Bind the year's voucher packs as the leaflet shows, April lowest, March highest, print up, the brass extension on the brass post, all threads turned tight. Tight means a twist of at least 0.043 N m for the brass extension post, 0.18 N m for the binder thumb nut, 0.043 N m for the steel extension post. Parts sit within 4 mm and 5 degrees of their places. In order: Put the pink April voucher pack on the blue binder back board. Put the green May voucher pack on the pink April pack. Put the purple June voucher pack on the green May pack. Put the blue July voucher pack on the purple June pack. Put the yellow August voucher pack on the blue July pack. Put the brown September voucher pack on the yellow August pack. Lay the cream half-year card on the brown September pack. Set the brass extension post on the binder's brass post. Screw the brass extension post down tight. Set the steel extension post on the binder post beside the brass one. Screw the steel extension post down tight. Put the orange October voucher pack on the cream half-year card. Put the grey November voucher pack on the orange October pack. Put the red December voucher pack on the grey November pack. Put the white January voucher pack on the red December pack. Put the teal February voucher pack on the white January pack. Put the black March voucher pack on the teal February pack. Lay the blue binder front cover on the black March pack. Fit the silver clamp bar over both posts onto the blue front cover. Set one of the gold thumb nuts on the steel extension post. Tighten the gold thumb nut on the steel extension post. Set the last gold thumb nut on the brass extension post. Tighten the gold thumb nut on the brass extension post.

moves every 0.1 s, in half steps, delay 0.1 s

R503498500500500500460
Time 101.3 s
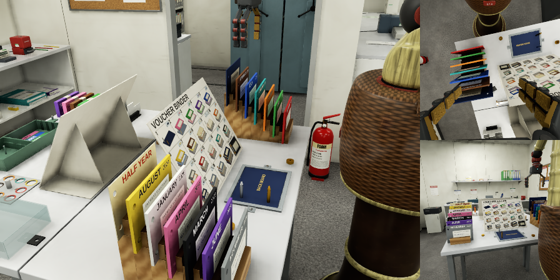C527 R531565560501600500453500412132e607436517

R501498493497502500460
R497500480494506497460
R491506455490512496500
R484512428482518493500
R477518401475524492460
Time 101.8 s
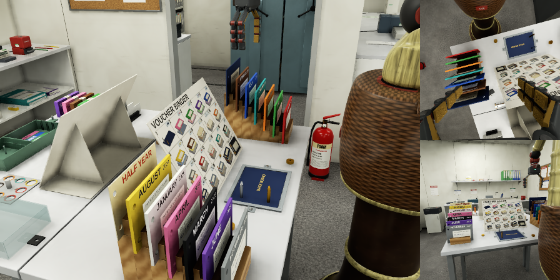C527 R530567553503600495447497415126e605437517

R471522384469528489460
R468522376466530489460
R468522373465532490460
R468522373465532490460
R470520374463532489460
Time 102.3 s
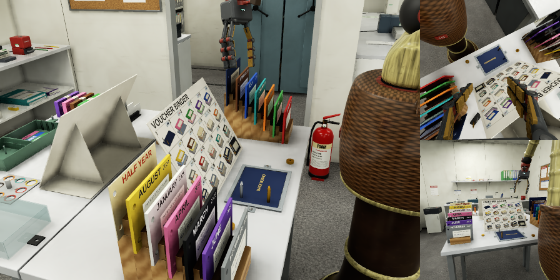C527 R521573522508594467426483435082e594442516

R470520374463532489460
R470522374465532490460
R468522373466532489460
R467522374465534487467
R467520374463534489500
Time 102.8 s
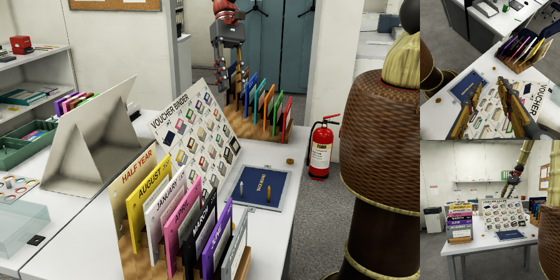C527 R511580488505579439409478465036e582449513

R468522376465534490500
R467520377465534490500
R468520376466534489500
R467520377466534489500
R467522377466534489500
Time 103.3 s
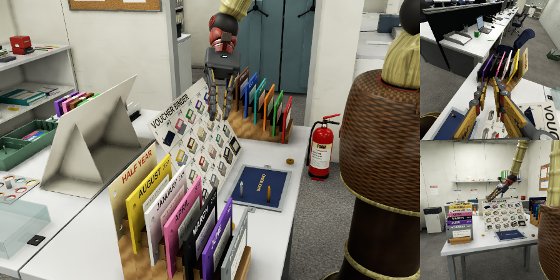C527 R502586454491557418401483499017e570460505

R470522383467532490500
R471518393469530492500
R476514411473526493500
R483512429479522493500
R487506451484516496500
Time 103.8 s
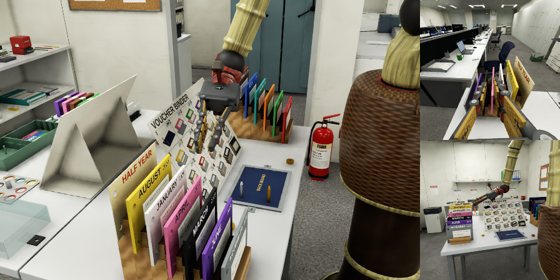C527 R493592426475536410403496526017e561472492

R494502469490510499500
R499498484494506500500
R501498496
hold
hold
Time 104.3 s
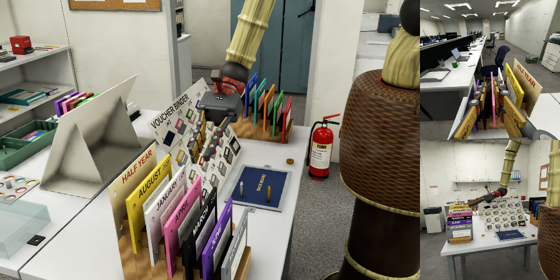C527 R491593420470531410405500532017e559477487

hold
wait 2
R506492500
hold
hold
R504496501
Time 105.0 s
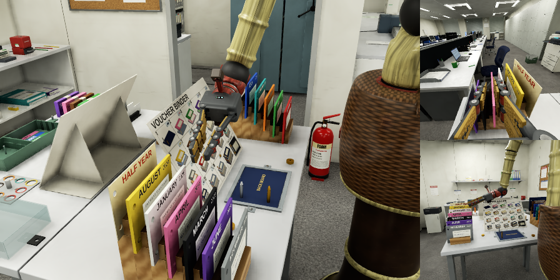C527 R492592420469531410405500532017e560476487

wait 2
R496504496
R487514490499502501500
R483532480
R483546472499500501500
R487556468
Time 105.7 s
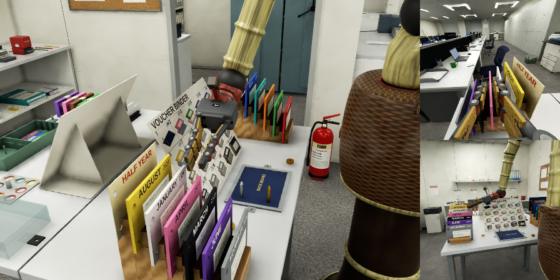C527 R488598417469530410405500533017e557480486

R490556468
R494554469
R497548472
R498536482
R500522489
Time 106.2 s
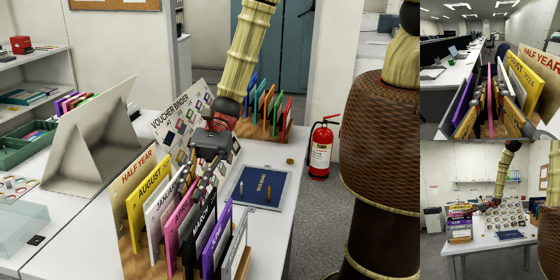C527 R485613408469530410405500532017e550495479

R500508494
hold
hold
hold
R506496500500500500483
hold
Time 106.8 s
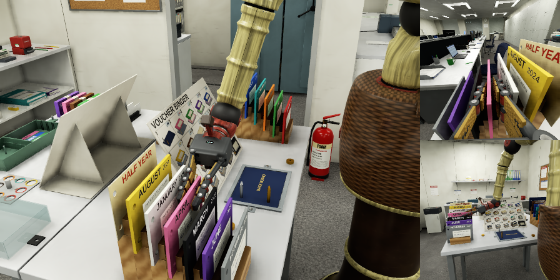C527 R485615407469530410405499533017e549498478

R506496500
hold
hold
R503494503
R506484508
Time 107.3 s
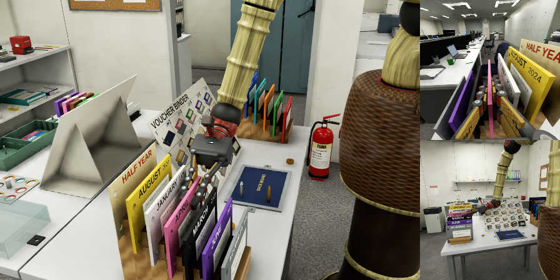C527 R485615407469530410405500533007e549498478

R507470516
R511450525
R516434535
R521426547500502497500
R526426556497502492500
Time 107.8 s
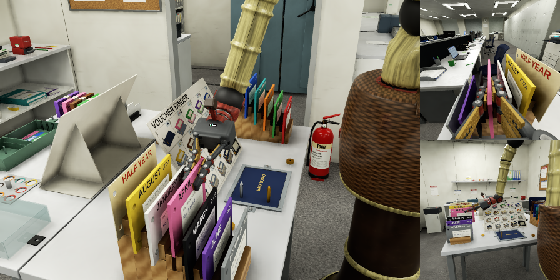C527 R487604413468530410406500533006e553489481

R530430575496504482500
R533436592497506472500
R533450609496510462500
R533464617494514452500
R539488620494516443500
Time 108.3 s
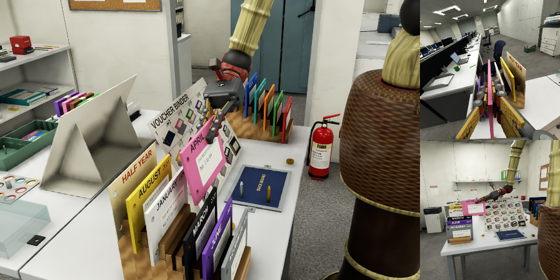C527 R495590436470536411411523539006e562471495

R543506619495518439500
R553528611495518434500
R560544607495518428500
R566560599495520425500
R567568592495520425500
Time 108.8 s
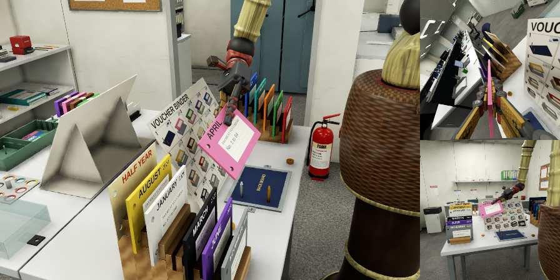C527 R508596466481547414447569549006e565467514

R570574583495518428500
R565576576495516431500
R557572562497514441500
R547566549497512452500
R534558534498508465500
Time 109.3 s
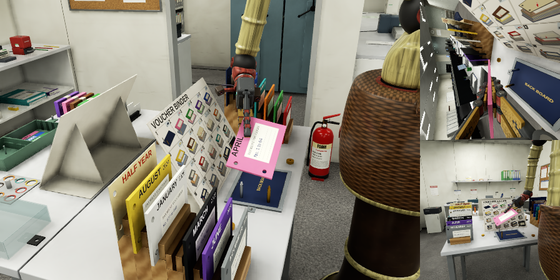C527 R524615486498549413502587549006e558480531

R526550522500504475500
R514536511501502487500
R507524504
hold
hold
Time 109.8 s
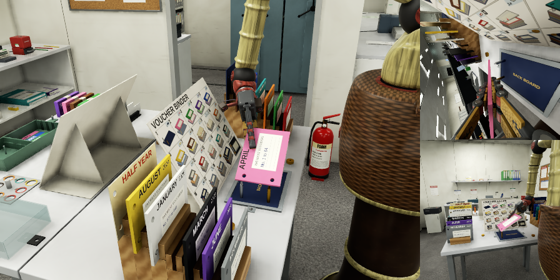C527 R528626490503549413517586549006e554491537

R503496500
hold
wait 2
R501498501
R499502504
R496504504
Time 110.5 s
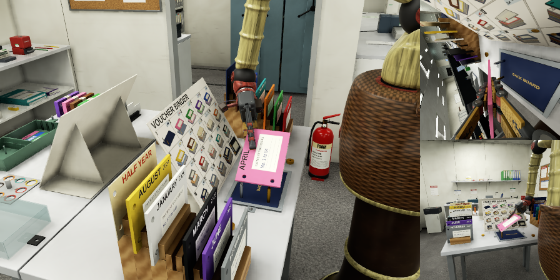C527 R528627490503549413517586549006e554492537

R496506504499498501500
R497506503
R497506503
R499506501
R501508501
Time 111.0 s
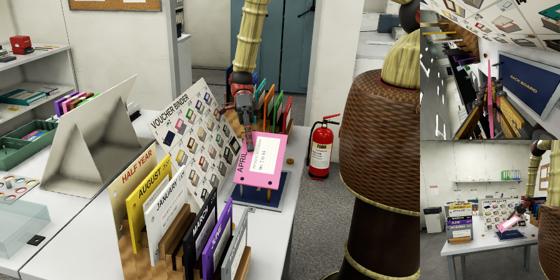C527 R526629490504549413516586548006e553495538

R503508500
R504508501
R503506503
R503502503
hold
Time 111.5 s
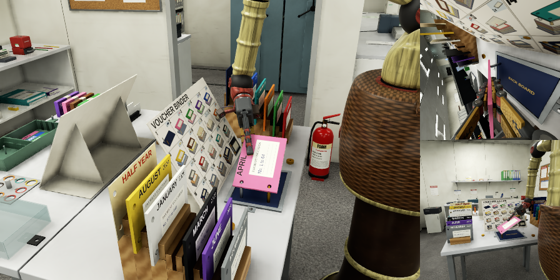C527 R526632491503549413516586548006e552498538

hold
R503496500501500501530
hold
R503496500500500500500
hold
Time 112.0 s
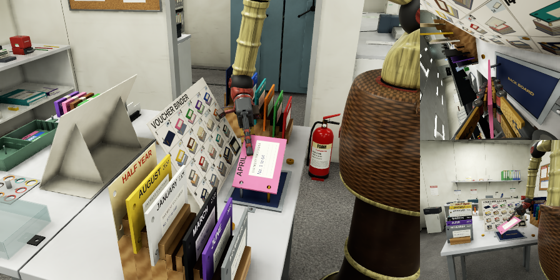C527 R526632491503549413516586549006e552498538

hold
hold
hold
hold
hold
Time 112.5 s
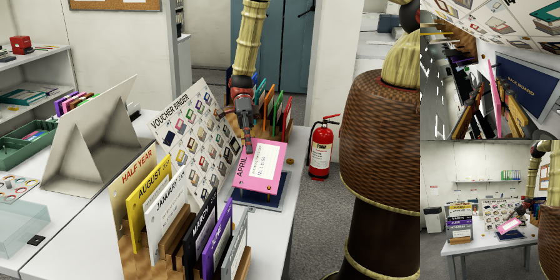C527 R526632491503549413516586549036e552498538

hold
R504500504501500501500
R510506510506502503500
R517514520511504503500
R524524530518506504500
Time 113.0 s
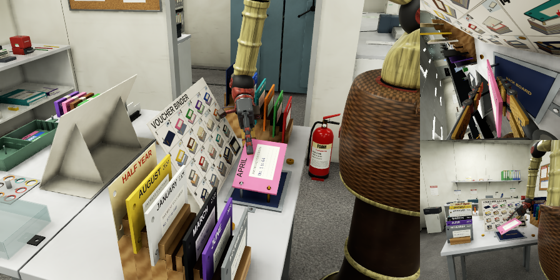C527 R527634492502551414515585551036e552497538

R526532537523506506500
R526536539525504503500
R526536539527504501500
R523534539527502498500
R524528541525500497500
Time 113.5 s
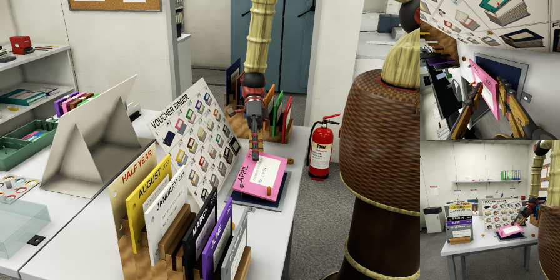C527 R533643501496568427516573566036e556494541

R524522544525500494500
R524510547525498494500
R526498551525496497500
R530484552525492503500
R533468549521486510500
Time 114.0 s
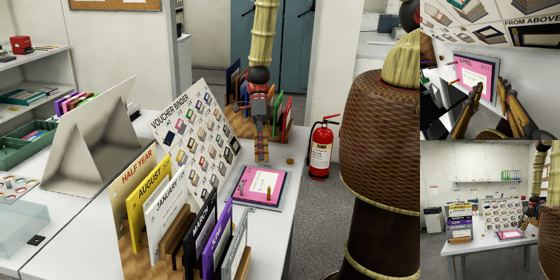C527 R539648514499582443517556581036e559489542

R536452546514482517500
R536434546507478527500
R537418551503472537500
R538404555497466545500
R540398559492462551500
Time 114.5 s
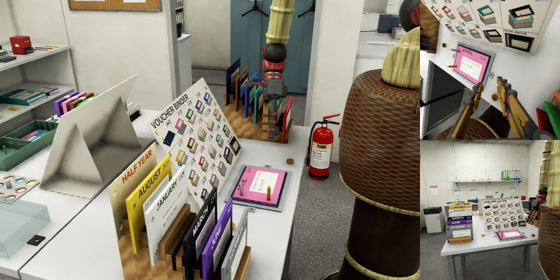C527 R547632527488586450488549587036e575473544

R537400565486460557500
R534408573482460558500
R534420585480460557500
R534434593480460557500
R532448602479460558500
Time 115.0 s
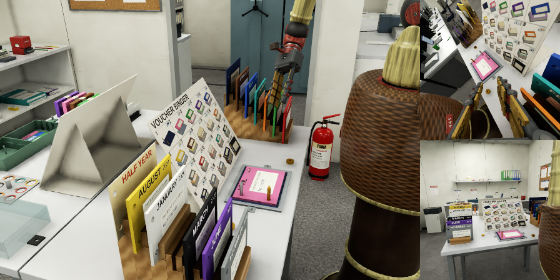C527 R557608547468567433437538568036e600464558

R529462605478462557500
R526474599480466551500
R522482586483472545500
R517488568487476535500
R513492549490482527500
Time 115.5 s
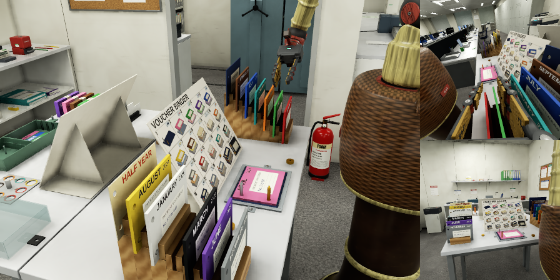C527 R564600573466538414409509540036e608482580

R506492531493488518500
R504496516496492510500
R503496506
hold
hold
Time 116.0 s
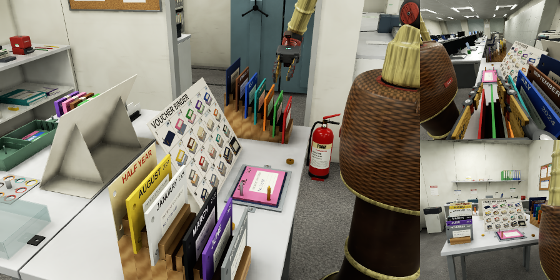C527 R566600580469531410405500532036e608491586

hold
hold
R499498496
R497498494
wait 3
R501502499499500501481
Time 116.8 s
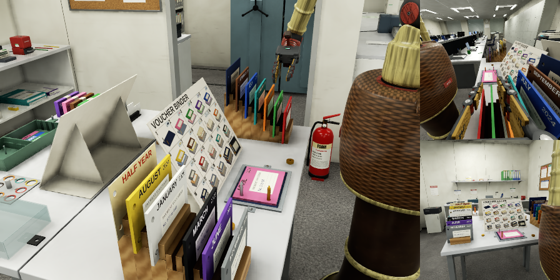C527 R565600579469531410405500532036e608491586

R500506500
R499512501
R499514504
R500518503
R500522503
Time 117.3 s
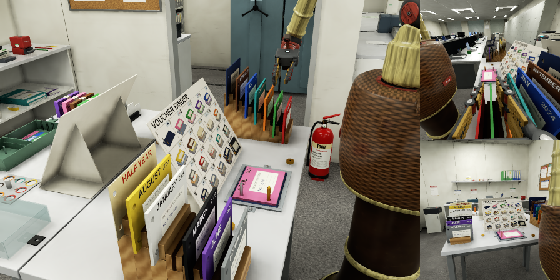C527 R565603581469530410405500532026e607494588

R501532501
R503544503500502500500
R503556506
R504562507
R504560504
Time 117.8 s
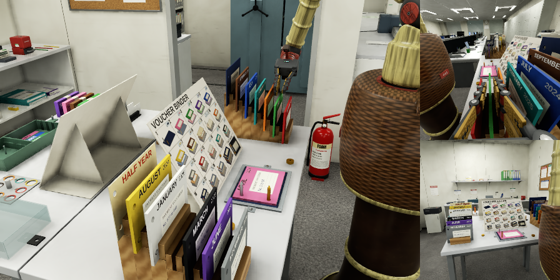C527 R565615583469530410405500533017e607504591

R503554503
R503538500
R503522500
R501508499503500500500
hold
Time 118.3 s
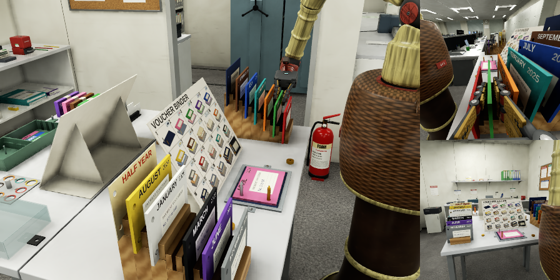C527 R566627584469530410406500533017e606515595

hold
hold
R501496499500500500483
hold
hold
R501498496
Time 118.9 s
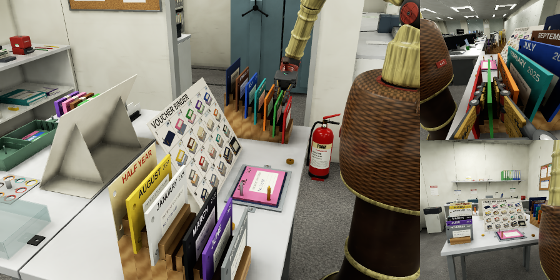C527 R566627584469530410405500533017e606516595

hold
hold
hold
hold
hold
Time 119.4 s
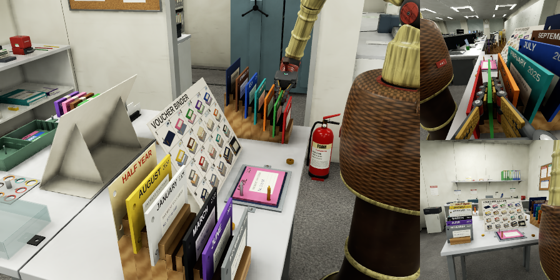C527 R566627584469530410405500533007e606516595

hold
R500494497
R500484494
R499468490
R497446486
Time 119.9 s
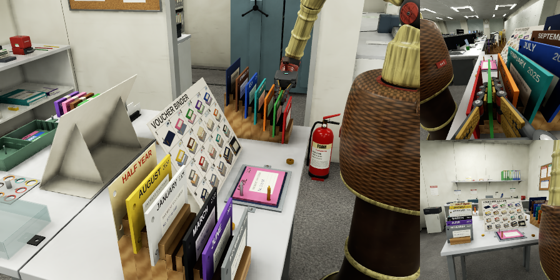C527 R566626584469530410406500533006e606515594

R496428482
R493420476500500497500
R490422468499502493500
R480430455499504484500
R473440442496506476500
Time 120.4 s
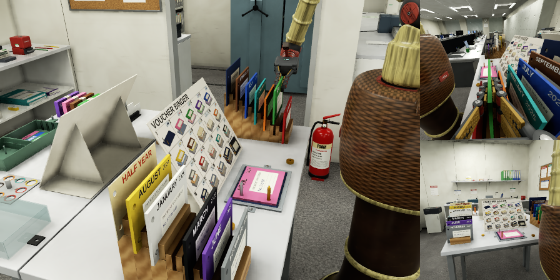C527 R564609578469532411406502534006e606497588

R461450425496508467500
R453462411497512458500
R449476396497514449500
R447490386495516445500
R448506381495516442500
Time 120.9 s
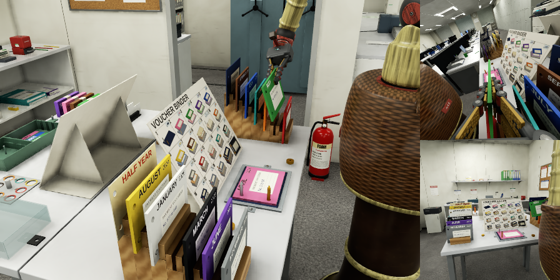C527 R553598558473540412415533541006e598479573

R453516383495516439500
R456524383495518439500
R456530383495518439500
R458534383495518439500
R460538384497518441500
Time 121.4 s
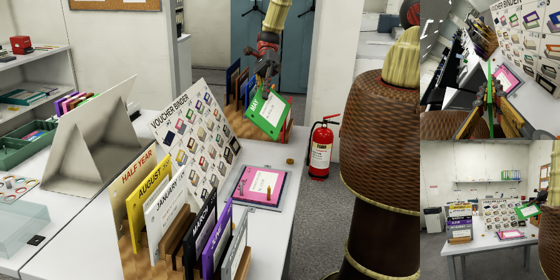C527 R540603527485548414452572549006e581474556

R461542388497516441500
R464546394495516445500
R468546410497514455500
R477544429497512463500
R484542451498510473500
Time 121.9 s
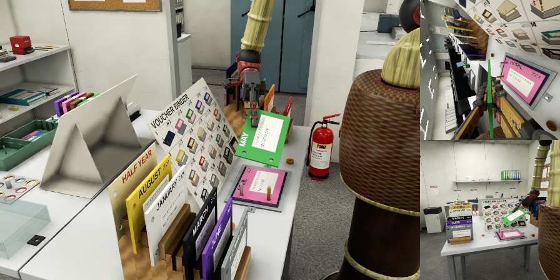C527 R529615499500550414500586550006e563482540

R491540469498508482500
R497532486
R501522496500502497500
R501510501
hold
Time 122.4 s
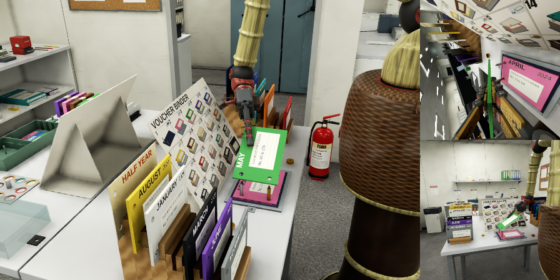C527 R526625491503549413515586549006e555491537

R503498500
hold
hold
hold
R504496504
R506496506
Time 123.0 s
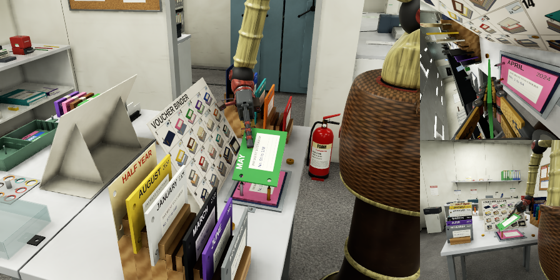C527 R526626490503550413516586549006e555492536

hold
hold
hold
R503498500
R503502500
R503506500497500500500
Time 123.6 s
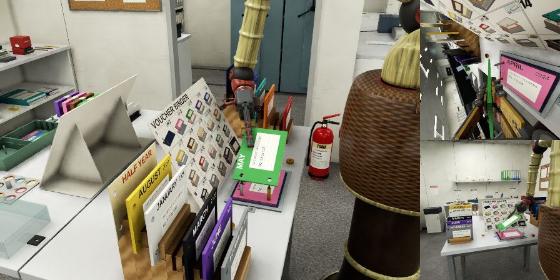C527 R526626491503550413515586549006e555492537

R501508501
R503508503
R504508501
R506508500
R503508500
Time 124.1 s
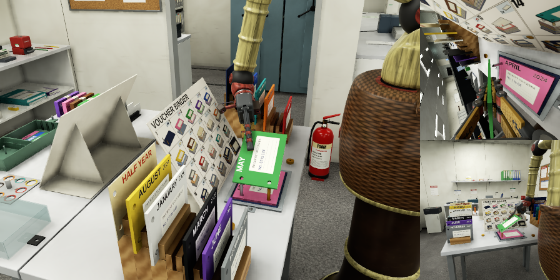C527 R526629491503549413516586548006e554495538

R501508501
R501506501
R504506501
R504504501
hold
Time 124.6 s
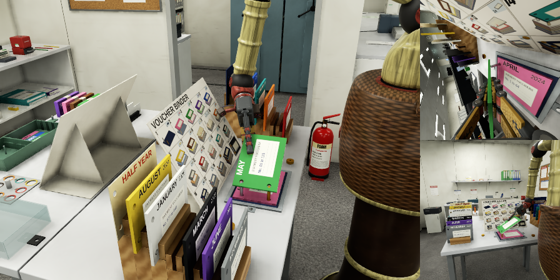C527 R526632491503548412516586548006e553498538

hold
R501496501500500500530
hold
hold
hold
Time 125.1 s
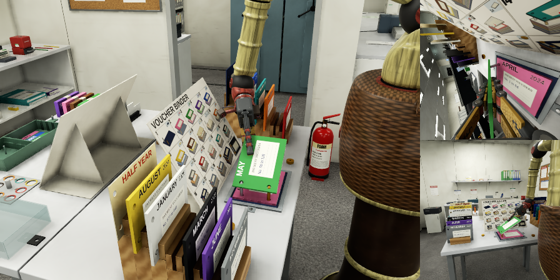C527 R526632491502548412516586548006e553498538

hold
hold
hold
hold
hold
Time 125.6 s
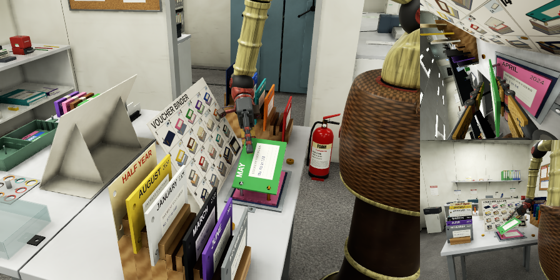C527 R526632491502548412516586548035e553498538

R507500504503500500500
R510508513508502500500
R516518524516504501500
R521526532521506501500
R523532539524506501500
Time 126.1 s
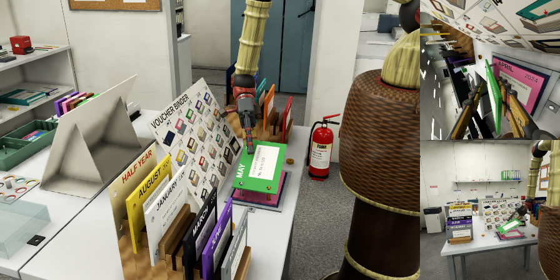C527 R528635494501553415516584553036e554497539

R521534541525506500500
R521534541525506500500
R520530542528506500500
R519526544528504500500
R516518547527504498500
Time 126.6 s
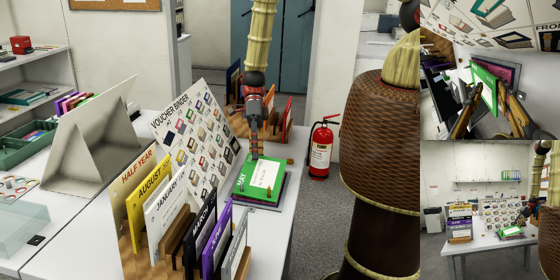C527 R533644504496570429520570569036e558493541

R513510544525504500500
R511502534524500504500
R507492516523494511500
R501482496518490518500e508466472
R494470472514486525500
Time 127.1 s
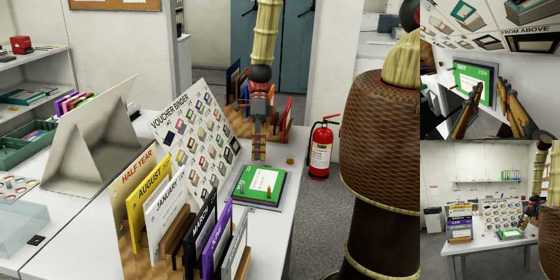C527 R535647513492584446518554582036e562487539

R488460449510480530500
R483454424504474535500
R475448405500470542500
R473446394495468545500
R470446388492468545500
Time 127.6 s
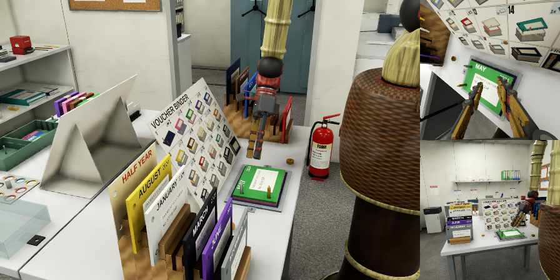C527 R530637498477583450486548587036e569477524

R468448387489470542500
R468448387489470542500
R467448386489470542500
R468448384487470541500
R468448384487470541500
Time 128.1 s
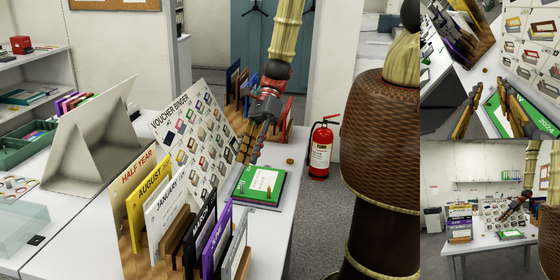C527 R521624467463568436446540574036e574476507

R468448384486468542500
R470448386486468542500
R470448386486470540500
R473450391486472537500
R475454400487474535500
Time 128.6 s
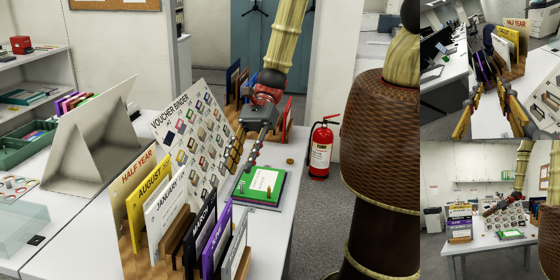C527 R513612437462547420417520552036e574481493

R480462415490478530500
R484468434490482524500
R488476455492488517500
R494482472494492511500
R500488486497496506500
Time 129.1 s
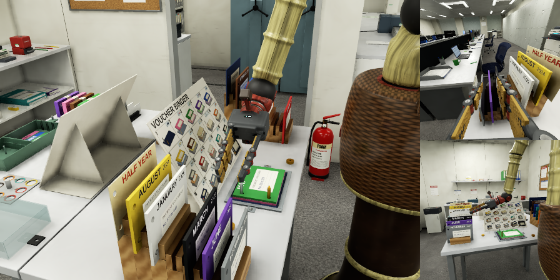C527 R507603416467531411406501535036e572485485

R501494496
R503496500
hold
R503496500500500500481
R501498499
R500502497
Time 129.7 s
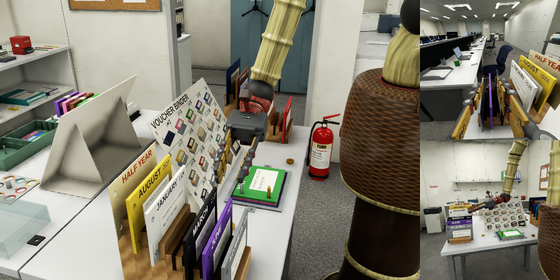C527 R507603414468530410406499533036e571486484

R500508494
R500512492
R499514490
R497514489500498500500
R497522486
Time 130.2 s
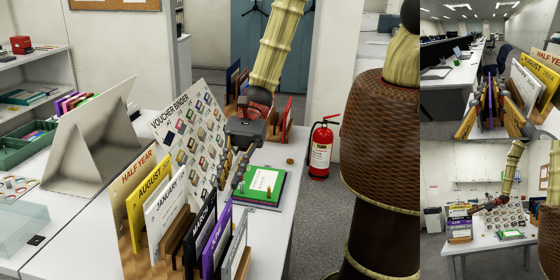C527 R505606412468530410406499533017e570489482

R497534480
R496544476
R493550470
R493552470
R493550473
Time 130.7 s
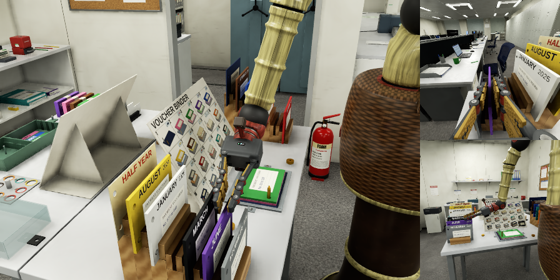C527 R503618405470529409405499532017e565499478

R494538480
R500524486
R503510494
R503500500
hold
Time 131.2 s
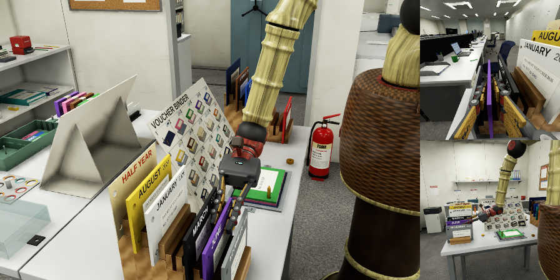C527 R502626401469529410405499532017e562508474

hold
R503498500500500500483
hold
R503496500
hold
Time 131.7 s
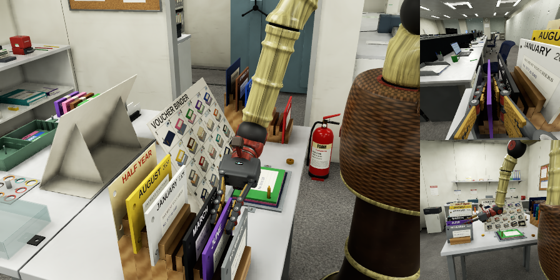C527 R502626401469529410405499532017e562508474

hold
hold
hold
hold
hold
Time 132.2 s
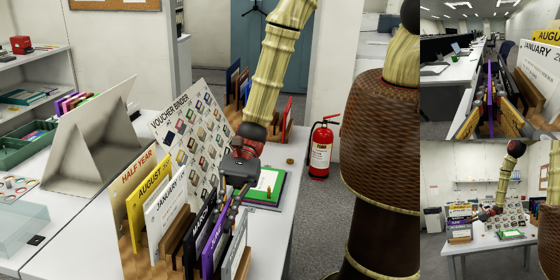C527 R502626401469529410405499532007e562508474

hold
hold
R503490506
R506478511
R510458521
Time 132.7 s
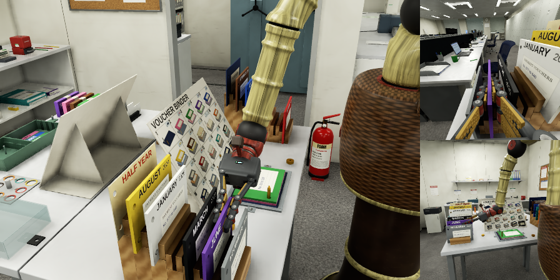C527 R502625401469530410405500532006e562508474

R511440531
R517430540500500500500
R521428547499500496500
R524430561499502487500
R529434576497504477500
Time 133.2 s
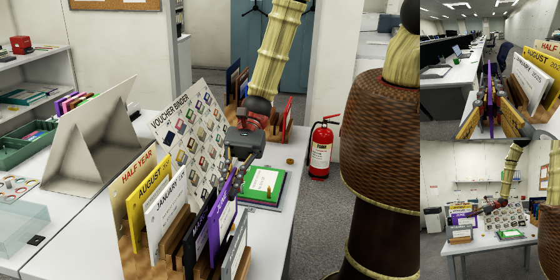C527 R506610411469531410406502533006e567494481

R532442593496508467500
R532454607494510458500
R529468619494512449500
R529484624495514442500
R530502623495516434500
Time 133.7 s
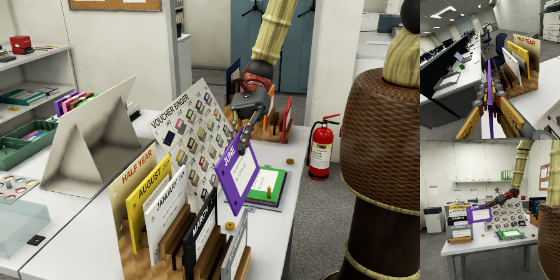C527 R513599439473538412416536541006e573477497

R532518621497518429500
R532532619497520426500
R530542617495520425500
R532552610495520425500
R529558602497518426500
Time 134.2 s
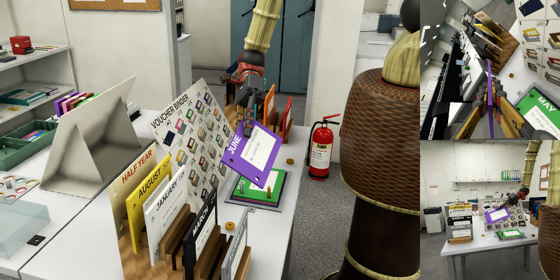C527 R521607470488548413463579549006e569476517

R524558586497516435500
R520554571498514448500
R517550551500510460500
R513544532501508473500
R510538518501504484500
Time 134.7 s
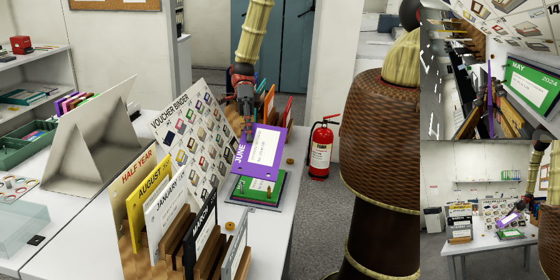C527 R525622489502549413511587548006e560489533

R506526508501502493500
R503514503
R501504501500500500500
hold
hold
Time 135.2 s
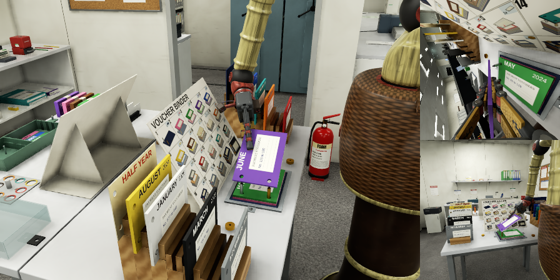C527 R526628491503549413515586549006e558495536

hold
R503498500
R503504497
R503508497
R504508499
R503508500
R501508501
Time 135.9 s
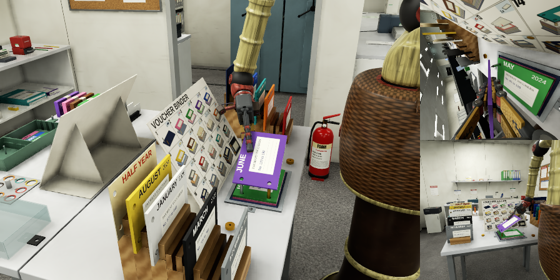C527 R526630491503549413515586549006e557497536

R503506503
R503506503
hold
R503500500501500499500
hold
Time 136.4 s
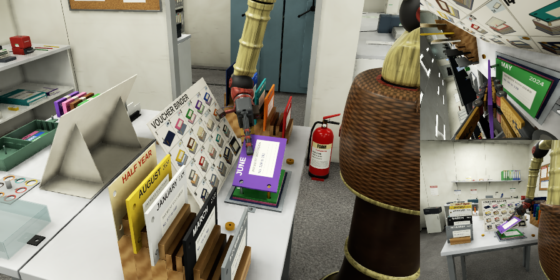C527 R526632491503548412516586548006e556500536

R504496501
hold
hold
R503496503500500500530
hold
hold
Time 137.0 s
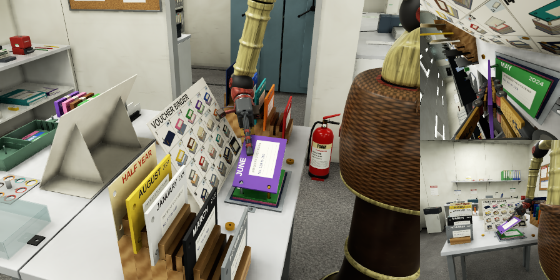C527 R526632491503549413516586548006e557499536

hold
hold
hold
hold
hold
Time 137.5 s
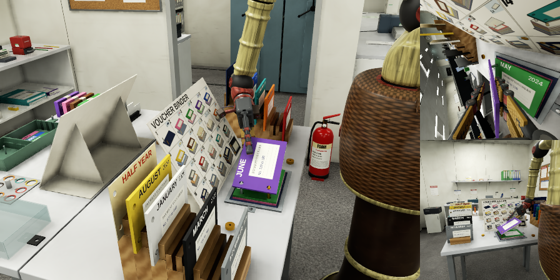C527 R526632491503549413516586549031e557499536

R504498501503500500500
R510504510507500501500
R516510521513502501500
R521518535518504501500
R524524544524504501500
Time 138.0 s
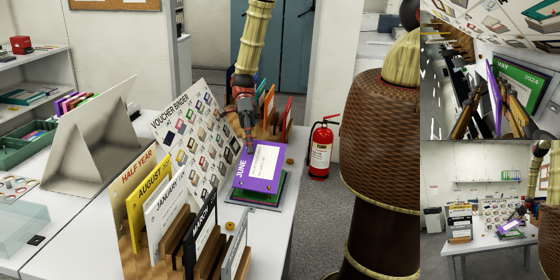C527 R527634493502553415516584553036e558498537

R526530545527504498500
R523532545528504497500
R523534545528504497500
R521532547528506497500
R521524549528506497500
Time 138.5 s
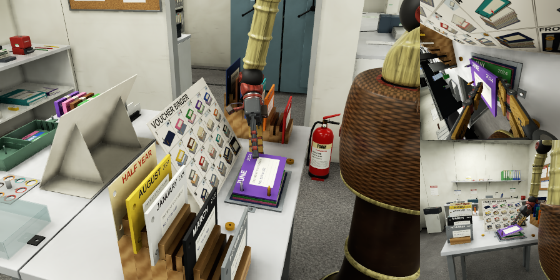C527 R533643504499571429519569569036e562493539

R523512551527502498500
R524492552525500503500
R526472551523496508500e538454496
R524448552520490517500
R523428554514482525500
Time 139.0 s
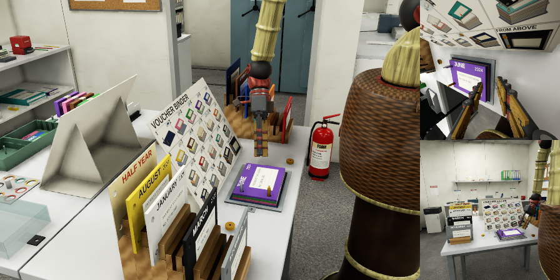C527 R538644518496585447520553583036e568485539

R520406559507476532500
R519394564500470540500
R516388566497466545500
R512388568493464550500
R507390572489462551500
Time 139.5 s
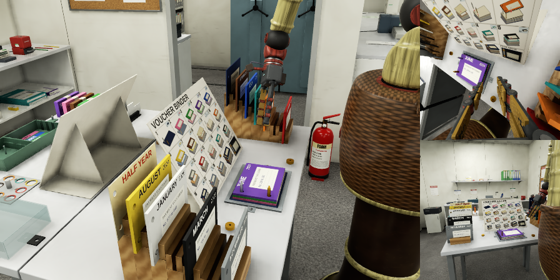C527 R543621534479584450485548586036e590467541

R503394579486460554500
R498404591485460555500
R493416600483460557500
R489430610483458557500
R485442615483458557500
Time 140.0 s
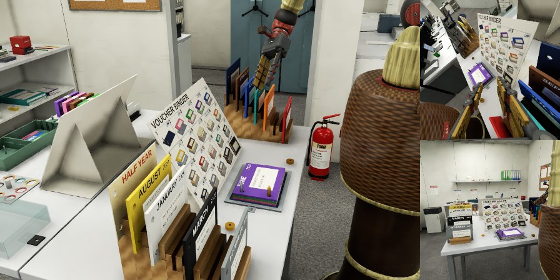C527 R544595556463563432436536568036e603465554

R485456609483462554500
R488466595485466547500
R490474575487472538500
R493480555490480530500
R496486535493488521500
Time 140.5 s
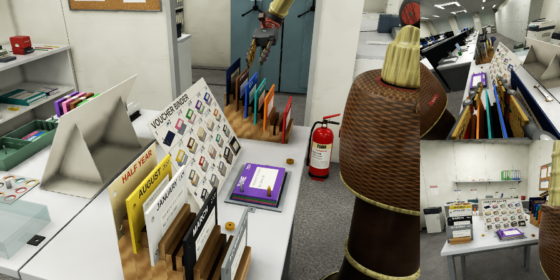C527 R540584584467537413408508539036e600486576

R497490520496494513500
R499492507
R501496499500498503500
hold
R500496497500500500500
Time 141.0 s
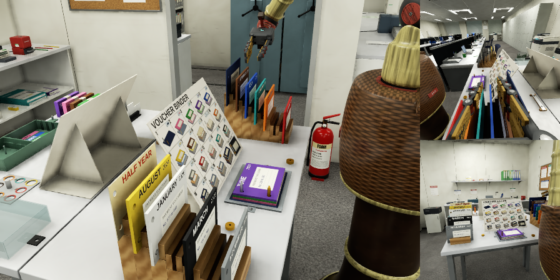C527 R540583590469531410406499533036e599493580

R500498497500500500481
R500502497500500500500
R500508497
R501514499
R501518499
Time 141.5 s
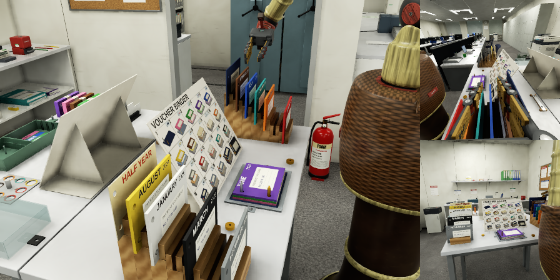C527 R540584590469530410405499533035e598494581

R500518500
R501522501
R503536500
R503548503
R504558504
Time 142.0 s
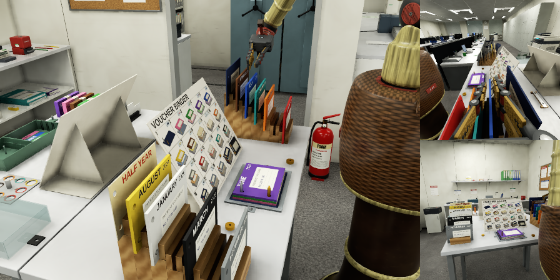C527 R540591591469530410405499532017e598499583

R504562507
R504560504
R503552503
R503536500
R503520500
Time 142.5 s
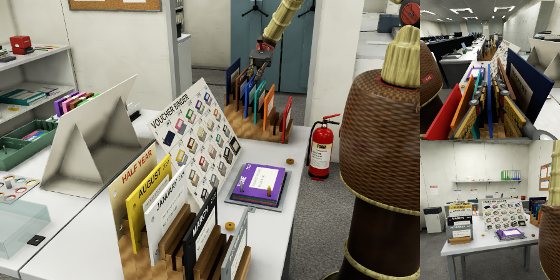C527 R540607593469530410405499532017e596513587

R503506497
hold
hold
hold
hold
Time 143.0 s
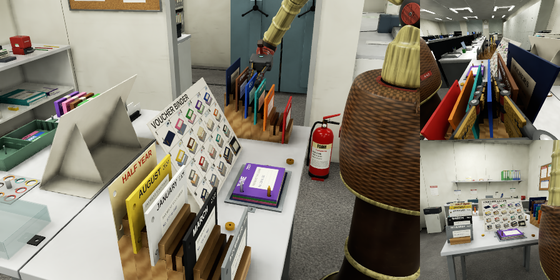C527 R541610593469530410405499533017e596515588

hold
R500496494
R499496493
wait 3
R504496496501500499483
hold
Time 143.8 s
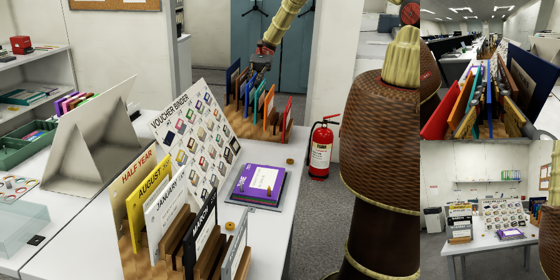C527 R540610593469530410405499533017e596515588

R504496496500500500500
hold
hold
R500494497
R500484494
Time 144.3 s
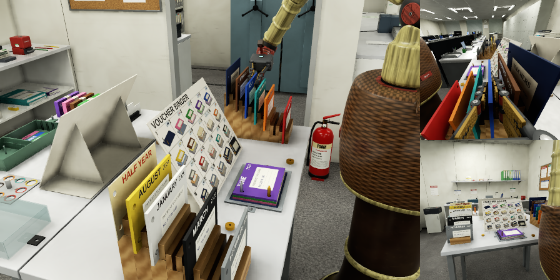C527 R541610593469531410405500533010e596514588

R499468490
R497446486
R496428482
R494418475500500497500
R490418468499502493500
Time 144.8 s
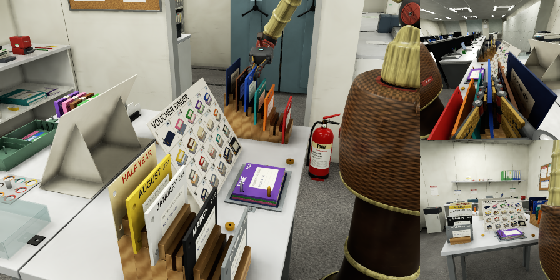C527 R540601590469531410406500533006e597505585

R483424455497504486500
R478430442496504479500
R478442428496506473500
R477454418496508467500
R478472405494510460500
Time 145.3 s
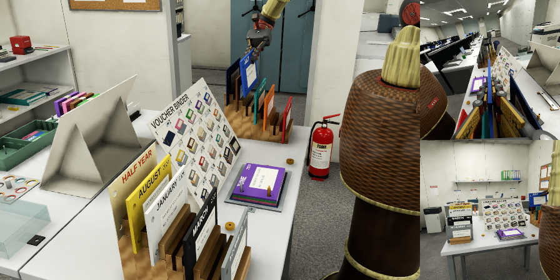C527 R535583578470534411408514536006e596485574

R480492395496512453500
R484516386494512449500
R487532380493514445500
R491544381494514443500
R492552383495514445500
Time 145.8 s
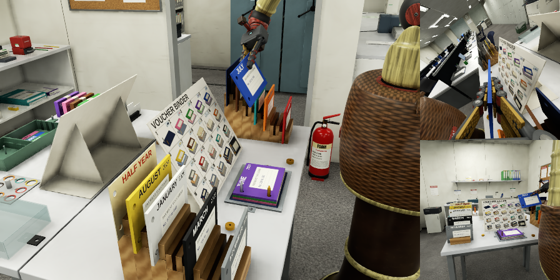C527 R530583550477542412427552544006e590474559

R495558385495514445500
R497564387495514445500
R498566391495512448500
R499568393497512449500
R501572397497514449500
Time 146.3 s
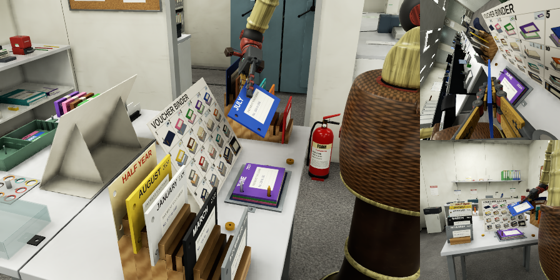C527 R527599520490547412467582547006e577477547

R500574401497514452500
R501572414497512458500
R501564431497510466500
R504558453498506476500
R503550472499504484500
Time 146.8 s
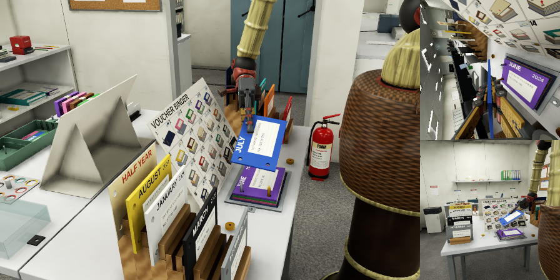C527 R526619495500547412507588546006e563489538

R503536486
R503522497500502497500
R501508501500502500500
hold
hold
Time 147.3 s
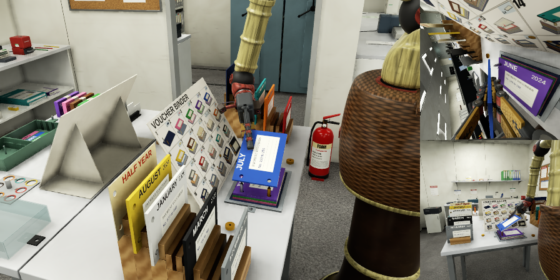C527 R526628491502546411514588546006e558497537

hold
R504498501
hold
R506498503
R506496506
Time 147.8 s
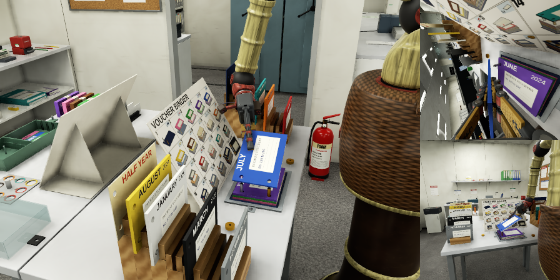C527 R526628491502546411514588546006e558497537

hold
hold
hold
R503498500
R501502499
R501506499
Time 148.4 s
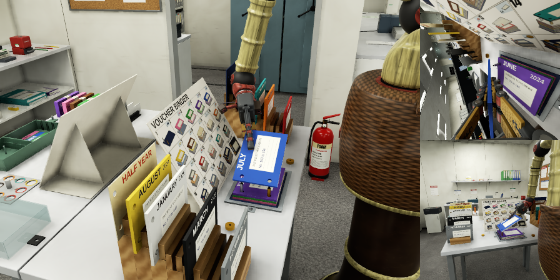C527 R527628492502546411514588546006e558497538

R503508500499500499500
R503508500
R501508501
R501508501
R504506501
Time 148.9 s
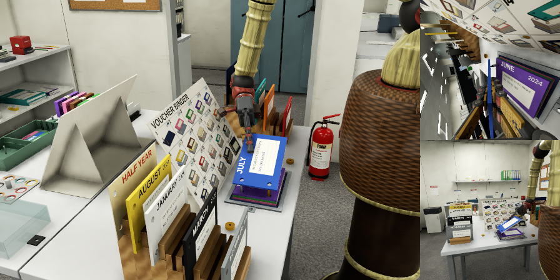C527 R526631492502545411515588545006e557500538

R504506501
R504504501
Re506510494
hold
hold
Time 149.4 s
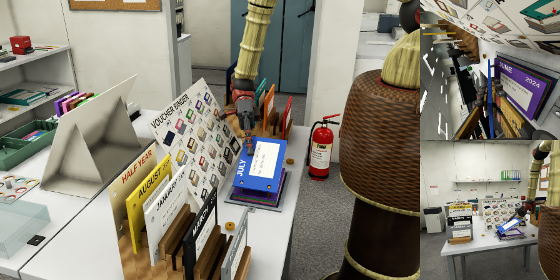C527 R527633492502545411515588545006e557503538

R503496503503500500530
hold
hold
hold
hold
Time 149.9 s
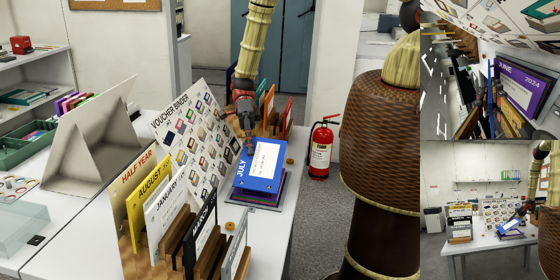C527 R527633492502546411515588546010e557502538

hold
hold
hold
hold
R506500506503500500500
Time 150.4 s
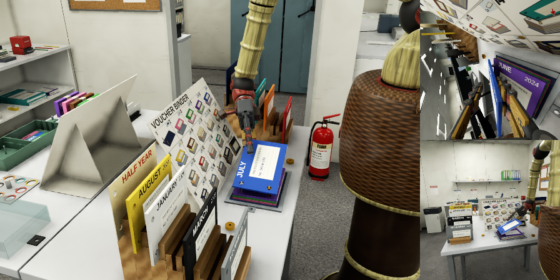C527 R527633492502546411515588546036e557502538

R510504516508500500500
R517508528516500499500
R523514539523500497500
R527520544527500496500
R526522545528500497500
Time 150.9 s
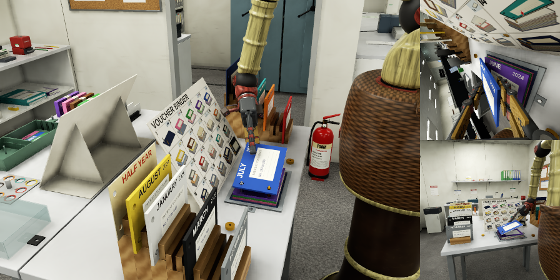C527 R530636498502557418516581557036e559499539

R526526545527500498500
R526528545528500500500
R527526541528500500500
R527522538528500500500
R523508528525498506500
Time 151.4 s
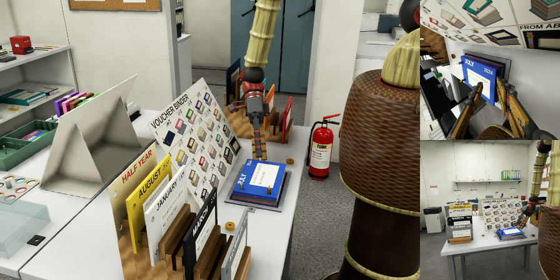C527 R536644510502575434518565574036e563493539

R513492518524496510500
R497472500520492517500
R484458479516486524500
R469446458511480531500
R454436438506476537500
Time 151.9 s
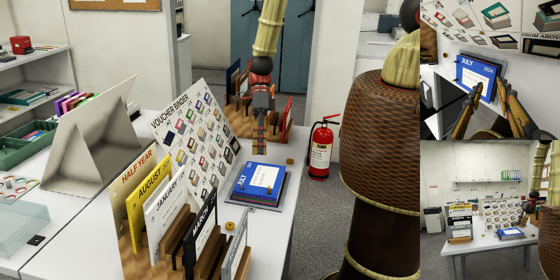C527 R535639510494585448503552585036e569482532

R443428424499474541500
R439426414493472544500
R434426410490472544500
R433428408489474542500
R432428410487474541500
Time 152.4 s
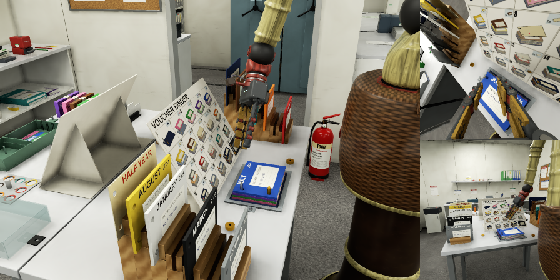C527 R519621488475579443464547581036e578472516

R433428408486474542500
R432428407486474542500
R433430406485474541500
R430428406485474541500
R430430406486474540500
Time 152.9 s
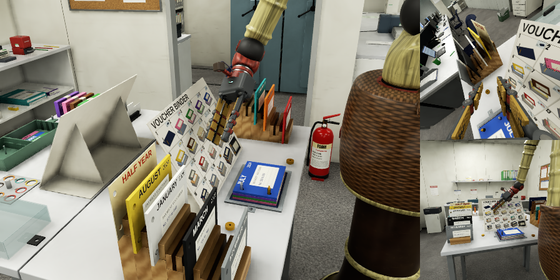C527 R501603463465561429431534563036e580471506

R430432406486474540500
R430432406486474540500
R433438411486476540500
R439442420487480535500
R450452434489484528500
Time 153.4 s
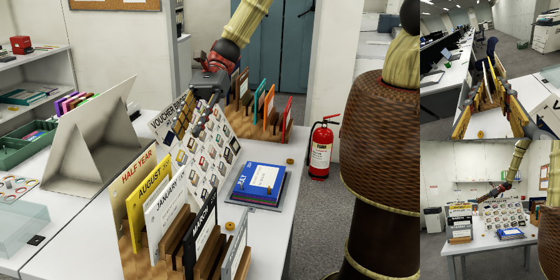C527 R482587438465540415410512542036e574477498

R460460446490486524500
R472472463492490517500
R483482477496494510500
R494488489497498506500
hold
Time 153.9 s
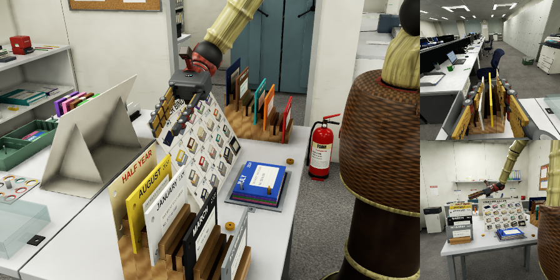C527 R473580427469530410406499533036e569483493

hold
hold
hold
hold
R501496501
R501494501
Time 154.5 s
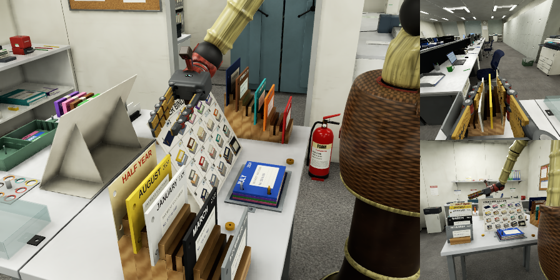C527 R473580427468529410406499533036e568483493

hold
hold
hold
R503500497500500500481
R501506496
R501512493
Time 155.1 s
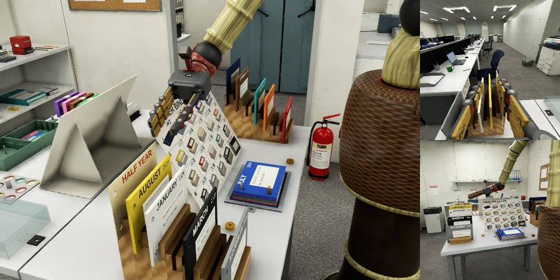C527 R473580427468529410406499533036e568483493

R500514492
R501516490500498500500
R500518489
R499526484
R496538479
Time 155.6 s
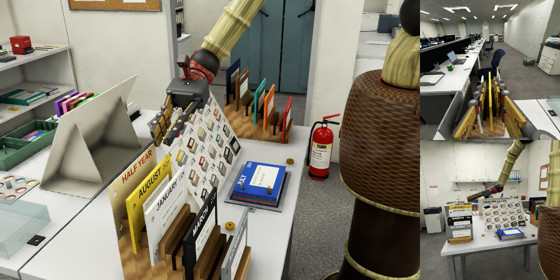C527 R472585424469529409405499532017e565487491

R494548472
R493554470
R493552470
R494546475
R498532482
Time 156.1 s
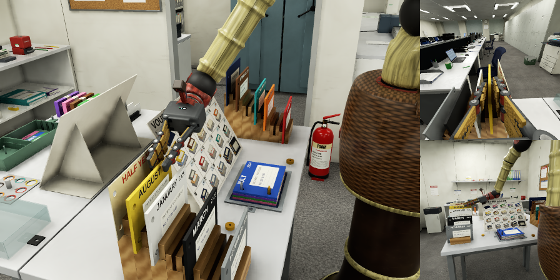C527 R470598416470529409405499532017e560498487

R500518489
R503506494
R503498500
Re511518500
Re511518500
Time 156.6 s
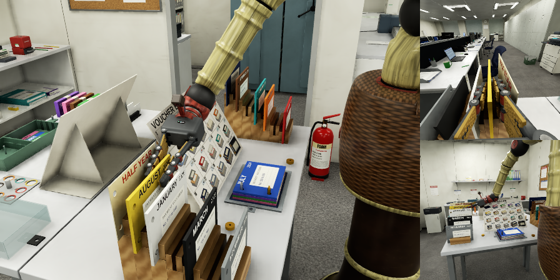C527 R469604413469529409405499532017e558503485

hold
hold
R503498500500500500483
hold
R504496501
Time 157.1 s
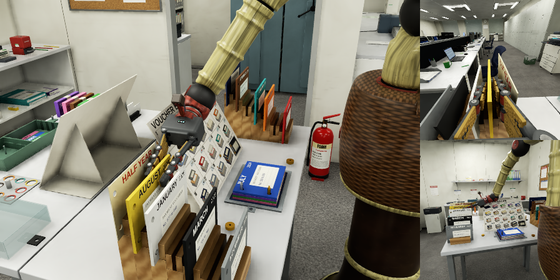C527 R469604413469529410405499532017e559504485

hold
hold
hold
hold
hold
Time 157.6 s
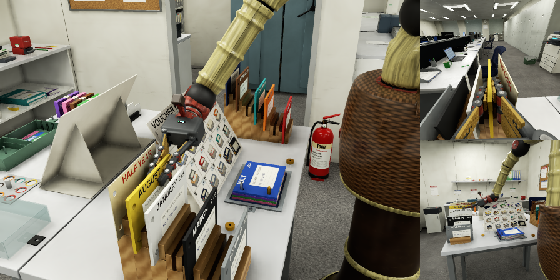C527 R469604414469529410405499532007e559504485

hold
hold
R504494501
R504484507
R509472514
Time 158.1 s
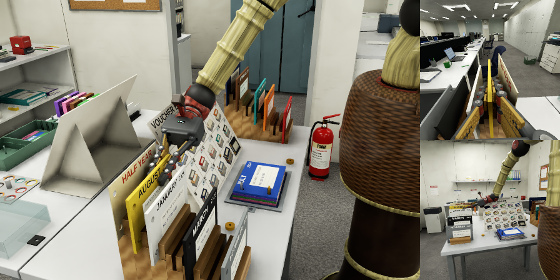C527 R469604414469529410405499532006e559504485

R511450525
R516434535
R519428544501500499500
R521432555500500494500
R527440572499502487500e526456537
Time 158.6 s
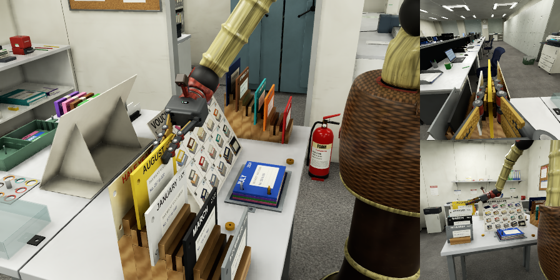C527 R471593421468530410406499533006e564493490

R533450592498506482500
R539464609498508473500
R543480619500510466500
R547496617498512459500
R550508611497512455500
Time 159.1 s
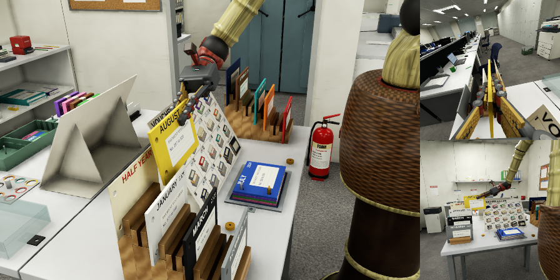C527 R480582446469536412410518539006e573479502

R560526602497514449500
R567538594497516443500
R577550584495516436500
R584560577494516432500
R588570567493518431500e479534550
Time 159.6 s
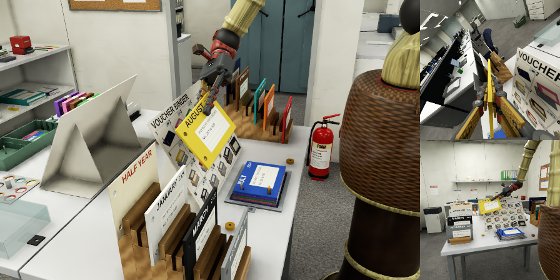C527 R496591472478547414435558549006e574475515

R589574560491518429500e476546550
R587578552491516432500
R581578546491516435500
R569576538494512443500
R558566529496510456500
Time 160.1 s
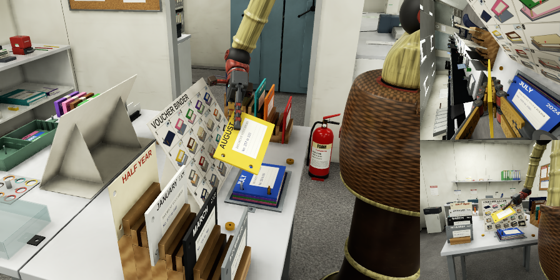C527 R517611487495549413489586549006e569485528

R541556518497508469500
R528548511498506479500
R517536506
R508524503500500497500
R504510501
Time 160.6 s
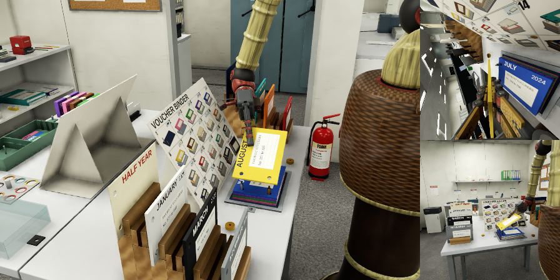C527 R527626492502546411515587546006e564497534

hold
hold
hold
hold
R501502501
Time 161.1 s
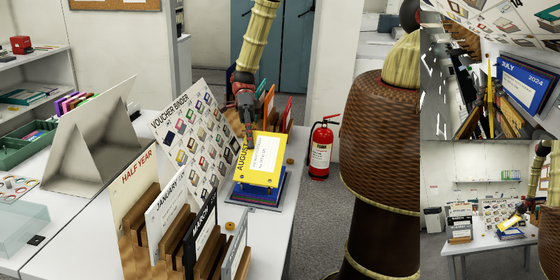C527 R527628492502547412515587546006e564499535

R501506501
R503508500499502499500
R504508501
R504508501
R503508500
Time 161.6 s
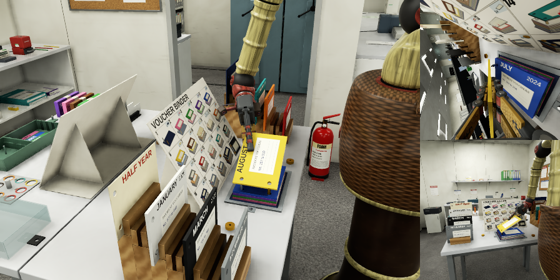C527 R527630492502546411516587546006e563501535

R501506501
R503506503
hold
R504502501
hold
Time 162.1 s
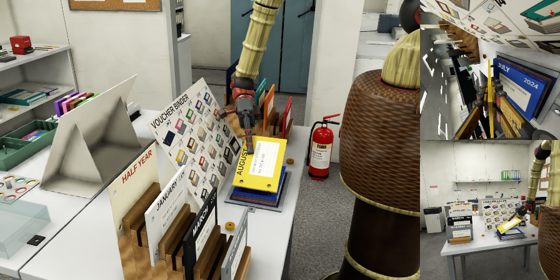C527 R527632492502545411515588545006e562504536

hold
hold
R503492503503500500500
R501488504503498500500
R501488504
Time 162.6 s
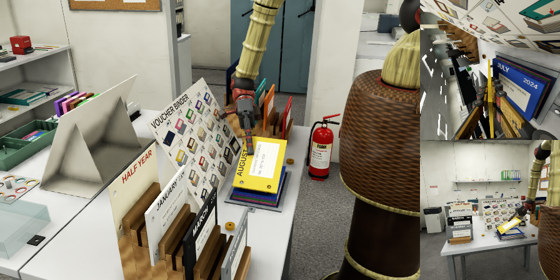C527 R527633492502546411515588546006e562503536

R501490504
R503496506
R503500506
R503504503
R504506501
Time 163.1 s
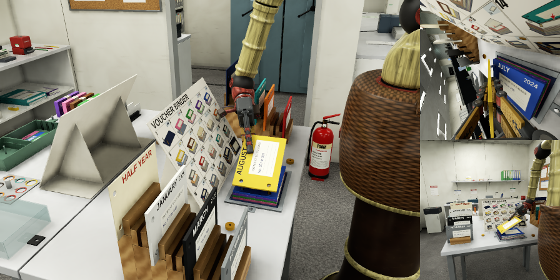C527 R526632493502546411515588546006e562503536

R503496500500500500500
R503494500504500499500
R501494499
hold
hold
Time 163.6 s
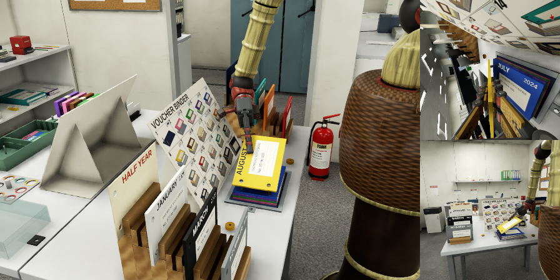C527 R526632492503546411515587546006e562503536

hold
hold
R504494501503500500500
R506492500504502499500
R507492499
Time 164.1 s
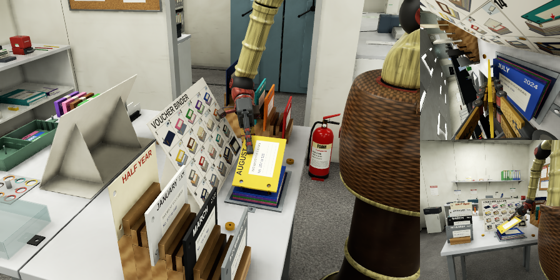C527 R526632492502546411515588546006e562503536

R506494500503500500500
R501496501
R499500501
hold
R503500500
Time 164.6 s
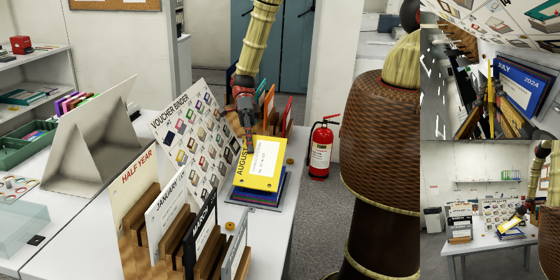C527 R527632492502548412515587547006e562502535

R507500501
hold
hold
R503498503
hold
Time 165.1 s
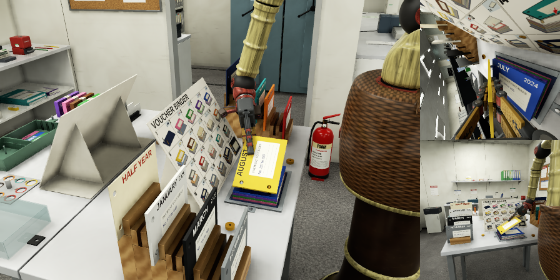C527 R527632492501548412515587547006e562502535

R503496503
R503496503
R503498503
hold
hold
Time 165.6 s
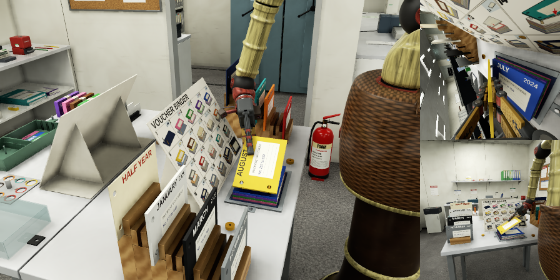C527 R527633492502547412515587547006e562503535

R503498503501500499530
hold
hold
hold
hold
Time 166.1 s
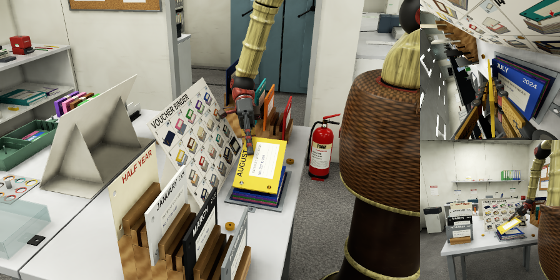C527 R527633492502547412516587547014e562503535

hold
hold
hold
hold
R507500507503500500500
R513502515508500500500
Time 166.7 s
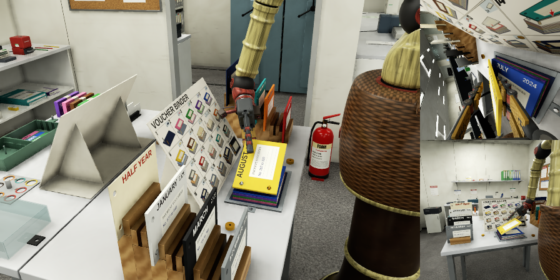C527 R527633492502548412516587547036e562503535

R521508527516500499500
R527512538523502497500
R531518545525502494500
R530520547528502494500
R529524548528502494500
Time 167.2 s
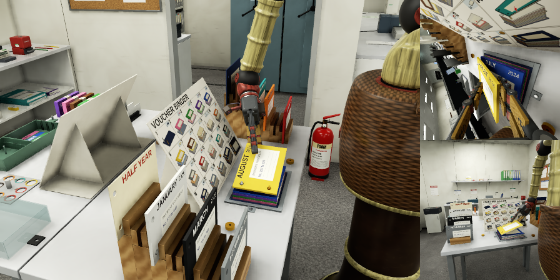C527 R532636500502560420519578559036e566497537

R526524548528504497500
R526522548528502500500
R524512547527502501500
R523496548525498506500
R520478551526494511500
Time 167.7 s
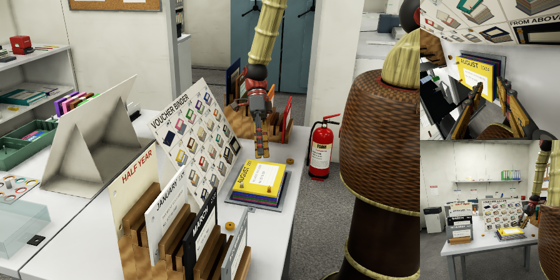C527 R538643512501578437522561576036e570491537

R512454554523490520500
R506432554516484527500
R499410558509476534500
R495396562503470542500
R490388567499468547500
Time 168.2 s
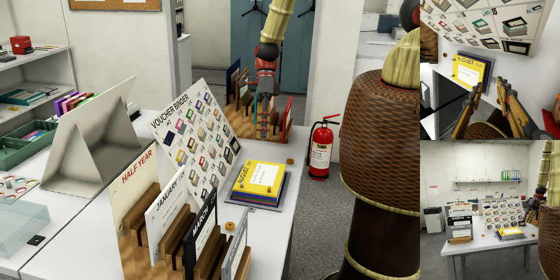C527 R541630526490586450501550586036e584475536

R488386569493466550500
R485388575490464550500
R483396585488462552500
R485406595485462552500
R488416603485462552500
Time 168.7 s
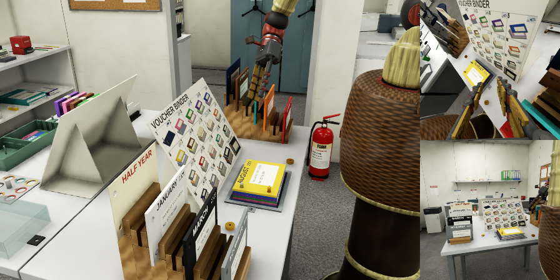C527 R537601545470574440454544577036e601465542

R489426610485462552500
R489434613483462554500
R489444610483464551500
R488452603485468547500
R488462586487474538500
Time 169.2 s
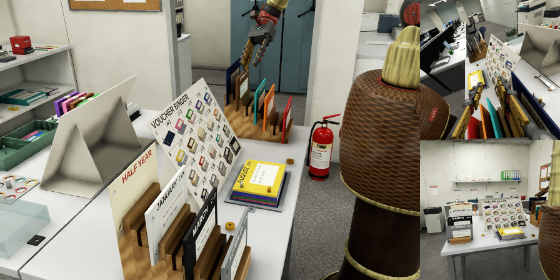C527 R534583575464549420416521550036e601478563

R488472567490480533500
R489480545493486524500
R494488528494490514500
R499492513497494508500
hold
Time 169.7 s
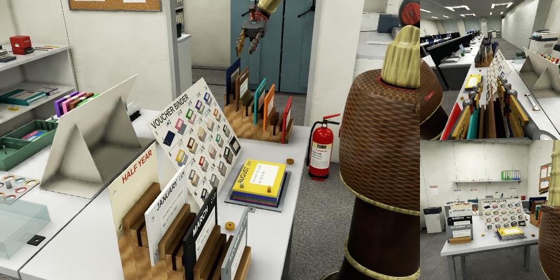C527 R532577592469534411406501533036e597494577

R500496497
Re496524504
hold
hold
hold
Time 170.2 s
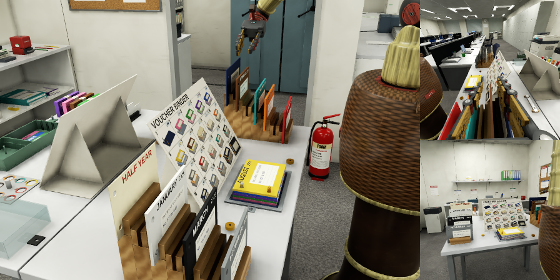C527 R532577593469533411405500532036e596496578

hold
hold
R500496492
hold
hold
hold
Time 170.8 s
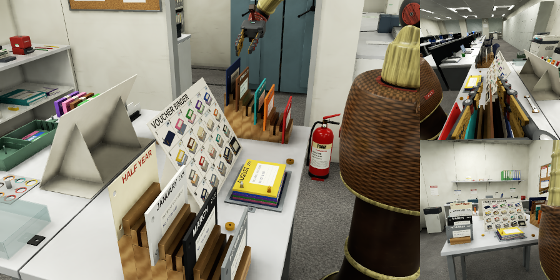C527 R531577592469533411405500532036e596495577

R501500499500500500481
R501506499
R501514499499500501500
R503518500
R501520501497500500500
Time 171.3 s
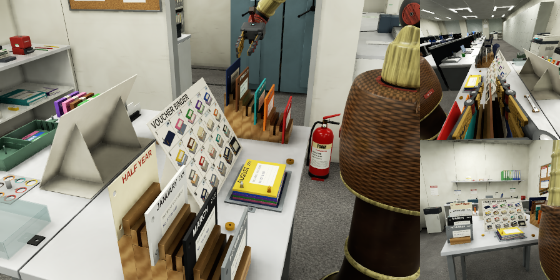C527 R531579593469532410405500532028e596497578

R501522501
R503534503
R504546504
R504560504
R504566504
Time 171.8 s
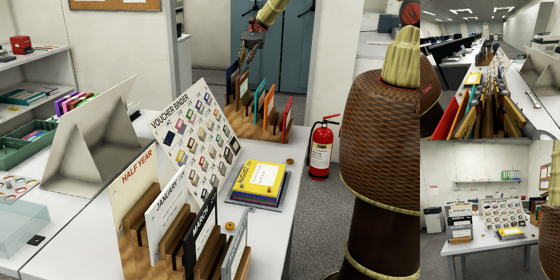C527 R532589595470531410405500532017e595505581

R504564504
R503556503
R501538501
R503522500
R503508497
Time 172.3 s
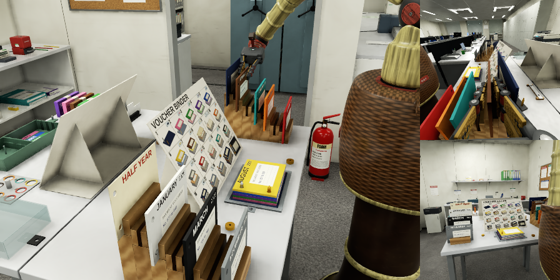C527 R532604597469530410405500532017e594517585

hold
hold
hold
R501496499500500500483
hold
hold
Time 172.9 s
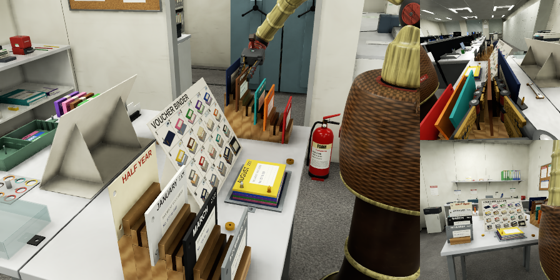C527 R533605597469531410405500532017e594519586

R501496496
hold
hold
hold
hold
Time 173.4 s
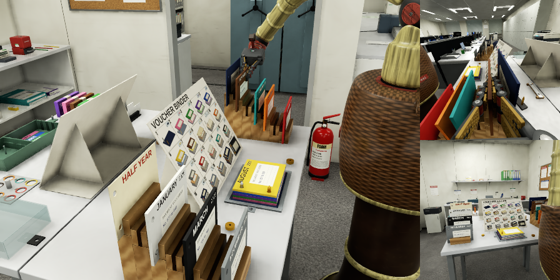C527 R533605597469531410405500532007e594519586

hold
hold
R501494496
R500484494
R500470492
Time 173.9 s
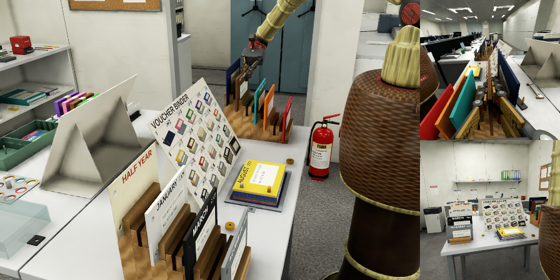C527 R533605597469531410405500532006e594518586

R497448486e497476489
R496430482e501466482
R497422475500500497500
R497426466500500494500
R496436453499502487500
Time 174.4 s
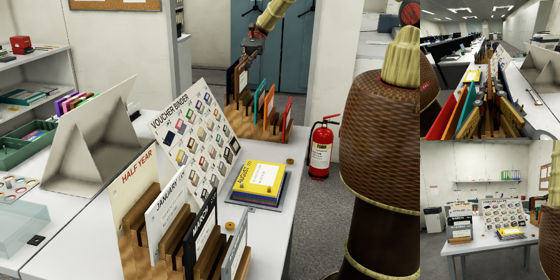C527 R532592593469531410406501533006e595507581

R495446439497504480500
R493460419496508470500
R491472401496508462500
R492490385496510453500
R495508377495512448500
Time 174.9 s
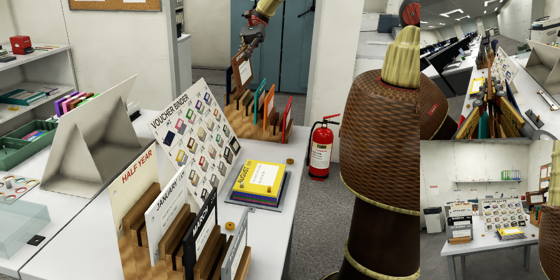C527 R529580576471536411410522538006e595488568

R497526376494514446500
R498536380494512446500
R498546383494512446500
R499552384495514445500
R502556384497514446500
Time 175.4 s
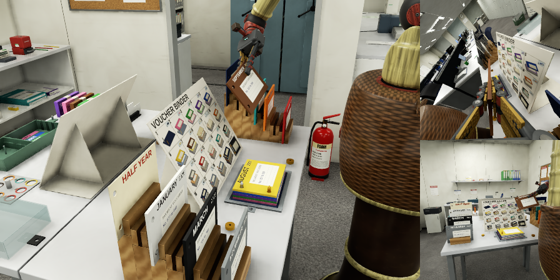C527 R528587544481544412435561545006e589478553

R502558387495514448500
R502562390495514448500
R502566393495514448500
R501568397497512449500
R502570401497512452500
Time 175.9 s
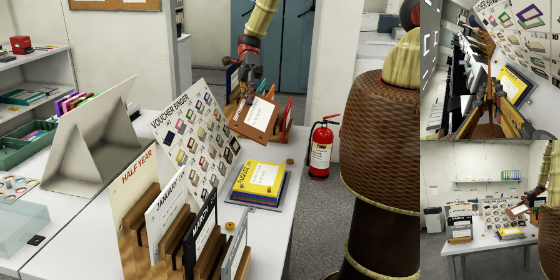C527 R527604514493547412477585548006e578482543

R501566417496512459500
R503562435496510467500
R503554455498508476500
R503548472499506484500
R501534487
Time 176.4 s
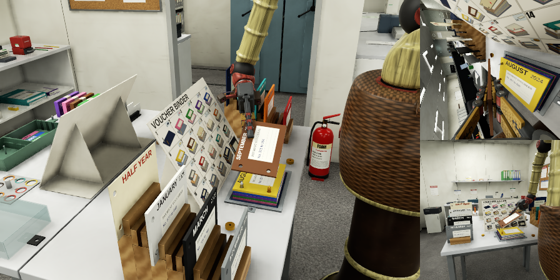C527 R527621494502546411512588546006e565494536

R503524497
R504510501
hold
hold
hold
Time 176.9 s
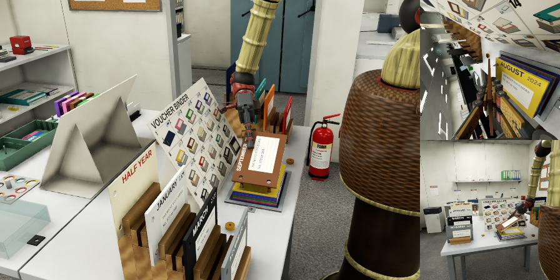C527 R527628492502545411515588545006e562499536

hold
R503496503
R503496506
hold
hold
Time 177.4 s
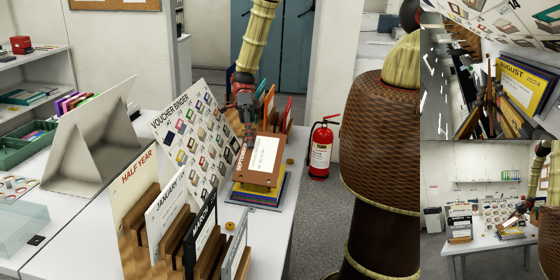C527 R527628493502545411515588545006e563499536

hold
R503498500
R504502501
R506506500500498500500
R504508499
R503508500
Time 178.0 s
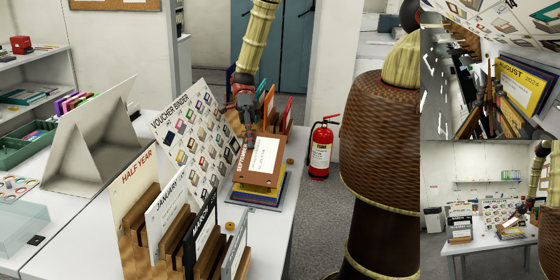C527 R527629493502545411515588545006e562500536

R503508500
R504508501
R504506501
R503504503
hold
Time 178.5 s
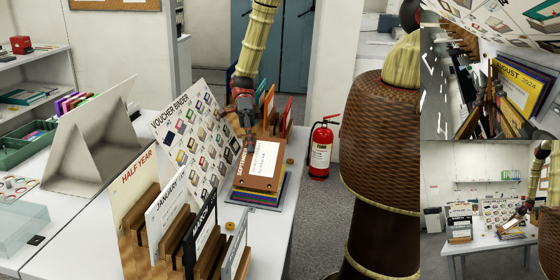C527 R527632492503545411515588545006e561503536

hold
hold
R503498500501500499530
hold
hold
hold
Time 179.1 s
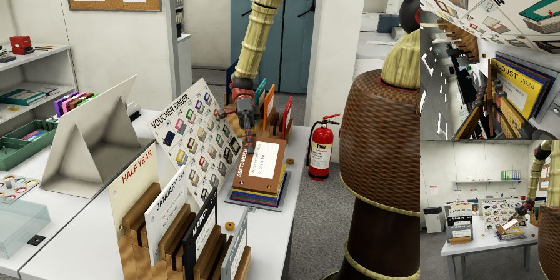C527 R527633492503546411515588546006e561503536

Re508508497
hold
hold
hold
hold
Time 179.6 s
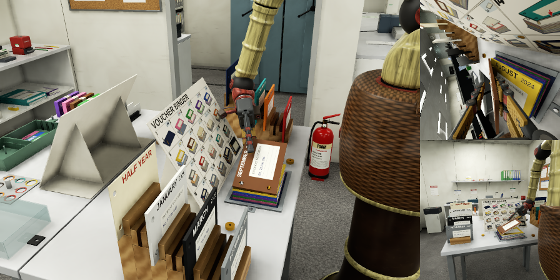C527 R527632493503546411515588546031e562504536

hold
R504496504501500501500
R509500514506500500500
R513504527513502499500
R519508538520502497500
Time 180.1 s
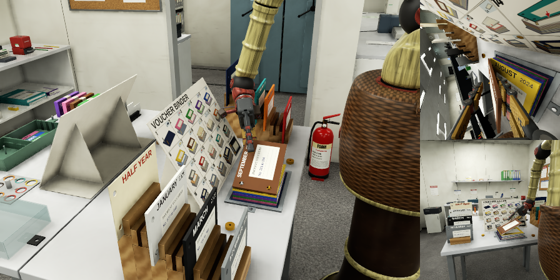C527 R527633494503547412515587547036e562503536

R524514547524502496500
R526518548527502493500
R524522547527500493500
R523526545528500491500
R521526541528500491500
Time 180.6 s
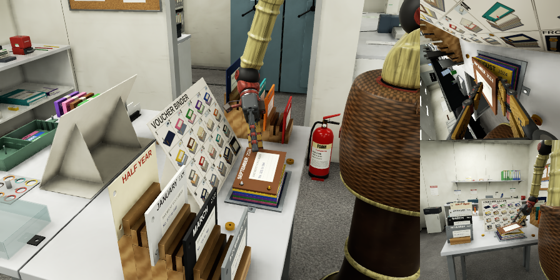C527 R533638505504564423520575563036e566496538

R516516538525498494500
R510502530523494497500
R500488520521492501500
R487472504518490510500
R473456482514484520500
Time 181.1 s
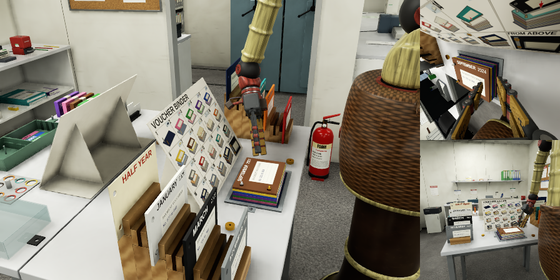C527 R535641514508579439521558578036e568490536

R459442459509480528500
R443434438503476537500
R433430425497474542500
R429430418493474544500
R429428416490476544500
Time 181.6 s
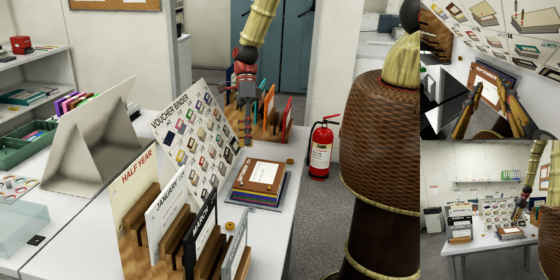C527 R523627501496583445490554583036e573477522

R430430414487476544500
R429430413487476544500
R427432411487476544500
R427432411486476545500
R429432410486478545500
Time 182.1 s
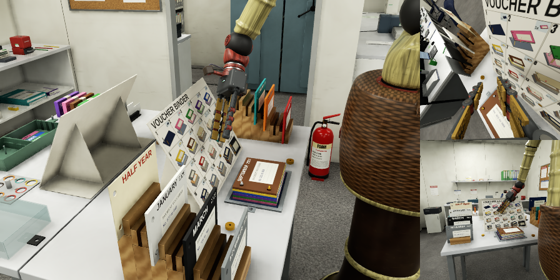C527 R503609478478573436451549572036e578472510

R429432410486478545500
R430430408485476544500
R429432410485476544500
R429434410486478545500
R432434413485478544500
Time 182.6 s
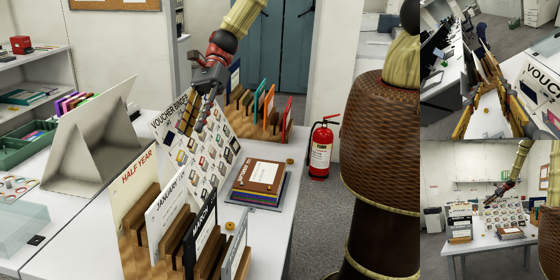C527 R484592454468554422421531553036e576476502

R437436418486480540500
R444444428487482535500
R457454441490486530500
R467466456492490523500
R479474473494492517500
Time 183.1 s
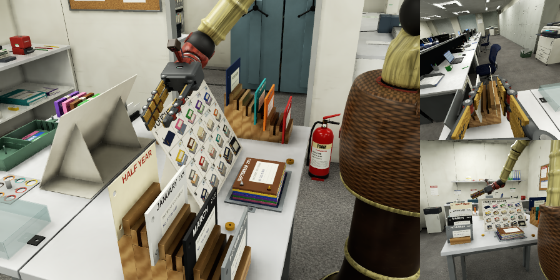C527 R468578433468535412407506536036e569483495

R490482484496496510500
Re501534499
R503496500499500501500
R504496501499500501500
hold
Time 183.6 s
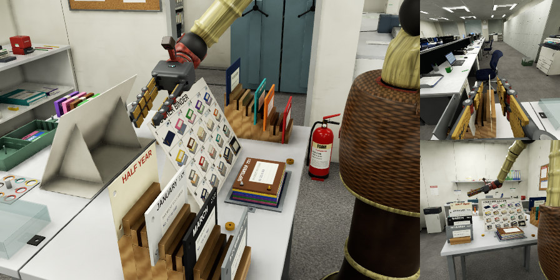C527 R464575429469530410405499532036e568487494

hold
R501500499500500500481
R501506496
R503510494
R501514493
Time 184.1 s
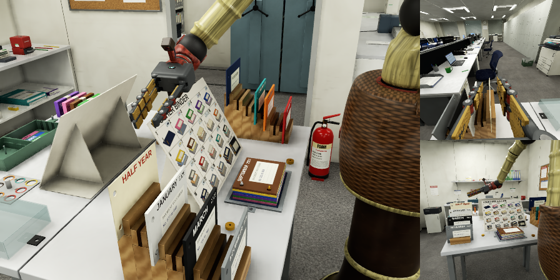C527 R464576428469530410405499532036e567488494

R500514492
R499518490
R497526486
R496538479
R496548473
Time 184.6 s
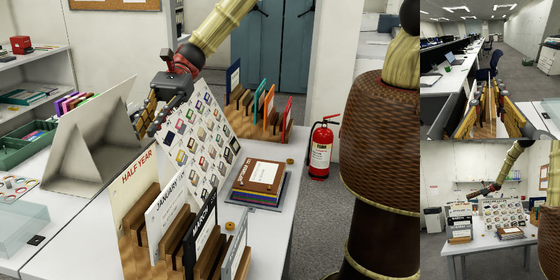C527 R463582425469530410405499532017e564492492

R494554469
R496552470
R494546475
R497530483
R501518490
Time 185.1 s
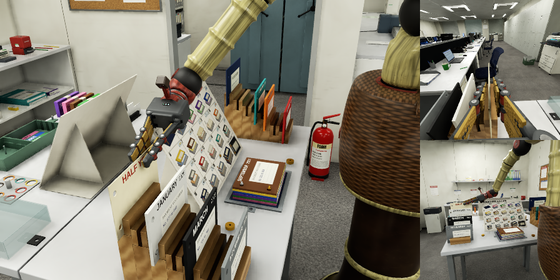C527 R460596417469530410405500532017e559503488

R503504497
hold
hold
hold
R503496500500500500483
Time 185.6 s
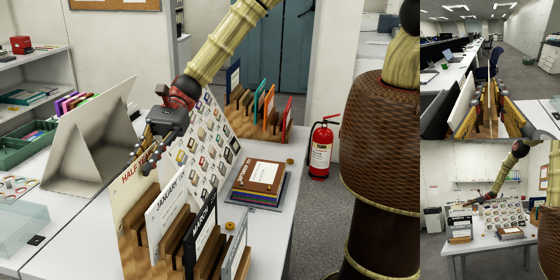C527 R460599416469530410405499532017e558505487

R506496500
hold
hold
hold
R504494501
R504484507
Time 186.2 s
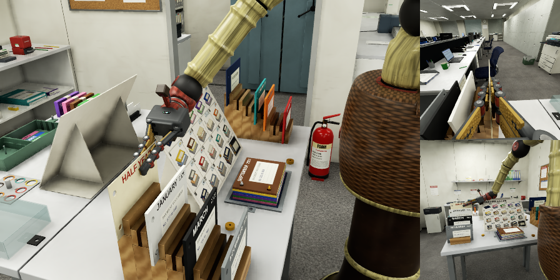C527 R460599416469530410405499532002e558505487

R507470516
R511448525
R516436535
R519432544500500497500
R523436551500500494500
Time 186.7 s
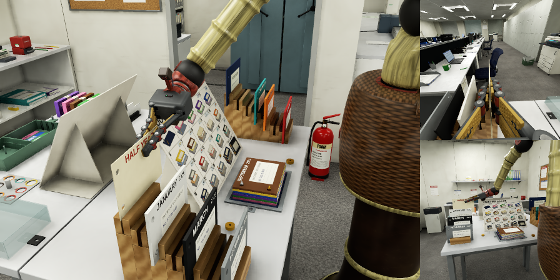C527 R462589422469530410406500533001e561498490

R530448561500502486500
R537464573500506480500
R549482587498508470500
R557498599498510462500
R566516604498512453500
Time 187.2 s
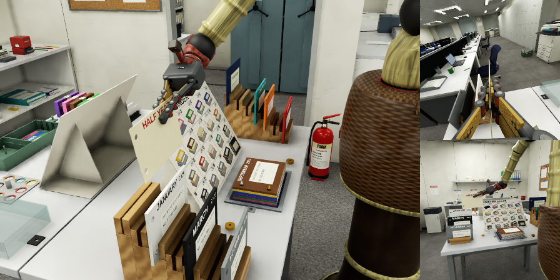C527 R471580441469535412409516538001e569484498

R573530603498514448500
R580544596498514442500
R584552589495516439500
R588558582495516436500
R592562574494516435500
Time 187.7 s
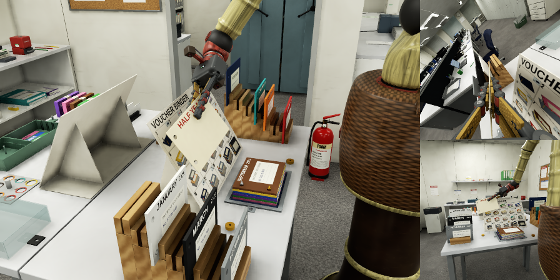C527 R490590466478546414434558548001e572478510

R594568567494516435500
R594572565493516434500
R594576559494516435500
R588576553494516438500
R577572542494514446500
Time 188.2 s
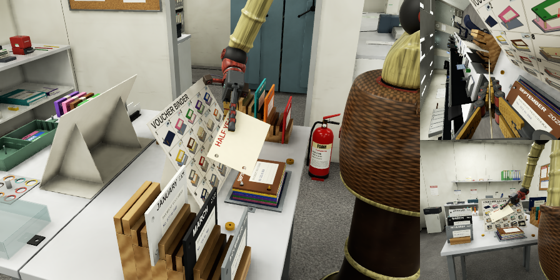C527 R514609484493549413485585550001e569483523

R564566535496510456500
R547558524498506467500
R533550515498504479500
R518536507500504489500
R508524503
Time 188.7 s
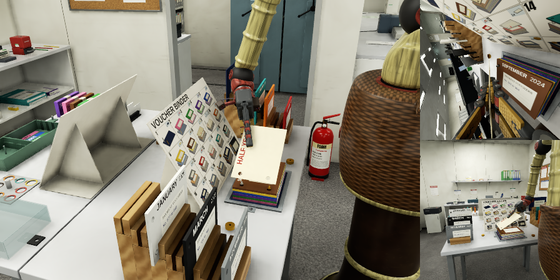C527 R526626491502547412516587547001e564496533

hold
hold
R503496500
hold
R501498501
R503502503499498501500
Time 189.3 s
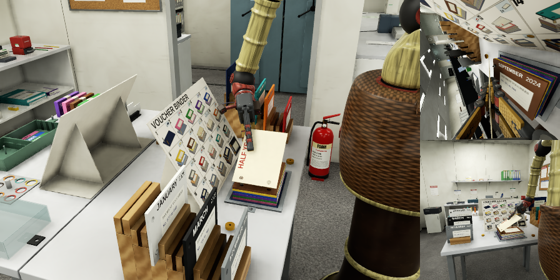C527 R526628491502548412517587547001e563499534

R504506501
R506508500
R504508501
R503508500
R503508500
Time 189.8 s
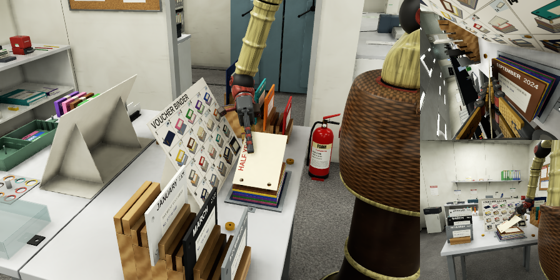C527 R526631491502547412516587547001e562501534

R503506500
R503506503
Re518526493
R503500500
hold
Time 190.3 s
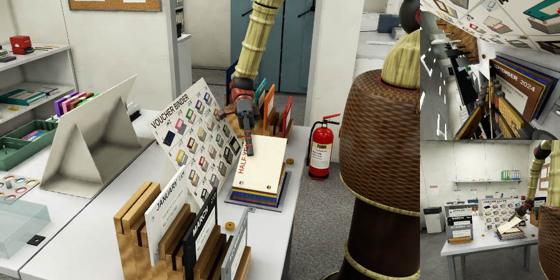C527 R526633491502546411516587546001e562504535

hold
R503498500500500500530
hold
hold
Re516510490
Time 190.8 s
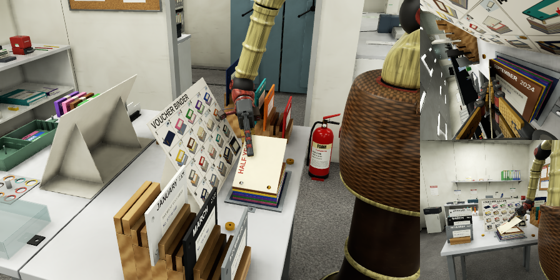C527 R526633491502546411516587546001e562504535

Re516510490
hold
hold
hold
hold
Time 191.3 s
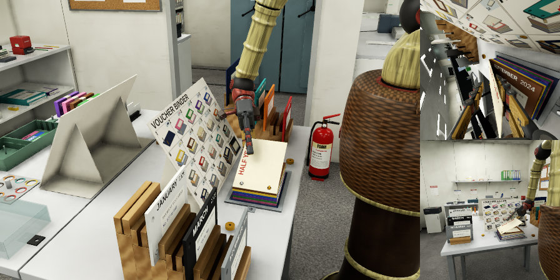C527 R526633491502547412516587546036e564505534

hold
R504496501
R509496511506500500500
R513496524511500497500
R519498538517500494500
R526504551524500493500
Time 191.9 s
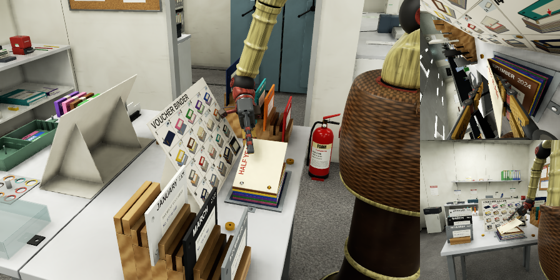C527 R527633493503550413517585550036e565503534

R527510555527500493500
R529518554528500491500
R527526552528500491500
R527530549527498493500
R523526551527496493500
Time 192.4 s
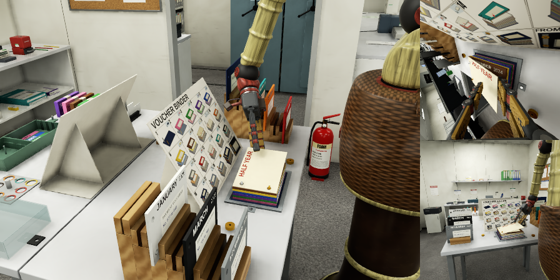C527 R534638507506568427523570567036e569495536

R517516551527492493500
R509496554527486496500
R499474555525482497500
R483446557525474500500
R468424558524468501500
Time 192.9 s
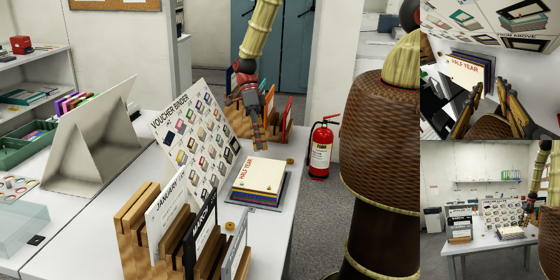C527 R537640521515582445519552583036e570490535

R455406557521462504500
R448396555518458507500
R441390557516454507500
R438392557513452507500
R437400561510452510500
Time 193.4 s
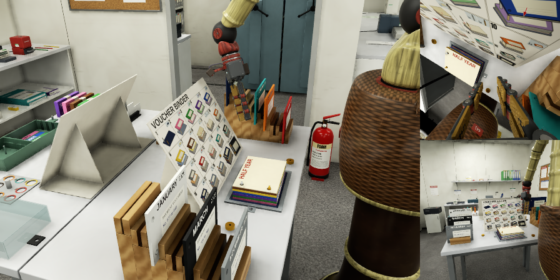C527 R525616536525591468487536592036e572475528

R438410565509454511500
R444430571509456511500
R451452575509456511500
R457480578506458511500
R458500582504460513500
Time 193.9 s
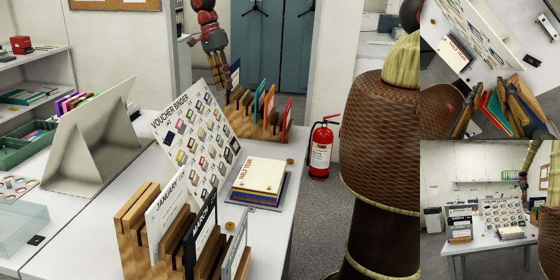C527 R510597553525596487448525581036e572469528

R459530581503458514500
R457554578503452517500
R458580571503450520500
R459596564502448521500
R466602554500452520500
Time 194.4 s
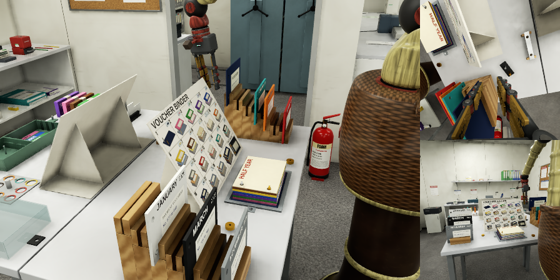C527 R497607574516599497417515554036e566480536

R471598547502458518500
R476584535501466516500
R482566524501472513500
R489544517501480510500
R494526509501488507500
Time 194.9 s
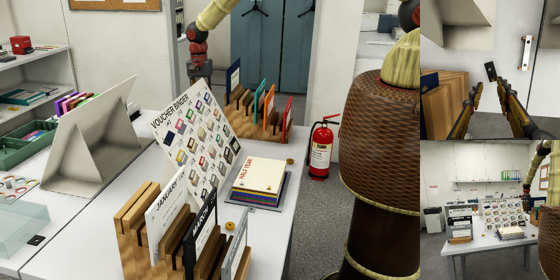C527 R489631585503600499402504521036e560496544

R500510503
hold
hold
hold
R500498500500500503481
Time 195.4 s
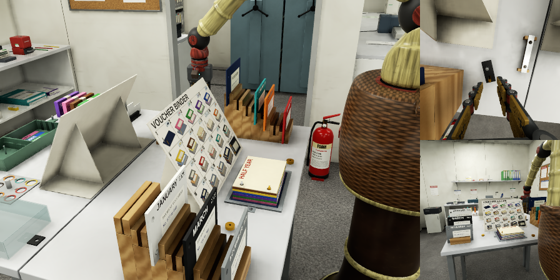C527 R488634587501600500401501516036e560499545

hold
R503496500500500500500
hold
hold
hold
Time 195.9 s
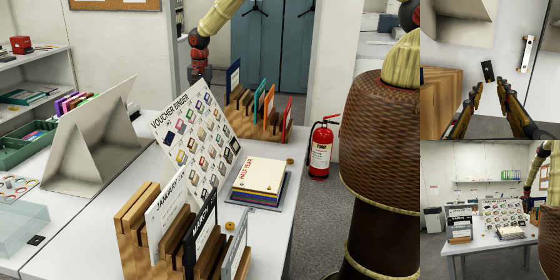C527 R488634587500600500401500516033e560499545

hold
hold
R504500499
R506508497
R506520497
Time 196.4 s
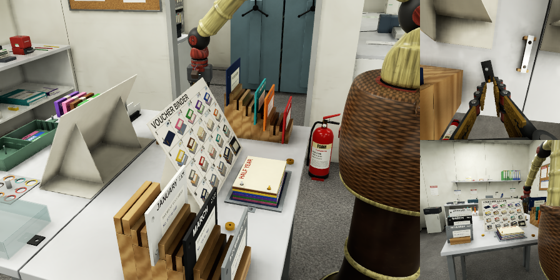C527 R488635587500600500401500516017e560499545

R504530499
R503536500
R501536501
R503532500
R503520500
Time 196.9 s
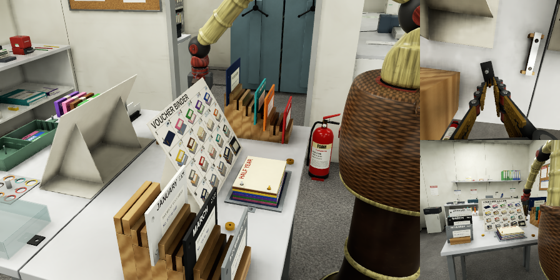C527 R488643586500600500401500516017e558505546

R503508500
R503500500
hold
hold
hold
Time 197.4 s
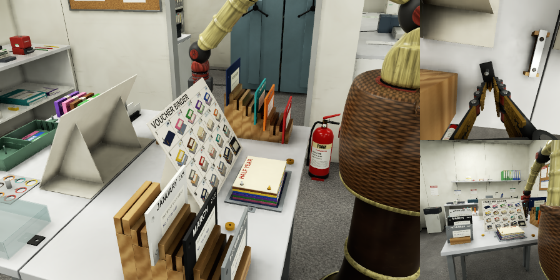C527 R488647586500600500401500516017e557507546

R503496500500500500491
hold
hold
hold
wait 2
R503490500500500500497
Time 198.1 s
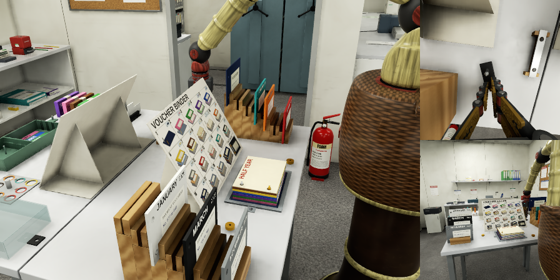C527 R489647586500600500401500516007e557507546

R503478500
R503460500499496501500
R506440503499486501500
R511420500497476500500
R517408494496464499500
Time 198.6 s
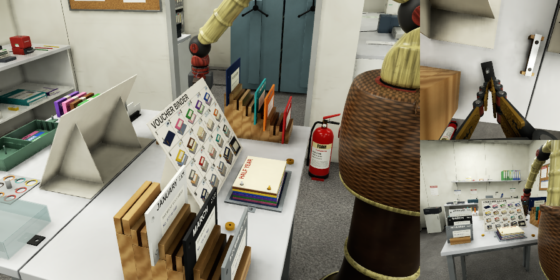C527 R489640586500600499401500511005e559502545

R524400481496452499500
R531392469496438499500
R537388455497426500500
R544392442497418500500
R545400432496414499500
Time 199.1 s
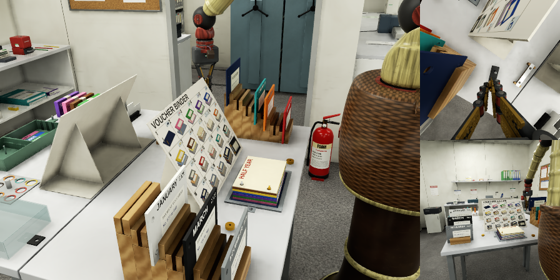C527 R495614580500600497407499464005e568481540

R542408423497408497500
R542422415499404499500
R541442405499400499500
R541460399497398500500
R539480398497396500500
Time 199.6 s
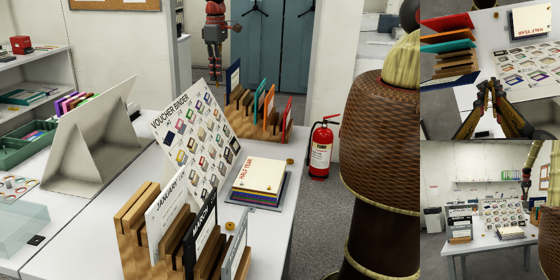C527 R505592559502600497465498406005e582461525

R539496398497396500500
R538508399499396499500
R536514404499396501500
R536524404499396501500
R536528404497396500500
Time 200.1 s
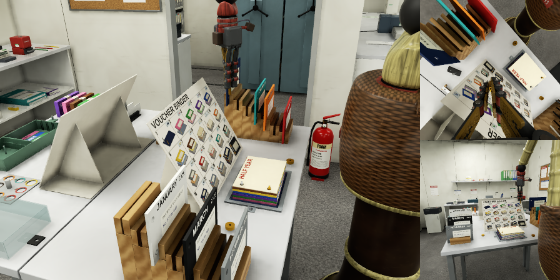C527 R514592533503600499556498417005e589454512

R538532405497396500500
R535534405497396503500
R536538406497396503500
R535540405499396501500
R536544406497398500500
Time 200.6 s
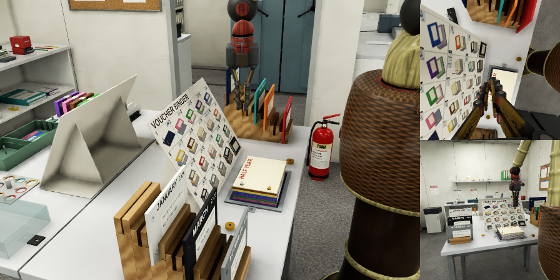C527 R523601507502600501600498498005e592454501

R533544406496398501500
R533546406496396501500
R533548409496398501500
R534548412497402500500
R532548419499410501500
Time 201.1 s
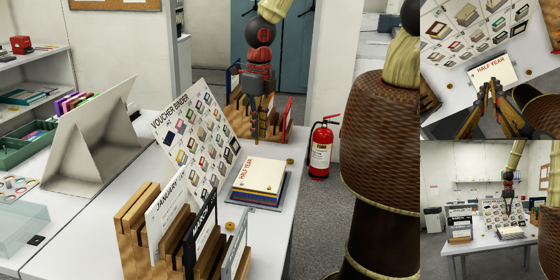C527 R531614482501600501560498580005e589458489

R525542432497424503500
R522540446496440501500
R514534460496454501500
R511530474497470500500
R507524487497486500500
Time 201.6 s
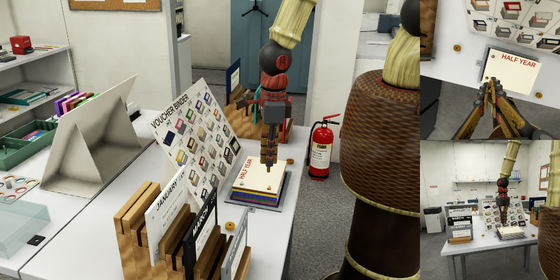C527 R537626465500600501499499600005e585465479

R504516496
R503504500499500501500
R501496501
hold
R503496500500500500500
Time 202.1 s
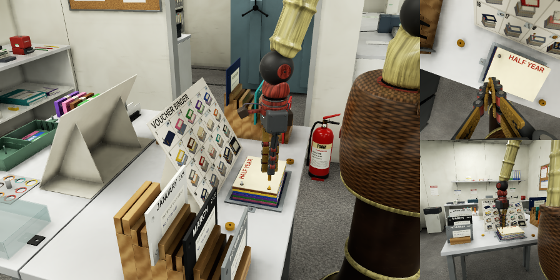C527 R537630463500600500492500600005e583467478

R503500500
R500504500
R503508500
R503508500
R504508499
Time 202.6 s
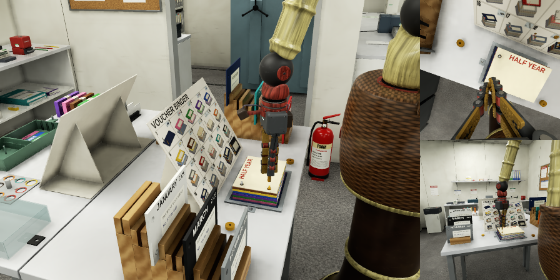C527 R537632463500600500492500600005e582468477

R503508500
R503508500
R503506500
R503504500
R504504501
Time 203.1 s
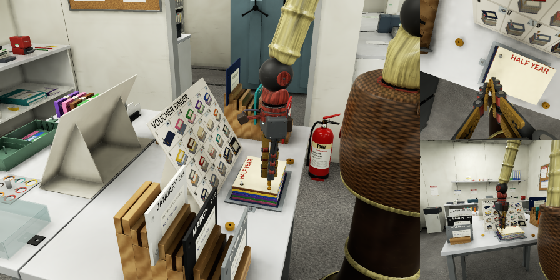C527 R537635462500600500492500600005e581471477

R504504501
hold
R501500501
hold
hold
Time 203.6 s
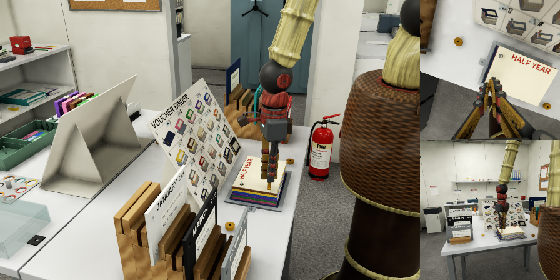C527 R537636462500600500492500600005e580471476

R501500501500524500500
R501500501500552500500
R501500501500582500500
R501500501500604500500
R501500501500616500500
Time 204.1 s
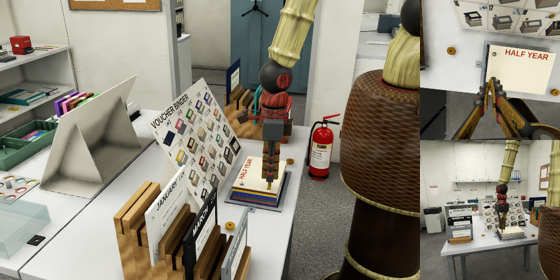C527 R537636462500600500526500597005e579472476

R501500501500620500500
R503500503499620501500
R503500503497620500500
R503500503499620499500
R503500503499620499500
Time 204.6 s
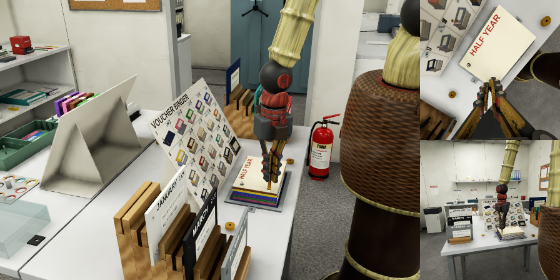C527 R537636463500600500597500524005e579471476

R503500503500618500500
R503500503499618499500
R504500501497620500500
R504500501497620500500
R504500501497620500500
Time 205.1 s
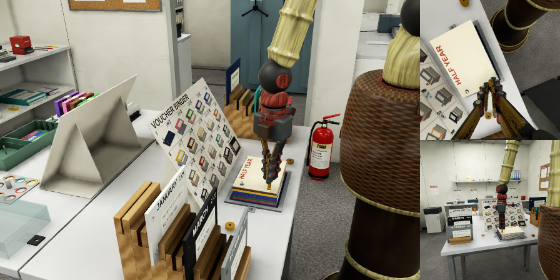C527 R537636463500600500567500426005e579471476

R504500501499620501500
R504500501499620501500
R503500500497618500500
R503500500497618500500
R503498500499620501500
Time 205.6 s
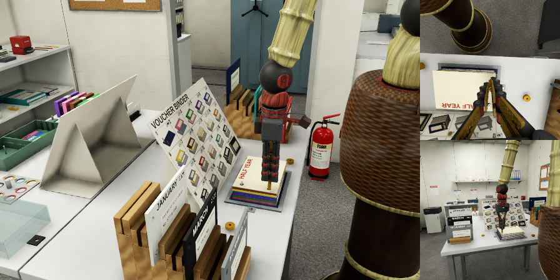C527 R537636463500600500466501406005e578471476

R503498500499620501500
R503500500499620501500
R503498500499618501500
R503498500499618501500
R503498500499618501500
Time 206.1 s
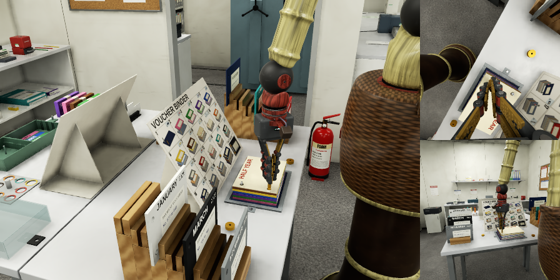C527 R538636463501600500401501486005e578471476

R503500500499618501500
R500498500499618501500
R501498501499610501500
R501498501499570501500
R501498501499528501500
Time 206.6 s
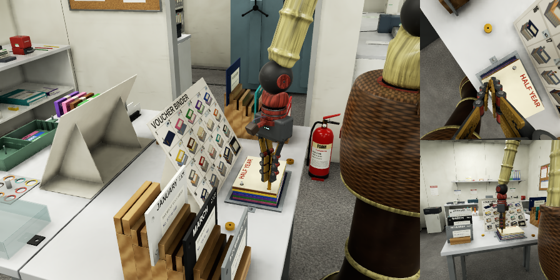C527 R537636462501600500439500580005e578471476

hold
hold
R503496500500500500500
hold
hold
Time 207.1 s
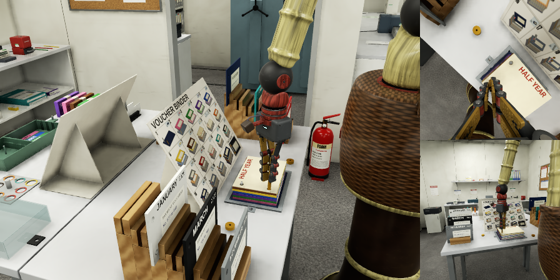C527 R537636462501600500451500587005e578471476

hold
R501496501500500500507
hold
hold
hold
hold
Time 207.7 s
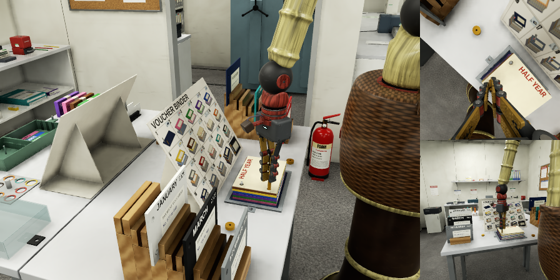C527 R537636462501600500451500587007e578471475

hold
hold
R503498503
hold
hold
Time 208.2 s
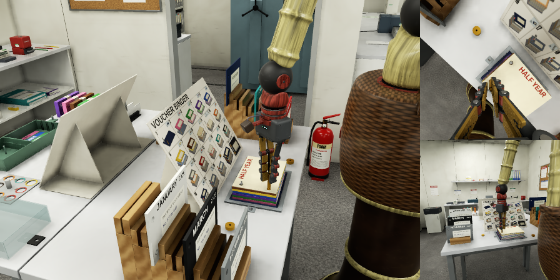C527 R537636462501600500451500587012e578471475

R504498501500500500513
hold
hold
hold
hold
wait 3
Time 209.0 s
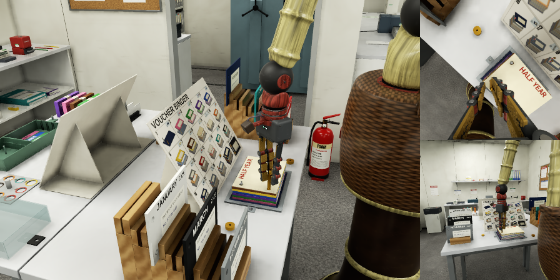C527 R537636462501600500451500587024e578471475

hold
hold
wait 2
R503496503500498500491
R503498503499498501500
R504498501499498501500
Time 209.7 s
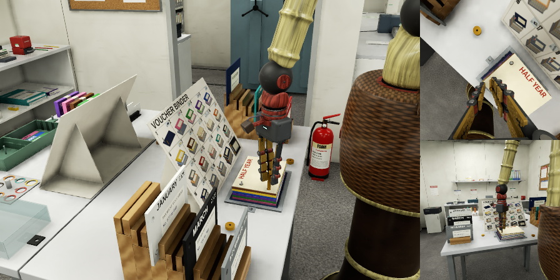C527 R537636462500600500450500587024e578471475

hold
hold
hold
hold
hold
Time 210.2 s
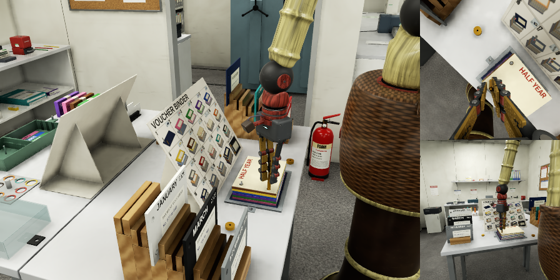C527 R537636462500600500450500586016e578471476

hold
hold
R504496499
hold
R504498499
hold
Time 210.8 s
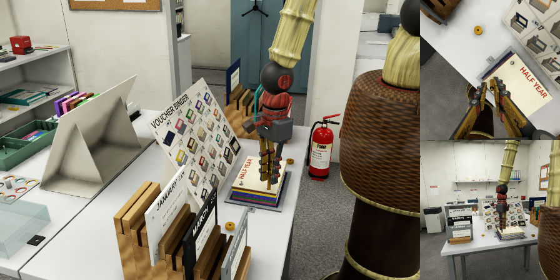C527 R538636462500600500450500586017e578471475

R503500500
R503502500
R504504501
R504506501
R504506501
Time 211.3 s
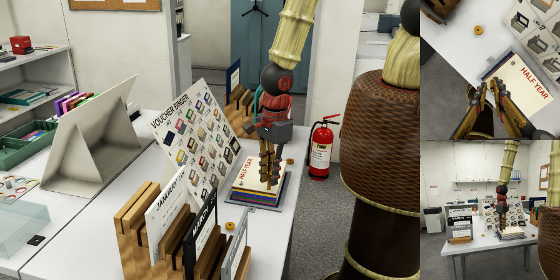C527 R538637462500600500449500586017e577472475

R504504501
R504502501
R503502500
R503500500
hold
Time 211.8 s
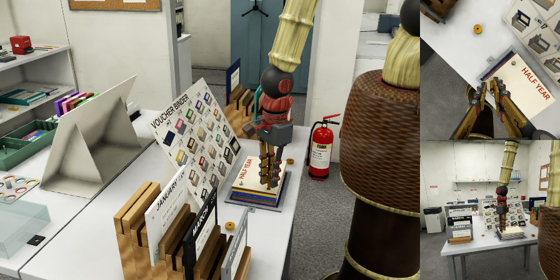C527 R538639462500600500449500586017e577473475

hold
R499486504
R496478507500496500500
R496482507500490500500
R501492504500484500500
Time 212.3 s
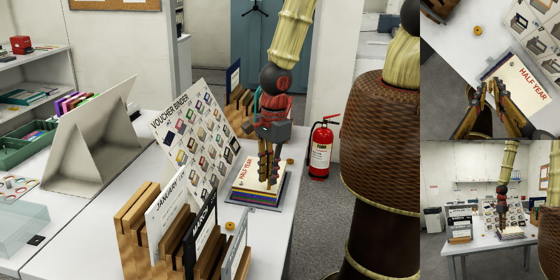C527 R537637462500600500448500585017e577471475

R501496501500468500500
R503496500501448501500
R503498500501420501500
R504498501500396500500
R503496503500386500500
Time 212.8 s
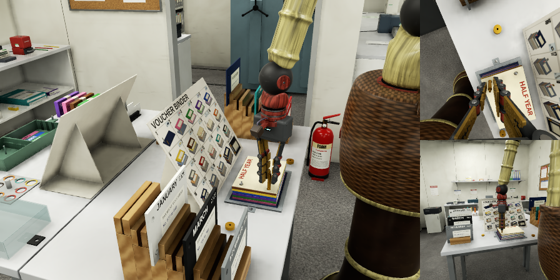C527 R537637463500600500414500550017e577471475

R501496504500384500500
R501496501501384501500
R501496501501384501500
R500496500500384500500
R500498500500384500500
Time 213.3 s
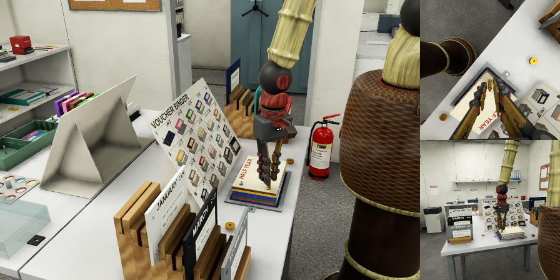C527 R537637463500600500414500449017e577471476

R500498500500384500500
R503496500500382500500
R501496499501382501500
R501496499501384501500
R501496499500384500500
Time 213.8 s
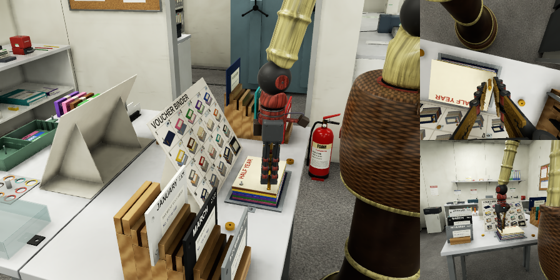C527 R536637463500600500504500400017e577471476

R503496497500384500500
R503498497500384500500
R504498499501384501500
R506496497500384503500
R507496499499384501500
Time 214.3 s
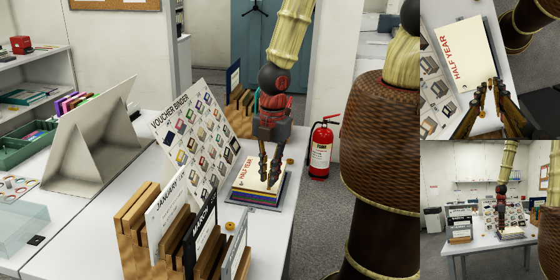C527 R536637462500600500589500455017e577471475

R508496500500384500500
R507498501501382501500
R507496501501382501500
R507496501501384501500
R506496503501384501500
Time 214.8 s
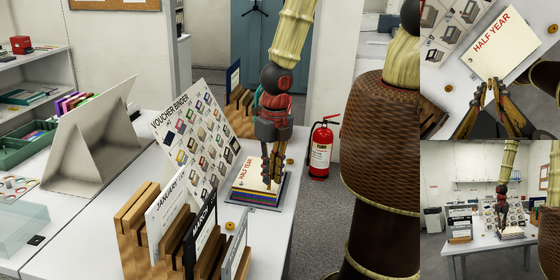C527 R538637462500600500582500557017e577471475

R507496504500384500500
R506496506500384500500
R504496507500392500500
R504498504501430501500
hold
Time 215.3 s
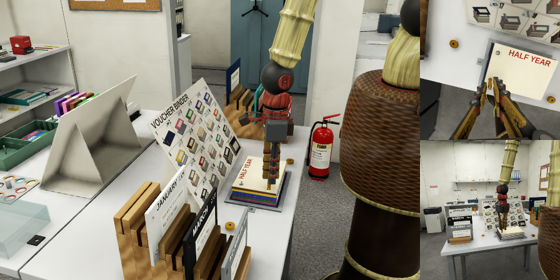C527 R538637463500600500496500600017e577471475

R503496500500496500500
hold
hold
R503498503500500500492
R503498503500502500500
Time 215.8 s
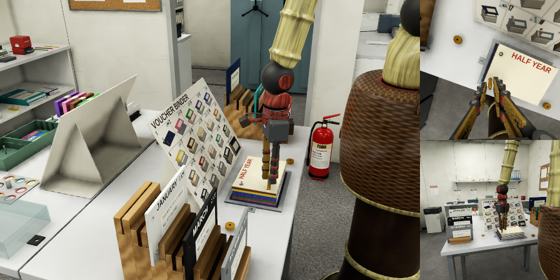C527 R538637463500600500491500600017e578471475

R503496503499506501500
R503496500499512501500
R504496499500530500500
R503496497500552500500
R501496499500580500500
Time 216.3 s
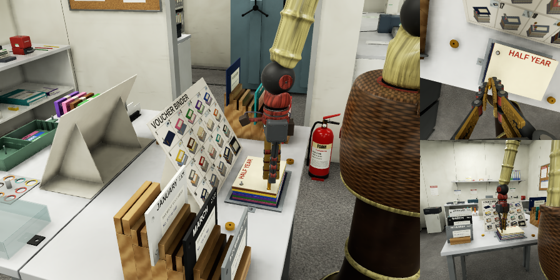C527 R538637463500600500508500600009e578471476

R500496497500604500500
R499496496499614499500
R497496497499616499500
R497496497500618500500
R496496499500618500500
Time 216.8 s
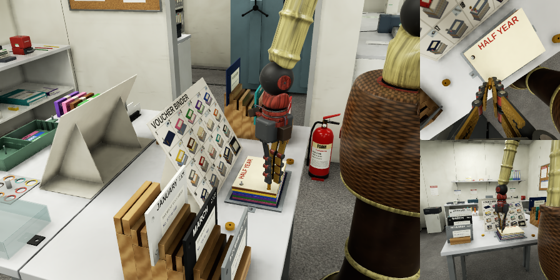C527 R538637462501600500586500551009e577471475

R497496500499616501500
R496496501499616501500
R496496501500618500500
R496496504500618500500
R497496506500616500500
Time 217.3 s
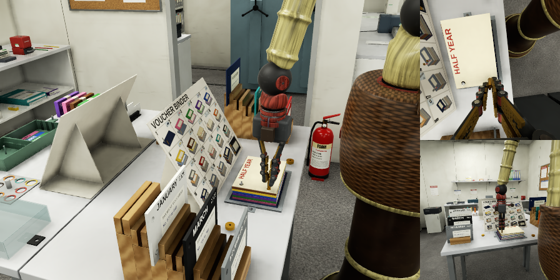C527 R536637462500600500585500448009e576471475

R497496506499616501500
R499496507499618501500
R499496507499618501500
R501496507500616500500
R501496507500616500500
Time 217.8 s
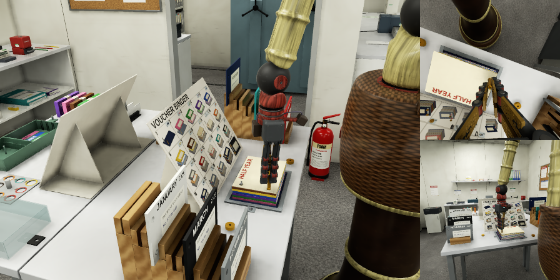C527 R535637463500600500495500400009e575471475

R504496507500616500500
R504496507500618500500
R506496506500618500500
R507496504499616501500
R508496503499616501500
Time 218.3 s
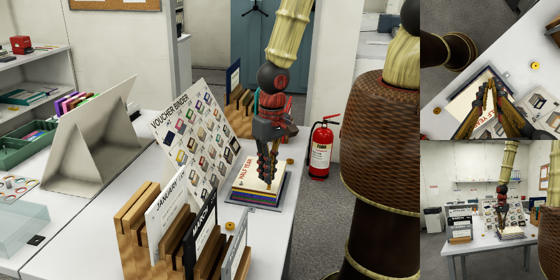C527 R536637464500600500410500456009e575471476

R508496503500618500500
R508496500500618500500
R508496500500616500500
R507496499499616499500
R506496497499610499500
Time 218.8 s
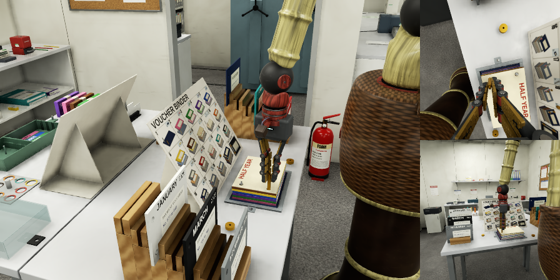C527 R538637464500600500418500557009e576470476

R504496499500570500500
hold
hold
R501496501499500501500
hold
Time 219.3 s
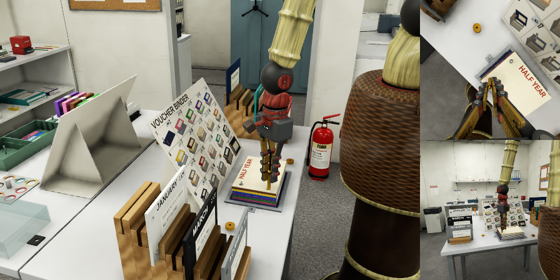C527 R538637464500600500448500586009e576470476

hold
R501496501501500501508
R501496501501498501500
R501496501500490500500
R501496501500482500500
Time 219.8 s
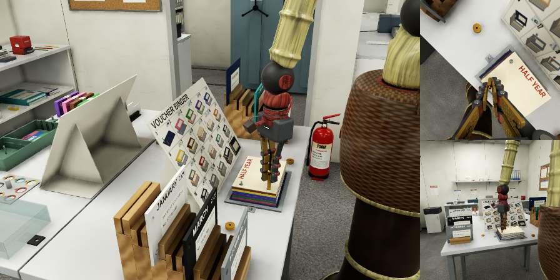C527 R538637464500600500448500585009e576470476

R500496503500466500500
R500498503500448500500
R501498504501420501500
R500496503501398501500
R499496501500386500500
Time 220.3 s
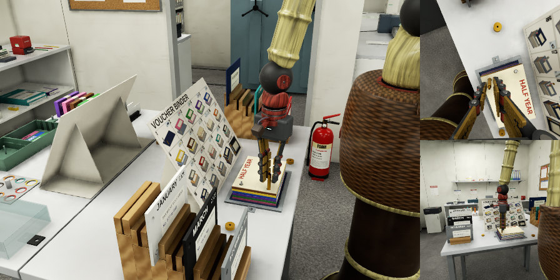C527 R537637464500600500413500550017e576470476

R497498503500384500500
R497498503500384500500
R497496500501386501500
R497496497501386501500
R500498497500384500500
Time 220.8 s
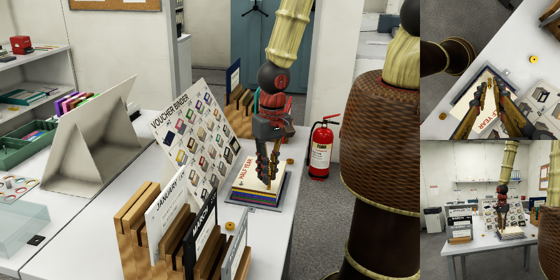C527 R536637464500600500414500449017e575471476

R500498497500384500500
R501496496500384500500
R501496496501384501500
R503496494501384501500
R504496496500384500500
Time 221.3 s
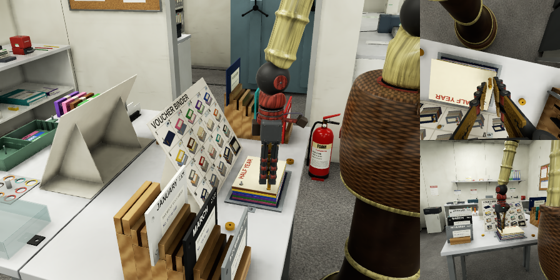C527 R535637463500600500503500400017e575471475

R504496496500384500500
R506498497500386500500
R507498496501386501500
R508496497501384501500
R508496497500384500500
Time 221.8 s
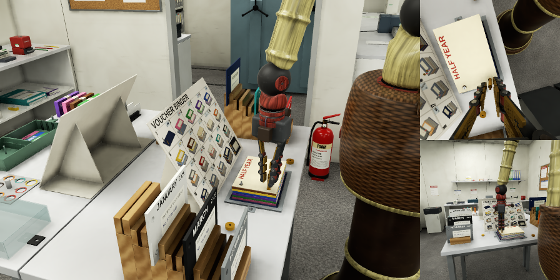C527 R536637462500600500588500453017e575471474

R508496500500384500500
R508498503500384500500
R508496503500384503500
R508496503500386503500
R507496504501384501500
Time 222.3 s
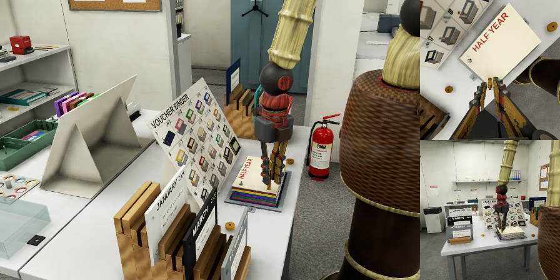C527 R538637462500600500584500554017e576470474

R506496506500384500500
R504498507500384500500
R503498506501392501500
R501496504501432501500
R503494503500474500500
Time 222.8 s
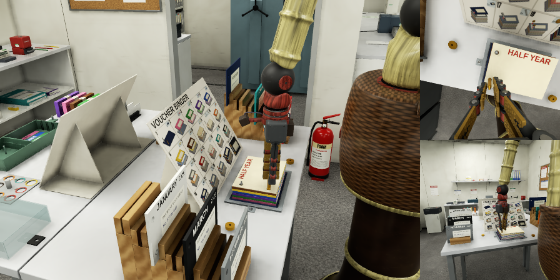C527 R538637463500600500499500600017e576470475

R504496501
hold
R503498500500502500492
hold
R501496499
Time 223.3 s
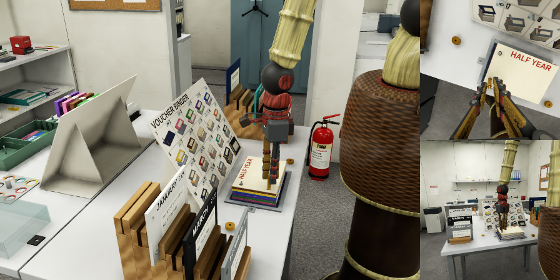C527 R538637463500600500495500600017e576470475

R501496499500504500500
R503496500500512500500
R503496500499530501500
R501496499499552501497
R500496497500580500500
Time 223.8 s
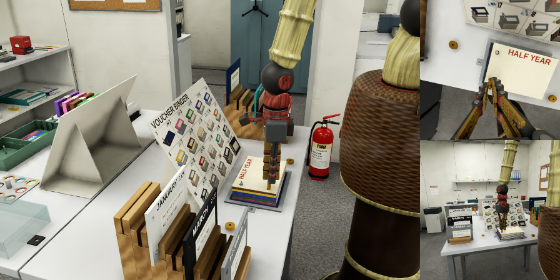C527 R538637462500600500511500599009e576470475

R500496497500604500500
R499496496500614500500
R499496496500616500500
R497496497497616500500
R496496499497618500500
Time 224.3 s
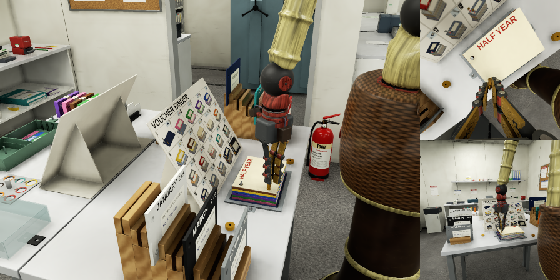C527 R537637461500600501588500548008e576470474

R497496500499618501500
R496496501500616500500
R496496501500616500500
R497496503499616501500
R497496506499616501500
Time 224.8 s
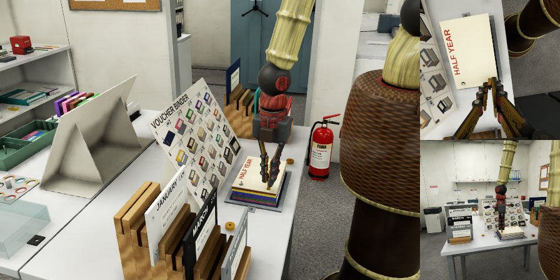C527 R536637461500600500584500446008e575471474

R497496506497618500500
R499496507500618500500
R500496506500616500500
R501496507500616500500
R501496507499616501500
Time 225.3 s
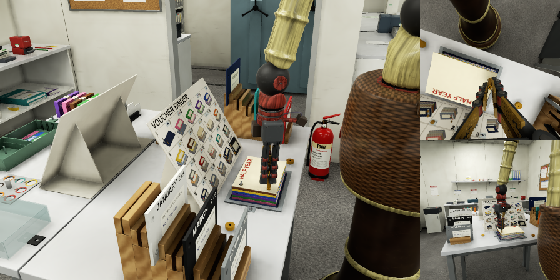C527 R535637463501600500493500400008e574471475

R504496507499616501500
R506496506500616500500
R506496506500616500500
R507496504500616500500
R507496504499618501500
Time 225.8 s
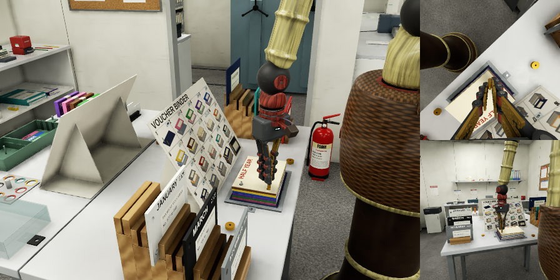C527 R536637464500600500410500457008e574470476

R508496503499618501500
R507496501500616500500
R508496500499616499500
R507496499500616500500
R507496499500608500500
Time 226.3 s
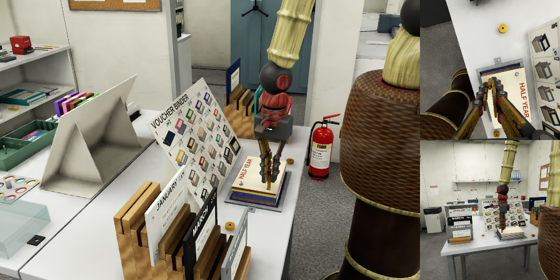C527 R538637464500600500419500559008e575470476

R504496499500570500500
hold
hold
hold
R501496501500498500509
R501496501500496500500
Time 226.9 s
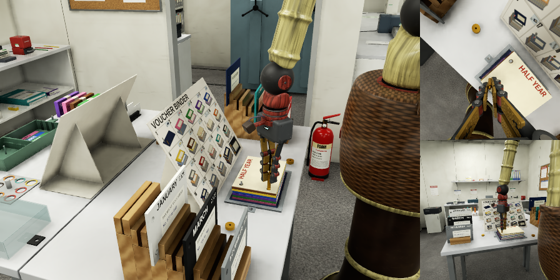C527 R538637463500600500450500587008e575470475

R503496503500490500500
R503496503500482500500
R503496503500466500500
R500496503500446500500
R500498503501420501500
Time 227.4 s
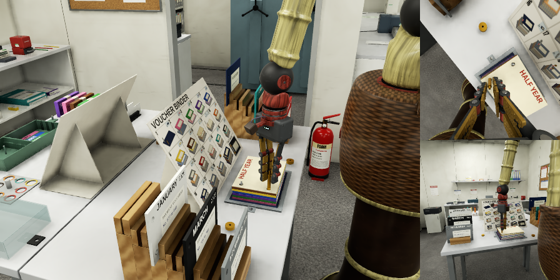C527 R538637464500600500435500576017e575470475

R499498504501396501500
R499496501500386500500
R497496503500384500500
R496496501500384500500
R497498500500384500500
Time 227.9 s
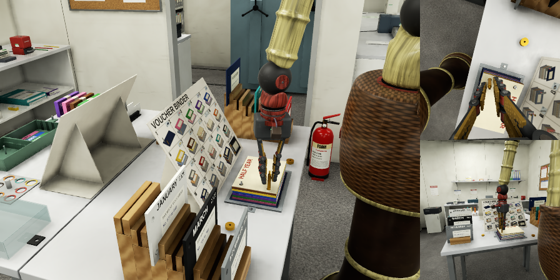C527 R537637464500600500401500489017e574470476

R497496497500384500500
R500498497501382501500
R499496496500382503500
R501496496500384500500
R501496496500384500500
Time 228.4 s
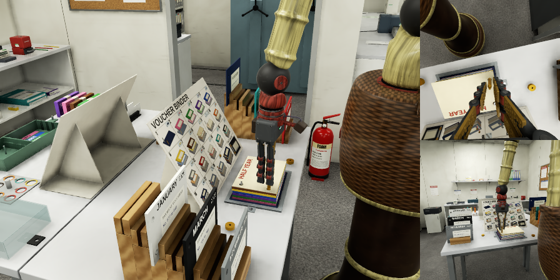C527 R535637463500600500462500408017e574470475

R501498496500384500500
R503498494501384501500
R506496494501384501500
R507496496501384501500
R506496497500384500500
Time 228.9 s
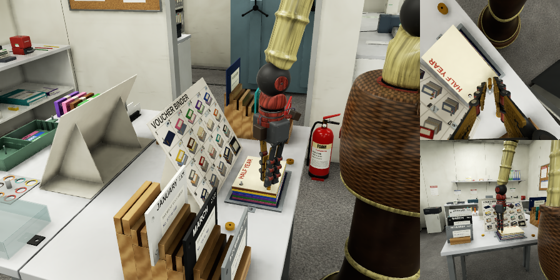C527 R536637462500600500562500422017e574471474

R507496499500382500500
R508496500500384500500
R510498501501384501500
R510498501501384501500
R510496501500384500500
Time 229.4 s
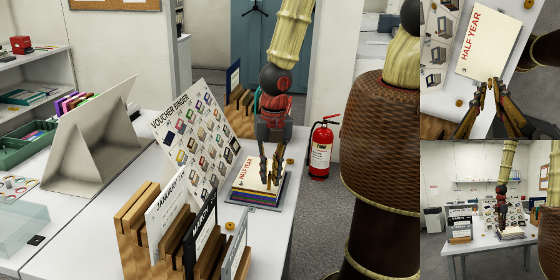C527 R537637461500600500599500517017e574470474

R508496503500384500500
R506496506500384500500
R504496507500382500500
R504496507500382503500
R504498504500392503500
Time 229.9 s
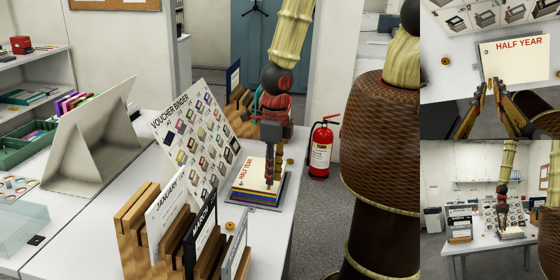C527 R538637462500600500533500595017e575470474

R504496504500432500500
R503496503500474500500
hold
R503498500
R503496500500500500491
hold
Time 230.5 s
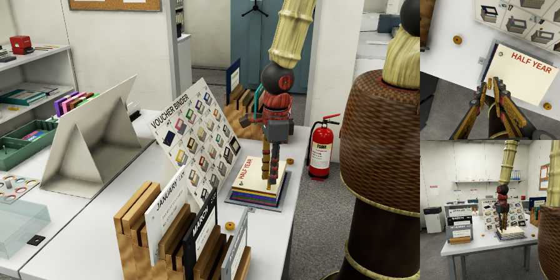C527 R538637463500600500492500600017e575470475

R503496500500502500500
R503498500500506500500
R503498500500512500500
R503496500500530500500
R503496497500552500500
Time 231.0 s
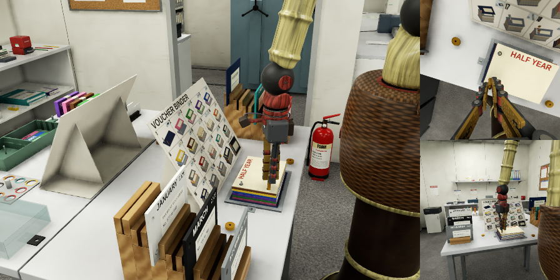C527 R538637463500600500499500600009e575470475

R501496496500580500500
R501496496500604500500
R500496494499616501500
R499496496497618500500
R497496497497616500500
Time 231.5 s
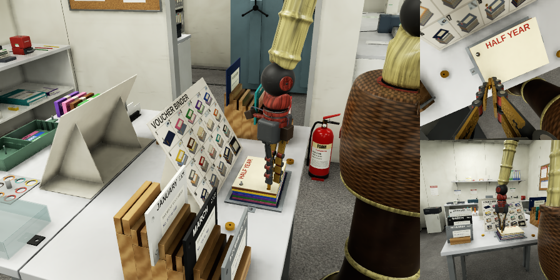C527 R538637462500600500574500567009e575470474

R497496497499616499500
R497496500500618500500
R496496501500618500500
R497496503499618501500
R497496503497616500500
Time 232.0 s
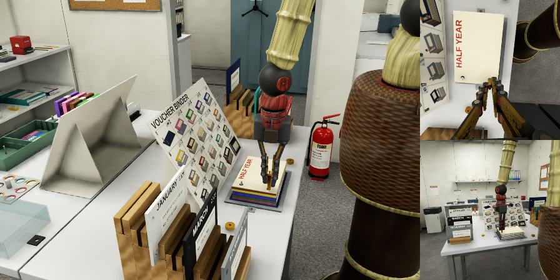C527 R536637461500600500594500467009e574470473

R499496504497616500500
R499496504500618500500
R500496506500618500500
R500496506500616500500
R501496507500616500500
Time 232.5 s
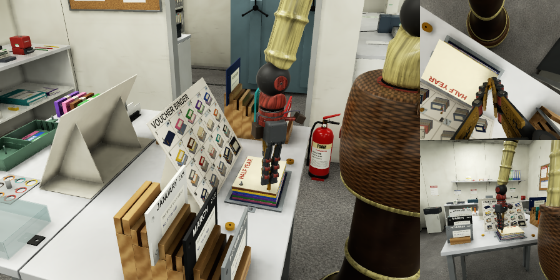C527 R535637462500600500516500401009e573470474

R503496506499618501500
R504496507499618501500
R506496506500616500500
R507496504499616499500
R507496504500618500500
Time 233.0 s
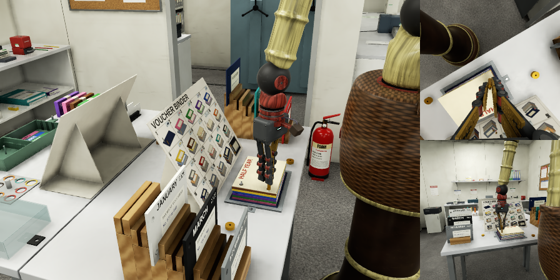C527 R536637464500600500421500438009e573470475

R508496503500618500500
R507496501500616500500
R508496500499618501500
R508496500499618501500
R507496499499618499500
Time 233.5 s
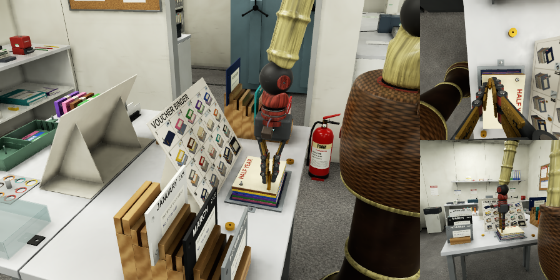C527 R537637464500600500409500540009e574470475

R506496497499608499500
R504496499500568500500
R503496500500526500500
hold
hold
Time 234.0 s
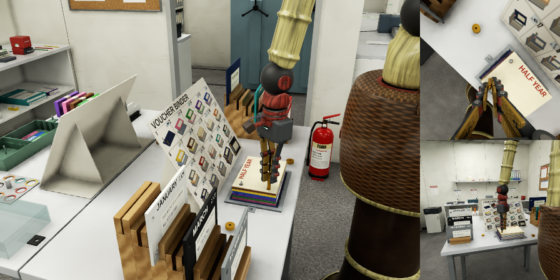C527 R538637463500600500450500587009e574470475

R504496501500498500508
hold
R504496501500492500500
R503496503500484503500
R503496503500468503500
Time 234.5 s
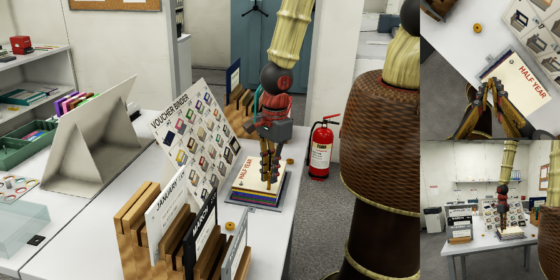C527 R538637463500600500446500584012e574470475

R503498503500450500500
R500498503500424500500
R497498503500402500500
R497496503501394501500
R497496503501392501500
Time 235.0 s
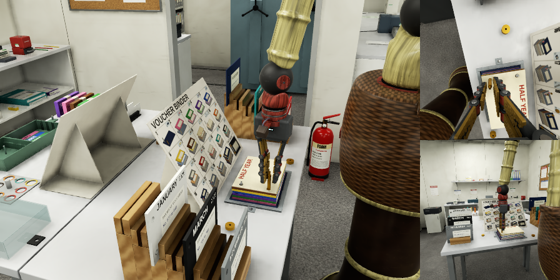C527 R537637464500600500407500536017e574470475

R497496503501390501500
R497496500500390500500
R496498499500390500500
R497498497500390500500
R499496496501390501500
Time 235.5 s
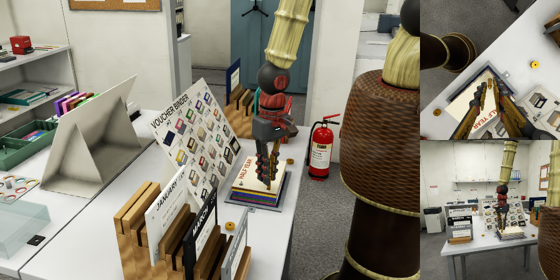C527 R536637464500600500420500440017e573470475

R499496496501392501500
R501496496501392501500
R501496496500390500500
R503496494500390500500
R503496494500390500500
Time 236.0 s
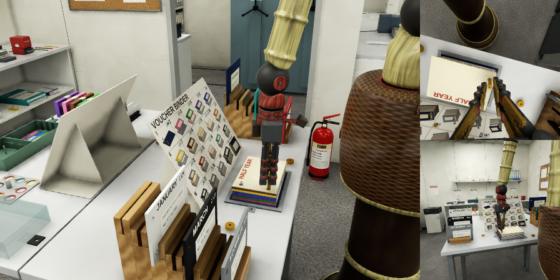C527 R535637462500600500507500400017e573470475

R504498496501390501500
R506496497501398501500
R506496497500436500500
R504496499500476500500
hold
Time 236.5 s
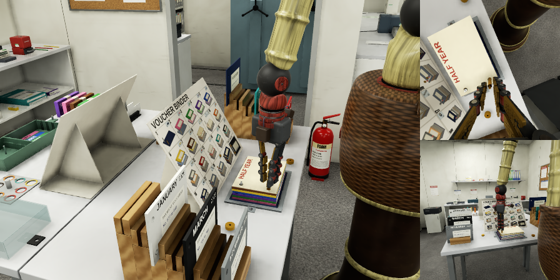C527 R536637461500600500576500435017e574470474

hold
R503496503499502501483
hold
hold
hold
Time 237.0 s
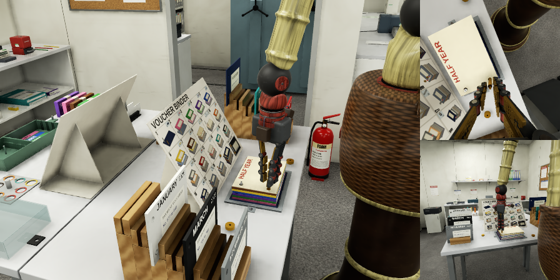C527 R536637461500600500576500435014e574470474

R503498500500506500500
R501498501500514500500
R501498501500530500500
R500498503500552500500
R500498506500580500500
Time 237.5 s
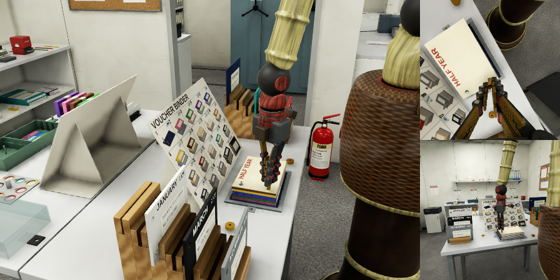C527 R536637462500600500564500423008e574470474

R500498506500604500500
R501498507500616500500
R503498508499618499500
R503498508497618500500
R504498507500610500500
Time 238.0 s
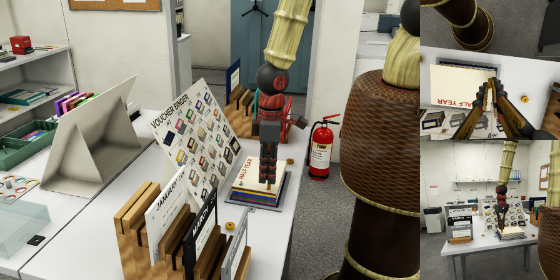C527 R535637463500600500473500404008e573471475

R504496504500570500500
hold
R503496503500504500500
hold
hold
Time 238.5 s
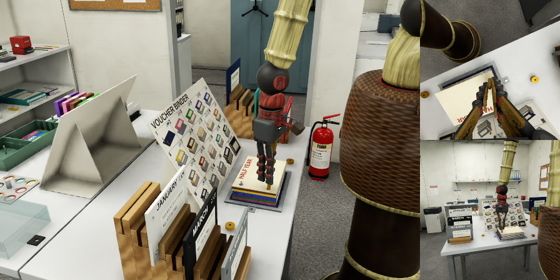C527 R536637464500600500436500423008e573470475

R503496503500516500500
R504496504500536500500
R504496504500554500500
R504498504500560500500
R504498504500542500500
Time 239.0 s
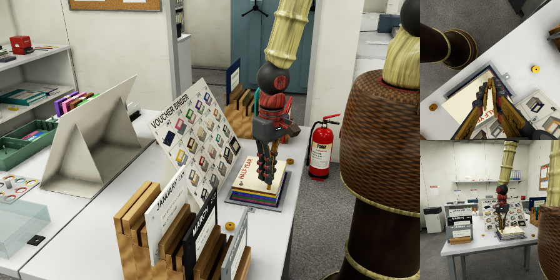C527 R536637464500600500417500445008e573470475

hold
hold
hold
R501496501
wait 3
R501496501500500500510
R501496501500500500509
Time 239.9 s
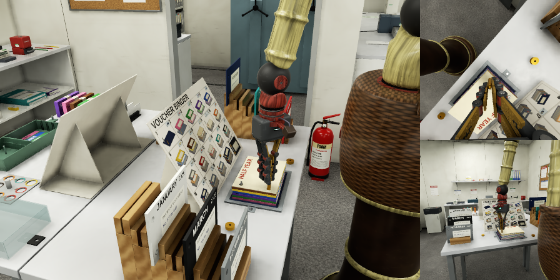C527 R536637464500600500410500456008e573470475

hold
hold
hold
hold
R504492501
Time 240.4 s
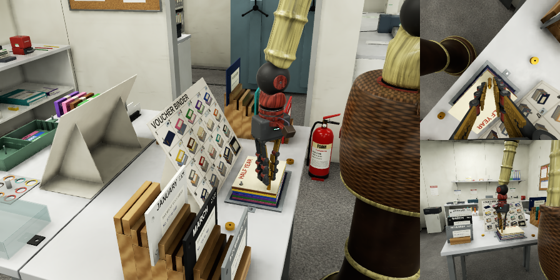C527 R536637464501600500410500456017e573470476

R504482501
R504466501
R503448503
R501436507500496500500
R496428516500490500500
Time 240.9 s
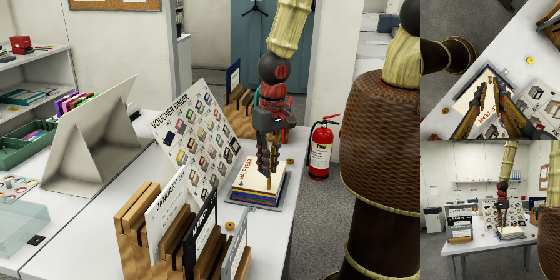C527 R536629465500600500410500456017e577465477

R493426527500484500500
R486422542500476500500
R480424559500466497500
R472428579500454497500
R467434594500444497500
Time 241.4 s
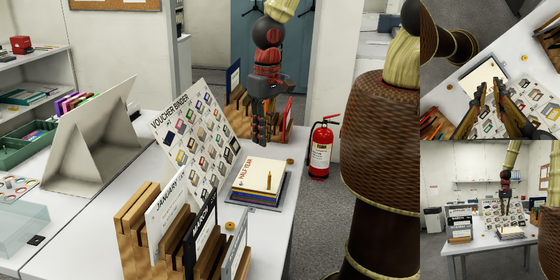C527 R532610475500600499423500437017e587453485

R464440602500438497500
R462446609500436497500
R460452612501434499500
R461458613501432499500
R460462615503430497500
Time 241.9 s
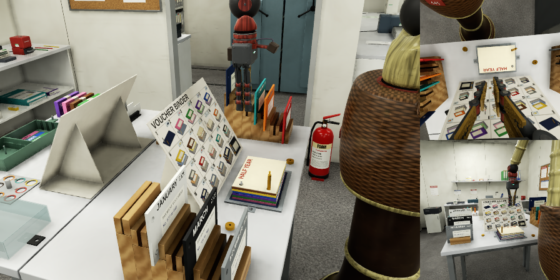C527 R522596503503600498469499405017e590448499

R460468618501430496500
R458472619500430497500
R460478620500430500500
R461486622500430500500
R460496620501430499500
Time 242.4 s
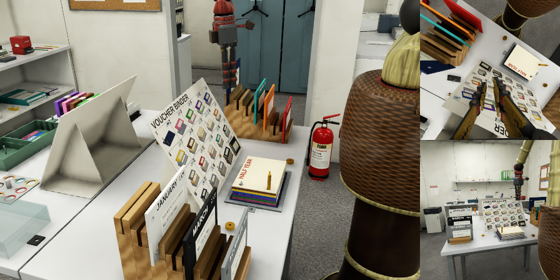C527 R511589534506600499532497405017e585450512

R461508616501430499500
R464522610501434501500
R469538599500442503500
R474550586500448503500
R473564572500450503500
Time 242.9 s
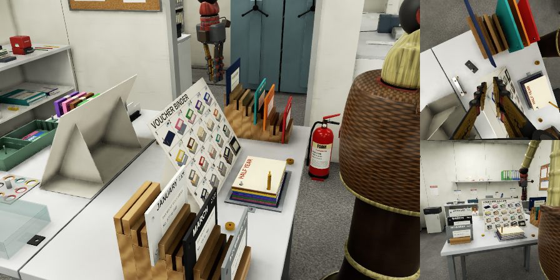C527 R501594563507600501579495439017e575460526

R472582560500450506500
R469600545500450506500
R469608534500450506500
R470606521499454507500
R475592511499462507500
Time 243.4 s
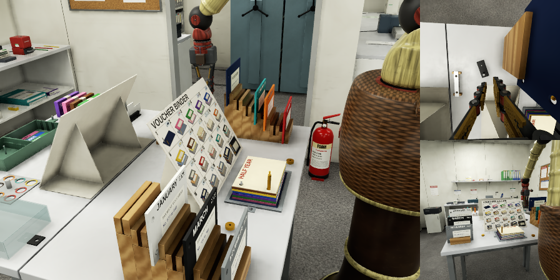C527 R493618576504600501598496480017e563478537

R480574506500470506500
R486556503500478506500
R493538501500486506500
R499520501500492503500
R499506501
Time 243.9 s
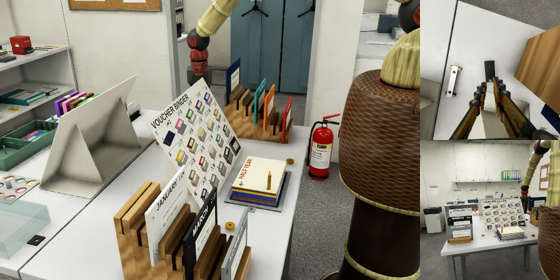C527 R488634577501600500600499501017e557492541

hold
hold
hold
R507504499
R508514500
R508526500
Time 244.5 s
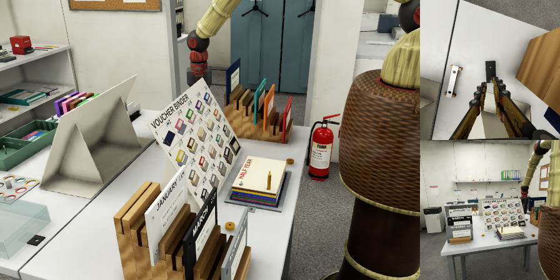C527 R488635577500600500600500502017e556493541

R504534501
R503538500
R503534500
R503522500
R503512500
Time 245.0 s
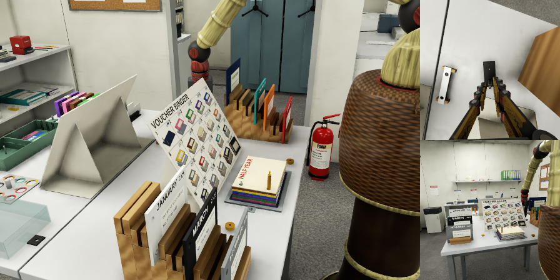C527 R488645577501600500600499502017e554500543

hold
hold
R501496501
hold
R504498501500500500491
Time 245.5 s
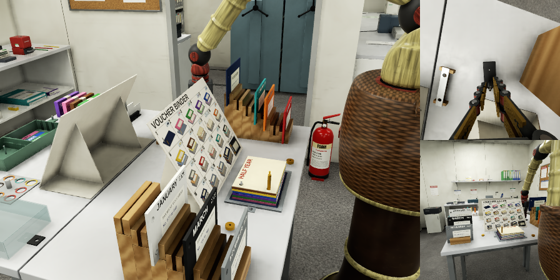C527 R488647577500600500600500502017e554501543

hold
R503496500
hold
hold
hold
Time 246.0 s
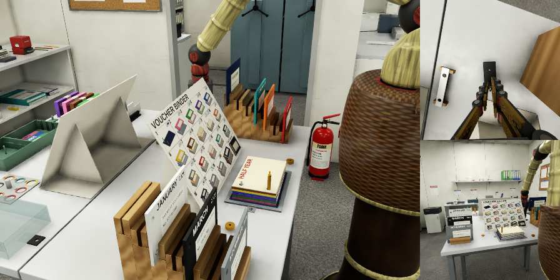C527 R488647577500600500600500502008e554502543

hold
R504496501500500500497
hold
hold
R503494500
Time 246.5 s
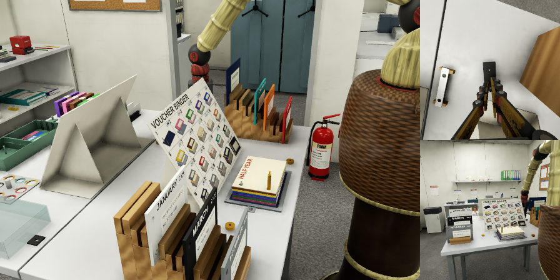C527 R488647577500600500600500502006e554502543

R503482500
R503466500
R508436500499496501500
R517410497500490500500
R524384493500484500500
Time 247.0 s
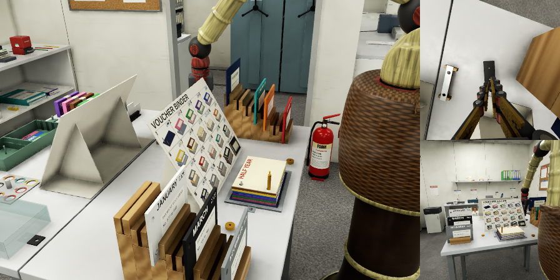C527 R489638577500600500600500504005e556496542

R532374484499480499500
R535370476499478499500
R538374467500476497500
R538384459499472496500
R538398450499470496500
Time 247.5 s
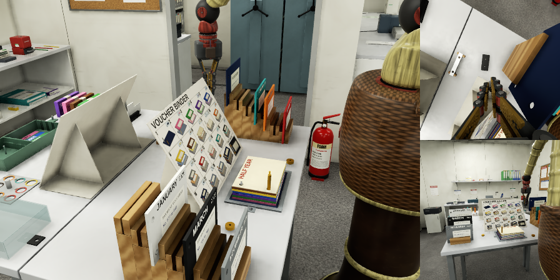C527 R497606571500600500597500523005e568471535

R536418440499470496500
R534438429499468499500
R532460414499464499500
R532480399499460499500
R532502385499456499500
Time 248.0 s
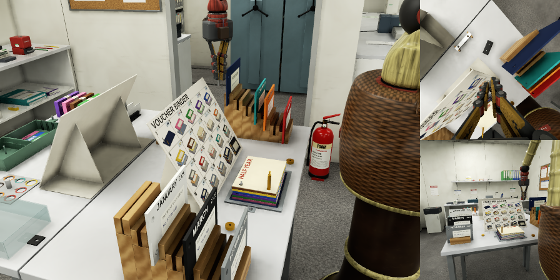C527 R506590552501600500586499551005e581455522

R528518378499454499500
R526534374499456499500
R522542378497456500500
R521550380497456500500
R519552381499458501500
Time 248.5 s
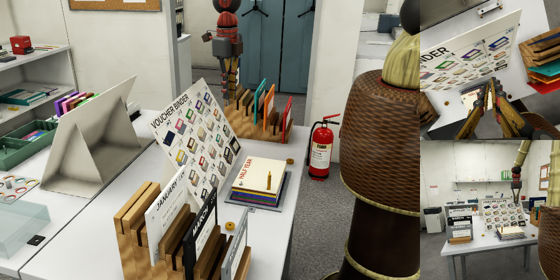C527 R511598520501600501559499581005e583452508

R521556383499460501500
R519558384496460501500
R518562385496460501500
R516564390499460501500
R516562398499464501500
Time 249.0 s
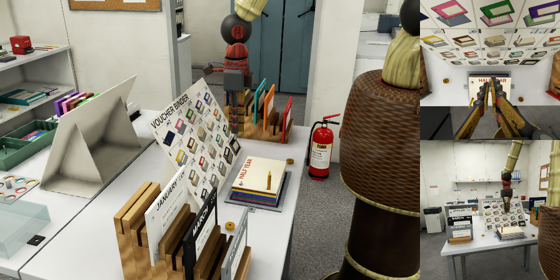C527 R515614489500600501525499597005e577458494

R515558411497470500500
R511552432496476501500
R508546452496482501500
R506534475
R503522492499498501500
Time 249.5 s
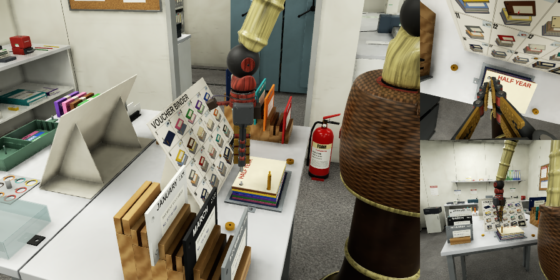C527 R518628470501600500502500600005e570467481

R503510500
hold
hold
R503496500
hold
R503502500
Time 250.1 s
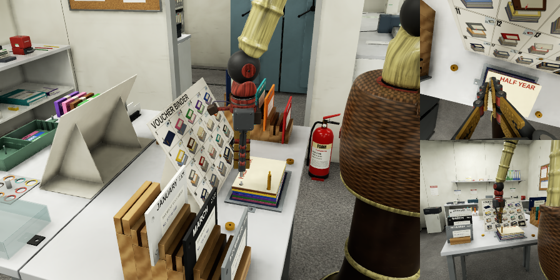C527 R518631469500600500502500600005e569470480

R503506500
R503508500
R503508500
R504508501
R504506501
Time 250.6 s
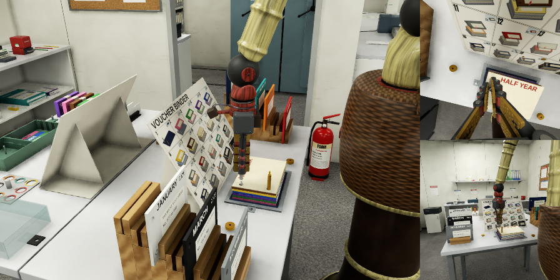C527 R518634469500600500502500600005e568471480

R501506501
R501506501
R503504500
R503502500
R503500500
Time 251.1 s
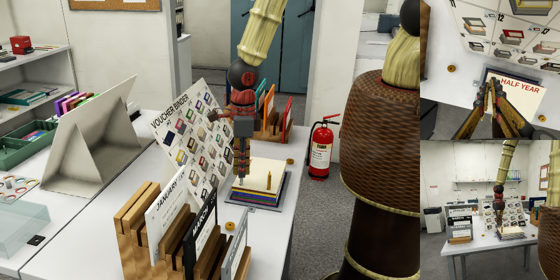C527 R518636469500600500502500600005e566473480

hold
hold
R501498501500522500500
R501498501499550501500
R501498501499582501500
R501498501500606500500
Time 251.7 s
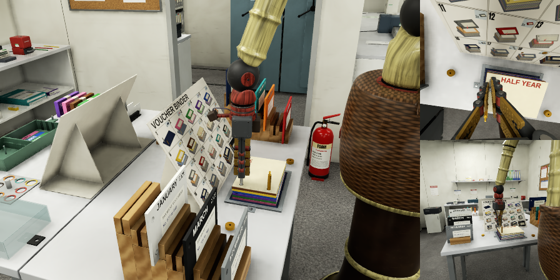C527 R518636469500600500519500598005e566474480

R501498501500616500500
R501498501500618500500
R503498503499618501500
R503498503499618501500
R503498503499618499500
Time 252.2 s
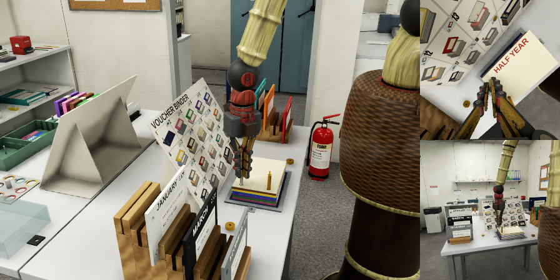C527 R518636469500600500594500535005e566474480

R504498501499616499500
R504498501497616500500
R504498501499618501500
R504498501499618499500
R504498501499618499500
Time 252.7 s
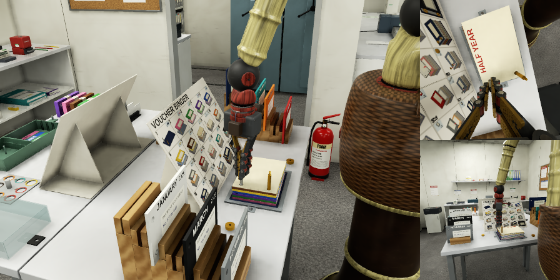C527 R518636470500600500575500434005e566473480

R504498501497618500500
R504498501497618500500
R503498500497618500500
R504498499499618501500
R504498499499618501500
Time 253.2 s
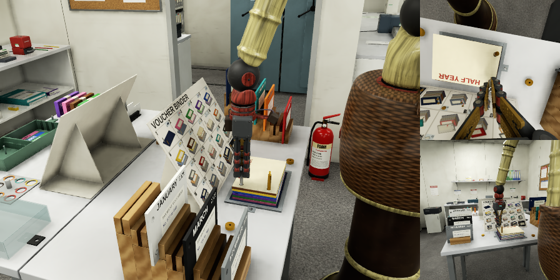C527 R518636470500600500478500403005e566473480

R504498499497618500500
R503498500497618500500
R503498500499618501500
R503498500499618501500
R501498499499618501500
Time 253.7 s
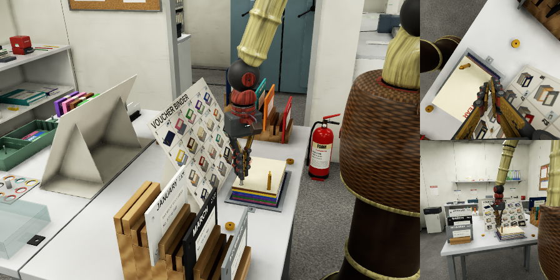C527 R518636469500600500403501474005e566473479

R501498499499618501500
R501498499499616501500
R501498499499616501500
R501498501499610501500
R501498501499570501500
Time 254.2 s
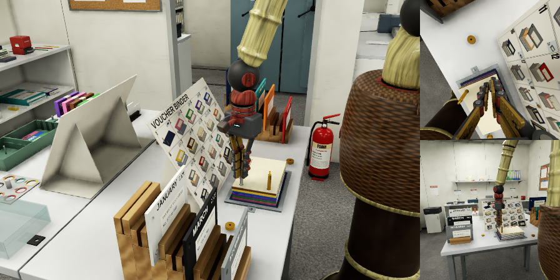C527 R518636469501600500431500572005e566474479

R501498501499526501500
hold
hold
R503498500499500501511
hold
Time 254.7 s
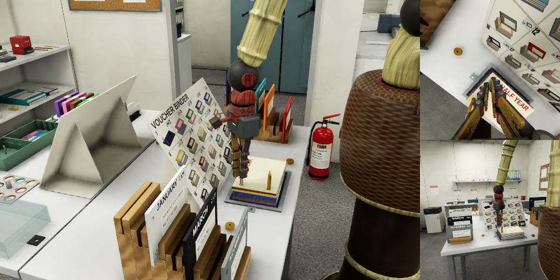C527 R518636469500600500457500590005e565474479

hold
hold
hold
hold
hold
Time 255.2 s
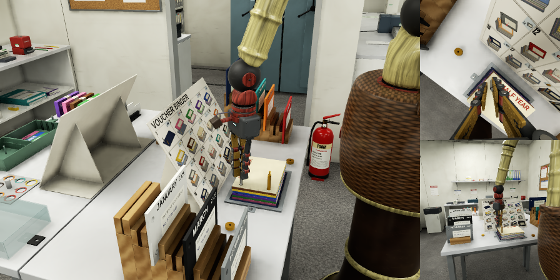C527 R518636468500600500458500591016e566473479

hold
R503500500500498500500
R504498499
R506498497
R506500497
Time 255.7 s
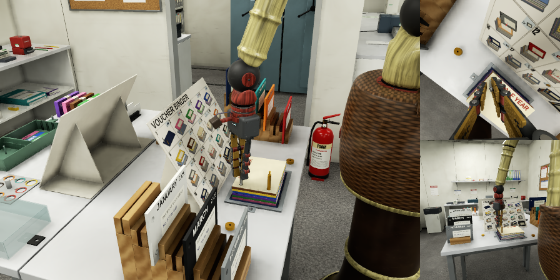C527 R518636469500600500457500590016e566474479

R504502499
R501504499
R503504500
R504504501
R504504501
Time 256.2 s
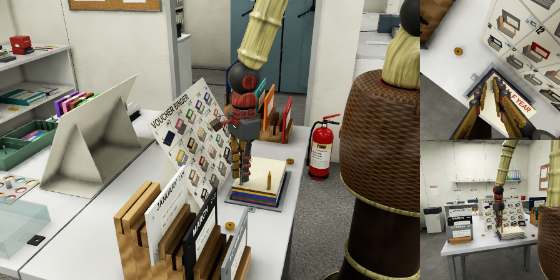C527 R519638468500600500457500590017e565474479

R503504500
R503502500
hold
hold
hold
R500486506
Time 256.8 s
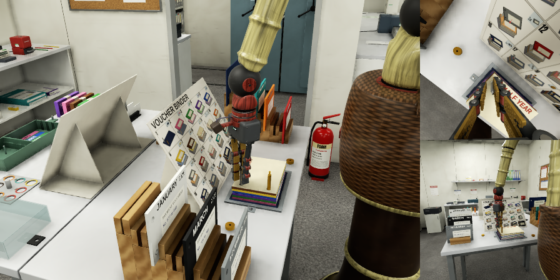C527 R519639468500600500457500590017e564476479

R499478510500498500500
R499482510500492500500
R501492504500482500500
R501498501500466500500
R503498500501448501500
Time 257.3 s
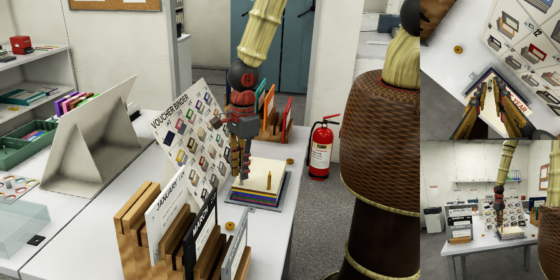C527 R518637470500600500451500587017e565474480

R504496501501420501500
R504496501500396500500
R503496503500386500500
R503496503500384500500
R501496501500384500500
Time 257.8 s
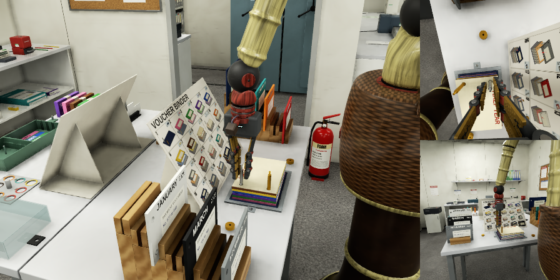C527 R518637470500600500404500529017e565474480

R501498501500384500500
R500498500500384500500
R500496500501384501500
R500496500500384503500
R501496501500384500500
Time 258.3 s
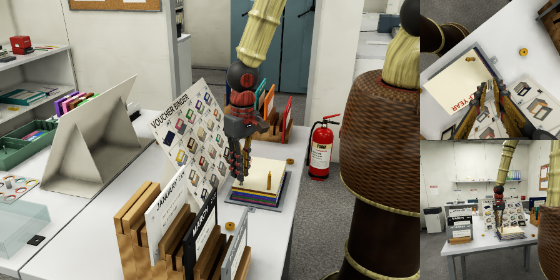C527 R518637470500600500428500430017e565474480

R501496501500384500500
R501496499500384500500
R503496497501384501500
R503496497501382501500
R503496497501382501500
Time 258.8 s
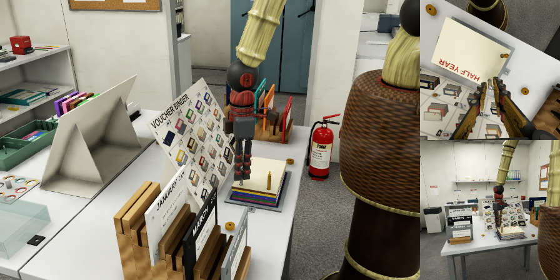C527 R517637469500600500526500403017e565474480

R504498499500384500500
R506498497500384500500
R507496499500384500500
R507496499501384501500
R508496500501384501500
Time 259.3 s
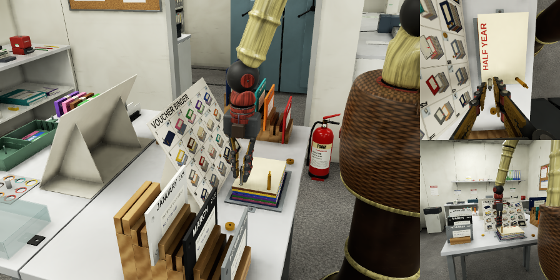C527 R518637468500600500597499477017e565474479

R507496501501384501500
R506496503500384500500
R506496503500384500500
R506496503500384500500
R507496504500384500500
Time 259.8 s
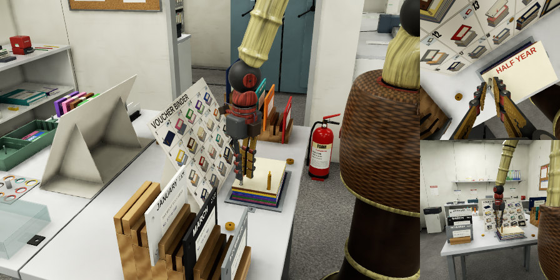C527 R519637469500600500568500574017e566474479

R506498506499392501500
R504496504500430503500
R503496503
R503496500500496500500
hold
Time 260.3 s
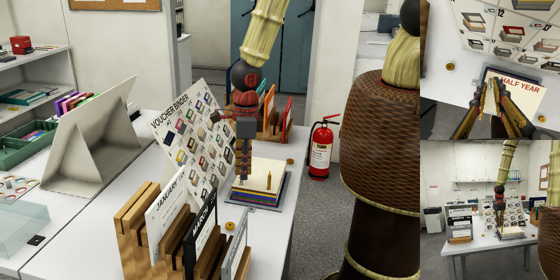C527 R519637469500600500500500600017e566473480

hold
R503496503500500500491
R503496503500502500500
R501496501500506500500
R501496499500512500500
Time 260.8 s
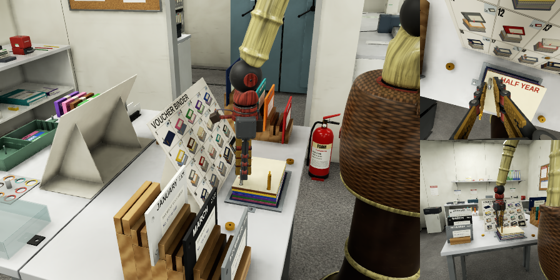C527 R519637469500600500501500600017e566474480

R501496499500530500500
R501496499500552500500
R503496497500580500500
R500496497500604500500
R499496496499616501500
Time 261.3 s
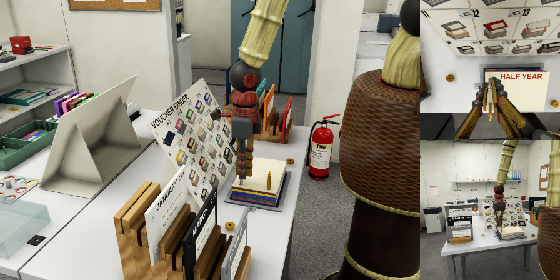C527 R519637469500600500538500592009e566474479

R497496497499618501500
R497496497500616500500
R496496499499616499500
R497496500497618500500
R496496501499618501500
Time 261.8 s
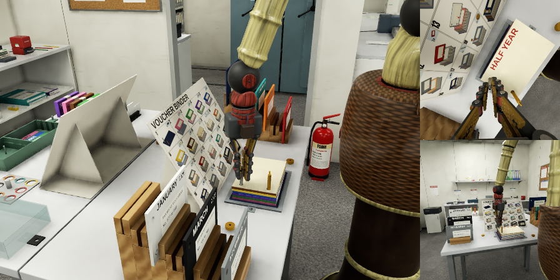C527 R518637468501600500599499512009e565474479

R497496503500618500500
R497496503500618500500
R497496506499616501500
R497496506499616501500
R499496507499618501500
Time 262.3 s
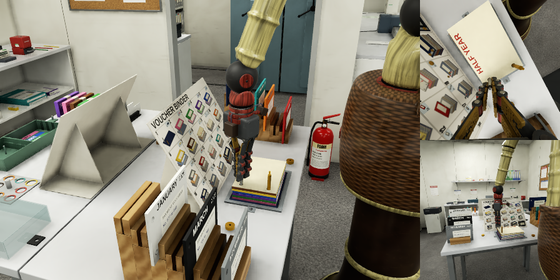C527 R517637469500600500557500418009e565474479

R500496506500618500500
R501496507500616500500
R501496507499616501500
R504496507499618501500
R506496506500618500500
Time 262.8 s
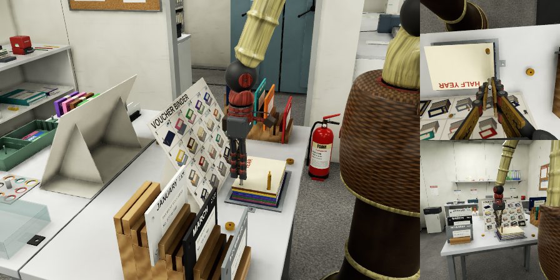C527 R517637470500600500456500410009e565474480

R506496506500618500500
R507496504500618500500
R507496504499618501500
R507496501499616501500
R507496501500616500500
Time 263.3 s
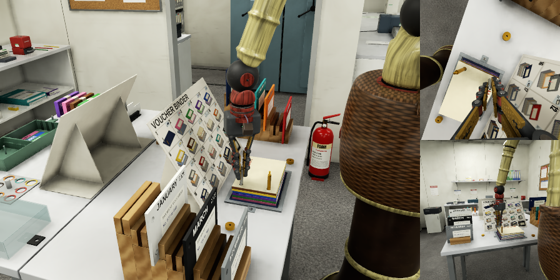C527 R518637471500600500400500497009e565474481

R507496499500618500500
R507496499500618500500
R506496497500610500500
R504496499500570500500
hold
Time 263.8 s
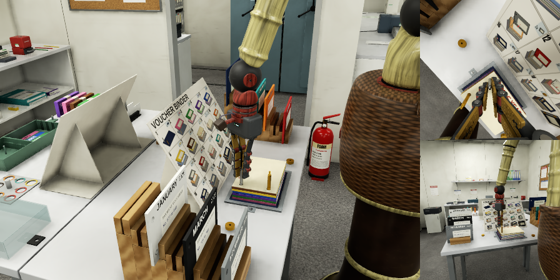C527 R519637470500600500448500585009e566474480

hold
hold
R503496503499498501508
hold
R503496503500492500500
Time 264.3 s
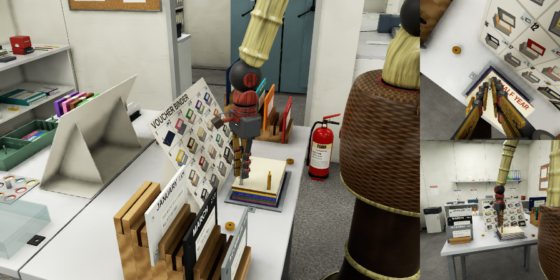C527 R519637470500600500458500591009e566474480

R503496503500482500500
R503496503500464500500
R503496503501446501500
R501498504501418501500
R499498504501396501500
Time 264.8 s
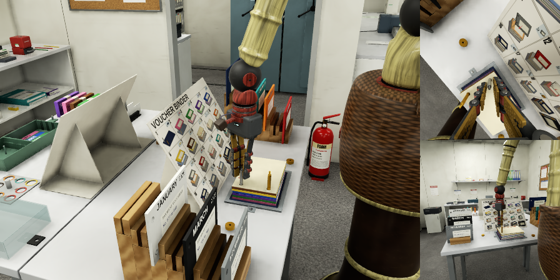C527 R519637470500600500432500573017e566473480

R497496503500386500500
R497496503500384500500
R497496503501384501500
R497498500501384501500
R497496497501382501500
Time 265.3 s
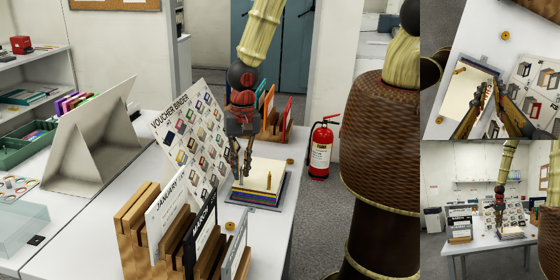C527 R517637471500600500403500478017e565474481

R499496496500382500500
R500496497500384500500
R500496497501384501500
R501496496501384501500
R501496496501384501500
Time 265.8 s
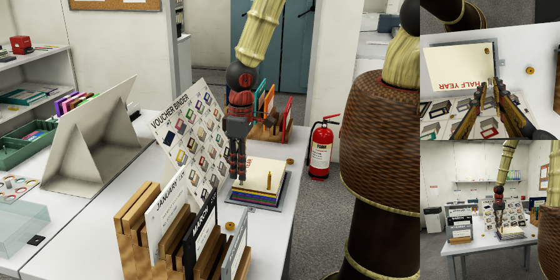C527 R516637470500600500473500404017e565474480

R503498494500384500500
R504498496500384500500
R504496496501384501500
R507496496501382501500
R508496497501382501500
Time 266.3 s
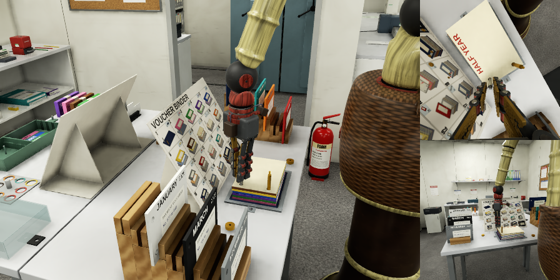C527 R517637468500600500571500430017e565475479

R510496499500384500500
R508496500500384500500
R507496501500384500500
R507496501501384501500
R508496503501384501500
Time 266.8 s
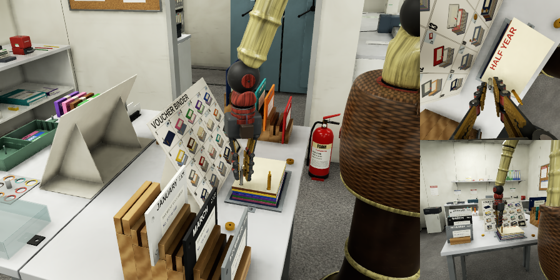C527 R518637468500600500596500529017e566474479

R508496503501382501500
R506496506500384500500
R504496507500384500500
R504496507500392500500
R504496504500430500500
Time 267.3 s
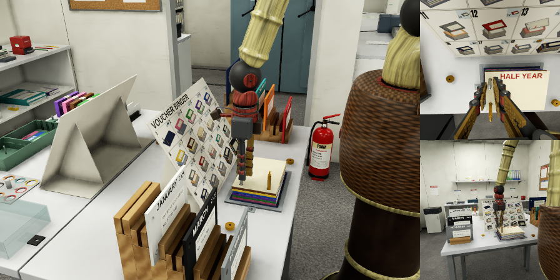C527 R519637469500600500521500598017e566474479

hold
R503498500499496501500
hold
hold
R501496501500500500492
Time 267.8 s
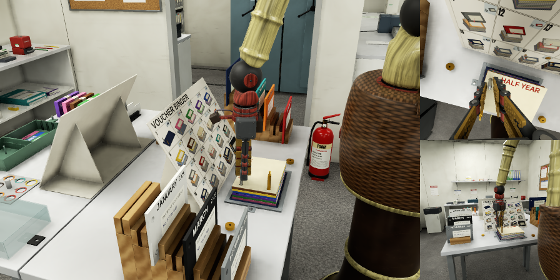C527 R519637469500600499500501600017e566474480

R501496501500502500500
R503496500500506500500
R503496500500512500500
R503496500500530500500
R501496499500552500500
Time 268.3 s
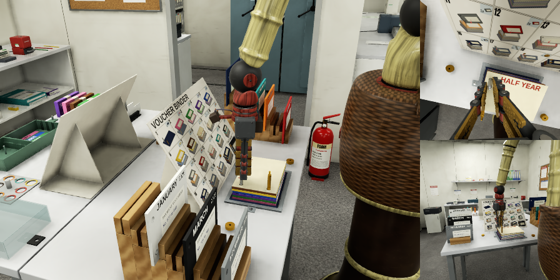C527 R519637469500600500507500600011e566474480

R503496497500580500500
R501496496500604500500
R499496496500616500500
R499496496499618499500
R497496497497618500500
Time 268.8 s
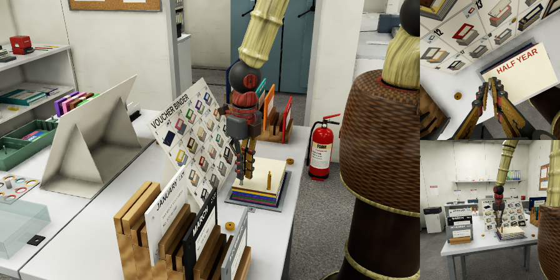C527 R519637468500600500580500560009e566474479

R496496499499618501500
R497496500500616500500
R496496501500616500500
R496496501499618501500
R496496504499618501500
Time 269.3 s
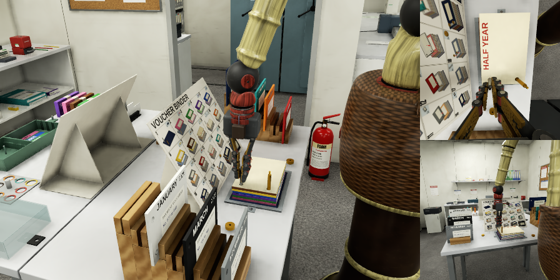C527 R517637468500600500591500459009e565474479

R497496506497618500500
R497496506497618500500
R499496507500616500500
R500496506500616500500
R501496507500618500500
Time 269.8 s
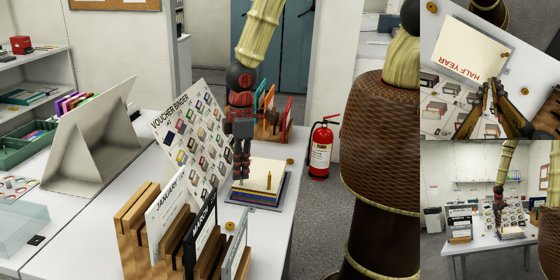C527 R517637469501600500507500400009e565475480

R501496507499618501500
R504496507499618501500
R504496507500618500500
R506496506500616500500
R507496504500616500500
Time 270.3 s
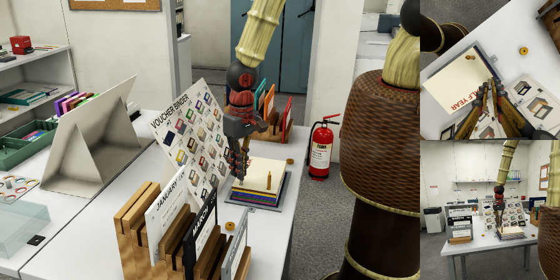C527 R517637471501600500415500447009e565474481

R507496504500618500500
R508496503500618500500
R507496501500618500500
R507496499500618500500
R507496499500618500500
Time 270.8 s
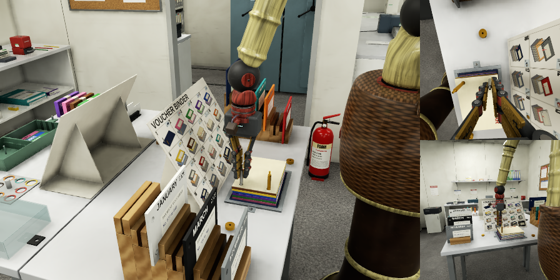C527 R519637471500600500413501549009e565474481

R506496497500608500500
R504496499500568500500
R503496500500526500500
hold
hold
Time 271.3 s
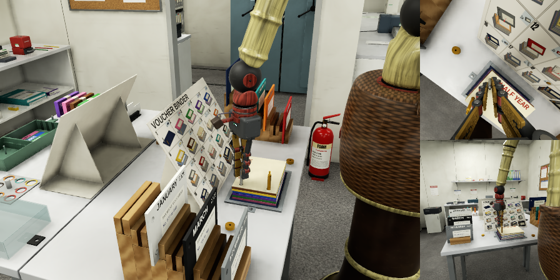C527 R519637470500600500459500591009e565474480

R503496503500498500508
R503496503500496500500
R503496503500490500500
R503496503500482503500
R503498503501466501500
R503498503500446500500
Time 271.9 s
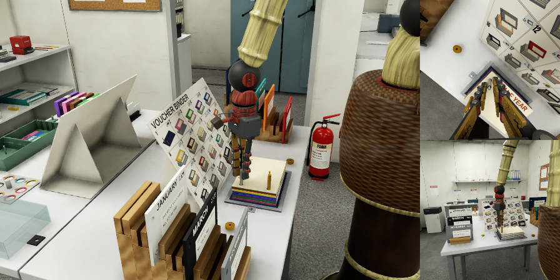C527 R519637470500600500453500588017e565474480

R500496503500420500500
R500496503500398500500
R499496504501386501500
R499498504501384501500
R497496503500384500500
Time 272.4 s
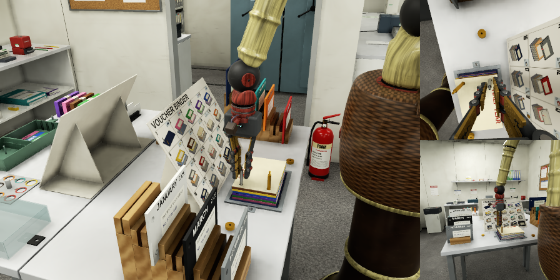C527 R518637471500600500405500531017e565474480

R497496500500384500500
R496496499500382500500
R497496497501382501500
R499496496501384501500
R500496494501384501500
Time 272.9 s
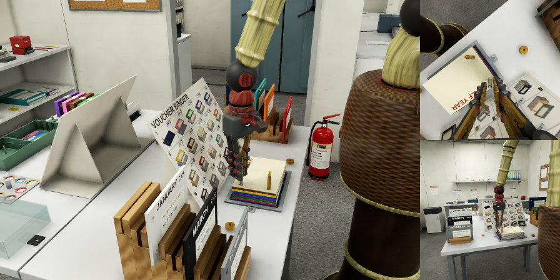C527 R517637471500600500427500431017e565474480

R501496496500384500500
R501496496500384500500
R503496494500384500500
R504498496501384501500
R507496496501384501500
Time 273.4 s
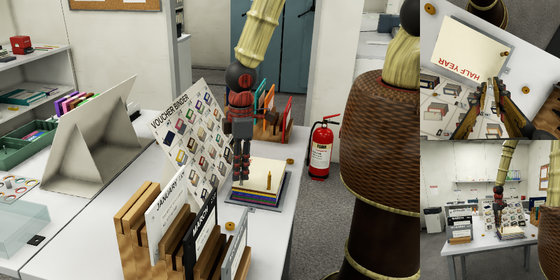C527 R516637469500600500525500403017e565475480

R507496496500384500500
R507496496500384500500
R507498499500384500500
R508496500501382501500
R510496501501382501500
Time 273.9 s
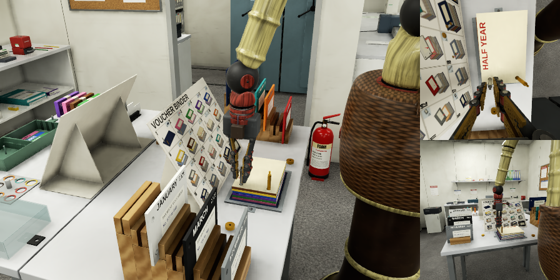C527 R517637468500600500597500475017e565474479

R510496501500384500500
R508498503500384500500
R506496506500384500500
R506496506500384500500
R506496506499384501500
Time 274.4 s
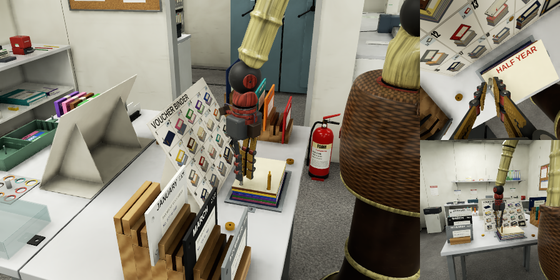C527 R519637468500600500568500573017e566474479

R506498506500392503500
R504496504501430501500
hold
R501496501500496500500
hold
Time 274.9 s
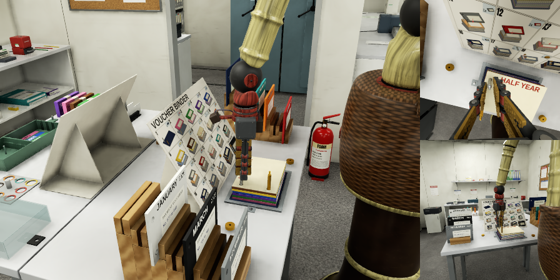C527 R519637469500600500502500600017e566474480

hold
R503496500500500500492
R503496500500502500500
R503496500500506500500
R503496500500512500500
R503496500500530500500
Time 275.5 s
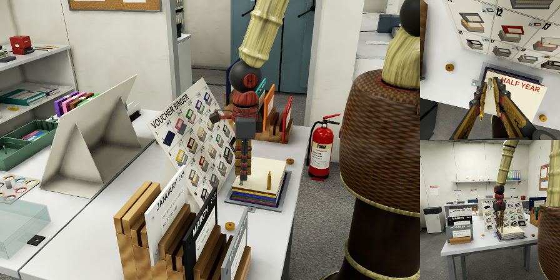C527 R519637469500600500504500600017e566474480

R501496499499552501500
R503498497499580501497
R500498497500604500500
R499498496499614499500
R499496496499616499500
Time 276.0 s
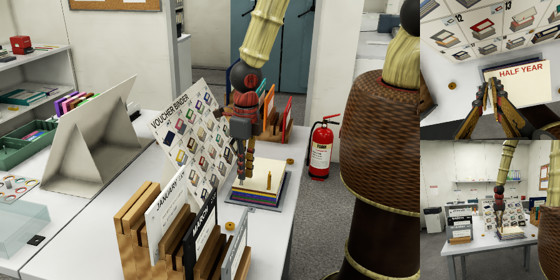C527 R519637469500600500557500582008e566474479

R497496497500616500500
R496498499500618500500
R497496500499618501500
R496496501499616501500
R497498503499616501500
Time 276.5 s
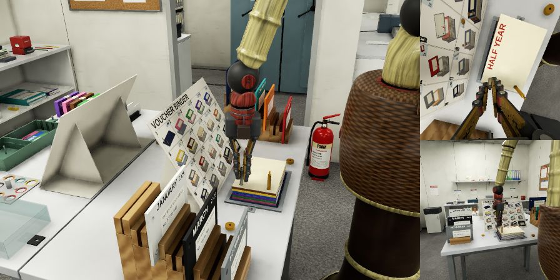C527 R518637468500600500599500489008e565474479

R496498504499618501500
R497498506499618501500
R497498506499616501500
R499498507499616501500
R500498506499616501500
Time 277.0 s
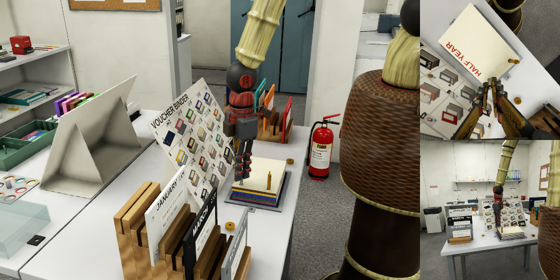C527 R517637469500600500538500408008e565475479

R501498507499618501500
R501498507499618501500
R504498507499616501500
R506496506500616500500
R506498506500618500500
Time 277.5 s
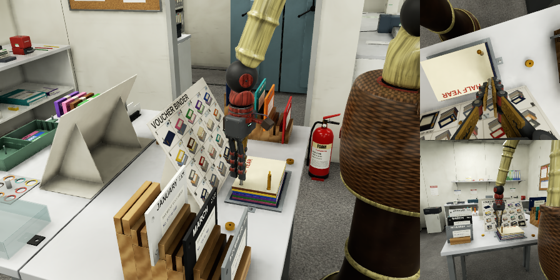C527 R517637470500600500437500422008e565475480

R507498504499618501500
R507496504499616501500
R507496501500616500500
R507496501500616500500
R508496500500618500500
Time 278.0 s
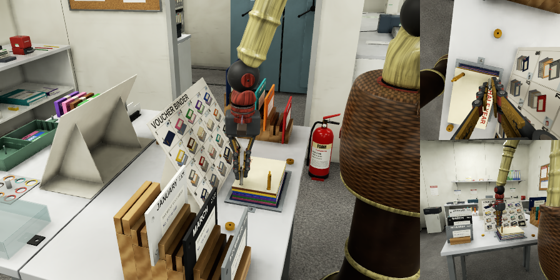C527 R518637471500600500402500518008e565474480

R507496499499618501500
R506496497499608501500
R504496499500570500500
hold
hold
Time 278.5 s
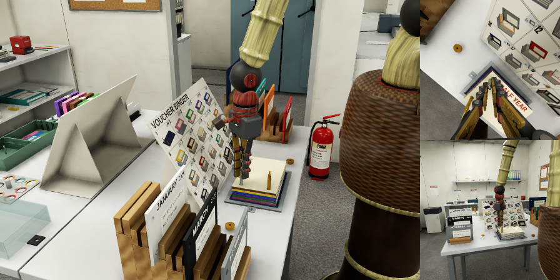C527 R519637470500600500456500590008e566474480

hold
R503496503500498500509
hold
R503496503500492500500
R503496503500484500500
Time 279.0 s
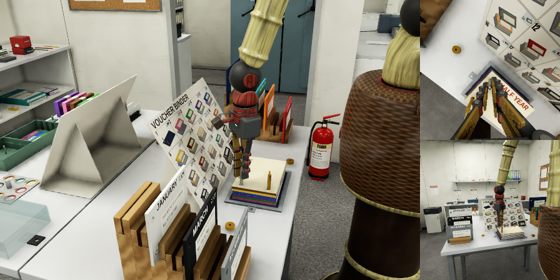C527 R519637470500600500457500590009e566474480

R503498503500468500500
R501498501500450500500
R500496503500424500500
R499496504500402500500
R499496504501394501500
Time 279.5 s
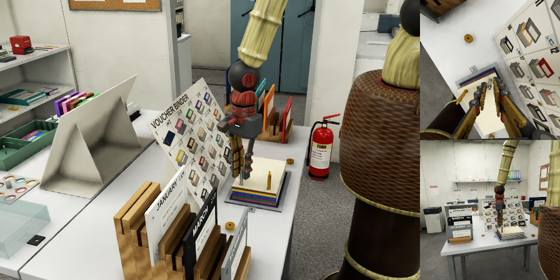C527 R519637471500600500420500560017e565474480

R497498503501392501500
R499496501500390500500
R497496500500390500500
R497496500500392500500
R499498499500392500500
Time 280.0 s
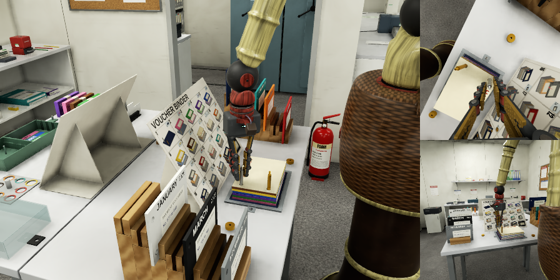C527 R517637471500600500406500466017e565474481

R497496497500392500500
R499496496500390503500
R499496496500390503500
R501496496500392500500
R503496494500392500500
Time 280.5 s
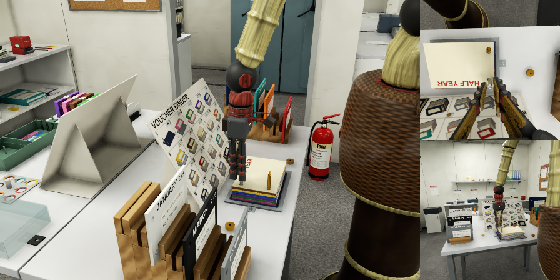C527 R516637470500600500478500402017e565475480

R503498494501390501500
R504496496501390501500
R504496496501398501500
R506496497500436500500
R504496499500476500500
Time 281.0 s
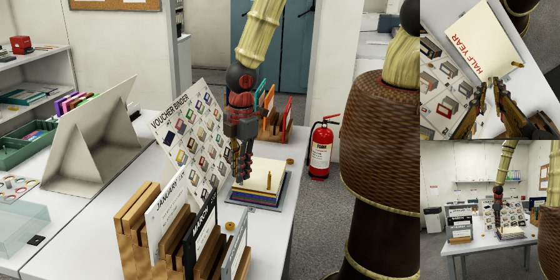C527 R516637468500600500566500425017e565475479

R503496500
hold
R504498501500500500483
hold
hold
R503496500500502500500
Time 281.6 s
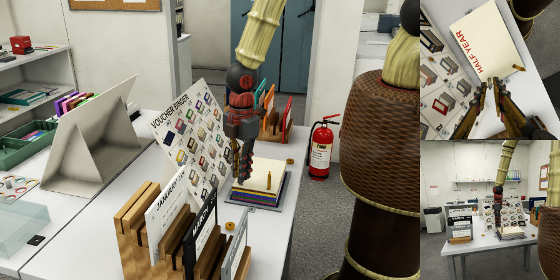C527 R517637468500600500570500428016e565475479

hold
R501496501500506500500
R501496501500514500500
R501496501499530501500
R501496504499550501500
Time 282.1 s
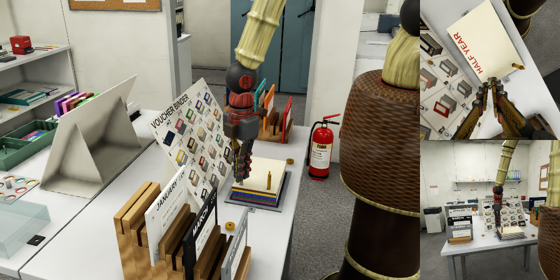C527 R517638468500600500564500423008e565475479

R500496506500580500500
R500496506500604500500
R501496507500614500500
R503496508500616500500
R504496507500616500500
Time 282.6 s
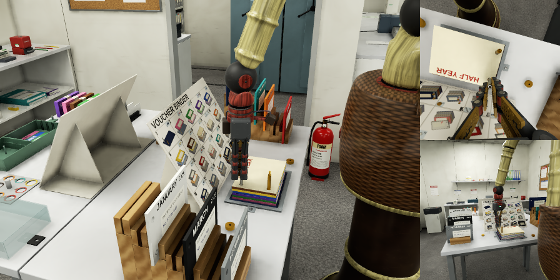C527 R516638470500600500485500401008e565475480

R506496506499608501500
R504496504499568501500
R503494503500526500500
hold
hold
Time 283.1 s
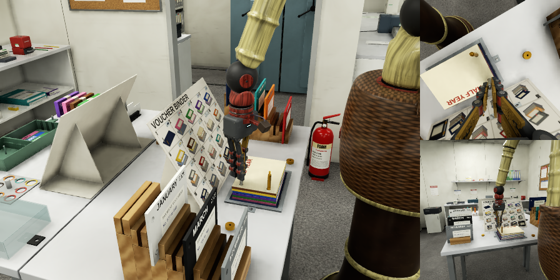C527 R517638471500600500430500428008e565475480

R501494501499500501510
R501494501499500501509
hold
R501496501500500500500
hold
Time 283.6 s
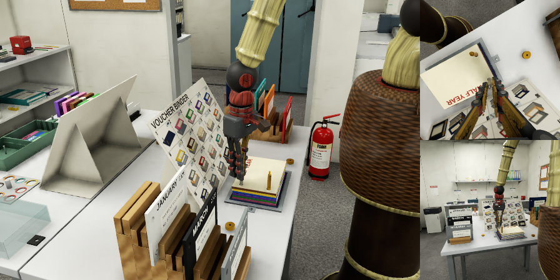C527 R516637471500600500430500428013e565475481

R506498500
R506494500
R504484501
R504470501
R503452503
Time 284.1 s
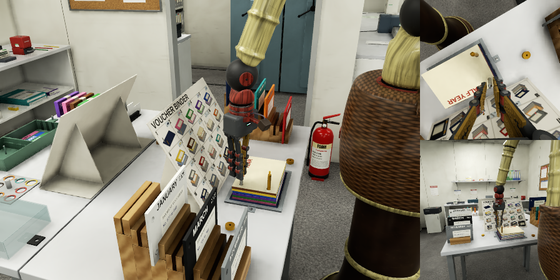C527 R517636471500600500430500428017e565474481

R504438507497502500500
R509428520493506499500
R514424537489510497500
R522422558483514494500
R529426576476518493500
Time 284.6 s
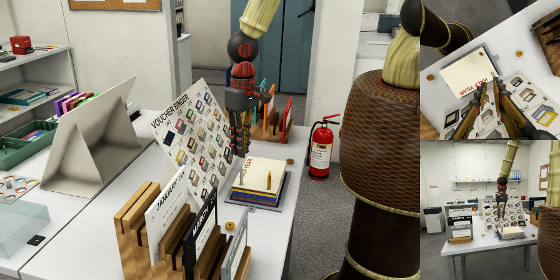C527 R519619476500600494427496432017e574462486

R536432595470522490500
R542440606466526489500
R543446610463528489500
R544454612462528490500
R543458613462528490500
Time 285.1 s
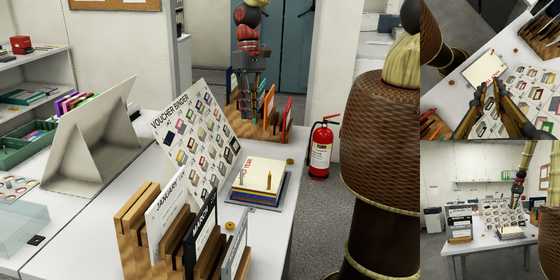C527 R528603502503593464413484453017e586453509

R543462616463530489500
R543466616462530487500
R544470617460528489500
R546474619460528489500
R544476620460530489500
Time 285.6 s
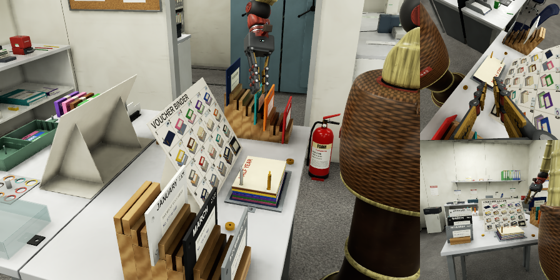C527 R539593532496574433403481484017e591457535

R544482620460530489500
R544486620462528490500
R543494619462528490500
R542502614463528489500
R537516599467524490500
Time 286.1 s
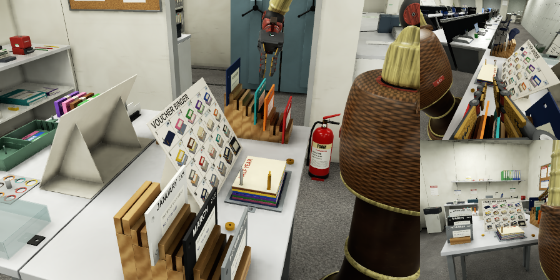C527 R550589565481548414402489516017e597472565

R530528580473520493500
R523540559480516494500
R517548545486512494500
R511556528492506497500
R509562517
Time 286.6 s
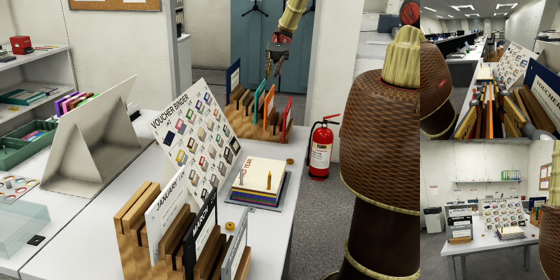C527 R556599584470532410405499532017e603492584

R506566508
R504566504
R504562504
R504556504
R504542501
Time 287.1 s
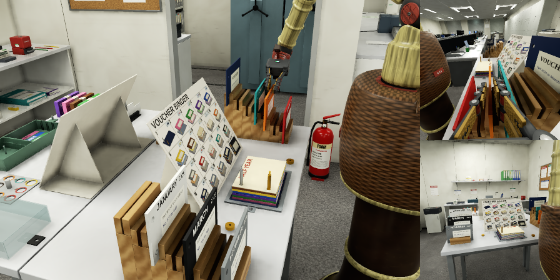C527 R558616587470531410405500532017e603508591

R503526500
hold
hold
hold
hold
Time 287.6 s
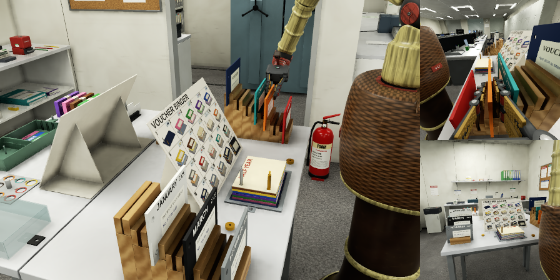C527 R558621587470531410405500532017e603514592

R500498497
R500498494
hold
R500496494
hold
hold
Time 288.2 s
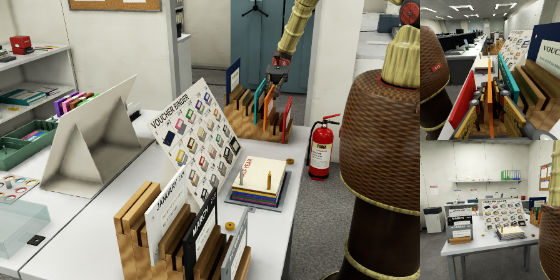C527 R558621587470531410405500532017e602514592

R503496497500500500483
hold
hold
R500498497
hold
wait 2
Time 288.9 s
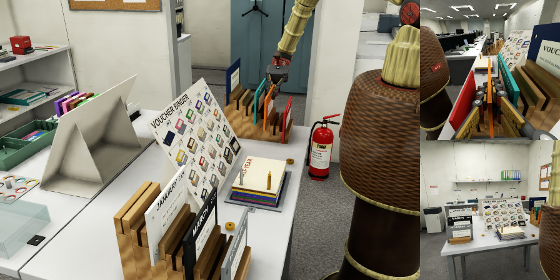C527 R558621587470531410405500532007e602514592

hold
hold
hold
R501494496
R500484494
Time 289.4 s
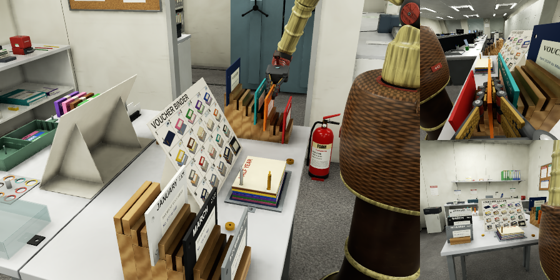C527 R558621587470531410405500532006e602514592

R500470492
R499448487
R496430482
R494424475499502496500
R491426469497502492500
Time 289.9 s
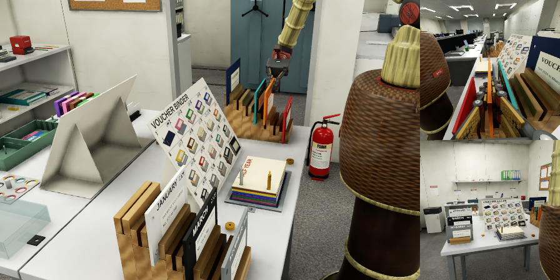C527 R557612585469532410405500532006e603505589

R486436455497502486500
R481446439496504479500
R477458418494506466500
R470468403493508456500
R464482388493510448500
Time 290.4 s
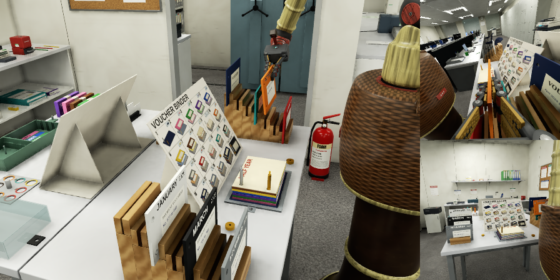C527 R553597571472535411408517536006e600487579

R464496380491512443500
R464506377491514441500
R464512380491514441500
R464516380493512439500
R464520380493512439500
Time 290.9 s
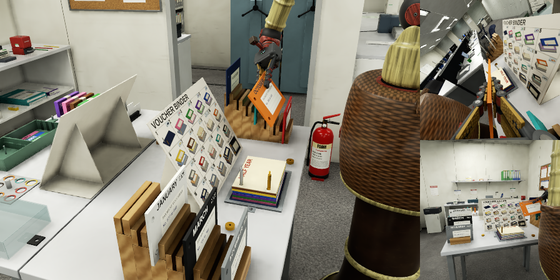C527 R542597541482541410433562541006e588477563

R463524381493514439500
R464528383491514441500
R467532388491514443500
R468536396494514446500
R474534412494512455500
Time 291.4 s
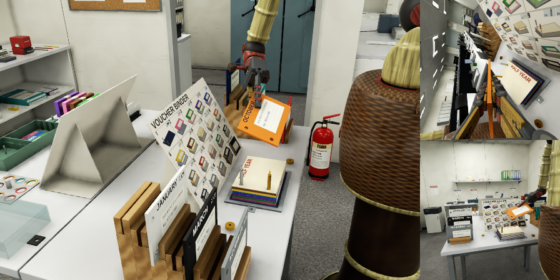C527 R532605510496541409480589541006e571480548

R480534432494510463500
R487536453497508475500
R493536470497504483500
R497530486
R500522497500502497500
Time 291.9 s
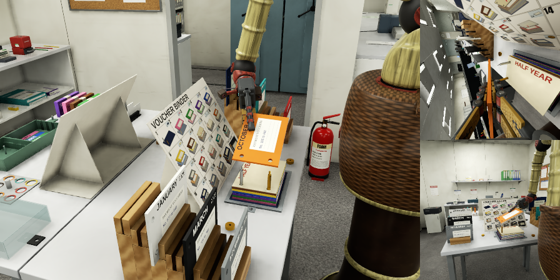C527 R527615493502538407511592538006e559490540

R503510500
hold
R503496500
hold
hold
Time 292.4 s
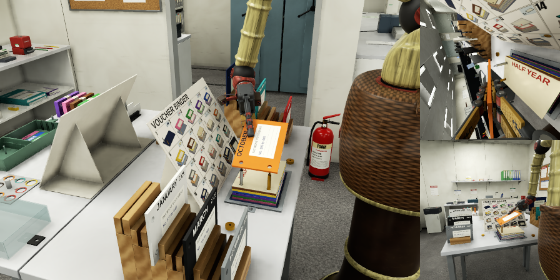C527 R526618492501538408512592538006e558493540

hold
R503496503
R504496504
hold
hold
hold
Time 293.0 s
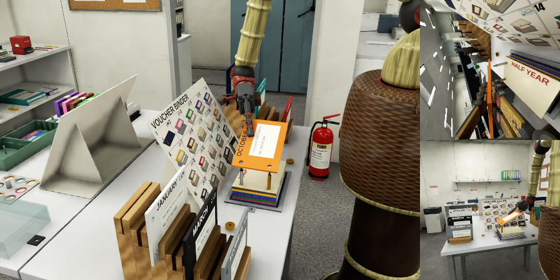C527 R526618492501538408512592538006e558493540

R503498503
R503502503497500500500
R503506503
R503508503
R503508503
R504508501
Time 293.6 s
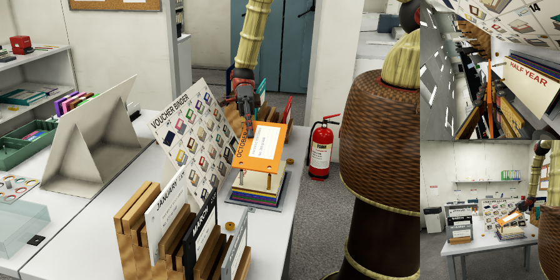C527 R526620493502537407512592537006e557495541

R503508500
R503508500
R503508500
R503508503
R503508503
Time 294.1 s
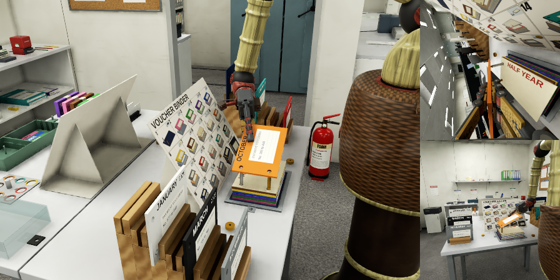C527 R526623493501537407512592537006e556498541

R503506503
R504504501
hold
hold
hold
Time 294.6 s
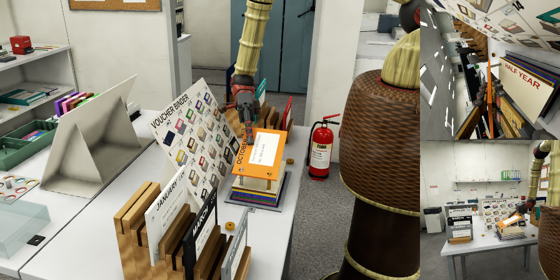C527 R526625493501537407512592537006e555500542

R503496503500500500530
hold
hold
hold
R503496500
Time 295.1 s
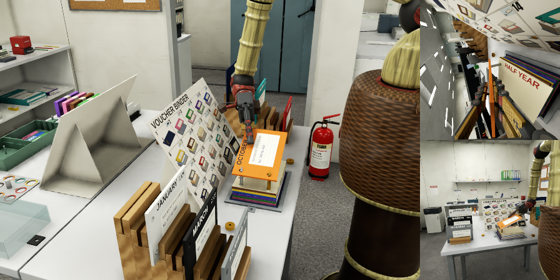C527 R526625493501537407512592537016e556500542

hold
hold
hold
R506498503503500500500
R511502511507500499500
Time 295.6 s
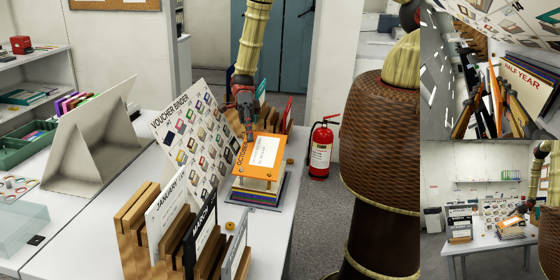C527 R526625493501537407512592537036e555500542

R516508521514502497500
R521518532520502497500
R526522537525502497500
R527526538527500496500
R523528539527500496500
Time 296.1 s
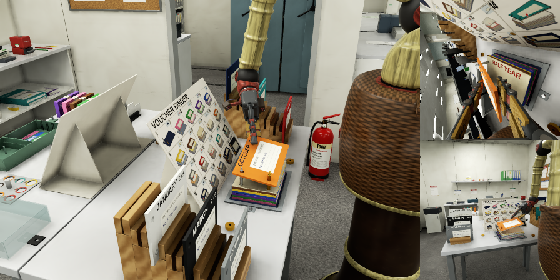C527 R531630500501551414515585551036e559495543

R523530539525500494500
R521530541527500493500
R519532541527500493500
R517526537527498496500
R516510530523496500500
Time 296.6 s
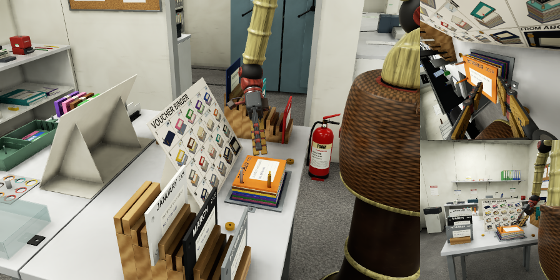C527 R536639511504569428520570569036e561491544

R514492520521492507500
R511478506518488513500
R507466484516486521500
R501460459511482528500
R494456435506478537500
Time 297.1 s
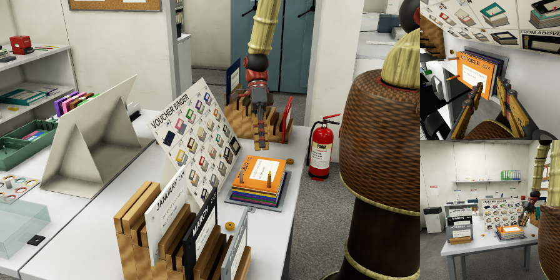C527 R538636511500581441506559581036e566481538

R487456411500474542500
R481458394495474545500
R477462384492472548500
R474464381489474548500
R474464381488474547500
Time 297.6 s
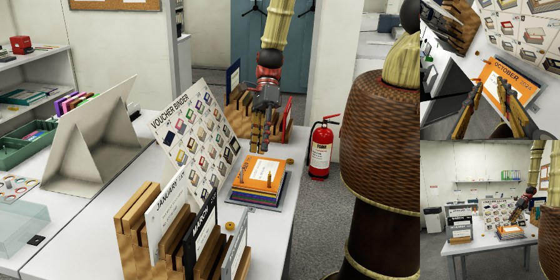C527 R533626485483577438464553576036e573472521

R475464380488474547500
R474466379486474548500
R474468379485476547500
R473468380485476547500
R471468379486476545500
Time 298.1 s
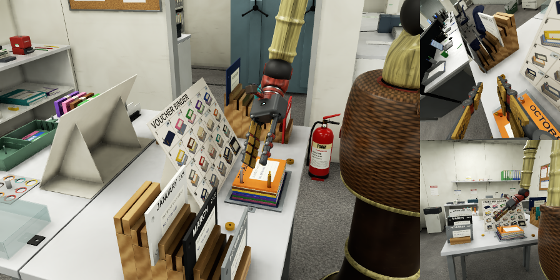C527 R525618453470560426428537559036e576475503

R471468379486476545500
R475470383485476544500
R478472394486478540500
R481476411489482534500
R484478428490486527500
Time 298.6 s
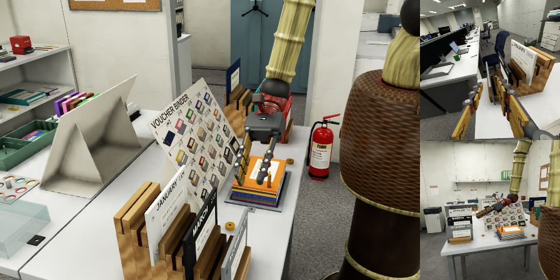C527 R518611422468539414409511539036e575484488

R491484446492490520500
R494486466494494514500
R498490482496496510500
R499492493
hold
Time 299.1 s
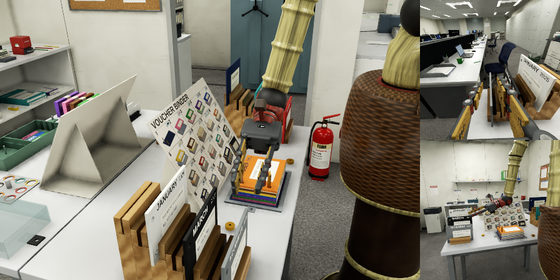C527 R516608412469530410405499532036e574488482

hold
hold
R503500497500500500481
R500506494
R499510493
R499512490500502500500
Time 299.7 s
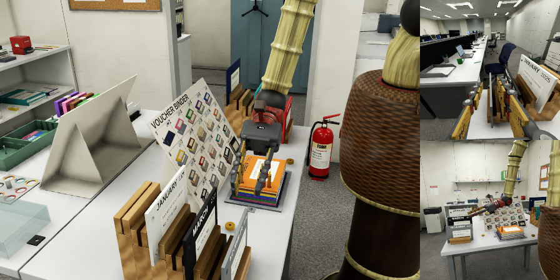C527 R515609411469530410405499532036e573490481

R497512489
R499516487
R497526483
R494538477
R493548473
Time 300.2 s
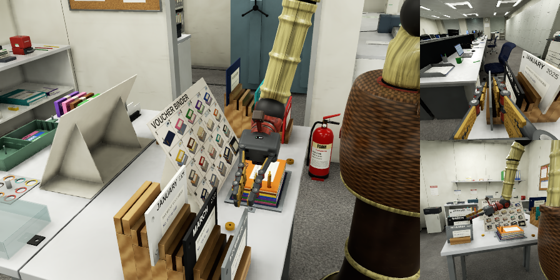C527 R514614407469530410405499533017e570495478

R493554470
R493552473
R494546475
R497530483
R501518490
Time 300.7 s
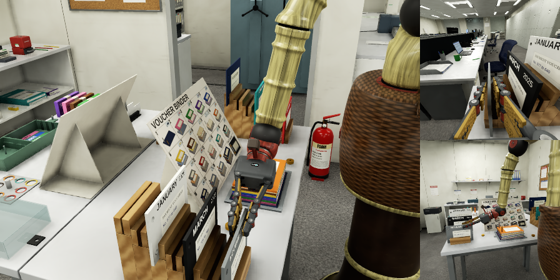C527 R511629399469530410405499532017e565508472

R501506496
hold
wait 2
R504496501500500500483
hold
hold
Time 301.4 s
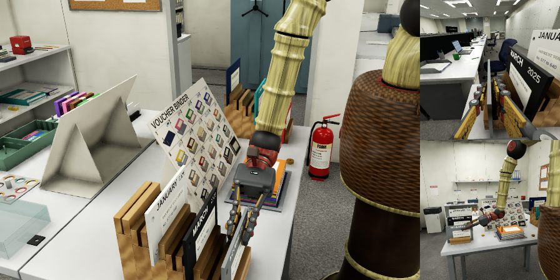C527 R510632398469530410405499533017e565511471

hold
R503496500
Re506512503
hold
hold
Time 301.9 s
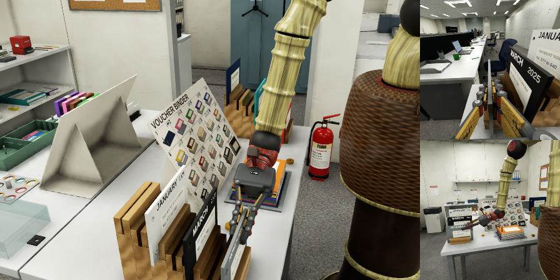C527 R510632398469530410405499533007e565511471

hold
hold
R504490504
R506478511
R509460520
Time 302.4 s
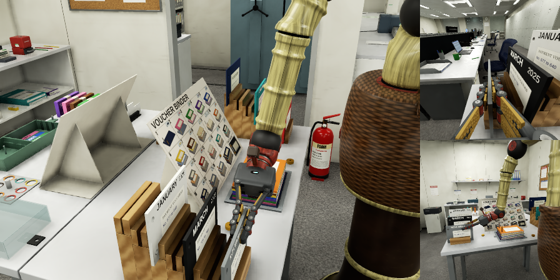C527 R511631398469530410406499533006e566511471

R513442530
R514434540499500499500
R514432545497500494500
R516438552497502489500
R516444564496504482500
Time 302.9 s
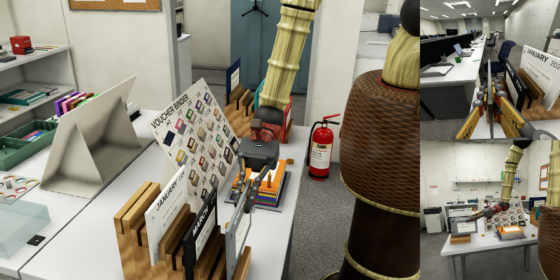C527 R514616408469531410406502534006e570498478

R517452582494506469500
R519460600493508456500
R520468613491510446500
R520478622491512438500
R520486627491514432500e492480582
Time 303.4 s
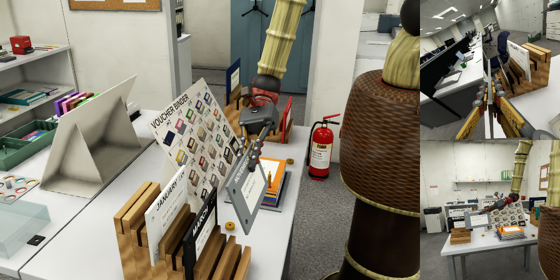C527 R518607433475537411416537539006e572484493

R519494629490514431500
R520500627491514429500
R520506627491514427500
R518510624493514428500
R518516619493514431500
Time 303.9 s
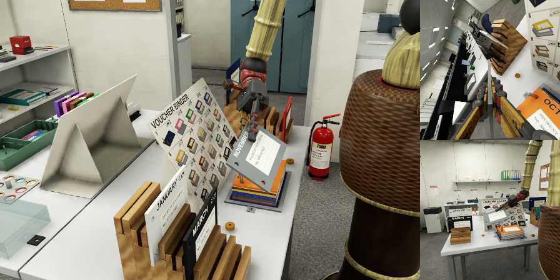C527 R523607466489541410461582542006e569481516

R516520606493512439500
R515522588494510449500
R512524565496508459500
R510528547496506470500
R507528530498504482500
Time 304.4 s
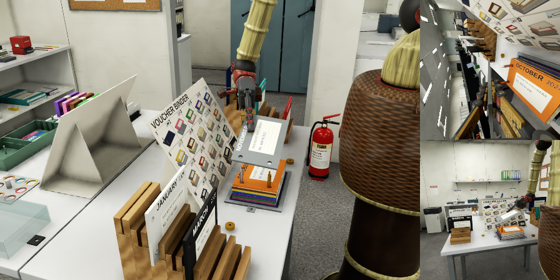C527 R526613490501539408507592538006e564489534

R504524513
R503514503
hold
hold
hold
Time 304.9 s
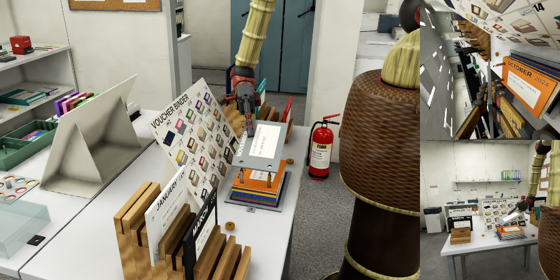C527 R526618492502538408512592538006e562495538

R501500501
R501504501
R501508501
R501508501
R501508501
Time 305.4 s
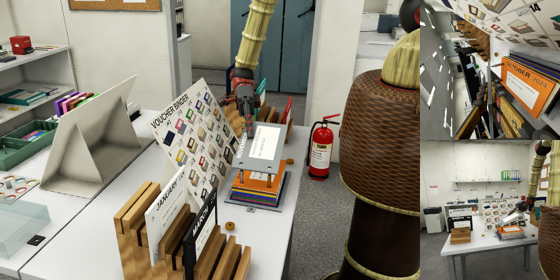C527 R526620493502538408512592538006e561496538

R504506501
R504508501
R504508501
R503508500
R501508501
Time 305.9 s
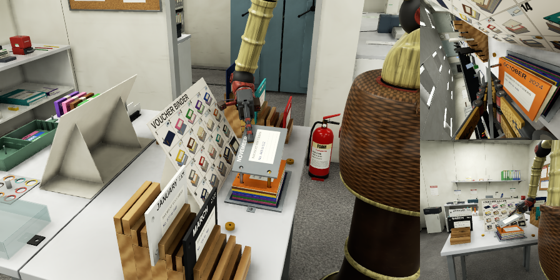C527 R526623493502538408512592538006e560499539

R503506503
R503504503
hold
hold
hold
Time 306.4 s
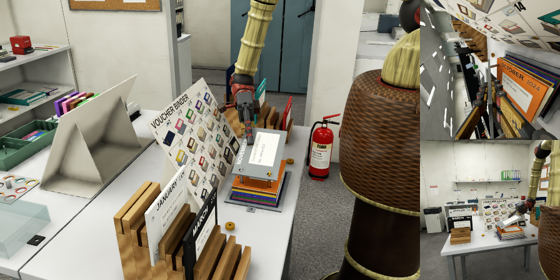C527 R526625493502538408512592538006e560501539

R503496500500500500530
hold
hold
hold
hold
hold
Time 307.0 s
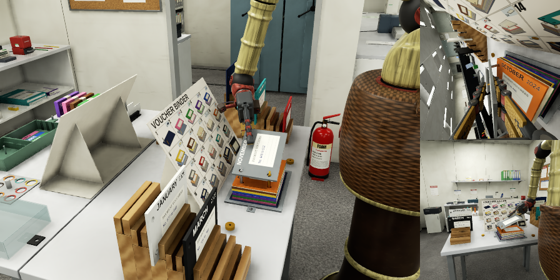C527 R526625493502538408512592538024e560501539

hold
hold
R506500506503500500500
R510504516508500500500
R516510530516500499500
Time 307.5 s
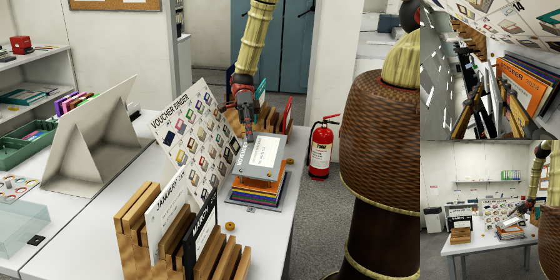C527 R527626493502539408512591539036e560501539

R521516541521498498500
R524520547525498497500
R526524545528498497500
R523526545528500497500
R523528545527500496500
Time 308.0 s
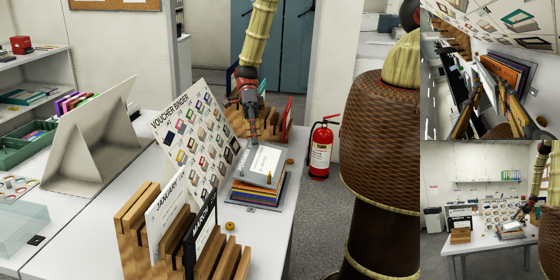C527 R532632504503557418514581557036e564495541

R524528544527498496500
R523526542528498497500
R526514539527496501500
R530498538525492506500
R534480539524488515500
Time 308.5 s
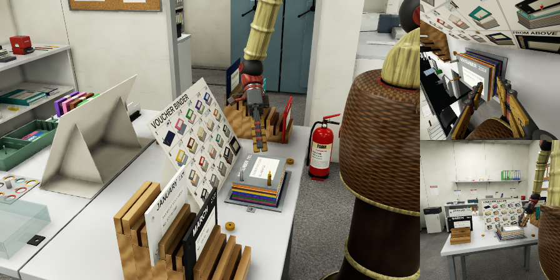C527 R537638515505575434514565575036e567490541

R540464545521482524500
R546452556516478535500
R550446566507472547500
R553442580499466555500
R551442593490462561500
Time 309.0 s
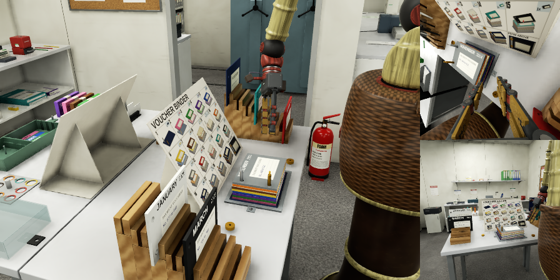C527 R548628530490582444480553582036e584475542

R549446599486462565500
R549450599483462565500
R549452596482462564500
R547454595481462562500
R547458589480464559500
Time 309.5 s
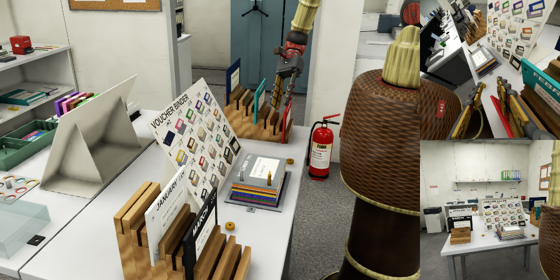C527 R562614556468561427428534560036e605477561

R544462580480468554500
R539466566483472545500
R530472552486476537500
R523480537490482527500
R514486523493490518500
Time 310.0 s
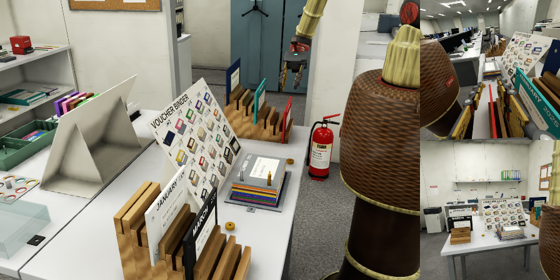C527 R572606575467535412407504537036e613493579

R507492510496494510500
hold
hold
hold
hold
hold
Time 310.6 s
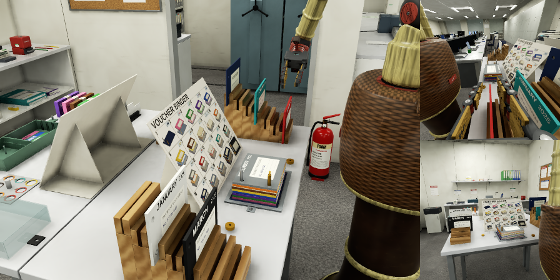C527 R573605578469531410406499533036e614497583

hold
R500496494
R499496493
hold
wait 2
R503502497500500500481
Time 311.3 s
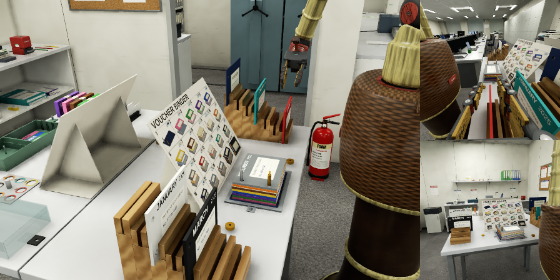C527 R573605577469531410406500533036e614497583

R503508497
R501512499
R503516500
R503520500
R503522500
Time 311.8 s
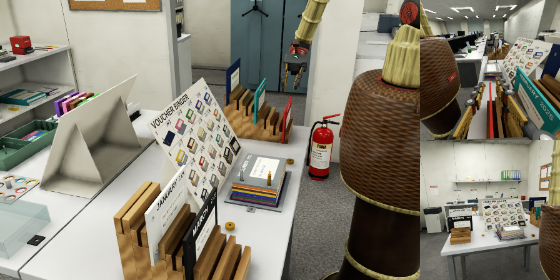C527 R574609578469531410406500533026e614499584

R501532501
R503544503
R504556504
R504562504
R504562504
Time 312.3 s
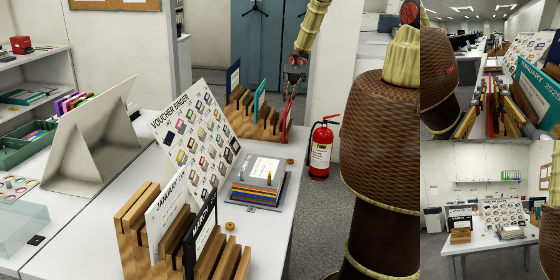C527 R574621579469530410406500533017e613509587

R504554504
R503538503
R503522500
R501510499
hold
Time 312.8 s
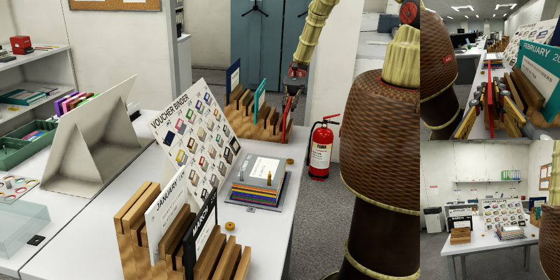C527 R575632581469530410406500533017e613521591

hold
hold
R501496496500500500483
hold
hold
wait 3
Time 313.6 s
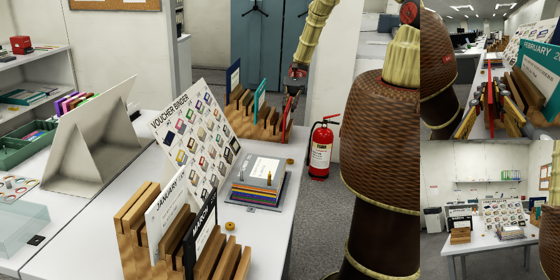C527 R575632581469531410406500533016e613521591

hold
hold
hold
hold
R500490497
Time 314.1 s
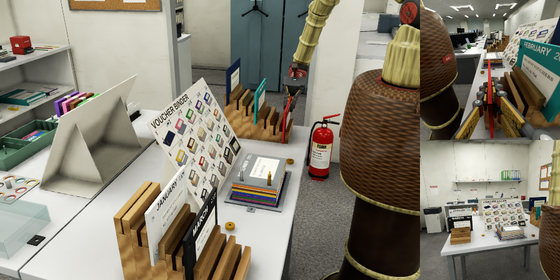C527 R575632581469531410406500533006e613521591

R500478494
R499458490e499474484
R496438484
R493426479499500499500
R491422475499500496500
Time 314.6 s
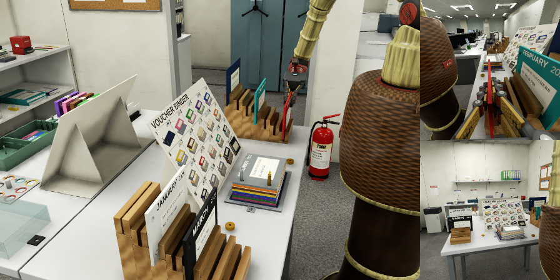C527 R574625579468531410406500533006e613514588

R486428463497502489500
R477438452496504482500
R469446435494504472500
R459454420494506463500
R450464405494510455500
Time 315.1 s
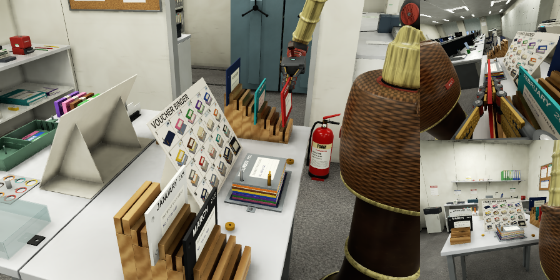C527 R569608568471534411407513535006e610495578

R444476394493512448500
R441484389490512442500
R440492387490514439500
R440500387493514439500
R440504387493514439500
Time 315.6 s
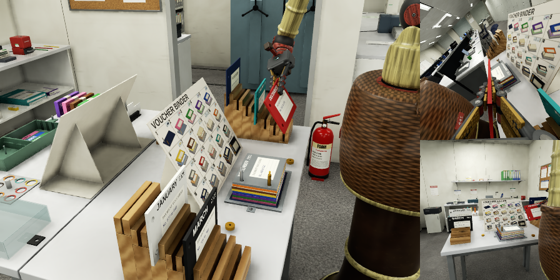C527 R554603541481540411429557541006e596483562

R440508387493514439500
R441512389491516438500
R441516391491516441500
R444518397491514443500
R450522411493512451500
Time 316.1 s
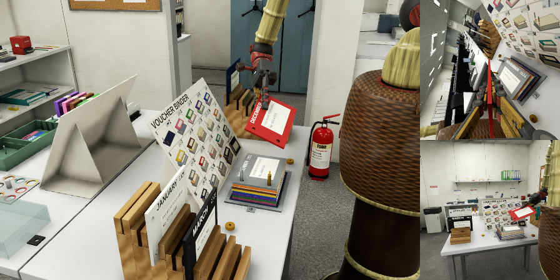C527 R537606512494542409475587542006e577482547

R460524427494512458500
R470528445496510467500
R481532462497506477500
R489530477497504489500
R497524492499502496500
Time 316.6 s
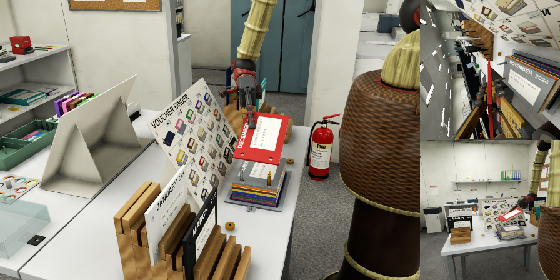C527 R527614494502539408510592539006e564491538

R501514499
R503504503500502500500
hold
hold
Re501514499
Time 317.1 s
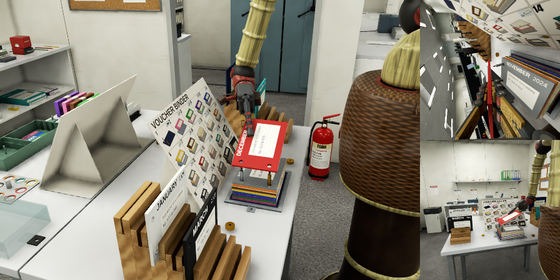C527 R526618493501538408513592538006e562494538

hold
hold
R503496500
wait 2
R504496504
hold
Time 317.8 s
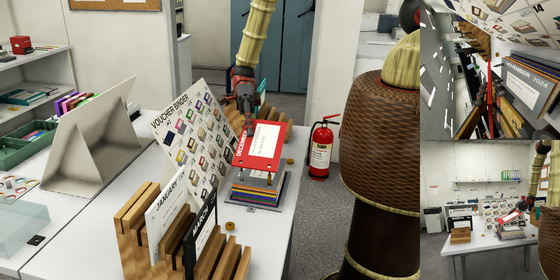C527 R526618492501538408513592538006e562495538

hold
hold
hold
R504500499
R504504499
R503508500
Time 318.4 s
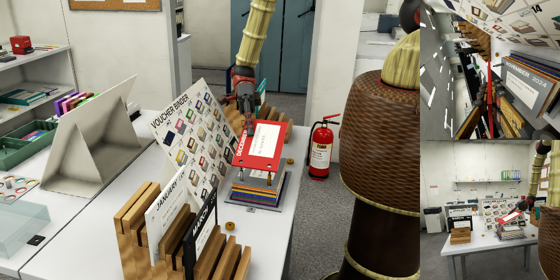C527 R526618493501538408513592538006e562495538

R503508500
R503508500
R503508500
R501508501
R504508501
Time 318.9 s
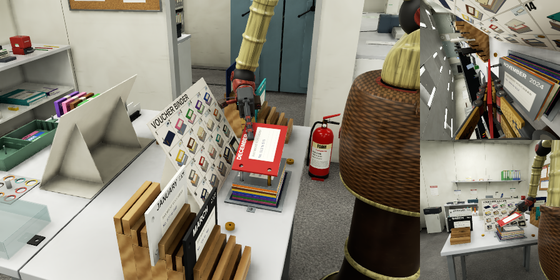C527 R526621493501538408513592538006e561497538

R504508501
R504508501
R501508501
R503504503
hold
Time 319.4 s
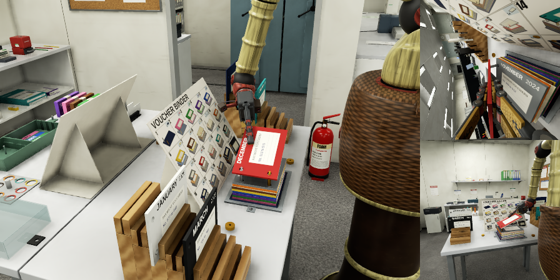C527 R526625493501538407513592538006e560500539

hold
hold
hold
R503498500500500500530
hold
hold
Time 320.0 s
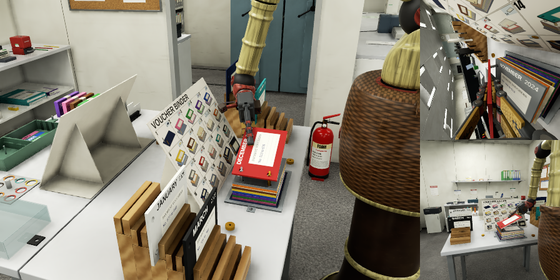C527 R527625493501538407513592538006e560501539

hold
hold
R503496500
hold
hold
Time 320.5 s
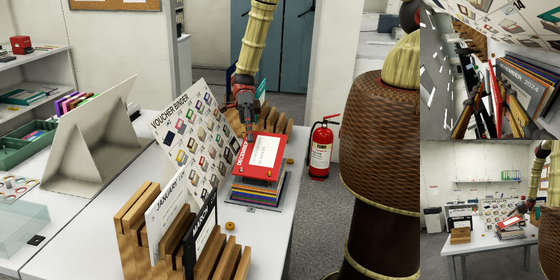C527 R527625493501538407513592538036e560501539

R506498506503500500500
R511502514507500501500
R517508525514500500500
R523514537521502498500
R527518544525502497500
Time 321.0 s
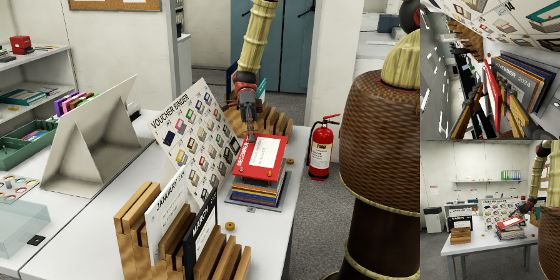C527 R528627496500544410513589544036e562499540

R527520544525500497500
R526524545527498496500
R523528545527500496500
R521526544527500496500
R520520542525498497500
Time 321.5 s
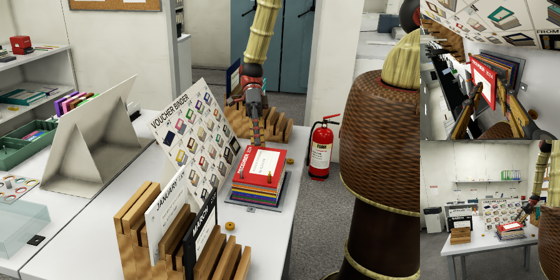C527 R535634508501564423516576563036e566492542

R511508537523494500500
R507494527521492504500
R497478508520490511500
R487466487516486521500
R474456463511482531500
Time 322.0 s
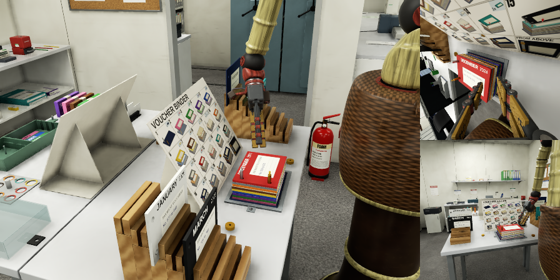C527 R535634514502577437509563577036e570485539

R460448444506480537500
R452444424500478540500
R446442410497476542500
R443442404495476545500
R443442401492476545500
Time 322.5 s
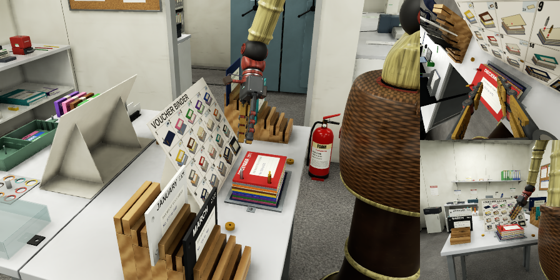C527 R523621495486577438472557577036e575473524

R443444401489478545500
R442446400487478544500
R443446398487478544500
R442444397489478542500
R443446396489478542500
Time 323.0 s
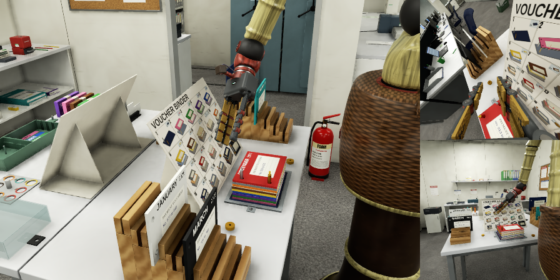C527 R507607468472563428436544564036e578472510

R442446397487478544500
R443446398486480542500
R443446398486480542500
R447448403487480541500
R453454411487482538500
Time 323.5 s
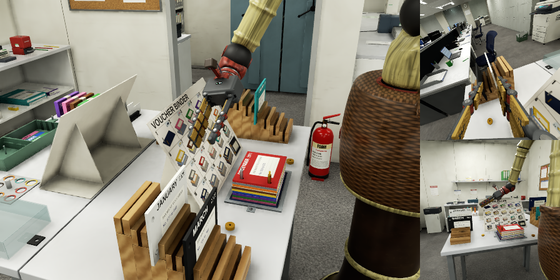C527 R491594441467544417413520545036e576476499

R459458425490484533500
R469466441492488525500
R477472458493492518500
R487482473496496513500
R494488486496498507500
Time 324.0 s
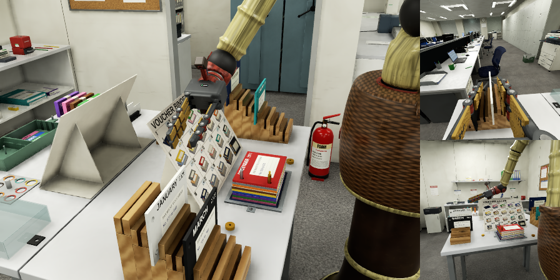C527 R482586424468531410406501534036e571482492

hold
R501496501499500501500
hold
hold
R503500497500500500481
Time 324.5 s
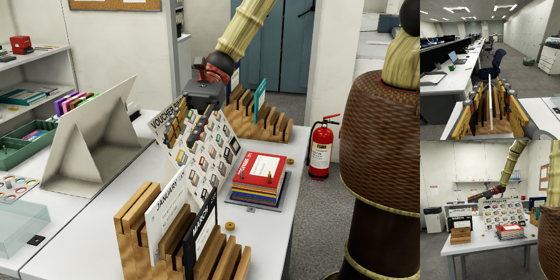C527 R481585423468529410406499533036e570483491

R501504496
R500510494500498500500
R499514493
R499516490
R500518489
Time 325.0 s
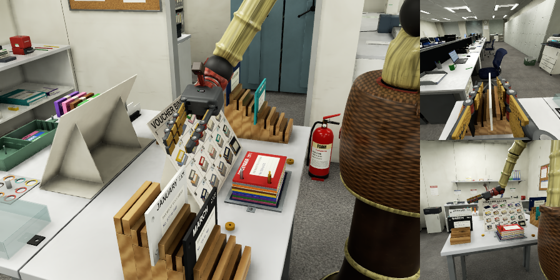C527 R481589421469529409405499532032e568486490

R500526483
R498536479
R493546473
R491554472
R494552472
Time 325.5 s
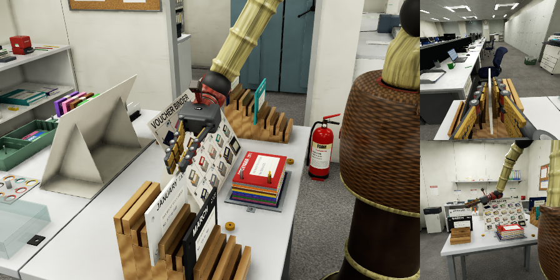C527 R479599416469529409405499532017e564493487

R496544476
R498530482
R501518490
R501504496
R503498500
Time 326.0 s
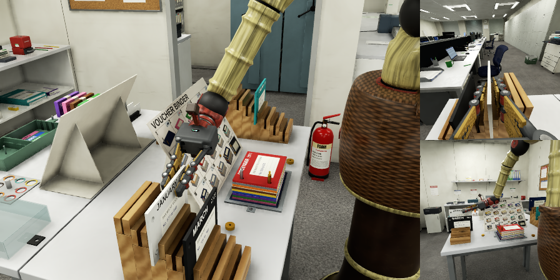C527 R477609410469529409405499532017e560503483

hold
hold
hold
R503496500500500500483
hold
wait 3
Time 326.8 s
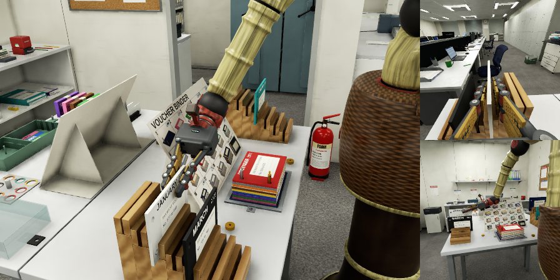C527 R477609410469529410405499532012e560503483

hold
hold
hold
R503494503
R506484508
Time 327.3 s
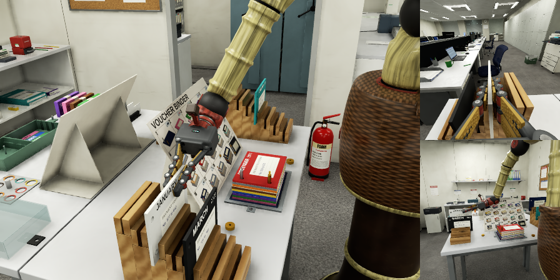C527 R477609410469529410405500532006e560503483

R507470516
R511448525
R516434535
R517430545500500497500
R520438551499502493500
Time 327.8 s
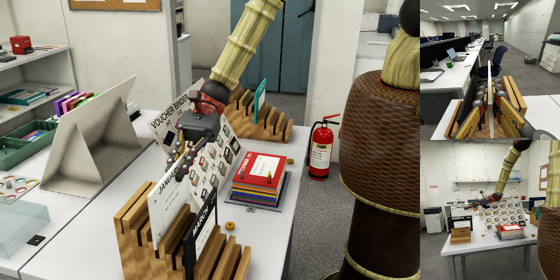C527 R479600415469529410405499533006e563495486

R523448562497504483500
R529460573497506475500
R537476593494508463500
R544490609491510452500
R553506617491512441500
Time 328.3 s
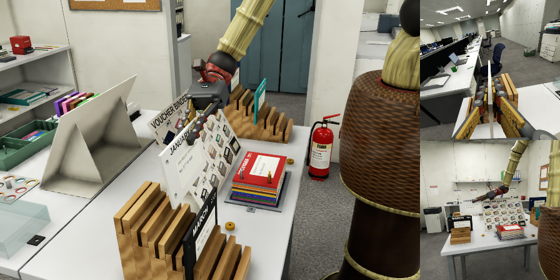C527 R485589433470534411409517537006e570481496

R559516617493514436500
R567526611491514432500
R571532607491514429500
R575538603490514428500
R578544600490514428500
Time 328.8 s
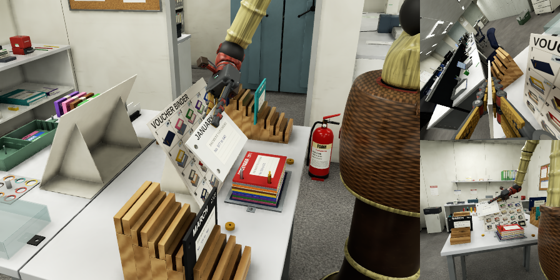C527 R501595463481541411439566544006e570477513

R580548593491514429500
R575550586491512432500
R567548572493510442500
R555546558493508453500
R541542541496506465500
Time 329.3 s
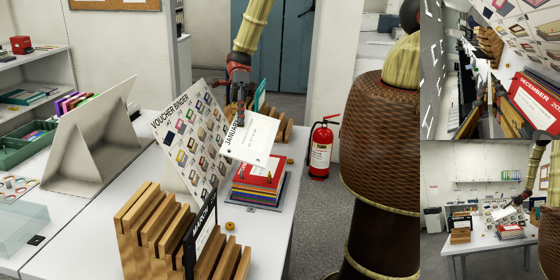C527 R519607487496541409494591541006e566485530

R531540528497504475500
R517532514499502487500
R509522506
R504510501
hold
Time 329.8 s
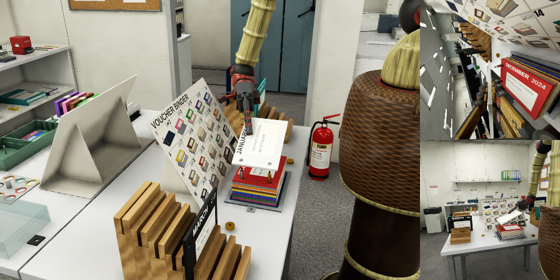C527 R526617493501538408512592538006e563494537

hold
hold
hold
R503500500499500499500
R501506499
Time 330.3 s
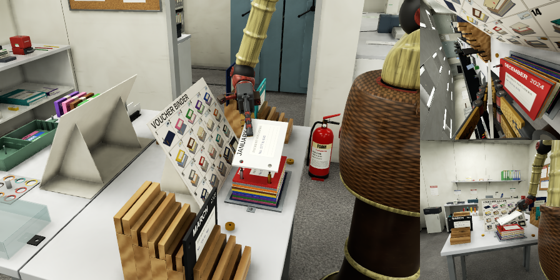C527 R526618493500539408512592538006e563495538

R501508499
R503508500
R503508500
R504508501500502500500
R504508501
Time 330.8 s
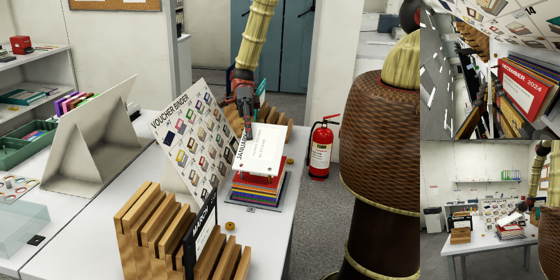C527 R526621493501538408513592538006e562497538

R504508501
R503508500
R501506501
R503506503
R503506500
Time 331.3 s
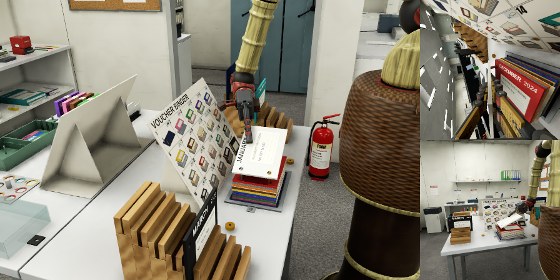C527 R526624493500538408513592538006e561500539

hold
hold
hold
R503496500500500500530
hold
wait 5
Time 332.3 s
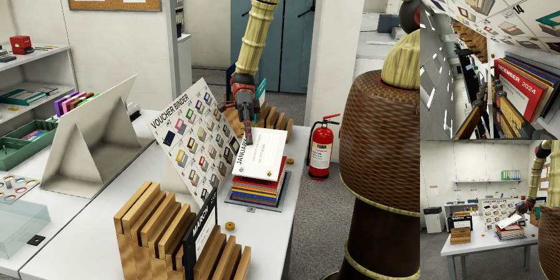C527 R526625493500538408513591538006e561501539

hold
hold
hold
hold
hold
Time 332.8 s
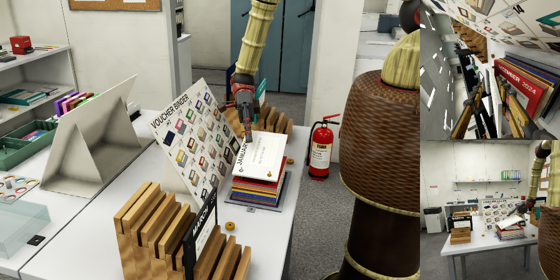C527 R526625493500538408513592538037e561501539

R507498507503500500500
R513500515508500500500
R521502527514502500500
R528508537521502498500
R533512544525502497500
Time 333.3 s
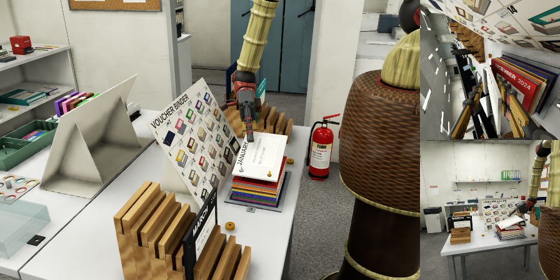C527 R528626496500543410514589543036e563498540

R533518544525500494500
R531524545527500493500
R530528547527500493500
R531524545528500494500
R530516544525498497500
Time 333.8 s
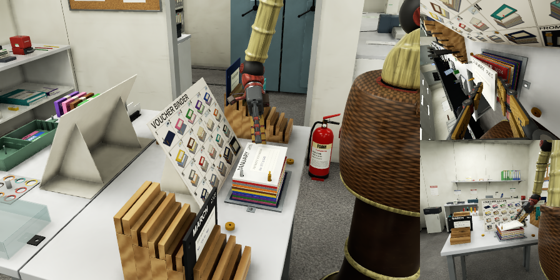C527 R535632507501563422518577562036e568491541

R530502541525496503500
R531486542525492508500
R533466549524486518500
R533450558517482528500
R531436568509476537500
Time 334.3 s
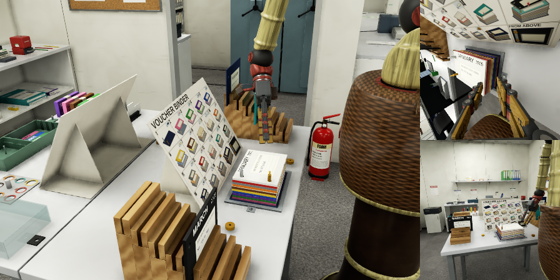C527 R543632519500578438511562578036e577480540

R530426580503472545500
R526418590499468552500
R525416595493466558500
R519418597490462561500
R510420603488462564500
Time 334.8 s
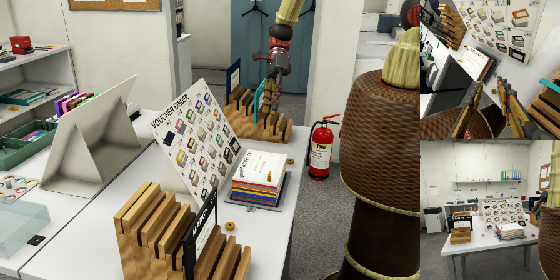C527 R550613541480576438465554577036e597468547

R502426606485462564500
R493436609483462565500
R489446605482464564500
R486454596483466559500
R488462581486472551500
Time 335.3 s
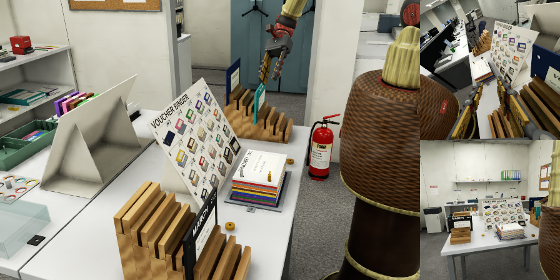C527 R551595569466550420419527551036e605478566

R488470564489478540500
R492478542492484531500
R494484525494490520500
R497490511497496511500
R497494503499498504500
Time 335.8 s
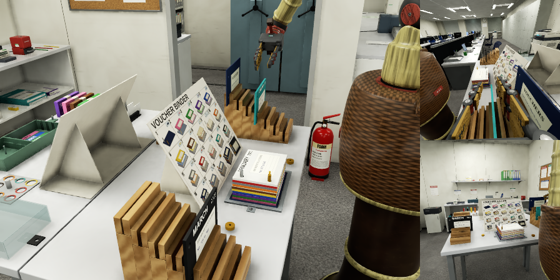C527 R548588586469532411406501533036e603492579

hold
R500498497
hold
hold
hold
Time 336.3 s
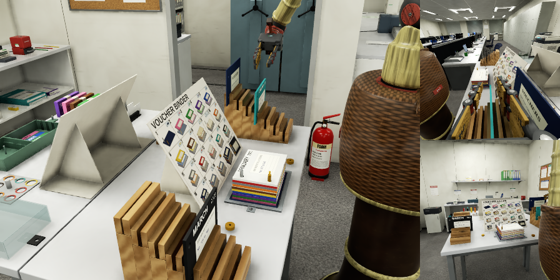C527 R548588586469531410405500533036e603493580

R499496493
hold
hold
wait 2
R501502499500500500481
R501506499
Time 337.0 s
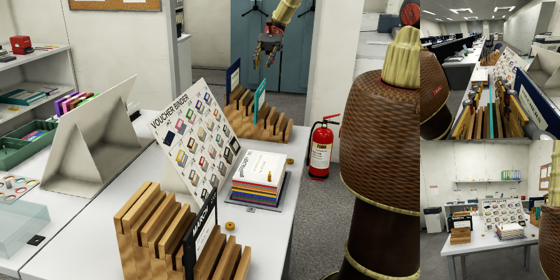C527 R548588586469531410405500533036e602493580

R503512500
R503516500
R503520500
R501522501
R501532501
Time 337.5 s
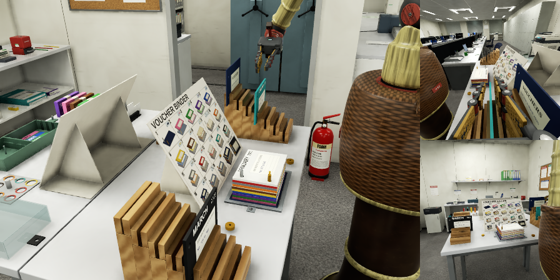C527 R548592587469531410405500532018e602497581

R503544503
R504558504
R504562507
R504562504
R504556501
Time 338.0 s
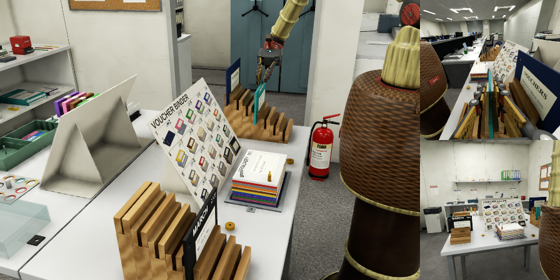C527 R549606589469530410405500532017e601508585

R503540500
R503522500
R501508499
hold
hold
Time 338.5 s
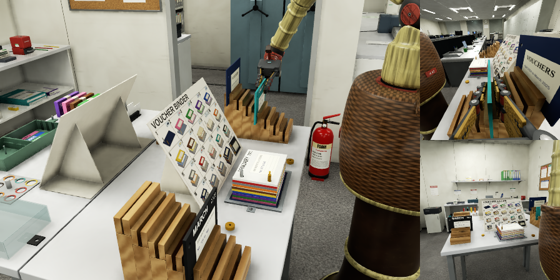C527 R549616590469530410405500532017e600516588

hold
R501496499500500500483
hold
hold
R501496496
hold
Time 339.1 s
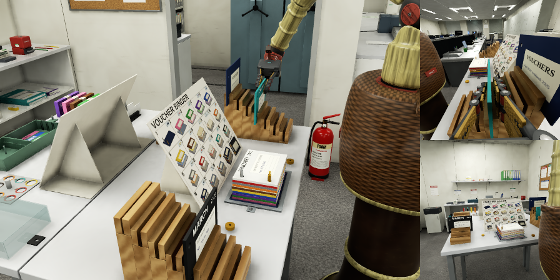C527 R549616590469530410405500533015e600516588

hold
hold
hold
hold
hold
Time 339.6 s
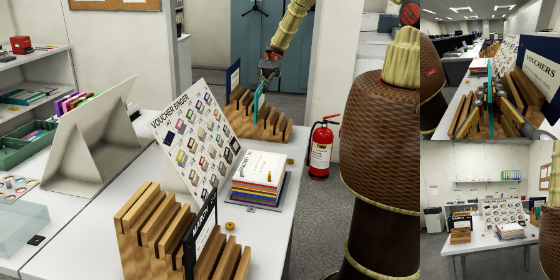C527 R549616590469530410405500533006e600516588

R501490496
R500478494
R499458490e500480489
R497438483e501466482
R496426476499500499500
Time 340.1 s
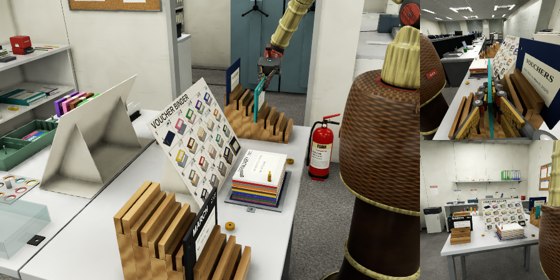C527 R549612589469531410405500533006e600512586

R494422472499500496500
R491434460497502489500
R488444446496504482500
R485458427494504472500
R483470407493506462500
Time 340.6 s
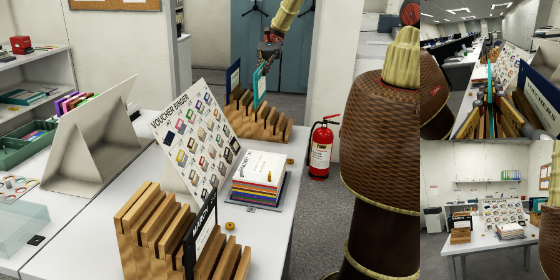C527 R547595580470532410406508535006e601495578

R480484390491508452500
R478498377490510445500
R478510374490510442500
R478520374490512442500
R478526377488512441500
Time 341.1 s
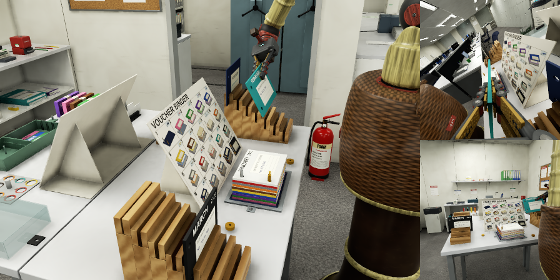C527 R541593552478537410422549539006e593482563

R481530377488512441500
R480534378488512441500
R480538378490512442500
R478540383490510442500
R475542388491510443500
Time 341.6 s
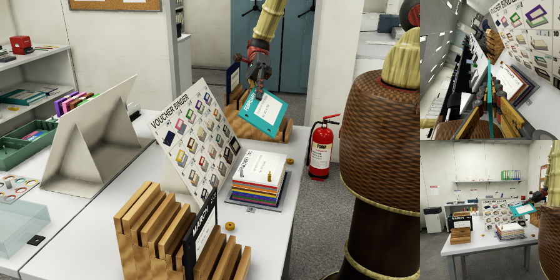C527 R534602520490537408463585538006e579483551

R478544403491510449500
R481544419491508458500
R484542442493506468500
R486540463496504479500
R491534480499504487500
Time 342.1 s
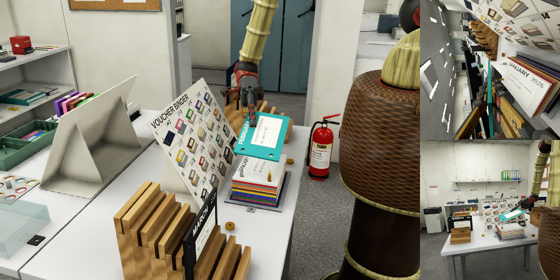C527 R528613496500533405504594533006e564494541

R499526493
R503516500
R504506501500500500500
hold
hold
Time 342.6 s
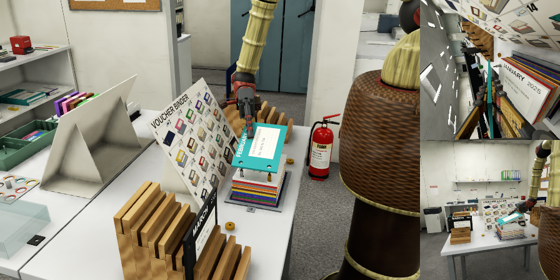C527 R526620493500532405510594532006e561500540

hold
hold
R503496503
R504496504
R504496504
hold
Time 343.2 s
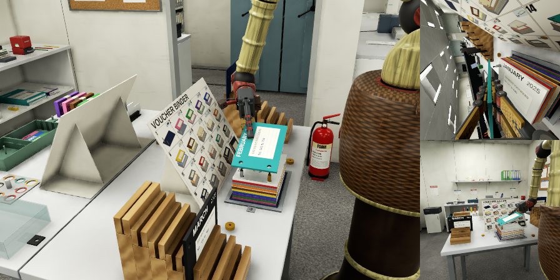C527 R526620493500532405510594532006e561500541

hold
hold
R504500501
R503504503
R503508503497500500500
R503508503
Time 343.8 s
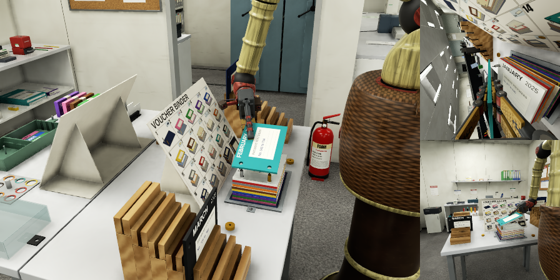C527 R527621494500532405510594532006e561501541

R504508501
R503506500
R503508500
R504508501
R504508501
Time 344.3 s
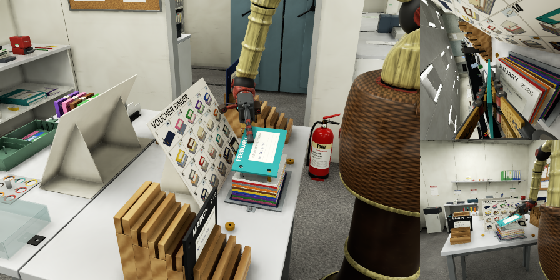C527 R527624494500531405510595531006e560504542

R501508501
R501508501
R504506501
R503502503
hold
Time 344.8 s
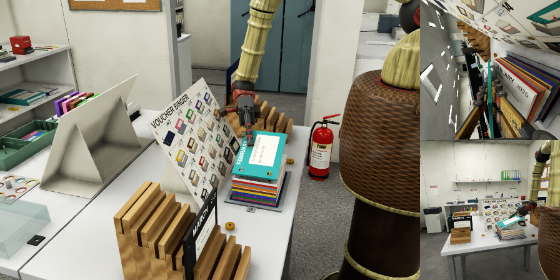C527 R527627494500531405510595531006e559507542

hold
R503496503503500500530
hold
hold
hold
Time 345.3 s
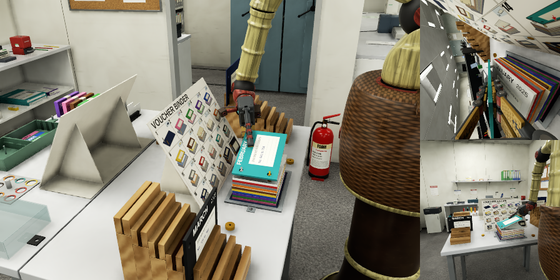C527 R527627494500531405510594531008e559507542

R503496500
hold
hold
hold
hold
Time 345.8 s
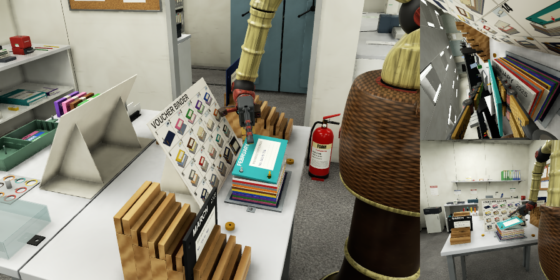C527 R527627494500532405510594532036e559507542

R507496510503502500500
R513496521510504499500
R520496537517504497500e524472510
R526498548521506496500e531464511
R530504555525506494500
R527508555527504493500
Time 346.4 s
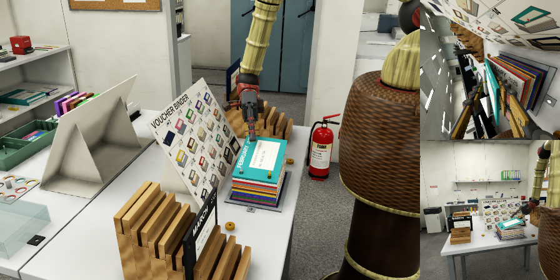C527 R530628501498541409514590541036e564500544

R526518554527502493500
R521524552527500493500
R519520544525500494500
R514510534524498498500
R509494517523494506500
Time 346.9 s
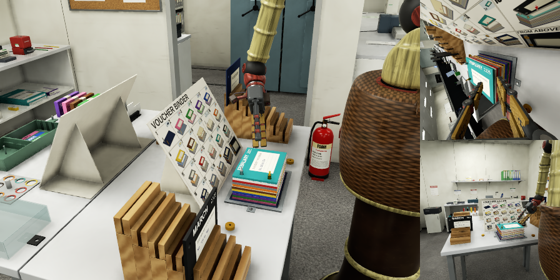C527 R536633514498561421520578560036e570493547

R503480500520490514500
R493464476517486523500
R486454452514482531500
R474448427509478540500
R467448405503476545500
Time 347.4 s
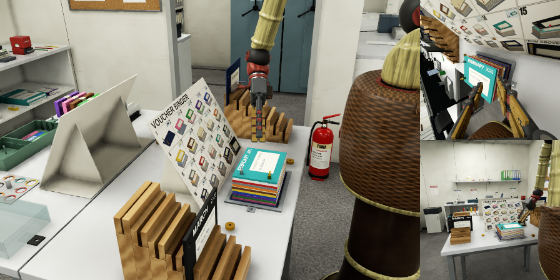C527 R535627512494573432502568573036e575480537

R460450393497476548500
R458454388496476550500
R457458387495476548500
R458458386495476548500
R457460384492476548500
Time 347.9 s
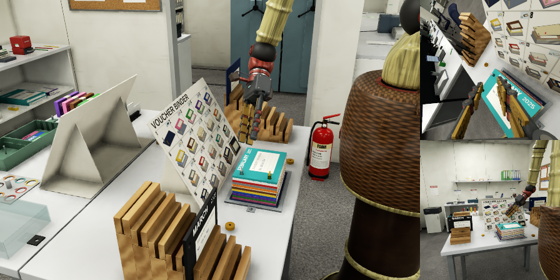C527 R524615483478568430458559569036e579473518

R456462383492478548500
R456464383490478547500
R456462383490478547500
R457464381490478547500
R457466381490478547500
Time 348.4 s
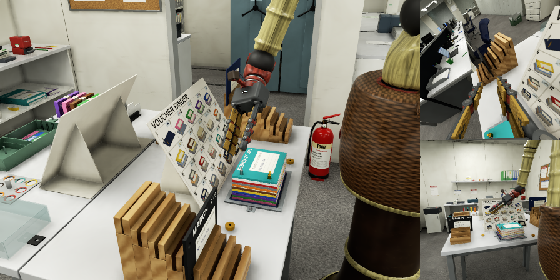C527 R512606452469552421424537554036e580476503

R460468390490478544500
R463468401490480541500
R471474418492484534500
R477478435494488528500
R484484456496492518500
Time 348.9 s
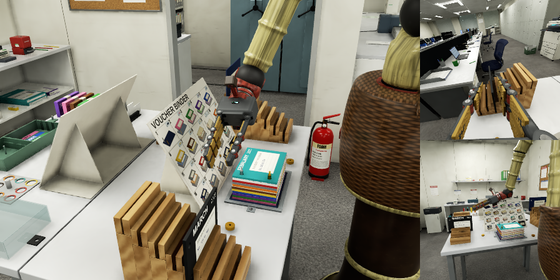C527 R501599424469535412407508536036e576484490

R491486475497496511500
R497492489497498506500
R501494496
hold
hold
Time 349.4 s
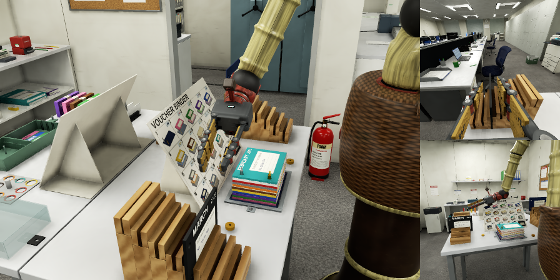C527 R498597417469530410405499532036e574487487

R501500499500500500481
R500506494
R499510493500502500500
R497512492
R499514490
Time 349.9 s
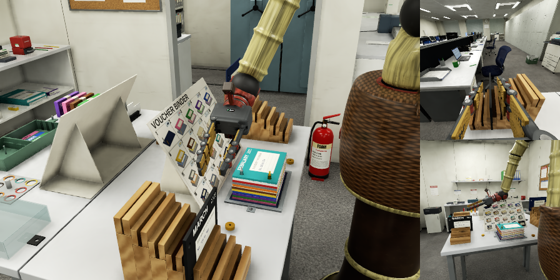C527 R498599416469530410405499533035e574488486

R499518487
R497526483
R496538479
R493548473
R493554470
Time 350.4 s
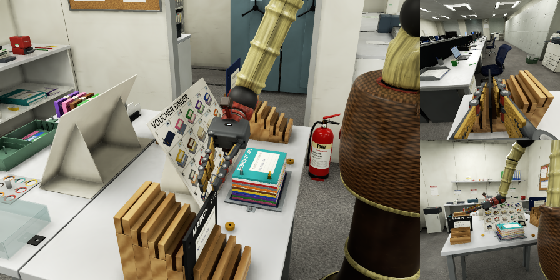C527 R496607411469530410405499532017e570494483

R493552470
R494546475
R497532483
R501518490
R501504496
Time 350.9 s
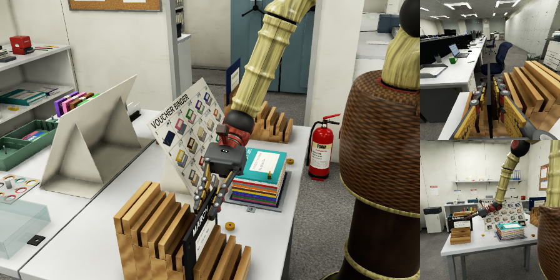C527 R493620404469529410405499533017e565506478

R503498500
hold
hold
R501496501501500501483
hold
hold
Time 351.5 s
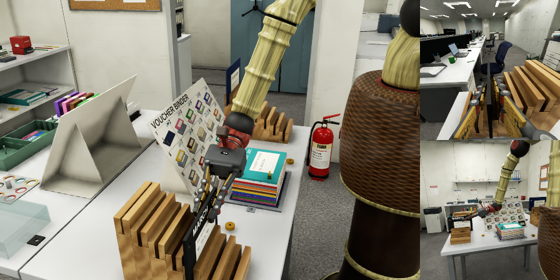C527 R493621404468530410406499533017e564507478

R504496501
Re508518503
hold
hold
hold
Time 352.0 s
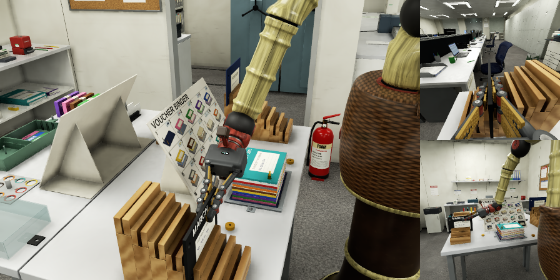C527 R494621404469530410405499533007e565508478

hold
hold
R503494503
R504484507e506498503
R507470516e511488508
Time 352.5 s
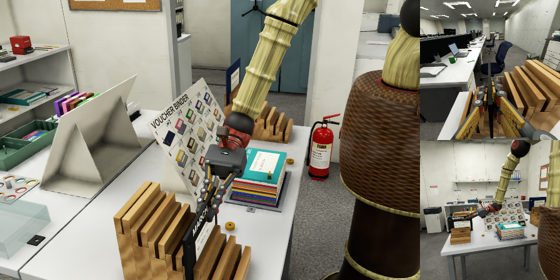C527 R494621404469530410405499533006e565508478

R510450527499500501500
R513434535
R516430541499500499500
R517434548499502493500
R522444558497504486500
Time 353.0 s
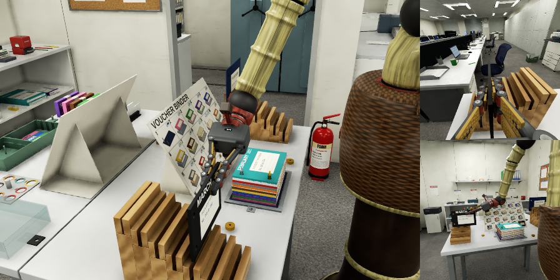C527 R496607412468530410406500533006e571497483

R527454569494504475500
R534466588493506462500
R542478603491508449500
R546490616490510439500
R547500620487512434500
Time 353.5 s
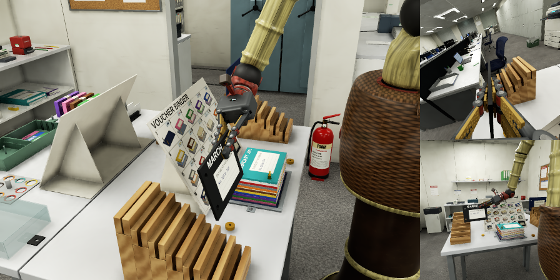C527 R505599434474535410413532538006e575484495

R547508620487512431500
R549516619488512429500e481510574
R547522617490512428500
R547528614490512428500
R546532610488512429500
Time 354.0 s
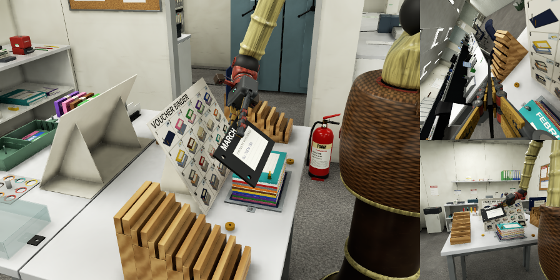C527 R516604466487538409455580540006e572483514

R544534603490512434500
R537534587491510443500
R530534569494508455500
R524536549496504467500
R517534534497504477500
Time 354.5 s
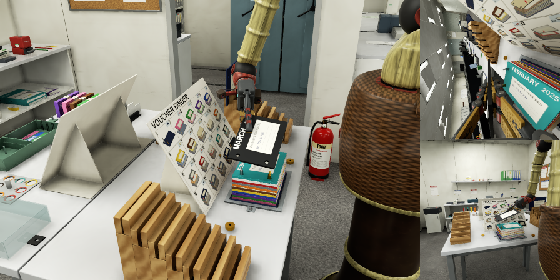C527 R525613490498535406504594535006e567493533

R511528517499502487500
R506520506
R503510500
hold
hold
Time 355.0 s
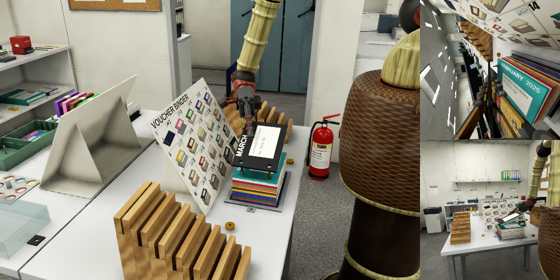C527 R527620493500534406511593534006e564500538

hold
R504498501
R504502499
R506506497500498500500
R504508499
R503508500
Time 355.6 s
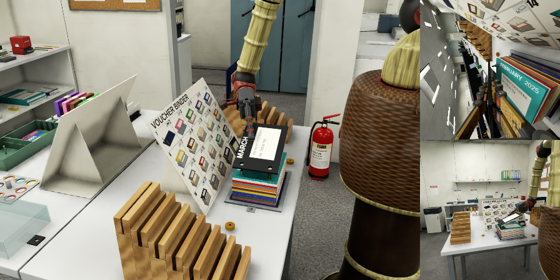C527 R527621492501534406511593534006e564501538

R501506501
R503506500
R504508501
R504508501
R503508503
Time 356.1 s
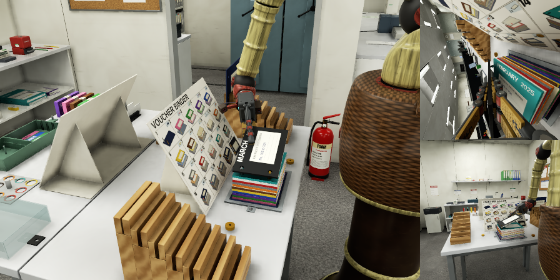C527 R527624492501534406511593534006e563503538

R501508501
R503506500
hold
hold
hold
hold
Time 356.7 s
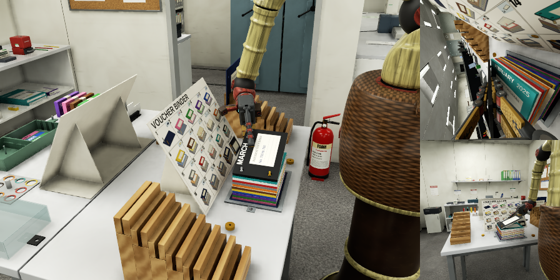C527 R527626492501534406511593534006e562505539

R503498500500500500530
hold
hold
hold
hold
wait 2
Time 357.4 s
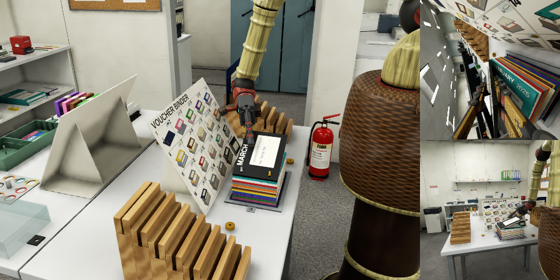C527 R527626492501534406511593534024e562505539

hold
hold
R506496508504500501500
R511494520508502500500
R517494534516502499500
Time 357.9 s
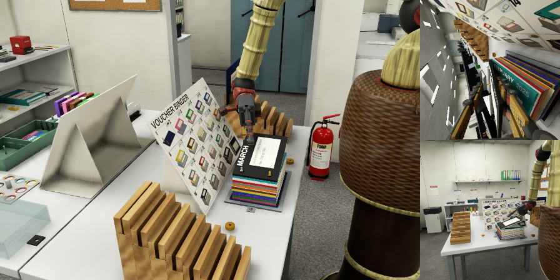C527 R527627493501535406511593535036e562505539

R523498545523502497500
R524502552525502497500e528462508
R524504555525504497500e530468507
R526510554525504494500
R526514554525502494500
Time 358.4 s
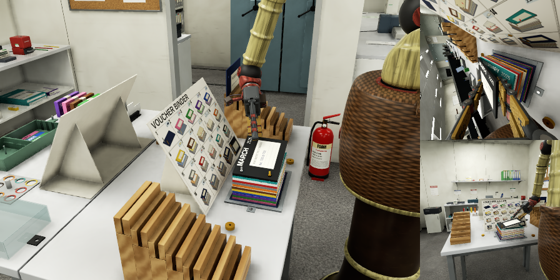C527 R532627504499552414514585551036e570495541

R526518554527500496500
R524516555525498497500
R524506561524496501500
R522494569523494508500
R519478575520490517500
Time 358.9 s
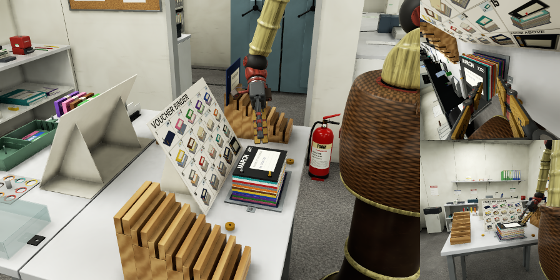C527 R538632519500569428517571568036e575488543

R515464576516486524500
R506444582510482532500
R499430589506478540500
R493418592503474545500
R489412591499472550500
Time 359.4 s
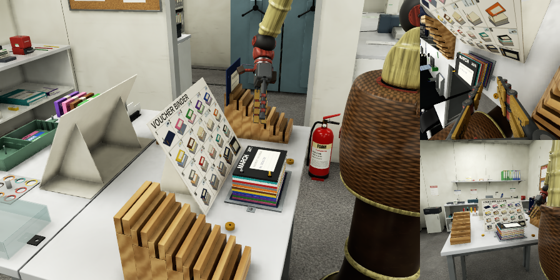C527 R541621540489576436491563577036e588478548

R483408588496472552500
R481406585493472552500
R476404584492470554500
R474406584490470555500
R469410585489470557500
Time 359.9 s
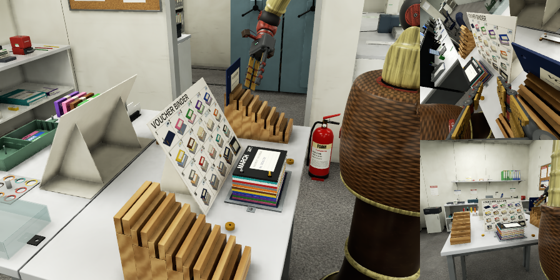C527 R536597564472565429444550567036e598474556

R466412585488468558500
R465422581488470555500
R464434577488472552500
R466450562490476544500
R472462548492482537500
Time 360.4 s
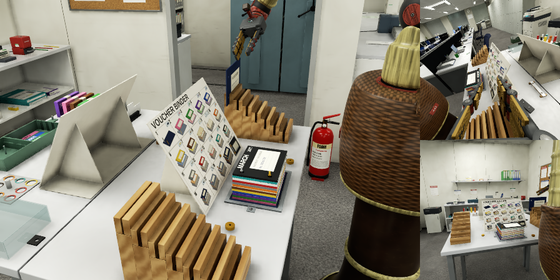C527 R528576587467542415412518543036e596486572

R480474531493488527500
R489482517496492518500
R494488506
R497494497499500504500
hold
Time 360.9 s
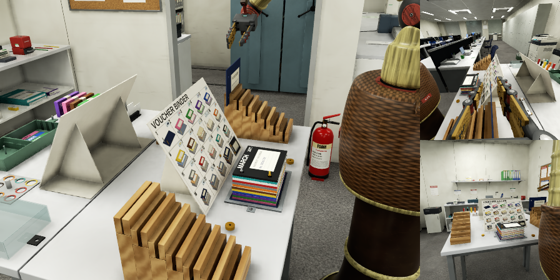C527 R523570596469531410405500532036e593497579

hold
hold
hold
hold
R499496493
hold
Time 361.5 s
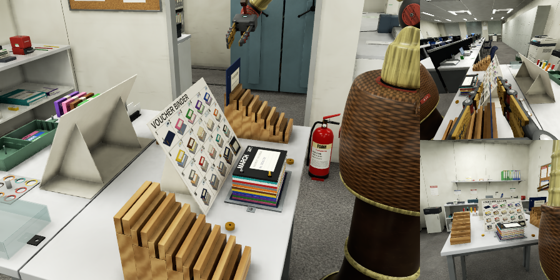C527 R523570596469531410406499533036e593497579

hold
hold
hold
R503500497500500500481
R501506499
R501512499
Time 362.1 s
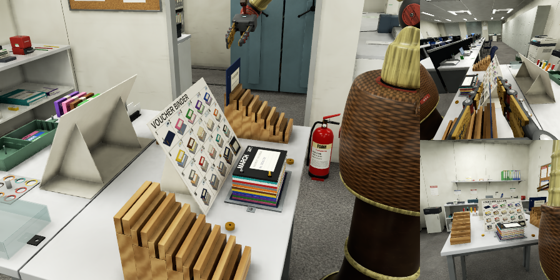C527 R523570596469531410406499533036e592497579

R501516499
R503520500500498500500
R504522499
R503532500
R504544501
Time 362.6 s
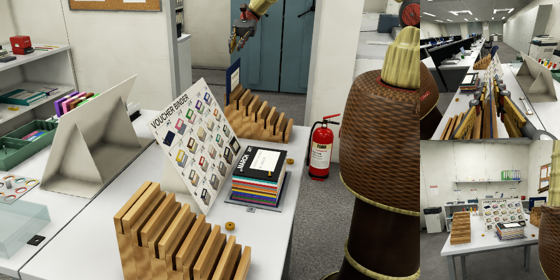C527 R523576597470530410405500532017e592502581

R504558504
R503562506
R504562504
R506554503
R504538501
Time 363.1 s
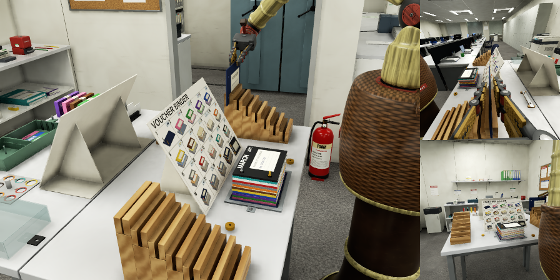C527 R524591599470530409405500532017e590513584

R501522499
R500508497
R501500496
hold
Re500520497
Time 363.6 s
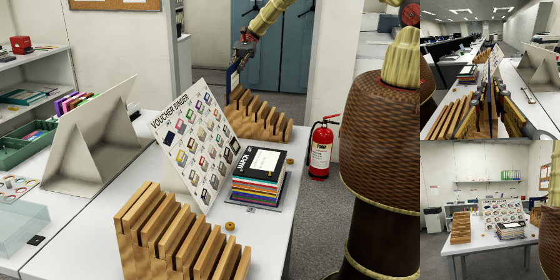C527 R524598599470530410405499532017e590518586

hold
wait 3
R501496496500500500483
hold
hold
hold
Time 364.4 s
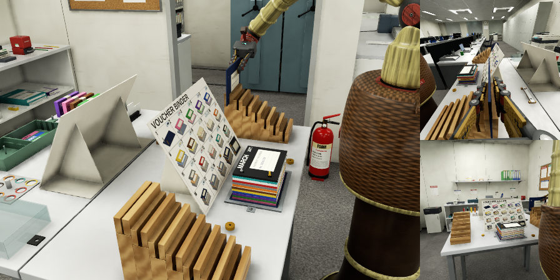C527 R524598599469530410405500532017e590518585

hold
hold
hold
hold
hold
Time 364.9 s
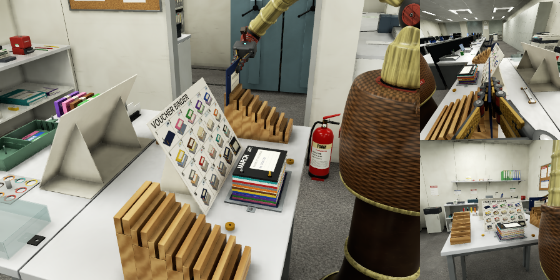C527 R524598599469530410405500532004e590518585

hold
R501490496
R500478494
R499458490
R497438483
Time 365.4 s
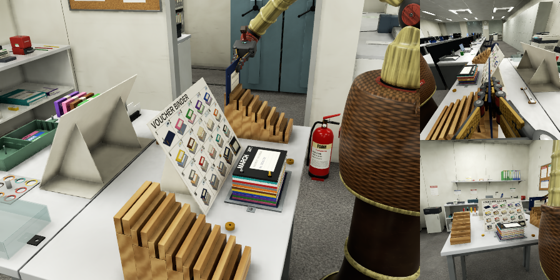C527 R524596599469530410405500532003e590517585

R497428477501500499500
R497426472500500497500e500456480
R498432462497500492500e498458473
R498444448496502484500
R498460431496504476500
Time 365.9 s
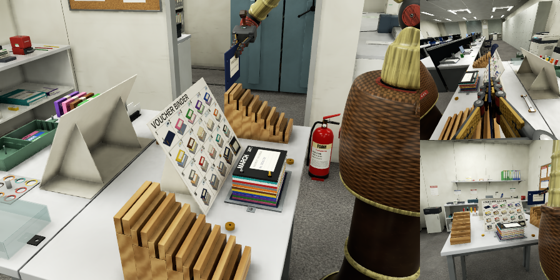C527 R523580593470531410406503533003e591502579

R501480411494504466500
R504496394493506459500
R505514384491506452500
R505528378491508449500
R506538377490508448500
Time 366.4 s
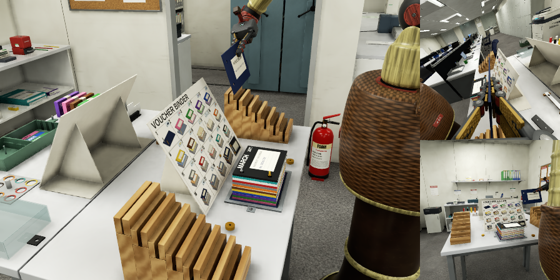C527 R523576570476535410413534537003e590486566

R508542381490508448500
R509546383491508446500
R508548384491508446500
R509552383490508448500
R509554385490510448500
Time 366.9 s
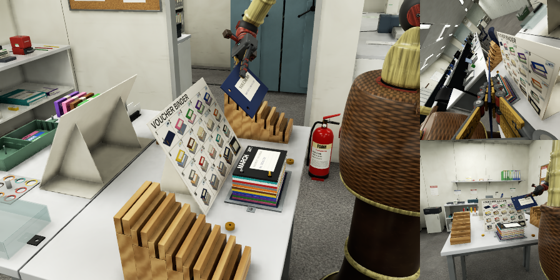C527 R524588538487537408442573538003e583483554

R509556388493510448500
R509558391491510449500
R511562395490508451500
R511560407491508455500
R510556422494508463500
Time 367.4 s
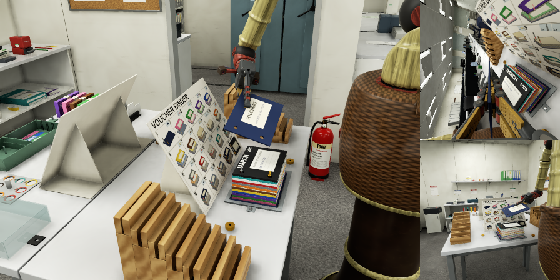C527 R525604509497533406485593533003e571490545

R508550443496506473500
R507548465497504480500
R504540482
R504528493499502496500
R503514500
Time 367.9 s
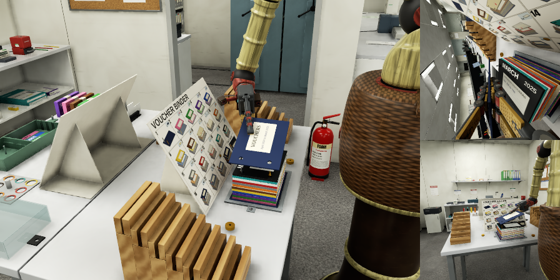C527 R527618495500530405508595530003e563501541

R503504500
hold
R503496500
Re507508496
hold
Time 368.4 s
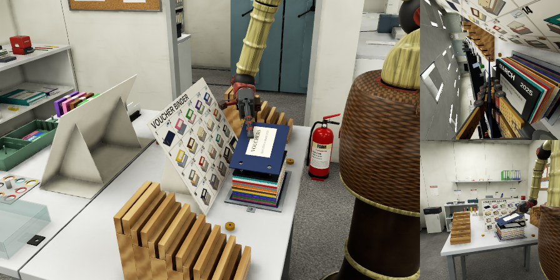C527 R527621494500530405509595530003e562503541

hold
hold
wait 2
R504496504
hold
hold
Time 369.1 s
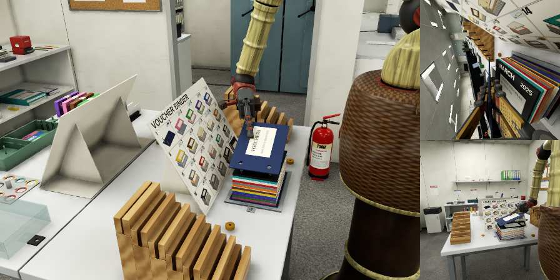C527 R527621495500530405509595530003e563503541

R504496501
hold
hold
R503500500
R504504499500502500500
R504508499
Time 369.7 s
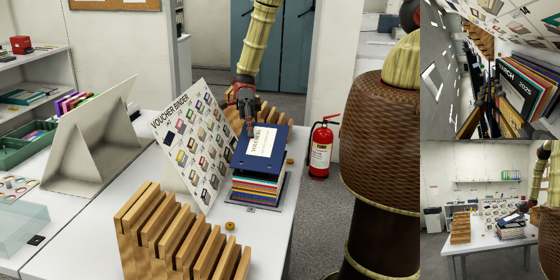C527 R527621495500530405509595530003e563503541

R504508499
R504508501
R503508500
R503508500
R503508500
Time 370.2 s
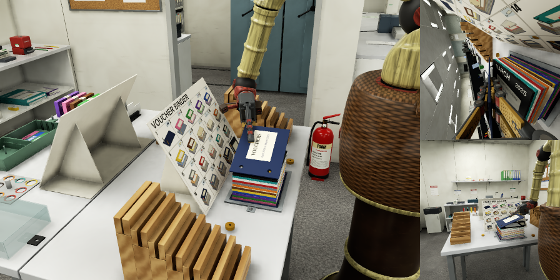C527 R527624495499530405509595530003e562506541

R504508501
R504504501
hold
hold
R503496500500500500530
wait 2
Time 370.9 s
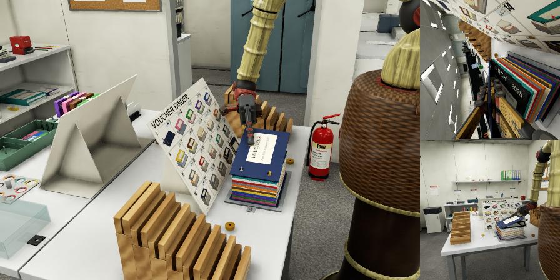C527 R527626495499530405510595530003e562507542

hold
hold
hold
hold
hold
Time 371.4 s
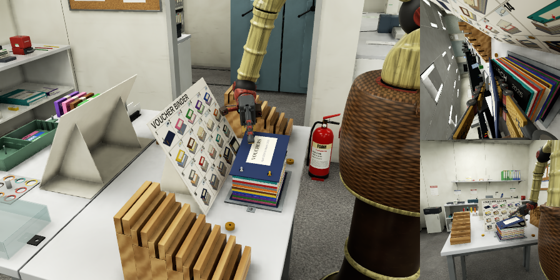C527 R527626495499530405510595530029e562508542

R504496504503500500500
R510494516507500499500
R516492530513500499500
R523492545518500498500
R527494555524500498500
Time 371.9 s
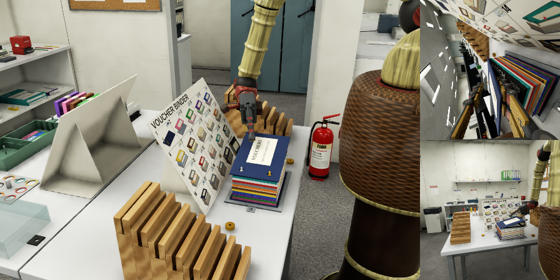C527 R529626498499534406511593534036e564504543

R527502558527500496500
R526512556527500493500
R523522554527498493500
R519526555527498493500
R512518557527496493500
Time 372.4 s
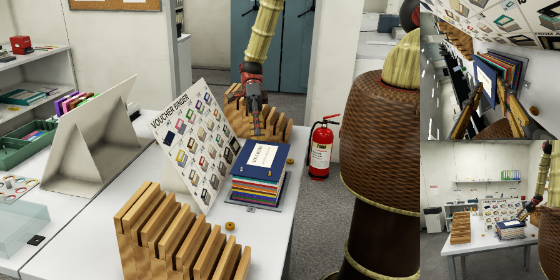C527 R535628512501555416514583554036e570495546

R505500558528492494500
R493478561530486498500
R479456561528482503500
R462434558525478506500
R448416555524476507500
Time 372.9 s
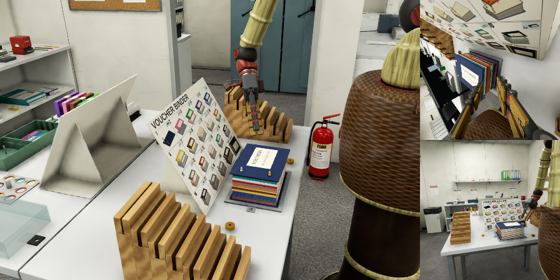C527 R534627528509573432511567574036e573485544

R438402551521472510500
R435394546517472511500
R431394541516470513500
R428396541514470514500
R422402541513468515500
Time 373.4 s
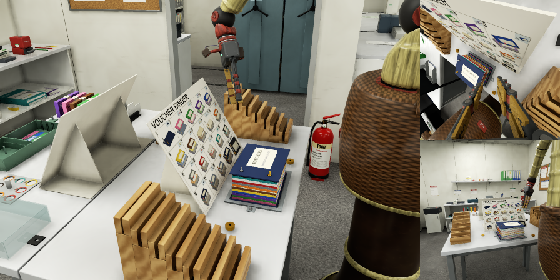C527 R518603541515585450486552584036e574471537

R421412540511468514500
R424428537511470514500
R425450536511470514500
R425478536511470514500
R424506534511470514500
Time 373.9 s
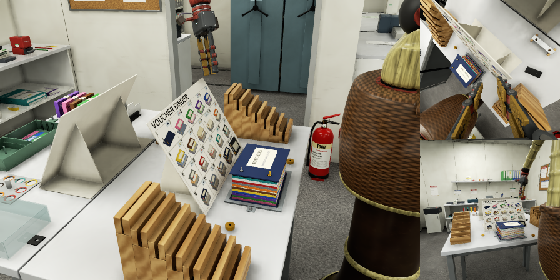C527 R497582552515592465457538582036e570468533

R422534536511468514500
R422560539511466514500
R427584537513466515500
R432600534514466517500
R441610531513468515500
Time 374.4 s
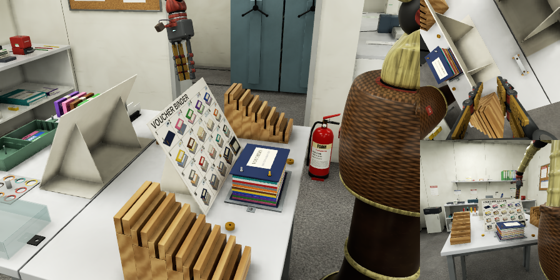C527 R476593562513597479431524568036e556485535

R446614529513468515500
R449616529514470514500
R453616524513472513500
R459610524513474513500
R465598521510476513500
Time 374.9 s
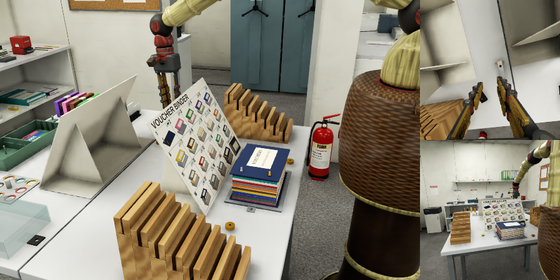C527 R461623569507599492412510547036e545510537

R472576517509482511500
R482558513506486508500
R490538507504490507500
R497522506
R500506503503498503500
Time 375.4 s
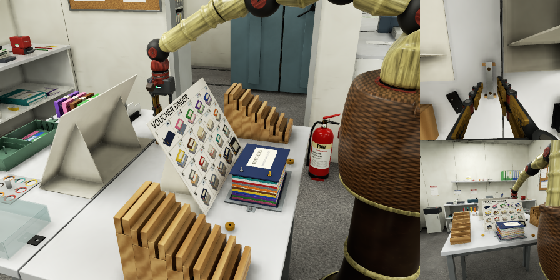C527 R453642573501600499405502533036e542528538

hold
hold
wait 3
R506496500
hold
hold
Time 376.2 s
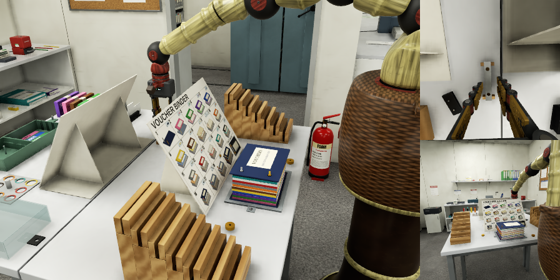C527 R452644574500600500405500532036e541529537

R511502500500502500497
R514512500500502500497
R514524500
R508530500499500501497
R506526500
R504514501
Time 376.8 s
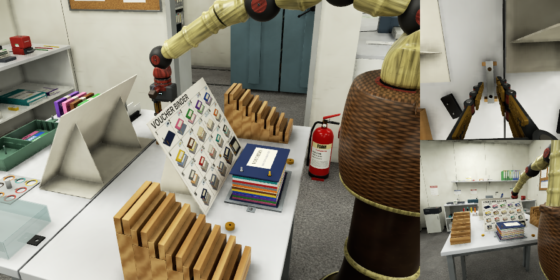C527 R454649574500600500405500533033e542531538

R503502500
hold
hold
hold
R504496501500500500481
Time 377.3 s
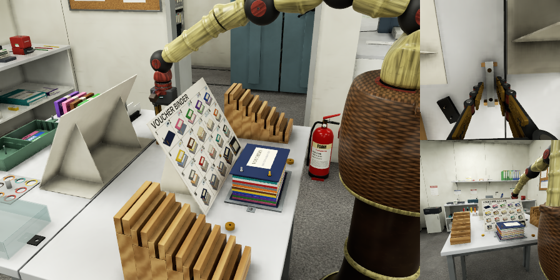C527 R454651574500600500405500533033e542533538

hold
hold
hold
hold
hold
hold
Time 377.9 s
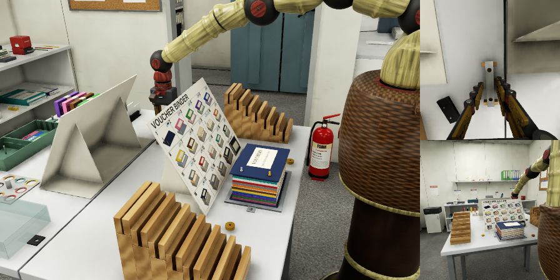C527 R454652574500600500405500533033e541534538

hold
hold
hold
hold
hold
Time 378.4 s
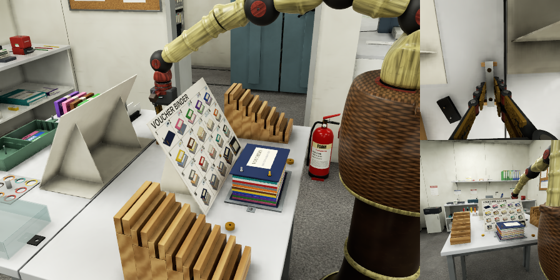C527 R454652574500600500405500533020e541534538

R506494500500500500493
R506482500500500500504e500522500
R506464497
R508436489500496500500
R511410477500490500500
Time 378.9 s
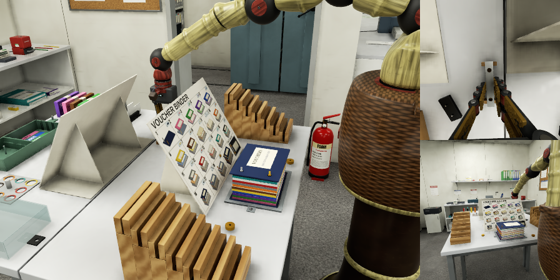C527 R454649574500600500405500533019e542531538

R515388465499484501500
R520378452497478500500
R524376445497474497500
R525378440497474497500
R529382436497472497500
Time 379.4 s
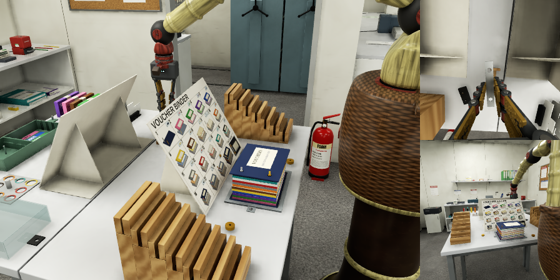C527 R457622564498600499402499517019e548504531

R531384432496470499500e528426463
R536388429497468500500
R545396423499466499500
R552408419499466499500
R559424415497466497500
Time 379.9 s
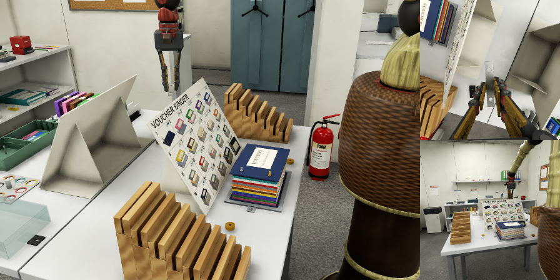C527 R466593546498600498401498490019e560478520

R569446411497464497500
R576464406499462499500
R584484403501462499500
R591502402501462499500
R591520402500462497500
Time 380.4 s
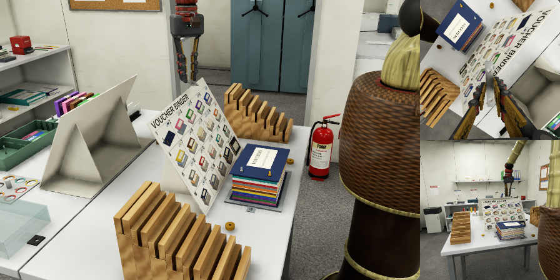C527 R483581522499600498409498458019e576460508

R586534405500460497500
R580548408500460500500
R579556409500462500500
R576562412500464500500
R572568413500464500500
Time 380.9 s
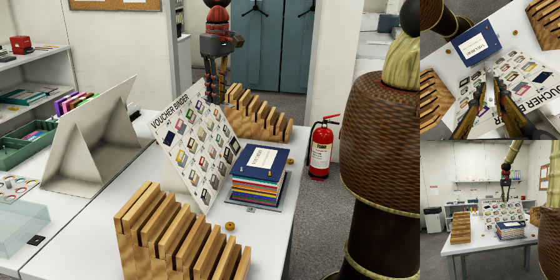C527 R505592496499600499430499429019e587455497

R570574415499464499500
R567576418499464499500
R559574426500468500500
R552568436499472501500
R542560452497478500500
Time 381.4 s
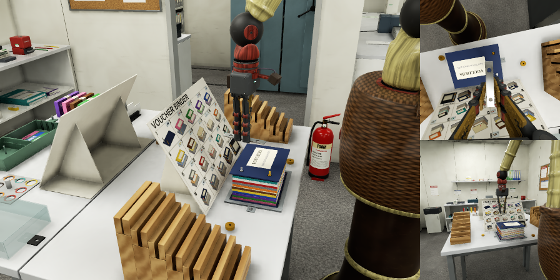C527 R521612474500600501456501410019e586460486

R531550466497486500500
R517536483500492500500
R508522494
R504508499
hold
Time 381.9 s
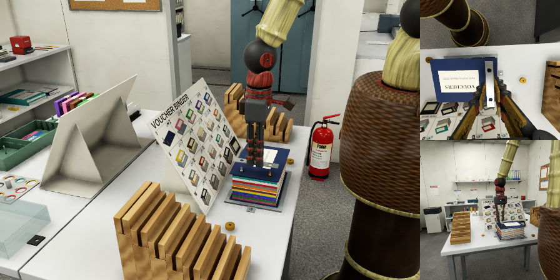C527 R528624466500600501467501406019e583466480

hold
hold
hold
hold
R501498501
R500498503
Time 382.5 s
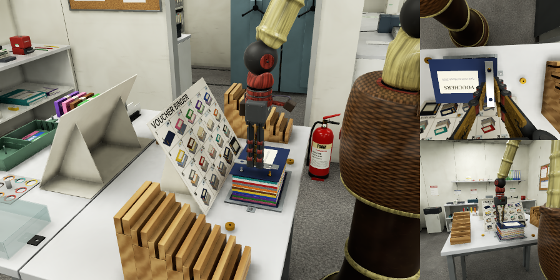C527 R528625466500600500467500406019e582467480

hold
hold
hold
R503498500
R504504501
R504508501
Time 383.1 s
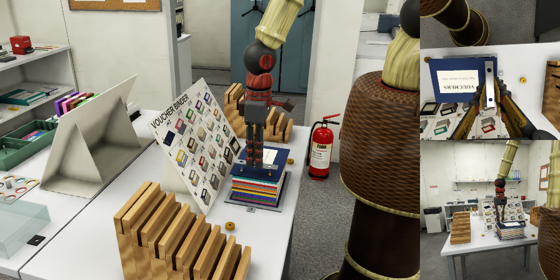C527 R527625466500600500467500406019e582467480

R504508501
R503506500
R503506500
R503508500
R503508500499500501500
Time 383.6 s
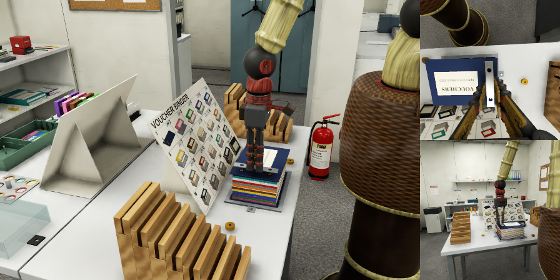C527 R528628466500600500467500406019e580469480

R503508500
R504508501
R504506501
R504504501
R501502501
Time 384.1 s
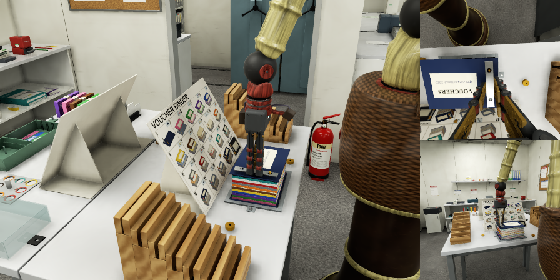C527 R528631466500600500467500406019e579471480

R501502501
hold
R503496500
hold
hold
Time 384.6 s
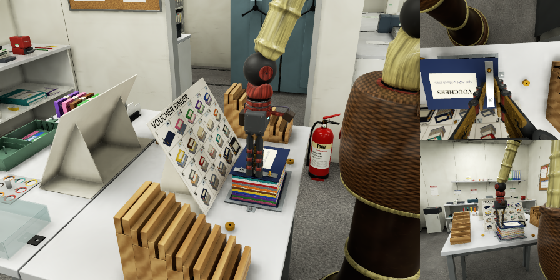C527 R528632466500600500467500406019e578471480

hold
hold
hold
R504496501500500500521
hold
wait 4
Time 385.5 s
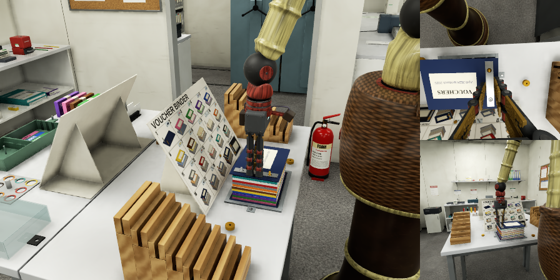C527 R528632466500600500467500406023e579471480

hold
hold
R501494501
R501484501
R504466504
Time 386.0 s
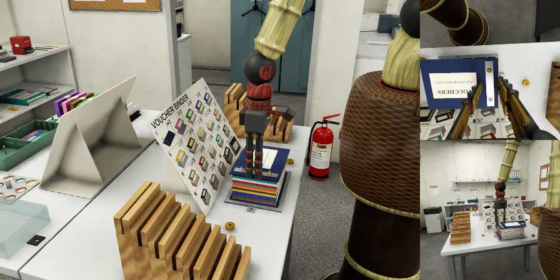C527 R528631466500600500467500406040e579471480

R507446513
R509432531
R513428558
R519432581
R519442589
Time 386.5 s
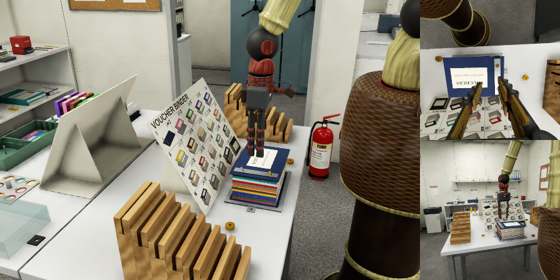C527 R530616475499600499467499406040e587461485

R519454586
R516468572
R516476555
R511484537
R507488521
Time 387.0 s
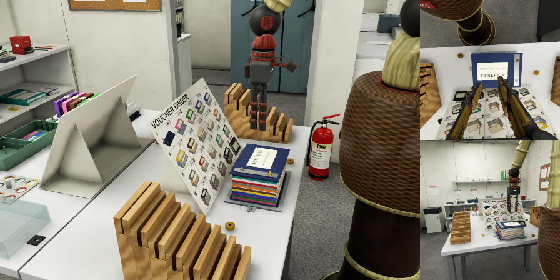C527 R534607493500600499467499406040e596454495

R503492511
hold
hold
hold
B498500500
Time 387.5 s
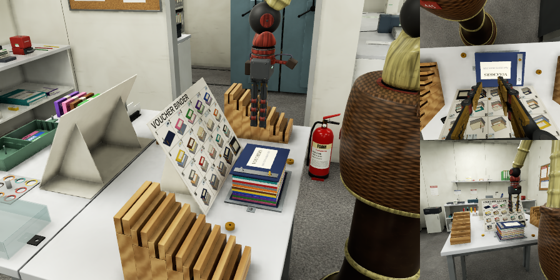C527 R534606495500600500467500406040e597453496

B488498500
B473495500
B460493500
B453493500
B453493500
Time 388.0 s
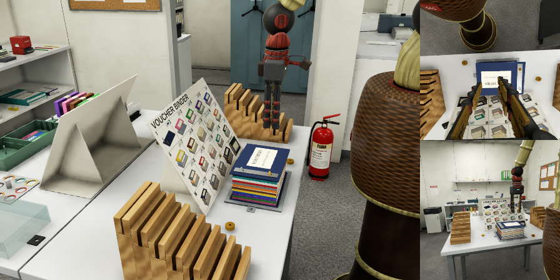C527 R546606491500600500467500406040e608452493

B461494500
B475496500
hold
hold
R496500504
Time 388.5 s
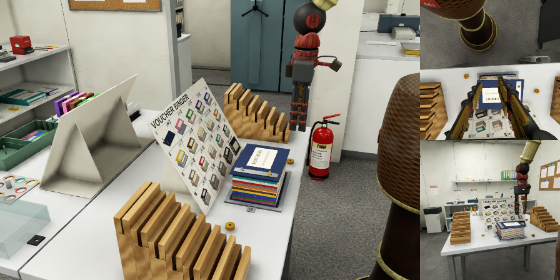C527 R559606486500600500467500406040e622453488

hold
hold
hold
hold
hold
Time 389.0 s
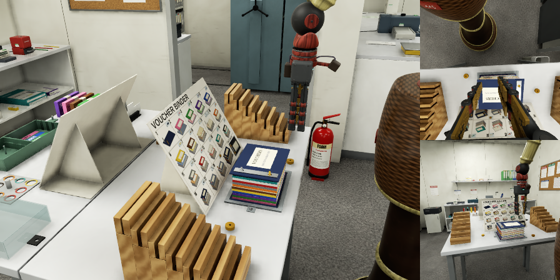C527 R559606486500600500467500406040e623453488

hold
hold
R507504507500490500500
R510514516500478500500
R513530530500458500500
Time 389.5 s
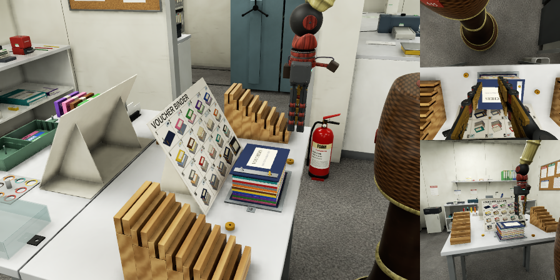C527 R559607488500600500472500404040e622453488

R514546545500440500500
R519564561500420500500
R519574566500408500500
R519580569500402500500
R514580568501402501500
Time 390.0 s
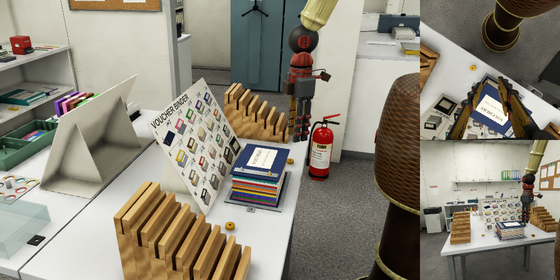C527 R562623501502600499537498407040e613461494

R512576562503410503500
R506568554501420504500
R504558544501436504500
R502544535503450503500
R502528524503466503500
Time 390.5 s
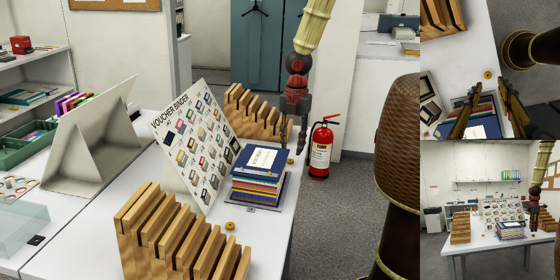C527 R564642516501600499589499455040e603475505

R503516514503480503500
R503506506501490501500
hold
R501496501
hold
R503498503
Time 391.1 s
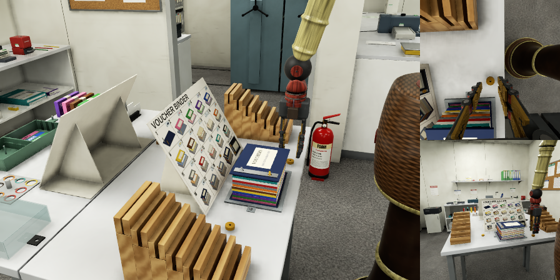C527 R564646518500600500595500468040e601479508

R504506501
R504514501
R504526501
R501532501
R503526500
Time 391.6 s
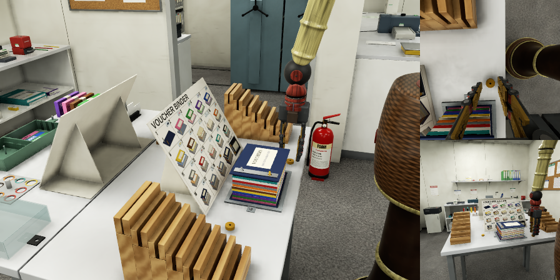C527 R564651519501600500595499467040e599482508

R503514500
R506506500
hold
hold
hold
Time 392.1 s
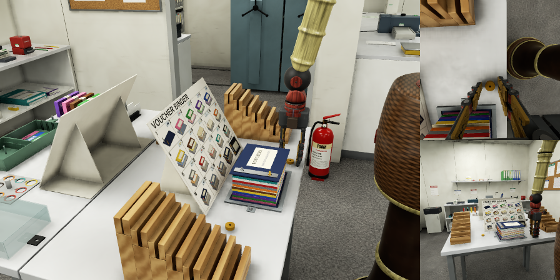C527 R564654518500600500595500467040e597486509

R501496501501500501479
hold
hold
hold
hold
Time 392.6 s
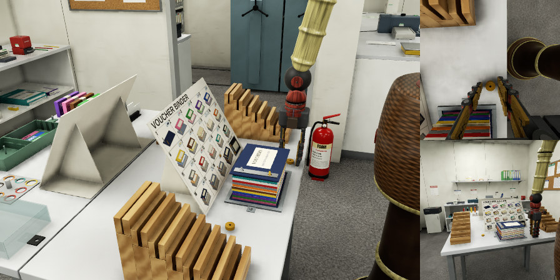C527 R564654519500600501595500467038e597485509

hold
hold
hold
hold
R503496500499500501494
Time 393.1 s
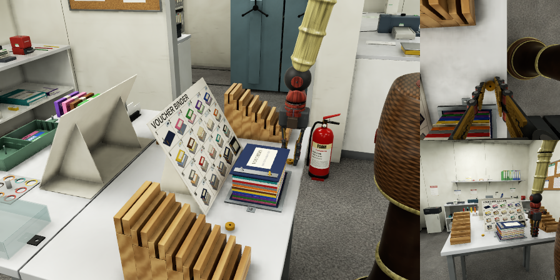C527 R564654519500600501595500467024e597485509

R503490500
R503480500
R499464499500494500500
R491448494500486500500
R480432483500472500500
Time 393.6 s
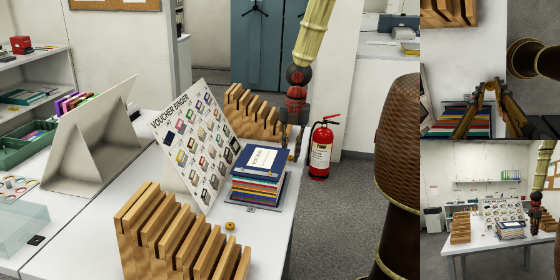C527 R563649518499600500595501470023e599482508

R469418472501458499500
R455412461501444499500
R443414447499432499500
R435424435499422499500
R428436425500418500500
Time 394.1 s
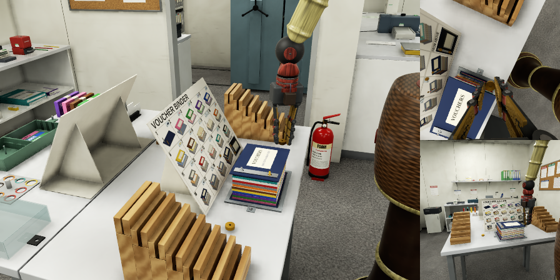C527 R552628508500600501598500518023e604469500

R425452417500414500500
R422466411497414500500
R423478410497416500500
R426486413499420501500
R435492421499428501500
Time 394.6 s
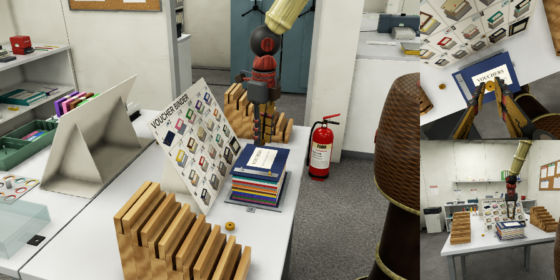C527 R532619485500600501558499581023e600468488

R447498434499440501500
R459506448499452501500
R469510461497464503500
R480514475499476501500
R491514489499488501500
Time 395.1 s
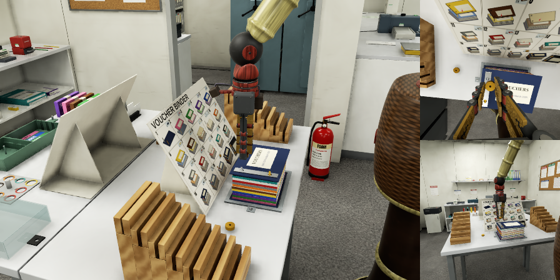C527 R519621470500600500515500599023e592474479

R499510496
hold
hold
hold
hold
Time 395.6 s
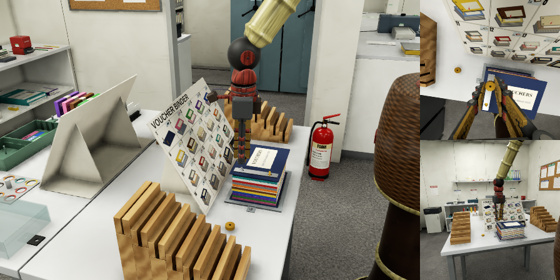C527 R518623469500600500512500599023e590476478

hold
R501500501
R503504503
R503508503
R504508501
R504508501
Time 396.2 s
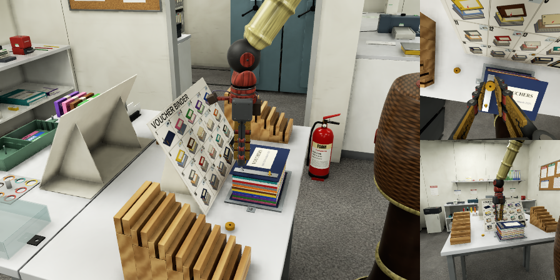C527 R518625469500600500512500599023e589477478

R504508501
R504508501
R503508500
R503506500
R503504500
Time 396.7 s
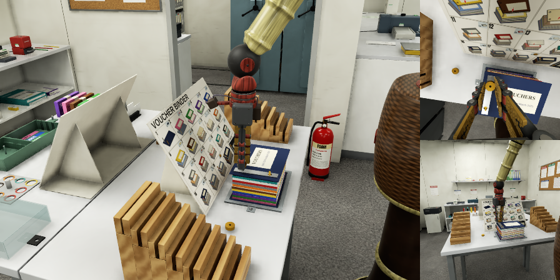C527 R518628469500600500512500599023e588479478

R504502501
R504500501
hold
R504498501
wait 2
R504498501500524500500
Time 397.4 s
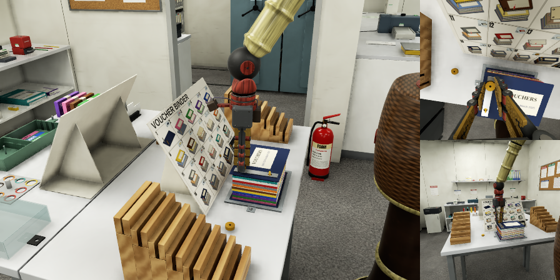C527 R518629469500600500512500599023e588480478

R504498501500552500500
R504498501500582500500
R504498501499604499500
R503498500499614499500
R503498500499616499500
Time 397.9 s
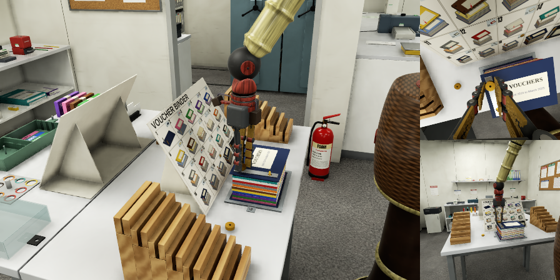C527 R518629470500600500562500578023e587480478

R503498500500618500500
R503498500499618501500
R503498500497618500500
R503498500497618500500
R503498500499616499500
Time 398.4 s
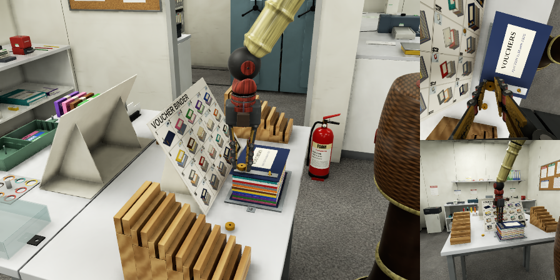C527 R518629470500600500598500482023e587480478

R503498500499616499500
R503498500497618500500
R503498500497618500500
R501498501497618500500
R500498500499618499500
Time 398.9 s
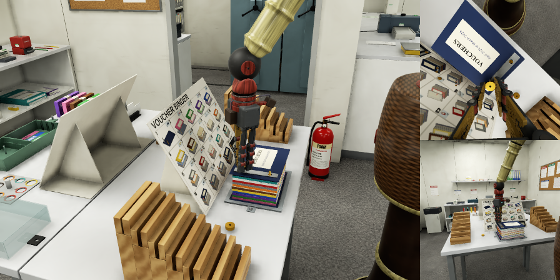C527 R518629470500600500531500405023e587480478

R500498500499618499500
R501498501499616501500
R501498501499616501500
R500498500499618501500
R501498501499618501500
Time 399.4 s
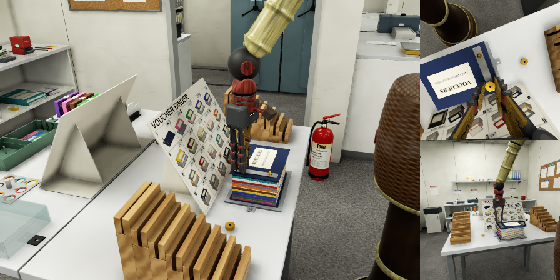C527 R518629470500600500432500427023e587480478

R501498501499618501500
R501498501499618501500
R501498501499618501500
R501498501499618501500
R501498501500618500500
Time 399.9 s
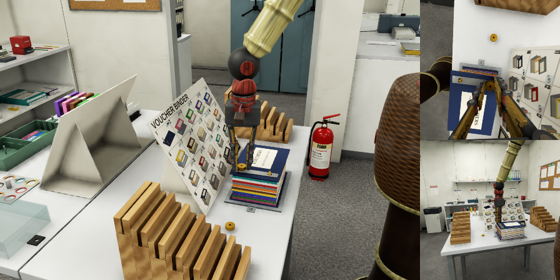C527 R518629469500600500403500526023e587480478

R501498501500616500500
R501498501500608500500
R501498501499570501500
hold
R503498503500504500500
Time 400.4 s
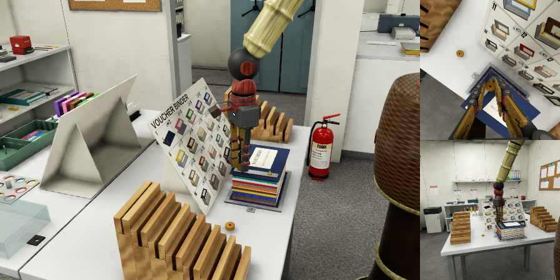C527 R518629469500600500464500593023e586479478

hold
R501498501500500500500
R503496500
hold
hold
hold
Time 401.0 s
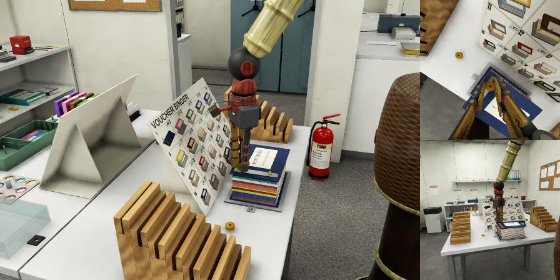C527 R518629469500600500466500594023e586479478

R504496501500494500511
R503498503500488500500
R503498503500472500500
R503498503500452500500
R503498503500422500500
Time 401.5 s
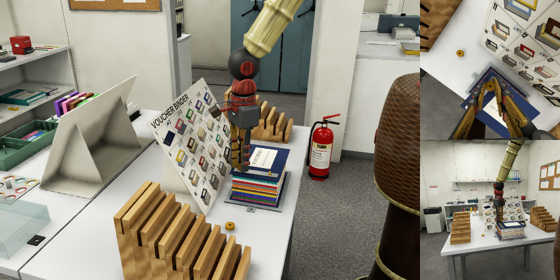C527 R518629469500600500457500590023e586479478

R501496501501396501500
R503494500501384501500
R504496499501382501500
R503496500500384500500
R501496501500384500500
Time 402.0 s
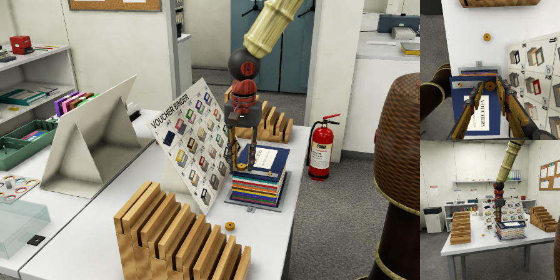C527 R518630470500600500402500521034e586479478

R500496503500382500500
R503496503501382501500
R504496501501384501500
R504496501501384501500
R503496500500382500500
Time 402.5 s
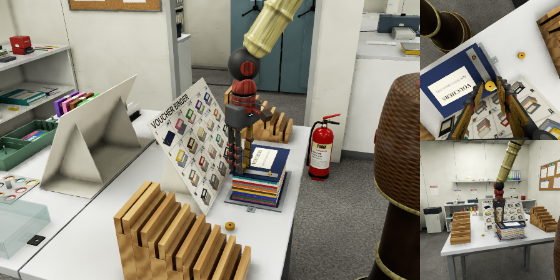C527 R518629470500600500434500424034e586479478

R501496501500382500500
R501496501501384501500
R501496501501384501500
R503496500501382501500
R503496500501382501500
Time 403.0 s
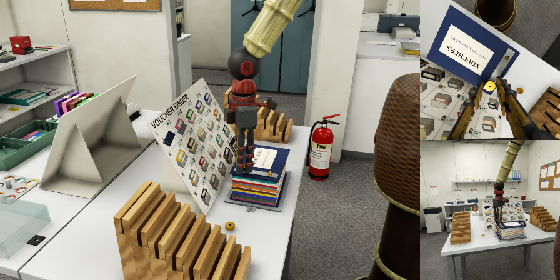C527 R518629470500600500535500406034e586479478

R504498501501382501500
R503498500501384501500
R503496500503384500500
R503496500503382500500
R503496500500382500500
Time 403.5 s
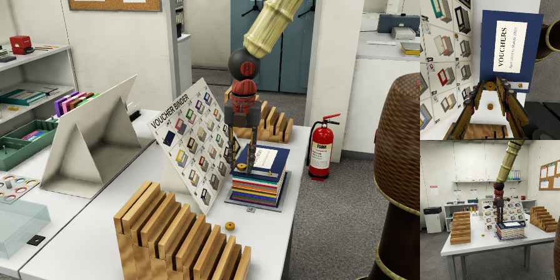C527 R518629470500600500599500487034e586479478

R504496501500384500500
R504496501501384501500
R503496500501382501500
R503496500500382500500
R503496500500392500500
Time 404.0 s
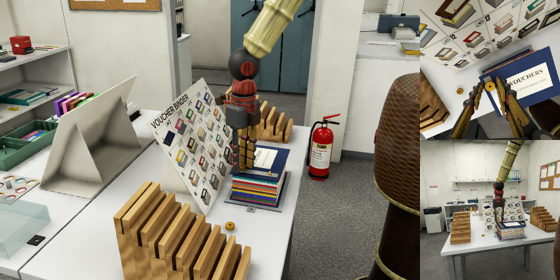C527 R518629470500600500559500581034e586479478

R504498501500432500500
R504496501500474500500
hold
hold
R503496500500502500486
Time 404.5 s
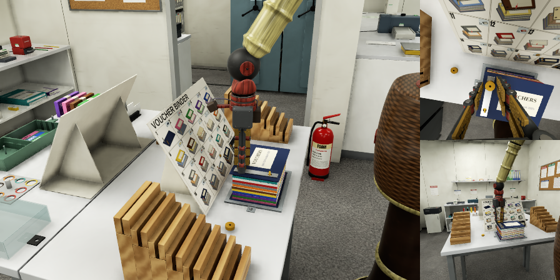C527 R518629470500600500510500599034e586479478

hold
R501496501499506501500
R501496501499514501500
R501496501500532500500
R503496500500552500500
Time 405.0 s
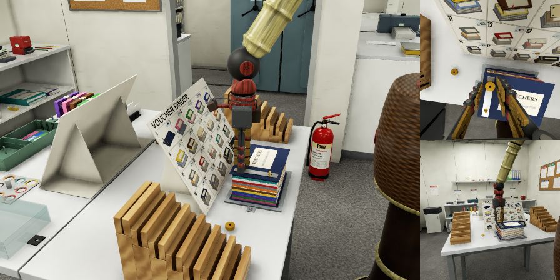C527 R518629469500600499516501599032e586479478

R503498500500580500500
R501498501500604500500
R501496501500614500500
R501496501500616500496
R503496500497618500500
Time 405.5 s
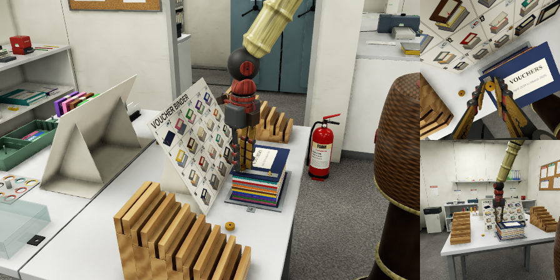C527 R518629470500600500580500561024e586479478

R503496500497618500500
R503496500499616499500
R503496500500616500500
R503496500500616500500
R503496500497618500500
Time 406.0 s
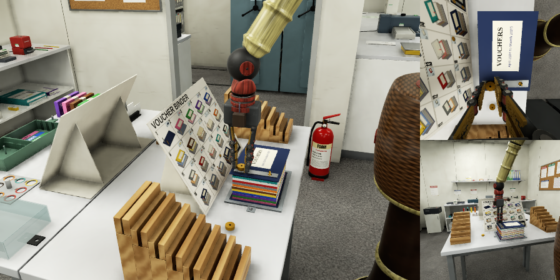C527 R518629470500600500591500459024e586479478

R503496500497618500500
R503496500497616500500
R503496500499616501500
R503496500499616501500
R500496500497616500500
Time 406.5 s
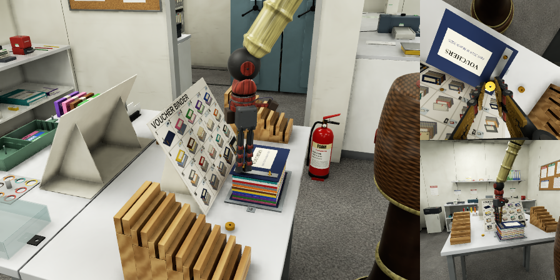C527 R518629470500600500508500400024e586479478

R500496500497618500500
R500496500497618500500
R500496500499616501500
R501496501499616501500
R501496501499618501500
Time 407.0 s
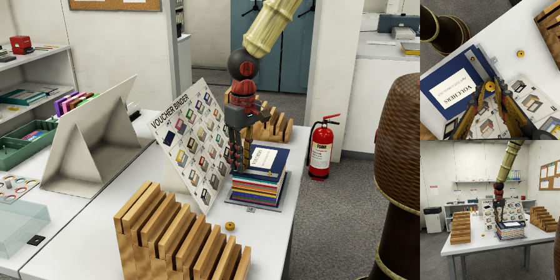C527 R518630470501600500417501445024e585479478

R501496501499618501500
R501496501499616501500
R501496501499616501500
R501496501500616500500
R501496501500616500500
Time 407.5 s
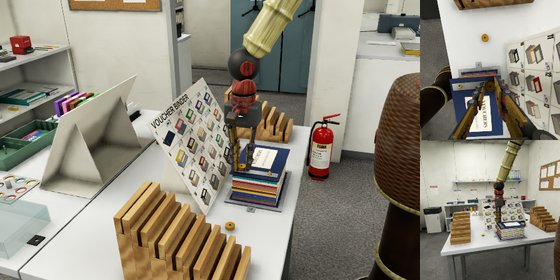C527 R518630469500600500412500547024e585479478

R501496501500608500500
R501496501500570500500
hold
R501496501499504501500
hold
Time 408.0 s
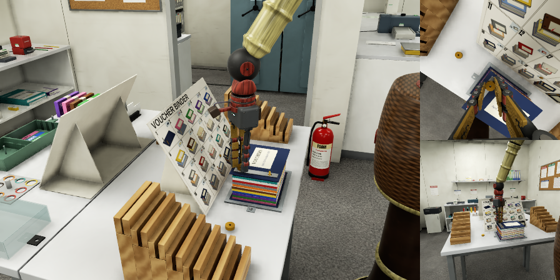C527 R518630469500600500466500594024e585479478

Re500518500
hold
hold
R501496501500494500510
R501496501500486500500
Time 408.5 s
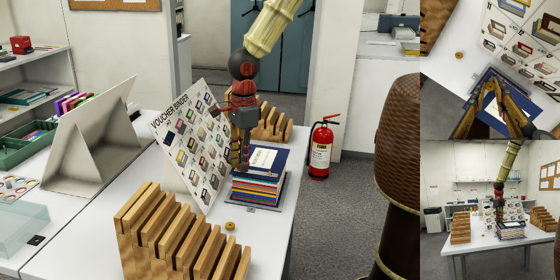C527 R518630469500600500466500594023e586479478

R501496501500470500500
R501496501501452501500
R504498501501422501500
R506498500500396500500
R506496500500384500500
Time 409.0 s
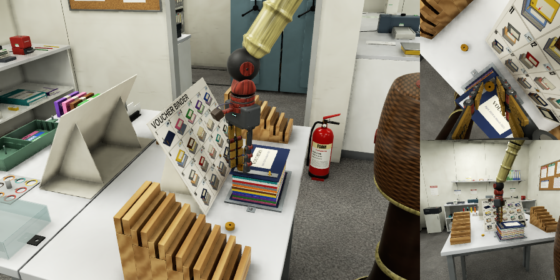C527 R518630470500600500435500576034e586479478

R504496501500382500500
R503496503501382501500
R503496503501384501500
R504496501500384500500
R504496501500384500500
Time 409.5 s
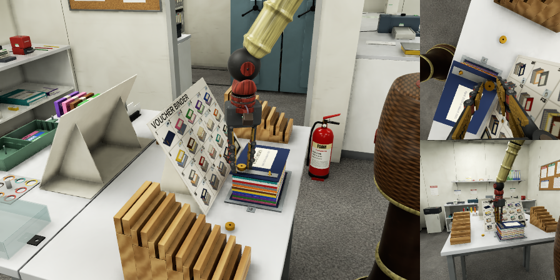C527 R518630470499600500402500479034e586479478

R501496501501382501500
R501496501501382501500
R503496500500382500500
R504496501500384500500
R503496503501384501500
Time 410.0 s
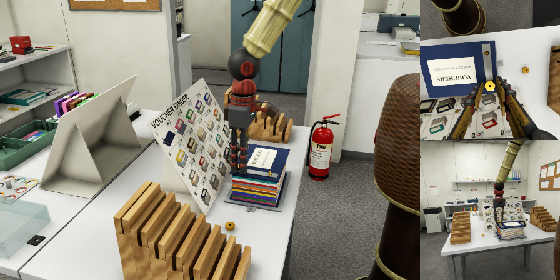C527 R518630470500600500472499404034e586479478

R501498501501382501500
R503496500501382501500
R503496500501382501500
R503496500501384501500
R503496500501384501500
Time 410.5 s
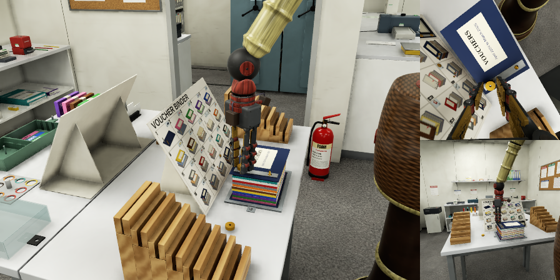C527 R518630470500600500571500430034e586479478

R503496500501382501500
R503496500501382501500
R503496500501384501500
R503496500501384501500
R504496501500382500500
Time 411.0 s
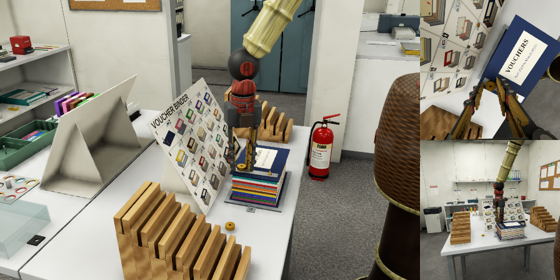C527 R518630470500600500596500529034e585479478

R504496501500382500500
R503496500501382501500
R503496500501390501500
R504496501501432501500
R504496501500474500500
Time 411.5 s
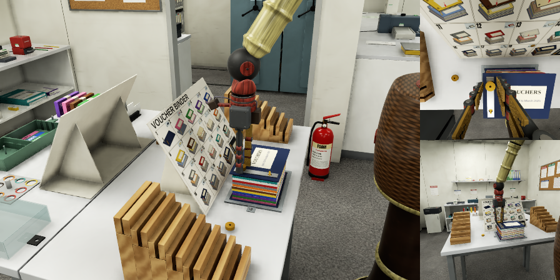C527 R518630469500600500521500598034e585479478

hold
hold
R501498501500502500487
R501498501500504500500
R501496501500508500500
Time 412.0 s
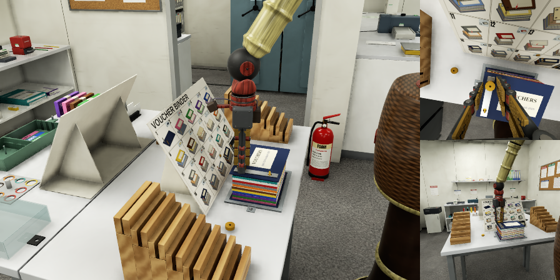C527 R518630470500600500510500599034e585479478

R503494500500514500500
R503496500500532500500
R503496500499552501500
R501496501499580501500
R501496501500604500500
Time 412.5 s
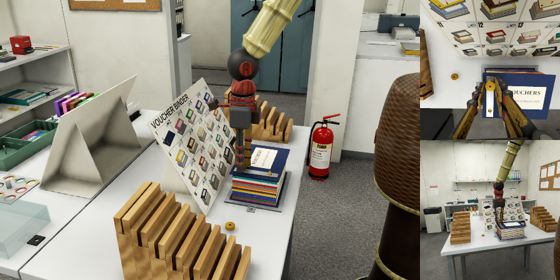C527 R518630469500600500533500594024e585479478

R501496501500614500496
R501496501500616500500
R501496501499618501500
R501496501499618501500
R501496501497616500500
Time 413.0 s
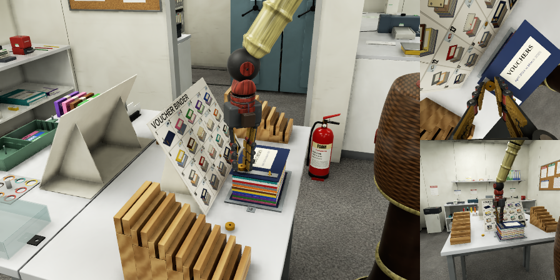C527 R518630470500600500598500522024e585479478

R501496501499616499500
R501496501499616499500
R501496501500618500500
R501496501499618501500
R501496501499616501500
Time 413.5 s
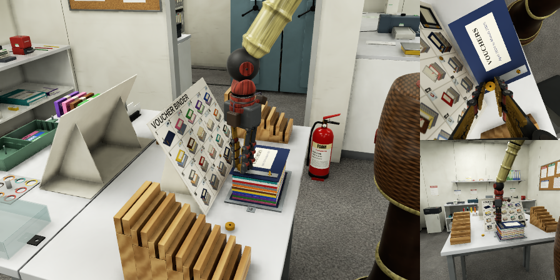C527 R518630470500600500566500425024e585479478

R501496501499616501500
R501496501499616501500
R501496501499618501500
R500496500497618500500
R500496500497616500500
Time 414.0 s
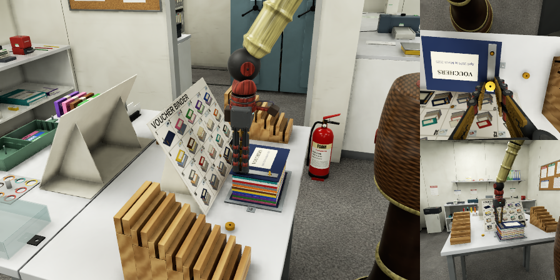C527 R518630470500600500466500406024e585479478

R500496500499616501500
R500496500499618501500
R500496500499618501500
R500496500499616501500
R500496500500616500500
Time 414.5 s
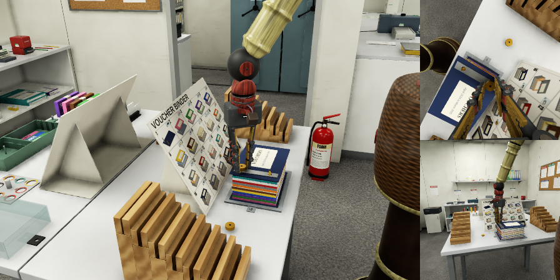C527 R518630470500600500401500486024e585479478

R500496500500616500500
R501496501499616501500
R501496501499616501500
R501496501500610500500
R501496501500570500500
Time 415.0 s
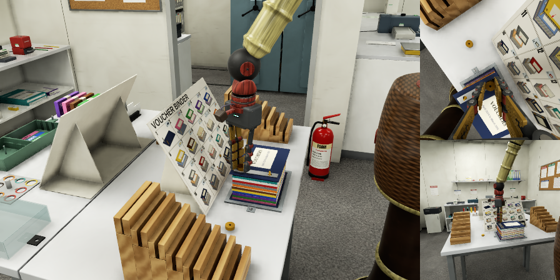C527 R518630469500600500439500579024e585479478

hold
hold
R501496501500500500500
hold
hold
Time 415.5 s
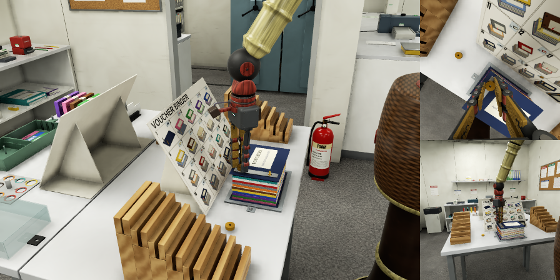C527 R518630469500600500467500594024e585479478

R501496501500494503510
R501496501500486503500
R501496501500470500500
R501496501500452500500
R501496501501422501500
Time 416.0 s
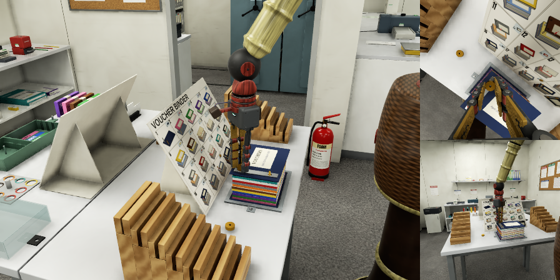C527 R518630469500600500458500591024e585479478

R504498501501396501500
R506496500500384500500
R504496501500382500500
R503496503501382501500
R503496503501382501500
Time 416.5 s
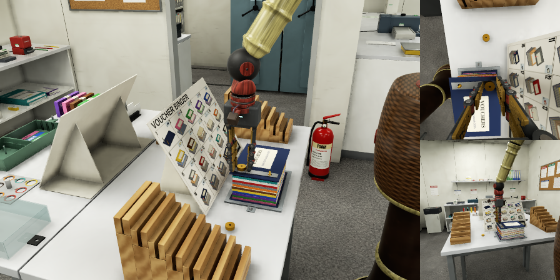C527 R518630469500600500403500523034e585479478

R504496501500382500500
R504496501500384500500
R504496501501384501500
R501496501501382501500
R501496501501382501500
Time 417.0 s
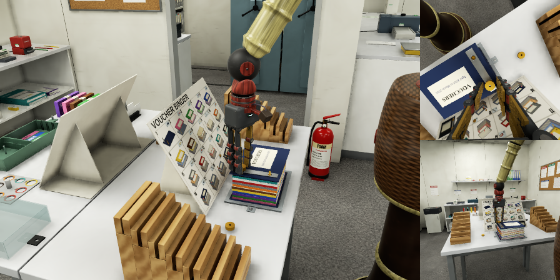C527 R518630470500600500434500425034e585478478

R501496501501382501500
R503498500503382500500
R503496500503382500500
R503496500500384500500
R504496501500384500500
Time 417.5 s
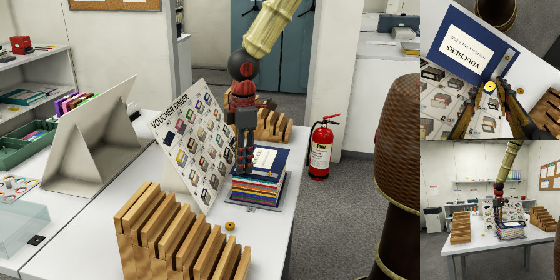C527 R518630470500600500535500406034e585479478

R504498501501382501500
R503496500501382501500
R503496500500382500500
R503496500500384500500
R503498500501384501500
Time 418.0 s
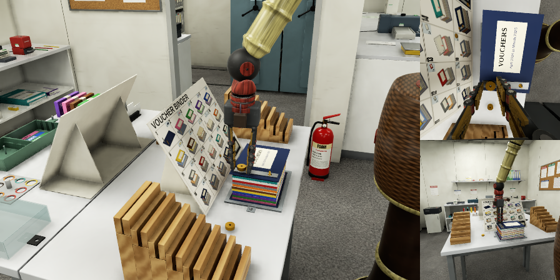C527 R518630470500600500599500487034e585479478

R503496500501382501500
R504496501501382501500
R504496501501382501500
R504496501500382500500
R503496500500390500500
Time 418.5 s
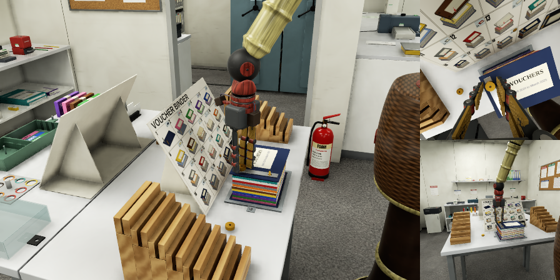C527 R518630470500600500559500581034e585478478

R501496501500432500500
R503496500500474500500
hold
hold
hold
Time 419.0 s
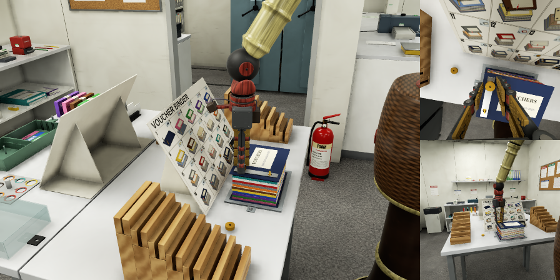C527 R518630469500600500510500600034e585479478

hold
R504496501500502500487
hold
R504496501501506501500
R503496503500516503500
R503496500499532501500
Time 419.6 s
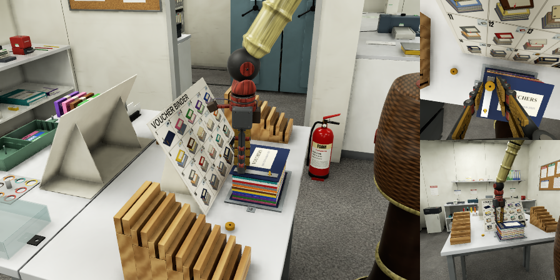C527 R518630470500600500514500599032e585478478

R503496500499552499500
R501496501499580499500
R501496501500604500500
R501496501500614500496
R503496503500616500500
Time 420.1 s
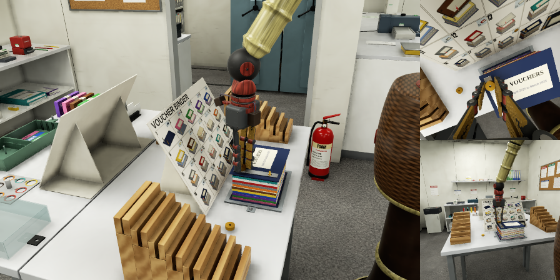C527 R518630469500600500573500569024e585478478

R503496503500618500500
R503496503500618500500
R503496503497616500500
R503496503497616500500
R503496503500616500500
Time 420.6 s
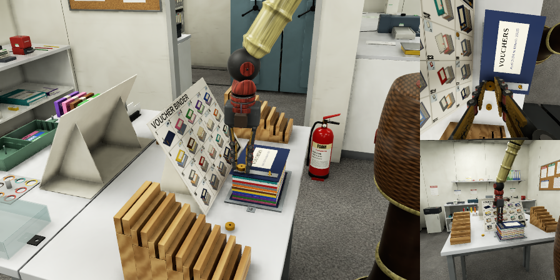C527 R518630470500600500595500469024e585478478

R503496503500616500500
R503496503499618499500
R503496503499618499500
R504496501499616499500
R503496500499616501500
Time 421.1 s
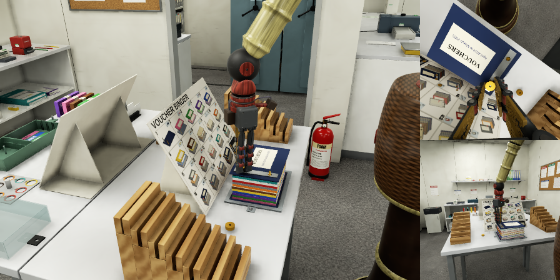C527 R518630470500600500518500402024e584478478

R503496500499618501500
R503496500499618501500
R503496500499616499500
R501496501497616500500
R501496501499618501500
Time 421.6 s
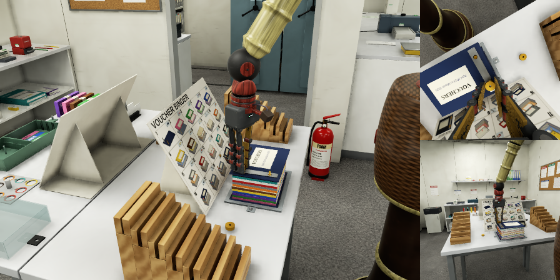C527 R518630470500600500423500436024e584478478

R501496501499618501500
R501496501500616500500
R501496501500616500500
R501496501500616500500
R501496501499618501500
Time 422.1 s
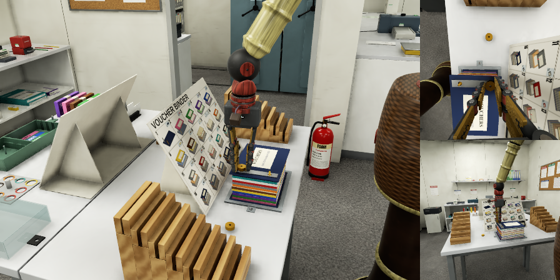C527 R518630470500600500407500537024e584478478

R501496501499618501500
R501496501500608500500
R501496501500568500500
R501496501500526500500
hold
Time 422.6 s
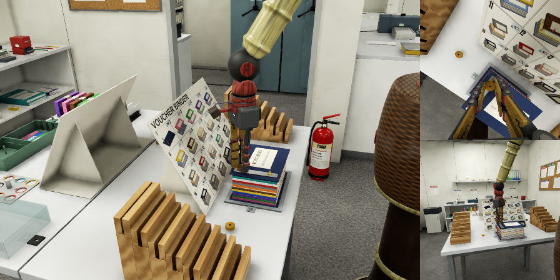C527 R518630469500600500466500594024e584478478

hold
R501496501499496501510
R501496501499490501500
R501496501501474501500
R501496501501456501500
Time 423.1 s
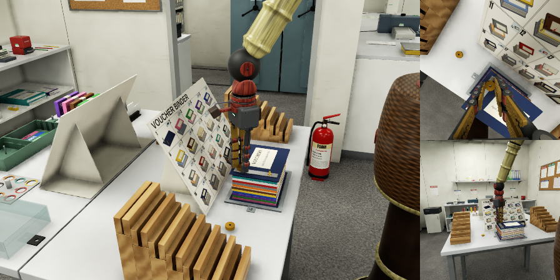C527 R518630470500600500462500593025e584478478

R504496501500430500500
R504496501500410500500
R504496501501400501500
R503496500501398501500
R503496500500398500500
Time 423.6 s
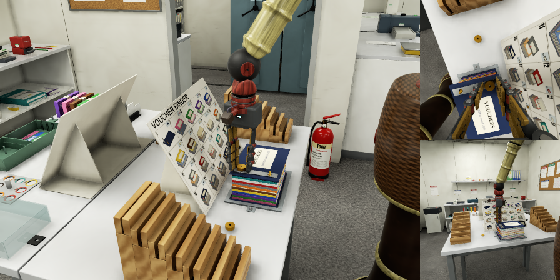C527 R518630470500600500410500543034e584478478

R503496500500398500500
R503498503500398500500
R503496503501398501500
R503496503501398501500
R503496500501404501500
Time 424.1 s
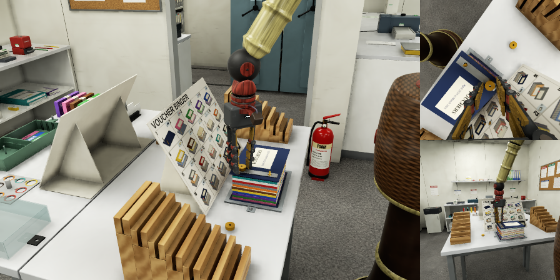C527 R518630470500600500412500453034e584478478

R503496500500440500500
R503496500500478500500
hold
hold
R504496501500502500479
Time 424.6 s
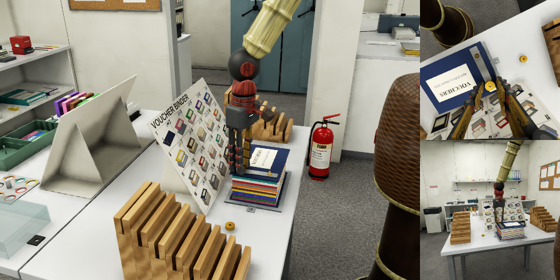C527 R518630470500600500434500424034e584478478

hold
R504496501500506500500
R503496500500514500500
R503496500500528500500
R503496500500544500500
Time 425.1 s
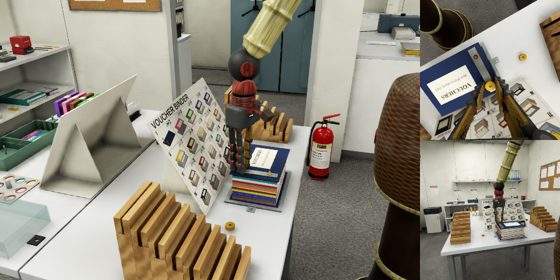C527 R518630470500600500429500430025e584478478

R501496501499568501500
R503496503499590501500
R503496503500600500500
R503496503499600499500
R503496503499600501500
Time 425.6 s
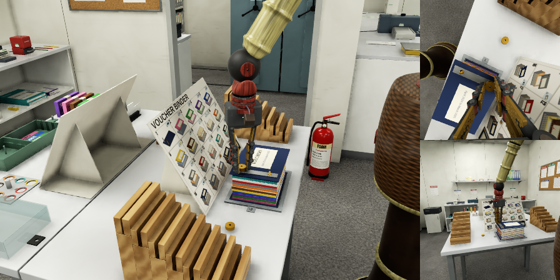C527 R518630469500600500400500495023e584478478

R503496503500600500500
R503496503500602500500
R504496501500602500500
R504496501500600500500
R504496501500594500500
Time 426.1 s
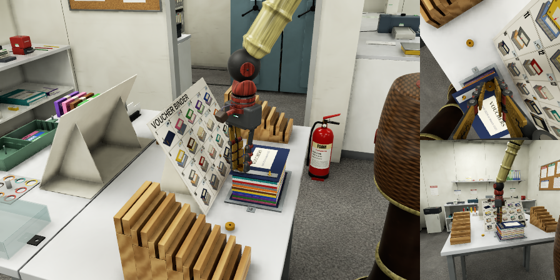C527 R518630469500600500435500576023e584478478

R504496501500560500500
hold
R504496501499504501500
Re507524504
Re507524504
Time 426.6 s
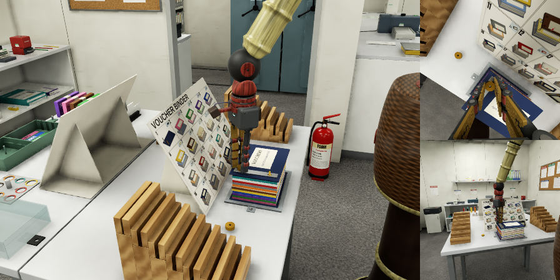C527 R518630470499600500466500594023e584478478

Re500520500
Re499518499
hold
hold
R504496501500496500511
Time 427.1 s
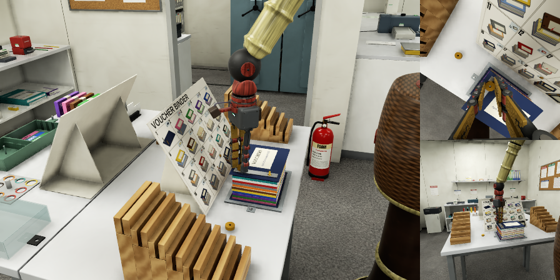C527 R518630470499600500466500594023e586479478

R504496501500488500500
R504496501500470500500
R504496501500452500500
R503496500500422500500
R501496501500398500500
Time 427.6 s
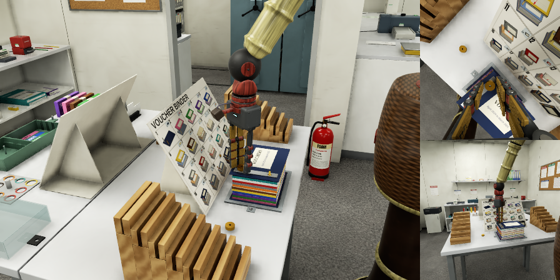C527 R518630470500600500442500582034e586479478

R501496501501386501500
R503496503501382501500
R504496501501382501500
R504496501500382500500
R504496501501382499500
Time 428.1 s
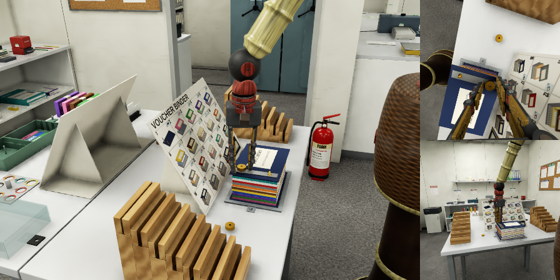C527 R518630470499600500400499490034e586479478

R501498501501384501500
R501498501501384501500
R504496501501382501500
R503496500501382501500
R503496500500384500500
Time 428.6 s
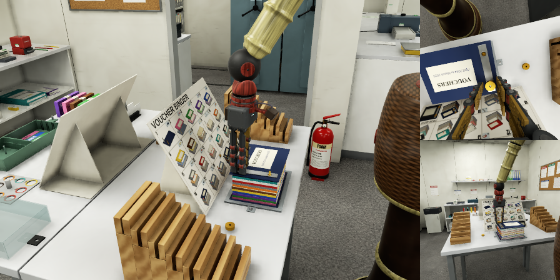C527 R518630470500600500462500408034e586479478

R503496500501384499500
R501496501501382501500
R501496501501382501500
R503496500501382501500
R503496500500384500500
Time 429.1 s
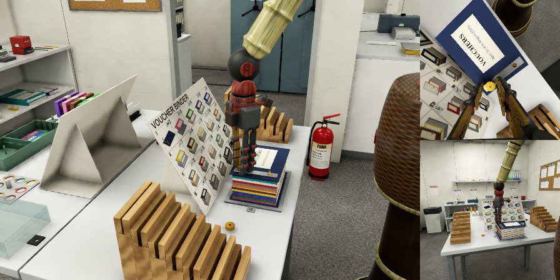C527 R518630470500600500563500422034e586479478

R503496500500384500500
R501496501501382501500
R501496501501382501500
R503496500501384501500
R503496500501384501500
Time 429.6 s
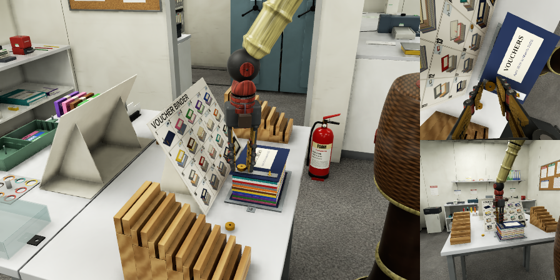C527 R518630470500600500598500518034e585479478

R504496501500382500500
R504496501500382500500
R503496500501382501500
R503496500501390501500
R506496500500432500500
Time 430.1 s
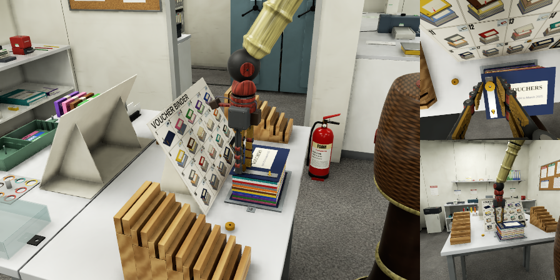C527 R518630470500600500531500595034e585479478

R504496501500474500500
hold
hold
R503496500500502500479
R503496500500504500500
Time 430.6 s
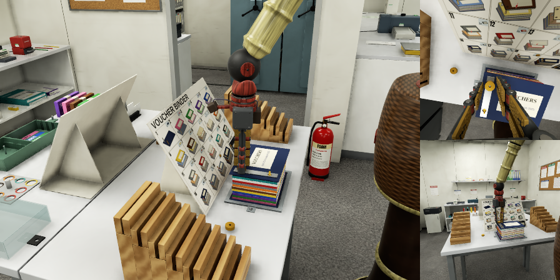C527 R518630470500600500510500599034e585479478

R503496500499508501500
R503496500499516501500
R504496501500532500500
R504496501500554500500
R504498501499582499500
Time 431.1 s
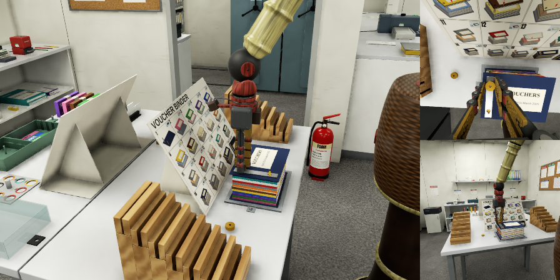C527 R518630470500600500528500596024e586479478

R504498501499606499500
R504498501499618499500
R504498501500620500500
R503498500500620500500
R503498500497620500500
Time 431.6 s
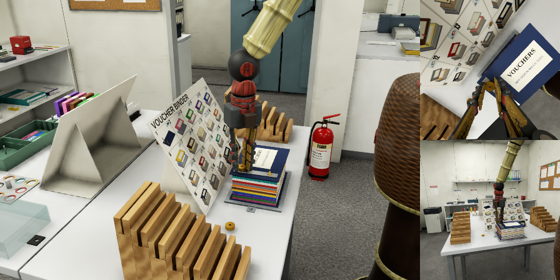C527 R518630470500600500596500529023e585479478

R503498500497620500500
R503498500497620500500
R503498500500620500500
R503496500497614500500
R503496500497582500500
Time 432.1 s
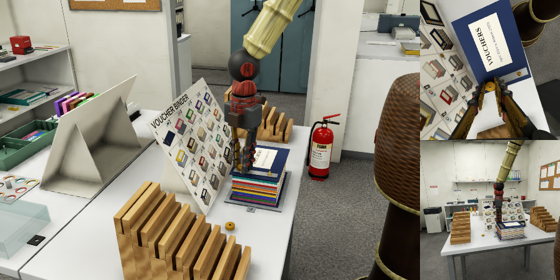C527 R518630470500600501571500429023e585479478

R503496500499548501500
R503496500500530500500
R501496501500526500500
R500496500500526500500
R500496500499526501500
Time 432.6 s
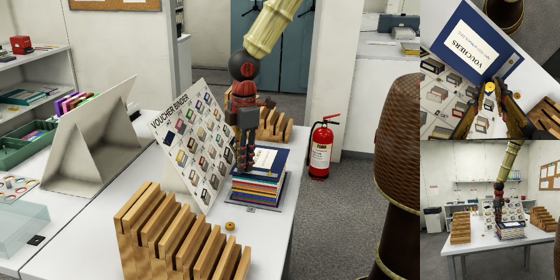C527 R518630470500600500538500407023e585479478

R501496501499526501500
R501496501499526501500
R501496501500526500500
R501496501500528500500
R501496501500528500500
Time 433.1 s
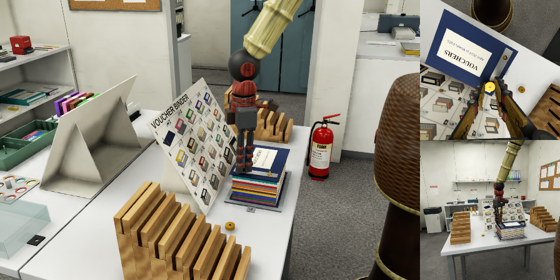C527 R518630470500600500516500401023e585479478

R501496501499530501500
R501496501499546501500
R501496501499564501500
R501496501500574500500
R503496500500494500500
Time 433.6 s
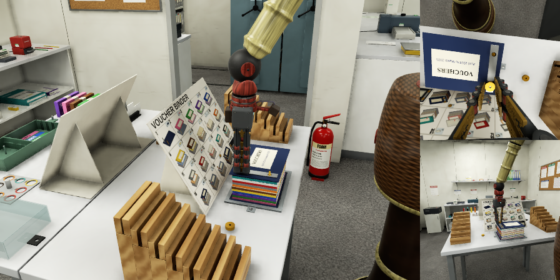C527 R518630470500600500475500403024e585479478

R506496500
hold
hold
hold
R506496500500522500500
R506496500500546500500
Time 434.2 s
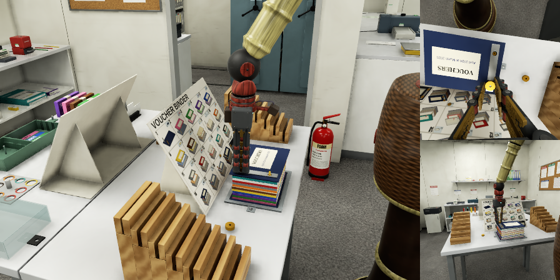C527 R518630470500600500484500401023e585479478

R506496500500570500500
R506496500499586499500
R506496500497594500500
R506496500497588500500
R504496501500556500500
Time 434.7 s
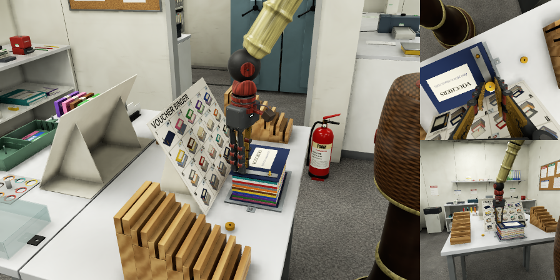C527 R518630470500600500429500429023e585479478

hold
hold
hold
R504496504500504500516
hold
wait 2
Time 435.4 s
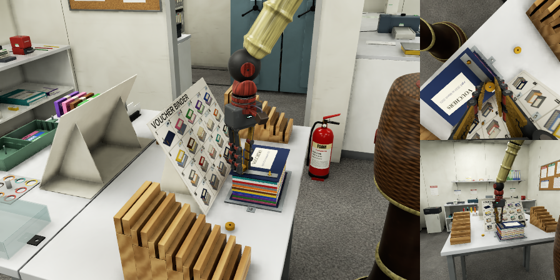C527 R518630469500600500415500448023e585479478

hold
hold
hold
hold
hold
hold
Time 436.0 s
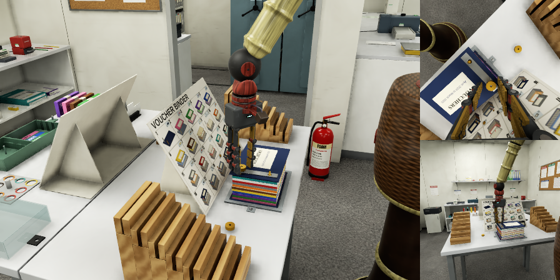C527 R519630470500600500414500449040e585479478

R501492499
R503480500
R503468497500498500500
R501462493500494500500
R497466480500484500500
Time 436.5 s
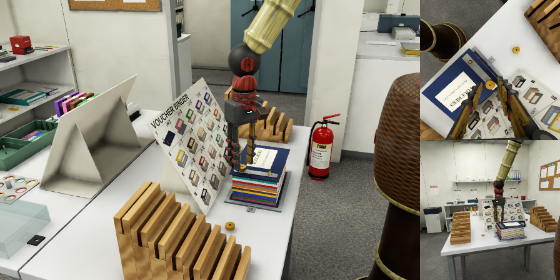C527 R518626469500600500415500448040e586477478

R491472466500470500500
R487490451500454500500
R481512436500440500500
R478534425500428500500
R478554422500418500500
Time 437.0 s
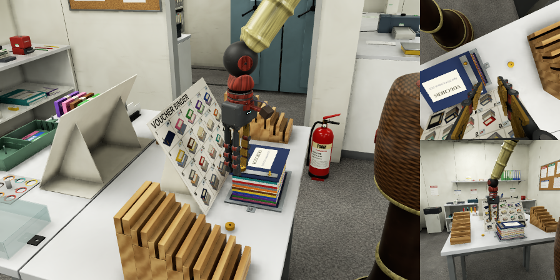C527 R514624457500600500441501419040e586477472

R483566427499418501500
R486568435499424501500
R488558449497436503500
R490546462497450503500
R493532473500464503500
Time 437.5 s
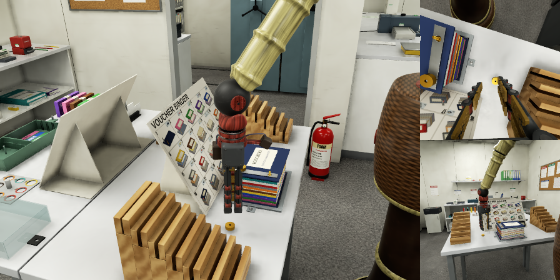C527 R509642439501600500504500400040e578493461

R497520483500478503500
R501508490499488501500
hold
R504498501
hold
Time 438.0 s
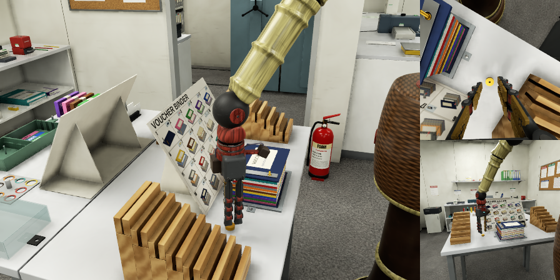C527 R508646436500600500520500402040e576498458

hold
R501504501
R500514500
R501526501
R500530500
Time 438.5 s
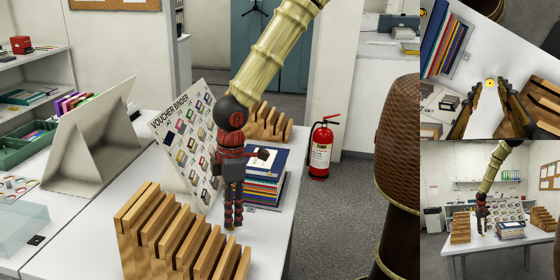C527 R508649436500600500519500402040e576500458

R501524501
R503512500
R504502501
hold
hold
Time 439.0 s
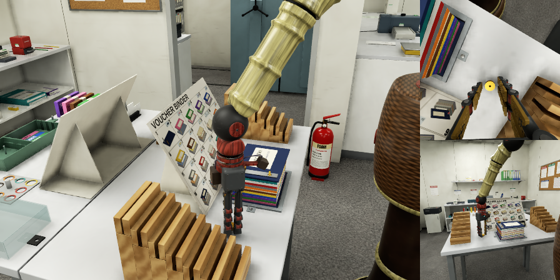C527 R508654436500600500519500402040e574504457

hold
R501498501500500500479
hold
hold
R503494500
hold
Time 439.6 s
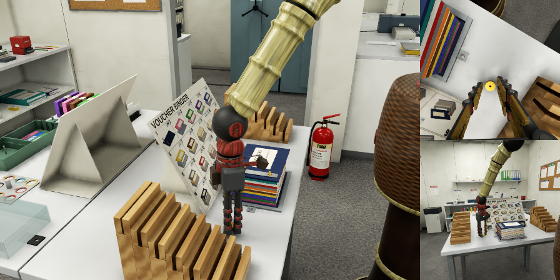C527 R508654436500600500519500402035e574505457

hold
hold
hold
R504494501500500500494
R504482501
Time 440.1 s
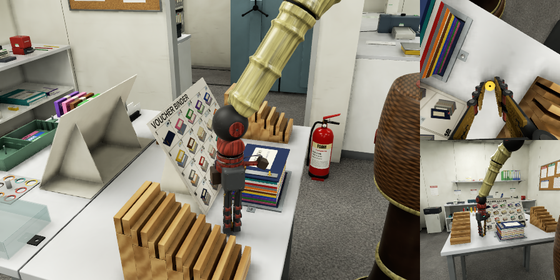C527 R508654436500600500519500402024e574505457

R504468501499496501500
R509456506499484501500
R516450513500466500500
R524446521501440499500
R530444527503420500500
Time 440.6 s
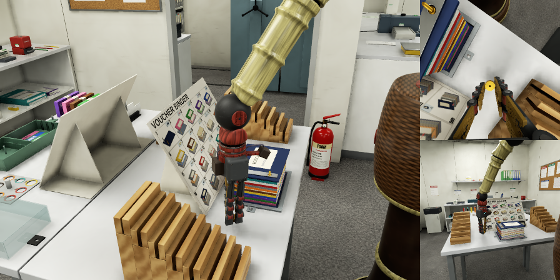C527 R509646437500600499531500405023e577497459

R536446532501404501500
R540448537501396499500
R540454537501392499500
R538458535503392500500
R541462535503392500500
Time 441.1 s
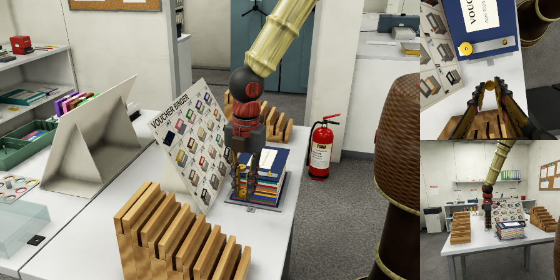C527 R518633445500600499593500463023e584483464

R541462535501390499500
R541462535500390500500
R541466535500392500500
R541470535503394500500
R537474534503398500500
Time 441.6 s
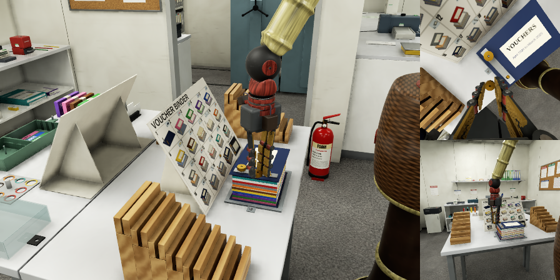C527 R528625455499600499582501558023e592472470

R531478528501410499500
R528486522500426500500
R523494520500442500500
R520502517500454500500
R513506510501472499500
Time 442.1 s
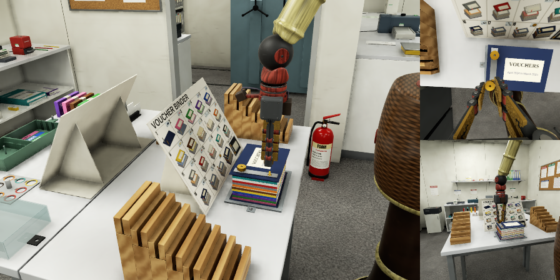C527 R536621462500600500520501598023e598466474

R507510504501488499500
R503506500
hold
R504496501500500503500
hold
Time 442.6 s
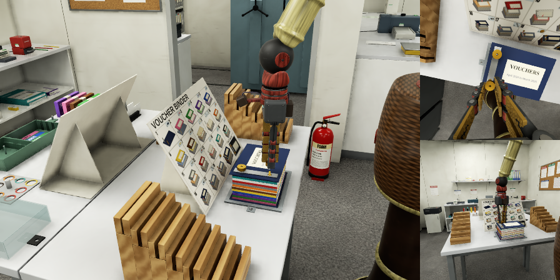C527 R537623463501600500506500600023e597468474

hold
hold
R500502500
R500506500
R503508500
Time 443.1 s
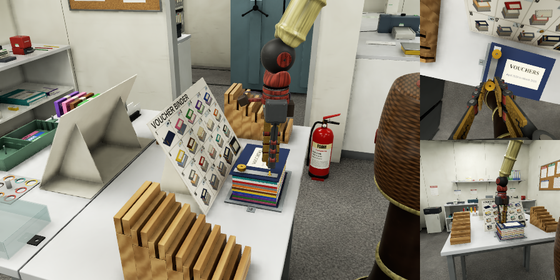C527 R537623463500600500506500600023e597468474

R503508500
R504508501
R504508501
R504508501
R501508501
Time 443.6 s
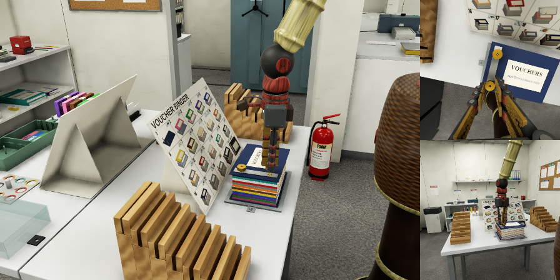C527 R537627463500600500506500600023e595470474

R501506501
R503504500
R503502500
R503500500
R503500500
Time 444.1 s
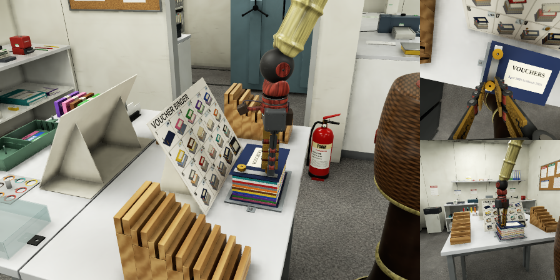C527 R537629463500600500506500600023e594471474

hold
hold
R503500500500524500500
R503500500497552500500
R503500500497582500500
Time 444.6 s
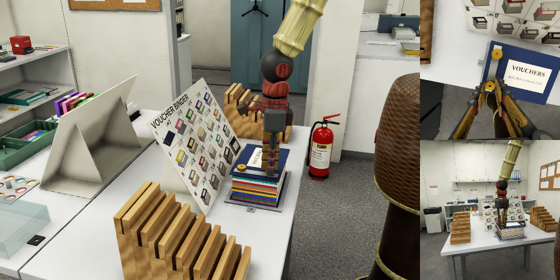C527 R537629463500600500513500599023e594472473

R503500500499604501500
R503500500500616500500
R501500501497618500500
R501500501497618500500
R501500501497618500500
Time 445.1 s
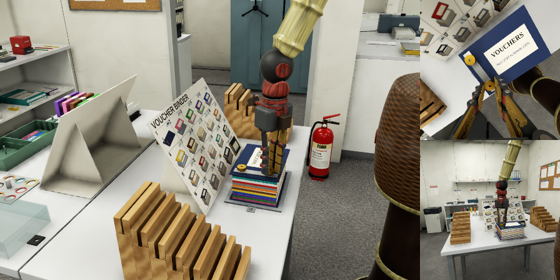C527 R537629463500600500586500551023e594472474

R501500501500618500500
R503500503500618500500
R503500503497618500500
R503500503497618500500
R504500501499618499500
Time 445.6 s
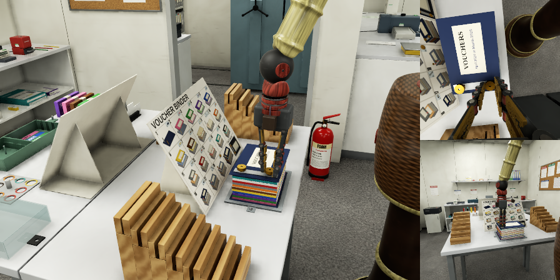C527 R537629463500600500586500449023e593471474

R504500501500618500500
R504500501500620500500
R504498501499620499500
R504500501497618500500
R504500501497618500500
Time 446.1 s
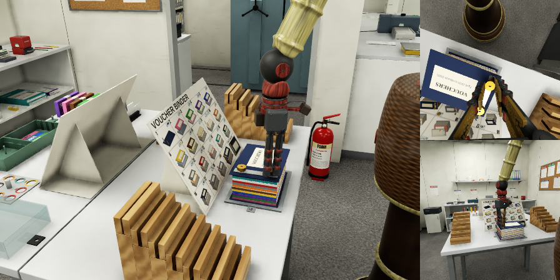C527 R537629463500600500496500400023e593471474

R504498501497618500500
R504498501499618499500
R504498501499618499500
R506498500500616500500
R506498500499616501500
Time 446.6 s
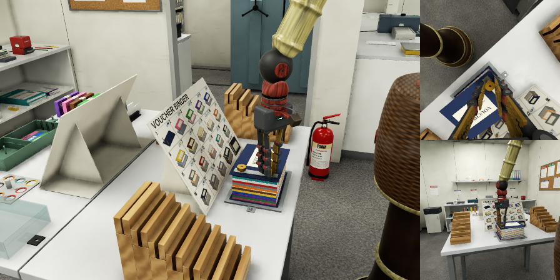C527 R537629463500600500410500456023e593471474

R506498500497618500500
R504498501499618499500
R503498500499616499500
R503498500500616500500
R503498500500610500500
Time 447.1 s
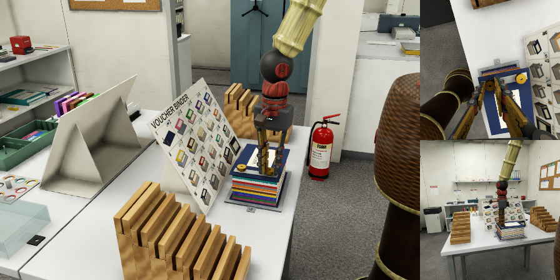C527 R537629463500600500418500558023e593471474

R503498500499570499500
R503498500497526500500
hold
R503498500500500500500
hold
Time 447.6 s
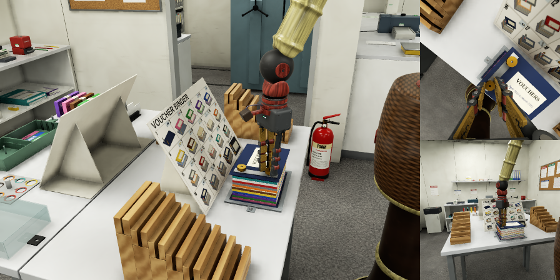C527 R537629463500600500459500591023e593471474

hold
R503496500
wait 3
R503498500500496500511
R503498500500488500500
R503498500500470500500
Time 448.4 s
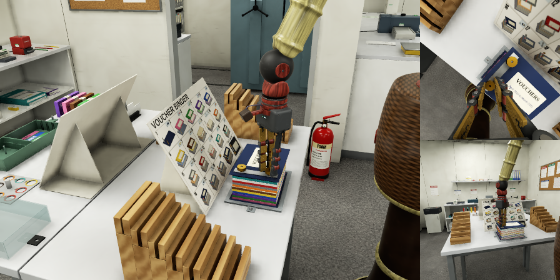C527 R537629463500600500458500591023e593471473

R503498500500452500500
R504498501500422500500
R504496501500398500500
R504496501500386500500
R503496503499384501500
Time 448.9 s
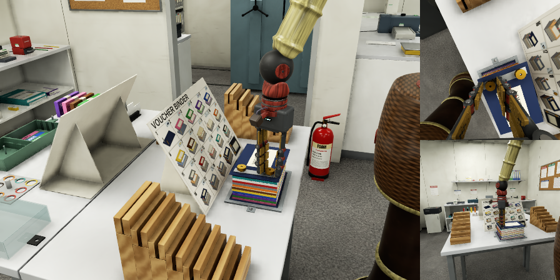C527 R537630463500600500416500554035e593471473

R503496503500382500500
R503496503501382501500
R503496500501382501500
R503498500500384500500
R501496501500384500500
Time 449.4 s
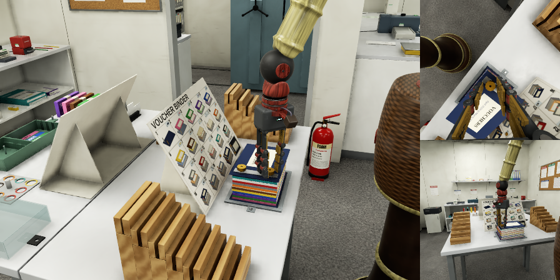C527 R537630463500600500413500452035e593471474

R501496501501382501500
R501496501501382501500
R504498501500384500500
R503496500500384500500
R503496500501382501500
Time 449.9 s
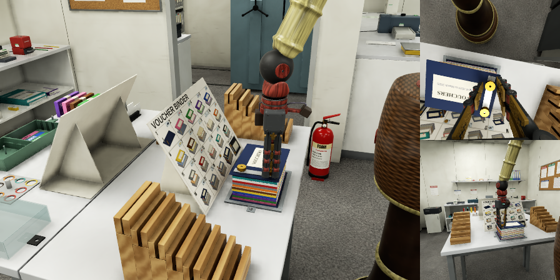C527 R537630463500600500501500400035e593471474

R501496501501382501500
R504498501501384501500
R503496500500384500500
R503496500500382500500
R501496501501382501500
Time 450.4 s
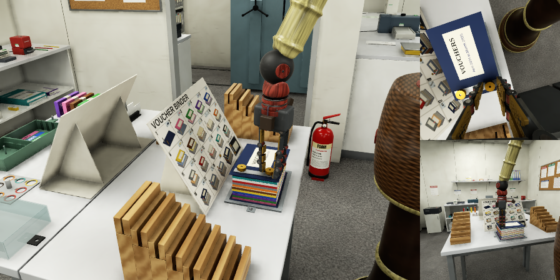C527 R537630463500600500588500453035e593471474

R503498500501382501500
R503496500501384501500
R503496500500384500500
R504496501500384500500
R504496501501382501500
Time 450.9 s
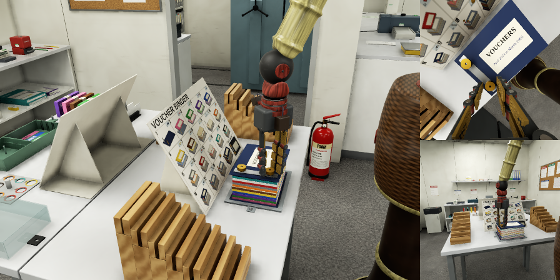C527 R537630463500600500583500555035e593471473

R503496500501382501500
R503496500500390500500
R503496500500432500500
R503496500499474501500
hold
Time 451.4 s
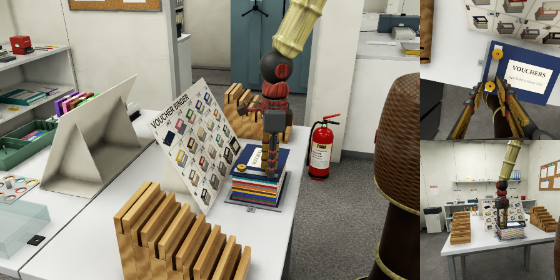C527 R537630463500600500505500600035e593471473

hold
R503498503500502500486
R503498503500504500500
R503496503500508500500
R503496503500514500500
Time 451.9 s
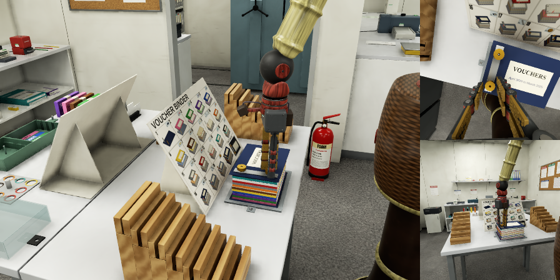C527 R537630463500600500504500600035e593471474

R504496501500532500500
R503496500500552500500
R503496503500580500500
R503496503500604500500
R504496501499616499496
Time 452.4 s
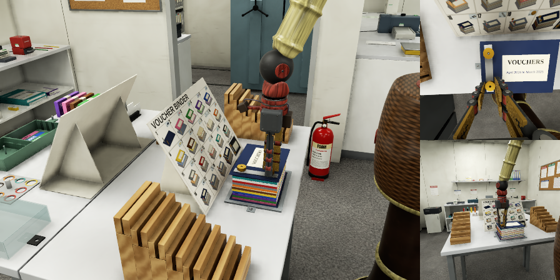C527 R537630463500600500542500591024e593471474

R504496501499618499500
R504496501499616499500
R504496501500616500500
R504496501500616500500
R504496501499618499500
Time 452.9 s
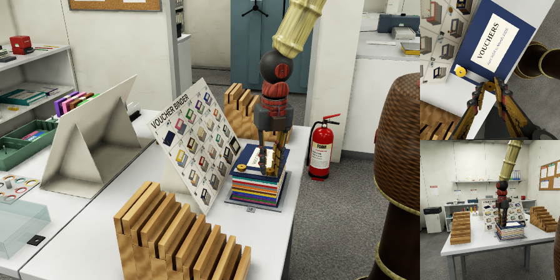C527 R537630463500600500600500508023e593471474

R504496501499618499500
R504496501499618499500
R504496501499616499500
R503496503499616499500
R503496503500618500500
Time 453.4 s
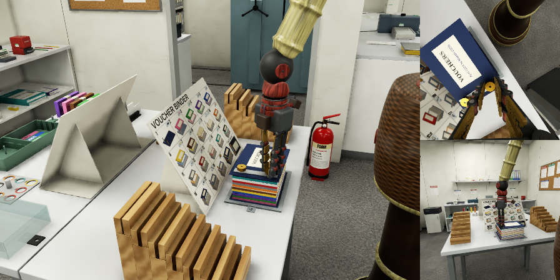C527 R537630463500600500554500416023e593471474

R503496503500618500500
R503496503499616501500
R503496503499616501500
R503496503499618499500
R503496503499618499500
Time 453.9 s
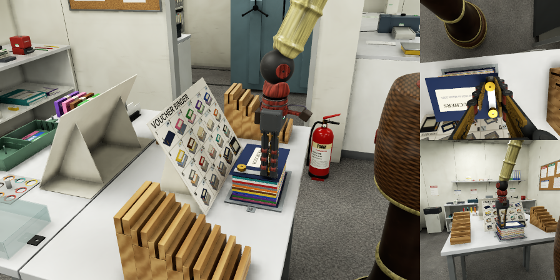C527 R537630463500600500453500412023e593471474

R503496503500616500500
R503496503500616500500
R503496503500618500500
R503496503500618500500
R503496503500616500500
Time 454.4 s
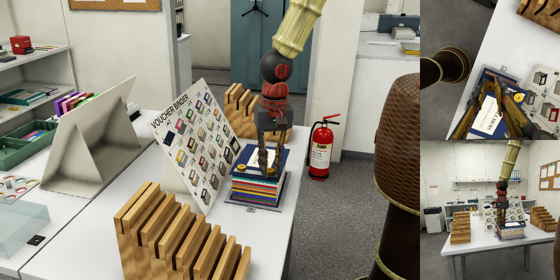C527 R537630463500600500400500500023e593471474

R504496504500616500500
R504496504500618500500
R506496503500610500500
R504496501500570500500
hold
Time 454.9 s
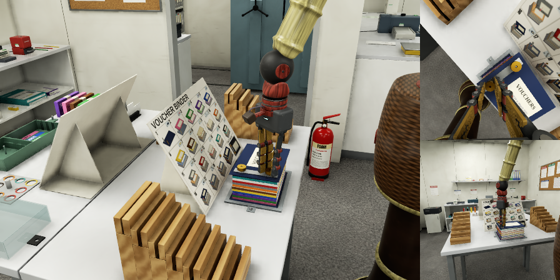C527 R537630463499600500451500587023e593471474

hold
hold
R503496500500500500500
hold
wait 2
R504496501500494500511
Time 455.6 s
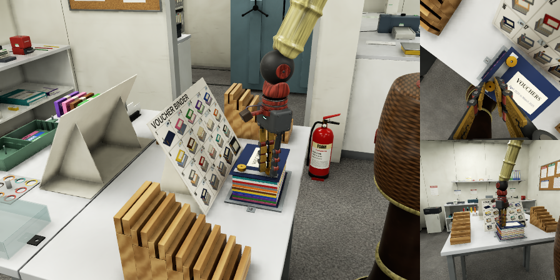C527 R537630463499600500461500592023e593471473

R504496501499486499500
R506496503499470499500
R506496503500452500500
R504496501501422501500
R501496501501396501500
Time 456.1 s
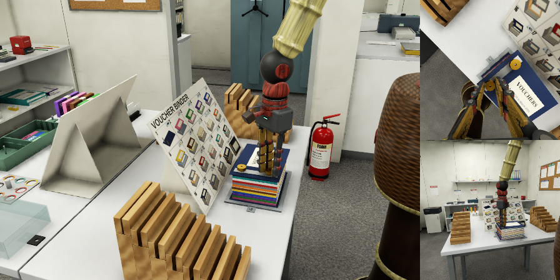C527 R537630463500600500443500582031e593471474

R501496501500386500500
R501496501500384500500
R501496501501382501500
R503496500501382501500
R503496500501382501500
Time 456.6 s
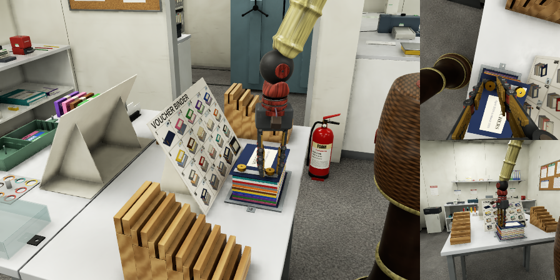C527 R537630463500600500400500495035e593471474

R503496500500382500500
R503496503500382500500
R503496503501384501500
R503498503501384501500
R503496500501382501500
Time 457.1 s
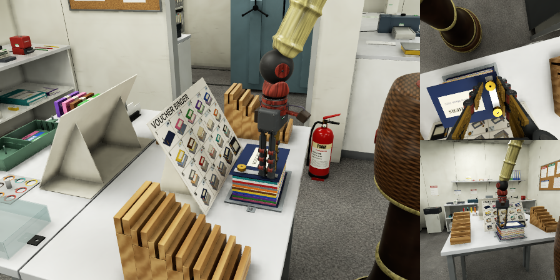C527 R537630463500600500457500410035e593471474

R503496500501382501500
R503496500501382501500
R501498501501382499500
R501496501500382500500
R503496500501384501500
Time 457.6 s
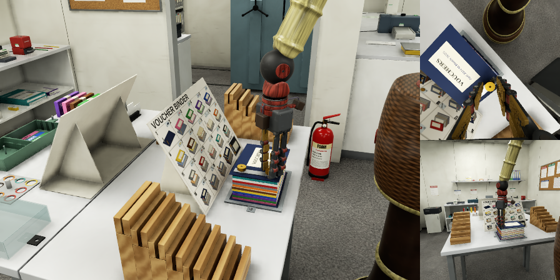C527 R537630463500600500560500420035e593471474

R504496501501384501500
R503496500501382501500
R503496500500382500500
R503498500500382500500
R503498500501382501500
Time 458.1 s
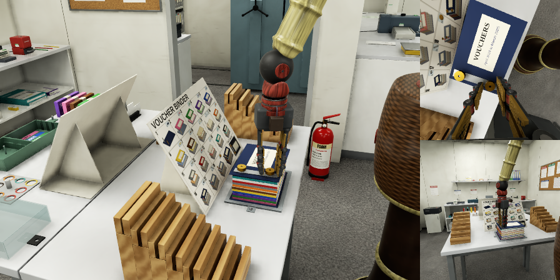C527 R537630463500600500599500515035e593471474

R503496500501382501500
R504496501501384501500
R504496501500384500500
R504496501500390500500
R503496500500430500500
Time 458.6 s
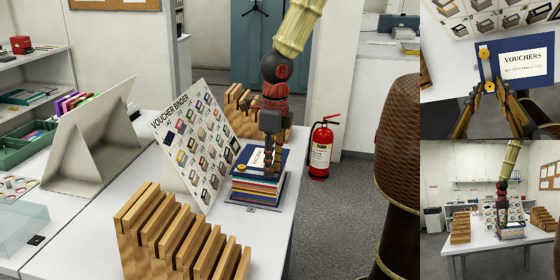C527 R537630463500600500534500594035e593471473

R503496500500474500500
hold
hold
R501496501499502501486
hold
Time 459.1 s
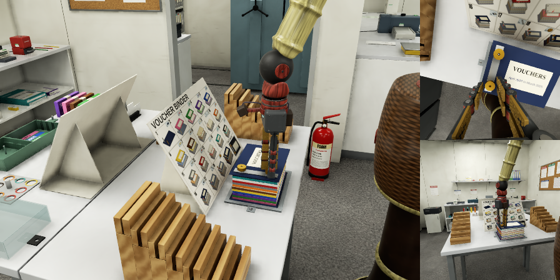C527 R537630463500600500503500600035e593471473

R501498501500506500500
R503498500500516500500
R503496500500532500500
R503496503500552500500
R503496503500580500500
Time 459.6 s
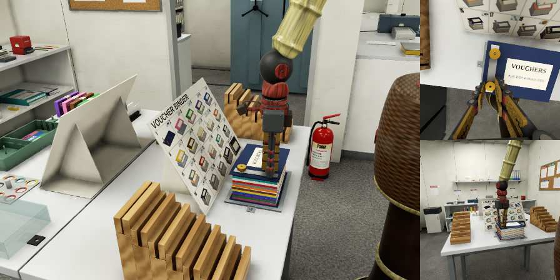C527 R537630463500600500521500598024e593471474

R503496503500604500496
R503496503500614500500
R503496500500616500500
R503496500499616499500
R503496500497618500500
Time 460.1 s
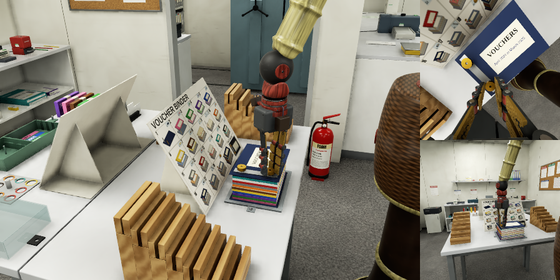C527 R537630463500600500592500539024e593471473

R504496501499618501500
R503496500500616500500
R503496500499616499500
R503496500497616500500
R503496500497618500500
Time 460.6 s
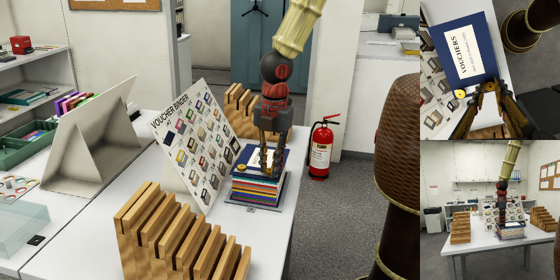C527 R537630463500600500578500438024e592471473

R503496500499618499500
R503496500499616499500
R503496500497616500500
R503496500499616501500
R501496501499618501500
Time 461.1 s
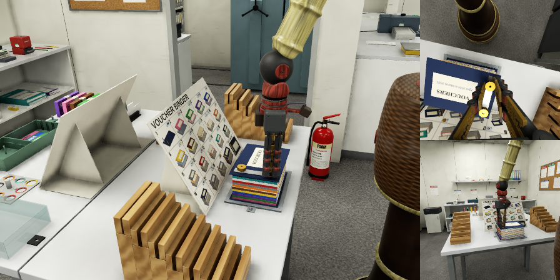C527 R537630463500600500483500401024e592471473

R501496501497618500500
R501496501497616500500
R501496501499616501500
R501496501500616500500
R501496501500616500500
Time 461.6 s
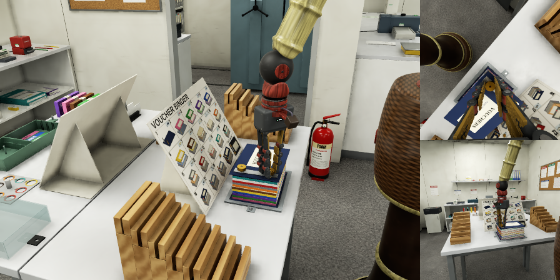C527 R537630463500600500405500468024e592471474

R501496501499616501500
R501496501499616501500
R501496501500618500500
R501496501500618500500
R501496501500608500500
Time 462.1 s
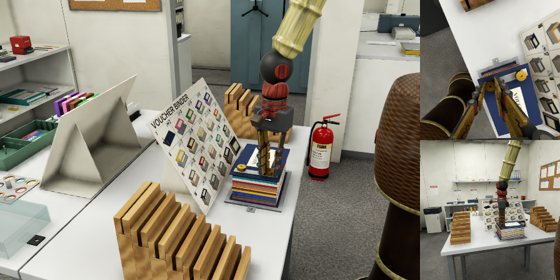C527 R537630463500600500426500568024e592471474

R501496501500568500500
R503496503500526500500
hold
hold
R503496503500494500510
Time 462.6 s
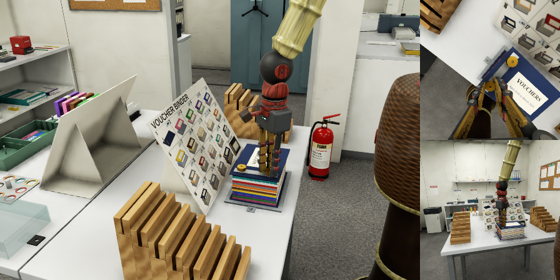C527 R537630463500600500460500592023e592471473

R503496503500486500500
R503496503500470500500
R503496503501450501500
R504496501501422501500
R506496500500398500500
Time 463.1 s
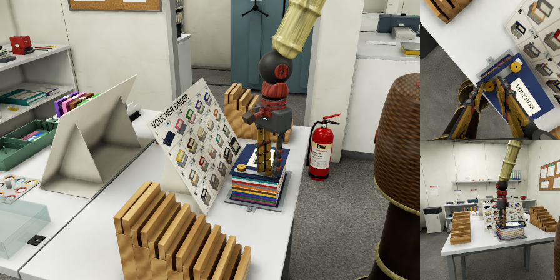C527 R537630463500600500436500577034e592471474

R504496499500384500500
R503498500500382500500
R504498501501382501500
R503496503501384501500
R503496503500384500500
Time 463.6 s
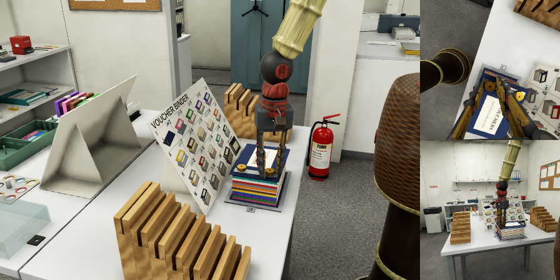C527 R537630463500600500401500483034e592471473

R501496501500382500500
R503498500500382500500
R503496500501384501500
R504496501501384501500
R501496501501382501500
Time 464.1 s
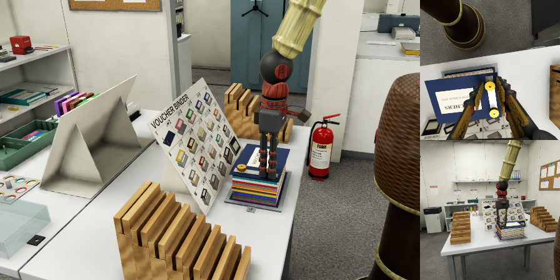C527 R537630463500600500468500405034e592471474

R501496501500382500500
R501496501500382500500
R503496500501384501500
R503496500501384501500
R503496500501382501500
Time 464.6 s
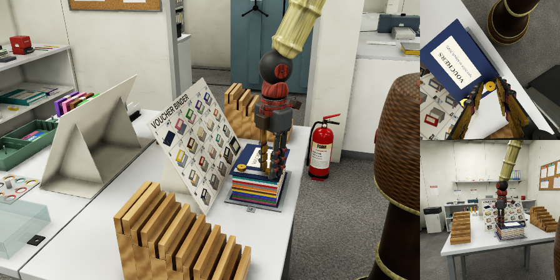C527 R537630463500600500568500427034e592471474

R503496500501382501500
R504498501501384501500
R503498500500384500500
R503496500500382500500
R501496501501382501500
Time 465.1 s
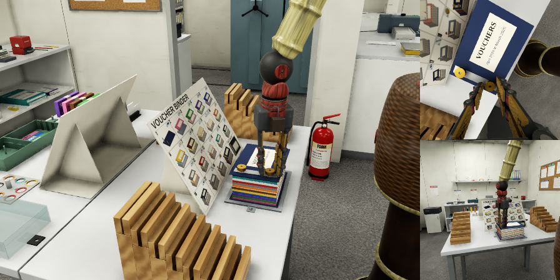C527 R537630463500600500597500525034e592471473

R504496501501382501500
R504496501501384501500
R503496500500384500500
R503496500500390500500
R503496500500430500500
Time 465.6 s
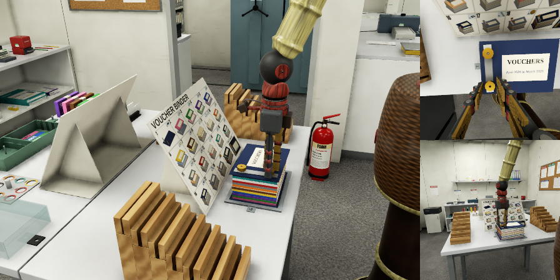C527 R537630463500600500524500597034e592471473

hold
hold
hold
R501496501500500500487
R501496501500502500500
R503498503499508501500
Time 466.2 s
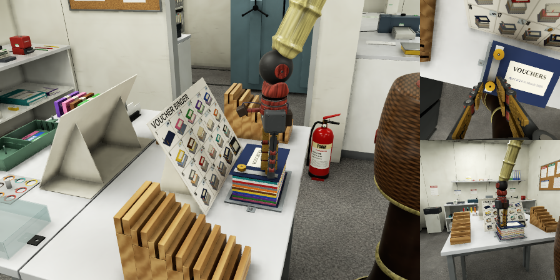C527 R537630463500600500504500600034e592471473

R504498501499514501500
R504496501500532500500
R501494501500552500500
R501496501500580500500
R501496501500604500496
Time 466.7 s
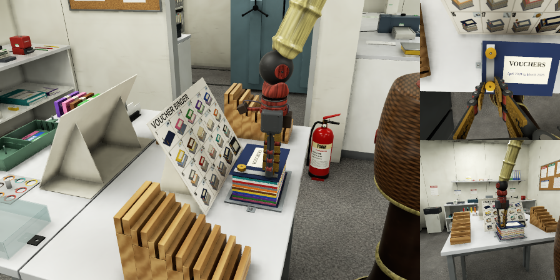C527 R537630463500600500534500594024e592471474

R501496501500614500500
R503496503500616500500
R503496503500616500500
R503496503499616499500
R503496503497616500500
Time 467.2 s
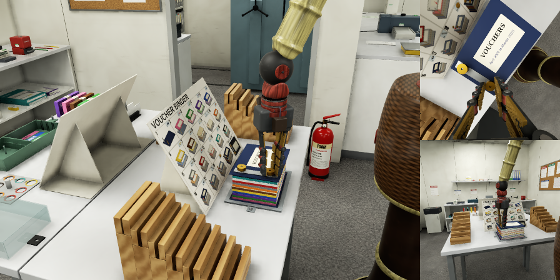C527 R537630463500600500598500518024e592471473

R503496503500618500500
R504496501500618500500
R504496501500616500500
R504496501499616499500
R504496501499616499500
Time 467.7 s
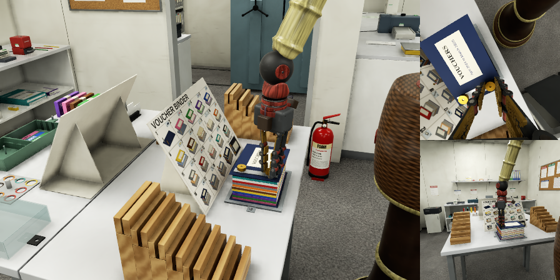C527 R537630463500600500563500423024e592471473

R504496501499616501500
R503496500499618501500
R503496500497618500500
R503496500499616499500
R503496500497616500500
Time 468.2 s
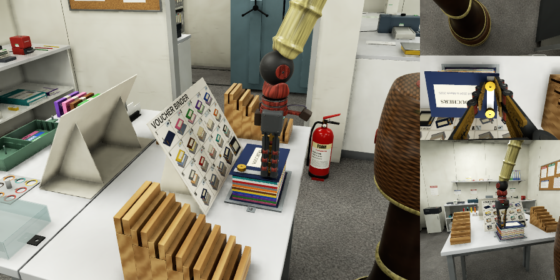C527 R537630463500600500462500407024e592471473

R503496500499616501500
R503496500499616501500
R501496501499616501500
R501494501497618500500
R501494501497618500500
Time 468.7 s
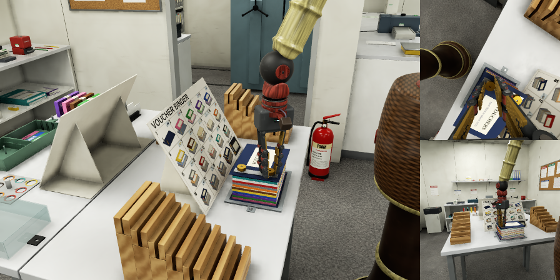C527 R537630463500600500401500488024e592471473

R501496501500616500500
R501496501500616500500
R501496501500616500500
R501494501500608500500
R501494501500570500500
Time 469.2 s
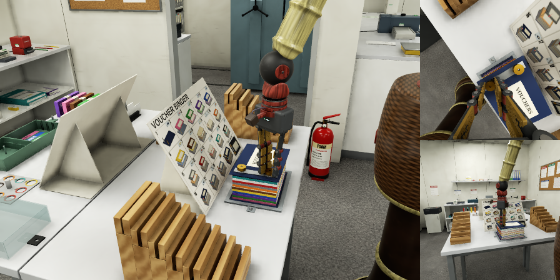C527 R537630463500600500442500581024e592471473

hold
hold
hold
R501494501500496500510
R501494501500488500500
R501494501500472500500
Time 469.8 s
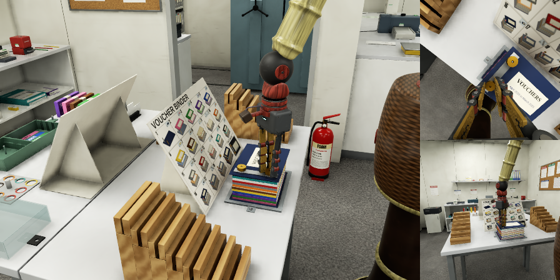C527 R537630463500600500459500591024e592471473

R503496503499454501500
R504498501500426500500
R506498500501402501500
R503496500501392501500
R504496501501390501500
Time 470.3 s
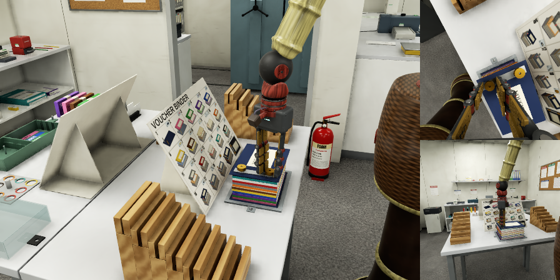C527 R537630463500600500418500558034e592471473

R504496501500390500500
R504496501500390500500
R501496501500392500500
R501496501501392501500
R504498501501390501500
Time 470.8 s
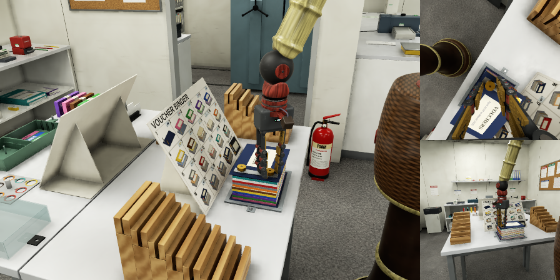C527 R537630463500600500407500462034e592471474

R504498501500390500500
R501496501500390500500
R501496501501390501500
R501496501501390501500
R503496500501390501500
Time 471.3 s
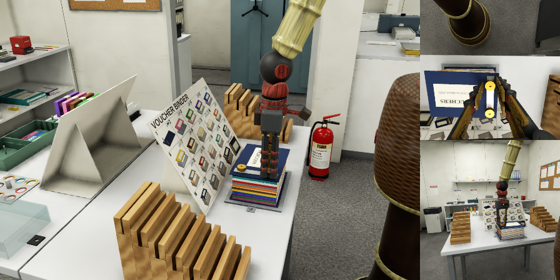C527 R537630463500600500483500402034e592471474

R503496500500390500500
R503496500500390500500
R501496501501392501500
R501496501501398501500
R504498501501434501500
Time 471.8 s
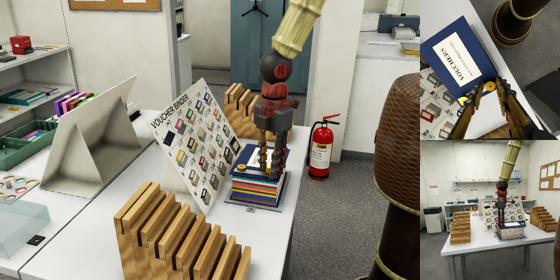C527 R537630463500600500574500433034e592471474

hold
R503496500
hold
hold
hold
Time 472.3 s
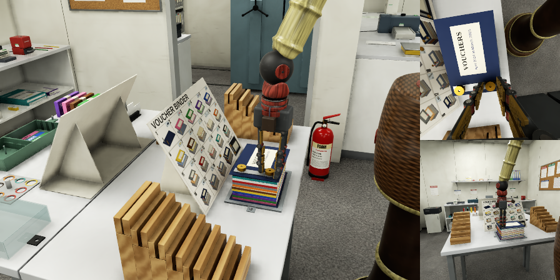C527 R537630463500600500590500456034e592471473

R503496500500500500479
R503496500500502500500
R504496501500508500500
R504498501500516500500
R504498501500532500500
R503496500499554499500
R503496500499584499500
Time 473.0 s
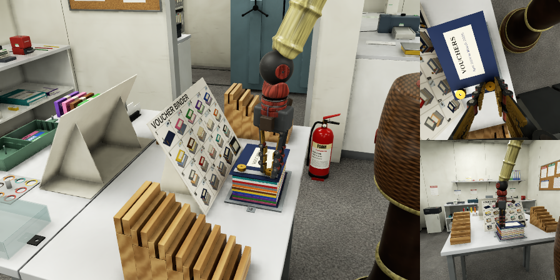C527 R537630463500600500581500441024e592471473

R503496500499608501500
R503496500499618501500
R503496500497622500500
R503496500499622499500
R503496500497622500500
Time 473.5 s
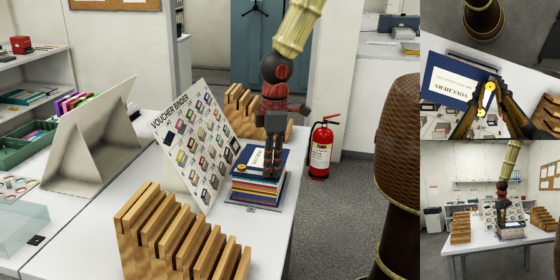C527 R537630463500600500493500400023e592471473

R503496500497622500500
R503496500497622500500
R503496500499622501500
R503496500499622501500
R503496500499622501500
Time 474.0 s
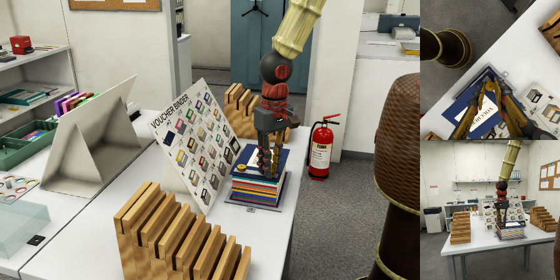C527 R537630463500600501408501462023e592471473

R503498500499622501500
R503496500499622501500
R503496500499622501500
R503498500499622501500
R503498500499614501500
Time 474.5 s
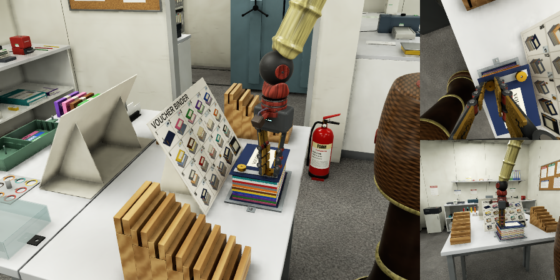C527 R537630463500600500425500566023e592471473

R501496501499572501500
R501496501500528500500
hold
hold
R503496500500496500511
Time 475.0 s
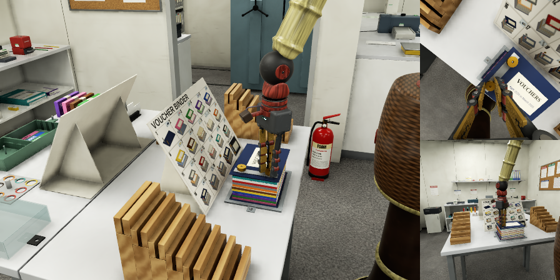C527 R537630463500600500459500591023e592471473

R503496500500488500500
R504496501500472500500
R504496501500452500500
R503496503500422500500
R503498503500396500500
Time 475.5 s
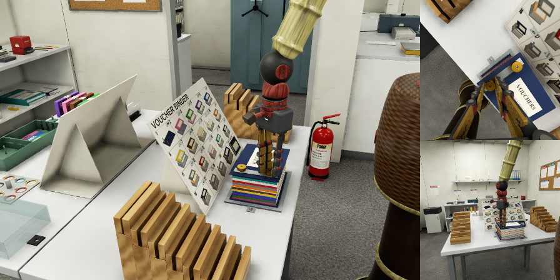C527 R537630463500600500436500577030e592471473

R503498500501384501500
R503496500501382501500
R503496500500384500500
R504496501500384500500
R503498503500382500500
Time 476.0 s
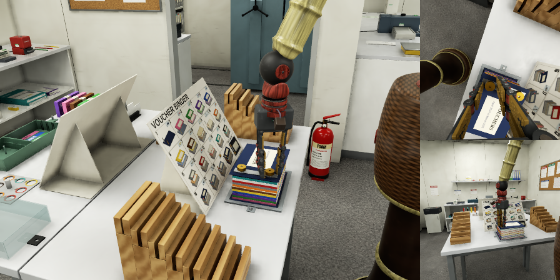C527 R537630463500600500401500483034e592471473

R503496503501382501500
R503496503501384501500
R503496500500384500500
R503496500500382500500
R501496501501382501500
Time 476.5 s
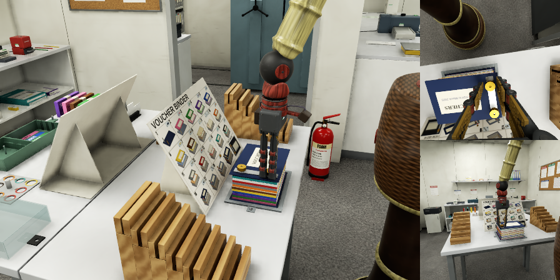C527 R537630463500600500468500405034e592471474

R501496501501382501500
R503498500501384501500
R503498500500384500500
R503496500500382500500
R501496501501382501500
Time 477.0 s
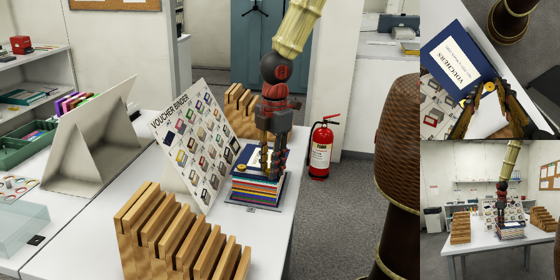C527 R537630463500600500568499427034e592472473

R503496500501384501500
R503496500501384501500
R503496500501382501500
R504496501501382501500
R503496500500384500500
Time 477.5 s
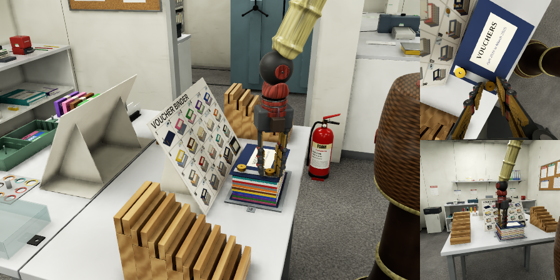C527 R537630463500600500597500526034e592471473

R503496500500384500500
R503496500500382500500
R504496501501382501500
R503496500501390501500
R504498501500430500500
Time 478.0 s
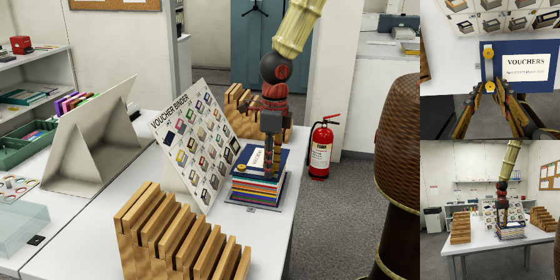C527 R537630463500600500524500597034e592471473

hold
hold
hold
R503496500500502500479
hold
R500496500499506501500
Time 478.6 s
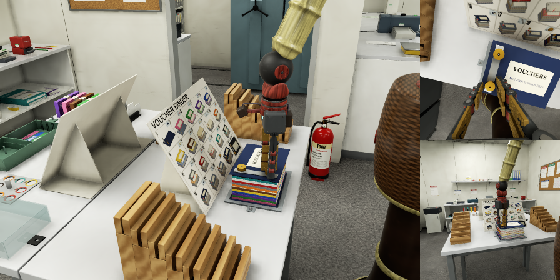C527 R537630463500600500504500600034e592472473

R501496501499516501500
R503496503500534500500
R504496501500554500500
R501496501500582500500
R501496501500606500500
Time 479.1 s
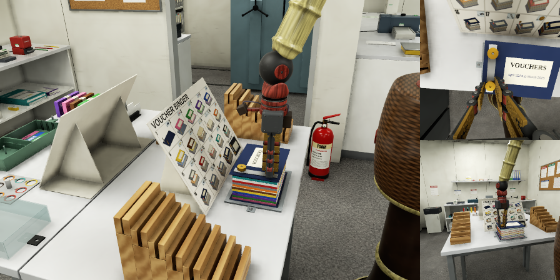C527 R537630463500600500528500596024e592472473

R503496500500618500500
R503496500500620500500
R503496500499620499500
R501496499497616500500
R501496499497588500500
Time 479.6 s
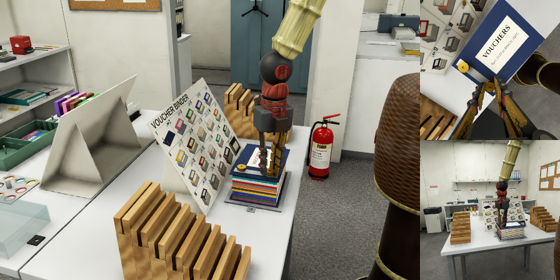C527 R537630463500600500597500526023e592472473

R501496499500560500500
R501496499500546500500
R501496499499542501500
R501496499497540500500
R500496500497540500500
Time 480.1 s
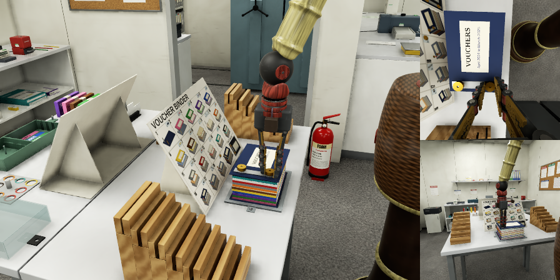C527 R537630463500600501595500469023e592472473

R500496500499542501500
R500496500499542501500
R500496500499542501500
R500496500499540501500
R500496500499540501500
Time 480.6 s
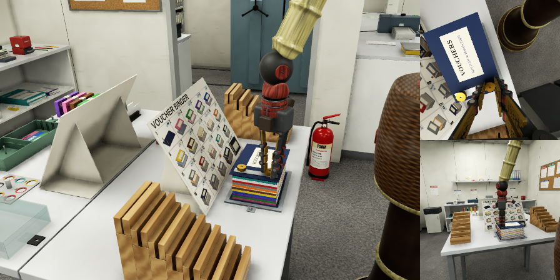C527 R537630463500600500578500437023e592472473

R500496500499540501500
R500496500499536501500
R500496500499530501500
R500496500499528501500
R500496500499528501500
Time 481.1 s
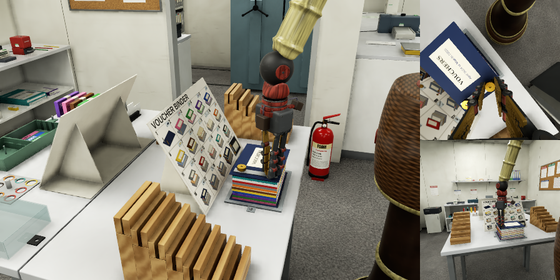C527 R537630463500600500554500416023e592472473

R500496500499528501500
R500496500499526501500
R500496500499526501500
R499496501499526501500
R499496501499528501500
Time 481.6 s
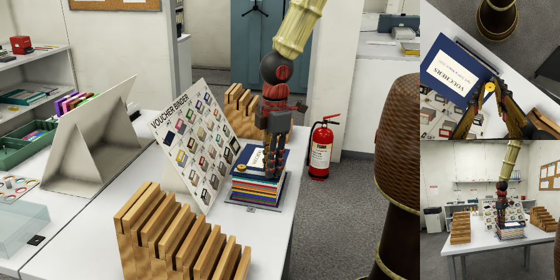C527 R537630463500600501533500406023e592472473

R499496501499528501500
R499496501499528501500
R499496501499526501500
R499496501499526501500
R499496501499528501500
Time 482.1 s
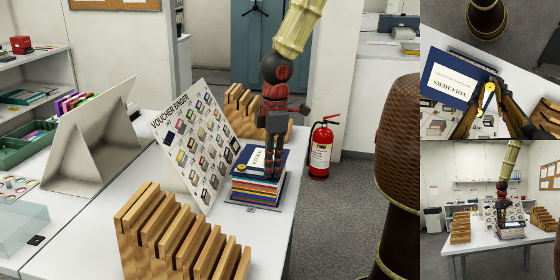C527 R537630463500600500511500401023e592472473

R499496501499528501500
R499496501499528501500
R499496501499528501500
R499496501499528501500
R503496500500500500500
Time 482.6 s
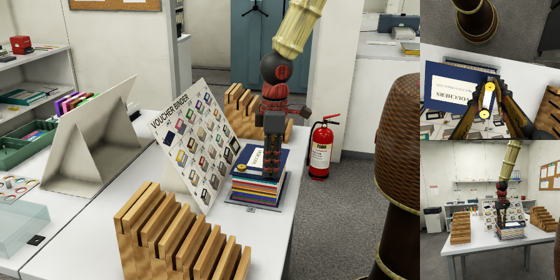C527 R537630463500600500488500401023e592472473

hold
hold
hold
hold
R501496501500502500500
R501496501500520500500
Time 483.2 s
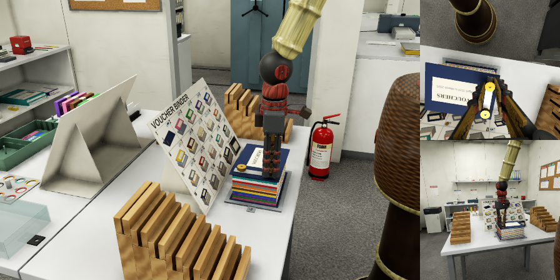C527 R537630463501600500487500401023e592472473

R503496500499546501500
R503496500499570501500
R501496501500586500500
R504496501500594500500
R506496500500588500500
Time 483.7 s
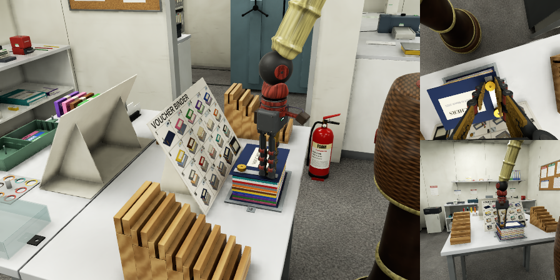C527 R537630463501600500439501421024e592472473

R504496501500556500500
R503496503500522500500
hold
hold
R503496503500502500517
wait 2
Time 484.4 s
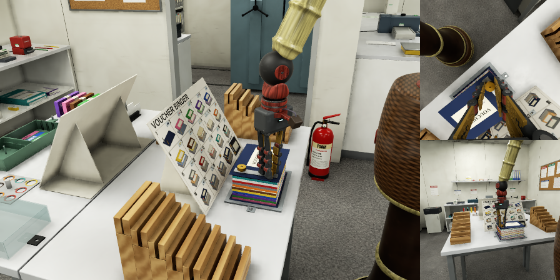C527 R537630463501600500416501445023e592471473

hold
hold
hold
hold
hold
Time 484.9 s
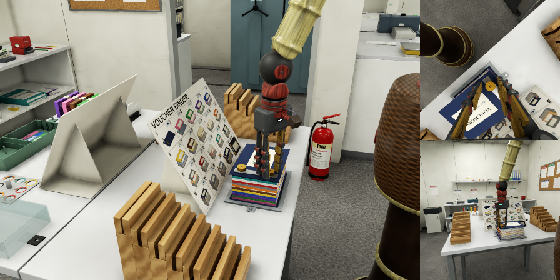C527 R537630463501600500416501446040e592471473

hold
R504486501
R504470501
R503444500
R503426500
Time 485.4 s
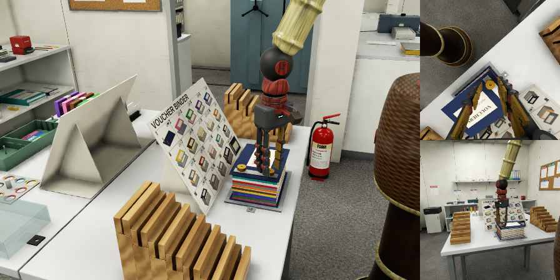C527 R537627463501600500416501446040e593470474

R501410501
R503408500
R503418500
R500434500
R501456501
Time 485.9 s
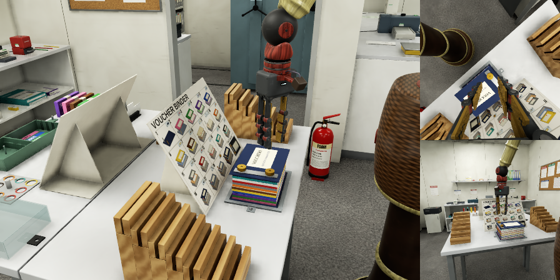C527 R537605463500600500416500446040e604457476

R501472501
R503486500
hold
R504496501
hold
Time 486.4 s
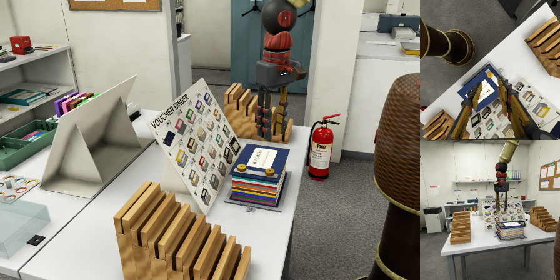C527 R537601463501600500416501446040e607454476

hold
hold
hold
R503496500
hold
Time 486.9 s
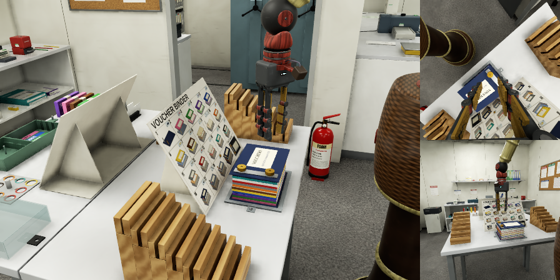C527 R537601463501600500416501446040e607454476

done
